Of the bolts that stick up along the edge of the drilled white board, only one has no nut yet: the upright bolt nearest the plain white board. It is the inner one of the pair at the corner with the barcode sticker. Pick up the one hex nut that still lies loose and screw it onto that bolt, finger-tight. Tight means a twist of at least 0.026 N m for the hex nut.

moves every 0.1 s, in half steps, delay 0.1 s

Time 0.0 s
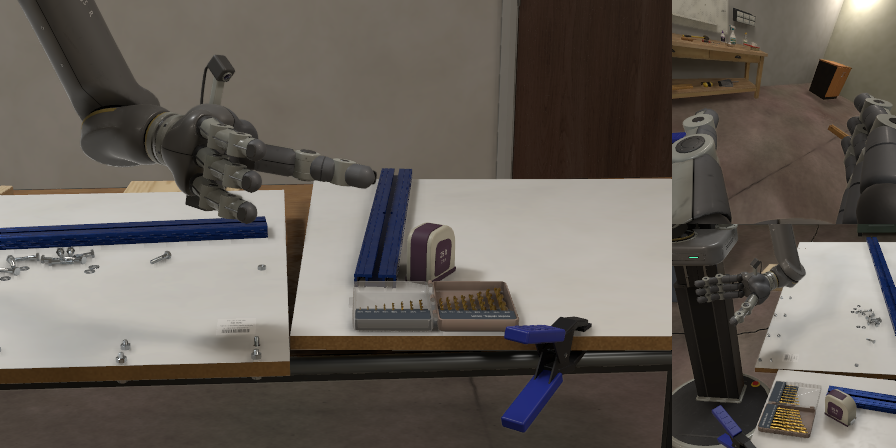C516 R492567526578507437439482423152t500408676i530590678m500590678r470590678e403475537

hold
Ri500503499r500503499
Ri500513494r500513494
Ri500520490r500520490
Ri500528483r500528483
Ri500522485r500522485
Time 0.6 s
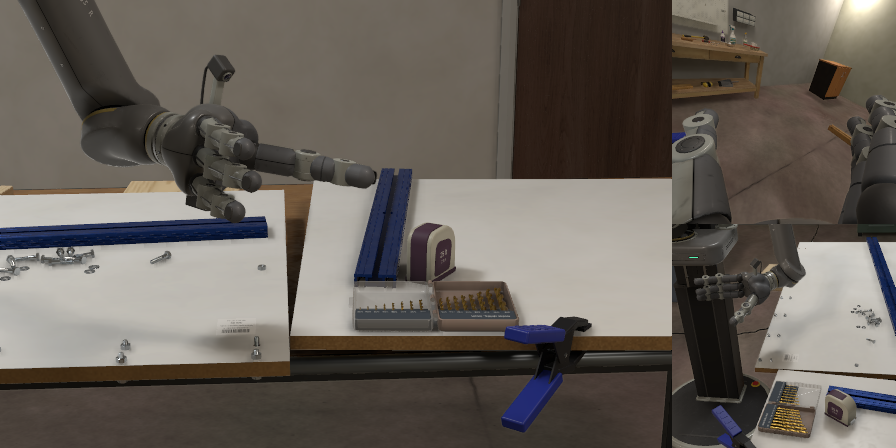C516 R492567526578507437439482423152t500408676i530606671m500590678r470606671e403475537

Ri500512491r500512491
Ri500506495r500506495
R500500500i500503497r500503497
Rt500501500m500499500
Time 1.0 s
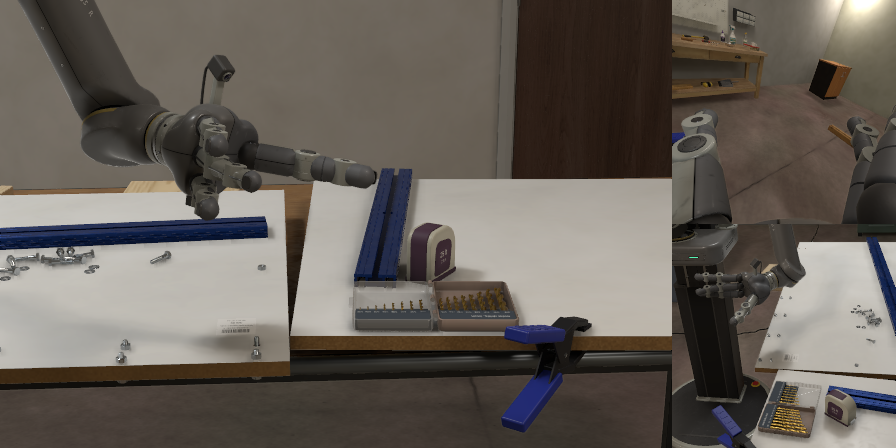C516 R492567526578507437439482423152t500407676i530622659m500590678r470622659e403475537

R500500503506502498500t500509500m500491500
R497498510514504495500t500512500m500488500
R496498522529506492500t500511499m500489499
R494498536544512486500t500509499m500490499
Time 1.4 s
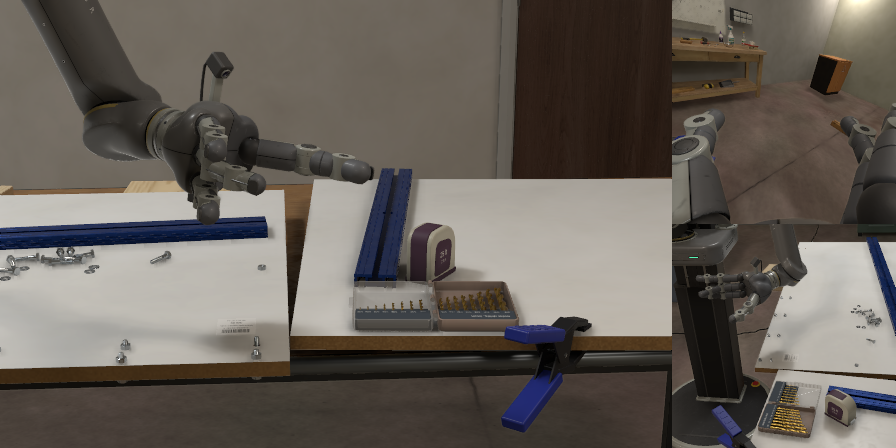C516 R491567527577510436437490423139t500417677i530621660m500580679r470621660e403475537

R490498549556518482500t500507500m500489500
R490498561565522481500t500507500m500488500
R488500570570526477500t500507500m500488500
R487500578570530477500t500507500m500488500
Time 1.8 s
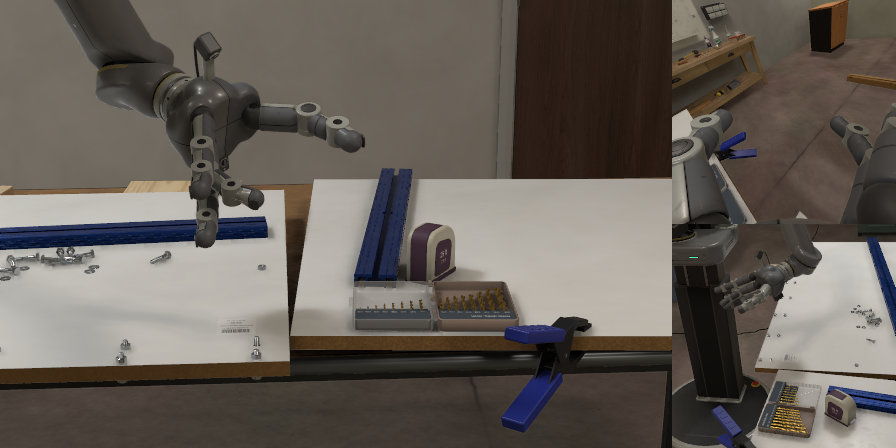C516 R489567539570528434429532438117t500426676i530621660m500566678r470621660e406470534

R486502584569534480500t500508500m500488500
R485506589568538481500t500508499m500488500
R485508589566542482500t500509500m500488498
R484512590564544483500t500509500m500488493
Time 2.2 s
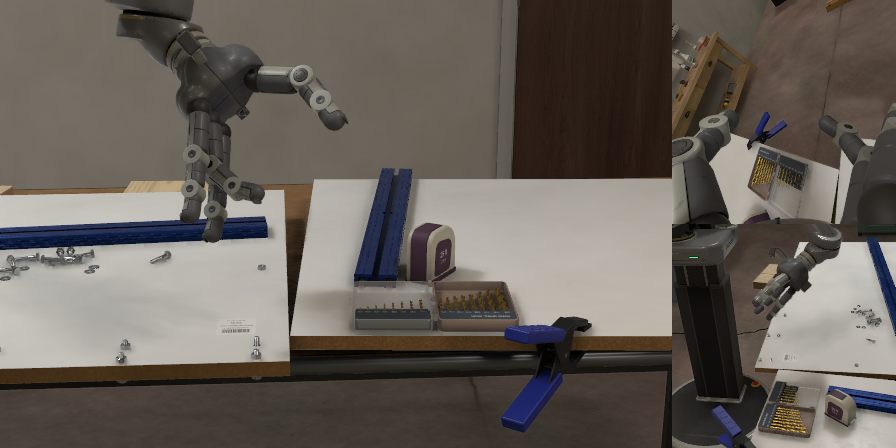C516 R486568558558551437426566486094t500434676i530621660m500552678r470621660e410470533

R485512589562546483500t500509500m500488487
R487516588558548485500t500510500m500488485
R487520588558552488500t500510500m500489489
R486524586557554491500t500510498m500490495
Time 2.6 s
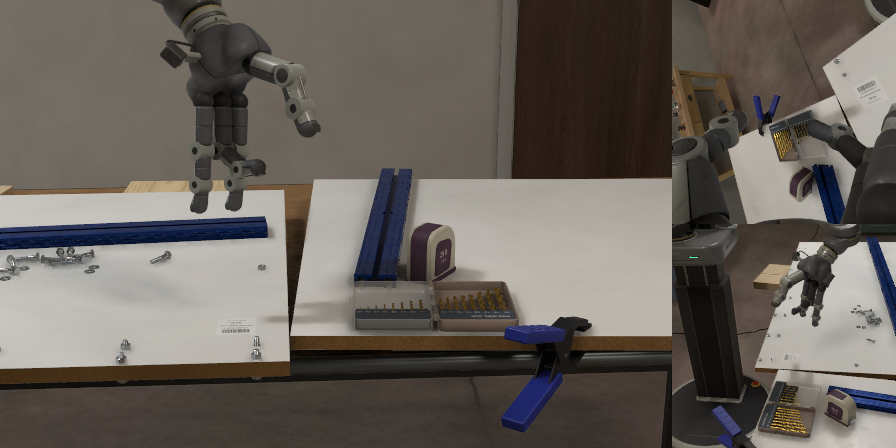C516 R482572579544572447441568543067t500444676i530621660m500535663r470621660e415475535

R484528585556556492500t500511491m500491498
R486532584553560494500t500512486m500487499
R487536581549562497500t500512484m500489500
R488542580549562500500t500511489m500495500
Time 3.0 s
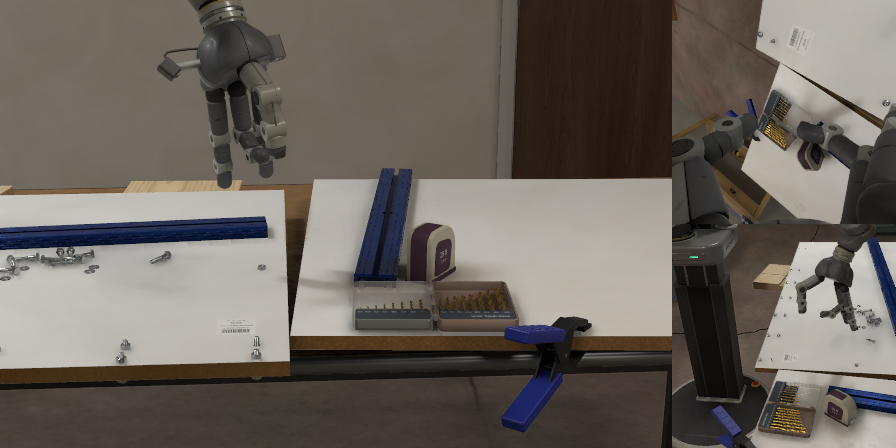C516 R478578598529588463476544587040t500459666i530621660m500522660r470621660e421483538

R487548575548564502500t500509494m500497500
R490554571545564505500t500507499
R489562567539560506500t500505501
R490568559536558509500t500505501
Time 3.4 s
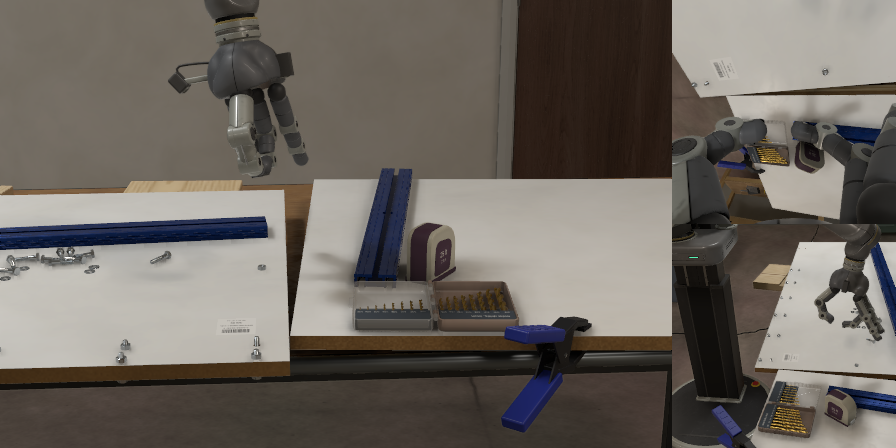C516 R475589615514598484523513597025t500470657i530621660m500518660r470621660e427492539

R490572549531550510500t500507500
R495572538526542509500t500506500
R497570527519530506500t500506500
R497566520513518505500t500505500
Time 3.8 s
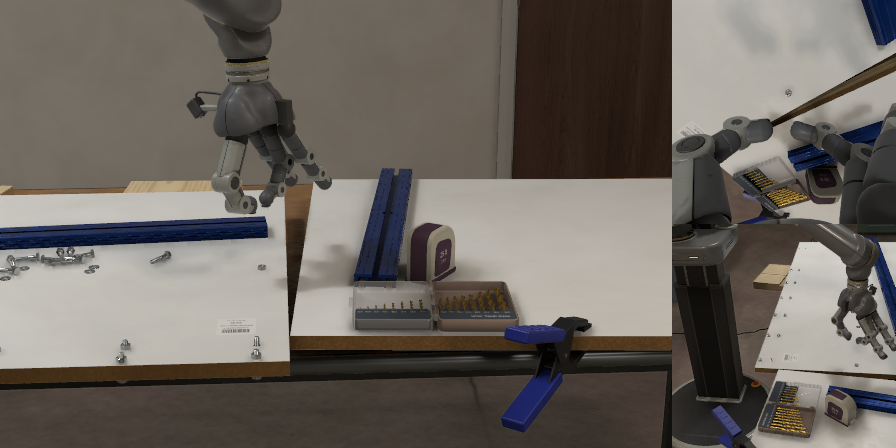C516 R474604626505600500556497583018t500476658i530621660m500517660r470621660e431502540

R498558511507510503500t500501499i500503497m500496499r500503497
R500548503t500505497i500500499m500490495r500500499
R498536501t500502499i500503497m500497499r500503497
R500522500t500501500i500505496m500503501r500505496
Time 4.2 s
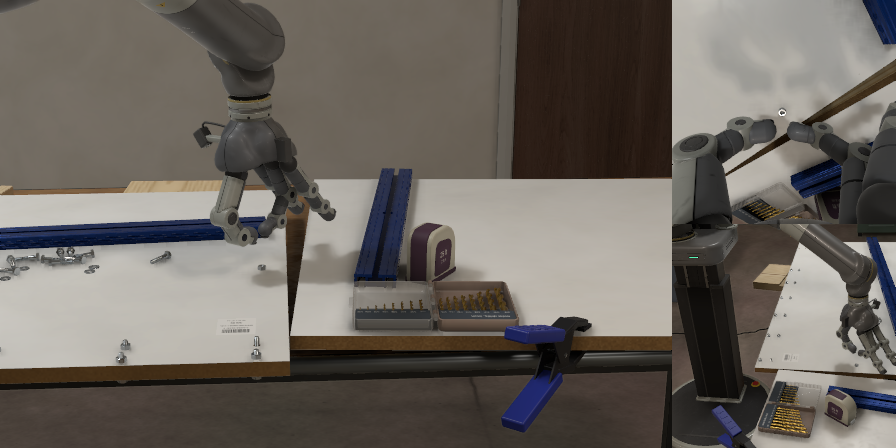C516 R473615628504600504562495579008t500480657i530619662m500512658r470619662e432510541

R500512500t500500501i500508493m500506503r500508493
Ri500505496r500505496
Ri500502498
hold
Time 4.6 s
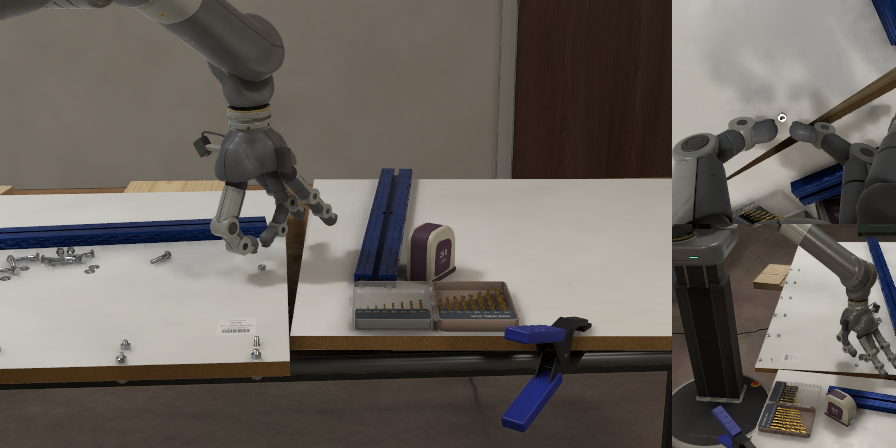C516 R473618628504600504561494579013t500481658i530624657m500517660r470624657e432512542

hold
R503502498501498502500
R505508497501496502500
R505516497500496500500
R502520499500494500500
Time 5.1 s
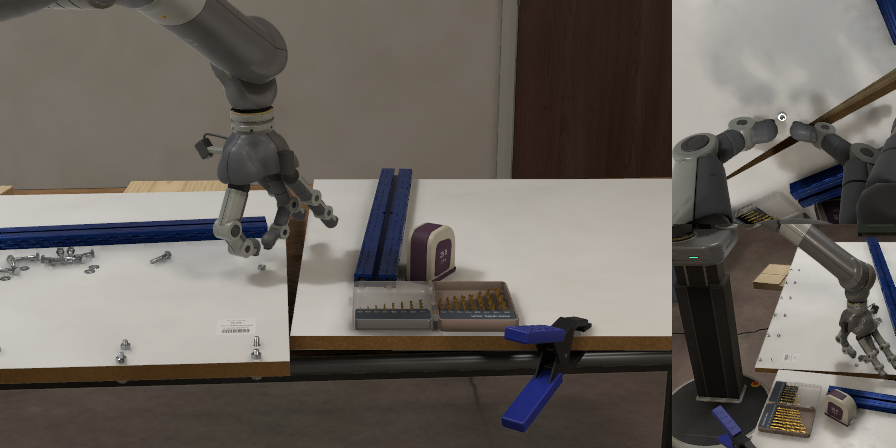C516 R474619628503600505560494580013t500481658i530625657m500517660r470624657e433513541

R500520500
R502518499502496499500
R502514499
R500510500
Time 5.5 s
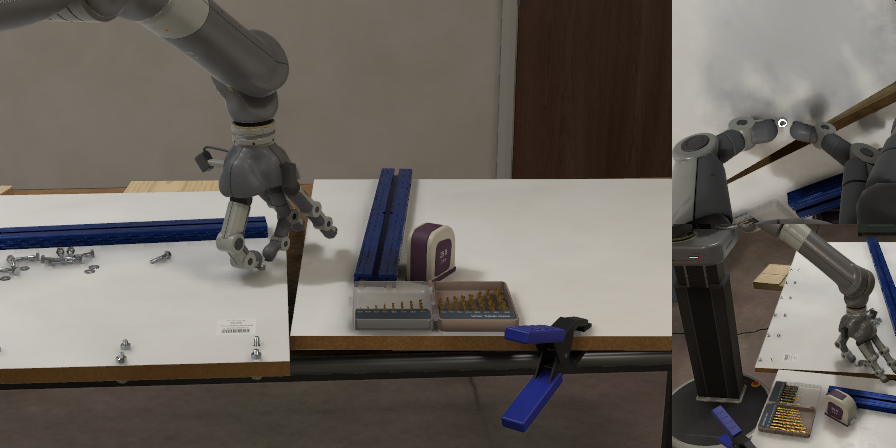C516 R474623628504600505557494582013t500481658i530625657m500517660r470624657e434516541

hold
hold
hold
hold
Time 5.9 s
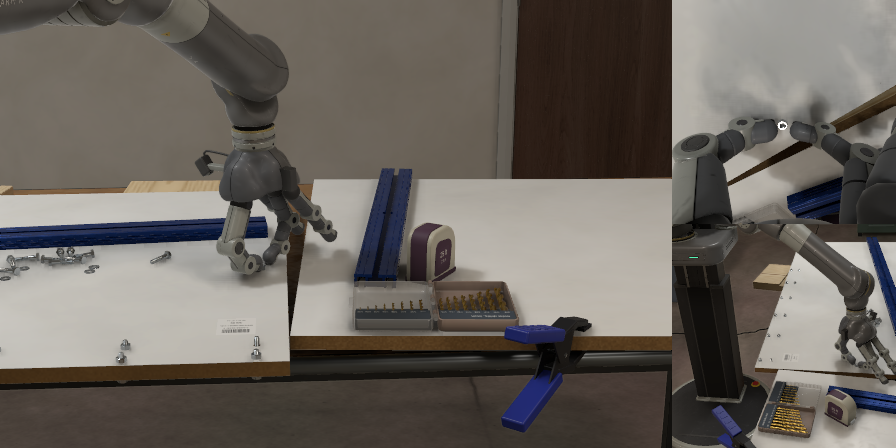C516 R474624628504600505557494582013t500481658i530625657m500517660r470624657e434517541

R500500500t500501500m500499500
R500502500t500505500m500495500
R499504498
Rt500505500m500495500
R500500500t500504500m500495500
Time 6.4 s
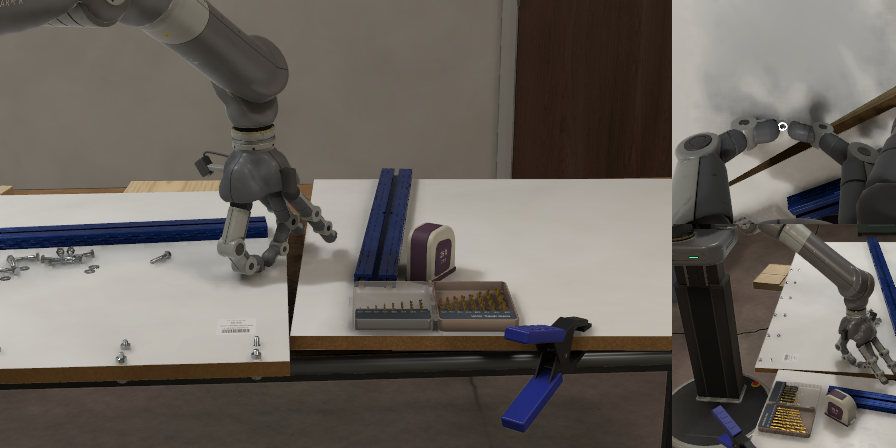C516 R474625628504600505557494582006t500484658i530625657m500513660r470624657e434517541

Rt500500499i500499501m500497498r500499501
Rt500501498i500494506m500495496r500495504
Ri500493506r500493506
Rt500503498i500492506m500495498r500493506
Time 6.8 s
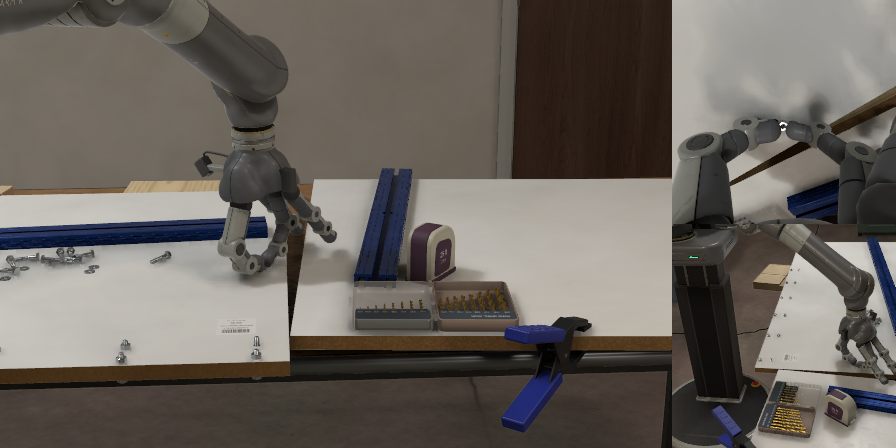C516 R474625628504600505557493582004t500484658i530624658m500512660r470623659e434517541

Ri500493506r500492506
Ri500496503r500492506
hold
R500496500i500499501r500494504
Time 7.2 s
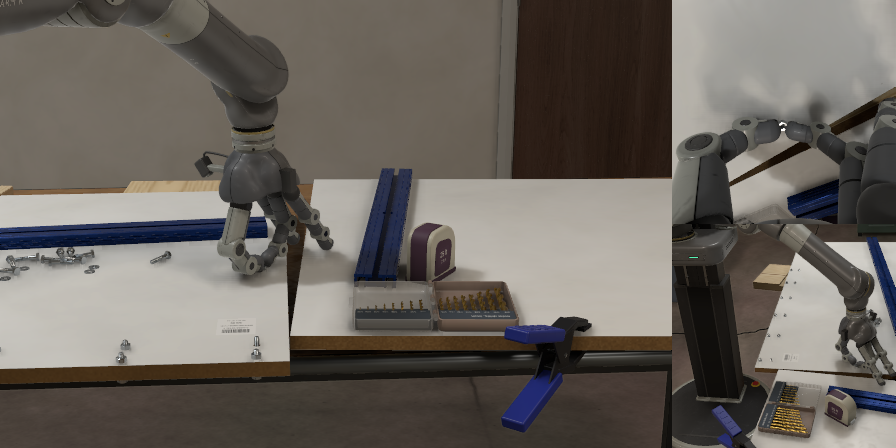C516 R474625628504600505557493582004t500484658i530613667m500512660r470614666e434517541

R502490499
R500478497
R500468490500502500500r500497502
R500464480500510500500
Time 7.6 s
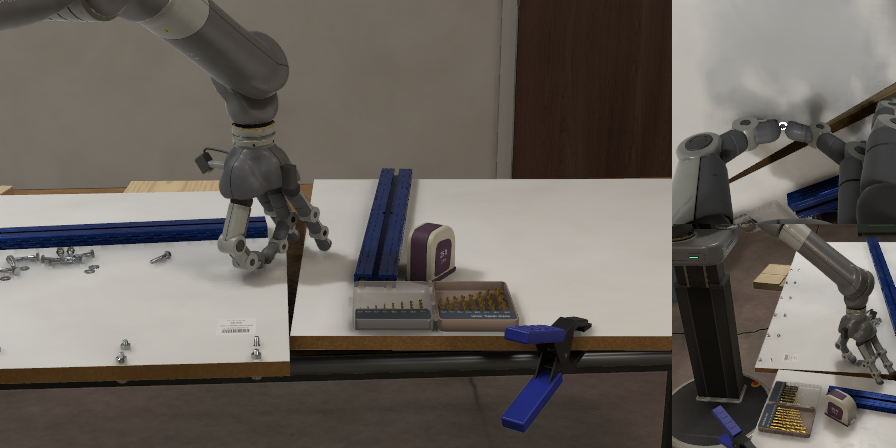C516 R474623628504600505557493582004t500484658i530611668m500511660r470608670e434515541

R502462469500518500500
R502464454498526501500
R502468444498532501500
R502476437500536500500
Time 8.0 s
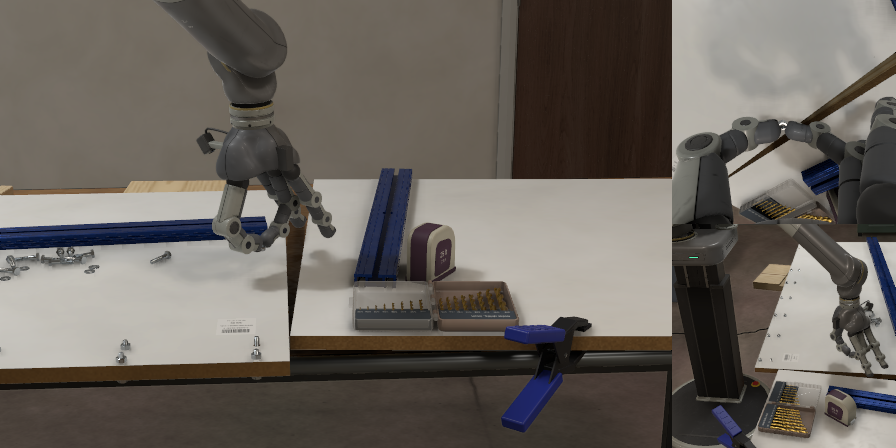C516 R474615621504600505567493574004t500484658i530610669m500511660r470606671e433500539

R504480433500536500500
R503484429498536501500
R505488428498536501500
R503494429498536501500
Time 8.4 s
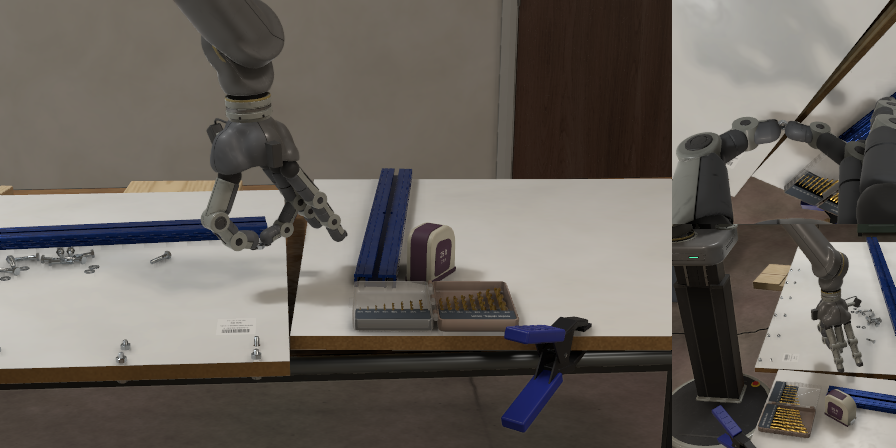C516 R475610607505600504585493553004t500484658i530610669m500511660r470606672e432484534

R503496429498536501500
R503498429498536501500
R503500429497538500500
R502504427497538500500
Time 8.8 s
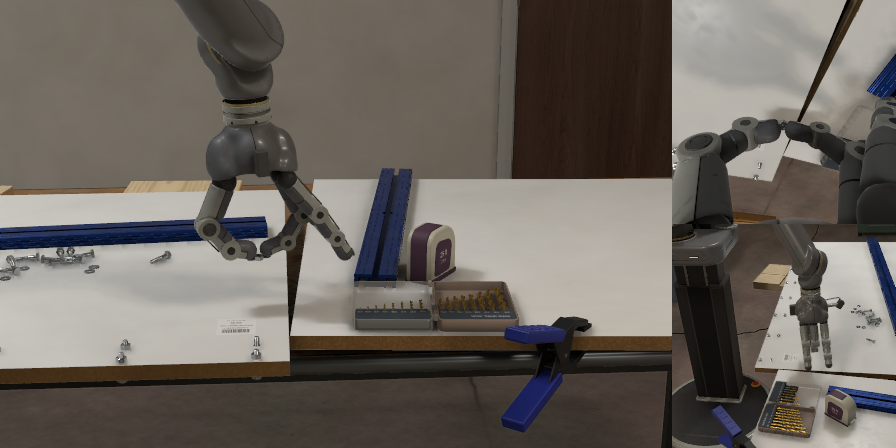C516 R476609591506600503596494527004t500484658i530610669m500511660r470606672e430474529

R503506429500536500500
R504510430500536500500
R504514430498536501500
R503516439498534501500
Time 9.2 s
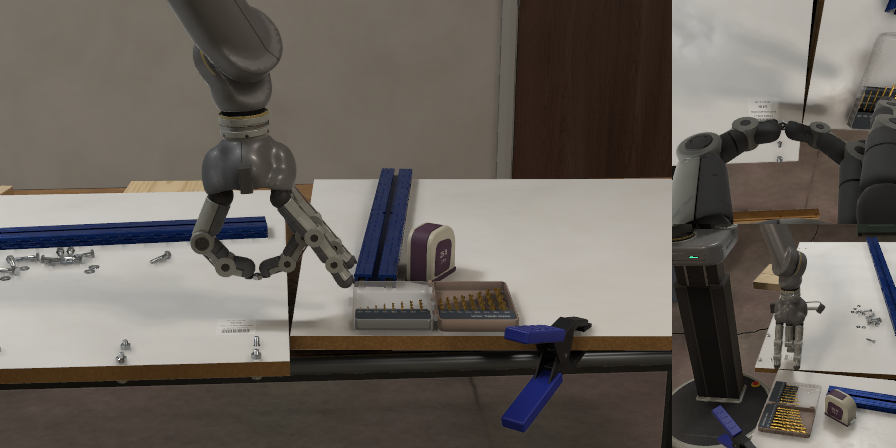C516 R476611575506600501600494498004t500484658i530610669m500511660r470606672e428468525

R502518444498532501500
R502522452500528500500
R501524460500522500500
R502524472499514498500
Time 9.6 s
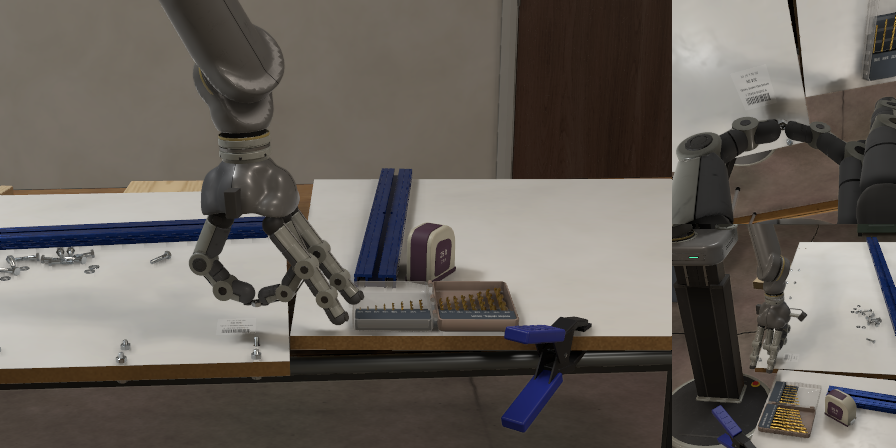C516 R477615562506600499596494474004t500484658i530610669m500511660r470606672e429466524

R502524482499506498500
R500518490500502500500
R501512494
hold
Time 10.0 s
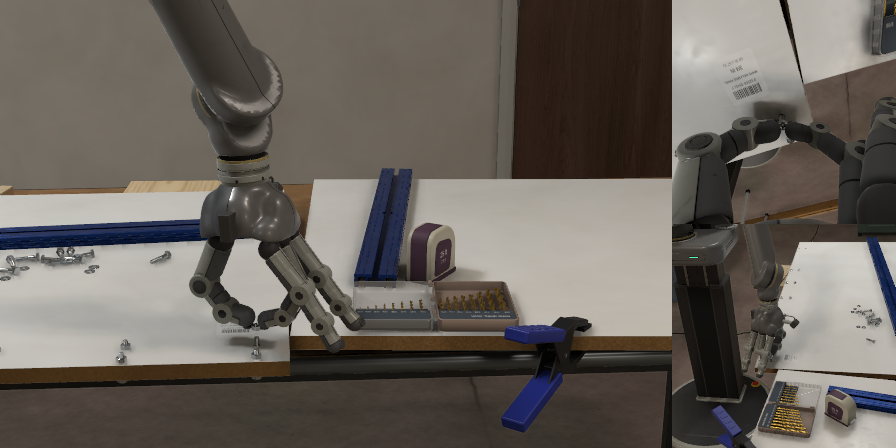C516 R477620558506600498594494467004t500484658i530610669m500511660r470606672e430468525

hold
hold
R498502501
R497504502
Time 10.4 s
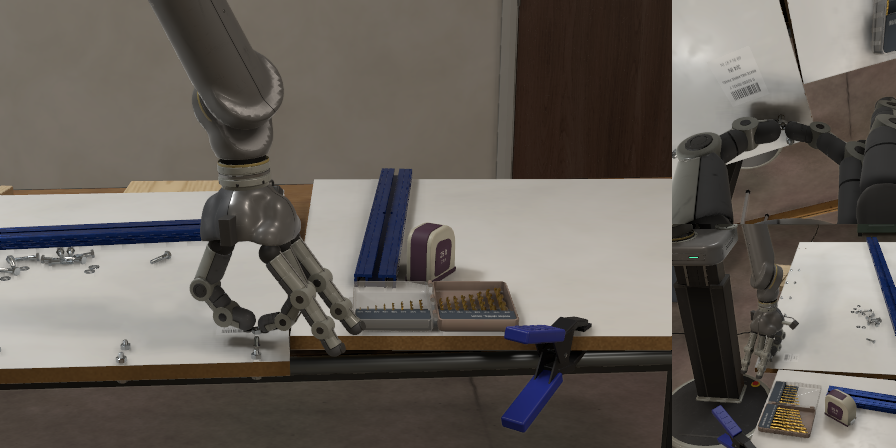C516 R477620558506600498594494467004t500484658i530610669m500511660r470606672e431469525

R497504502
hold
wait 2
R500502500
hold
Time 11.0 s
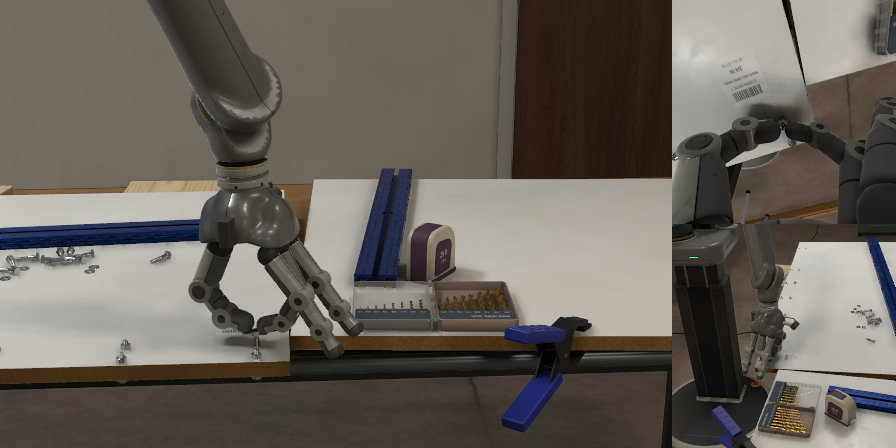C516 R477621558506600498594494467004t500484658i530610669m500511660r470606672e431469525

R502502499
R502502499
R500502500
R500502500
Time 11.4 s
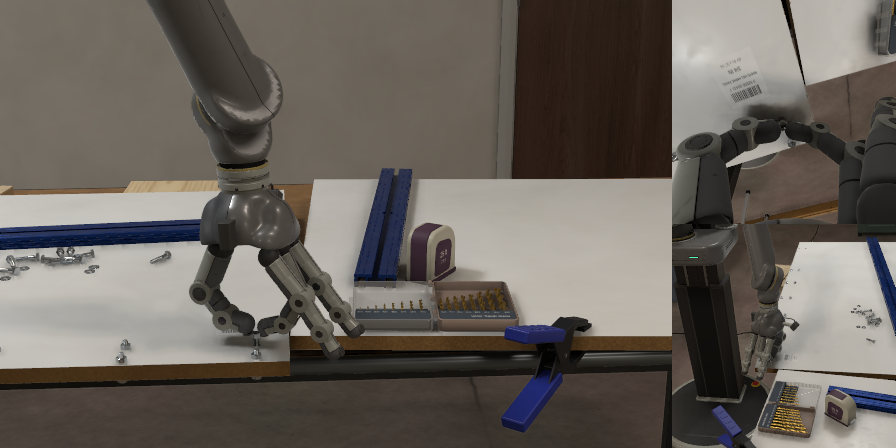C516 R477622558506600498594494467004t500484657i530610669m500511660r470606672e431470526

hold
R500502500
hold
hold
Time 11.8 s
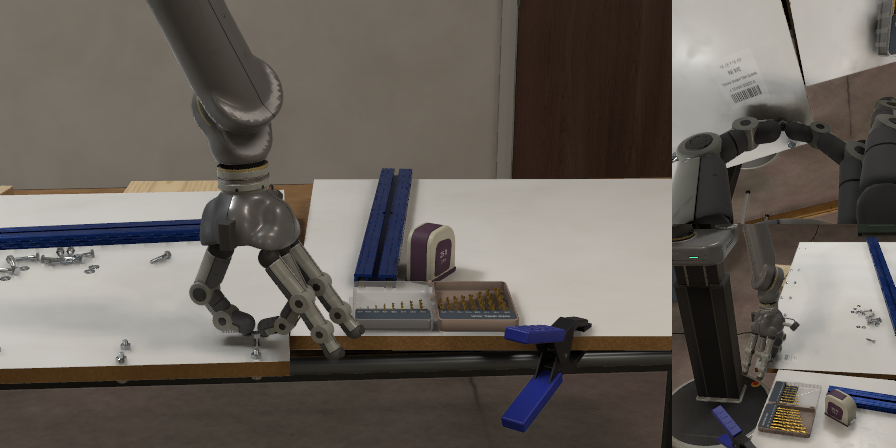C516 R477622558506600498594494467004t500484657i530610669m500511660r470606672e431470526

R500502500500520500500
R500502500500542500500
R499500498498568501500
R499502498497592500500
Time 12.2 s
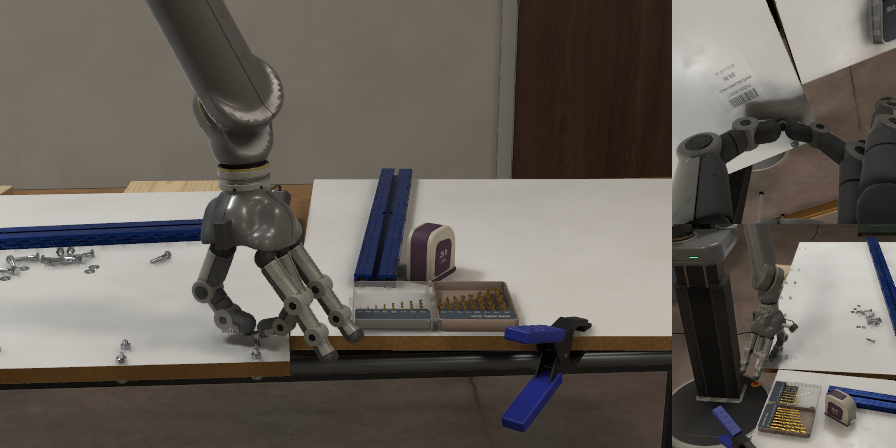C516 R477622558505600498588494453004t500484657i530610669m500512660r470606672e429471527

R500502500499600498500
R498500501499600498500
R500500500500602500500
R500500500500602500500
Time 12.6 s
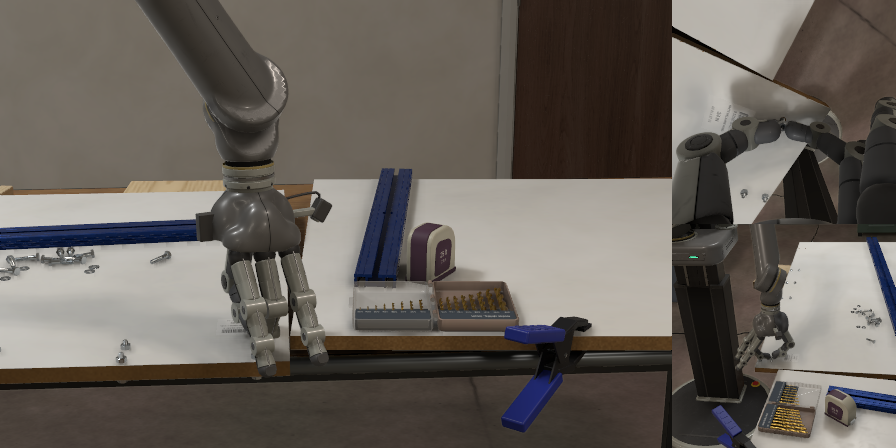C516 R477622558502600493534493406004t500484658i530610669m500511660r470606672e421476533

R500500500497600500500
R500500500497600500500
R500502500500600500500
R500500500500600500500
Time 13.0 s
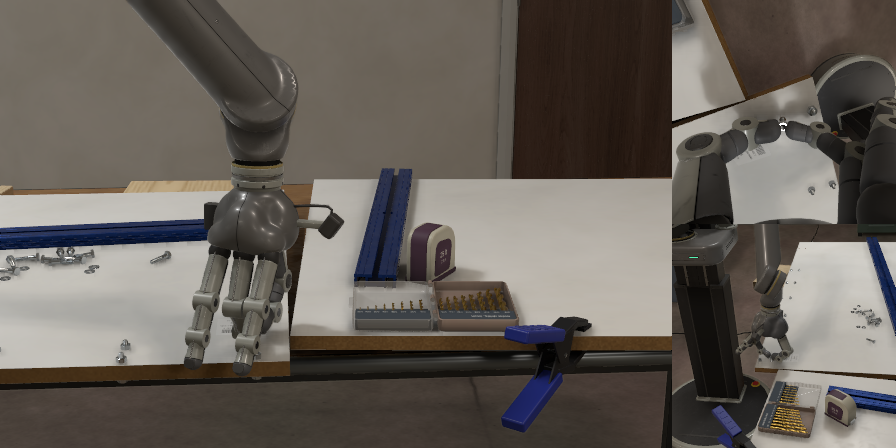C516 R476622558497600493458492410004t500484658i530610669m500512660r470606672e415482538

R500500500498600501500e476530517
R500500500498600501500
R500500500500600500500
R500500500500592500500e465540520
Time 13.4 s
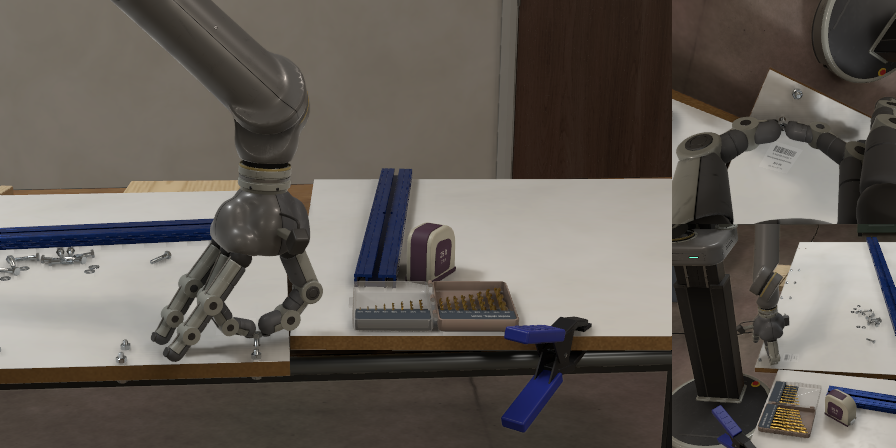C516 R476622558492600497407491465004t500484657i530610669m500512660r470606672e410488542

R500500500500556500500e468538518
R498500501500518500500
R500500500
hold
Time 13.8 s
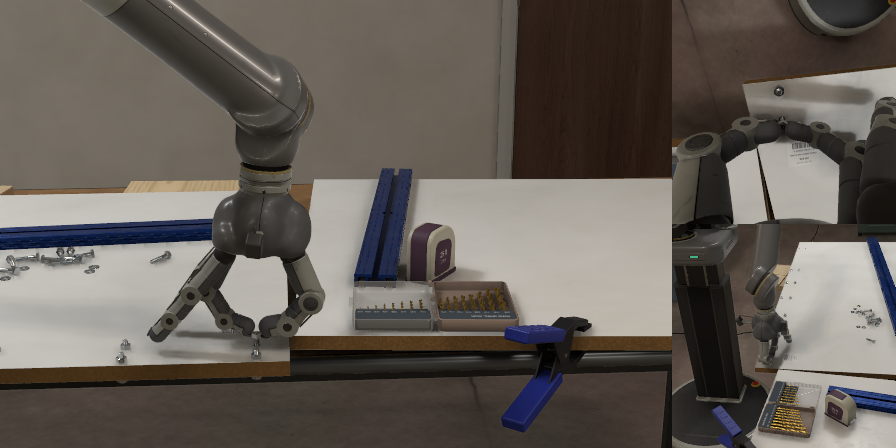C516 R476622558491600501401491509004t500484657i530610669m500512660r470606672e404494545

hold
Rt500502499m500497498
R500500500500490500500t500501500i500501500m500499500
R500500500501452502500t500499500m500501500
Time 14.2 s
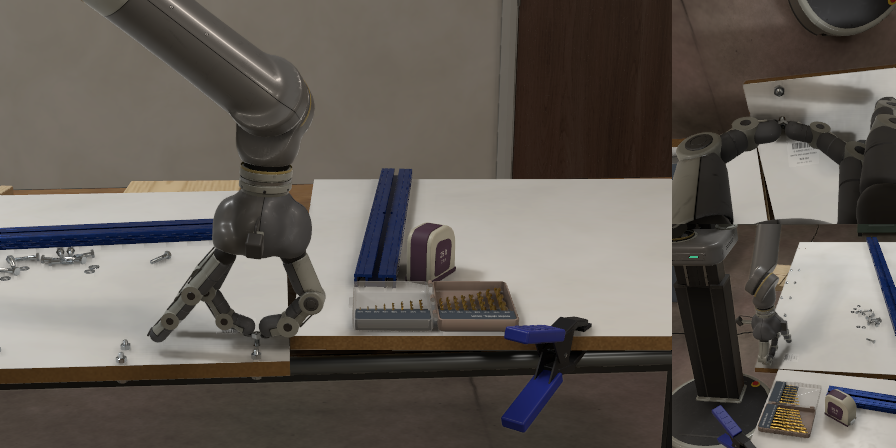C516 R476622558491600501401491509004t500484657i530610669m500512660r470606672e404494545

R500500500500414503500t500497500m500503500
R500500500498396501500t500496500i500500501m500504500
R502500499498392501500t500497500i500502499m500505500r500504497
R500498500500392503500i500507495m500503500r500510493
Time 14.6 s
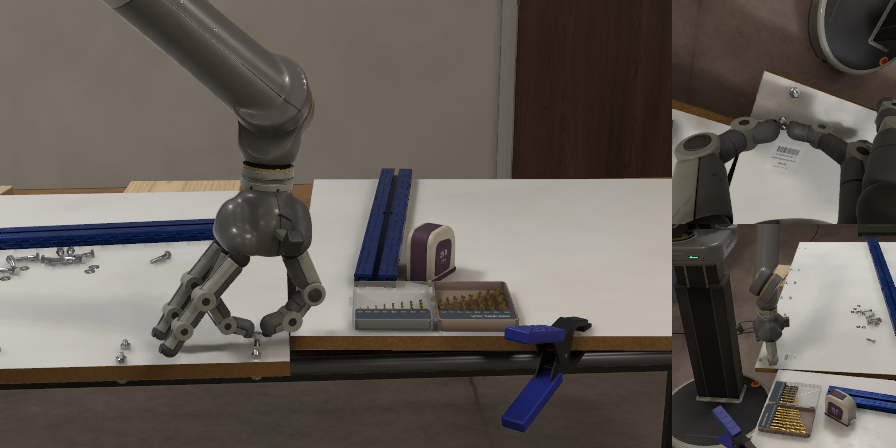C516 R476622558491600495411490455008t500482658i530611668m500514660r470606672e409490543

R500500497498394501500i500510492r500513491
R500500500500394500500i500510492r500513490
R498498501498394501500i500508493r500509492
R500498500497394500500i500505496r500505495
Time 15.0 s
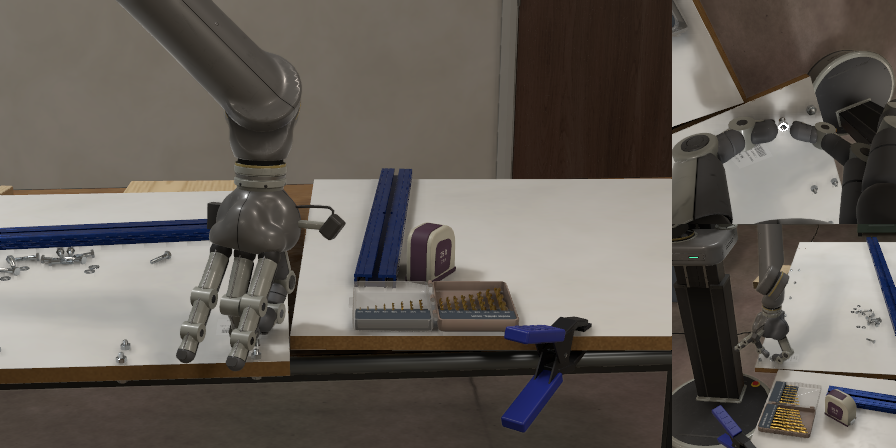C516 R477622558497599489473489404013t500481657i530618663m500517660r470619662e413484540

R500500497499394498500i500504496r500503497
R499500498499394498500r500503497
R500498500499394498500r500503497
R498498501499394498500r500503497
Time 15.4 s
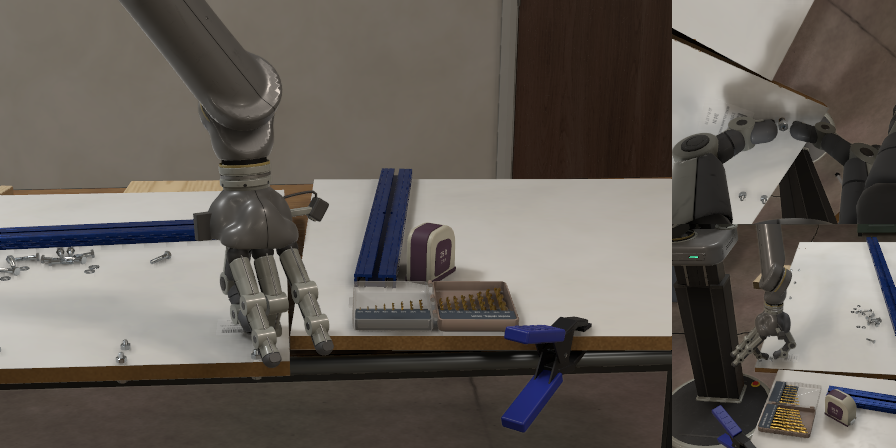C516 R477622558507599489552487416013t500481658i530623658m500517660r470618663e416477536

R499500498499402498500
R499500498500440500500r500505496
Rr500506495
R500500500500500500500r500505496
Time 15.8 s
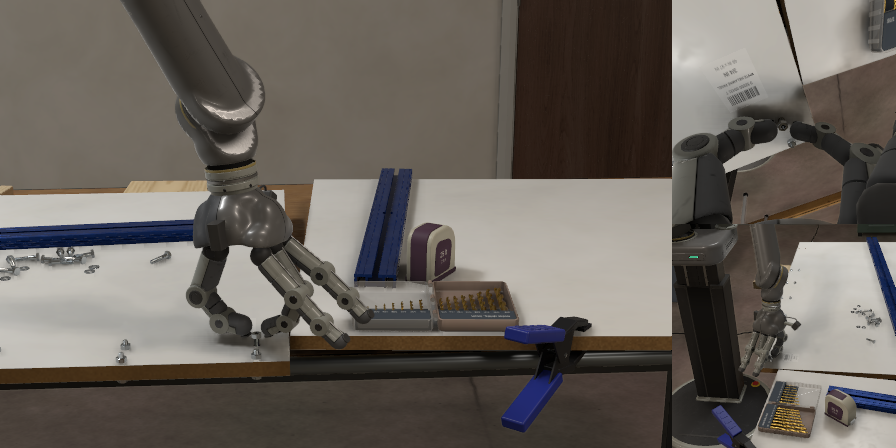C516 R477622558513599496593486467013t500481658i530624657m500517660r470616665e422471530

Rr500505496
R500500500500500500500t500504501m500496500r500506494
R499500498500490500500t500505501m500495500
R500500497500480500500t500505500m500495500
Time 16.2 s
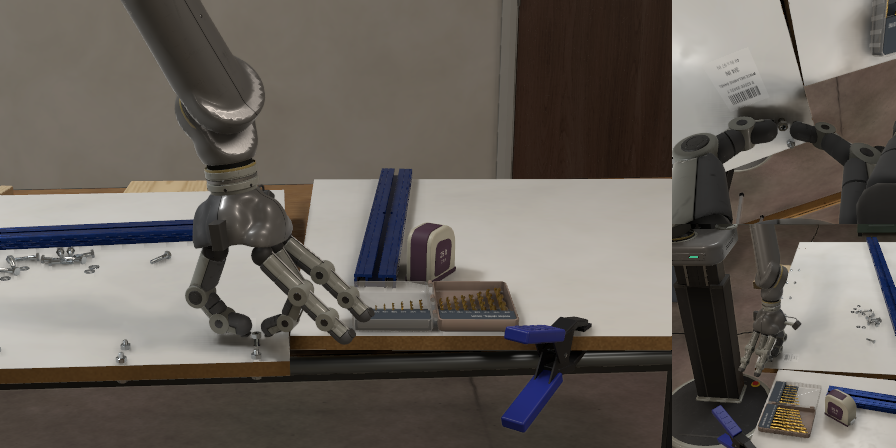C516 R477622558513599496594486468012t500481658i530624657m500516660r470621660e422471530

R502498499500486500500t500505500m500495500r500504496
R500498500500502500500t500500499m500498499
R500500500500540500500t500502498i500497503m500496497r500503497
R500502500500580500500t500502497i500493506m500495496r500499501
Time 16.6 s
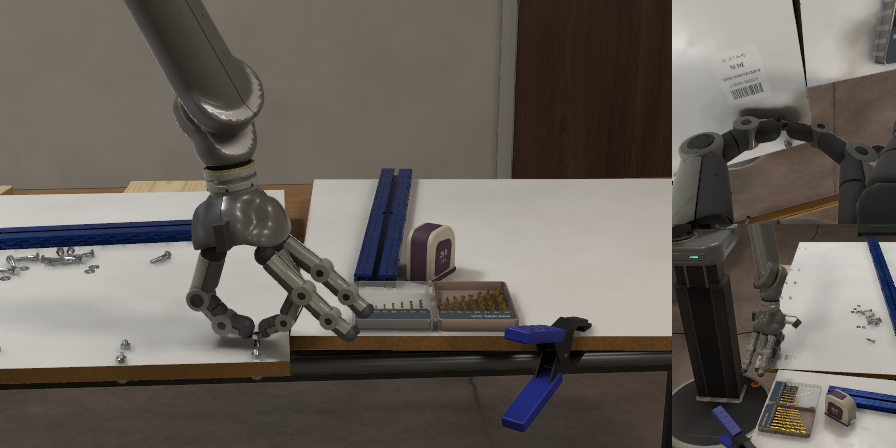C516 R477622558513599497596486475005t500484659i530624657m500513661r470620661e423470529

R500500500500596500500t500504498i500493506m500494497r500496503
R500500500500598500500i500492506r500495504
R500500500500596500500i500492506r500496503
R500500500498596501500i500492506r500498501
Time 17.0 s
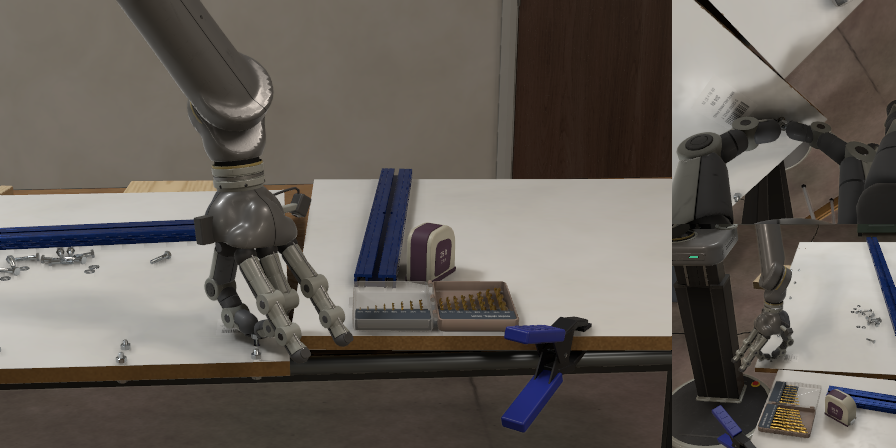C516 R477622558508599489559487421005t500484658i530617663m500512661r470614666e416477536

R502500499498596501500i500492505
R502500499499596498500t500503498i500492505r500498501
R502500499499598498500r500495503
R500502500500596500500i500494503r500494504
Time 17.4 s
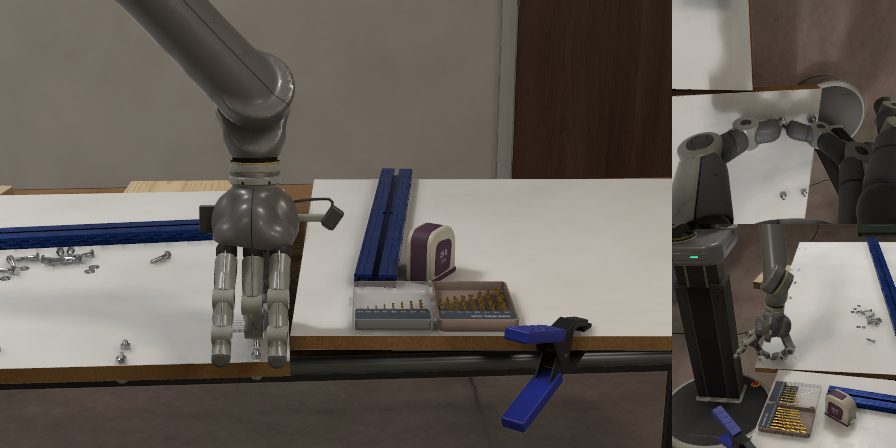C516 R477622558499599486490486402005t500484658i530607670m500512661r470611668e412485540

R500502500500596500500
R500500497500596500500i500496502r500496502
R500500497500596500500e490524510
R500500500500598500500
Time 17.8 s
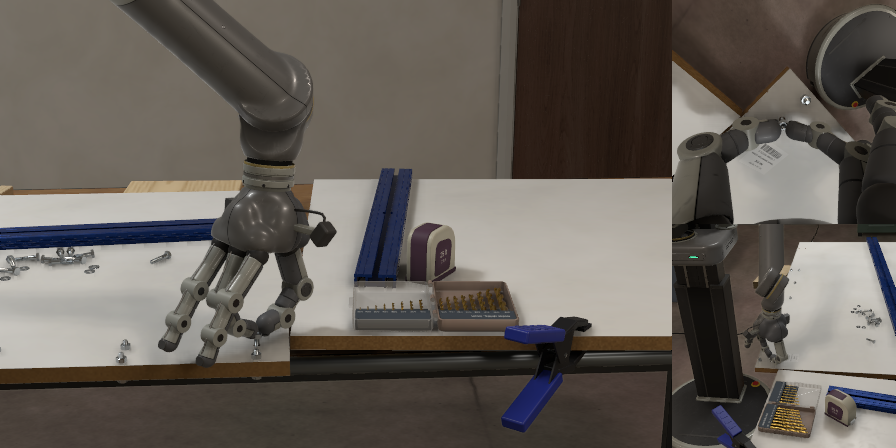C516 R476622558490599490425486435004t500485658i530601673m500512661r470605672e411490543

R500500500500596500500r500497501
R500500497500590500500
R499500498500556500500
hold
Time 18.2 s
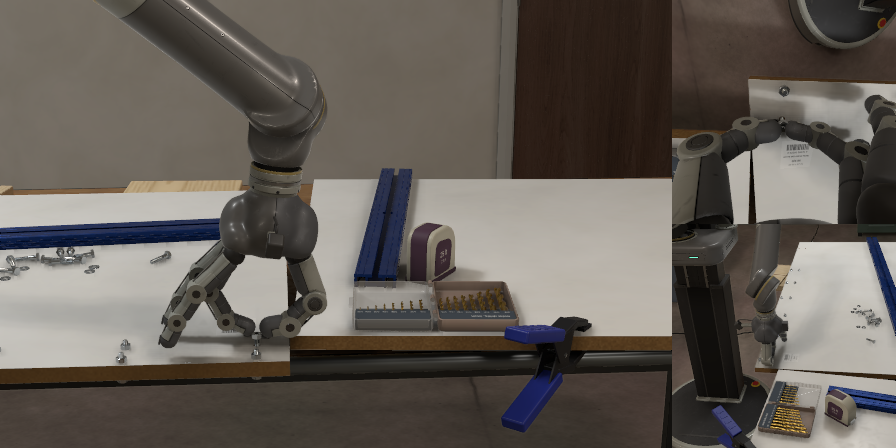C516 R476622558486599500401486502004t500485658i530600674m500512661r470601673e408495545

hold
hold
Rt500502499m500497498
R500500500502490499500t500499500m500499500
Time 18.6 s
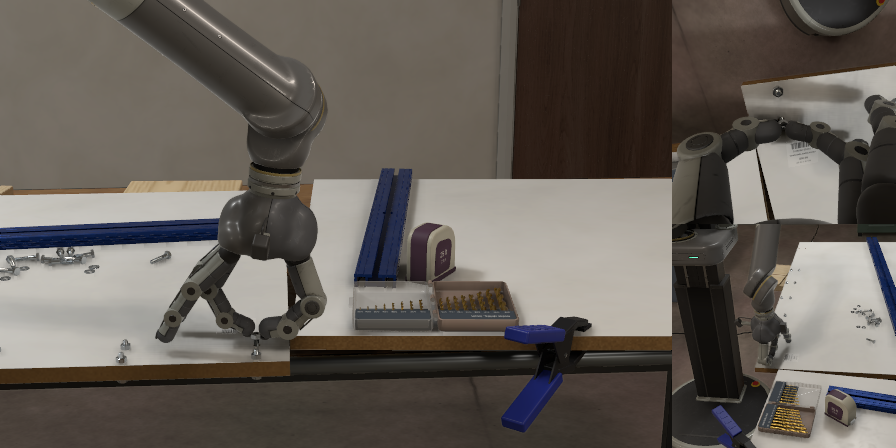C516 R476622558486599501401486509004t500485658i530600674m500512661r470601673e407495545

R500502500502452499500t500498500m500502500
R500502500500412500500t500497500m500503500
R502500499500396500500t500496500m500505500
R500500500500392500500
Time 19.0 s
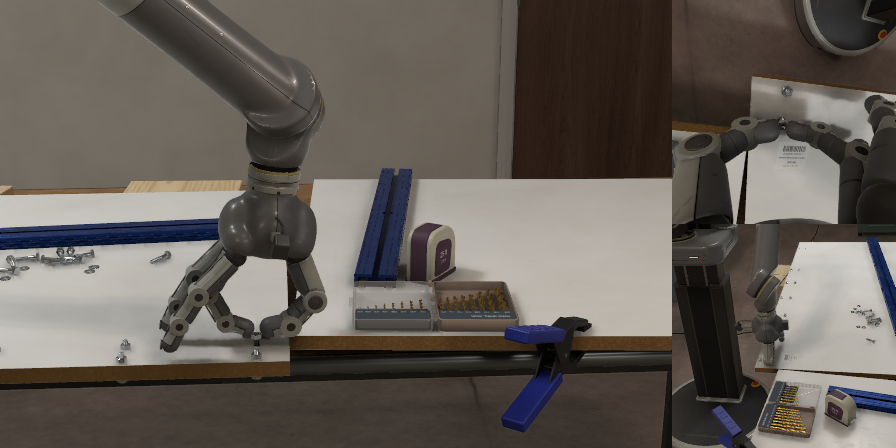C516 R476622558487599497404486474007t500483658i530600674m500513660r470601673e409493544

R500498500500392500500t500499500i500506497m500503500r500506497
R498498501500394500500i500515491r500513492
R500500500499394498500i500516490r500516490
R499500498499394498500i500515489r500514490
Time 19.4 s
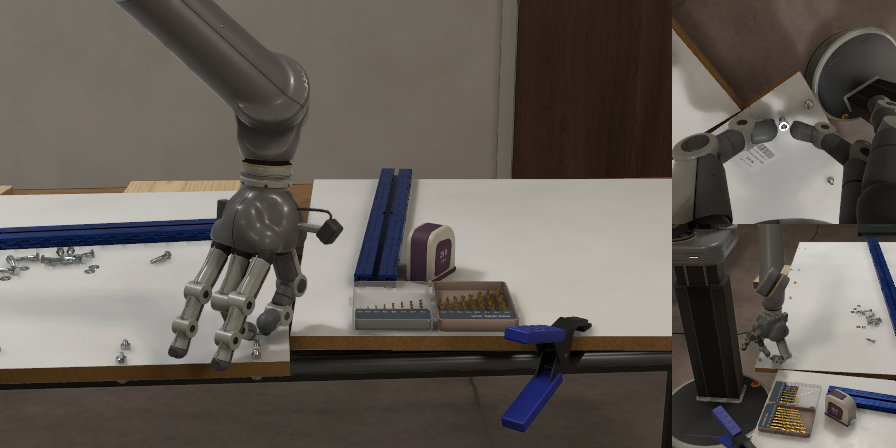C516 R477622558493599488454486412013t500481658i530606671m500517661r470606670e412488542

R499500498500394500500i500511491r500511492
R500498500500394500500r500508494
R499498498500394500500i500505496r500505496
R499500498500394500500
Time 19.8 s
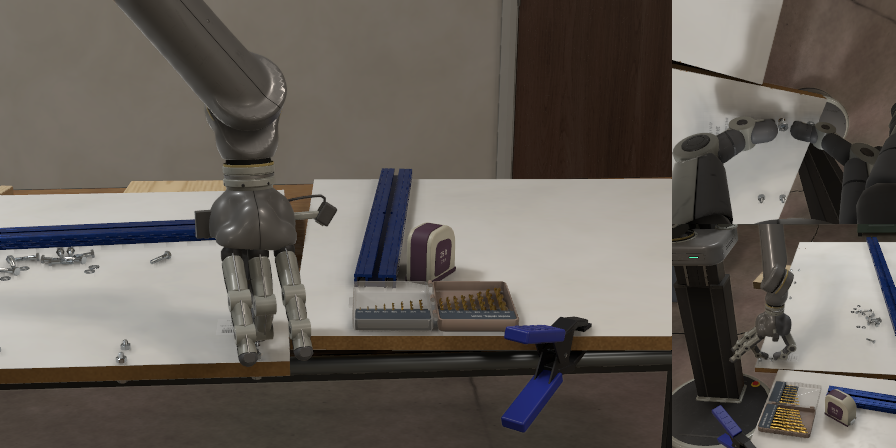C516 R477622558505599487534486407013t500481658i530622659m500517661r470623659e414481538

R499500498500394500500
R500500500500402500500r500502498
R500498500500440500500
R500498500500480500500
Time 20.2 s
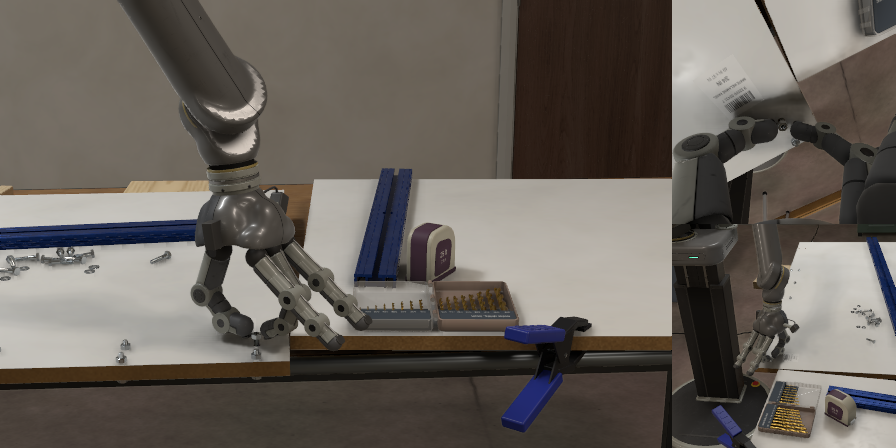C516 R477622558513599494590486459013t500481658i530625657m500517661r470622659e421473532

hold
hold
Rt500504500m500495500r500502498
Rt500505500m500494500
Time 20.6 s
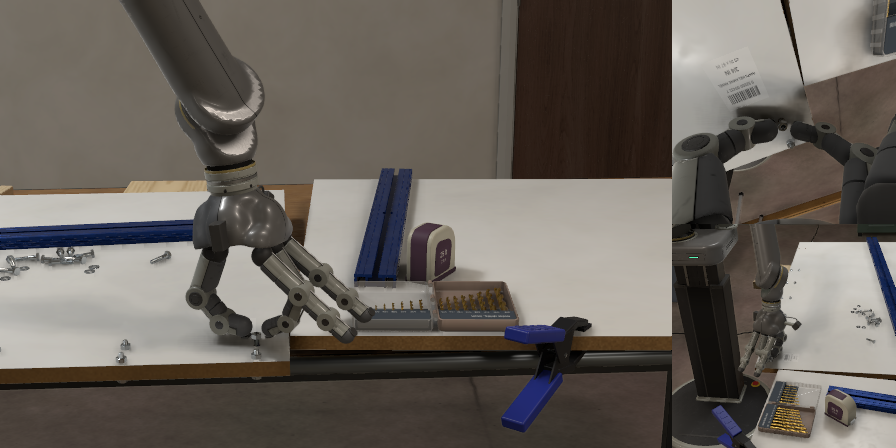C516 R477622558513599495594486468013t500481658i530625657m500517661r470622659e422472531

Rt500505500
Rt500504500m500494499
Rt500500499m500498498
Rt500501498i500498502m500495497r500501499
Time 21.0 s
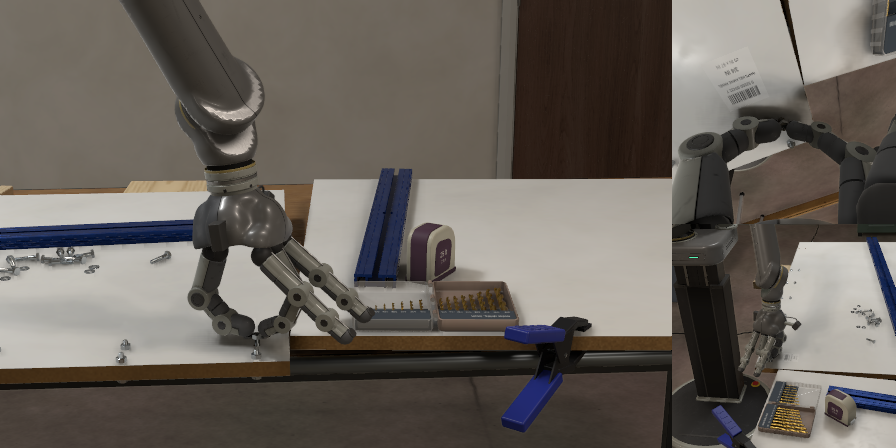C516 R477622558513599495594486467005t500485659i530625657m500513661r470622660e422472531

R500502500500508500500t500502498i500493506m500494496r500497503
R499500498500546500500t500503498i500491508r500494505
R499500498500588500500i500491507r500493505
R500502500500606500500i500493505r500494505
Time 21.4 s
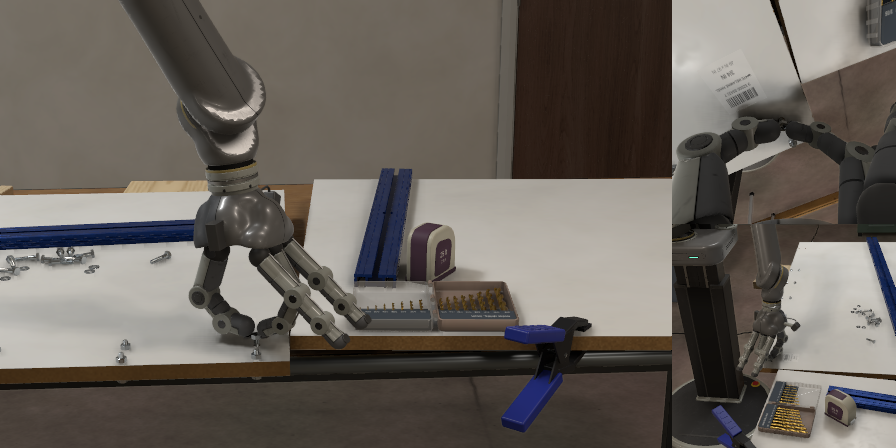C516 R477622558512599493587486454005t500484658i530619662m500512660r470619662e420473532

R500500500500608500500i500496503m500495498r500496503
R502500499500606500500r500494504
R503500500500606500500i500502498r500496502
R501502502500608500500
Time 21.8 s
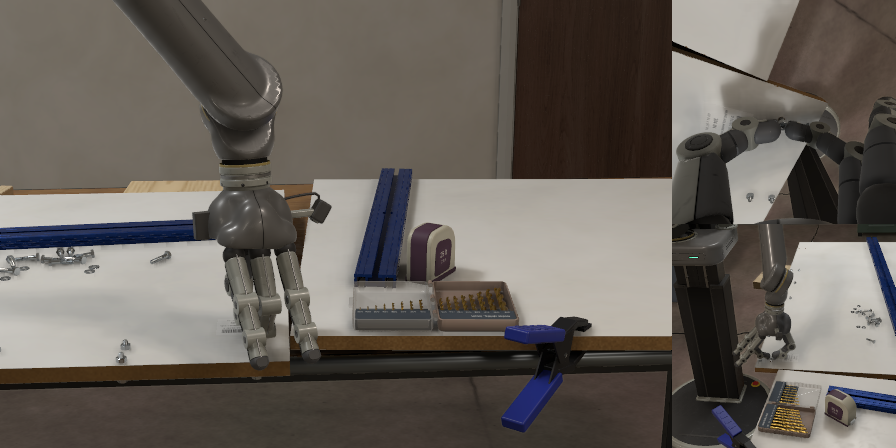C516 R477622558505599487535486407004t500484658i530609670m500511660r470613667e413481539

R500502500500608500500r500496502
R500500500500606500500r500494504
R500502497500606500500i500505497r500493504e492532513
R502502499500606500500
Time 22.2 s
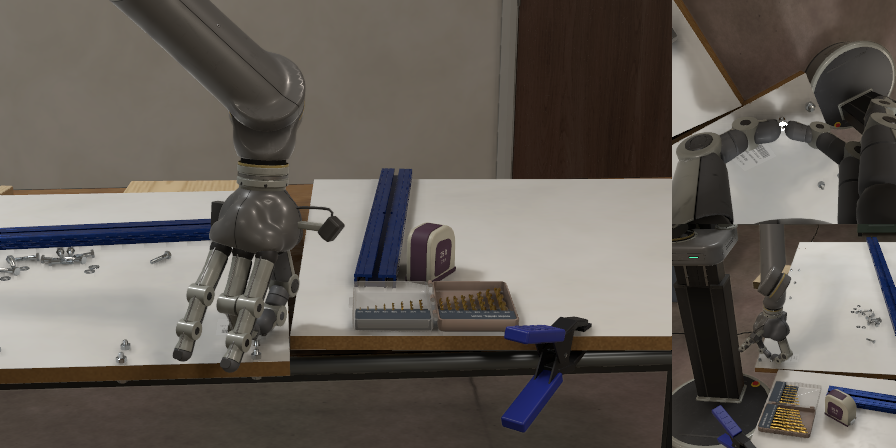C516 R476622558493599488447486417004t500484658i530605672m500511660r470606671e411489542

R499502498500606500500
R500502497500606500500
R499500498501600502500
R500502500501562502500
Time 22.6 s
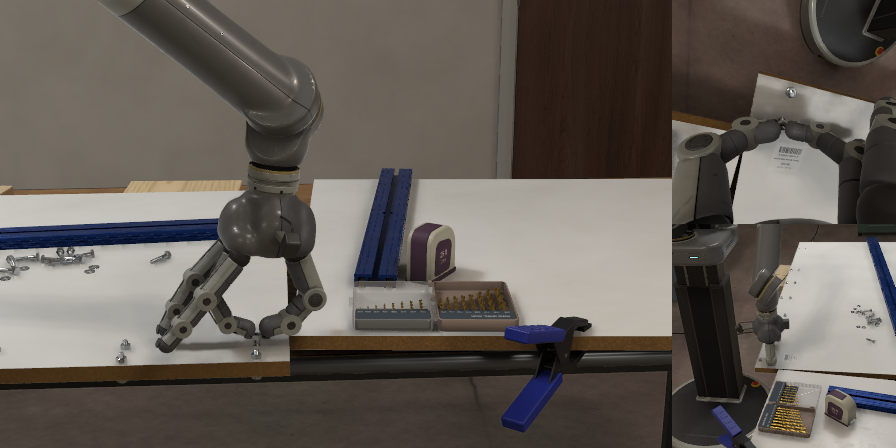C516 R476622558487599496405486472004t500484658i530609669m500511660r470601673e408494545

hold
hold
hold
Rt500501500m500497499r500499500
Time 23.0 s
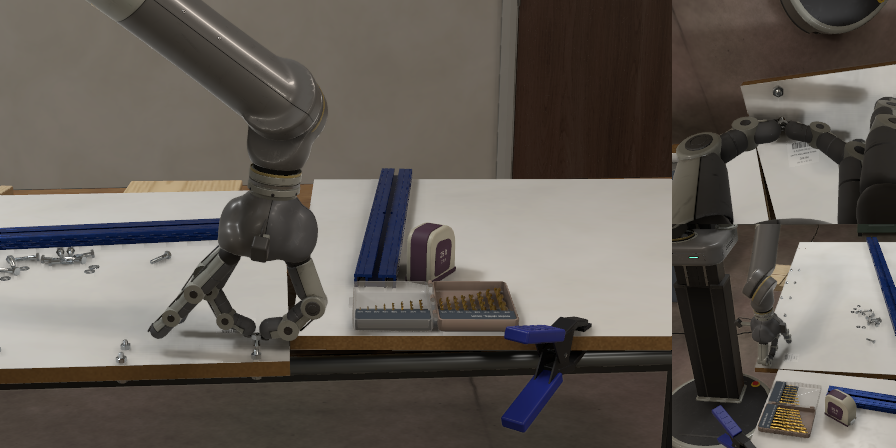C516 R476622558486599502402486510004t500484658i530610669m500511660r470601673e407495545

R499500498500488500500t500501500i500501500m500499500r500501500
R499500498499450498500t500498500m500502500r500501500
R500502500499410498500t500497500m500503500
R500502500500394500500t500495500i500500501m500505500r500499500
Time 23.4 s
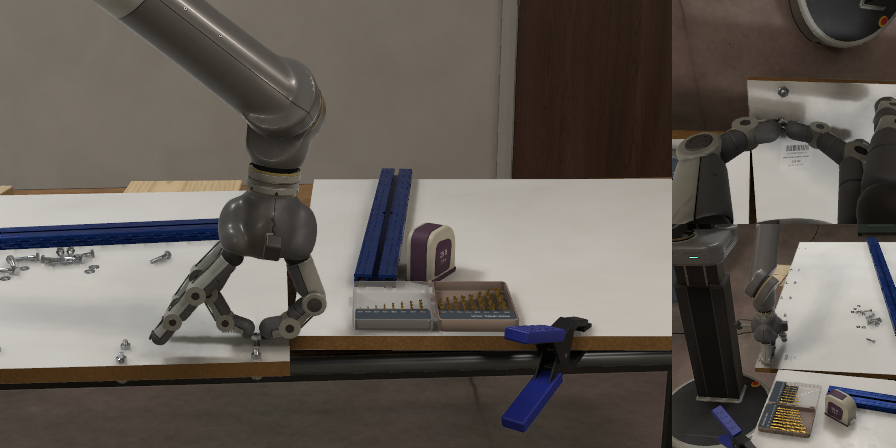C516 R476622558487599498402486485005t500484658i530609669m500512660r470602673e408494545

R500500500500392500500i500498501e508484494
R500498500500394500500t500498500i500501499m500504500r500503498
R497498500500394500500t500501500i500507495m500502500r500513492
R500498500500394500500t500501500i500512492r500516490
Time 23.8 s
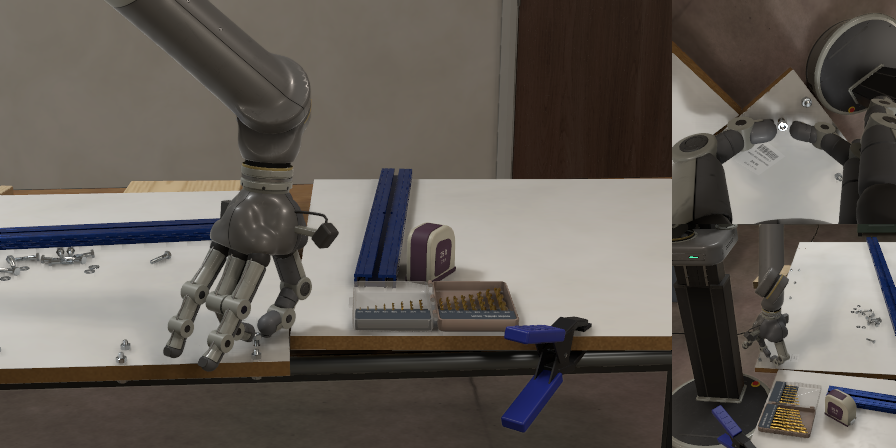C516 R476623558492599489445486418014t500480658i530606672m500517660r470603672e410490543

R502500499499394498500i500509493r500516489
R500500500500394500500i500511491r500512491
R499500498500394500500r500508494
R499498498500394500500i500510492
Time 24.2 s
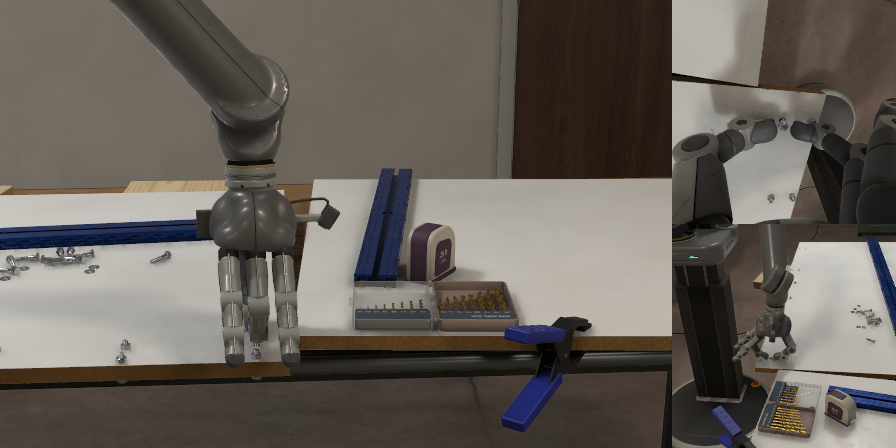C516 R477623558503599487524486404014t500481658i530616665m500517660r470621660e412483540

R499498498500394500500i500505496r500502498
R500500500500392500500i500504496
R500500500500402500500r500503497
R500498500500440500500i500503497
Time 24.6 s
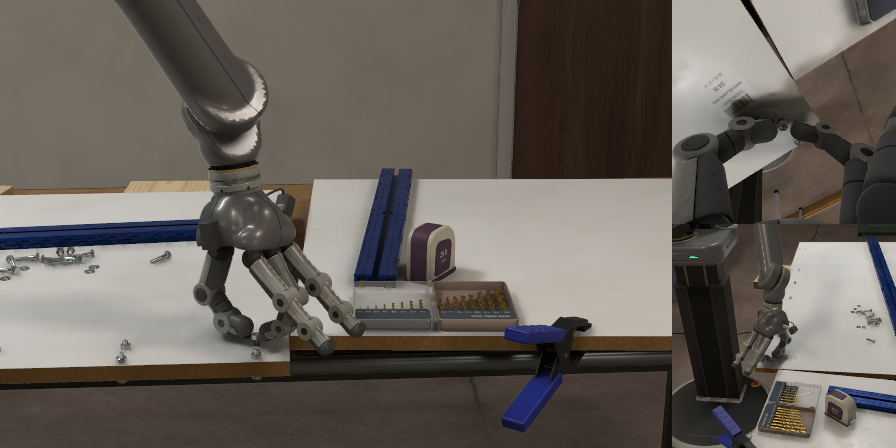C516 R477623558512599493587486452014t500481658i530622660m500517661r470622659e418475534

Ri500505496
hold
R499500498500502500500i500503497
R500500497
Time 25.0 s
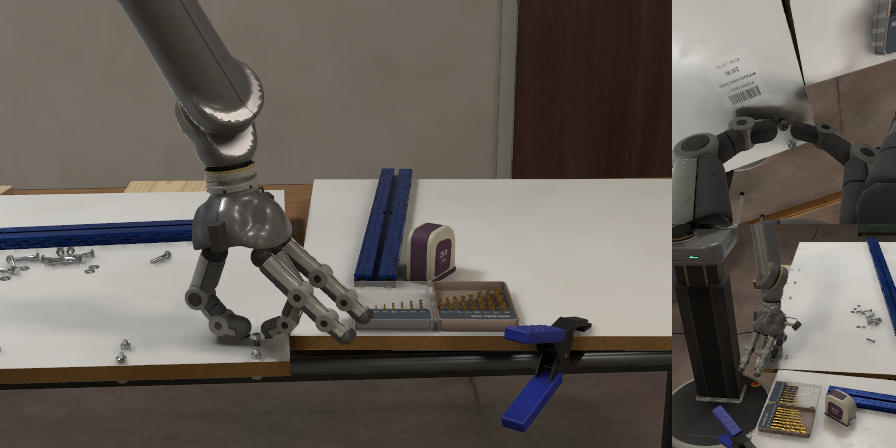C516 R477622558513599495594486468014t500481658i530624657m500517661r470622659e421472531

R502500499500498500500t500504500m500495499r500502498
R502500499500488500500t500505500
R500500500500480500500m500495500
R500500500500486500500t500504500m500495500r500503497
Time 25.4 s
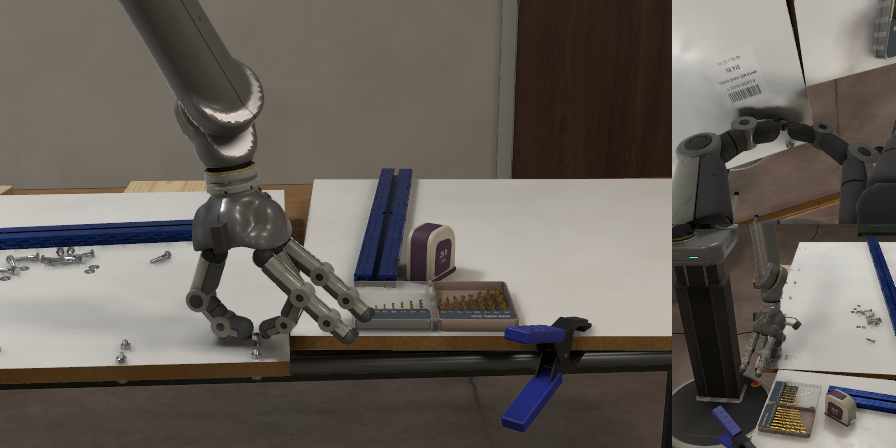C516 R477623558513599496595486473007t500484658i530625657m500513660r470621660e422472531

R500500500500502500500t500499500m500500501
R500500500500542500500t500500499i500498502m500497498r500502498
R502502499500580500500t500502498i500493506m500495497r500498501
R500500500500596500500m500496497r500495504
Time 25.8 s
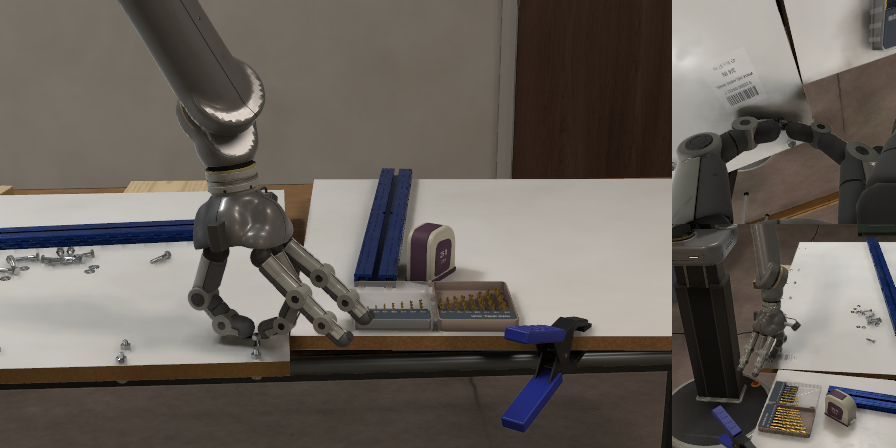C516 R477622558512599494589486457006t500484658i530624657m500512660r470620661e420472532

R500500500500598500500t500504498i500492506m500495497r500495504
R500500500500596500500i500492506r500497502
R500500500500596500500i500492506r500499501
R500500500500596500500i500492505
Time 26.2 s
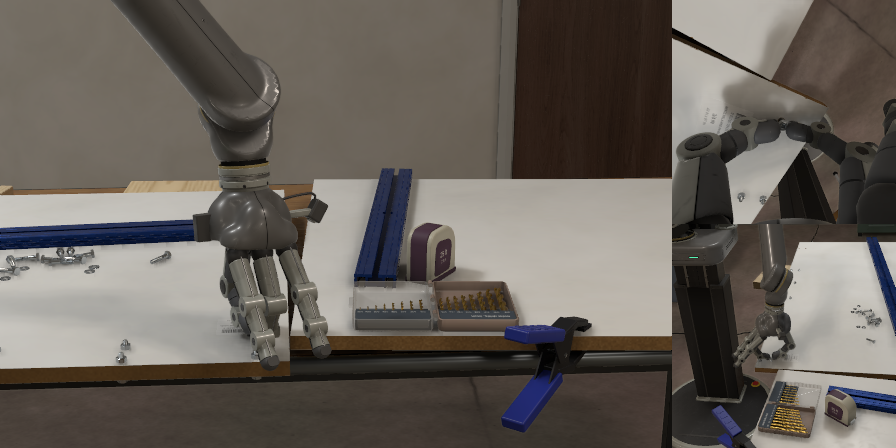C516 R477622558505599487536486408005t500484658i530614665m500512660r470611668e413480538

R502500499500596500500i500492505r500501499
R502500499500596500500i500492505
R500500500500598500500i500492504
R499502498500598500500
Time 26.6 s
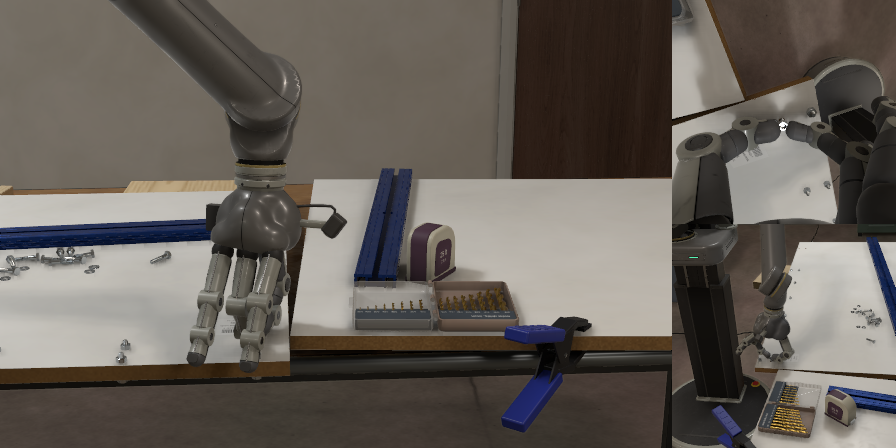C516 R477622558495599487463486408005t500484658i530605671m500512660r470608670e411487542

R499502498500596500500
R500500497500596500500
R502500499500596500500
R502500499500596500500
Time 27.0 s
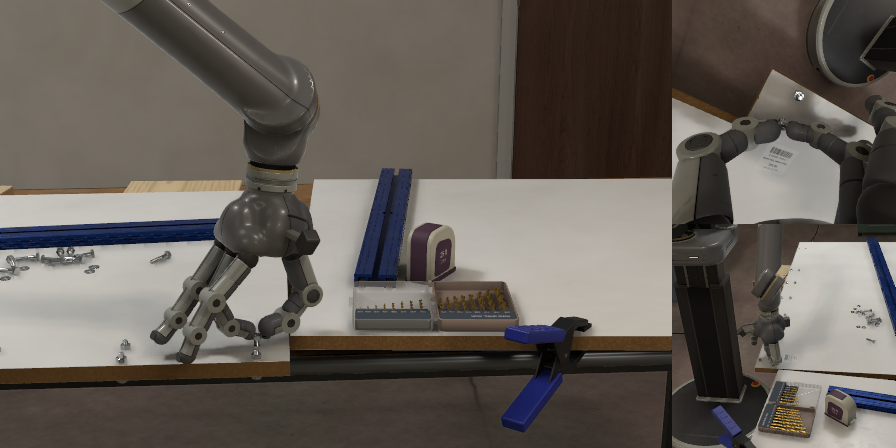C516 R476623558488599494410486459005t500484658i530600673m500512660r470607671e409493544

R499500498500588500500
R499500498500554500500e487516507
R500500500500518500500
hold
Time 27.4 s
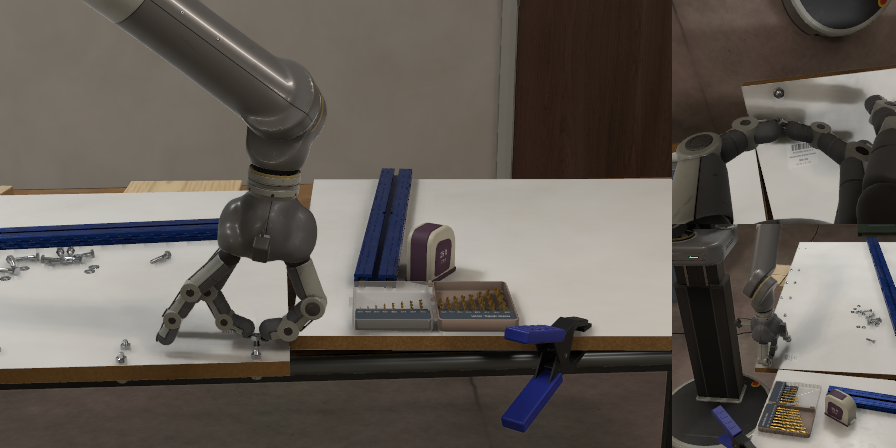C516 R476623558486599501401486509005t500484658i530600673m500512660r470606671e406496545

hold
hold
Rt500502499m500496498r500503498
R499500498501490502500t500501500m500499500r500501499
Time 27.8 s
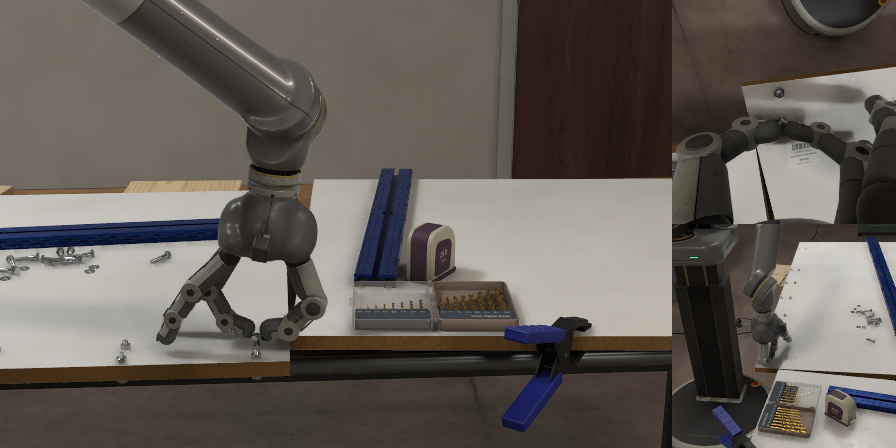C516 R476623558487599501401486509005t500484658i530600673m500512660r470606671e406497546

R499500498501452502500t500499500m500501500r500501500
R500500500500412500500t500497500m500502500
R500500500500396500500t500496500m500504500r500502499
R500500500500394500500
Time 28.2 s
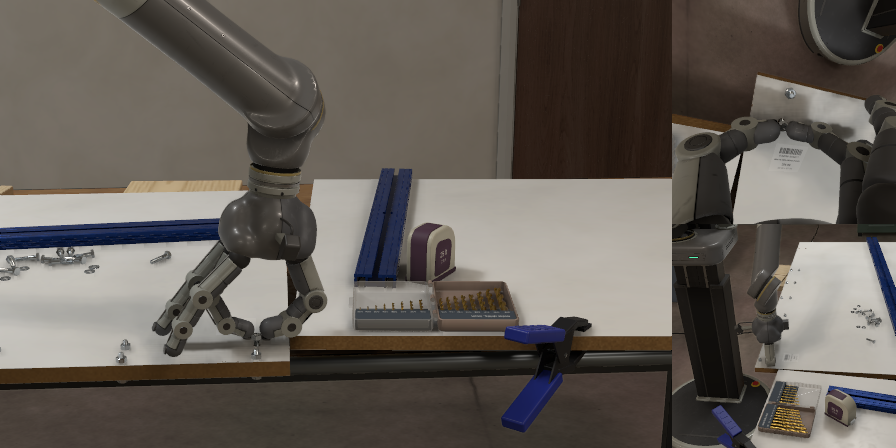C516 R476623558486599497404486474006t500484658i530600673m500513660r470606672e409494545

R500500500500394500500t500499500i500507496m500503500r500505496
R500500500500394500500i500515491r500510492
R500498500500392500500i500518489r500511492
R500498500500392497500i500515490r500512490
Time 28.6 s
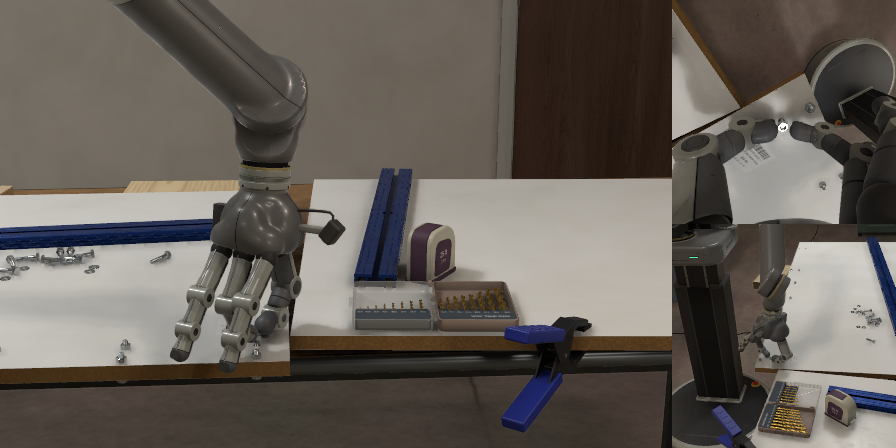C516 R476623558493599488454486412012t500481658i530606670m500516660r470610668e411489542

R500498500502394499500i500510493r500509493
R499500498500396500500i500506495r500506495
R499500498500394500500
R499500498500394500500i500502498r500501499
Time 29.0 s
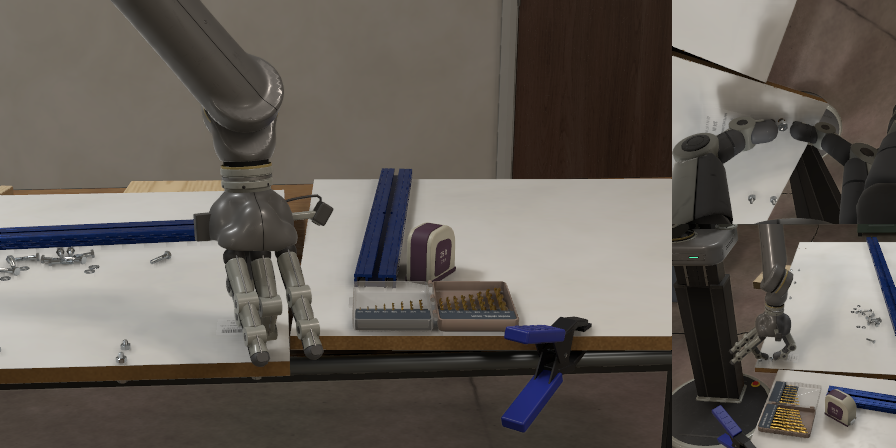C516 R477623558506599488543486411012t500481658i530623659m500517660r470624658e413481539

R499498498500394500500
R499498498500402500500
R500498500500440500500r500502498
R500500500500480500500
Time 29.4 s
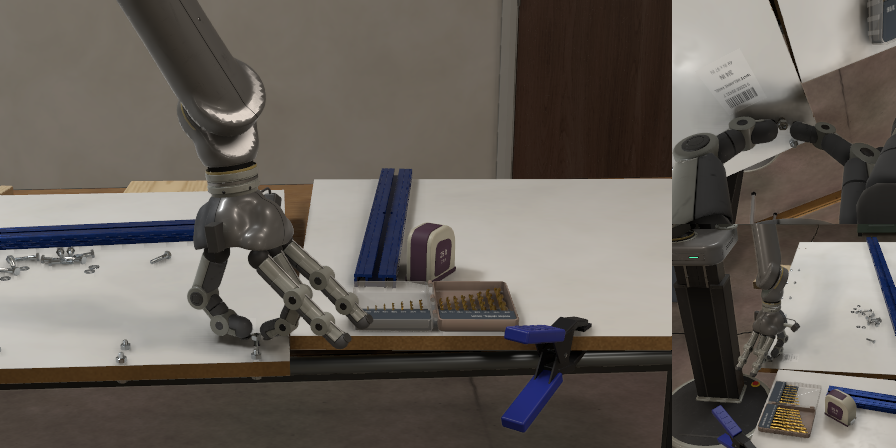C516 R477623558513599495592486464012t500481658i530624657m500517660r470623659e420473532

hold
hold
hold
hold
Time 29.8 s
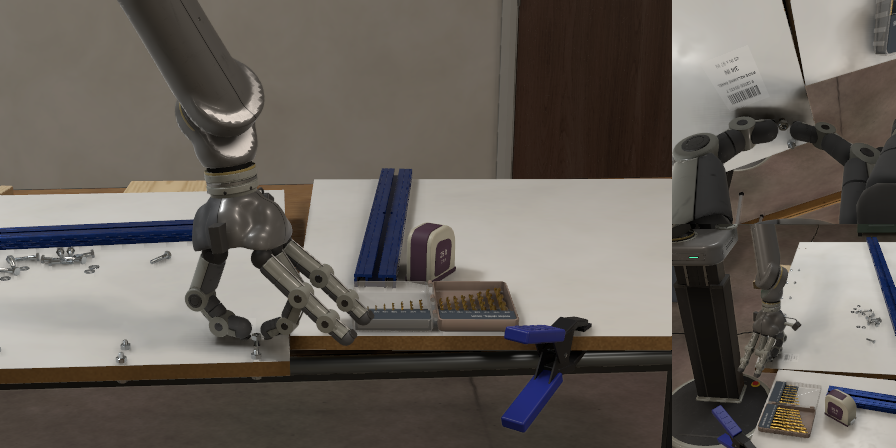C516 R477623558513599495594486468012t500481658i530624657m500517660r470623659e421472531

R500500500500490500500t500505500m500495500r500502498
R500498500502480499500
R502498499502486499500m500495500
R502500499500502500500t500504500m500495500
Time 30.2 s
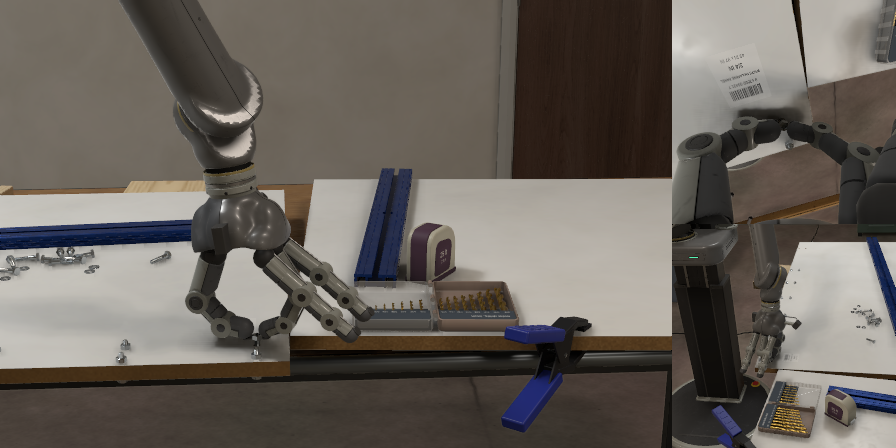C516 R477623558514599497596486476006t500484658i530624657m500513660r470622659e422471530

R500500500500540500500t500500499i500499501m500498498r500502498
R500500500500578500500t500502498i500493506m500495497r500498501
R500502500500596500500r500495504
R500500500500598500500t500503498i500492506m500495497r500494505
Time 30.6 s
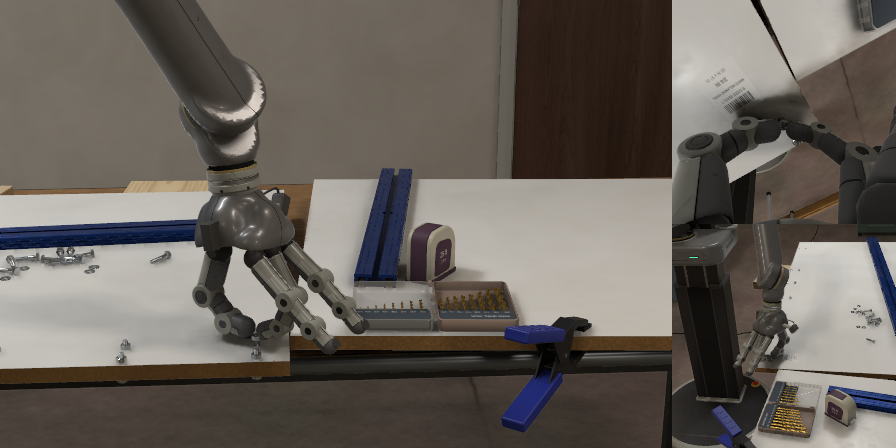C516 R477623558511599492580486441005t500484658i530621660m500512660r470619662e418474533

R502500499500598500500i500492506r500496503
R502500499500598500500i500492506r500498502
R500500500500596500500i500492505r500498501
R500502500500596500500i500492505r500498501
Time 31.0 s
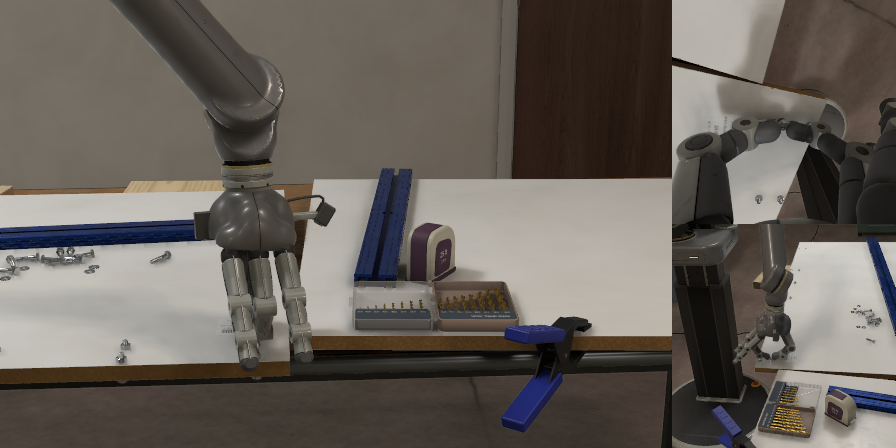C516 R477623558503599487517486402005t500484658i530612667m500512660r470613667e412482539

R502500499500596500500i500493504
R502500499500596500500i500493504
R500502500501596502500e492532513
R499500498501598502500i500496502r500505497
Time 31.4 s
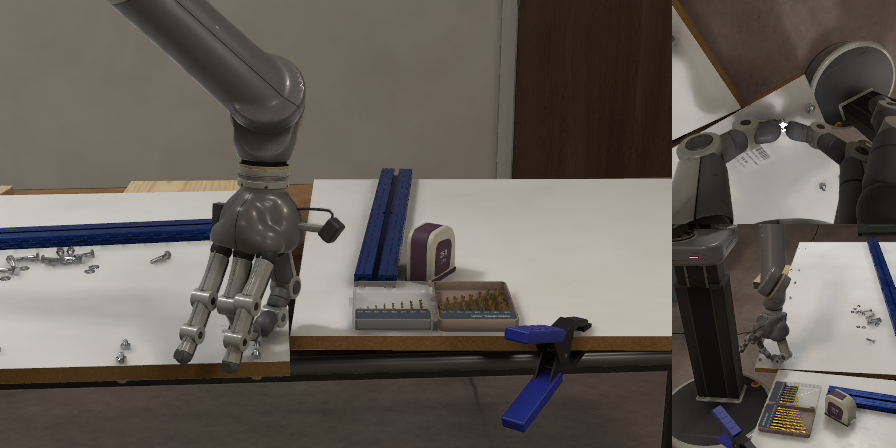C516 R477623558493599488446486417004t500484658i530603672m500512660r470606672e410489543

R500500500500596500500
R502500499500596500500
R499500498500596500500
R499500498500590500500
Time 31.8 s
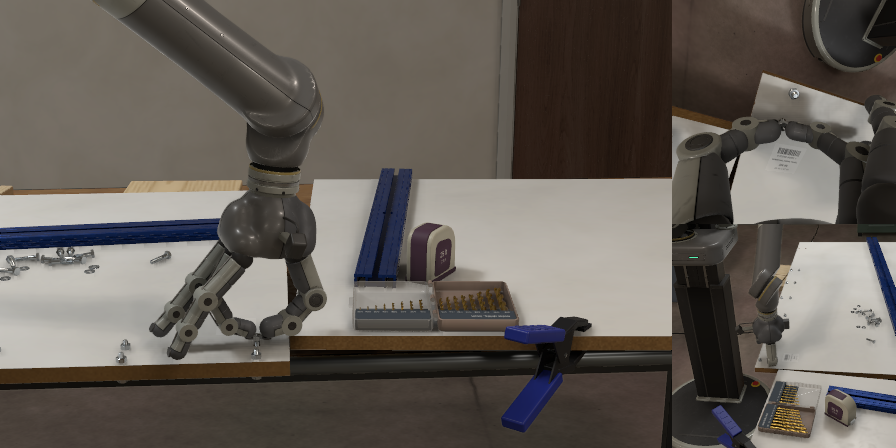C516 R476623558487599497404486476004t500484658i530600674m500512660r470609670e408495545

R500500500501556502500
hold
hold
hold
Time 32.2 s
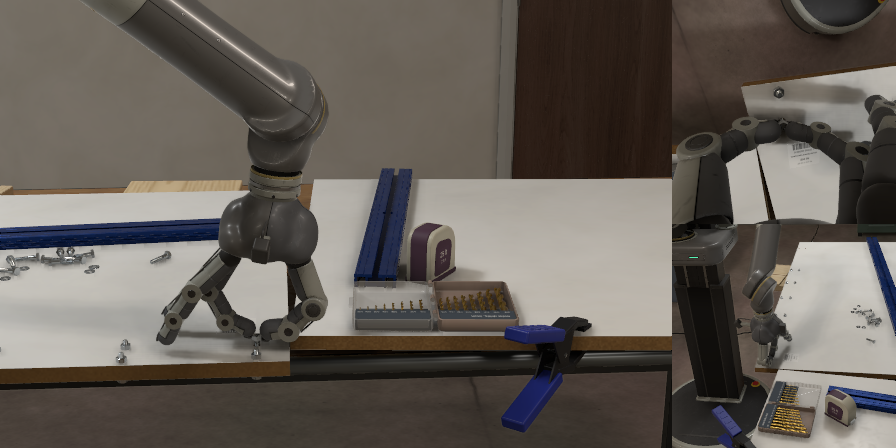C516 R476623558486599502401486510004t500484657i530600674m500512660r470609669e406497546

Rt500502499m500498499r500501499
R499500498499490498500t500500501m500499500r500501500
R499500498499452498500t500498500m500502500
R500500500500412500500t500497500m500503500r500501499
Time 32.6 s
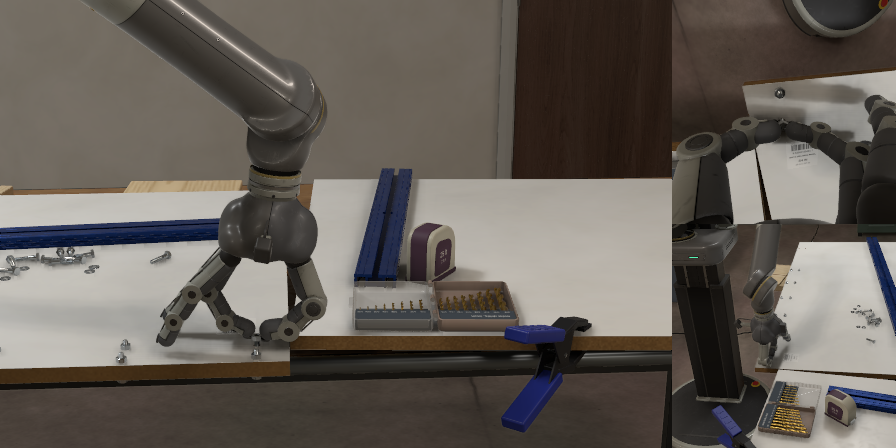C516 R476623558486599500401486502004t500484658i530600674m500512660r470609670e406497546

R501500502500396500500t500496500m500504500
R500500500500392500500
R499500498500392500500t500499500i500511494m500502500r500507495
R500498500500394500500i500516490r500511492
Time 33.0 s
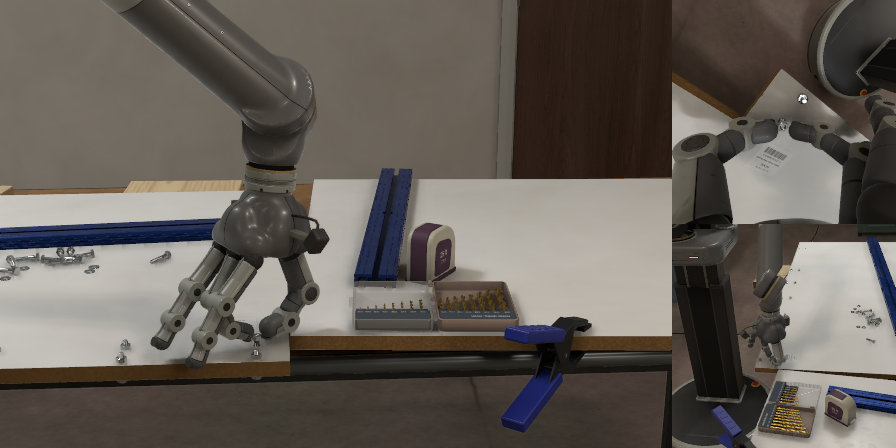C516 R476623558490599491430486430012t500481658i530600674m500516660r470609669e409492544

R500498500500394500500i500516489m500501500r500512491
R500500500499394498500i500514490r500508493
R499500498499394498500i500510492r500505495
R499500498500394500500r500504496
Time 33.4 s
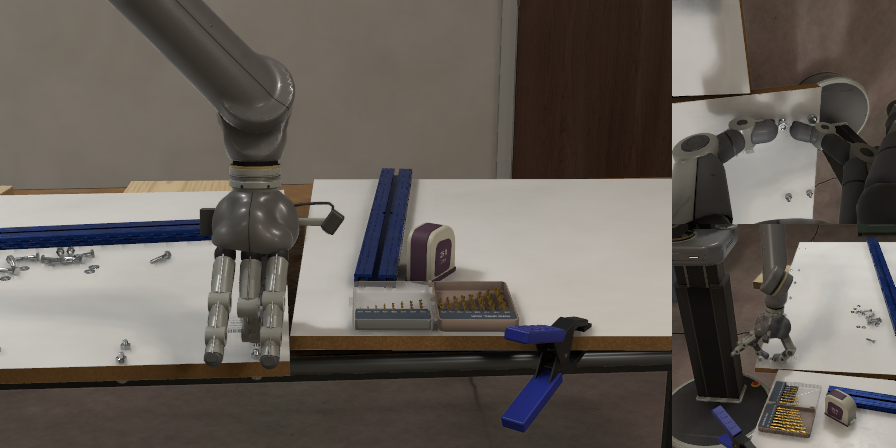C516 R477623558499599486493486401012t500481658i530618662m500516660r470621661e411486541

R500498500500394500500i500502498
R500498500500394500500i500505496r500505496
R499498498500394500500
R499500498500402500500i500503497r500505496
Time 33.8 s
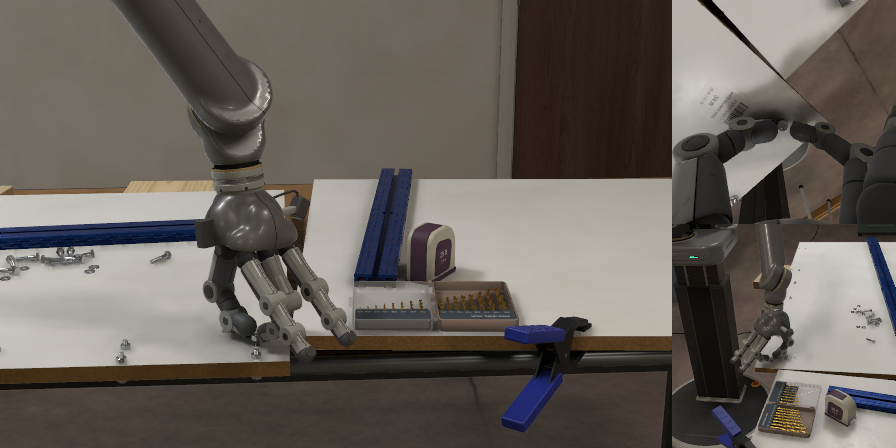C516 R477623558511599491575486436013t500481658i530623658m500517660r470622660e415477536

R500500500500440500500r500502498
hold
Rr500501499
R500500497500502500500
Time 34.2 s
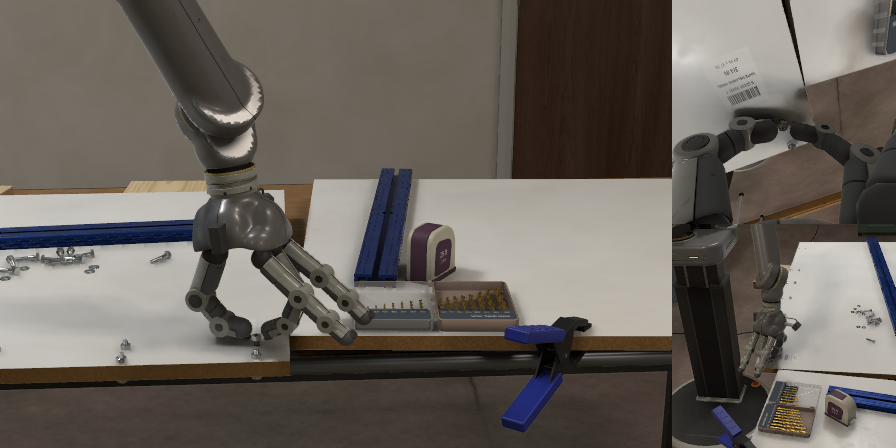C516 R477623558513599495594486468013t500481658i530625657m500517660r470623659e421472532

Rt500504500m500496500
Rt500505500m500495500
Rm500495500
Rt500501500m500495500
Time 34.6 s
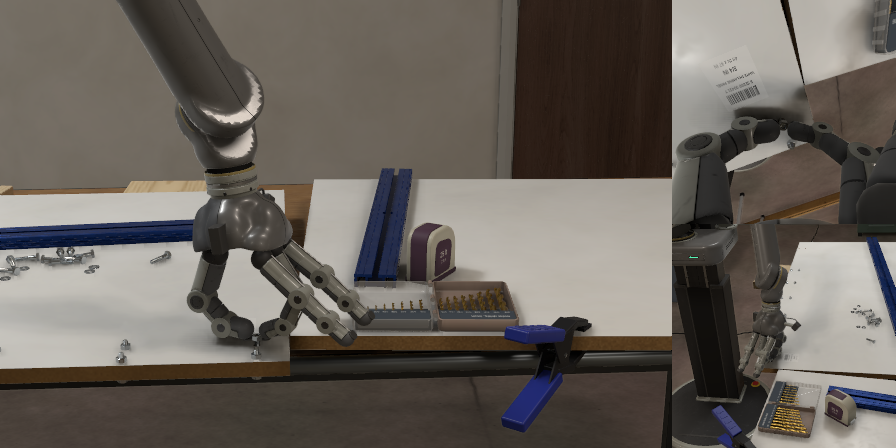C516 R477623558513599495593486467006t500484658i530625657m500513660r470623659e421472532

Ri500499501m500498499r500501499
R500500500t500502498i500494505m500495497r500498501
R500500500500508500500i500493506m500496497r500494505
R500500500500546500500t500504498i500492506m500495498r500493505
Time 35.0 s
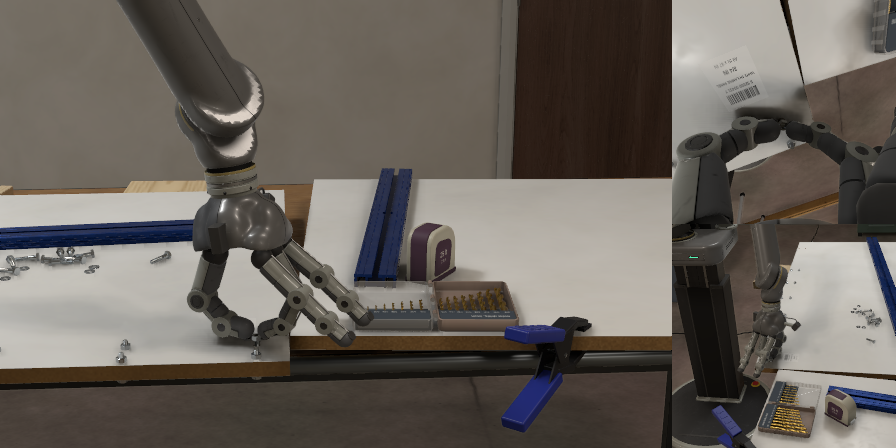C516 R477623558513599495593486466005t500484658i530622659m500512660r470619662e421472532

R500500500500586500500i500492506r500495503
R500500500500604500500i500492506r500498502
R500500500500608500500i500492505r500501499
R500500500500608500500i500492505m500495497r500502498
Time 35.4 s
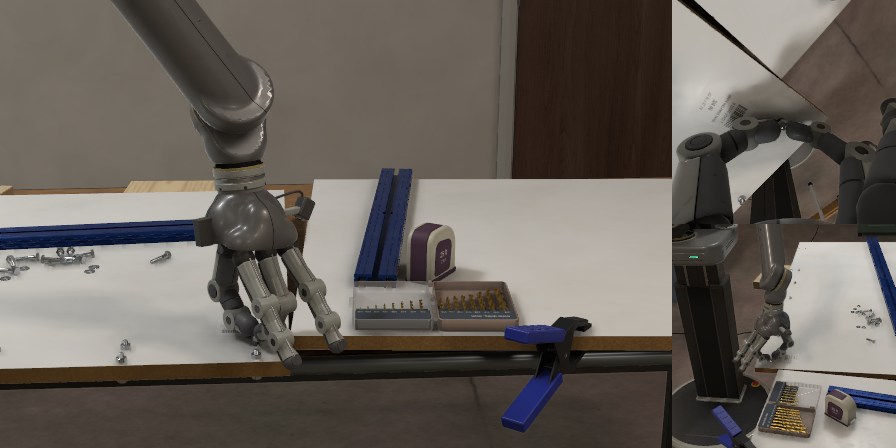C516 R477623558509599489562486423005t500484658i530613666m500512660r470609670e414478537

R500500500500606500500i500492505
R500500500500606500500t500503498i500493504r500496503e485542520
R502500499500608500500i500494503r500494504
R502500499500606500500
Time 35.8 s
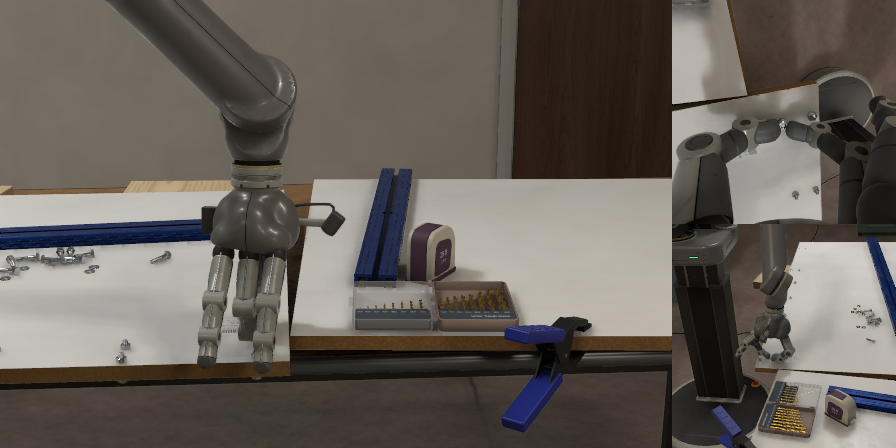C516 R476623558497599487475486404005t500484658i530603672m500512660r470610669e410487542

R502500499500606500500i500498501r500499500
R502500499500606500500r500500499
R499502498500606500500r500499500
R499500498500606500500r500496502
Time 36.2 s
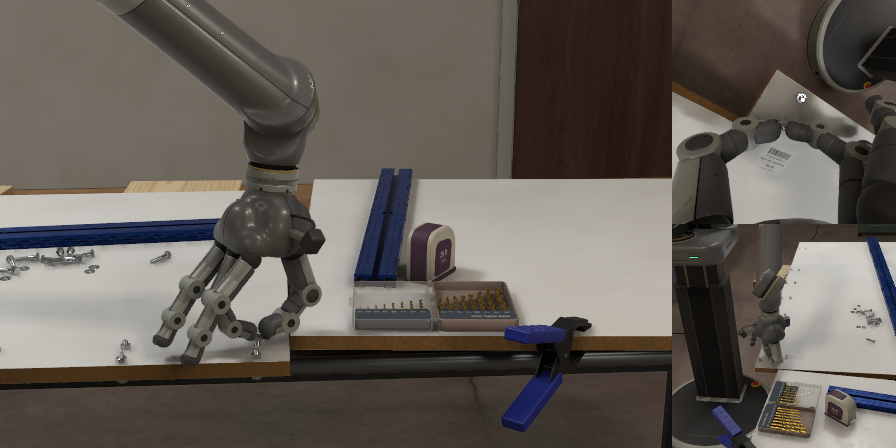C516 R476623558488599493413486454004t500484658i530600673m500512660r470605671e409494544

R499500498500598500500r500495503
R500500500500562500500
hold
hold
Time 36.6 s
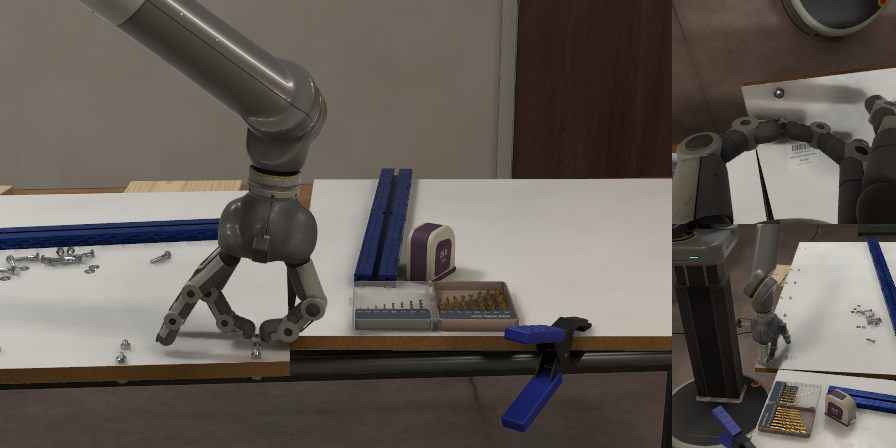C516 R476623558486599501401486510004t500484658i530600673m500512660r470601674e406497546

hold
Rt500502499m500498499
R500500500501490502500t500500501m500499500
R500500500501452502500t500498500m500502500
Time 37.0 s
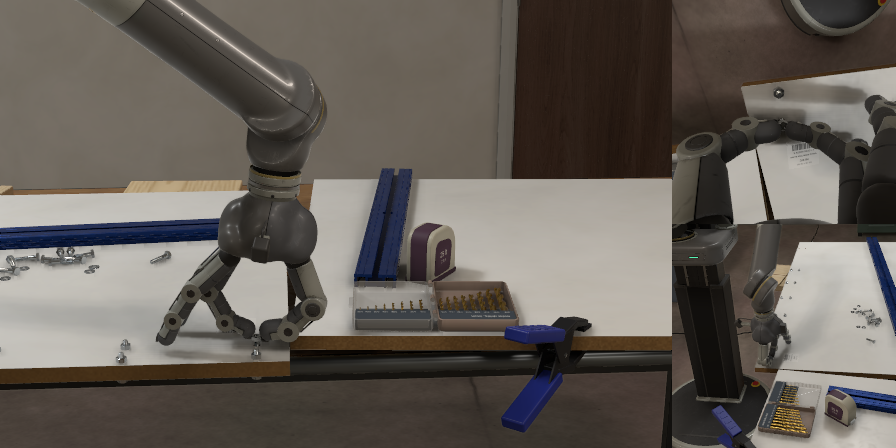C516 R476623558486599501401486508004t500484658i530600673m500512660r470600674e406497546

R500500500500412500500t500497500m500503500e511488495
R502500499502396499500t500496500m500504500
R500500500502394499500t500498500i500510494m500504500r500510494
R499500498499392498500i500515491r500516490
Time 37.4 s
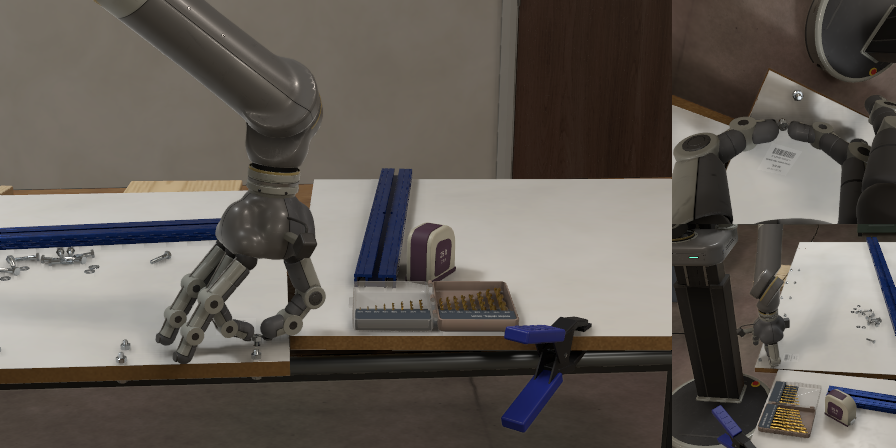C516 R476623558488599493417486447010t500481658i530600673m500515660r470600674e409494544

R499498498499392498500i500516490r500516489
R500498500500394500500i500513491r500514489
R500500500500394500500i500510492r500510492
R499500498500394500500i500507494
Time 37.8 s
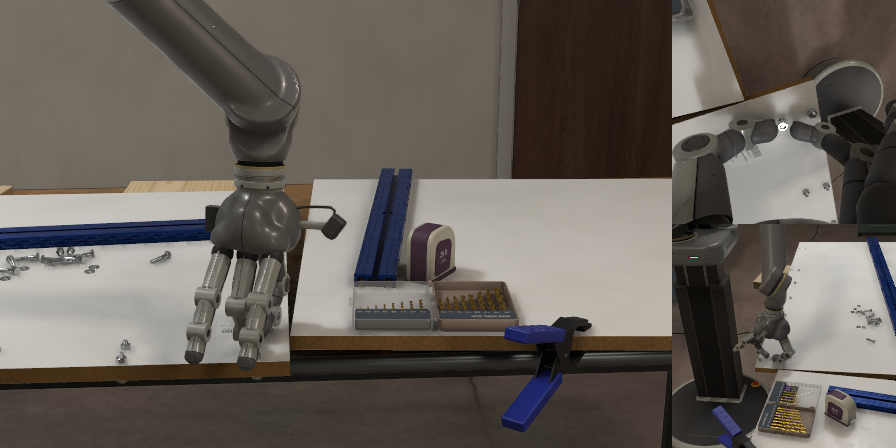C516 R477623558497599487483486402013t500481658i530619662m500517660r470619661e410488542

R497498500500394500500r500504497
R500498500500394500500i500502498
R500500500500394500500
R500500497500394500500
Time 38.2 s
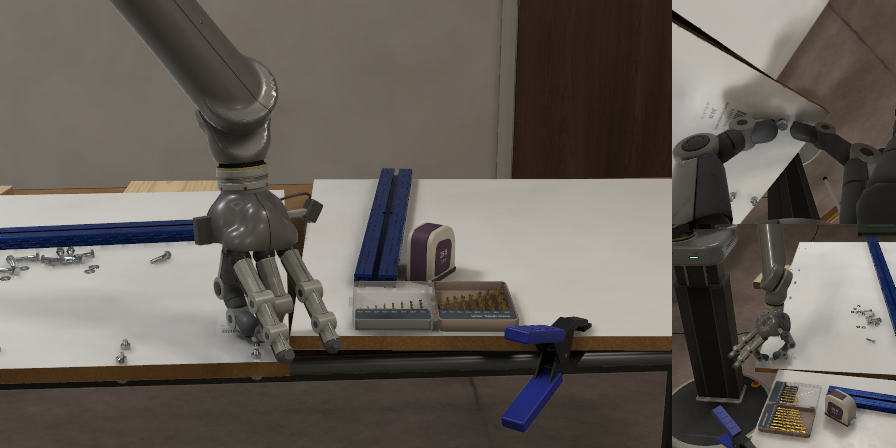C516 R477623558507599488552486416013t500481658i530624657m500517660r470625657e413480538

R499498498502402499500i500501500
R500498500502440499500
hold
hold
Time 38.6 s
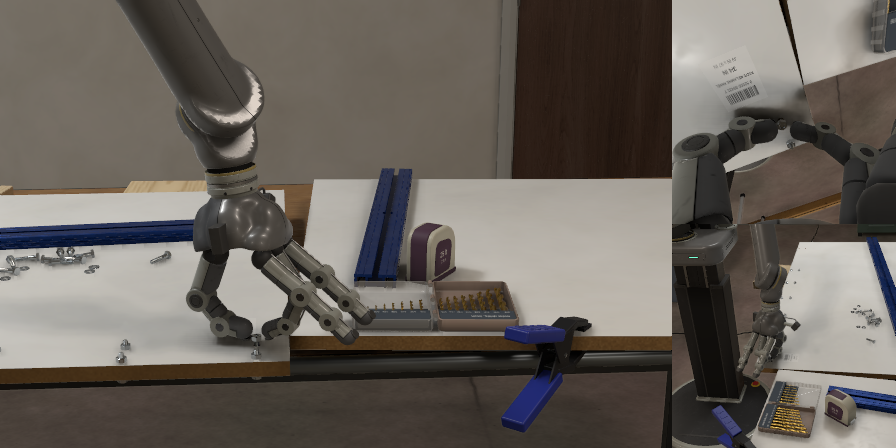C516 R477623558513599496594486468013t500481658i530625656m500517660r470625657e420473532

hold
R499500498500500500500
hold
R500500500t500505500m500495500
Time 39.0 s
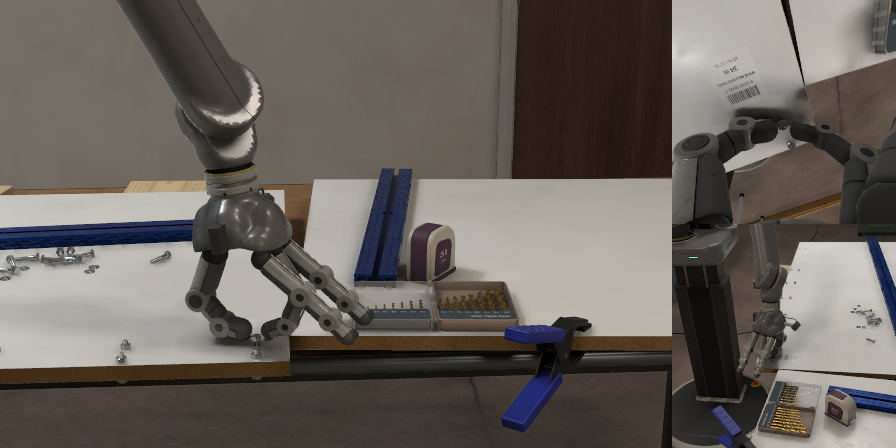C516 R477623558513599496594486468013t500481658i530625657m500517660r470625657e420472532

hold
Rm500495500
Rt500501500m500495500
Rt500500499m500498499
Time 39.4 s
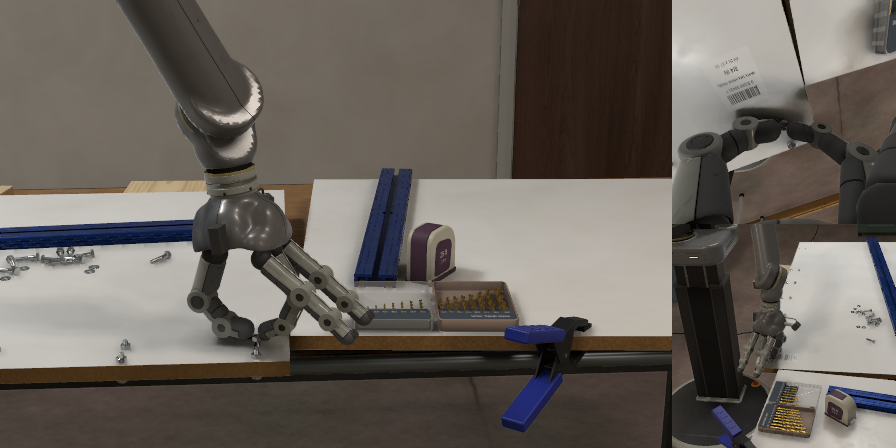C516 R477623558513599496594486468006t500484658i530625657m500513661r470625657e420472532

Rt500502498i500497503m500495497r500496504
R500502500500526500500i500493506r500493506
R500500500500570500500t500504498i500492506m500495497r500493506
R500500500498598501500i500492506r500492506
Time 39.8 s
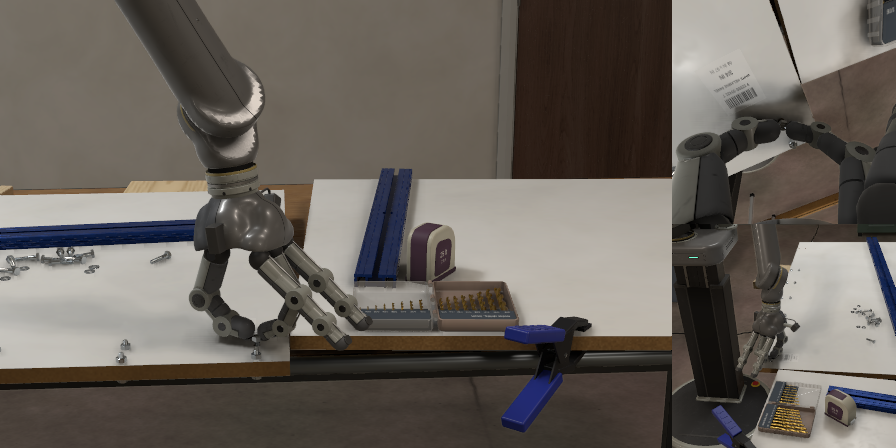C516 R477623558513599495591486460005t500484658i530622659m500512660r470622660e419473532

R500500500498606501500i500492506r500492506
R500500500500608500500i500492505r500492506
R500500500500608500500i500492505r500492505
R500500500500606500500i500492505r500494504
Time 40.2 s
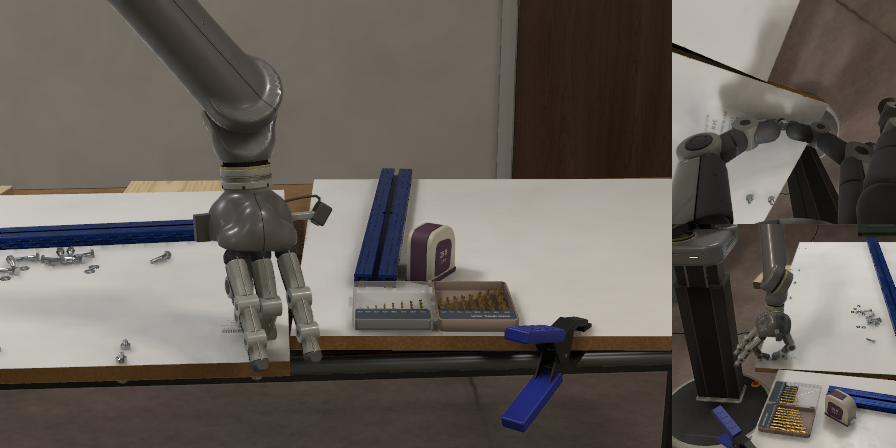C516 R477623558505599487535486407005t500484658i530612667m500512660r470612667e412482539

R502502499500606500500i500492505
R502500499500606500500i500493504r500496502
R500500500500606500500e490534514
R500502500500606500500
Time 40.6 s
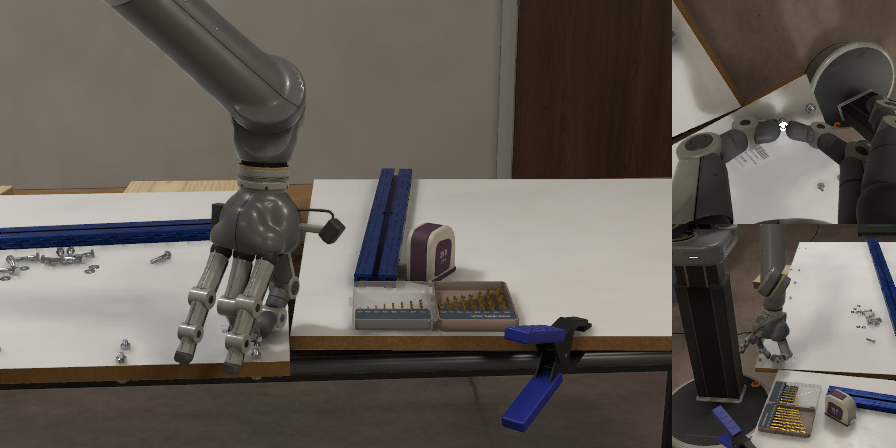C516 R476623558493599489447486416005t500484658i530601673m500512660r470605672e410490543

R500500500500606500500r500497502
R500500497500606500500
R500502497500608500500
R500500500500582500500
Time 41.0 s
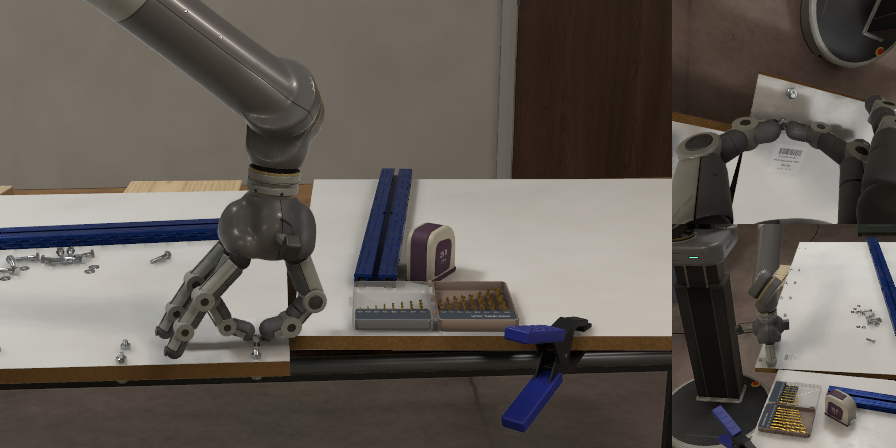C516 R476623558487599498403487482005t500484658i530600674m500512660r470602673e407496545

R500500500500538500500
hold
hold
Rt500502499m500496498r500501499
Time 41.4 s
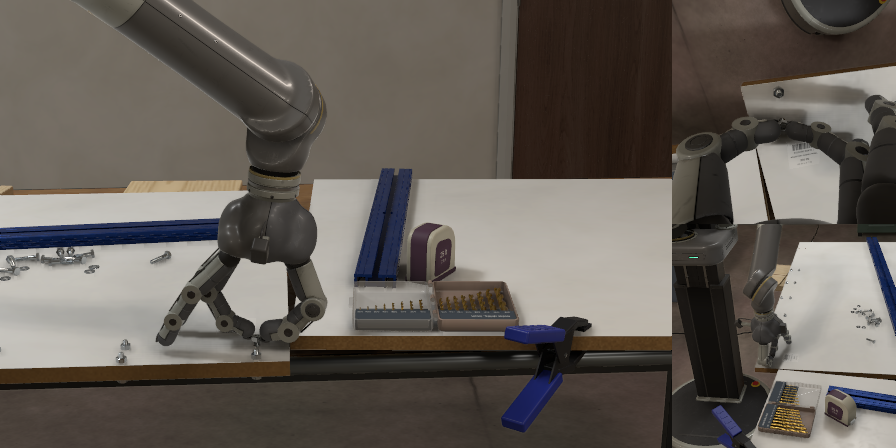C516 R476623558487599501401486510005t500484658i530600674m500512660r470601674e405498546

R499500498501488502500t500501499m500499499r500500499
R499500498500450500500t500499500m500501500r500500501
R500502500500414500500t500498500m500502500r500500501
R500500500500396500500t500496500m500504500r500499501e511486495
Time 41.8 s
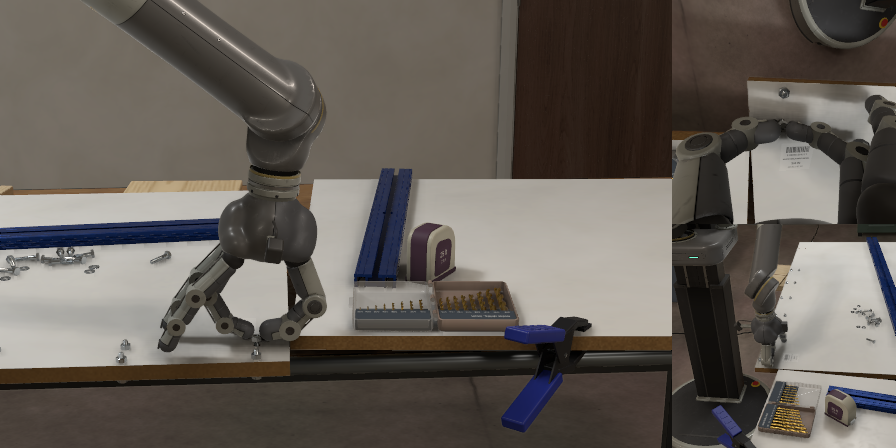C516 R476623558487599498402486484005t500484658i530600674m500512660r470603673e407497545

R500498500500392500500
R500500500500392500500t500498500i500506497m500503500r500499500
R500500500500394500500i500515491r500514492
R500498500500394500500i500516490r500524484
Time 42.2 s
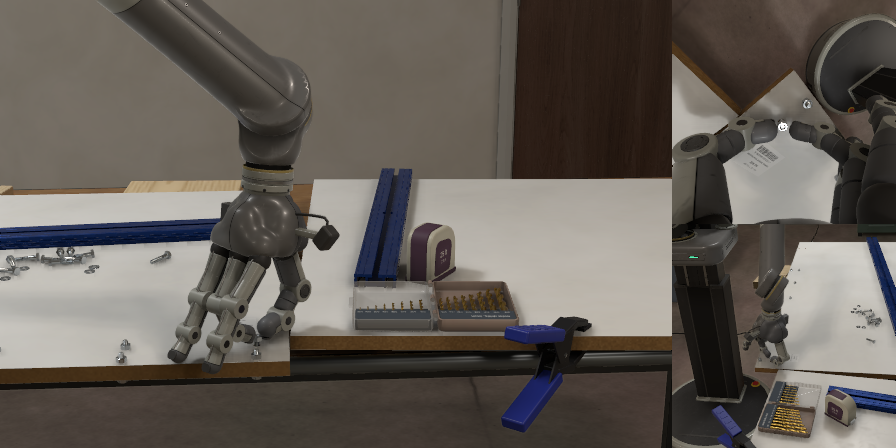C516 R476623558492599489446486417012t500481658i530604672m500516660r470595678e409492544

R499498498499394498500i500515489
R499500498499394498500i500511492
R500500500500394500500i500507494
R500500500500394500500i500504496
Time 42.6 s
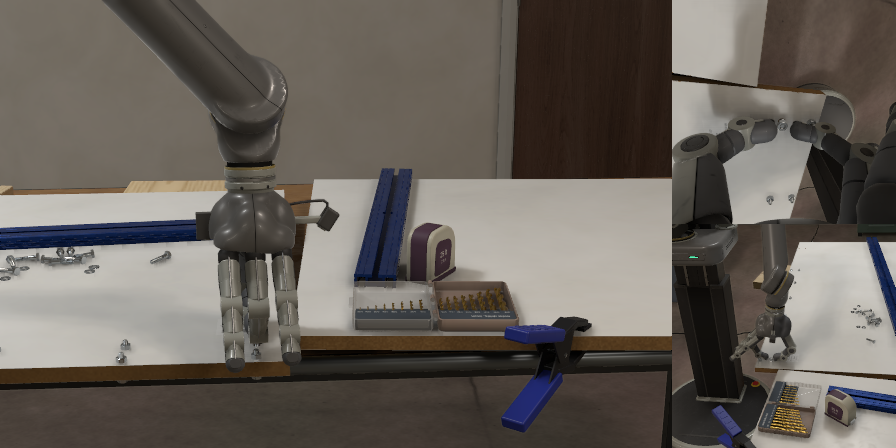C516 R476623558503599486524486404013t500480658i530622659m500517660r470615666e410485541

R500500497500394500500r500505496
R499498498500394500500r500505496
R500498500500402500500i500503497r500505496
R500498500501440502500i500503497r500505496
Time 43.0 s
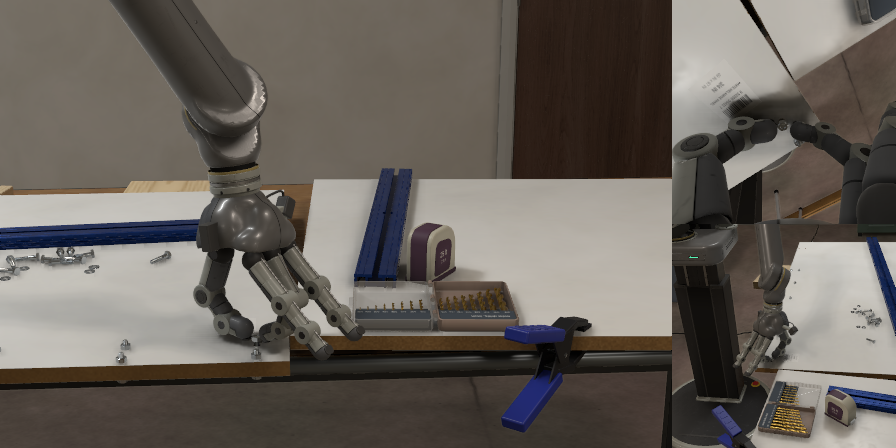C516 R477623558512599493586486452013t500480658i530619662m500517660r470618663e416476535

R500500500501480502500i500503497r500505496
Ri500503497r500505496
Ri500503497
Rt500504500i500508493m500495500
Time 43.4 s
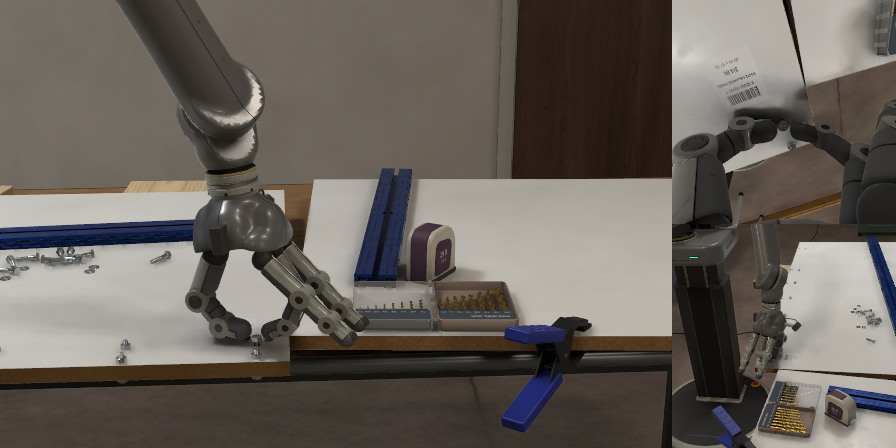C516 R477623558513599495594486468013t500480658i530617664m500517660r470623658e420473532

Rt500505500
Rt500505500i500508493m500495500
Rt500504500m500495500
Rt500500499i500503497m500497498
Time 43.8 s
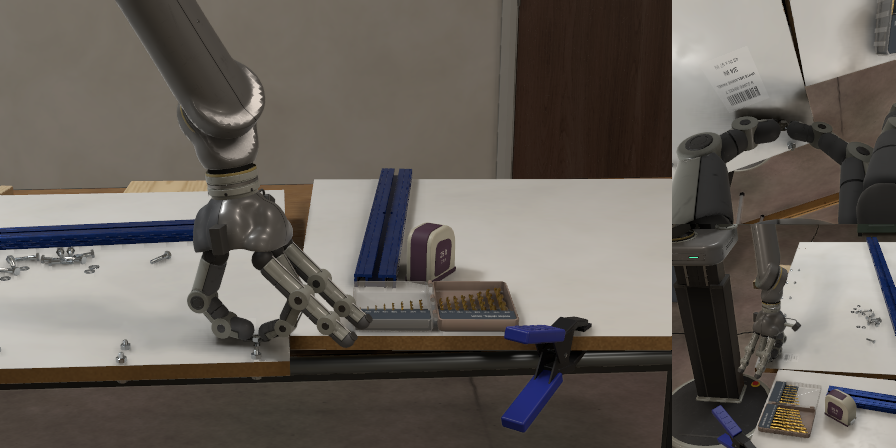C516 R477623558513599495594487468007t500484658i530622660m500514661r470623659e420473532

Rt500501498i500499501m500494496r500498502
R499500498500504500500i500495504r500494505
R499500498500524500500t500503498i500493505r500492506
R500500500500544500500i500493505m500495498r500493505
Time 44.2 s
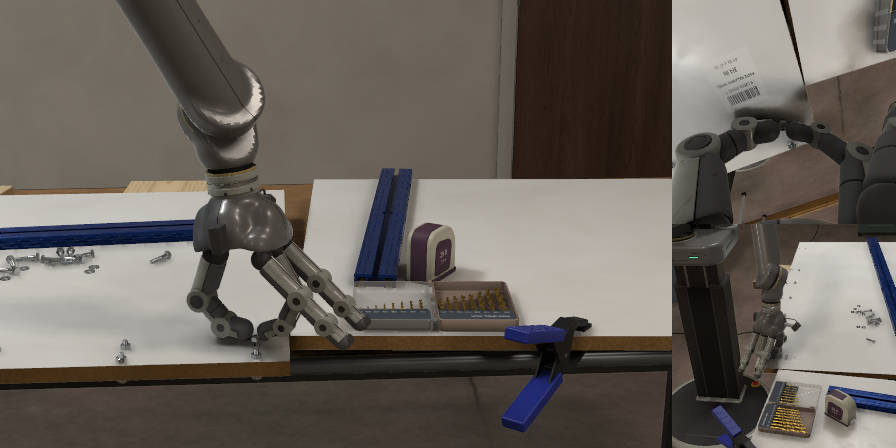C516 R477623558512599495592487464006t500483658i530618663m500512660r470618663e420473532

R500500500499552498500i500492506r500496503
R500500500499558498500i500492505
R500500500500578500500
R500500500500596500500
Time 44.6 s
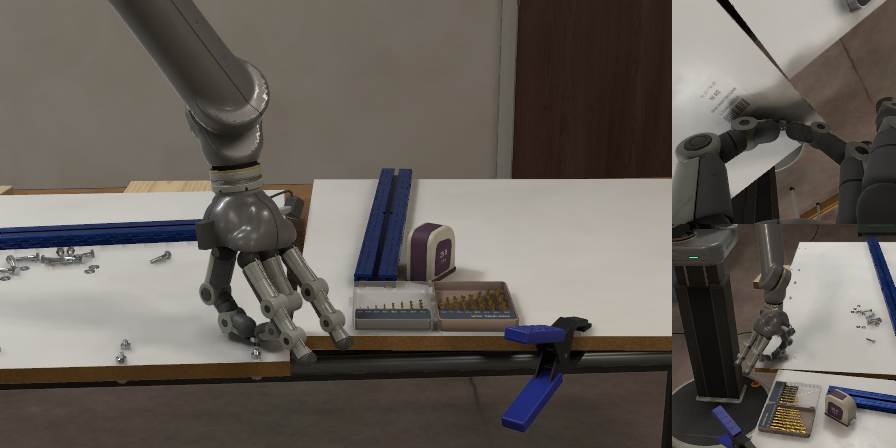C516 R477623558510599490568486428006t500483658i530608670m500512660r470609670e414477536

R500500500500604500500i500495503r500502499
R500500500500606500500i500494503
R502500499500608500500
R500500500500608500500
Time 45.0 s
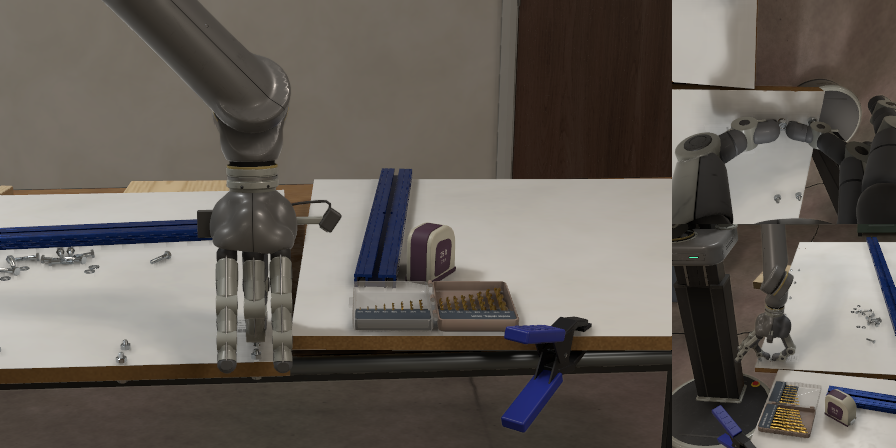C516 R476623558499599486495486401006t500483658i530602673m500512660r470611669e410486541

R500500500500606500500
R502500499500606500500
R502500499500606500500e491530511
R499502498500606500500
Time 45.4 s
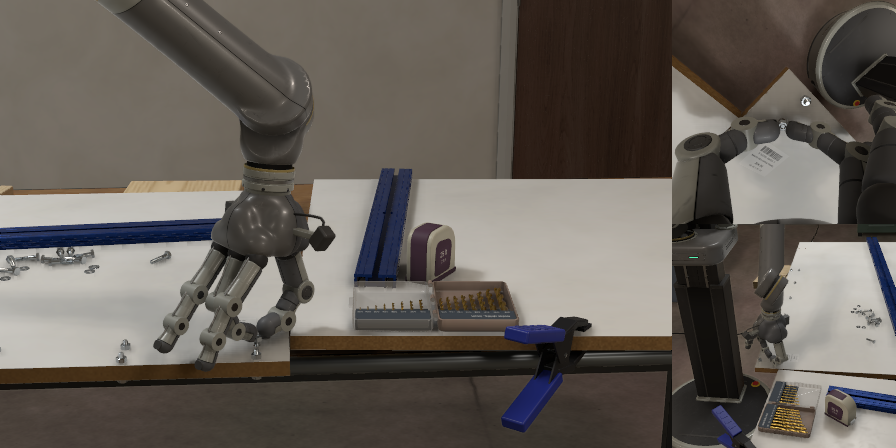C516 R476623558489599491424486437006t500483658i530600673m500512660r470611668e409493544

R499502498500606500500
R502500499500600500500
R502500499500560500500
R499500498500520500500
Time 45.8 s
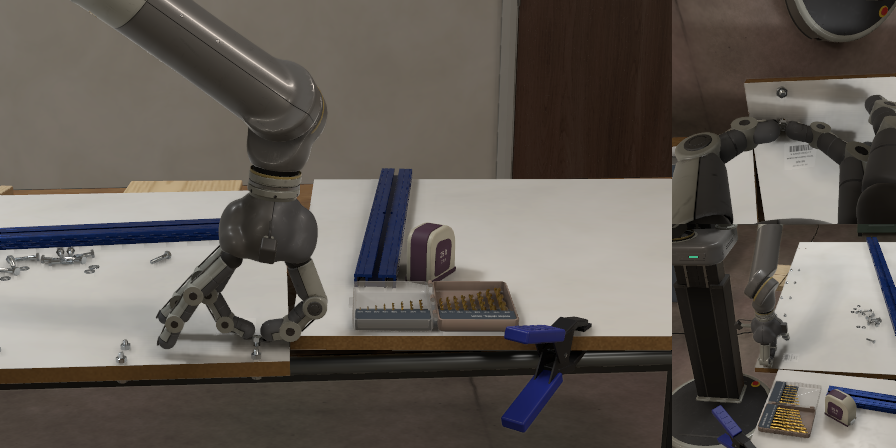C516 R476623558486599501401486506006t500483658i530600673m500512660r470611668e406498546

hold
hold
hold
R500500500500498500500m500496498r500499500
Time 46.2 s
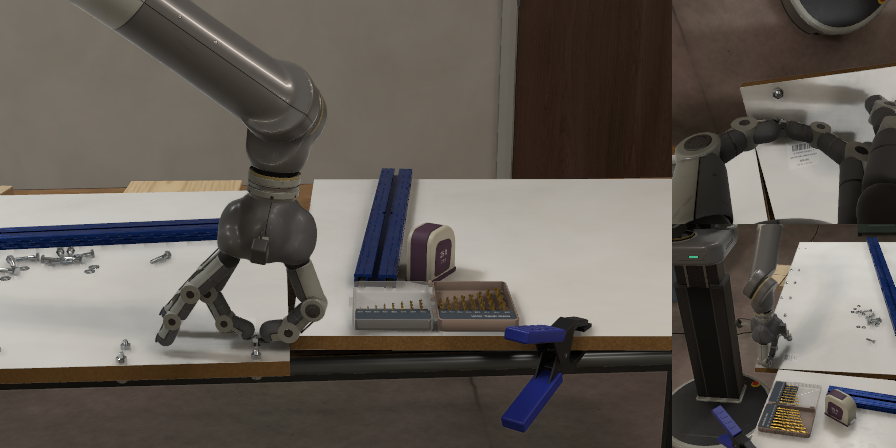C516 R476623558486599501401486510006t500483658i530600673m500512660r470611668e405499546

R500500500500488500500t500501500m500499500r500499500
R500500500500452500500t500499500m500501500r500501500
R500500500500414500500t500497500m500502500
R500500500500396500500t500496500m500504500
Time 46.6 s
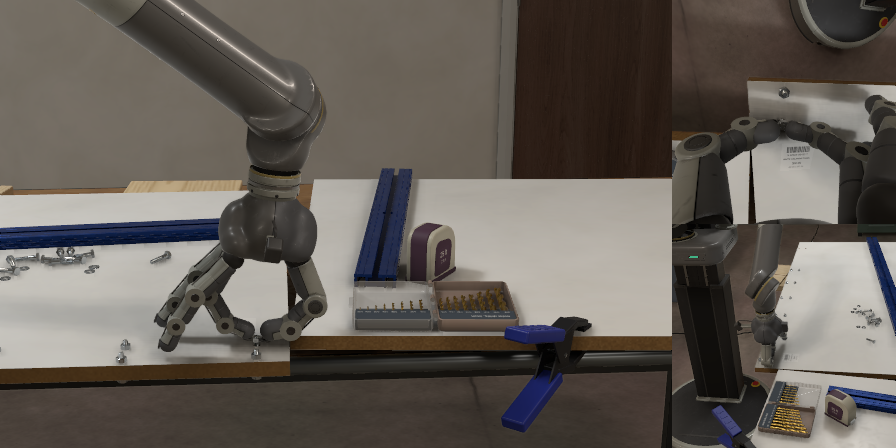C516 R476623558486599498402486485006t500483658i530600673m500512660r470611668e406497546

R500500500500392500500t500498500i500512493m500504500r500506495
R500500500500392500500i500518489r500510493e503482493
R500500500500394500500i500519488r500511492
R498498501500394500500i500513490r500508494
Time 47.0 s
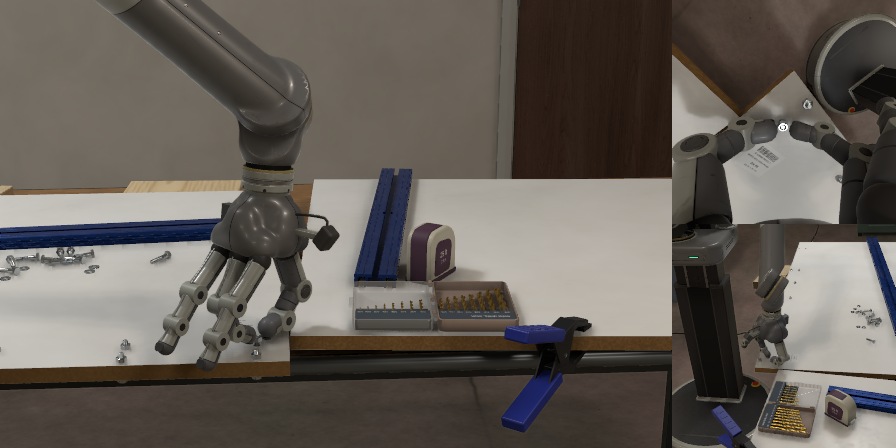C516 R476623558492599489445486417013t500480658i530614666m500516660r470618663e408493544

R499498498500394500500i500507494r500504496
R499500498500394500500i500504496r500502498
R499500498500394500500
R500500500500394500500i500502499
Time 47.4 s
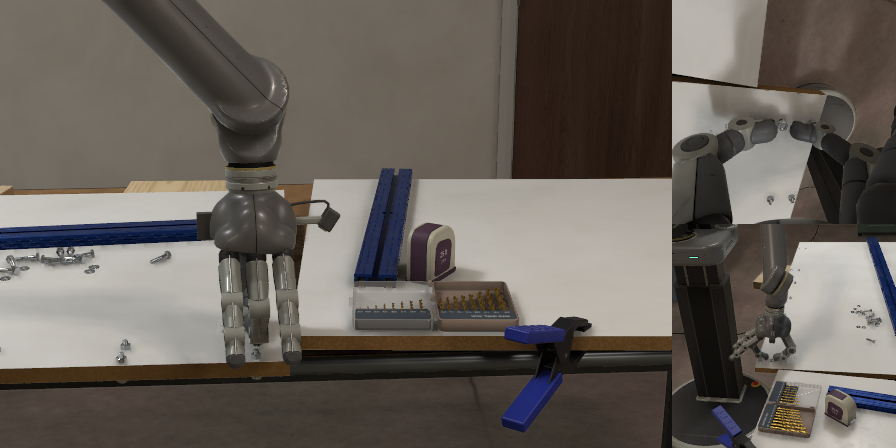C516 R477623558503599487524486404013t500480658i530623658m500517660r470624658e410486541

R500500500500394500500
R499498498500394500500
R499498498502402499500
R500498500502440499500
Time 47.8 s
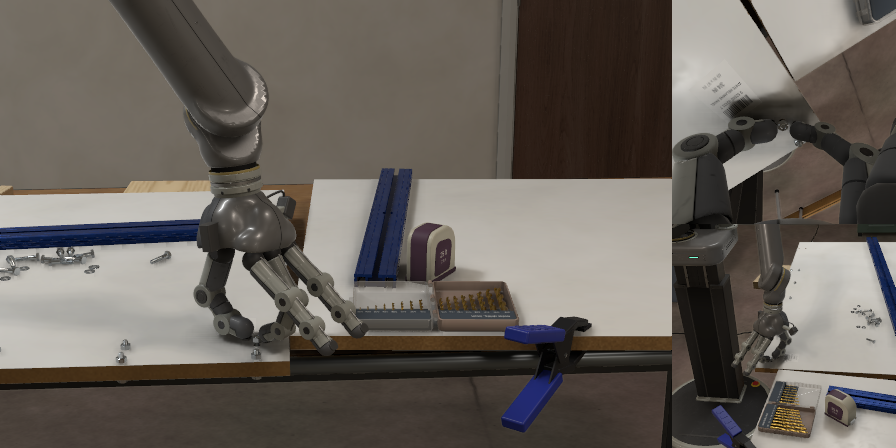C516 R477623558512599493586486452013t500480658i530625657m500517660r470625657e416476535

R500500500500480500500
hold
hold
hold
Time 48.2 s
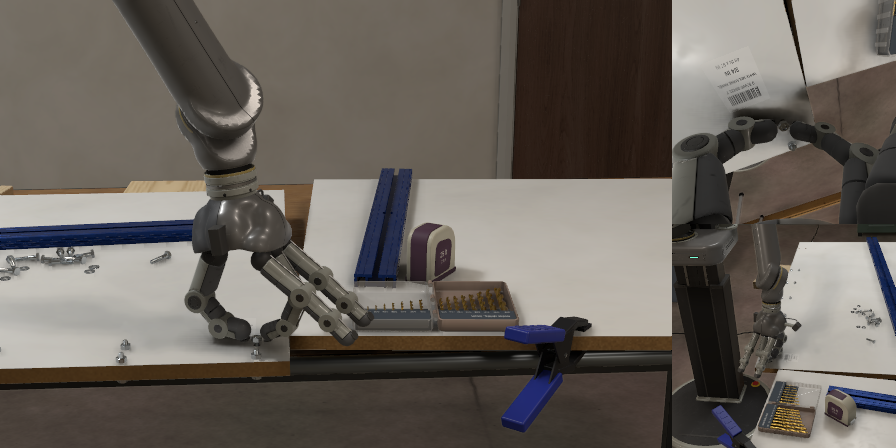C516 R477623558513599495594486468013t500480658i530625657m500517660r470625657e419473533

hold
R502498499
R500498497
R500500497
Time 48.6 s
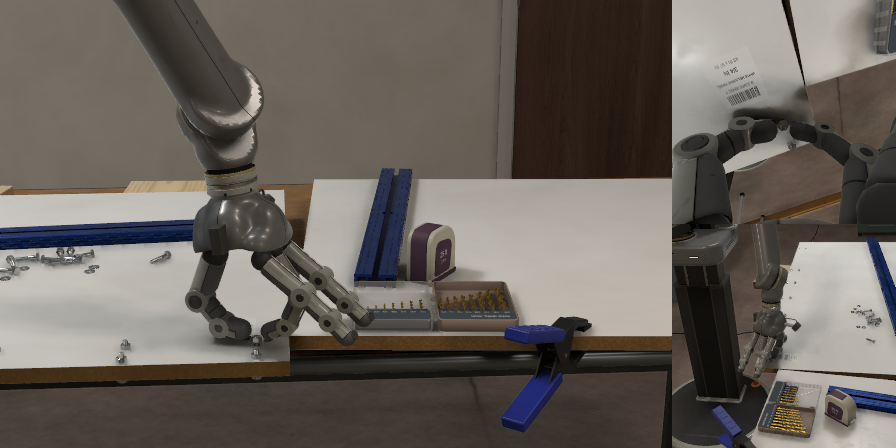C516 R477623558513599495594486467013t500480658i530625657m500517660r470625657e419473533

hold
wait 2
Rt500505500m500494499
hold
Rm500495500
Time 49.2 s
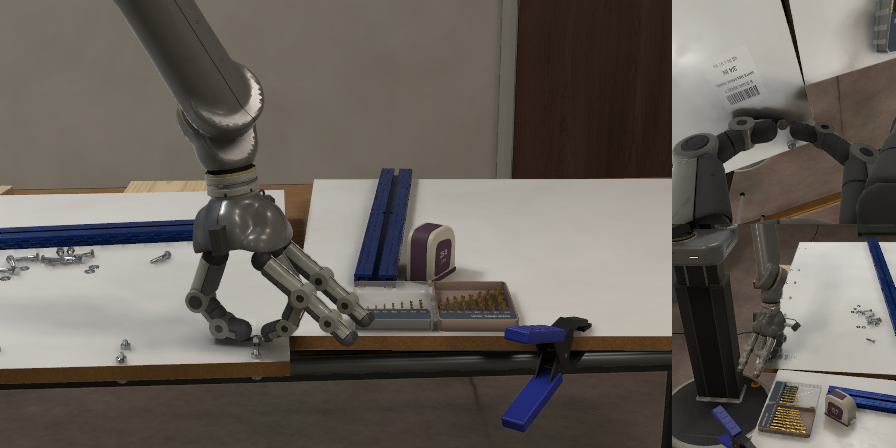C516 R477623558513599495593486467011t500481658i530625657m500516660r470625657e419473533

Rt500501500m500499500
Ri500498501m500497498r500498501
Rt500502498i500494505m500495497r500493506
R500500500500524500500i500493506r500493506
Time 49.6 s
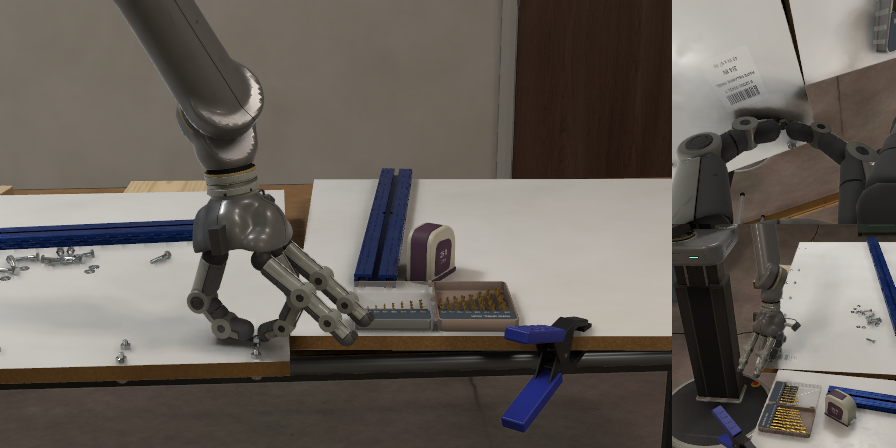C516 R477623558513599495593486467006t500484658i530624658m500512660r470624657e419473533

R500500500500568500500t500503498i500492506m500494497r500492506
R500500503500598500500i500492506r500492506
R500500503500608500500i500492506m500495498r500492506
R501500502500608500500i500492505r500492505
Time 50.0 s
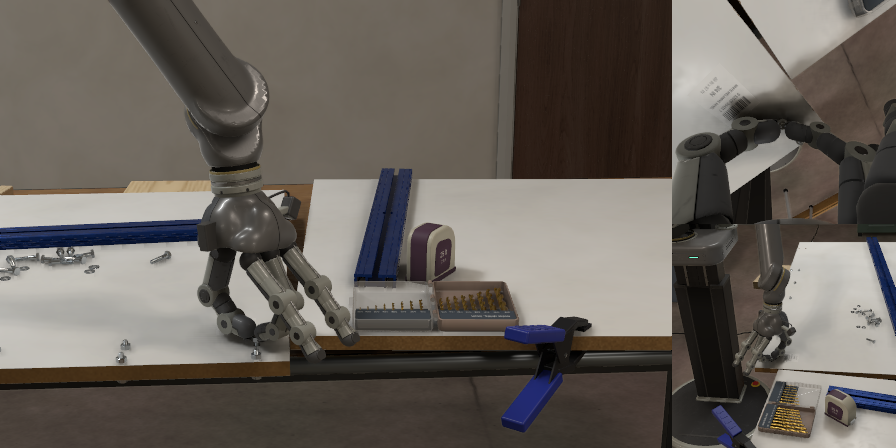C516 R477623558510599490570486430004t500484657i530615665m500511660r470615665e414478537

R502500499499606498500i500492505r500492505
R502500499499606498500i500493504r500493504
R500500500500606500500i500493504r500493504
R502500499501608502500
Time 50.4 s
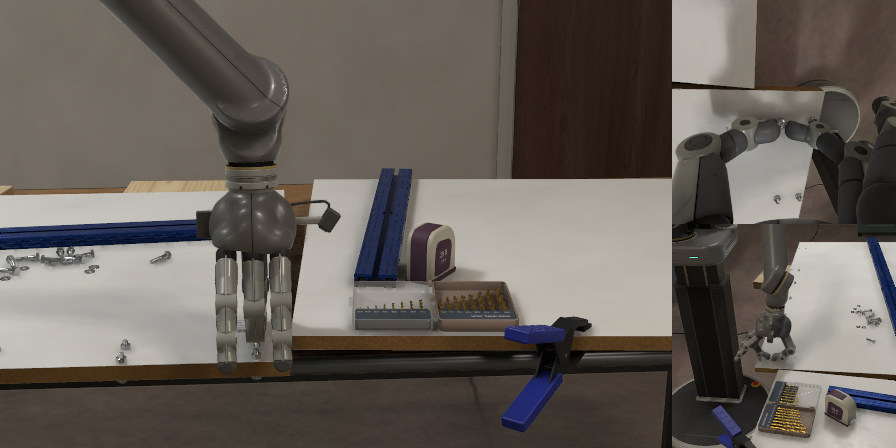C516 R476623558500599486496486401004t500484658i530606671m500511660r470606671e408488542

R502500499500608500500
R502500499500606500500
R502502499500606500500e493530510
R502502499500608500500
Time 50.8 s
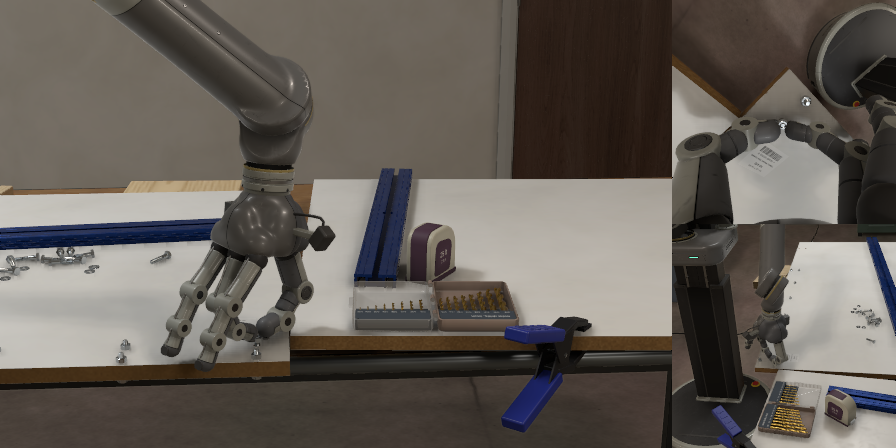C516 R476623558490599491424486436004t500484658i530601673m500511660r470601673e408494545

R500500497500606500500
R500502497500582500500
R499500498500538500500
hold
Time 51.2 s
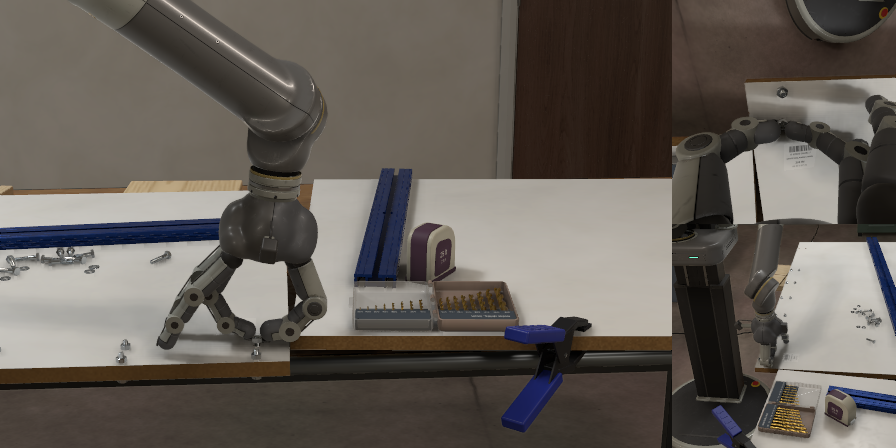C516 R476623558486599501401486505004t500484657i530601673m500511660r470601674e405499546

hold
Rt500502500m500496498
R500502500500490500500t500501500m500499499
R500502500500452500500t500499500m500501500
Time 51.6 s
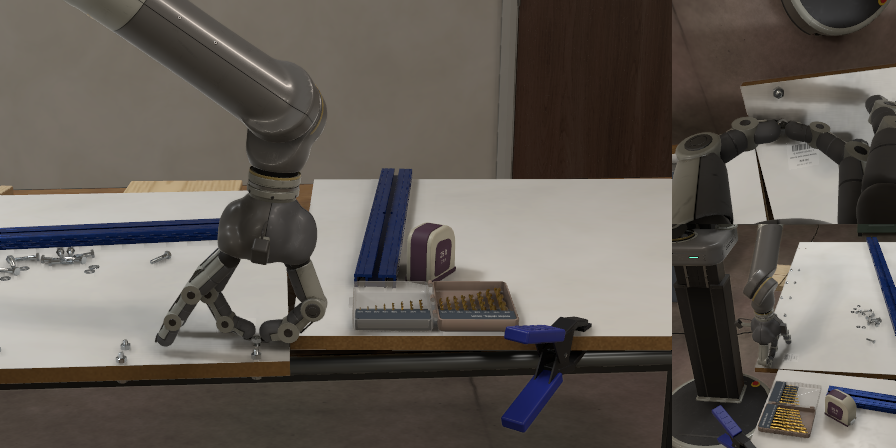C516 R476623558486599501401486509004t500484657i530601673m500511660r470601674e405499546

R500500500500412500500t500498500m500502500
R500500500500396500500t500496500m500504500
R500500500500392500500t500496500e508482494
R500498500500392500500t500499500i500502499m500504500r500502499
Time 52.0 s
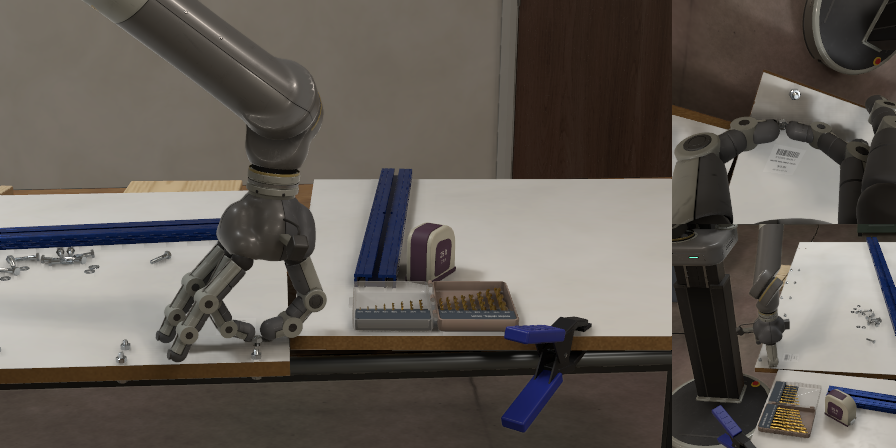C516 R476623558487599495407486465006t500483658i530601673m500512660r470601674e407496545

R500498500500394500500i500512493r500512493
R500500500500394500500i500516490r500516490
R499500498500394500500i500516489r500516489
R499500498500394500500i500512490r500513490
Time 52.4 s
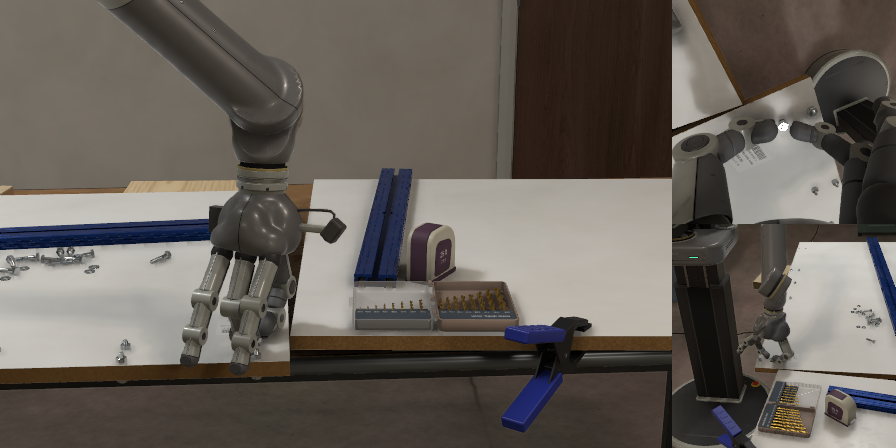C516 R477623558496599487473486405013t500481658i530611668m500517660r470610668e409490543

R499500498500394500500i500508493
R500498500500394500500i500506495r500505495
R500498500500394500500r500503498
R499500498500394500500
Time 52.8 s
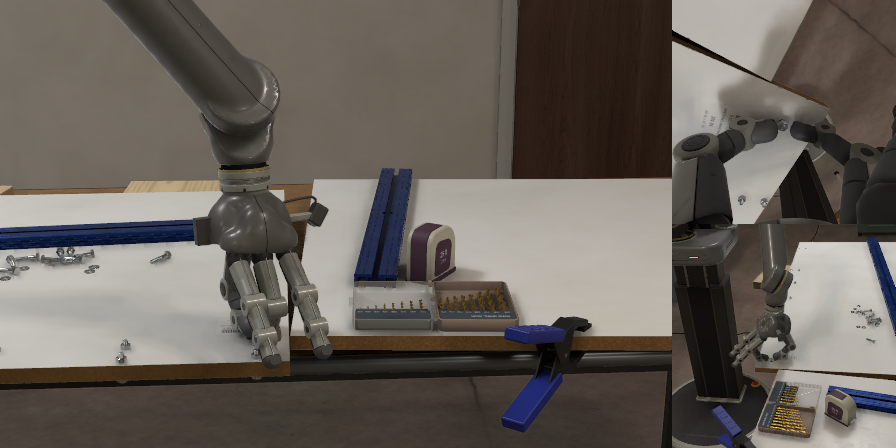C516 R477623558507599488552486416013t500481658i530623658m500517660r470623659e412481539

R499500498500400500500
R500498500502438499500
hold
hold
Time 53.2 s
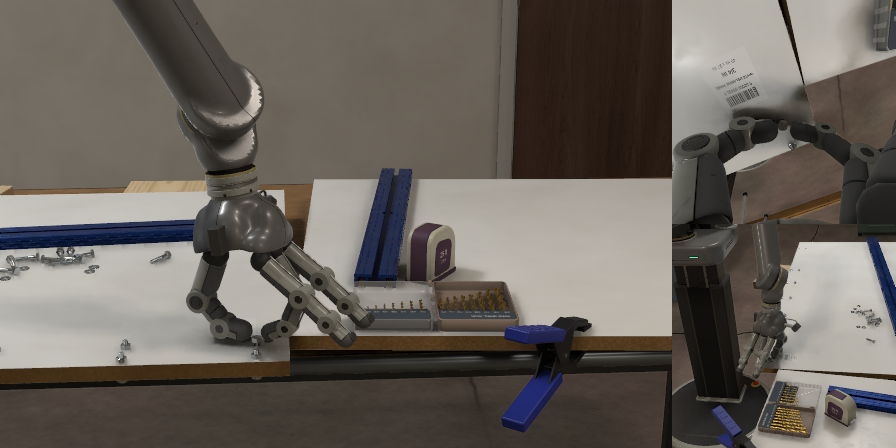C516 R477623558513599496593486467013t500481658i530625657m500517660r470625657e419473533

hold
R500500500498490501500t500504500m500496500
R500500500498480501500t500505500m500495500
R502498499500486500500m500495500
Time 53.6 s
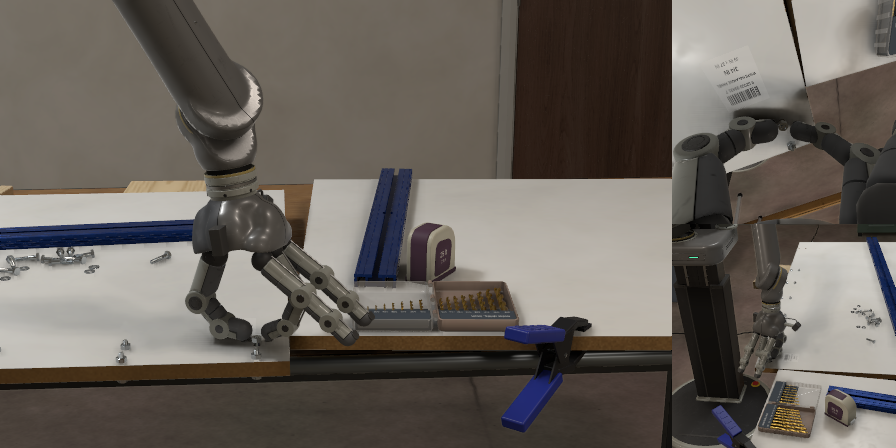C516 R477623558513599496595486471011t500482658i530625657m500516660r470625657e420473533

R499498498500502500500t500504500m500495500
R500500497500542500500t500500499m500499499
R502502499500580500500t500501498i500497503m500496497r500497502
R500502500500594500500t500502498i500493506m500495497r500493506
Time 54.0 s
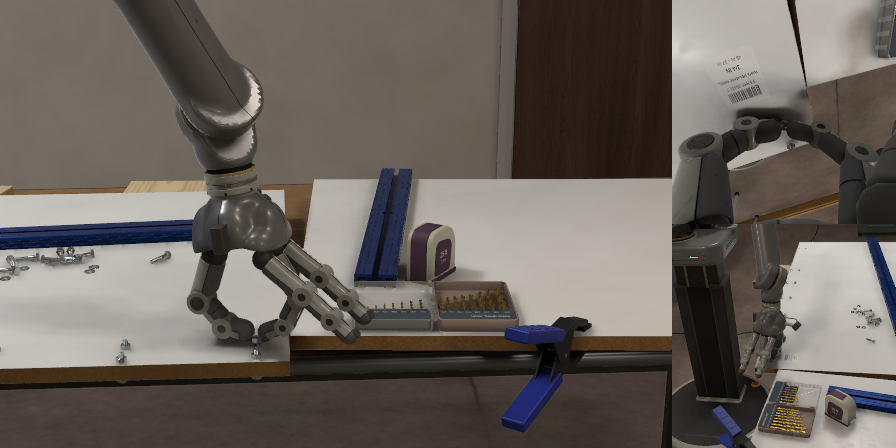C516 R477623558513599496595486471005t500485658i530625657m500513661r470625657e418474533

R500500500500596500500t500503498i500493506r500493506
R500500500500598500500i500492506r500492506
R500500500499598498500i500492506r500492506
R500500500499596498500i500492506r500492506
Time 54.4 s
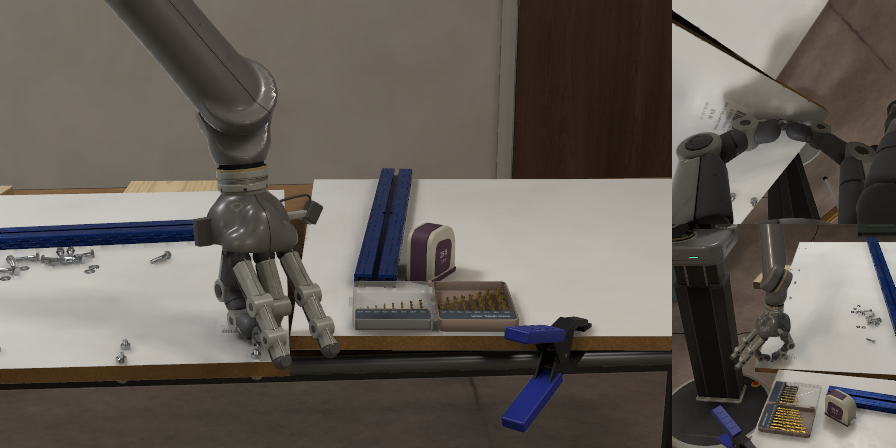C516 R477623558506599488543487411005t500484658i530618663m500512660r470617663e411482540

R502500499500596500500i500492505r500492505e488540518
R502500499500596500500i500493505r500493504
R502500499500596500500
R500500500500596500500t500503499i500495503r500494503
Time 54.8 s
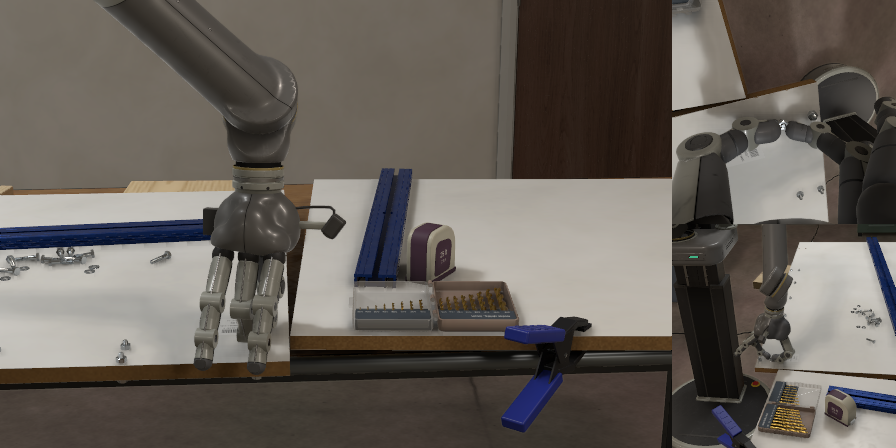C516 R476623558496599486471486405004t500484657i530608670m500512660r470607670e408491544

R502502499500596500500i500499501r500495503
R502502499500596500500
R499500498500596500500
R499500498500596500500i500504497m500495498
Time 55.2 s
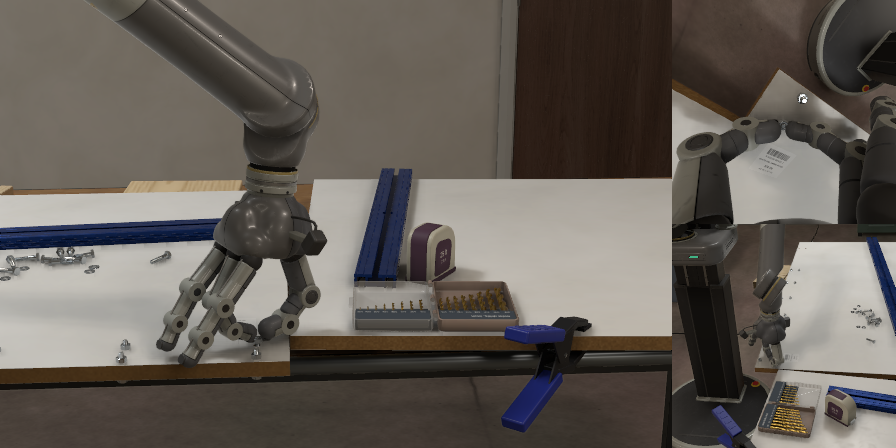C516 R476623558488599493415486450004t500485658i530606671m500512660r470601673e407496545

R500502497500590500500
R499500498500556500500
Ri500499501r500499500
R502502499500502500500i500497502m500495497
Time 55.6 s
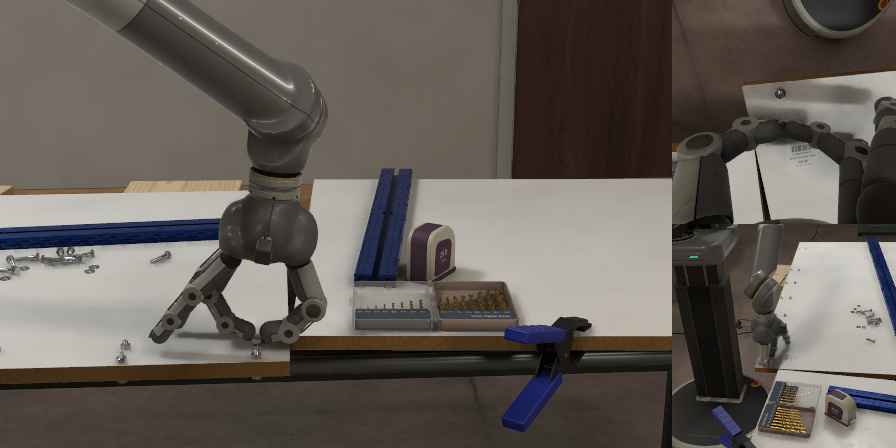C516 R476623558486599501401486509004t500485658i530609669m500512660r470601674e405500547

hold
Ri500501499
R499500498i500501499m500496498
R499500498500498500500t500501500m500499500
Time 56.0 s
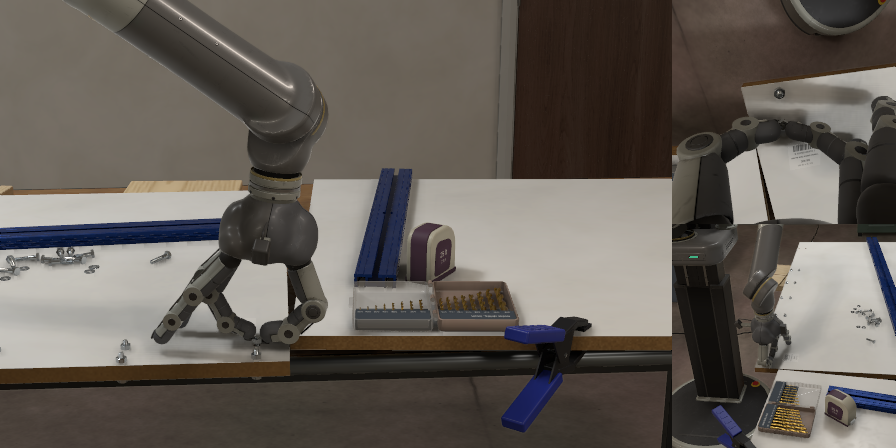C516 R476623558486599501401486510004t500484658i530607671m500512660r470599674e405500547

R499500498500490500500t500499500i500499501m500501500e498504501
R500500500500452500500t500497500m500502500e506496498
R500502500500412500500t500496500m500504500
R500500500501396502500t500496500m500504500
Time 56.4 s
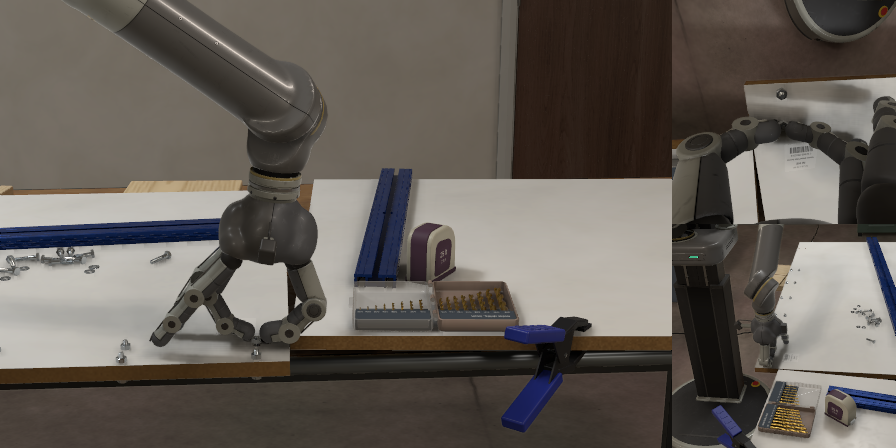C516 R476623558486599499401486493005t500484658i530608670m500512660r470600674e405499546

R498498501501392502500t500498500
R500498500500392500500i500507495m500502500r500510494
R498498501500394500500i500509494r500515491
R500500500500394500500i500509494r500516490e497476492
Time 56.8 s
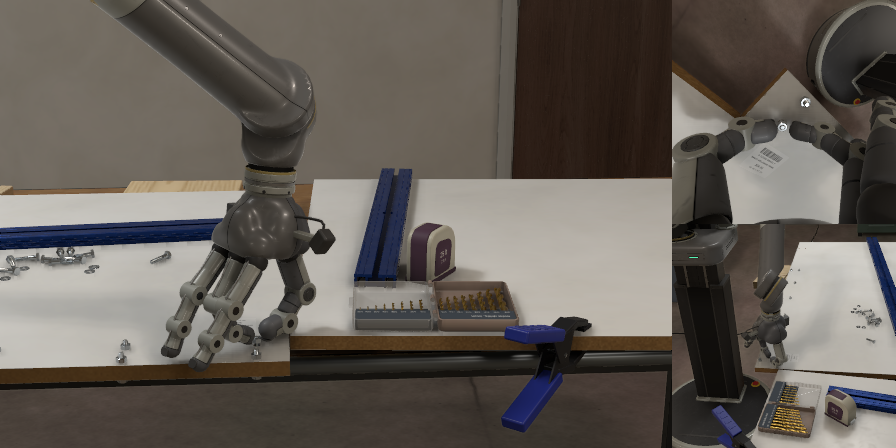C516 R476624558491599489437486423012t500481658i530608670m500516660r470601673e408494544

R500500500502394499500i500507494r500513491
R498500501502394499500i500506495r500510492
R499498498500394500500i500508493r500508494
R500498497500394500500r500505496
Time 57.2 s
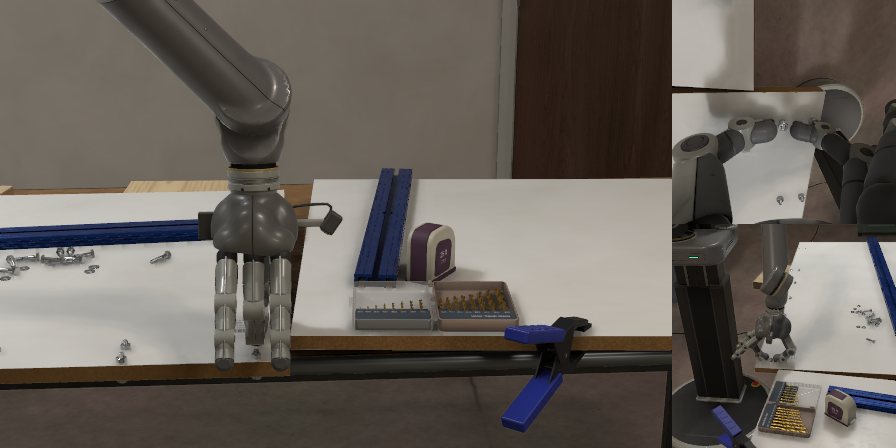C516 R477624558502599487513486402013t500480658i530618662m500517660r470619661e409487542

R500500500500394500500i500504496
R500500500500394500500
R500498500500400500500r500502498
R499498498502440499500
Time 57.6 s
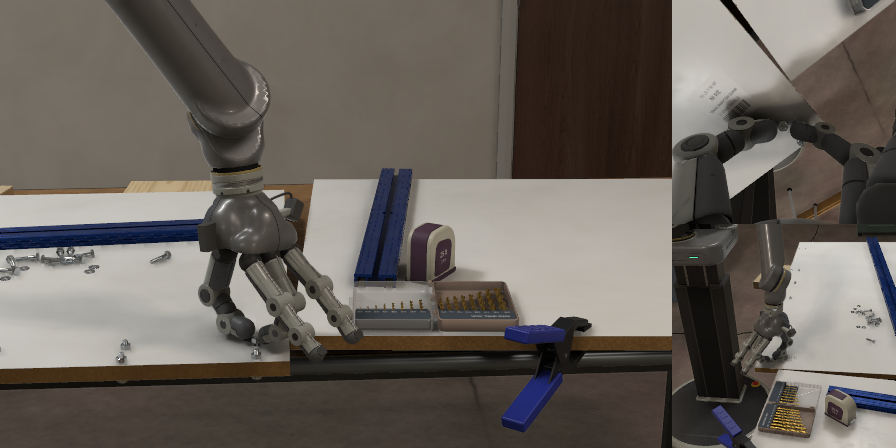C516 R477624558511599492581486443013t500480658i530624657m500517660r470622660e415477536

R499500498502480499500r500504496
hold
R500500500
Rt500504500m500495500r500503497
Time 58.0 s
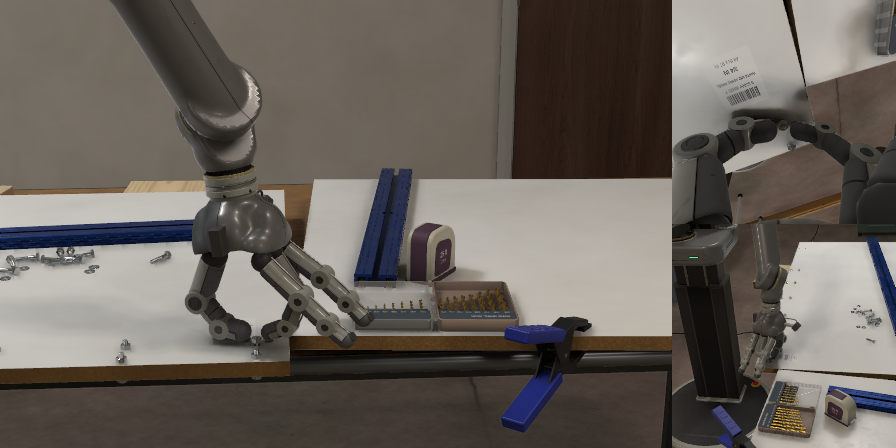C516 R477624558514599496594486468013t500480658i530624657m500517660r470622659e418474533

Rt500505500
Rt500505500m500495500r500503497
Rt500504500m500494500
Rt500499500m500498499
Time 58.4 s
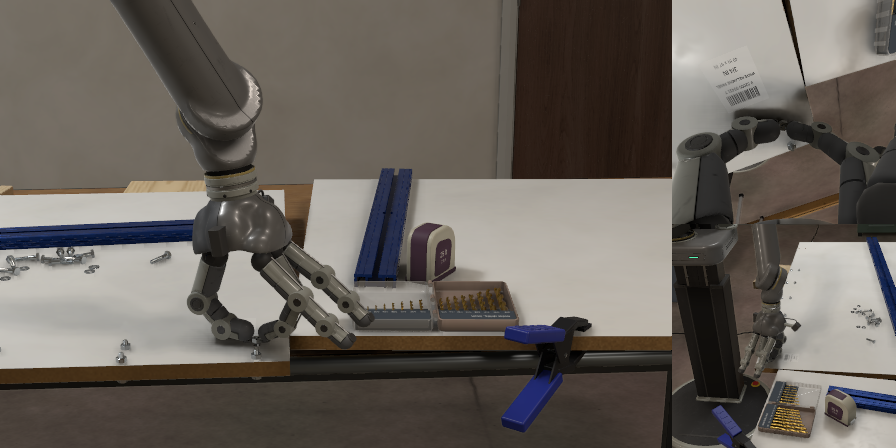C516 R477624558513599496594486468006t500484658i530624657m500513661r470621660e418474533

Rt500501498i500497503m500496497r500502498
R500502500498504501500t500502497i500494505m500495496r500497502
R500500500498524501500t500504498i500493506m500495497r500495504
R500500500500544500500i500492506r500495504
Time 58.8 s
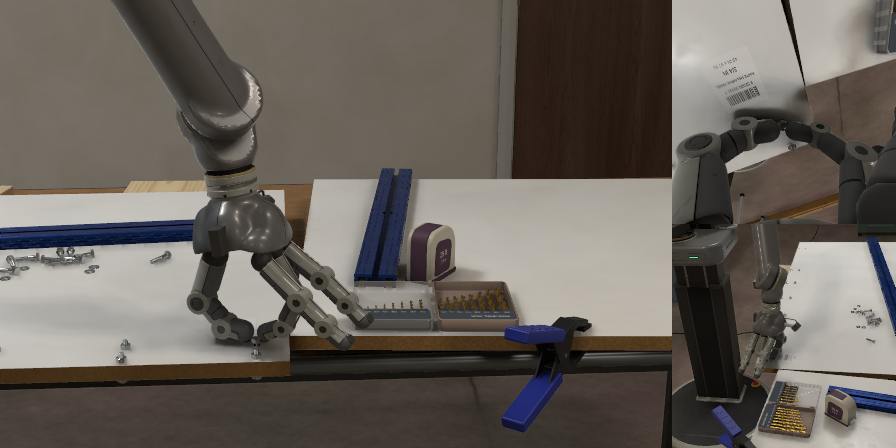C516 R477624558513599495593486467005t500483658i530622659m500512660r470618662e418474533

R500500500500554500500i500492506r500498502
R500500500500558500500i500492506r500499501
R500500500500576500500i500492505
R500500500500598500500i500492505r500499501
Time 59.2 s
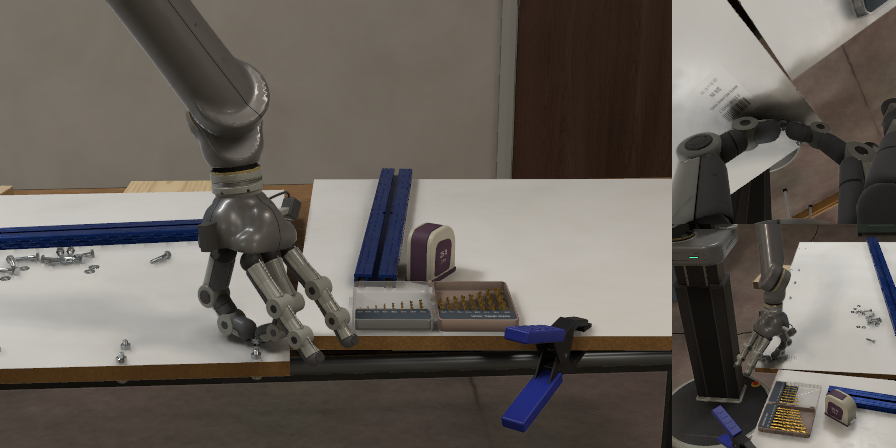C516 R477623558510599491574486434005t500484658i530613666m500512660r470612667e413479537

R502500499499606498500i500492505
R502502499499606498500i500493504
R500502500500606500500
R500500500500606500500
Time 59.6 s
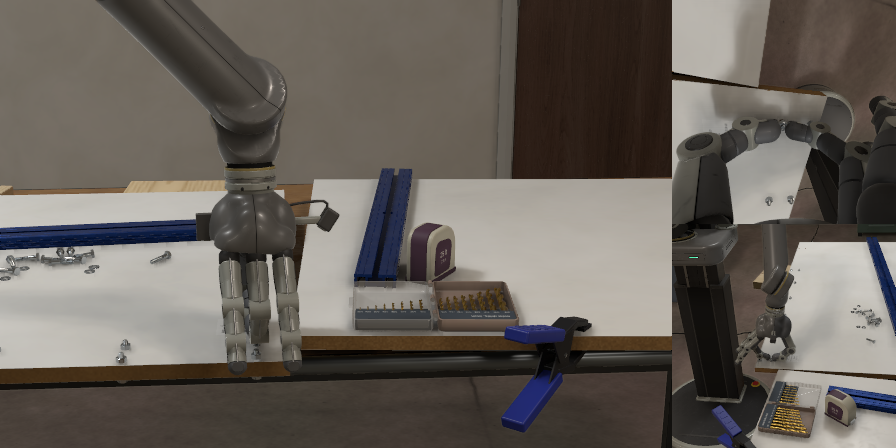C516 R477623558501599486505486401004t500484658i530603672m500511660r470611668e408488542

R500502500500606500500
R500502500500608500500e498534511
R502500499500608500500
R502500499500606500500
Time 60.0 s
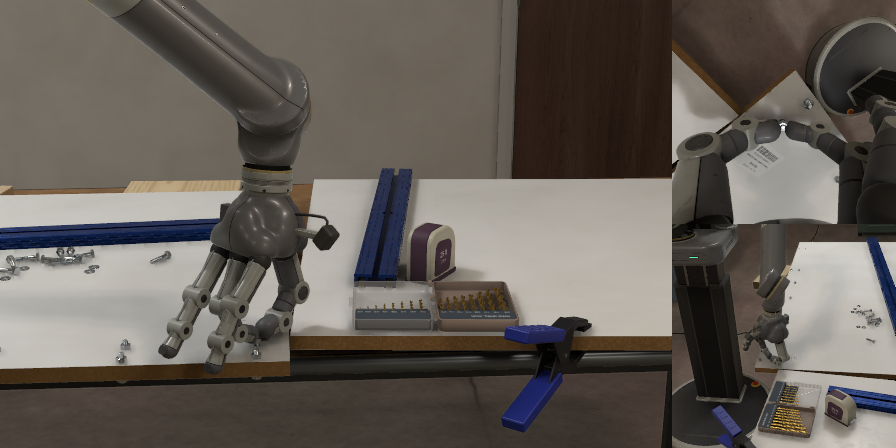C516 R476624558490599490431486429004t500484658i530601673m500512660r470611668e407495545

R500502500500606500500
R499502498500600500500
R499500498500562500500e489516505
hold
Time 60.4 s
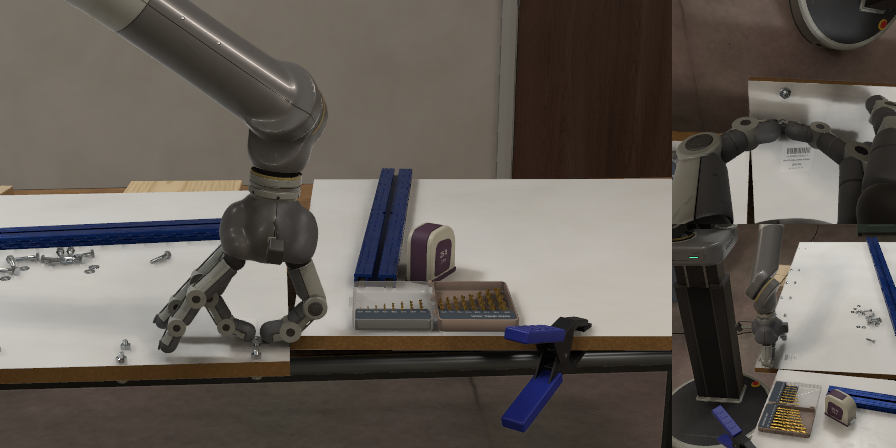C516 R476624558486599500401486501004t500484658i530601673m500512660r470611668e405500547

hold
Rt500502499m500496499
R500500500500490500500t500501500m500499500
R500502500500452500500t500499500m500501500
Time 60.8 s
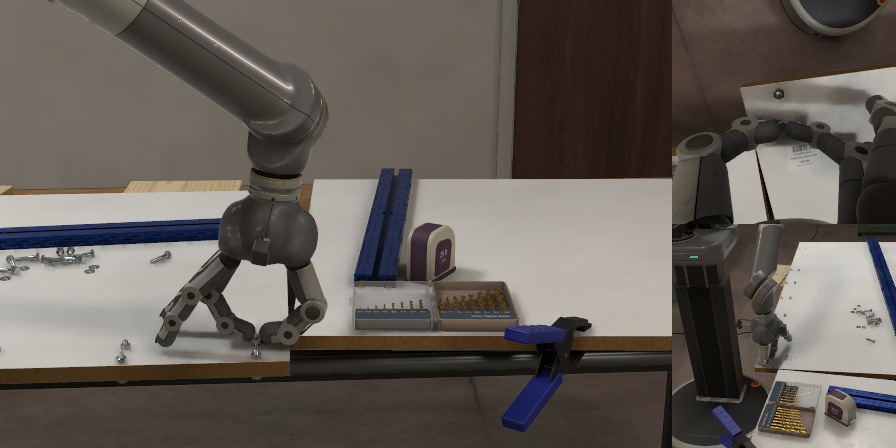C516 R476624558486599501401486510004t500484658i530601673m500512660r470611668e404501547

R500502500500412500500t500498500m500503500
R500500500501394502500t500496500m500504500
R500500500501392502500t500496500
R500500500500392500500i500502499m500503500r500501499e501480494
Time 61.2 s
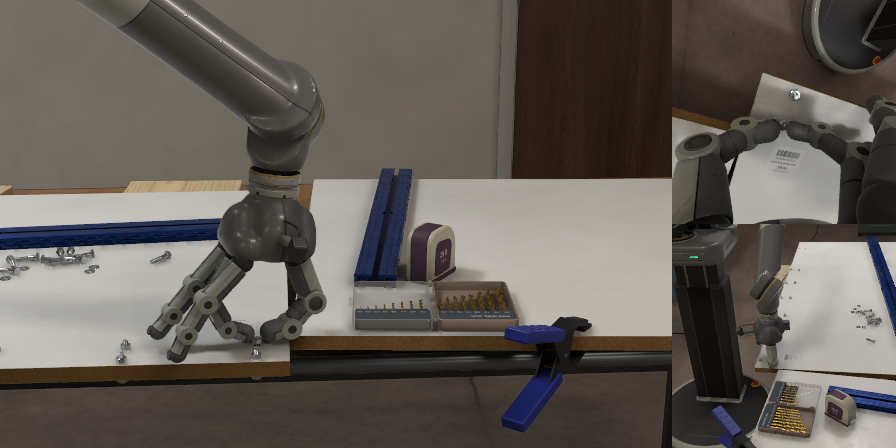C516 R476624558487599494412486456008t500483658i530601673m500514660r470611668e407497546

R500500500502394499500t500499500i500512493r500507495
R498498501502394499500i500518489r500509493
R499498498500394500500t500501500i500517488r500510492
R499498498500394500500i500511491r500508493
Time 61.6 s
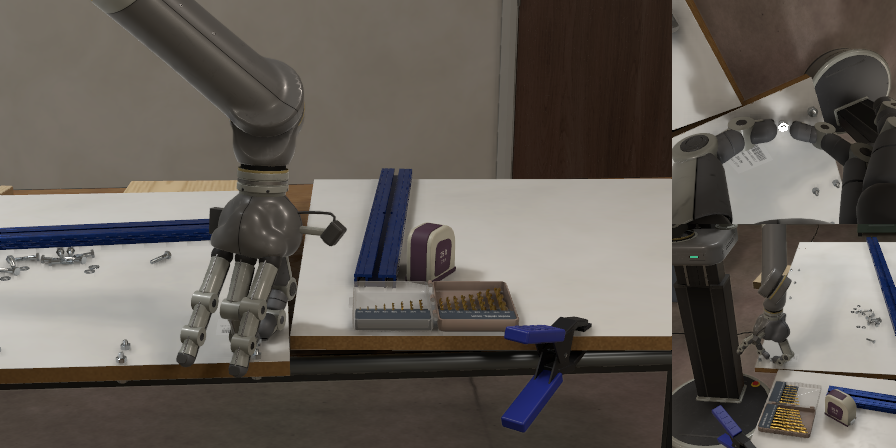C516 R476624558496599487473486405013t500480658i530612667m500517660r470616664e408491544

R500500500500394500500i500505495
R500500500500394500500i500503498
R499500498500394500500
R499498498502394499500i500505496r500501499
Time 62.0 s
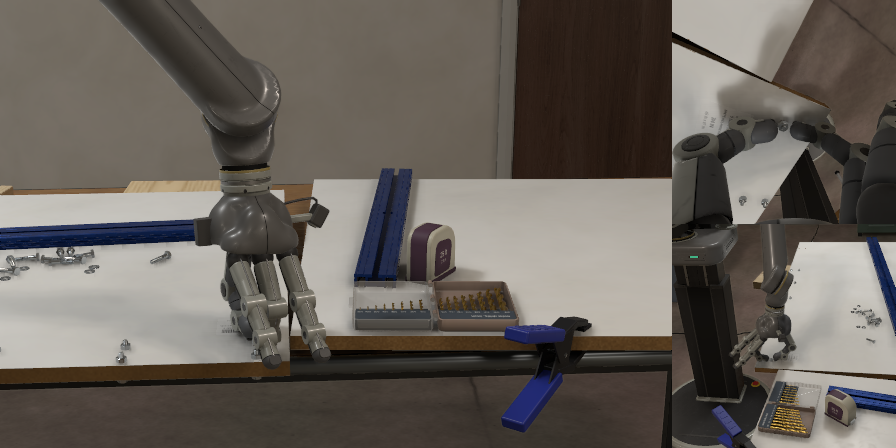C516 R477624558506599488552486415013t500481658i530618663m500517660r470624658e411483540

R500498500502400499500i500505495
R500498500500440500500
R500500500500482500500i500503497
Ri500503497
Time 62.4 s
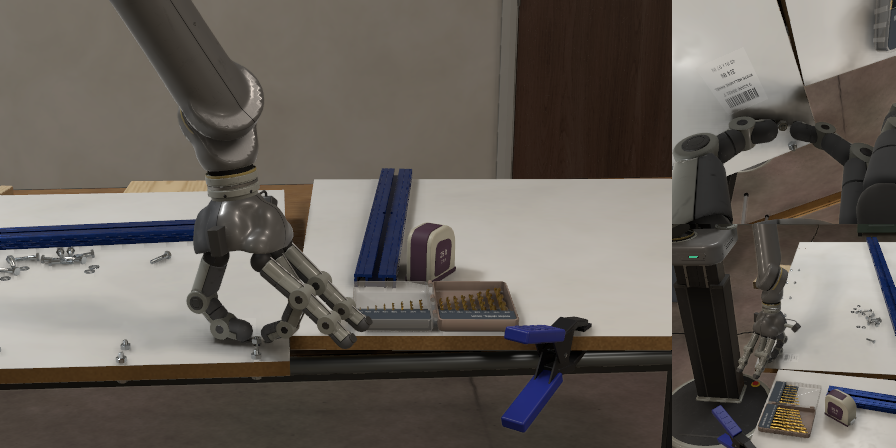C516 R477624558513599495593486467012t500481658i530621660m500517660r470625657e418474534

Ri500503497
R500500497500498500500t500504500i500504496m500495500
R500500497500488500500t500505500
R499500498500482500500m500495500
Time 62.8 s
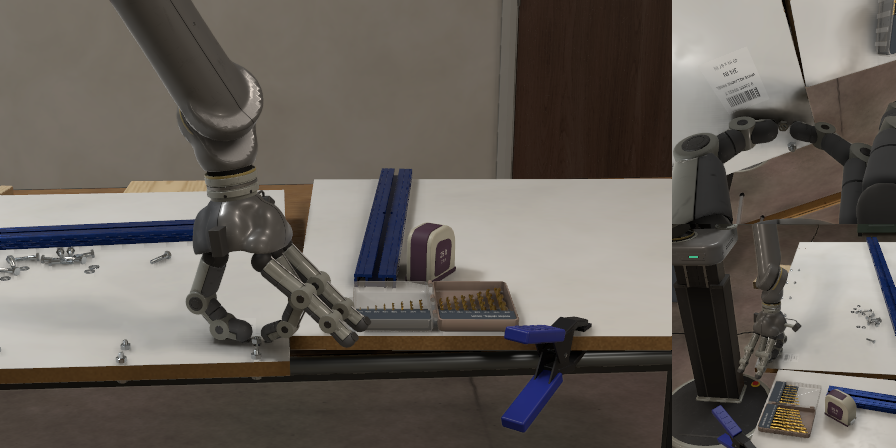C516 R477624558513599496594486468011t500482658i530619662m500516660r470625657e418474534

R499500498500486500500t500501500m500495500
R502500499500502500500t500500499i500505496m500497498r500499501
R502500499500542500500t500502498i500501499m500495496r500493506
R500502500500578500500i500497503
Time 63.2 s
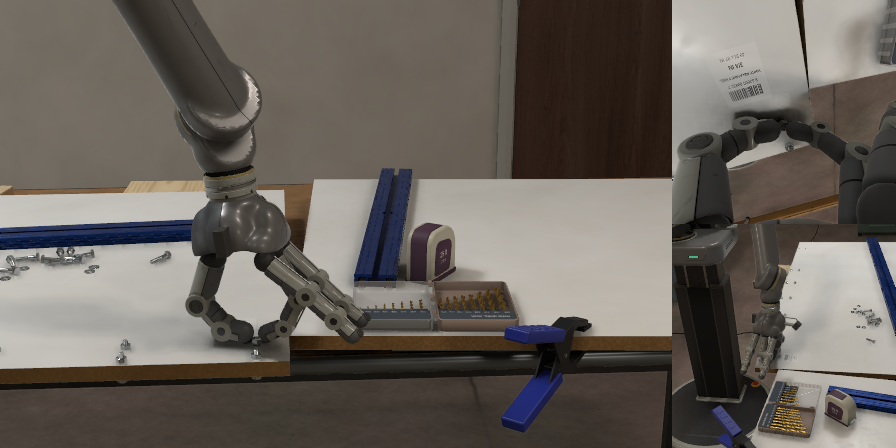C516 R477624558514599497596486475006t500484658i530620661m500512661r470624657e419473533

R500500500500594500500t500504498i500494505m500495498r500492506
R500500500500598500500i500494504r500492506
R500500500500598500500i500495504r500492506
R500500500500596500500i500496503r500492505
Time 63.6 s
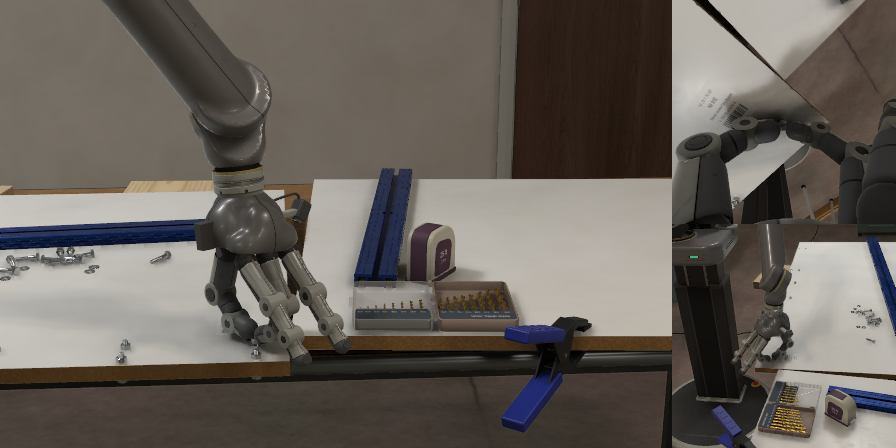C516 R477624558508599489559486421005t500484658i530615665m500512660r470615664e411481539

R502502499500596500500i500495503r500492505
R502502499500596500500i500498501r500493504e488544518
R500502500498596501500r500492504
R500502500498598501500
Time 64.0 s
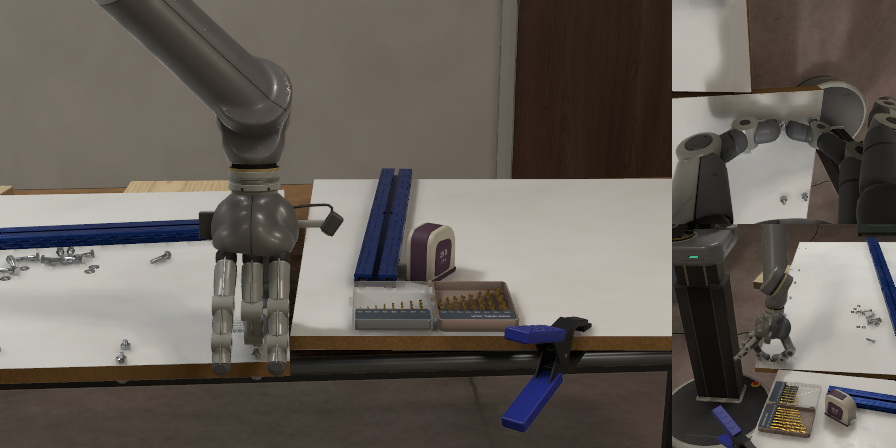C516 R477624558499599486490486401005t500484658i530607671m500512660r470606671e407490543

R502502499500598500500
R502502499500596500500
R500502497500596500500
R500502497500596500500
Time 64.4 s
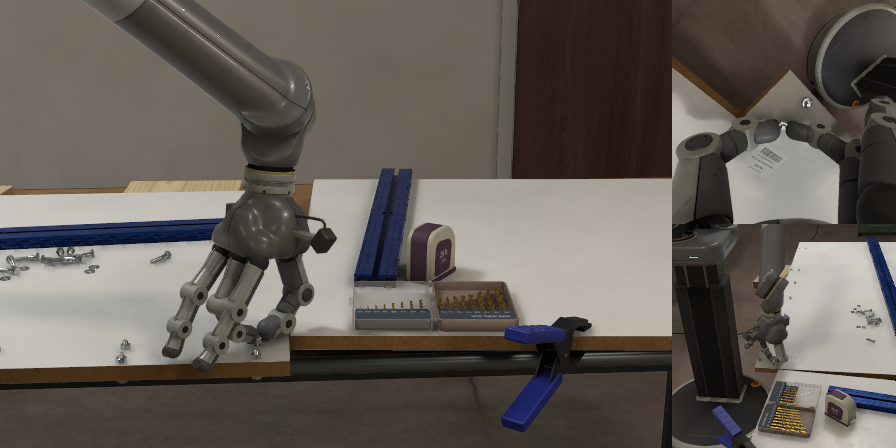C516 R476624558490599490431486429005t500484658i530605672m500512660r470600673e407497546

R499502498500596500500
R499502498500590500500
R500502497500556500500
hold
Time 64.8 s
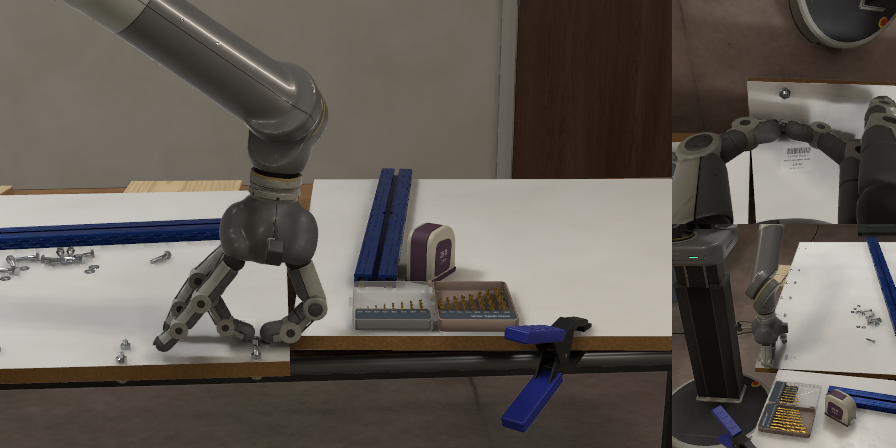C516 R476624558486599499401486494005t500484658i530605672m500512660r470600673e404501547

hold
R500500500
Rt500502499i500504497m500496498
Rt500501499i500502499m500499499
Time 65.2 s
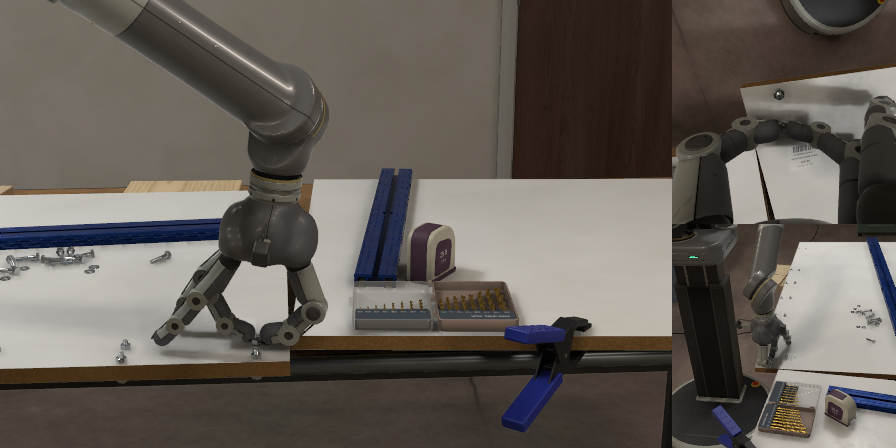C516 R476624558486599501402486510005t500484658i530605672m500512660r470600673e404501547

R500502500500490500500t500499500i500501500m500501500
R500502500500452500500t500498500m500502500e506496498
R500500500500412500500t500496500m500504500
R500500500500394500500t500497500i500499501
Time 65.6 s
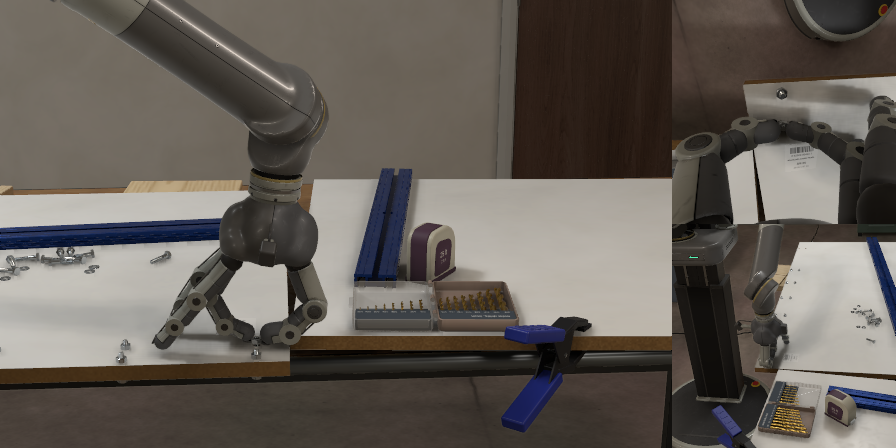C516 R476624558486599499401486494006t500483658i530605672m500513660r470600673e405501547

R500498500500392500500i500507496m500503500r500508496
R499498498500394500500i500512491r500514492
R500500500500394500500i500513490r500515490e498478494
R500500500500392500500i500508494r500514490
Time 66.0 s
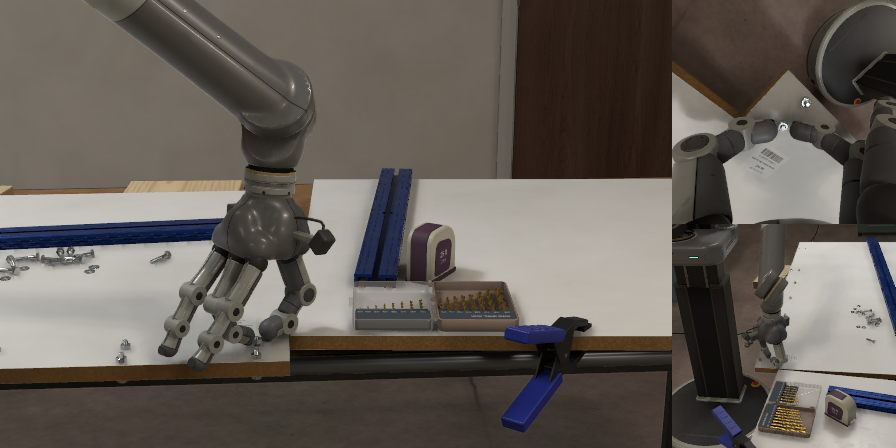C516 R476624558491599489437486424013t500481658i530610669m500517660r470607670e407495545

R500500500500394500500i500507494r500511492
R499498498500394500500
R499500498500394500500i500505496r500504497
R497500500500394500500r500502498
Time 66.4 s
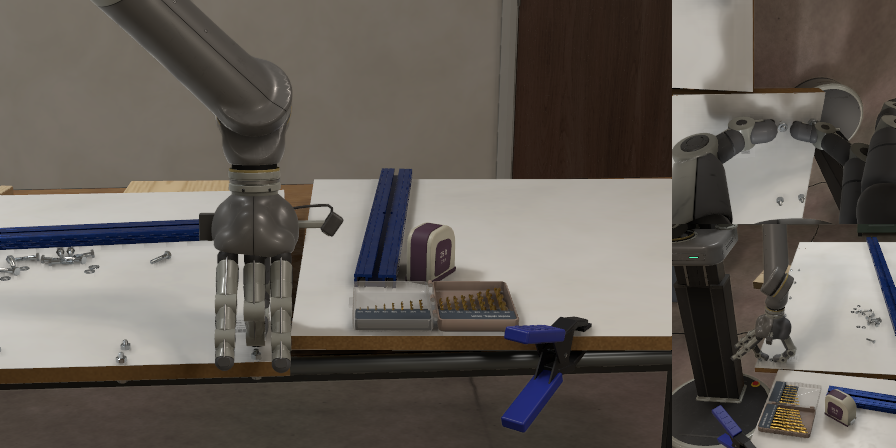C516 R477624558502599486513486402013t500480658i530615665m500517660r470623659e408488542

R499498498500394500500i500506495
R500498500500394500500i500505496
R502500499500402500500i500505496r500503497
R500500500501440502500
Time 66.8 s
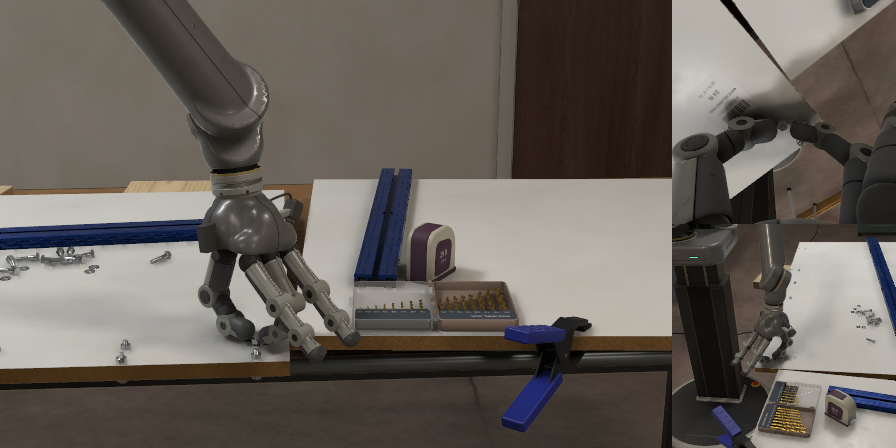C516 R477624558511599491581486443013t500480658i530620661m500517660r470622660e414478537

R499498498501480502500
Ri500502498
Rr500504496
Rt500504500m500495499r500503497
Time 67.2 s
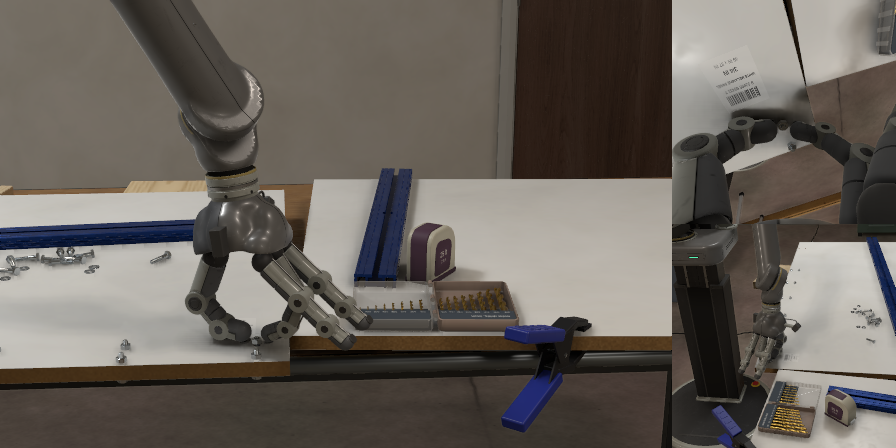C516 R477624558513599495594486468013t500480658i530623659m500517660r470622660e418474534

Rt500505500
Rm500495500
R500500500t500504500m500495500
Rt500499500m500499499r500503497
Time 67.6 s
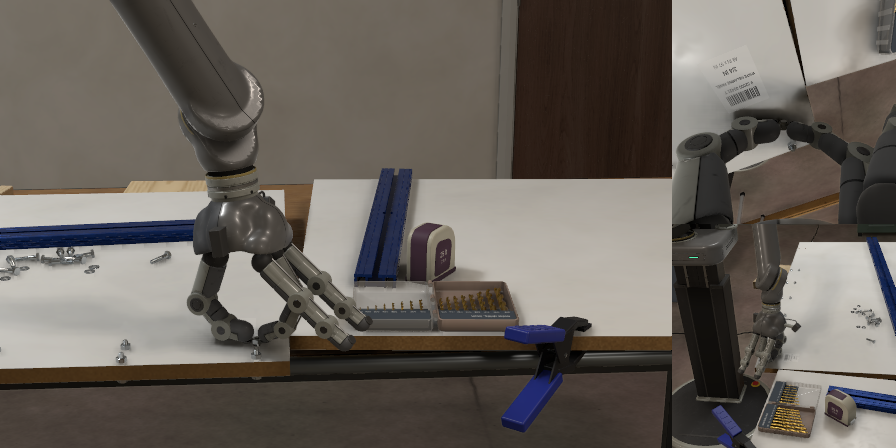C516 R477624558513599495594487467006t500484658i530622659m500513660r470621660e418475534

Rt500501498i500499500m500496497r500500499
R500502500500508500500i500495504r500496503
R500502500500546500500t500503499i500494505m500495498r500495504
R500500500500588500500i500496503r500496503
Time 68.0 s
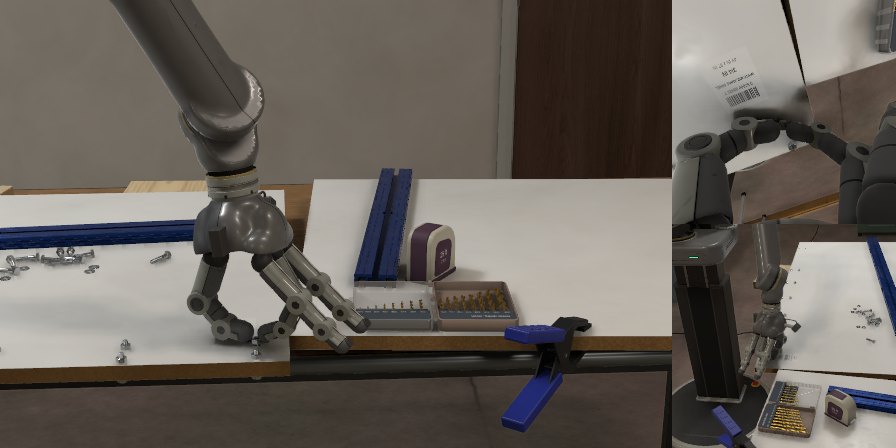C516 R477624558513599495593487465006t500483657i530618663m500512660r470617664e418475534

R500500500499606498500i500497502r500498501
R500502500499608498500
R500502500500606500500r500501499
R502502499500606500500
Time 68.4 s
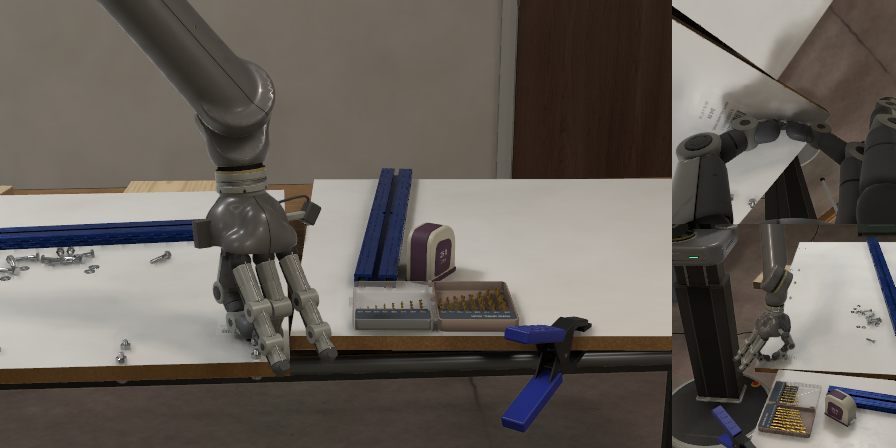C516 R477624558506599487545486412006t500484658i530609670m500512660r470608670e409484541

R503502500500608500500e487546519
R500502500500608500500
R500502500500606500500t500503498i500503498m500495497
R502502499500606500500
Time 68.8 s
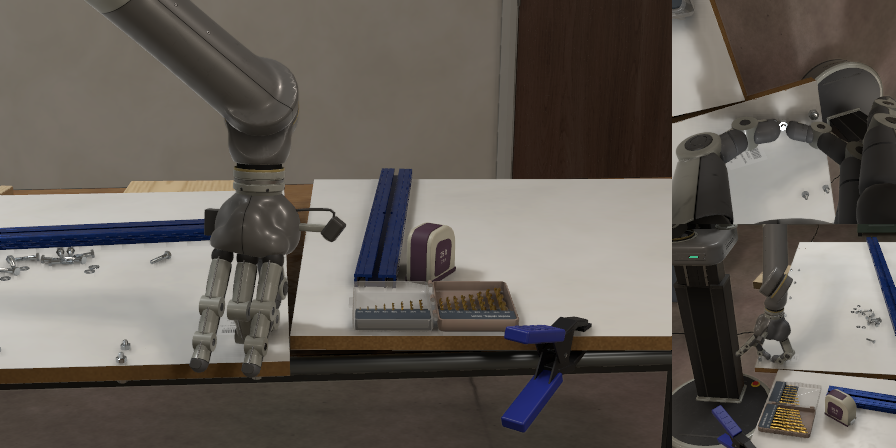C516 R476624558497599487475486404006t500484658i530608670m500512660r470606671e406493545

R502502499500608500500
R499502498500608500500
R499502498501606502500
R500502497501600502500e487524507
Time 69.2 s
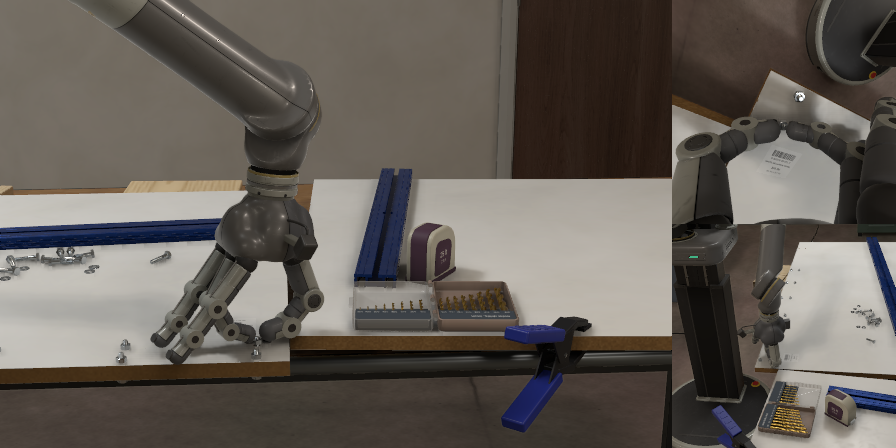C516 R476624558488599494408486463006t500484658i530610669m500513660r470606671e405499546

R502500499500562500500
R500500500
hold
hold
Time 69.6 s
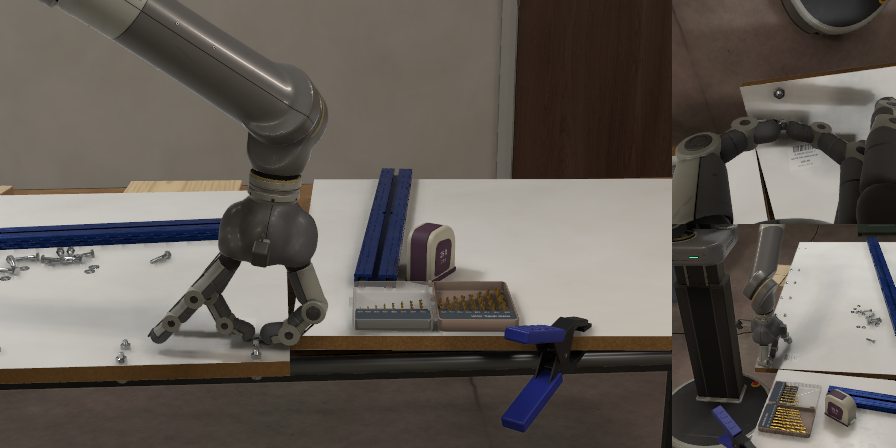C516 R476624558486599501401486510006t500484658i530610669m500513660r470606671e403502547

Rt500501500m500497499r500502499
R499502498500490500500t500500499i500501500m500499500r500501500
R499502498500452500500t500498500m500502500
R500500500500412500500t500497500m500503500
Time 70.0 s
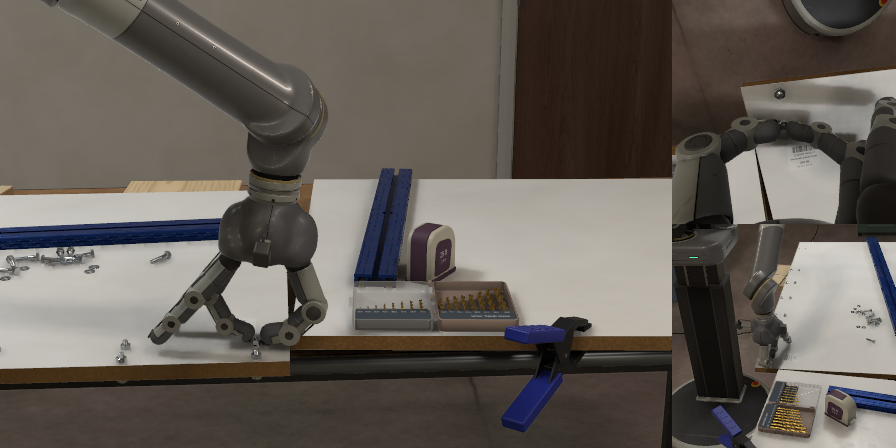C516 R476624558486599501401486508006t500484658i530610669m500513660r470607671e403502547

R500500500500396500500i500501500
R501500502500394500500i500503498m500503500r500505497
R500500500500392500500i500508494r500512492
R500498500500392500500i500506495r500510493e498476494
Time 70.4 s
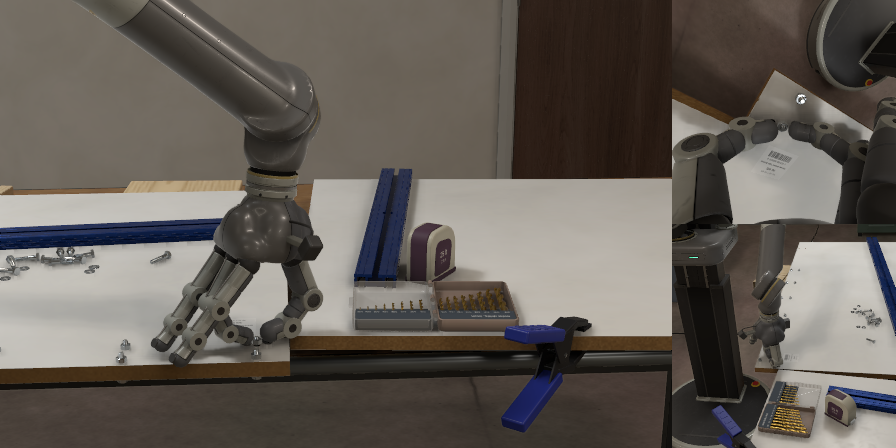C516 R476624558489599491422486439011t500481658i530612668m500515660r470607671e406497546

R500498500500394500500i500505496r500507494
R499500498500394500500i500505496r500506495
R500498500500394500500i500506495r500508493
R499498498500394500500r500507494
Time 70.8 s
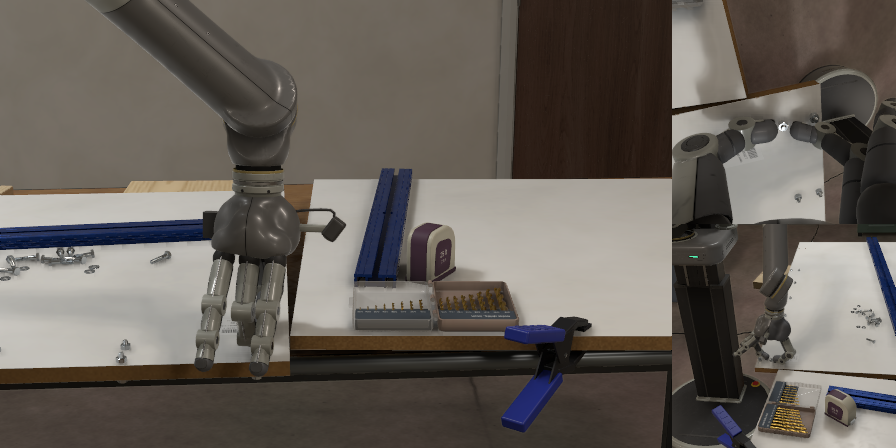C516 R477624558499599486493486401013t500481657i530614666m500517660r470617663e407491544

R499500498502394499500i500505496r500505496
R499500498502394499500i500505496
R500498500500394500500i500505496
R500498500500402500500i500505495
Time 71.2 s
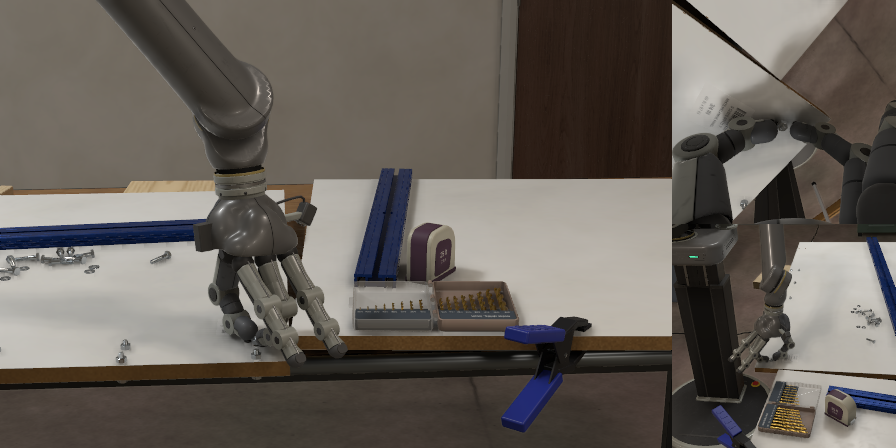C516 R477624558509599490568487428013t500481658i530619662m500517660r470625657e411481539

R500500500500440500500i500504496
R499500498500480500500i500504496
hold
R500500500
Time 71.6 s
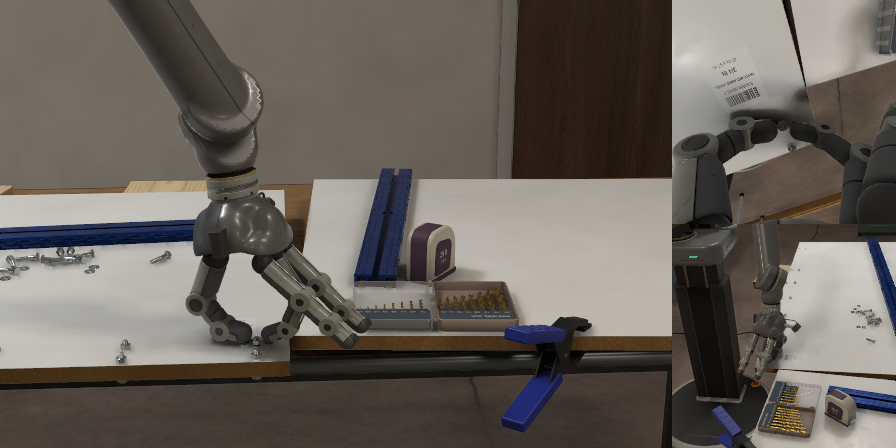C516 R477624558513599496594486468013t500481658i530620661m500517660r470625657e417475534

Rt500504500i500504496m500496500
Rt500505500m500495500
Rm500495500
Rt500504500m500495500
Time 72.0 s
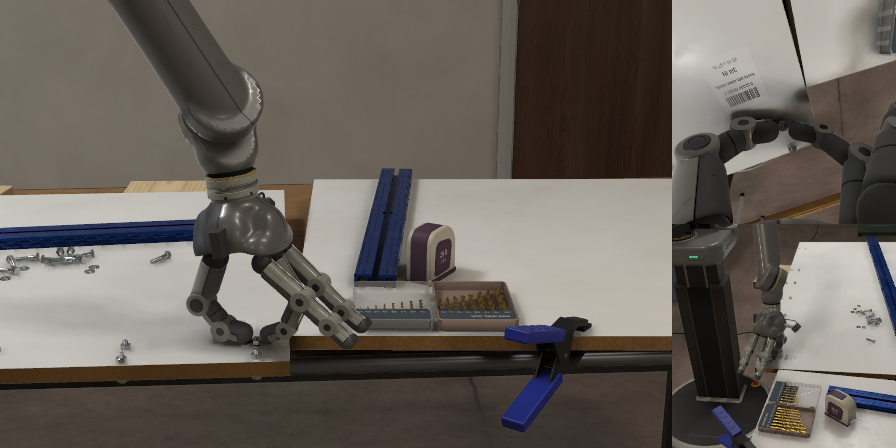C516 R477624558513599496594486467008t500483658i530620661m500514660r470625657e417475534

Rt500500499i500504496m500498498
Rt500502498i500501499m500495497r500496504
R500500500500508500500i500497502r500492507
R500500500500546500500t500503498i500495504m500495498r500491507
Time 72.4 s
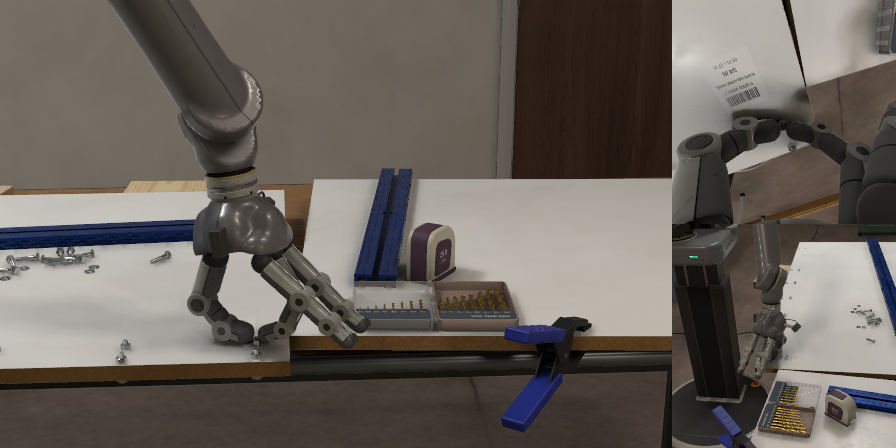C516 R477624558513599496593486467006t500484658i530619662m500513660r470624657e417475534

R500500500500588500500i500496503r500492506
R501500502500604500500i500498501r500494504
R500500500500608500500t500503499r500492505
R502500499500608500500i500501499r500492505
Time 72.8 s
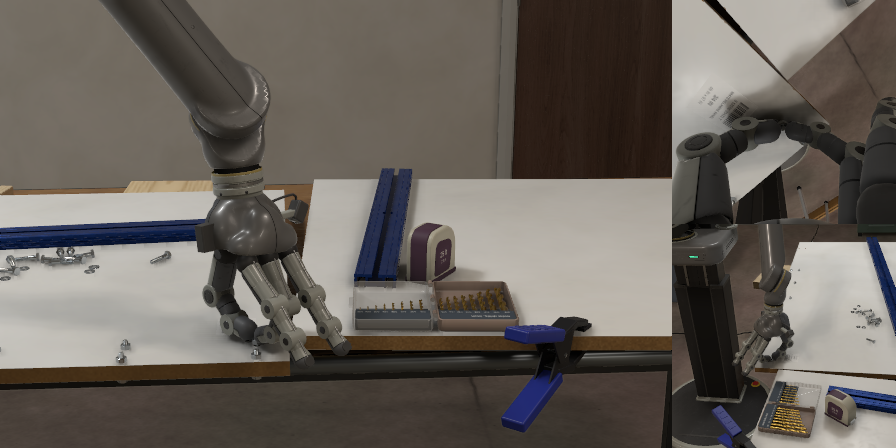C516 R477624558510599490570487430004t500484657i530611668m500512660r470614665e410482539

R500500500500606500500r500492505
R500500500500606500500r500493504e486546518
R500500500500606500500
R502500499498606501500r500496502
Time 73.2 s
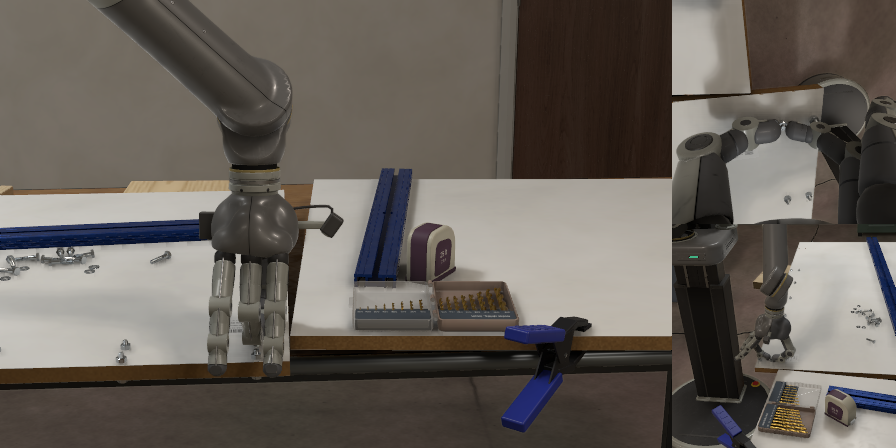C516 R476624558499599487495487401004t500484658i530606671m500512660r470605671e406491544

R502500499498608501500
R502500499500608500500
R499500498500606500500
R499500498500606500500
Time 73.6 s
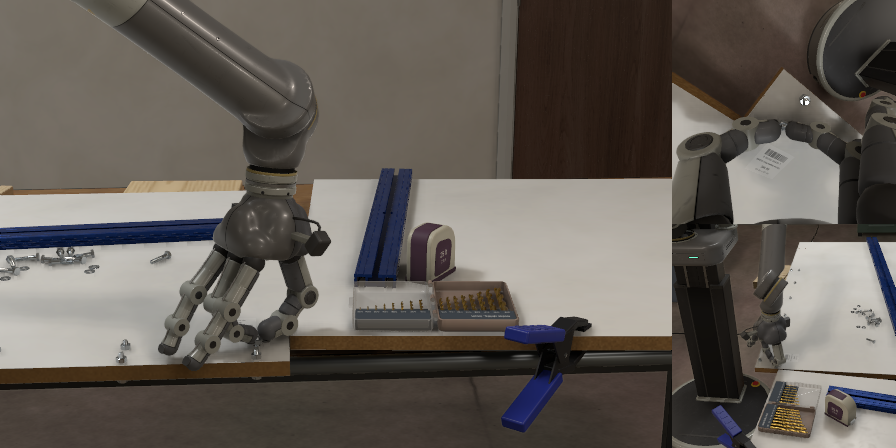C516 R476624558488599492417486445004t500484658i530606671m500512660r470601673e405499546

R502502499500600500500
R502500499500560500500
R499500498500520500500
hold
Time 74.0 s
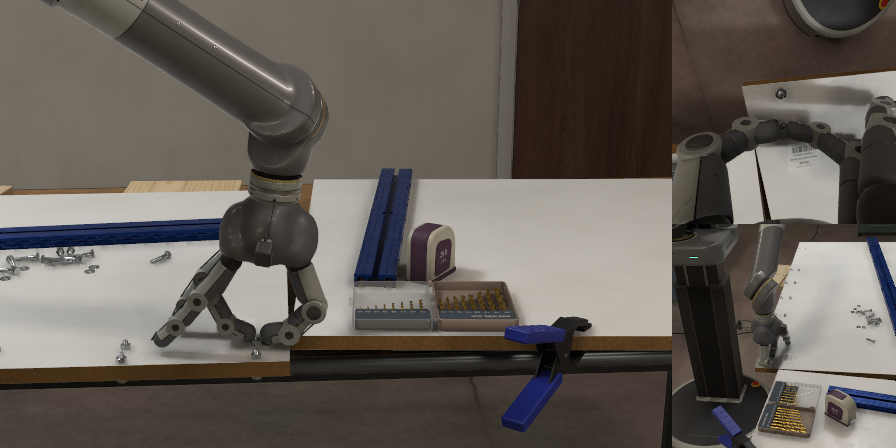C516 R476624558486599501401486507004t500484658i530606671m500512660r470601673e403502547

hold
hold
hold
hold
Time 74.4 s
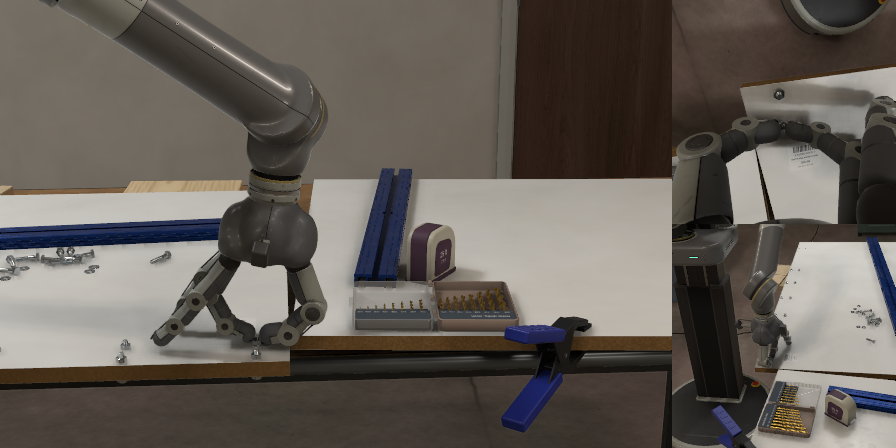C516 R476624558486599501401486510004t500484658i530606671m500512660r470601673e403502547

hold
R498502501
hold
R500500500
hold
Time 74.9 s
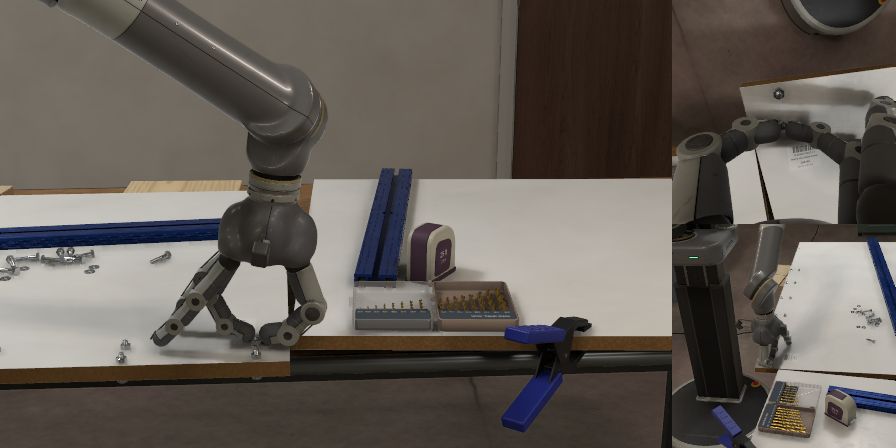C516 R476624558486599501401486510004t500484658i530606671m500512660r470601673e403502547

Rt500502499i500502499m500498499
R500500500500498500500t500500499i500501500m500499500
R500500500500472500500t500498500m500502500e503500500
R500500500500430500500t500497500m500503500
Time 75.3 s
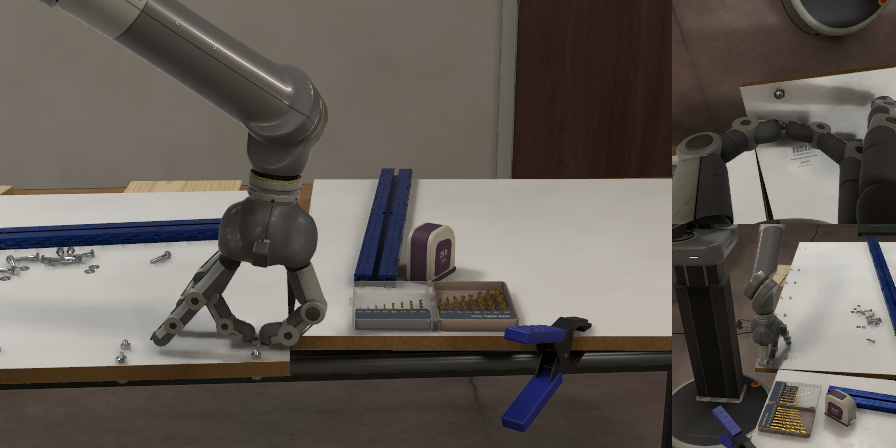C516 R476624558486599501401486506004t500484657i530607671m500512660r470601673e403502547

R500500500500402500500t500496500m500504500
R500500500502394499500t500498500i500505497m500504500r500506497
R500498500500392500500i500509494r500513492
R500498500500394500500i500511492r500516489
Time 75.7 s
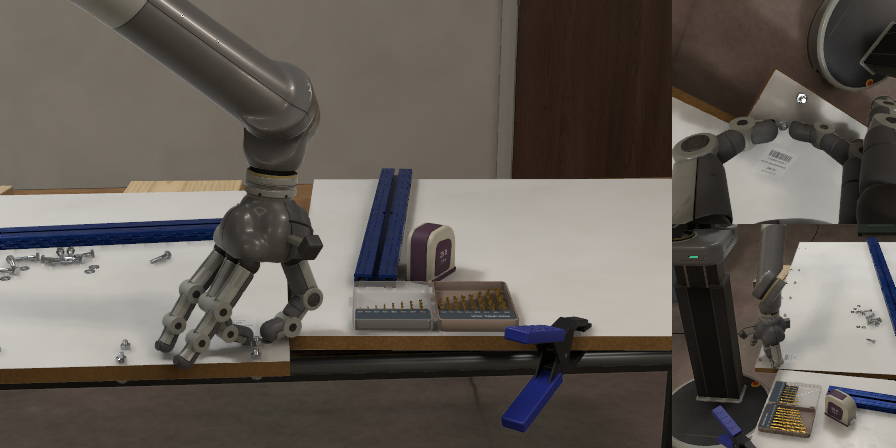C516 R476624558489599492422486438012t500481657i530608670m500516660r470604672e405498546

R500498500500394500500i500511491r500515489e497474492
R500500500500394500500i500509492r500511491
R497500500500394500500i500509493r500508494
R500498500500394500500
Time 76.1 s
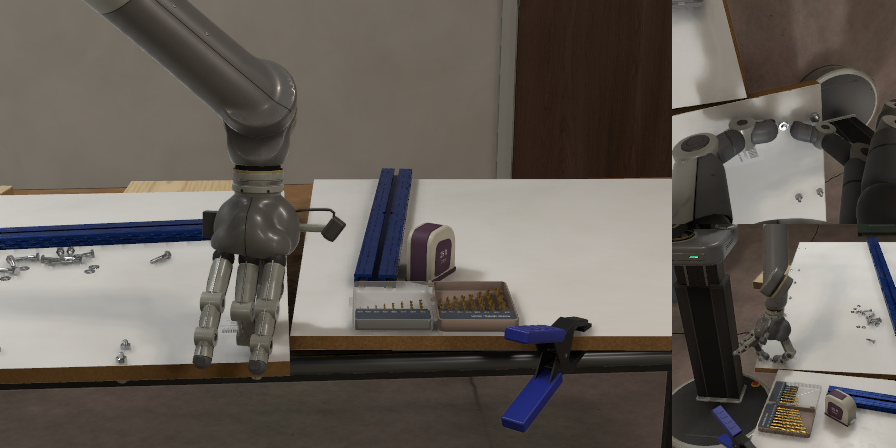C516 R476624558497599486483486402013t500481657i530617664m500517660r470620661e406492544

R500500497500394500500i500505496
R499500498500392500500i500503497
R499500498502394499500
R500498500502394499500
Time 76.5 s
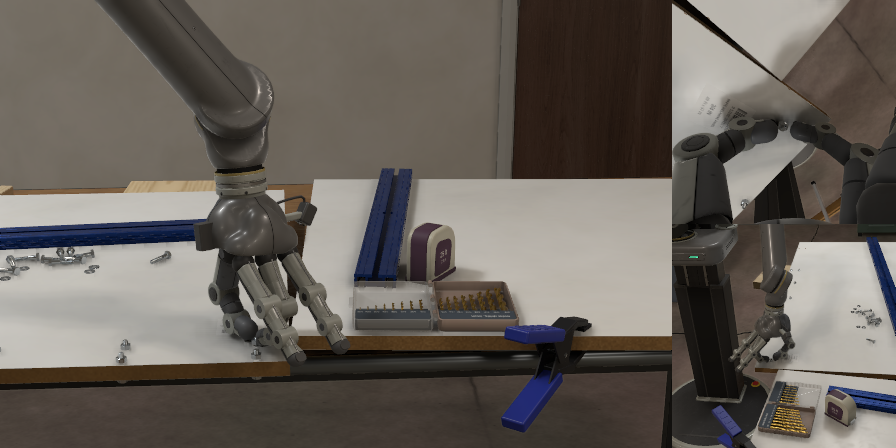C516 R477624558509599490568486428013t500481657i530624658m500517660r470624657e410483540

R500498500500418500500
R500498500500462500500
Rr500500499
hold
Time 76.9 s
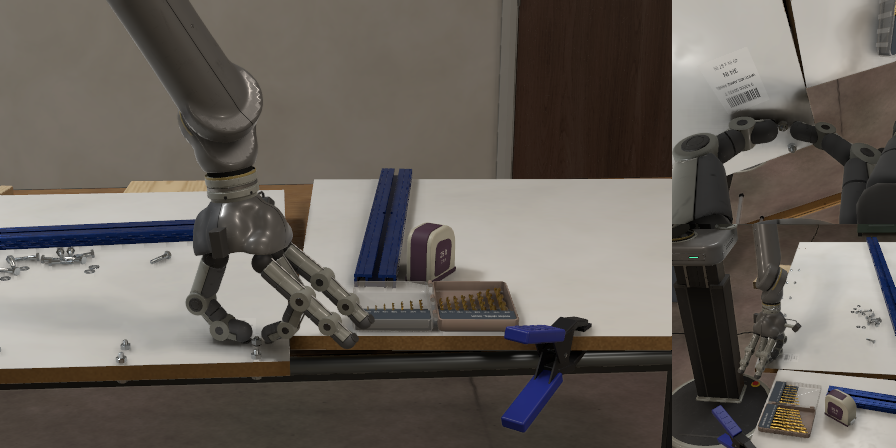C516 R477624558513599496594486468013t500481657i530624657m500517660r470624657e417475535

Rr500501499
hold
Rt500504501m500496500
Rm500495500
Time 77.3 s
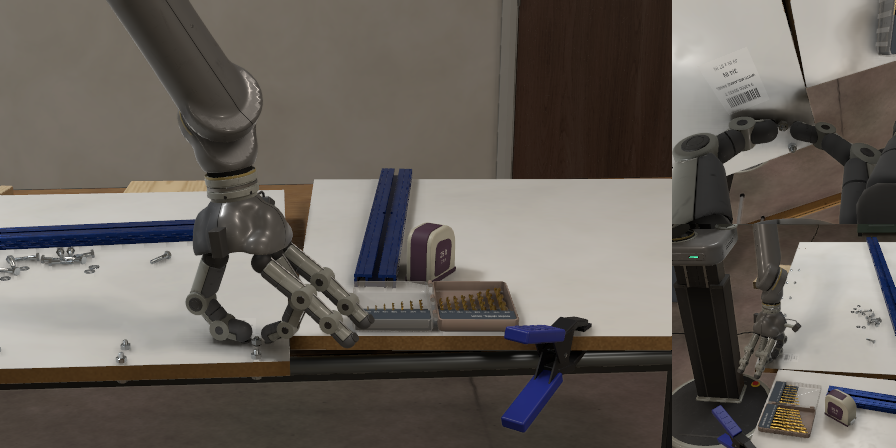C516 R477624558513599496593486467013t500481657i530624657m500517660r470625656e417475535

Rt500505500m500495500
Rt500504500m500495500
Rt500499499m500499499
Rt500501498i500498502m500496497r500497502
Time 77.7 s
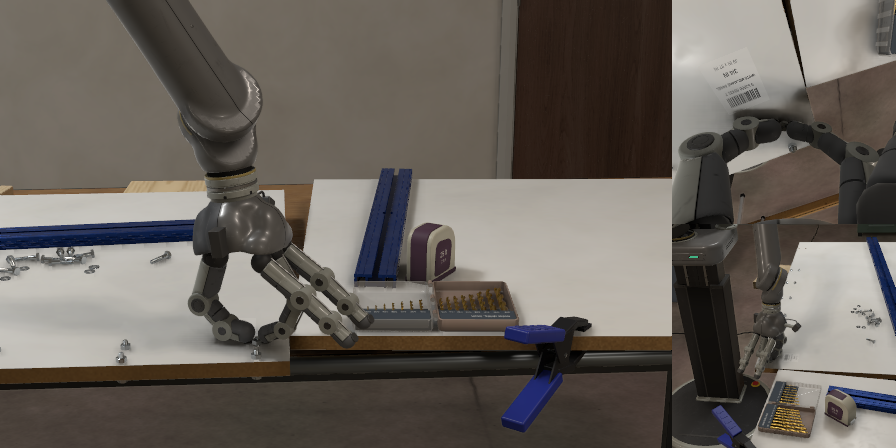C516 R477624558513599496593486467005t500485659i530624657m500513661r470625657e417475535

R499502498500508500500t500502498i500493506m500495497r500493506
R499502498500546500500i500493506r500493506
R500500500500586500500i500492506r500492506
R500500500498604501500t500503499i500492506r500492506
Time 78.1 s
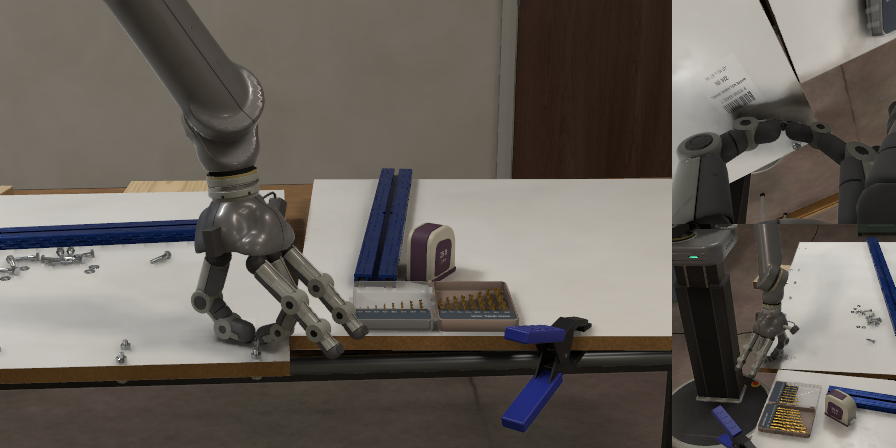C516 R477624558512599494587486453004t500484658i530619661m500512660r470620661e414477536

R500502500498608501500i500492506m500496498r500492506
R500502500499608498500i500492505r500492505
R500500500499608498500i500492505m500495498r500492505
R500502500500606500500i500493504r500493504e490544517
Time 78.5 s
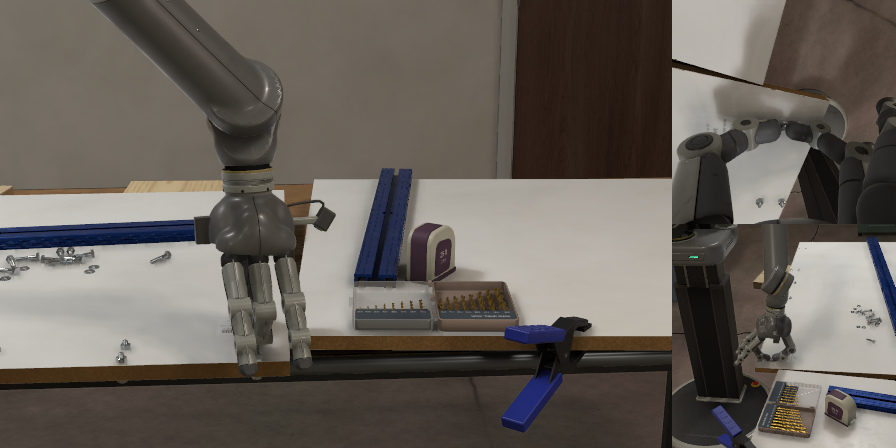C516 R476624558503599486516486402004t500485658i530609669m500512660r470608669e407487542

R502502499500606500500i500493504r500493504
R502502499500606500500
R500502500500606500500
R499502498500608500500
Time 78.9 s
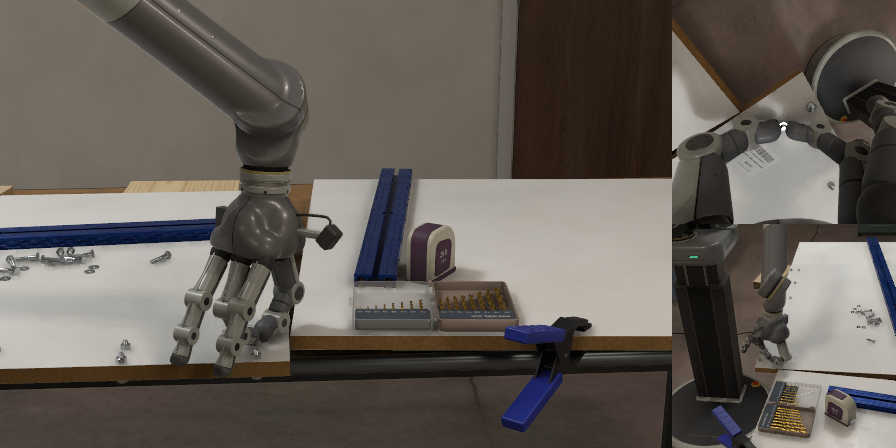C516 R476624558492599489439486422004t500485658i530601673m500512660r470601673e405496546

R499502498500608500500e493528507
R500502500500606500500
R500502500500598500500
R500502500502562499500
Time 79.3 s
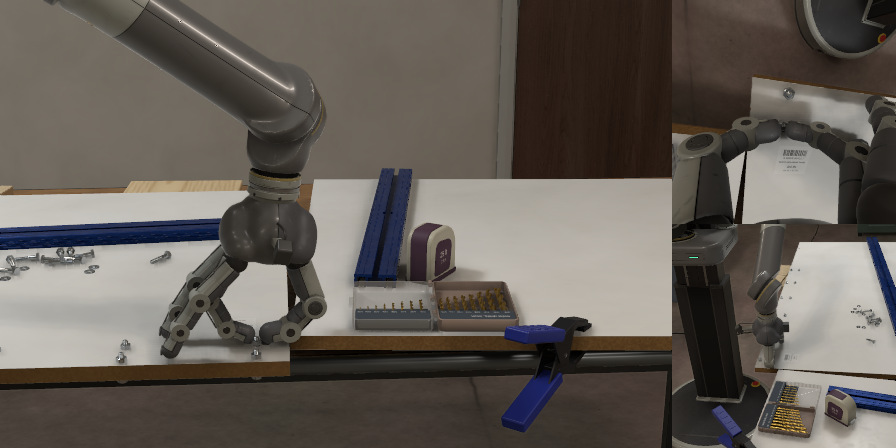C516 R476624558486599498401486492004t500485658i530601673m500512660r470601673e404502547

hold
hold
hold
Rt500501499m500497498
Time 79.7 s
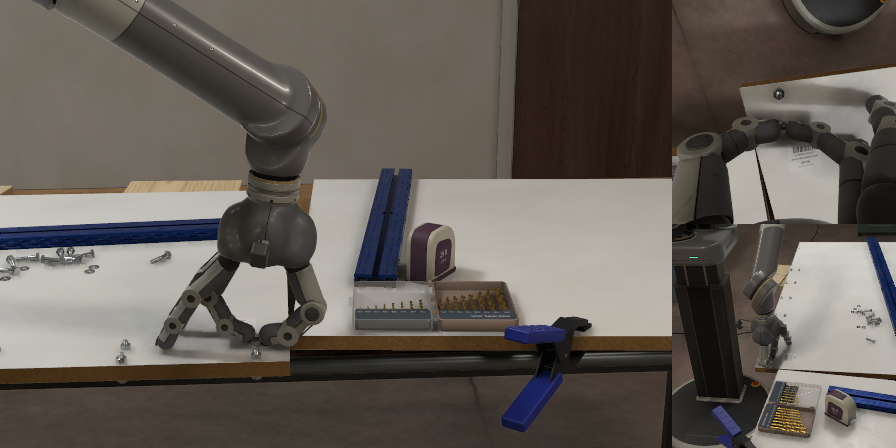C516 R476624558487599501401487510004t500485658i530601673m500512660r470601673e402503548

R500502500500488503500t500499500m500499500
R500500500500450503500t500498500m500502500
R500500500500412500500t500497500m500503500e509484496
R499500498500396500500t500496500m500505500
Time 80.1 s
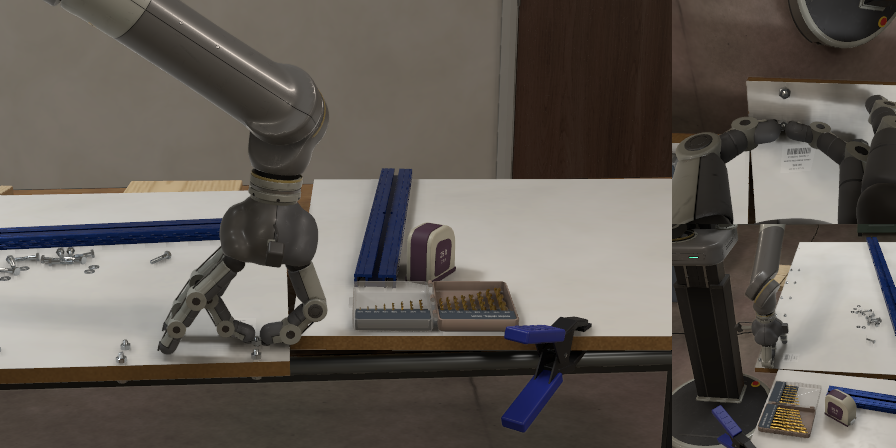C516 R476624558485599499401485494005t500484658i530601673m500512660r470601673e404502547

R499500498500392500500t500498500i500509495m500504500r500509495
R502498499502392499500i500512493r500512493
R500498500500394500500i500515490r500515490
R500498500500394500500i500512491r500512491
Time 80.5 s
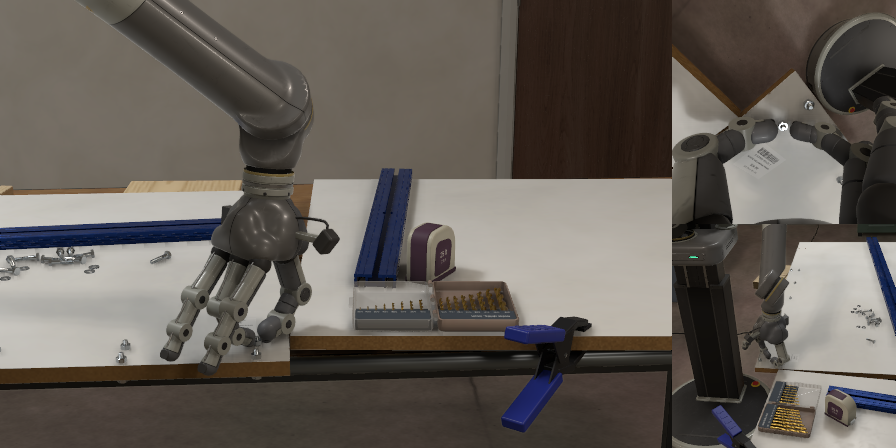C516 R476624558492599489445486417013t500481658i530610668m500517660r470610668e406497546

R500500500500392500500i500510492r500510492e496470491
R499500498500394500500i500508494r500508494
R499500498500394500500
R500498500502394499500i500503498r500503498
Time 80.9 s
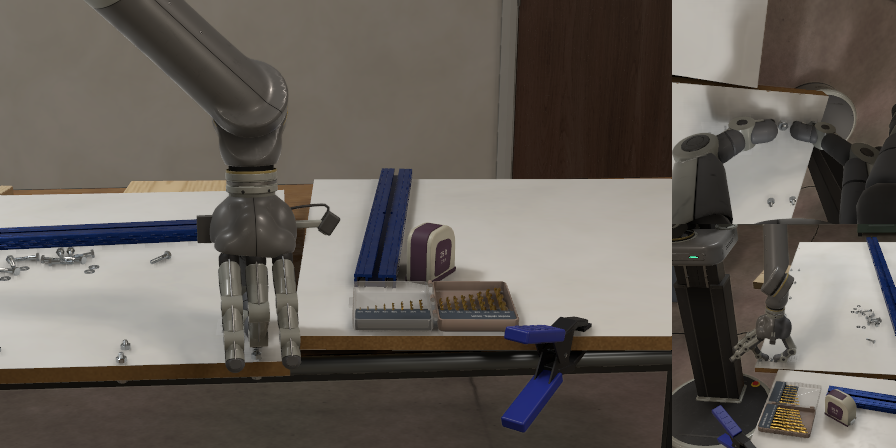C516 R476624558503599486524486404013t500481658i530623659m500517660r470623659e406490543

R500500500502394499500r500501499
R499500498500394500500
R499500498500402500500i500501499
R500498500500440500500r500502498
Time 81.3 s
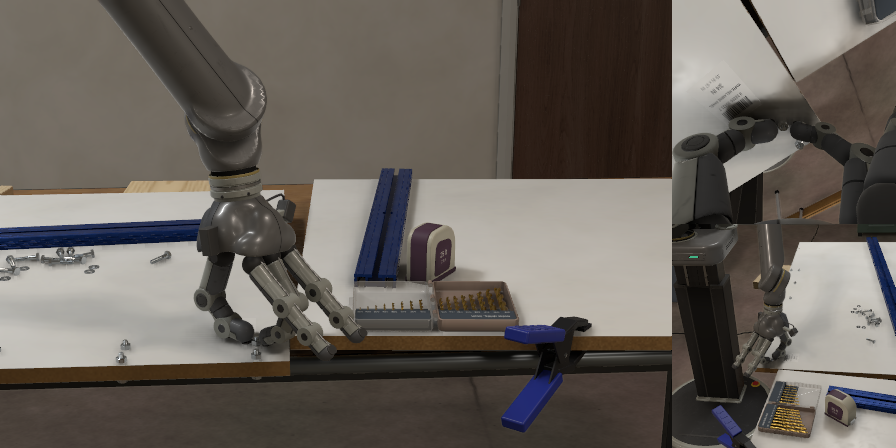C516 R477624558512599493586486452013t500481658i530623658m500517660r470623659e412479538

R500498500500480500500i500502498
hold
Rr500503497
Rt500504500i500502498m500496500r500502498
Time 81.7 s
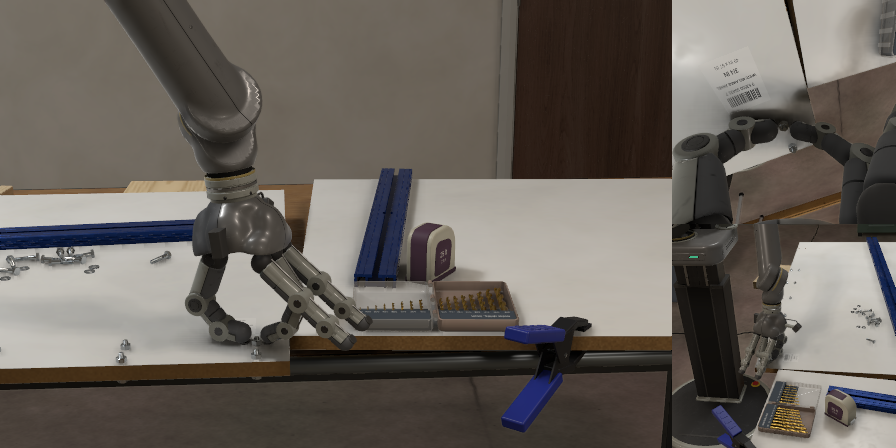C516 R477624558513599495594486468013t500481658i530623659m500517660r470622659e416476535

Rt500505500m500495500
Rm500495500
Rt500504500m500495500
Rt500499500m500498499
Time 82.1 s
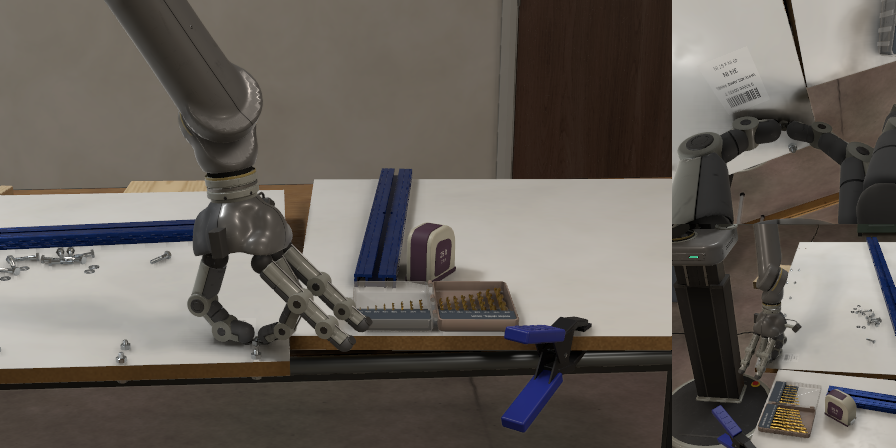C516 R477624558513599495594486467006t500484658i530622660m500513660r470622660e416476535

Rt500501498i500501499m500496497r500501499
R500502500500508500500t500502498i500496503m500495496r500497503
R502502499500546500500t500503498i500494505m500495497r500494505
R502500499500588500500i500494505r500493505
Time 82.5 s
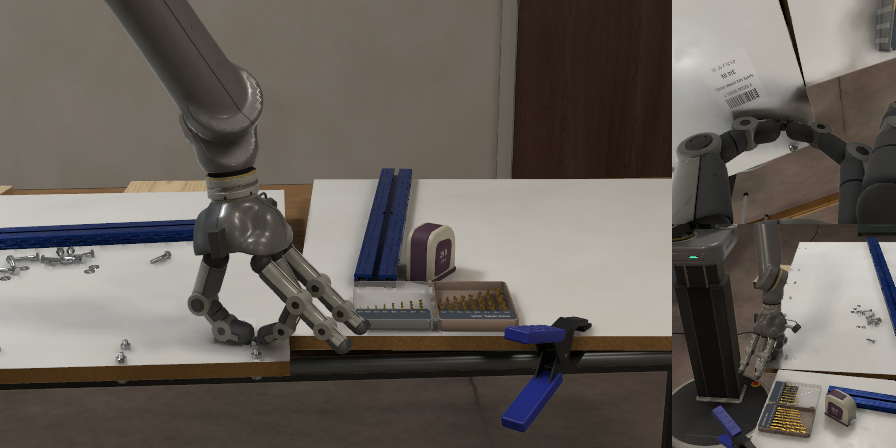C516 R477624558512599494591486461005t500484658i530618663m500512660r470619662e416476535

R500500500500606500500i500496503r500494505
R500500500499608498500r500495503
R502500499499606498500r500494504
R502502499500606500500
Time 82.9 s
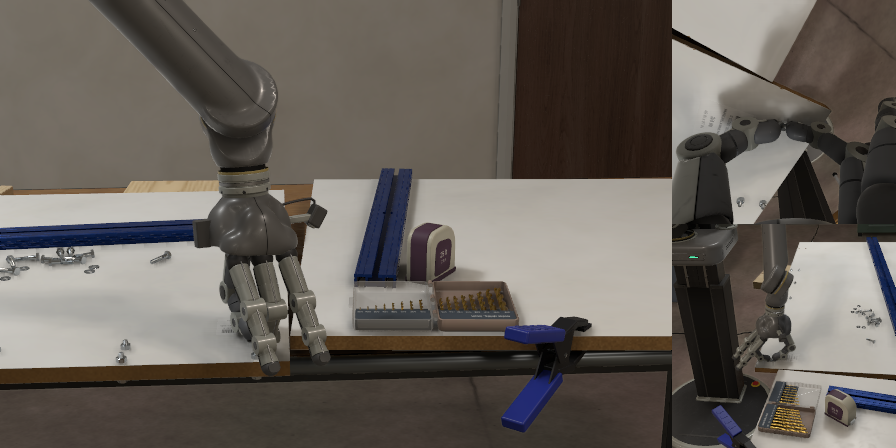C516 R477624558505599487535486407005t500484658i530612668m500512660r470612667e407486542

R500502500500608500500i500498501r500494504
R500500500500606500500
R499500498500606500500i500497502e495536511
R502502499500606500500i500496502
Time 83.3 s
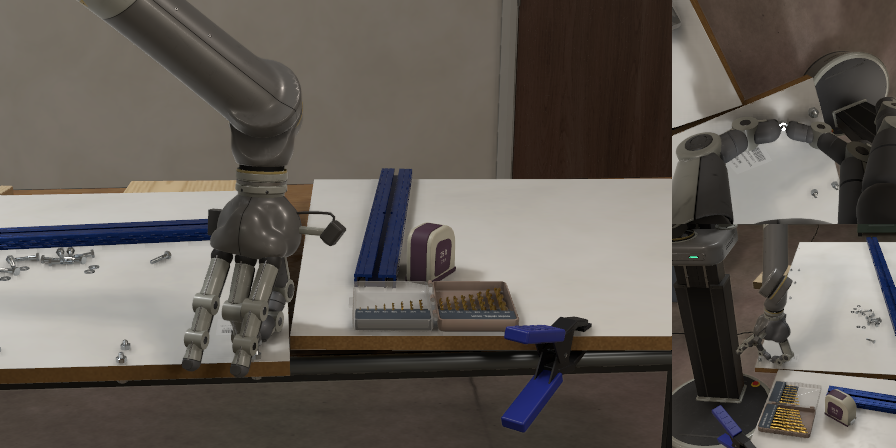C516 R476624558495599487465486407005t500484658i530610669m500512660r470606671e405494545

R502502499500606500500
R499502498500608500500
R499500498500608500500i500496502m500495498
R502500499500598500500i500495503e483526507
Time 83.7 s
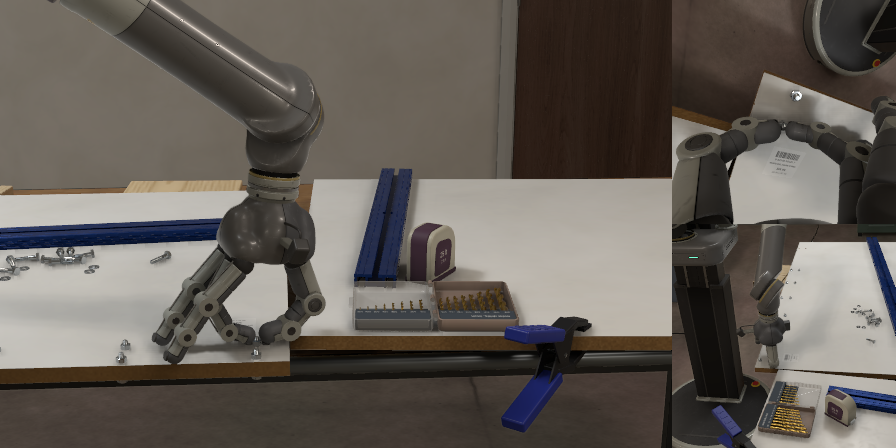C516 R476624558487599496405486473004t500484657i530606671m500512660r470605672e404501547

R502500499500560500500
hold
hold
hold
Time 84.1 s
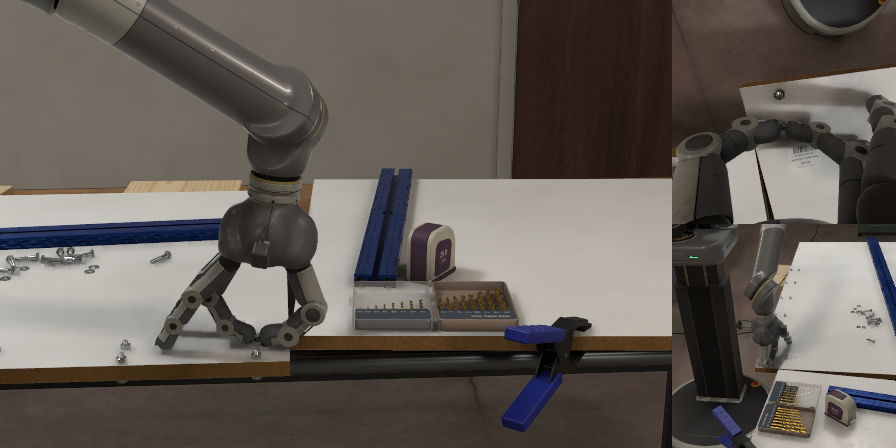C516 R476624558486599501401486510004t500484658i530601674m500512660r470605672e402505548

Rt500502499m500498499
R500500500500490500500t500500499m500499500
R500500500500452500500t500498500m500502500
R499500498500414500500t500497500m500503500
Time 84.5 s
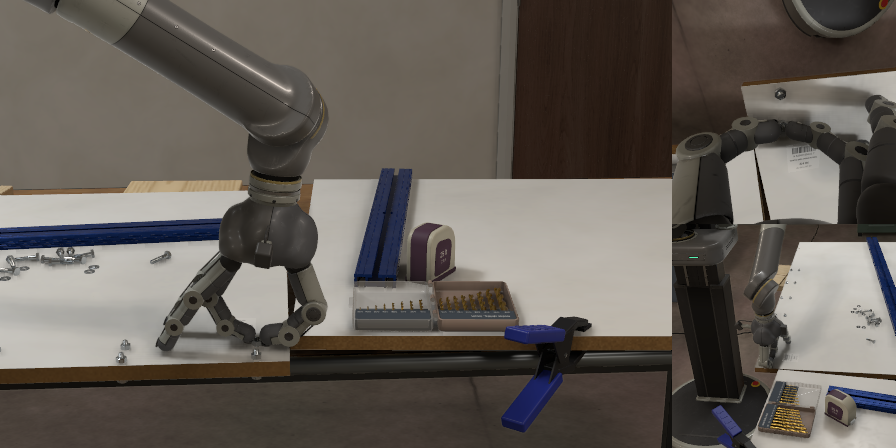C516 R476624558486599500401486502004t500484657i530601674m500512660r470605672e402504548

R500498500500396500500t500496500m500504500
R500498500500392500500t500498500i500506497m500504500r500505497
R500498500500392500500i500514491r500512492
R500498500500392500500i500515490r500512491e498476494
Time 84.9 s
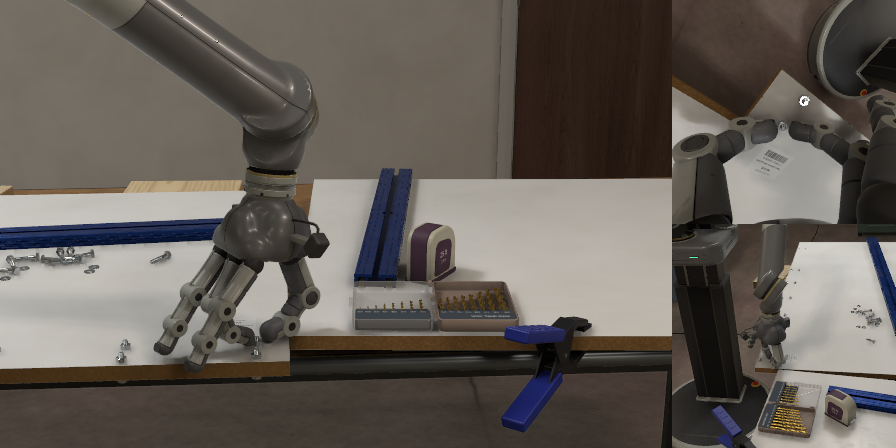C516 R476624558490599490429486431012t500481657i530604672m500516660r470607670e405499546

R498498501500394500500i500513491r500510493
R498500501500394500500i500511491r500508493
R500500500500394500500i500508494r500508494
R499500498500394500500
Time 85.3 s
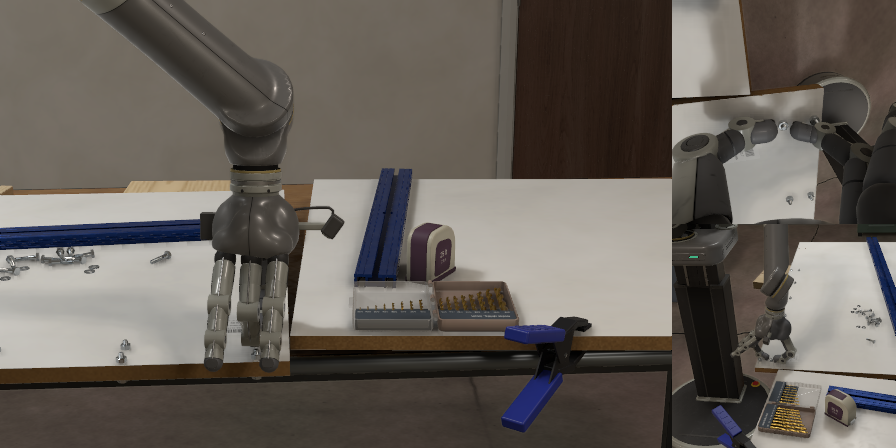C516 R477624558500599486503486401013t500481657i530620661m500517660r470620661e405492544

R499500498500394500500i500504496
R499500498500394500500
R500500500500394500500r500501499
R500500500502402499500
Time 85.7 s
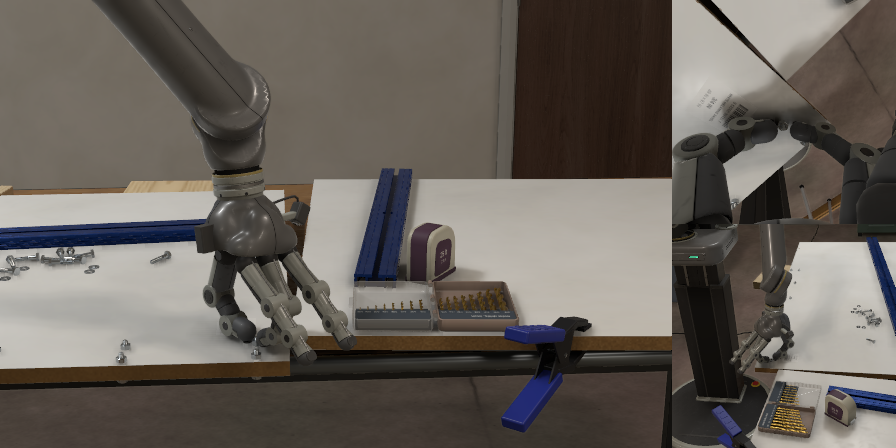C516 R477624558510599491575486435013t500481657i530624657m500517660r470624658e409482540

R500500500500440500500
R499498498500480500500t500500501
hold
R500500500
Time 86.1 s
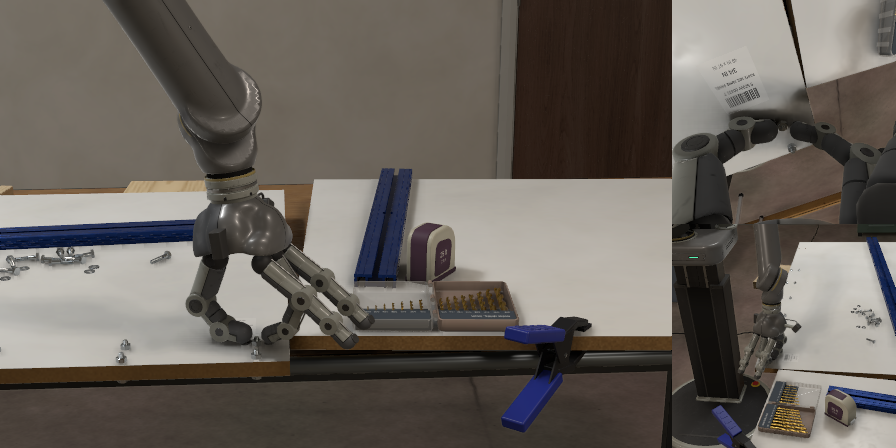C516 R477624558514599495594486468013t500481658i530625657m500517660r470624657e415476535

R502500499500500500500t500504500m500496500
R502500499500490500500t500505500m500495500
R499500498501482502500t500505500m500495500
Rt500504500m500495500
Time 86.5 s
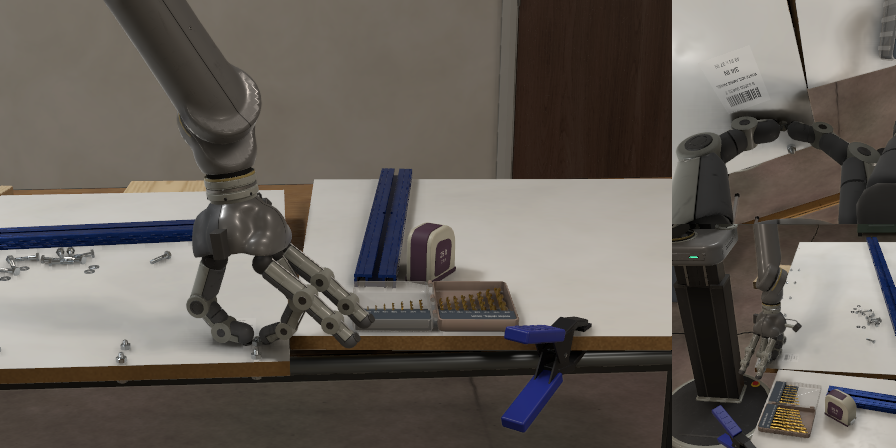C516 R477624558514599496595486473006t500484658i530625657m500513660r470624657e416476535

R502500499500504500500t500499499m500499499
R502502499498540501500t500501498i500496503m500496497r500497503
R502502499498578501500t500502498i500493506m500496497r500493506
R500500500500596500500t500503498i500492506m500495497r500493506
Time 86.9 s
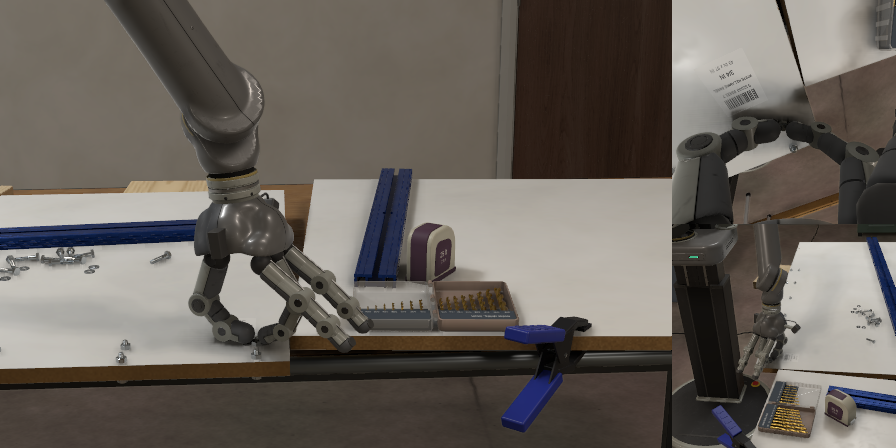C516 R477624558512599494589487456005t500484658i530622658m500512660r470623658e416476536

R500500500499598498500i500492506m500495498r500492506
R500500500499596498500i500492506r500492506e465550527
R500500500500596500500i500492505r500492506
R500500500500596500500i500492505r500492505
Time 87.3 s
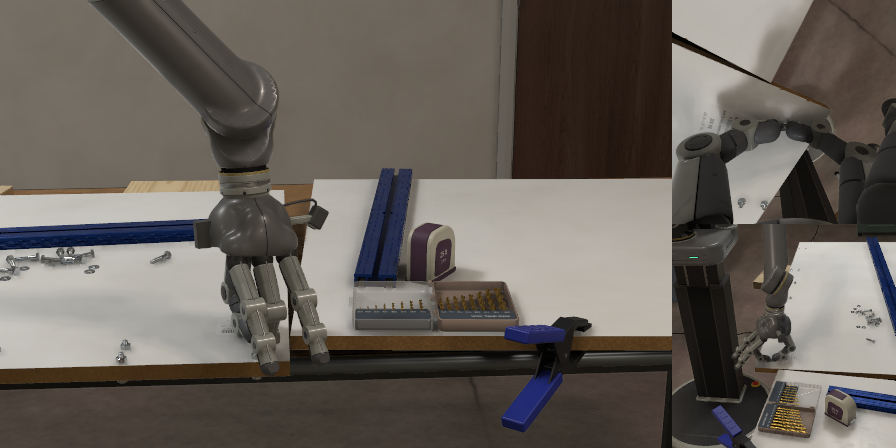C516 R477624558505599487534486407005t500484658i530613666m500512660r470614666e407486542

R502500499500596500500i500492505r500493505
R502500499500596500500
R500500500500596500500t500504499i500495503r500495503
R500500500500596500500i500495503r500499500e497532510
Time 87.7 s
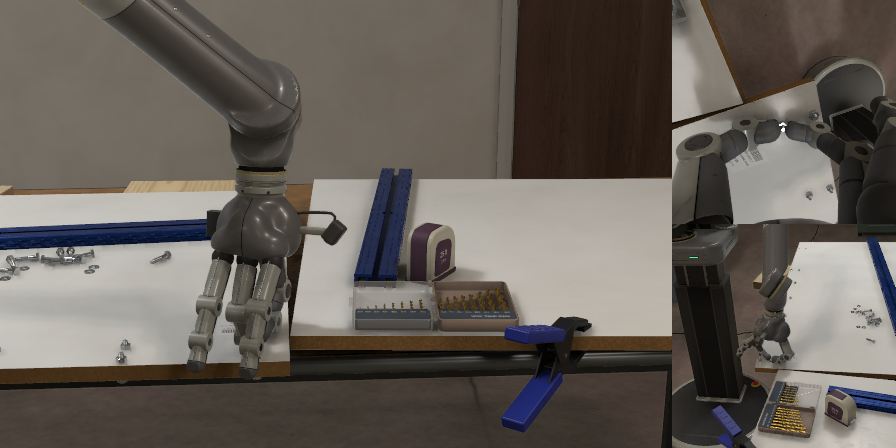C516 R477624558495599487462486409004t500484658i530604671m500511660r470606671e405494545

R500500500500596500500
R500502500500596500500r500499500
R500502500500596500500m500495497r500496502
R500500500500596500500
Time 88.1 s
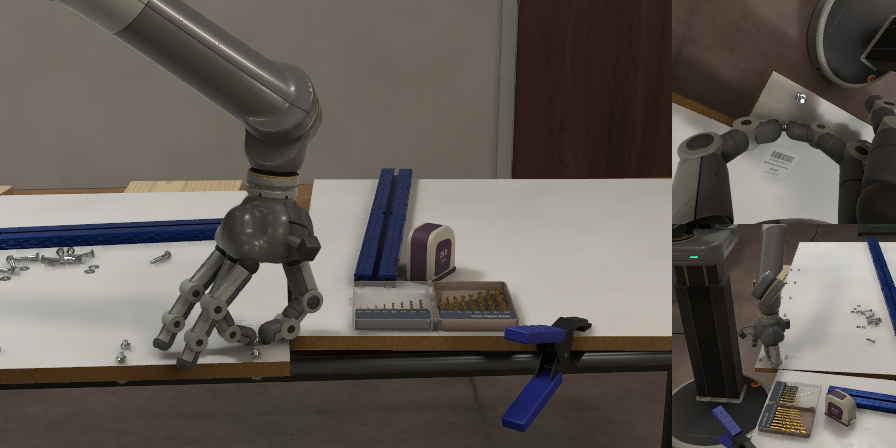C516 R476624558488599494410486459004t500485658i530600674m500512660r470604672e404501547

R500500500501590502500e485524506
R500500500501556502500
hold
hold
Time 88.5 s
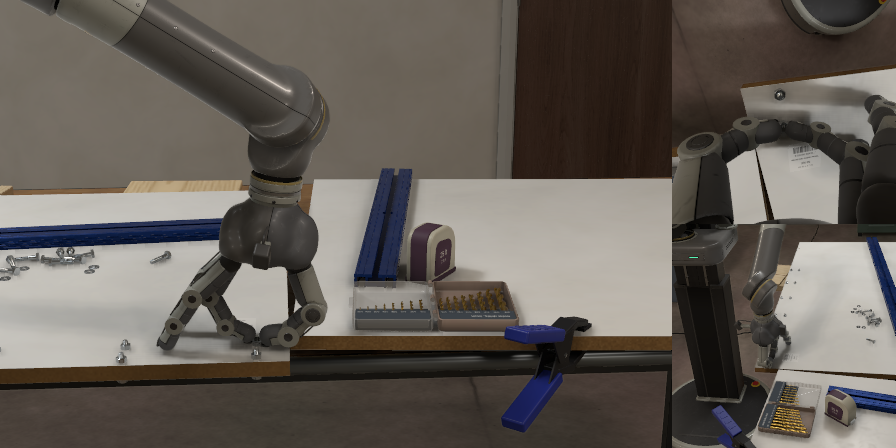C516 R476624558486599502401486509004t500485658i530600674m500512660r470601673e402505548

hold
Rt500501499m500497498
R498502501499488498500t500501500m500499500
R498500501499450498500t500498500m500502500
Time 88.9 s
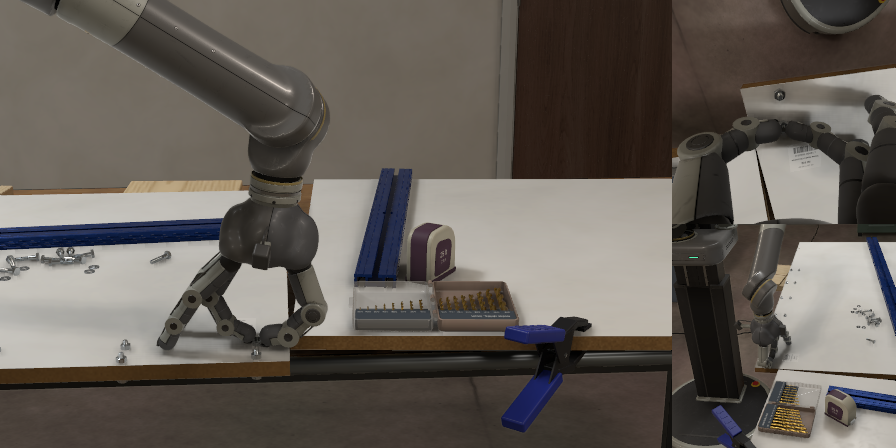C516 R476624558486599502401486509004t500485658i530600674m500512660r470601673e402505548

R498500501500412500500t500497500m500503500
R502500499500396500500t500496500m500505500
R502498499500392500500
R499498498498392501500t500497500
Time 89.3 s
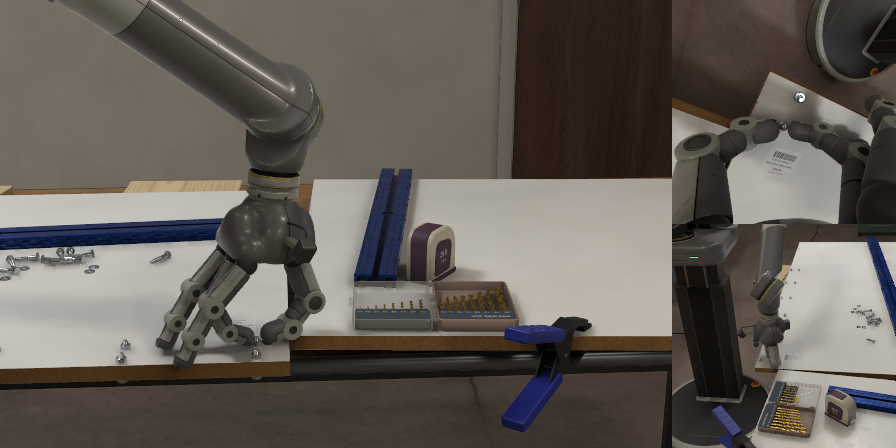C516 R476624558488599493417486447010t500482658i530600674m500515660r470601673e404501547

R500498500500394500500i500504498r500504498
R500498500500394500500t500499500i500512493r500511493
R497500500500394500500t500501500i500515491r500515490e494470492
R498500501500394500500t500501500i500516489r500516489
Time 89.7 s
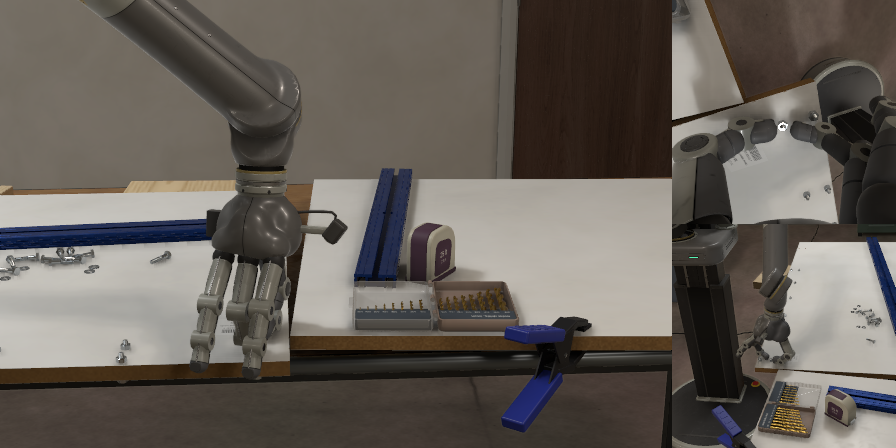C516 R477624558496599487473486405014t500480658i530604672m500517660r470605671e405494545

R500500500500394500500i500512491r500512491
R502500499500394500500i500509493r500508494
R500500497500394500500i500506495r500505496
R499500498502394499500
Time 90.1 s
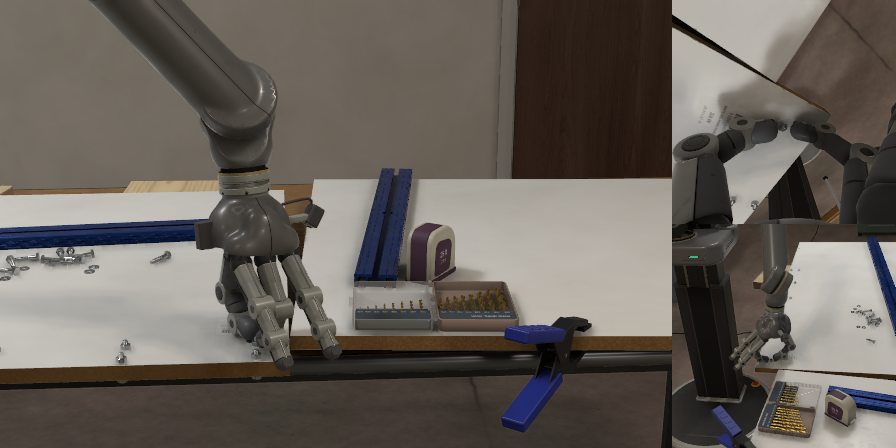C516 R477624558508599489560486421013t500481658i530623659m500517660r470623659e407486542

R499500498502402499500
R500500500500440500500i500502498
R500500500500480500500
R500500500500498500500
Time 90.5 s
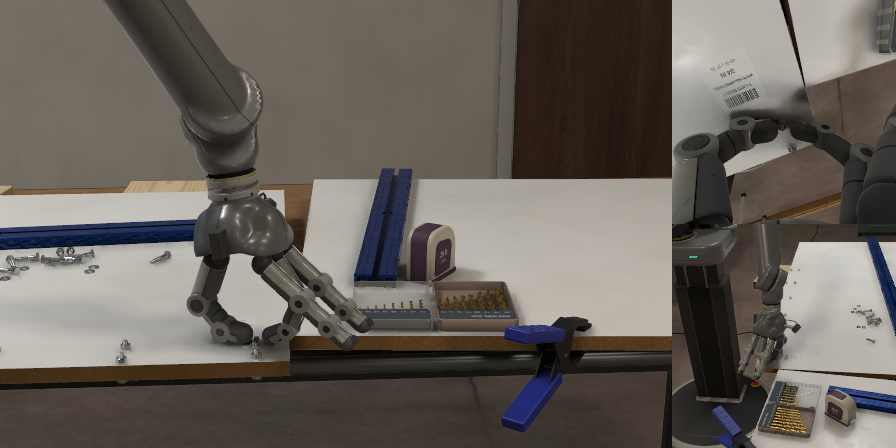C516 R477624558513599495594486467013t500481658i530622659m500517660r470624657e415476536

hold
hold
hold
hold
R499500498500488500500t500505500i500502498m500494499
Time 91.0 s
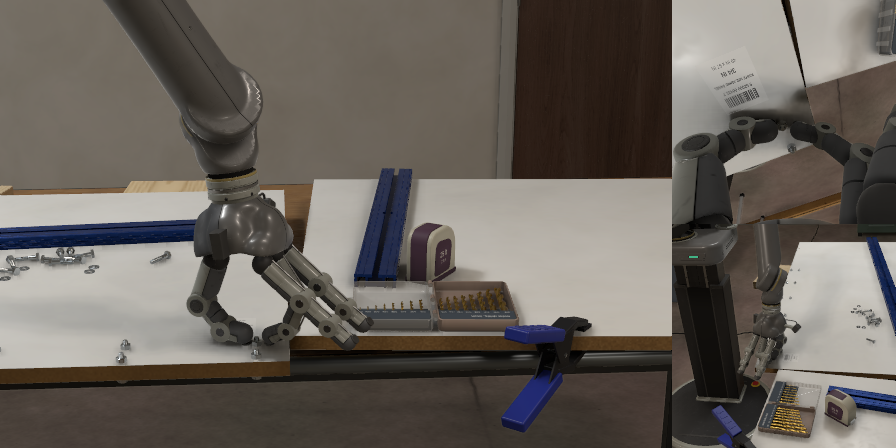C516 R477624558513599495593486467013t500481658i530622659m500517660r470624657e415476536

R499500498500480500500
R497500500500496500500m500495500
R497498502500516500500t500499500m500499500
R495500503500530500500t500501498i500502498m500495497r500499501
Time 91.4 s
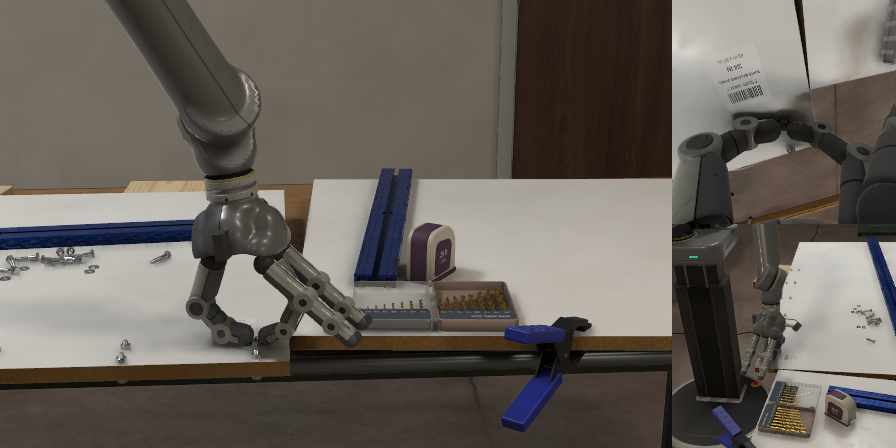C516 R477624558513599496595486474006t500484658i530622660m500513660r470624657e416475535

R495500503500536500500t500504496i500498501m500491494r500496504
R495500503500538500500t500507496i500494504m500486492r500491507
R493500505500538500500i500493506r500491507
R495500506500538500500t500507497i500495504m500486492r500492506
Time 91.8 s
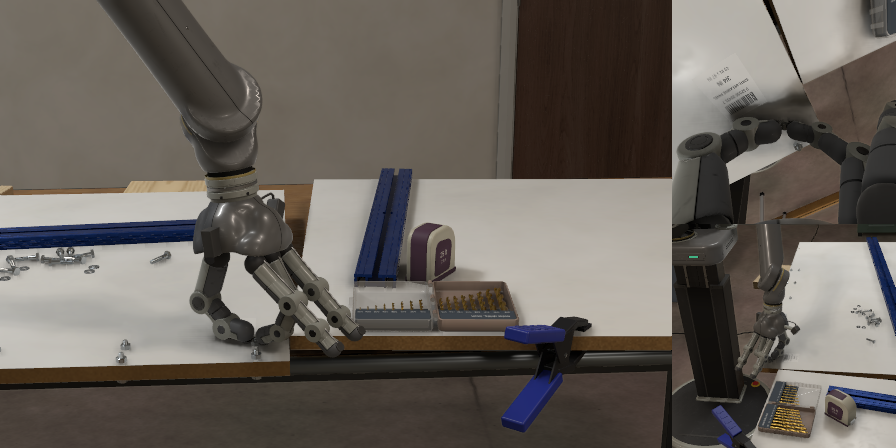C516 R476624558512599493586486450005t500485657i530616665m500513660r470620661e412479538

R496500508500538500500i500497502r500492506
R497500507500538500500t500506497i500497502r500492505
R497500507500538500500r500492505
R497500507500538500500i500498501r500492505
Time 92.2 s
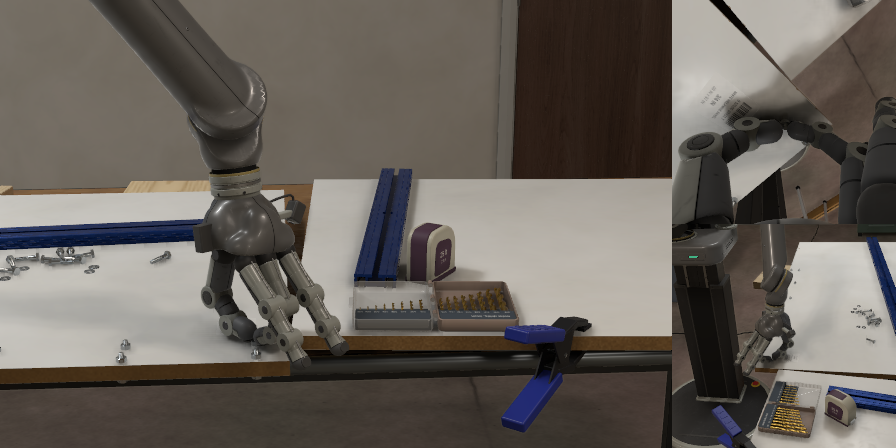C516 R476624558510599490568486428004t500486657i530609669m500514661r470610669e408483540

R500502507500538500500i500497502r500492505e485524510
R500502507500538500500
R500500507500538500500t500505497i500497502m500485491r500497501
R500500507502538499500i500499501r500499500
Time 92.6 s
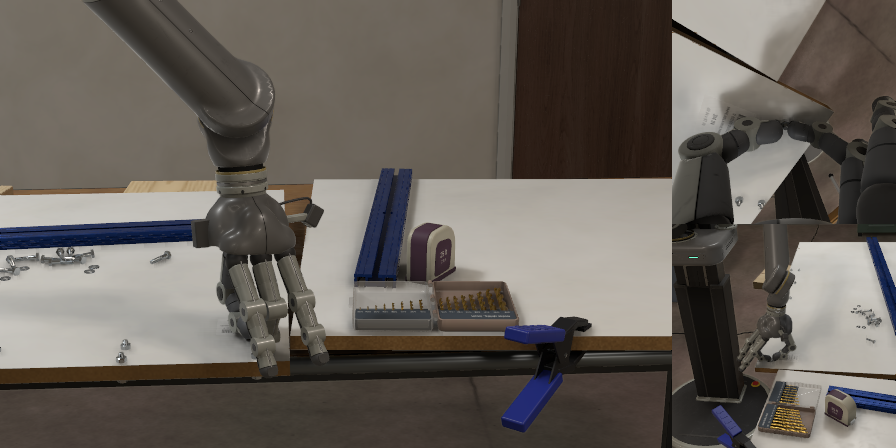C516 R476624559506599487544485411004t500486657i530607671m500514661r470601674e405487543

R500500507502538499500
R502500506501538502500r500497501
R503500508501538502500i500502499
R503500508500538500500r500496501
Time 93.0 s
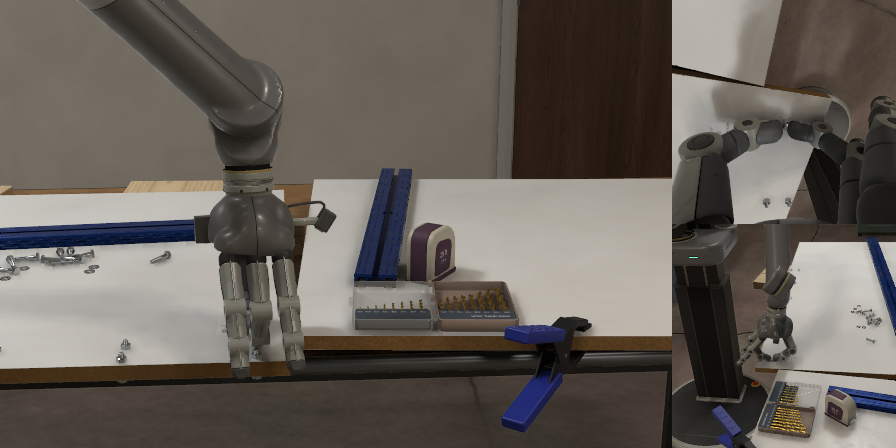C516 R476624559502599486517486402004t500486657i530606672m500514661r470599675e405491544

R502500506500538500500
R503500505502538499500
R503500505502538499500
R503500505500538500500
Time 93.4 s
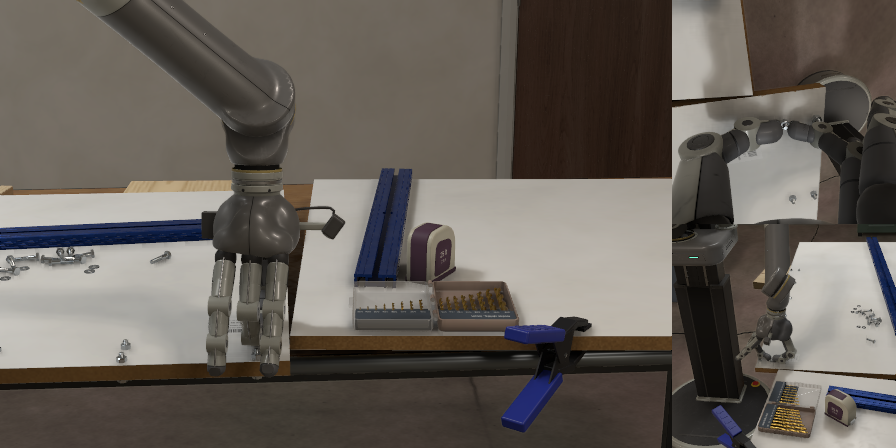C516 R477624559498599486488486402004t500486657i530607671m500514661r470594676e405494545

R505500504500538500500
R505500504500540500500e497520507
R505500504500540500500
R507500503500538500500
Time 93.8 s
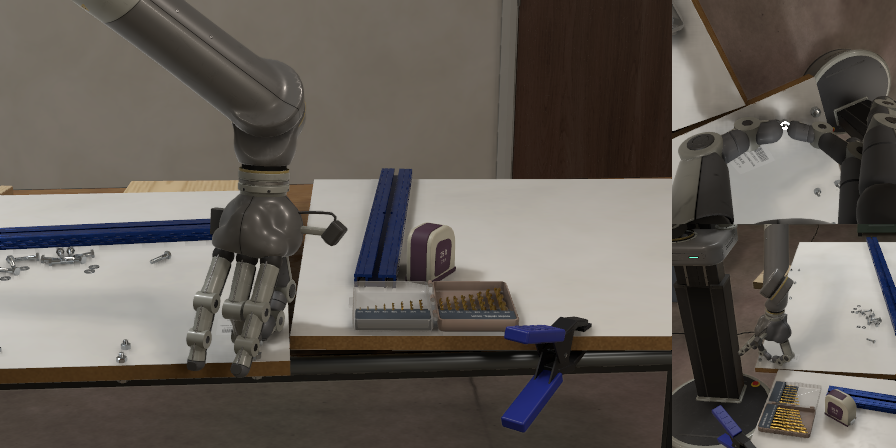C516 R477624559494599487460486410004t500486657i530607671m500514661r470595676e405497546

R507500503502538499500
R507500503502538499500
R506500501500538500500
R507500500500538500500
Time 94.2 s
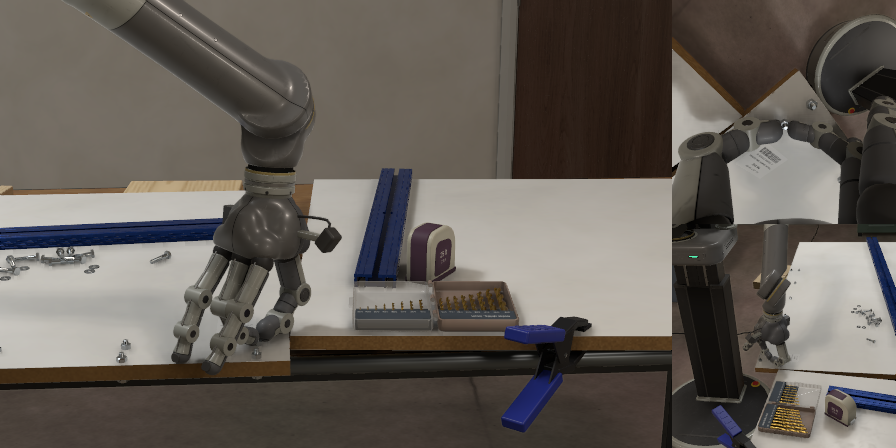C516 R477624559491599490435486425004t500486657i530607671m500514661r470595676e405499547

R507500500500538500500
R507500500500540500500
R509500499499536498500
R507500500499522498500
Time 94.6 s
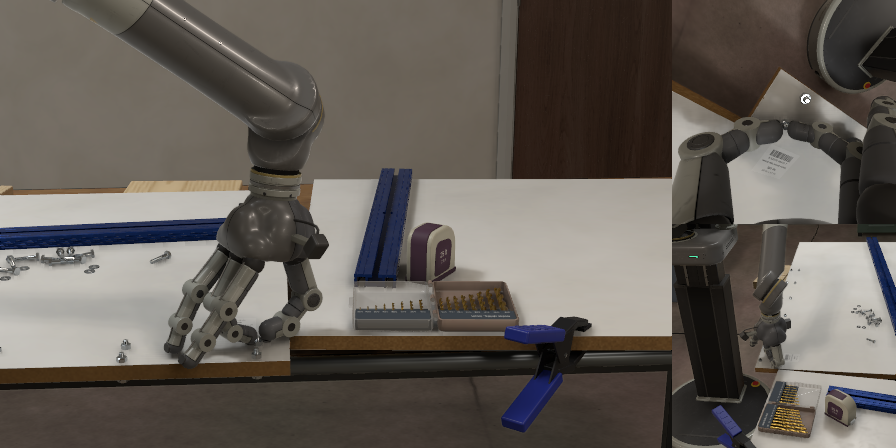C516 R477624559487599493416485447004t500486657i530607671m500514661r470595676e405501547

Rm500484490
hold
hold
R506500498t500502499i500501500m500492496
R503500498t500501500m500499500
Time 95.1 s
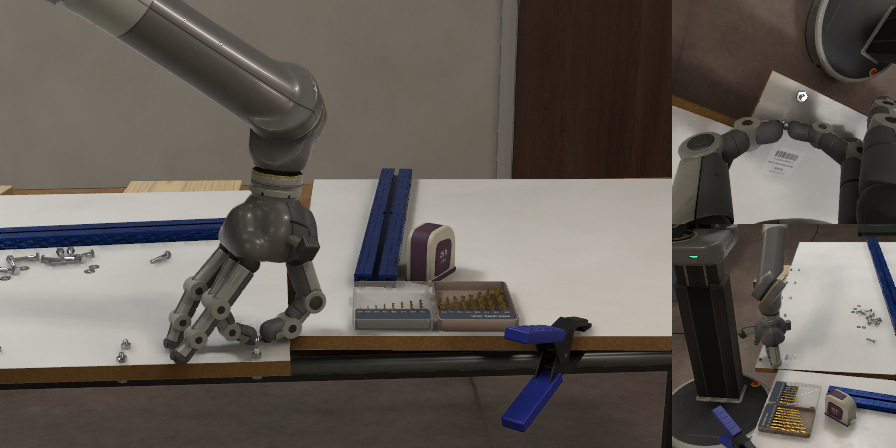C516 R477624559487599493412485456004t500486657i530607671m500514661r470595676e405502547

R501500494t500498500m500502500
R498500494t500497500i500500501m500503500
R495494496t500495500i500498502m500504500
R496486498t500492500i500506496m500507499r500511495
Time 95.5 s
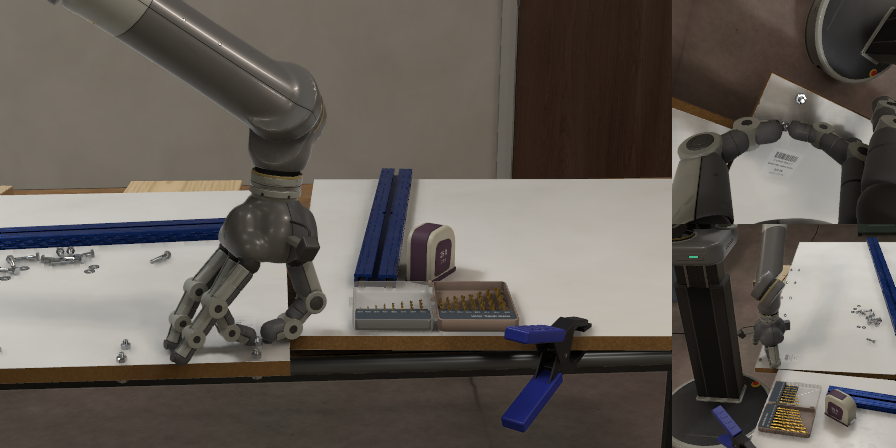C516 R477624558487599493412486456006t500486657i530607671m500515661r470595676e404502547

R497476500i500512492r500516491
R500466500503498498500t500494501i500509493r500521488
R500456500509492491500t500497501i500506495m500501500r500519487
R499450498514486485500i500505496r500514490
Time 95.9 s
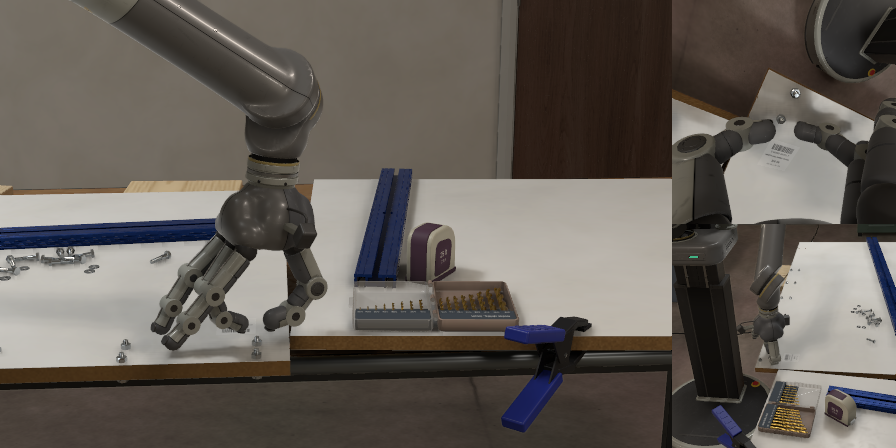C516 R477619558488599494412487455021t500478657i530614666m500522660r470610668e403498546

R499446498516480481500e451446483
R497446500516478478500i500507495r500504497
R500446500518478477500
R501446502518478477500i500505496r500501499
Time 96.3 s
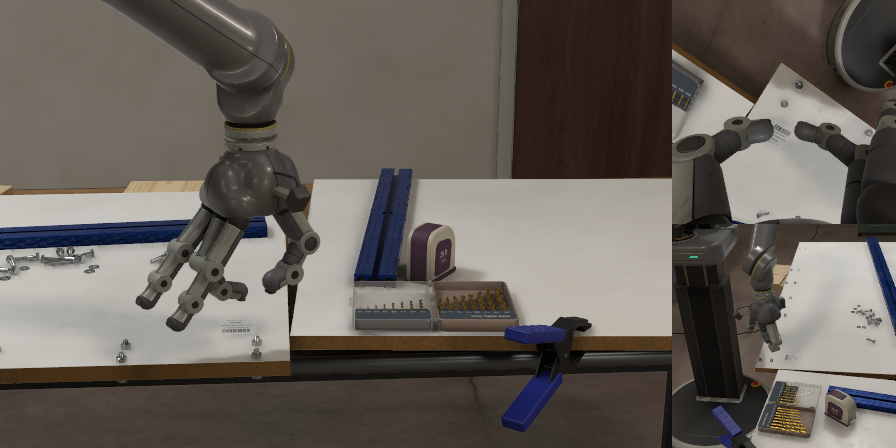C516 R477608558502600505418505442022t500476658i530616664m500522660r470624658e393485543

R504450502518478477500i500506494
R502458503518480480500
R501470502514484482500i500504497
R501480502510488486500i500503497r500502498
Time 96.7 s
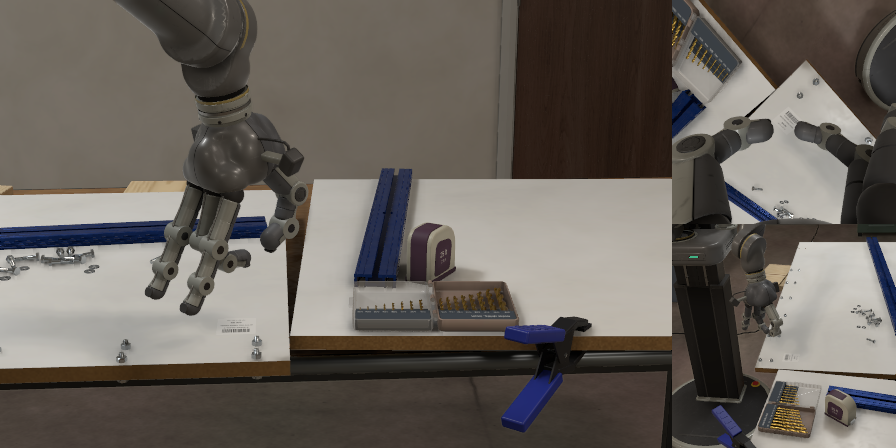C516 R477597559516596521432526432022t500476658i530620661m500522660r470623658e387472535

R500492500505494494500i500505496
R500498500502498499500i500502498
hold
hold
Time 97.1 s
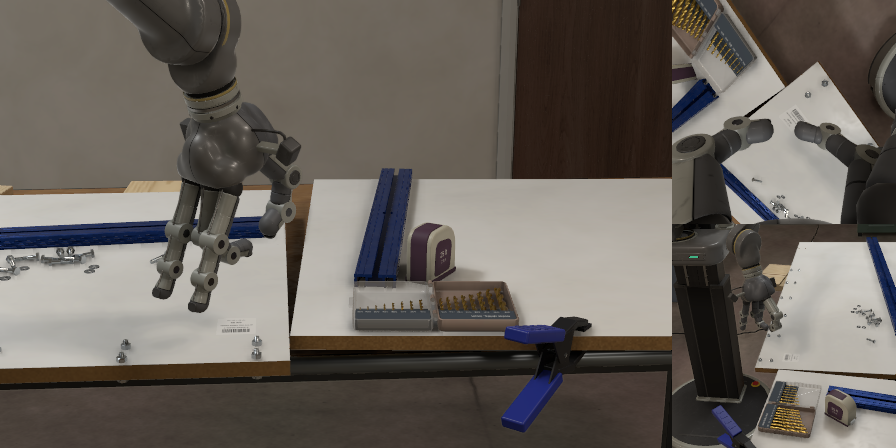C516 R478594559521594527438534430022t500476658i530624657m500522660r470623659e386468533

Rr500503497
hold
hold
hold
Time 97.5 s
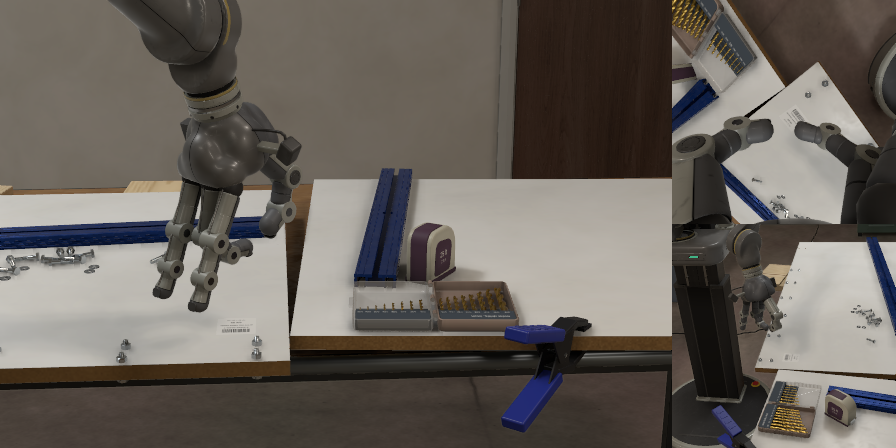C516 R478594559521594526438534430022t500476658i530624657m500522660r470623659e386468533

hold
hold
hold
hold
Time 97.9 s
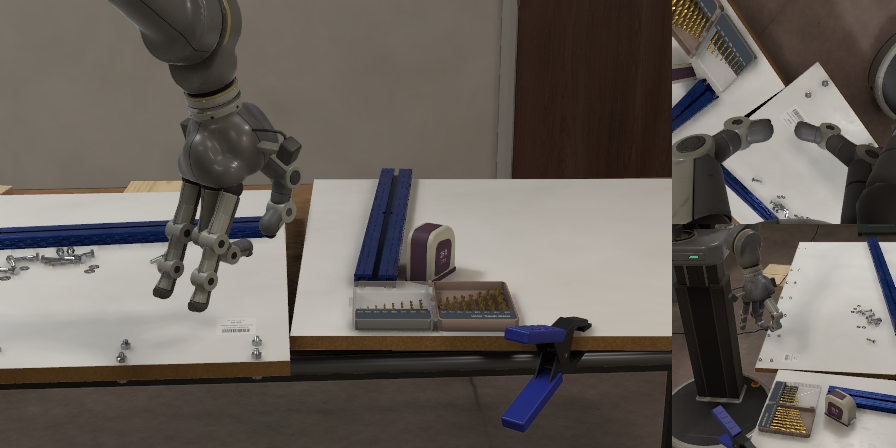C516 R478594559521594526438534430022t500476658i530624657m500522660r470622659e386468533

done
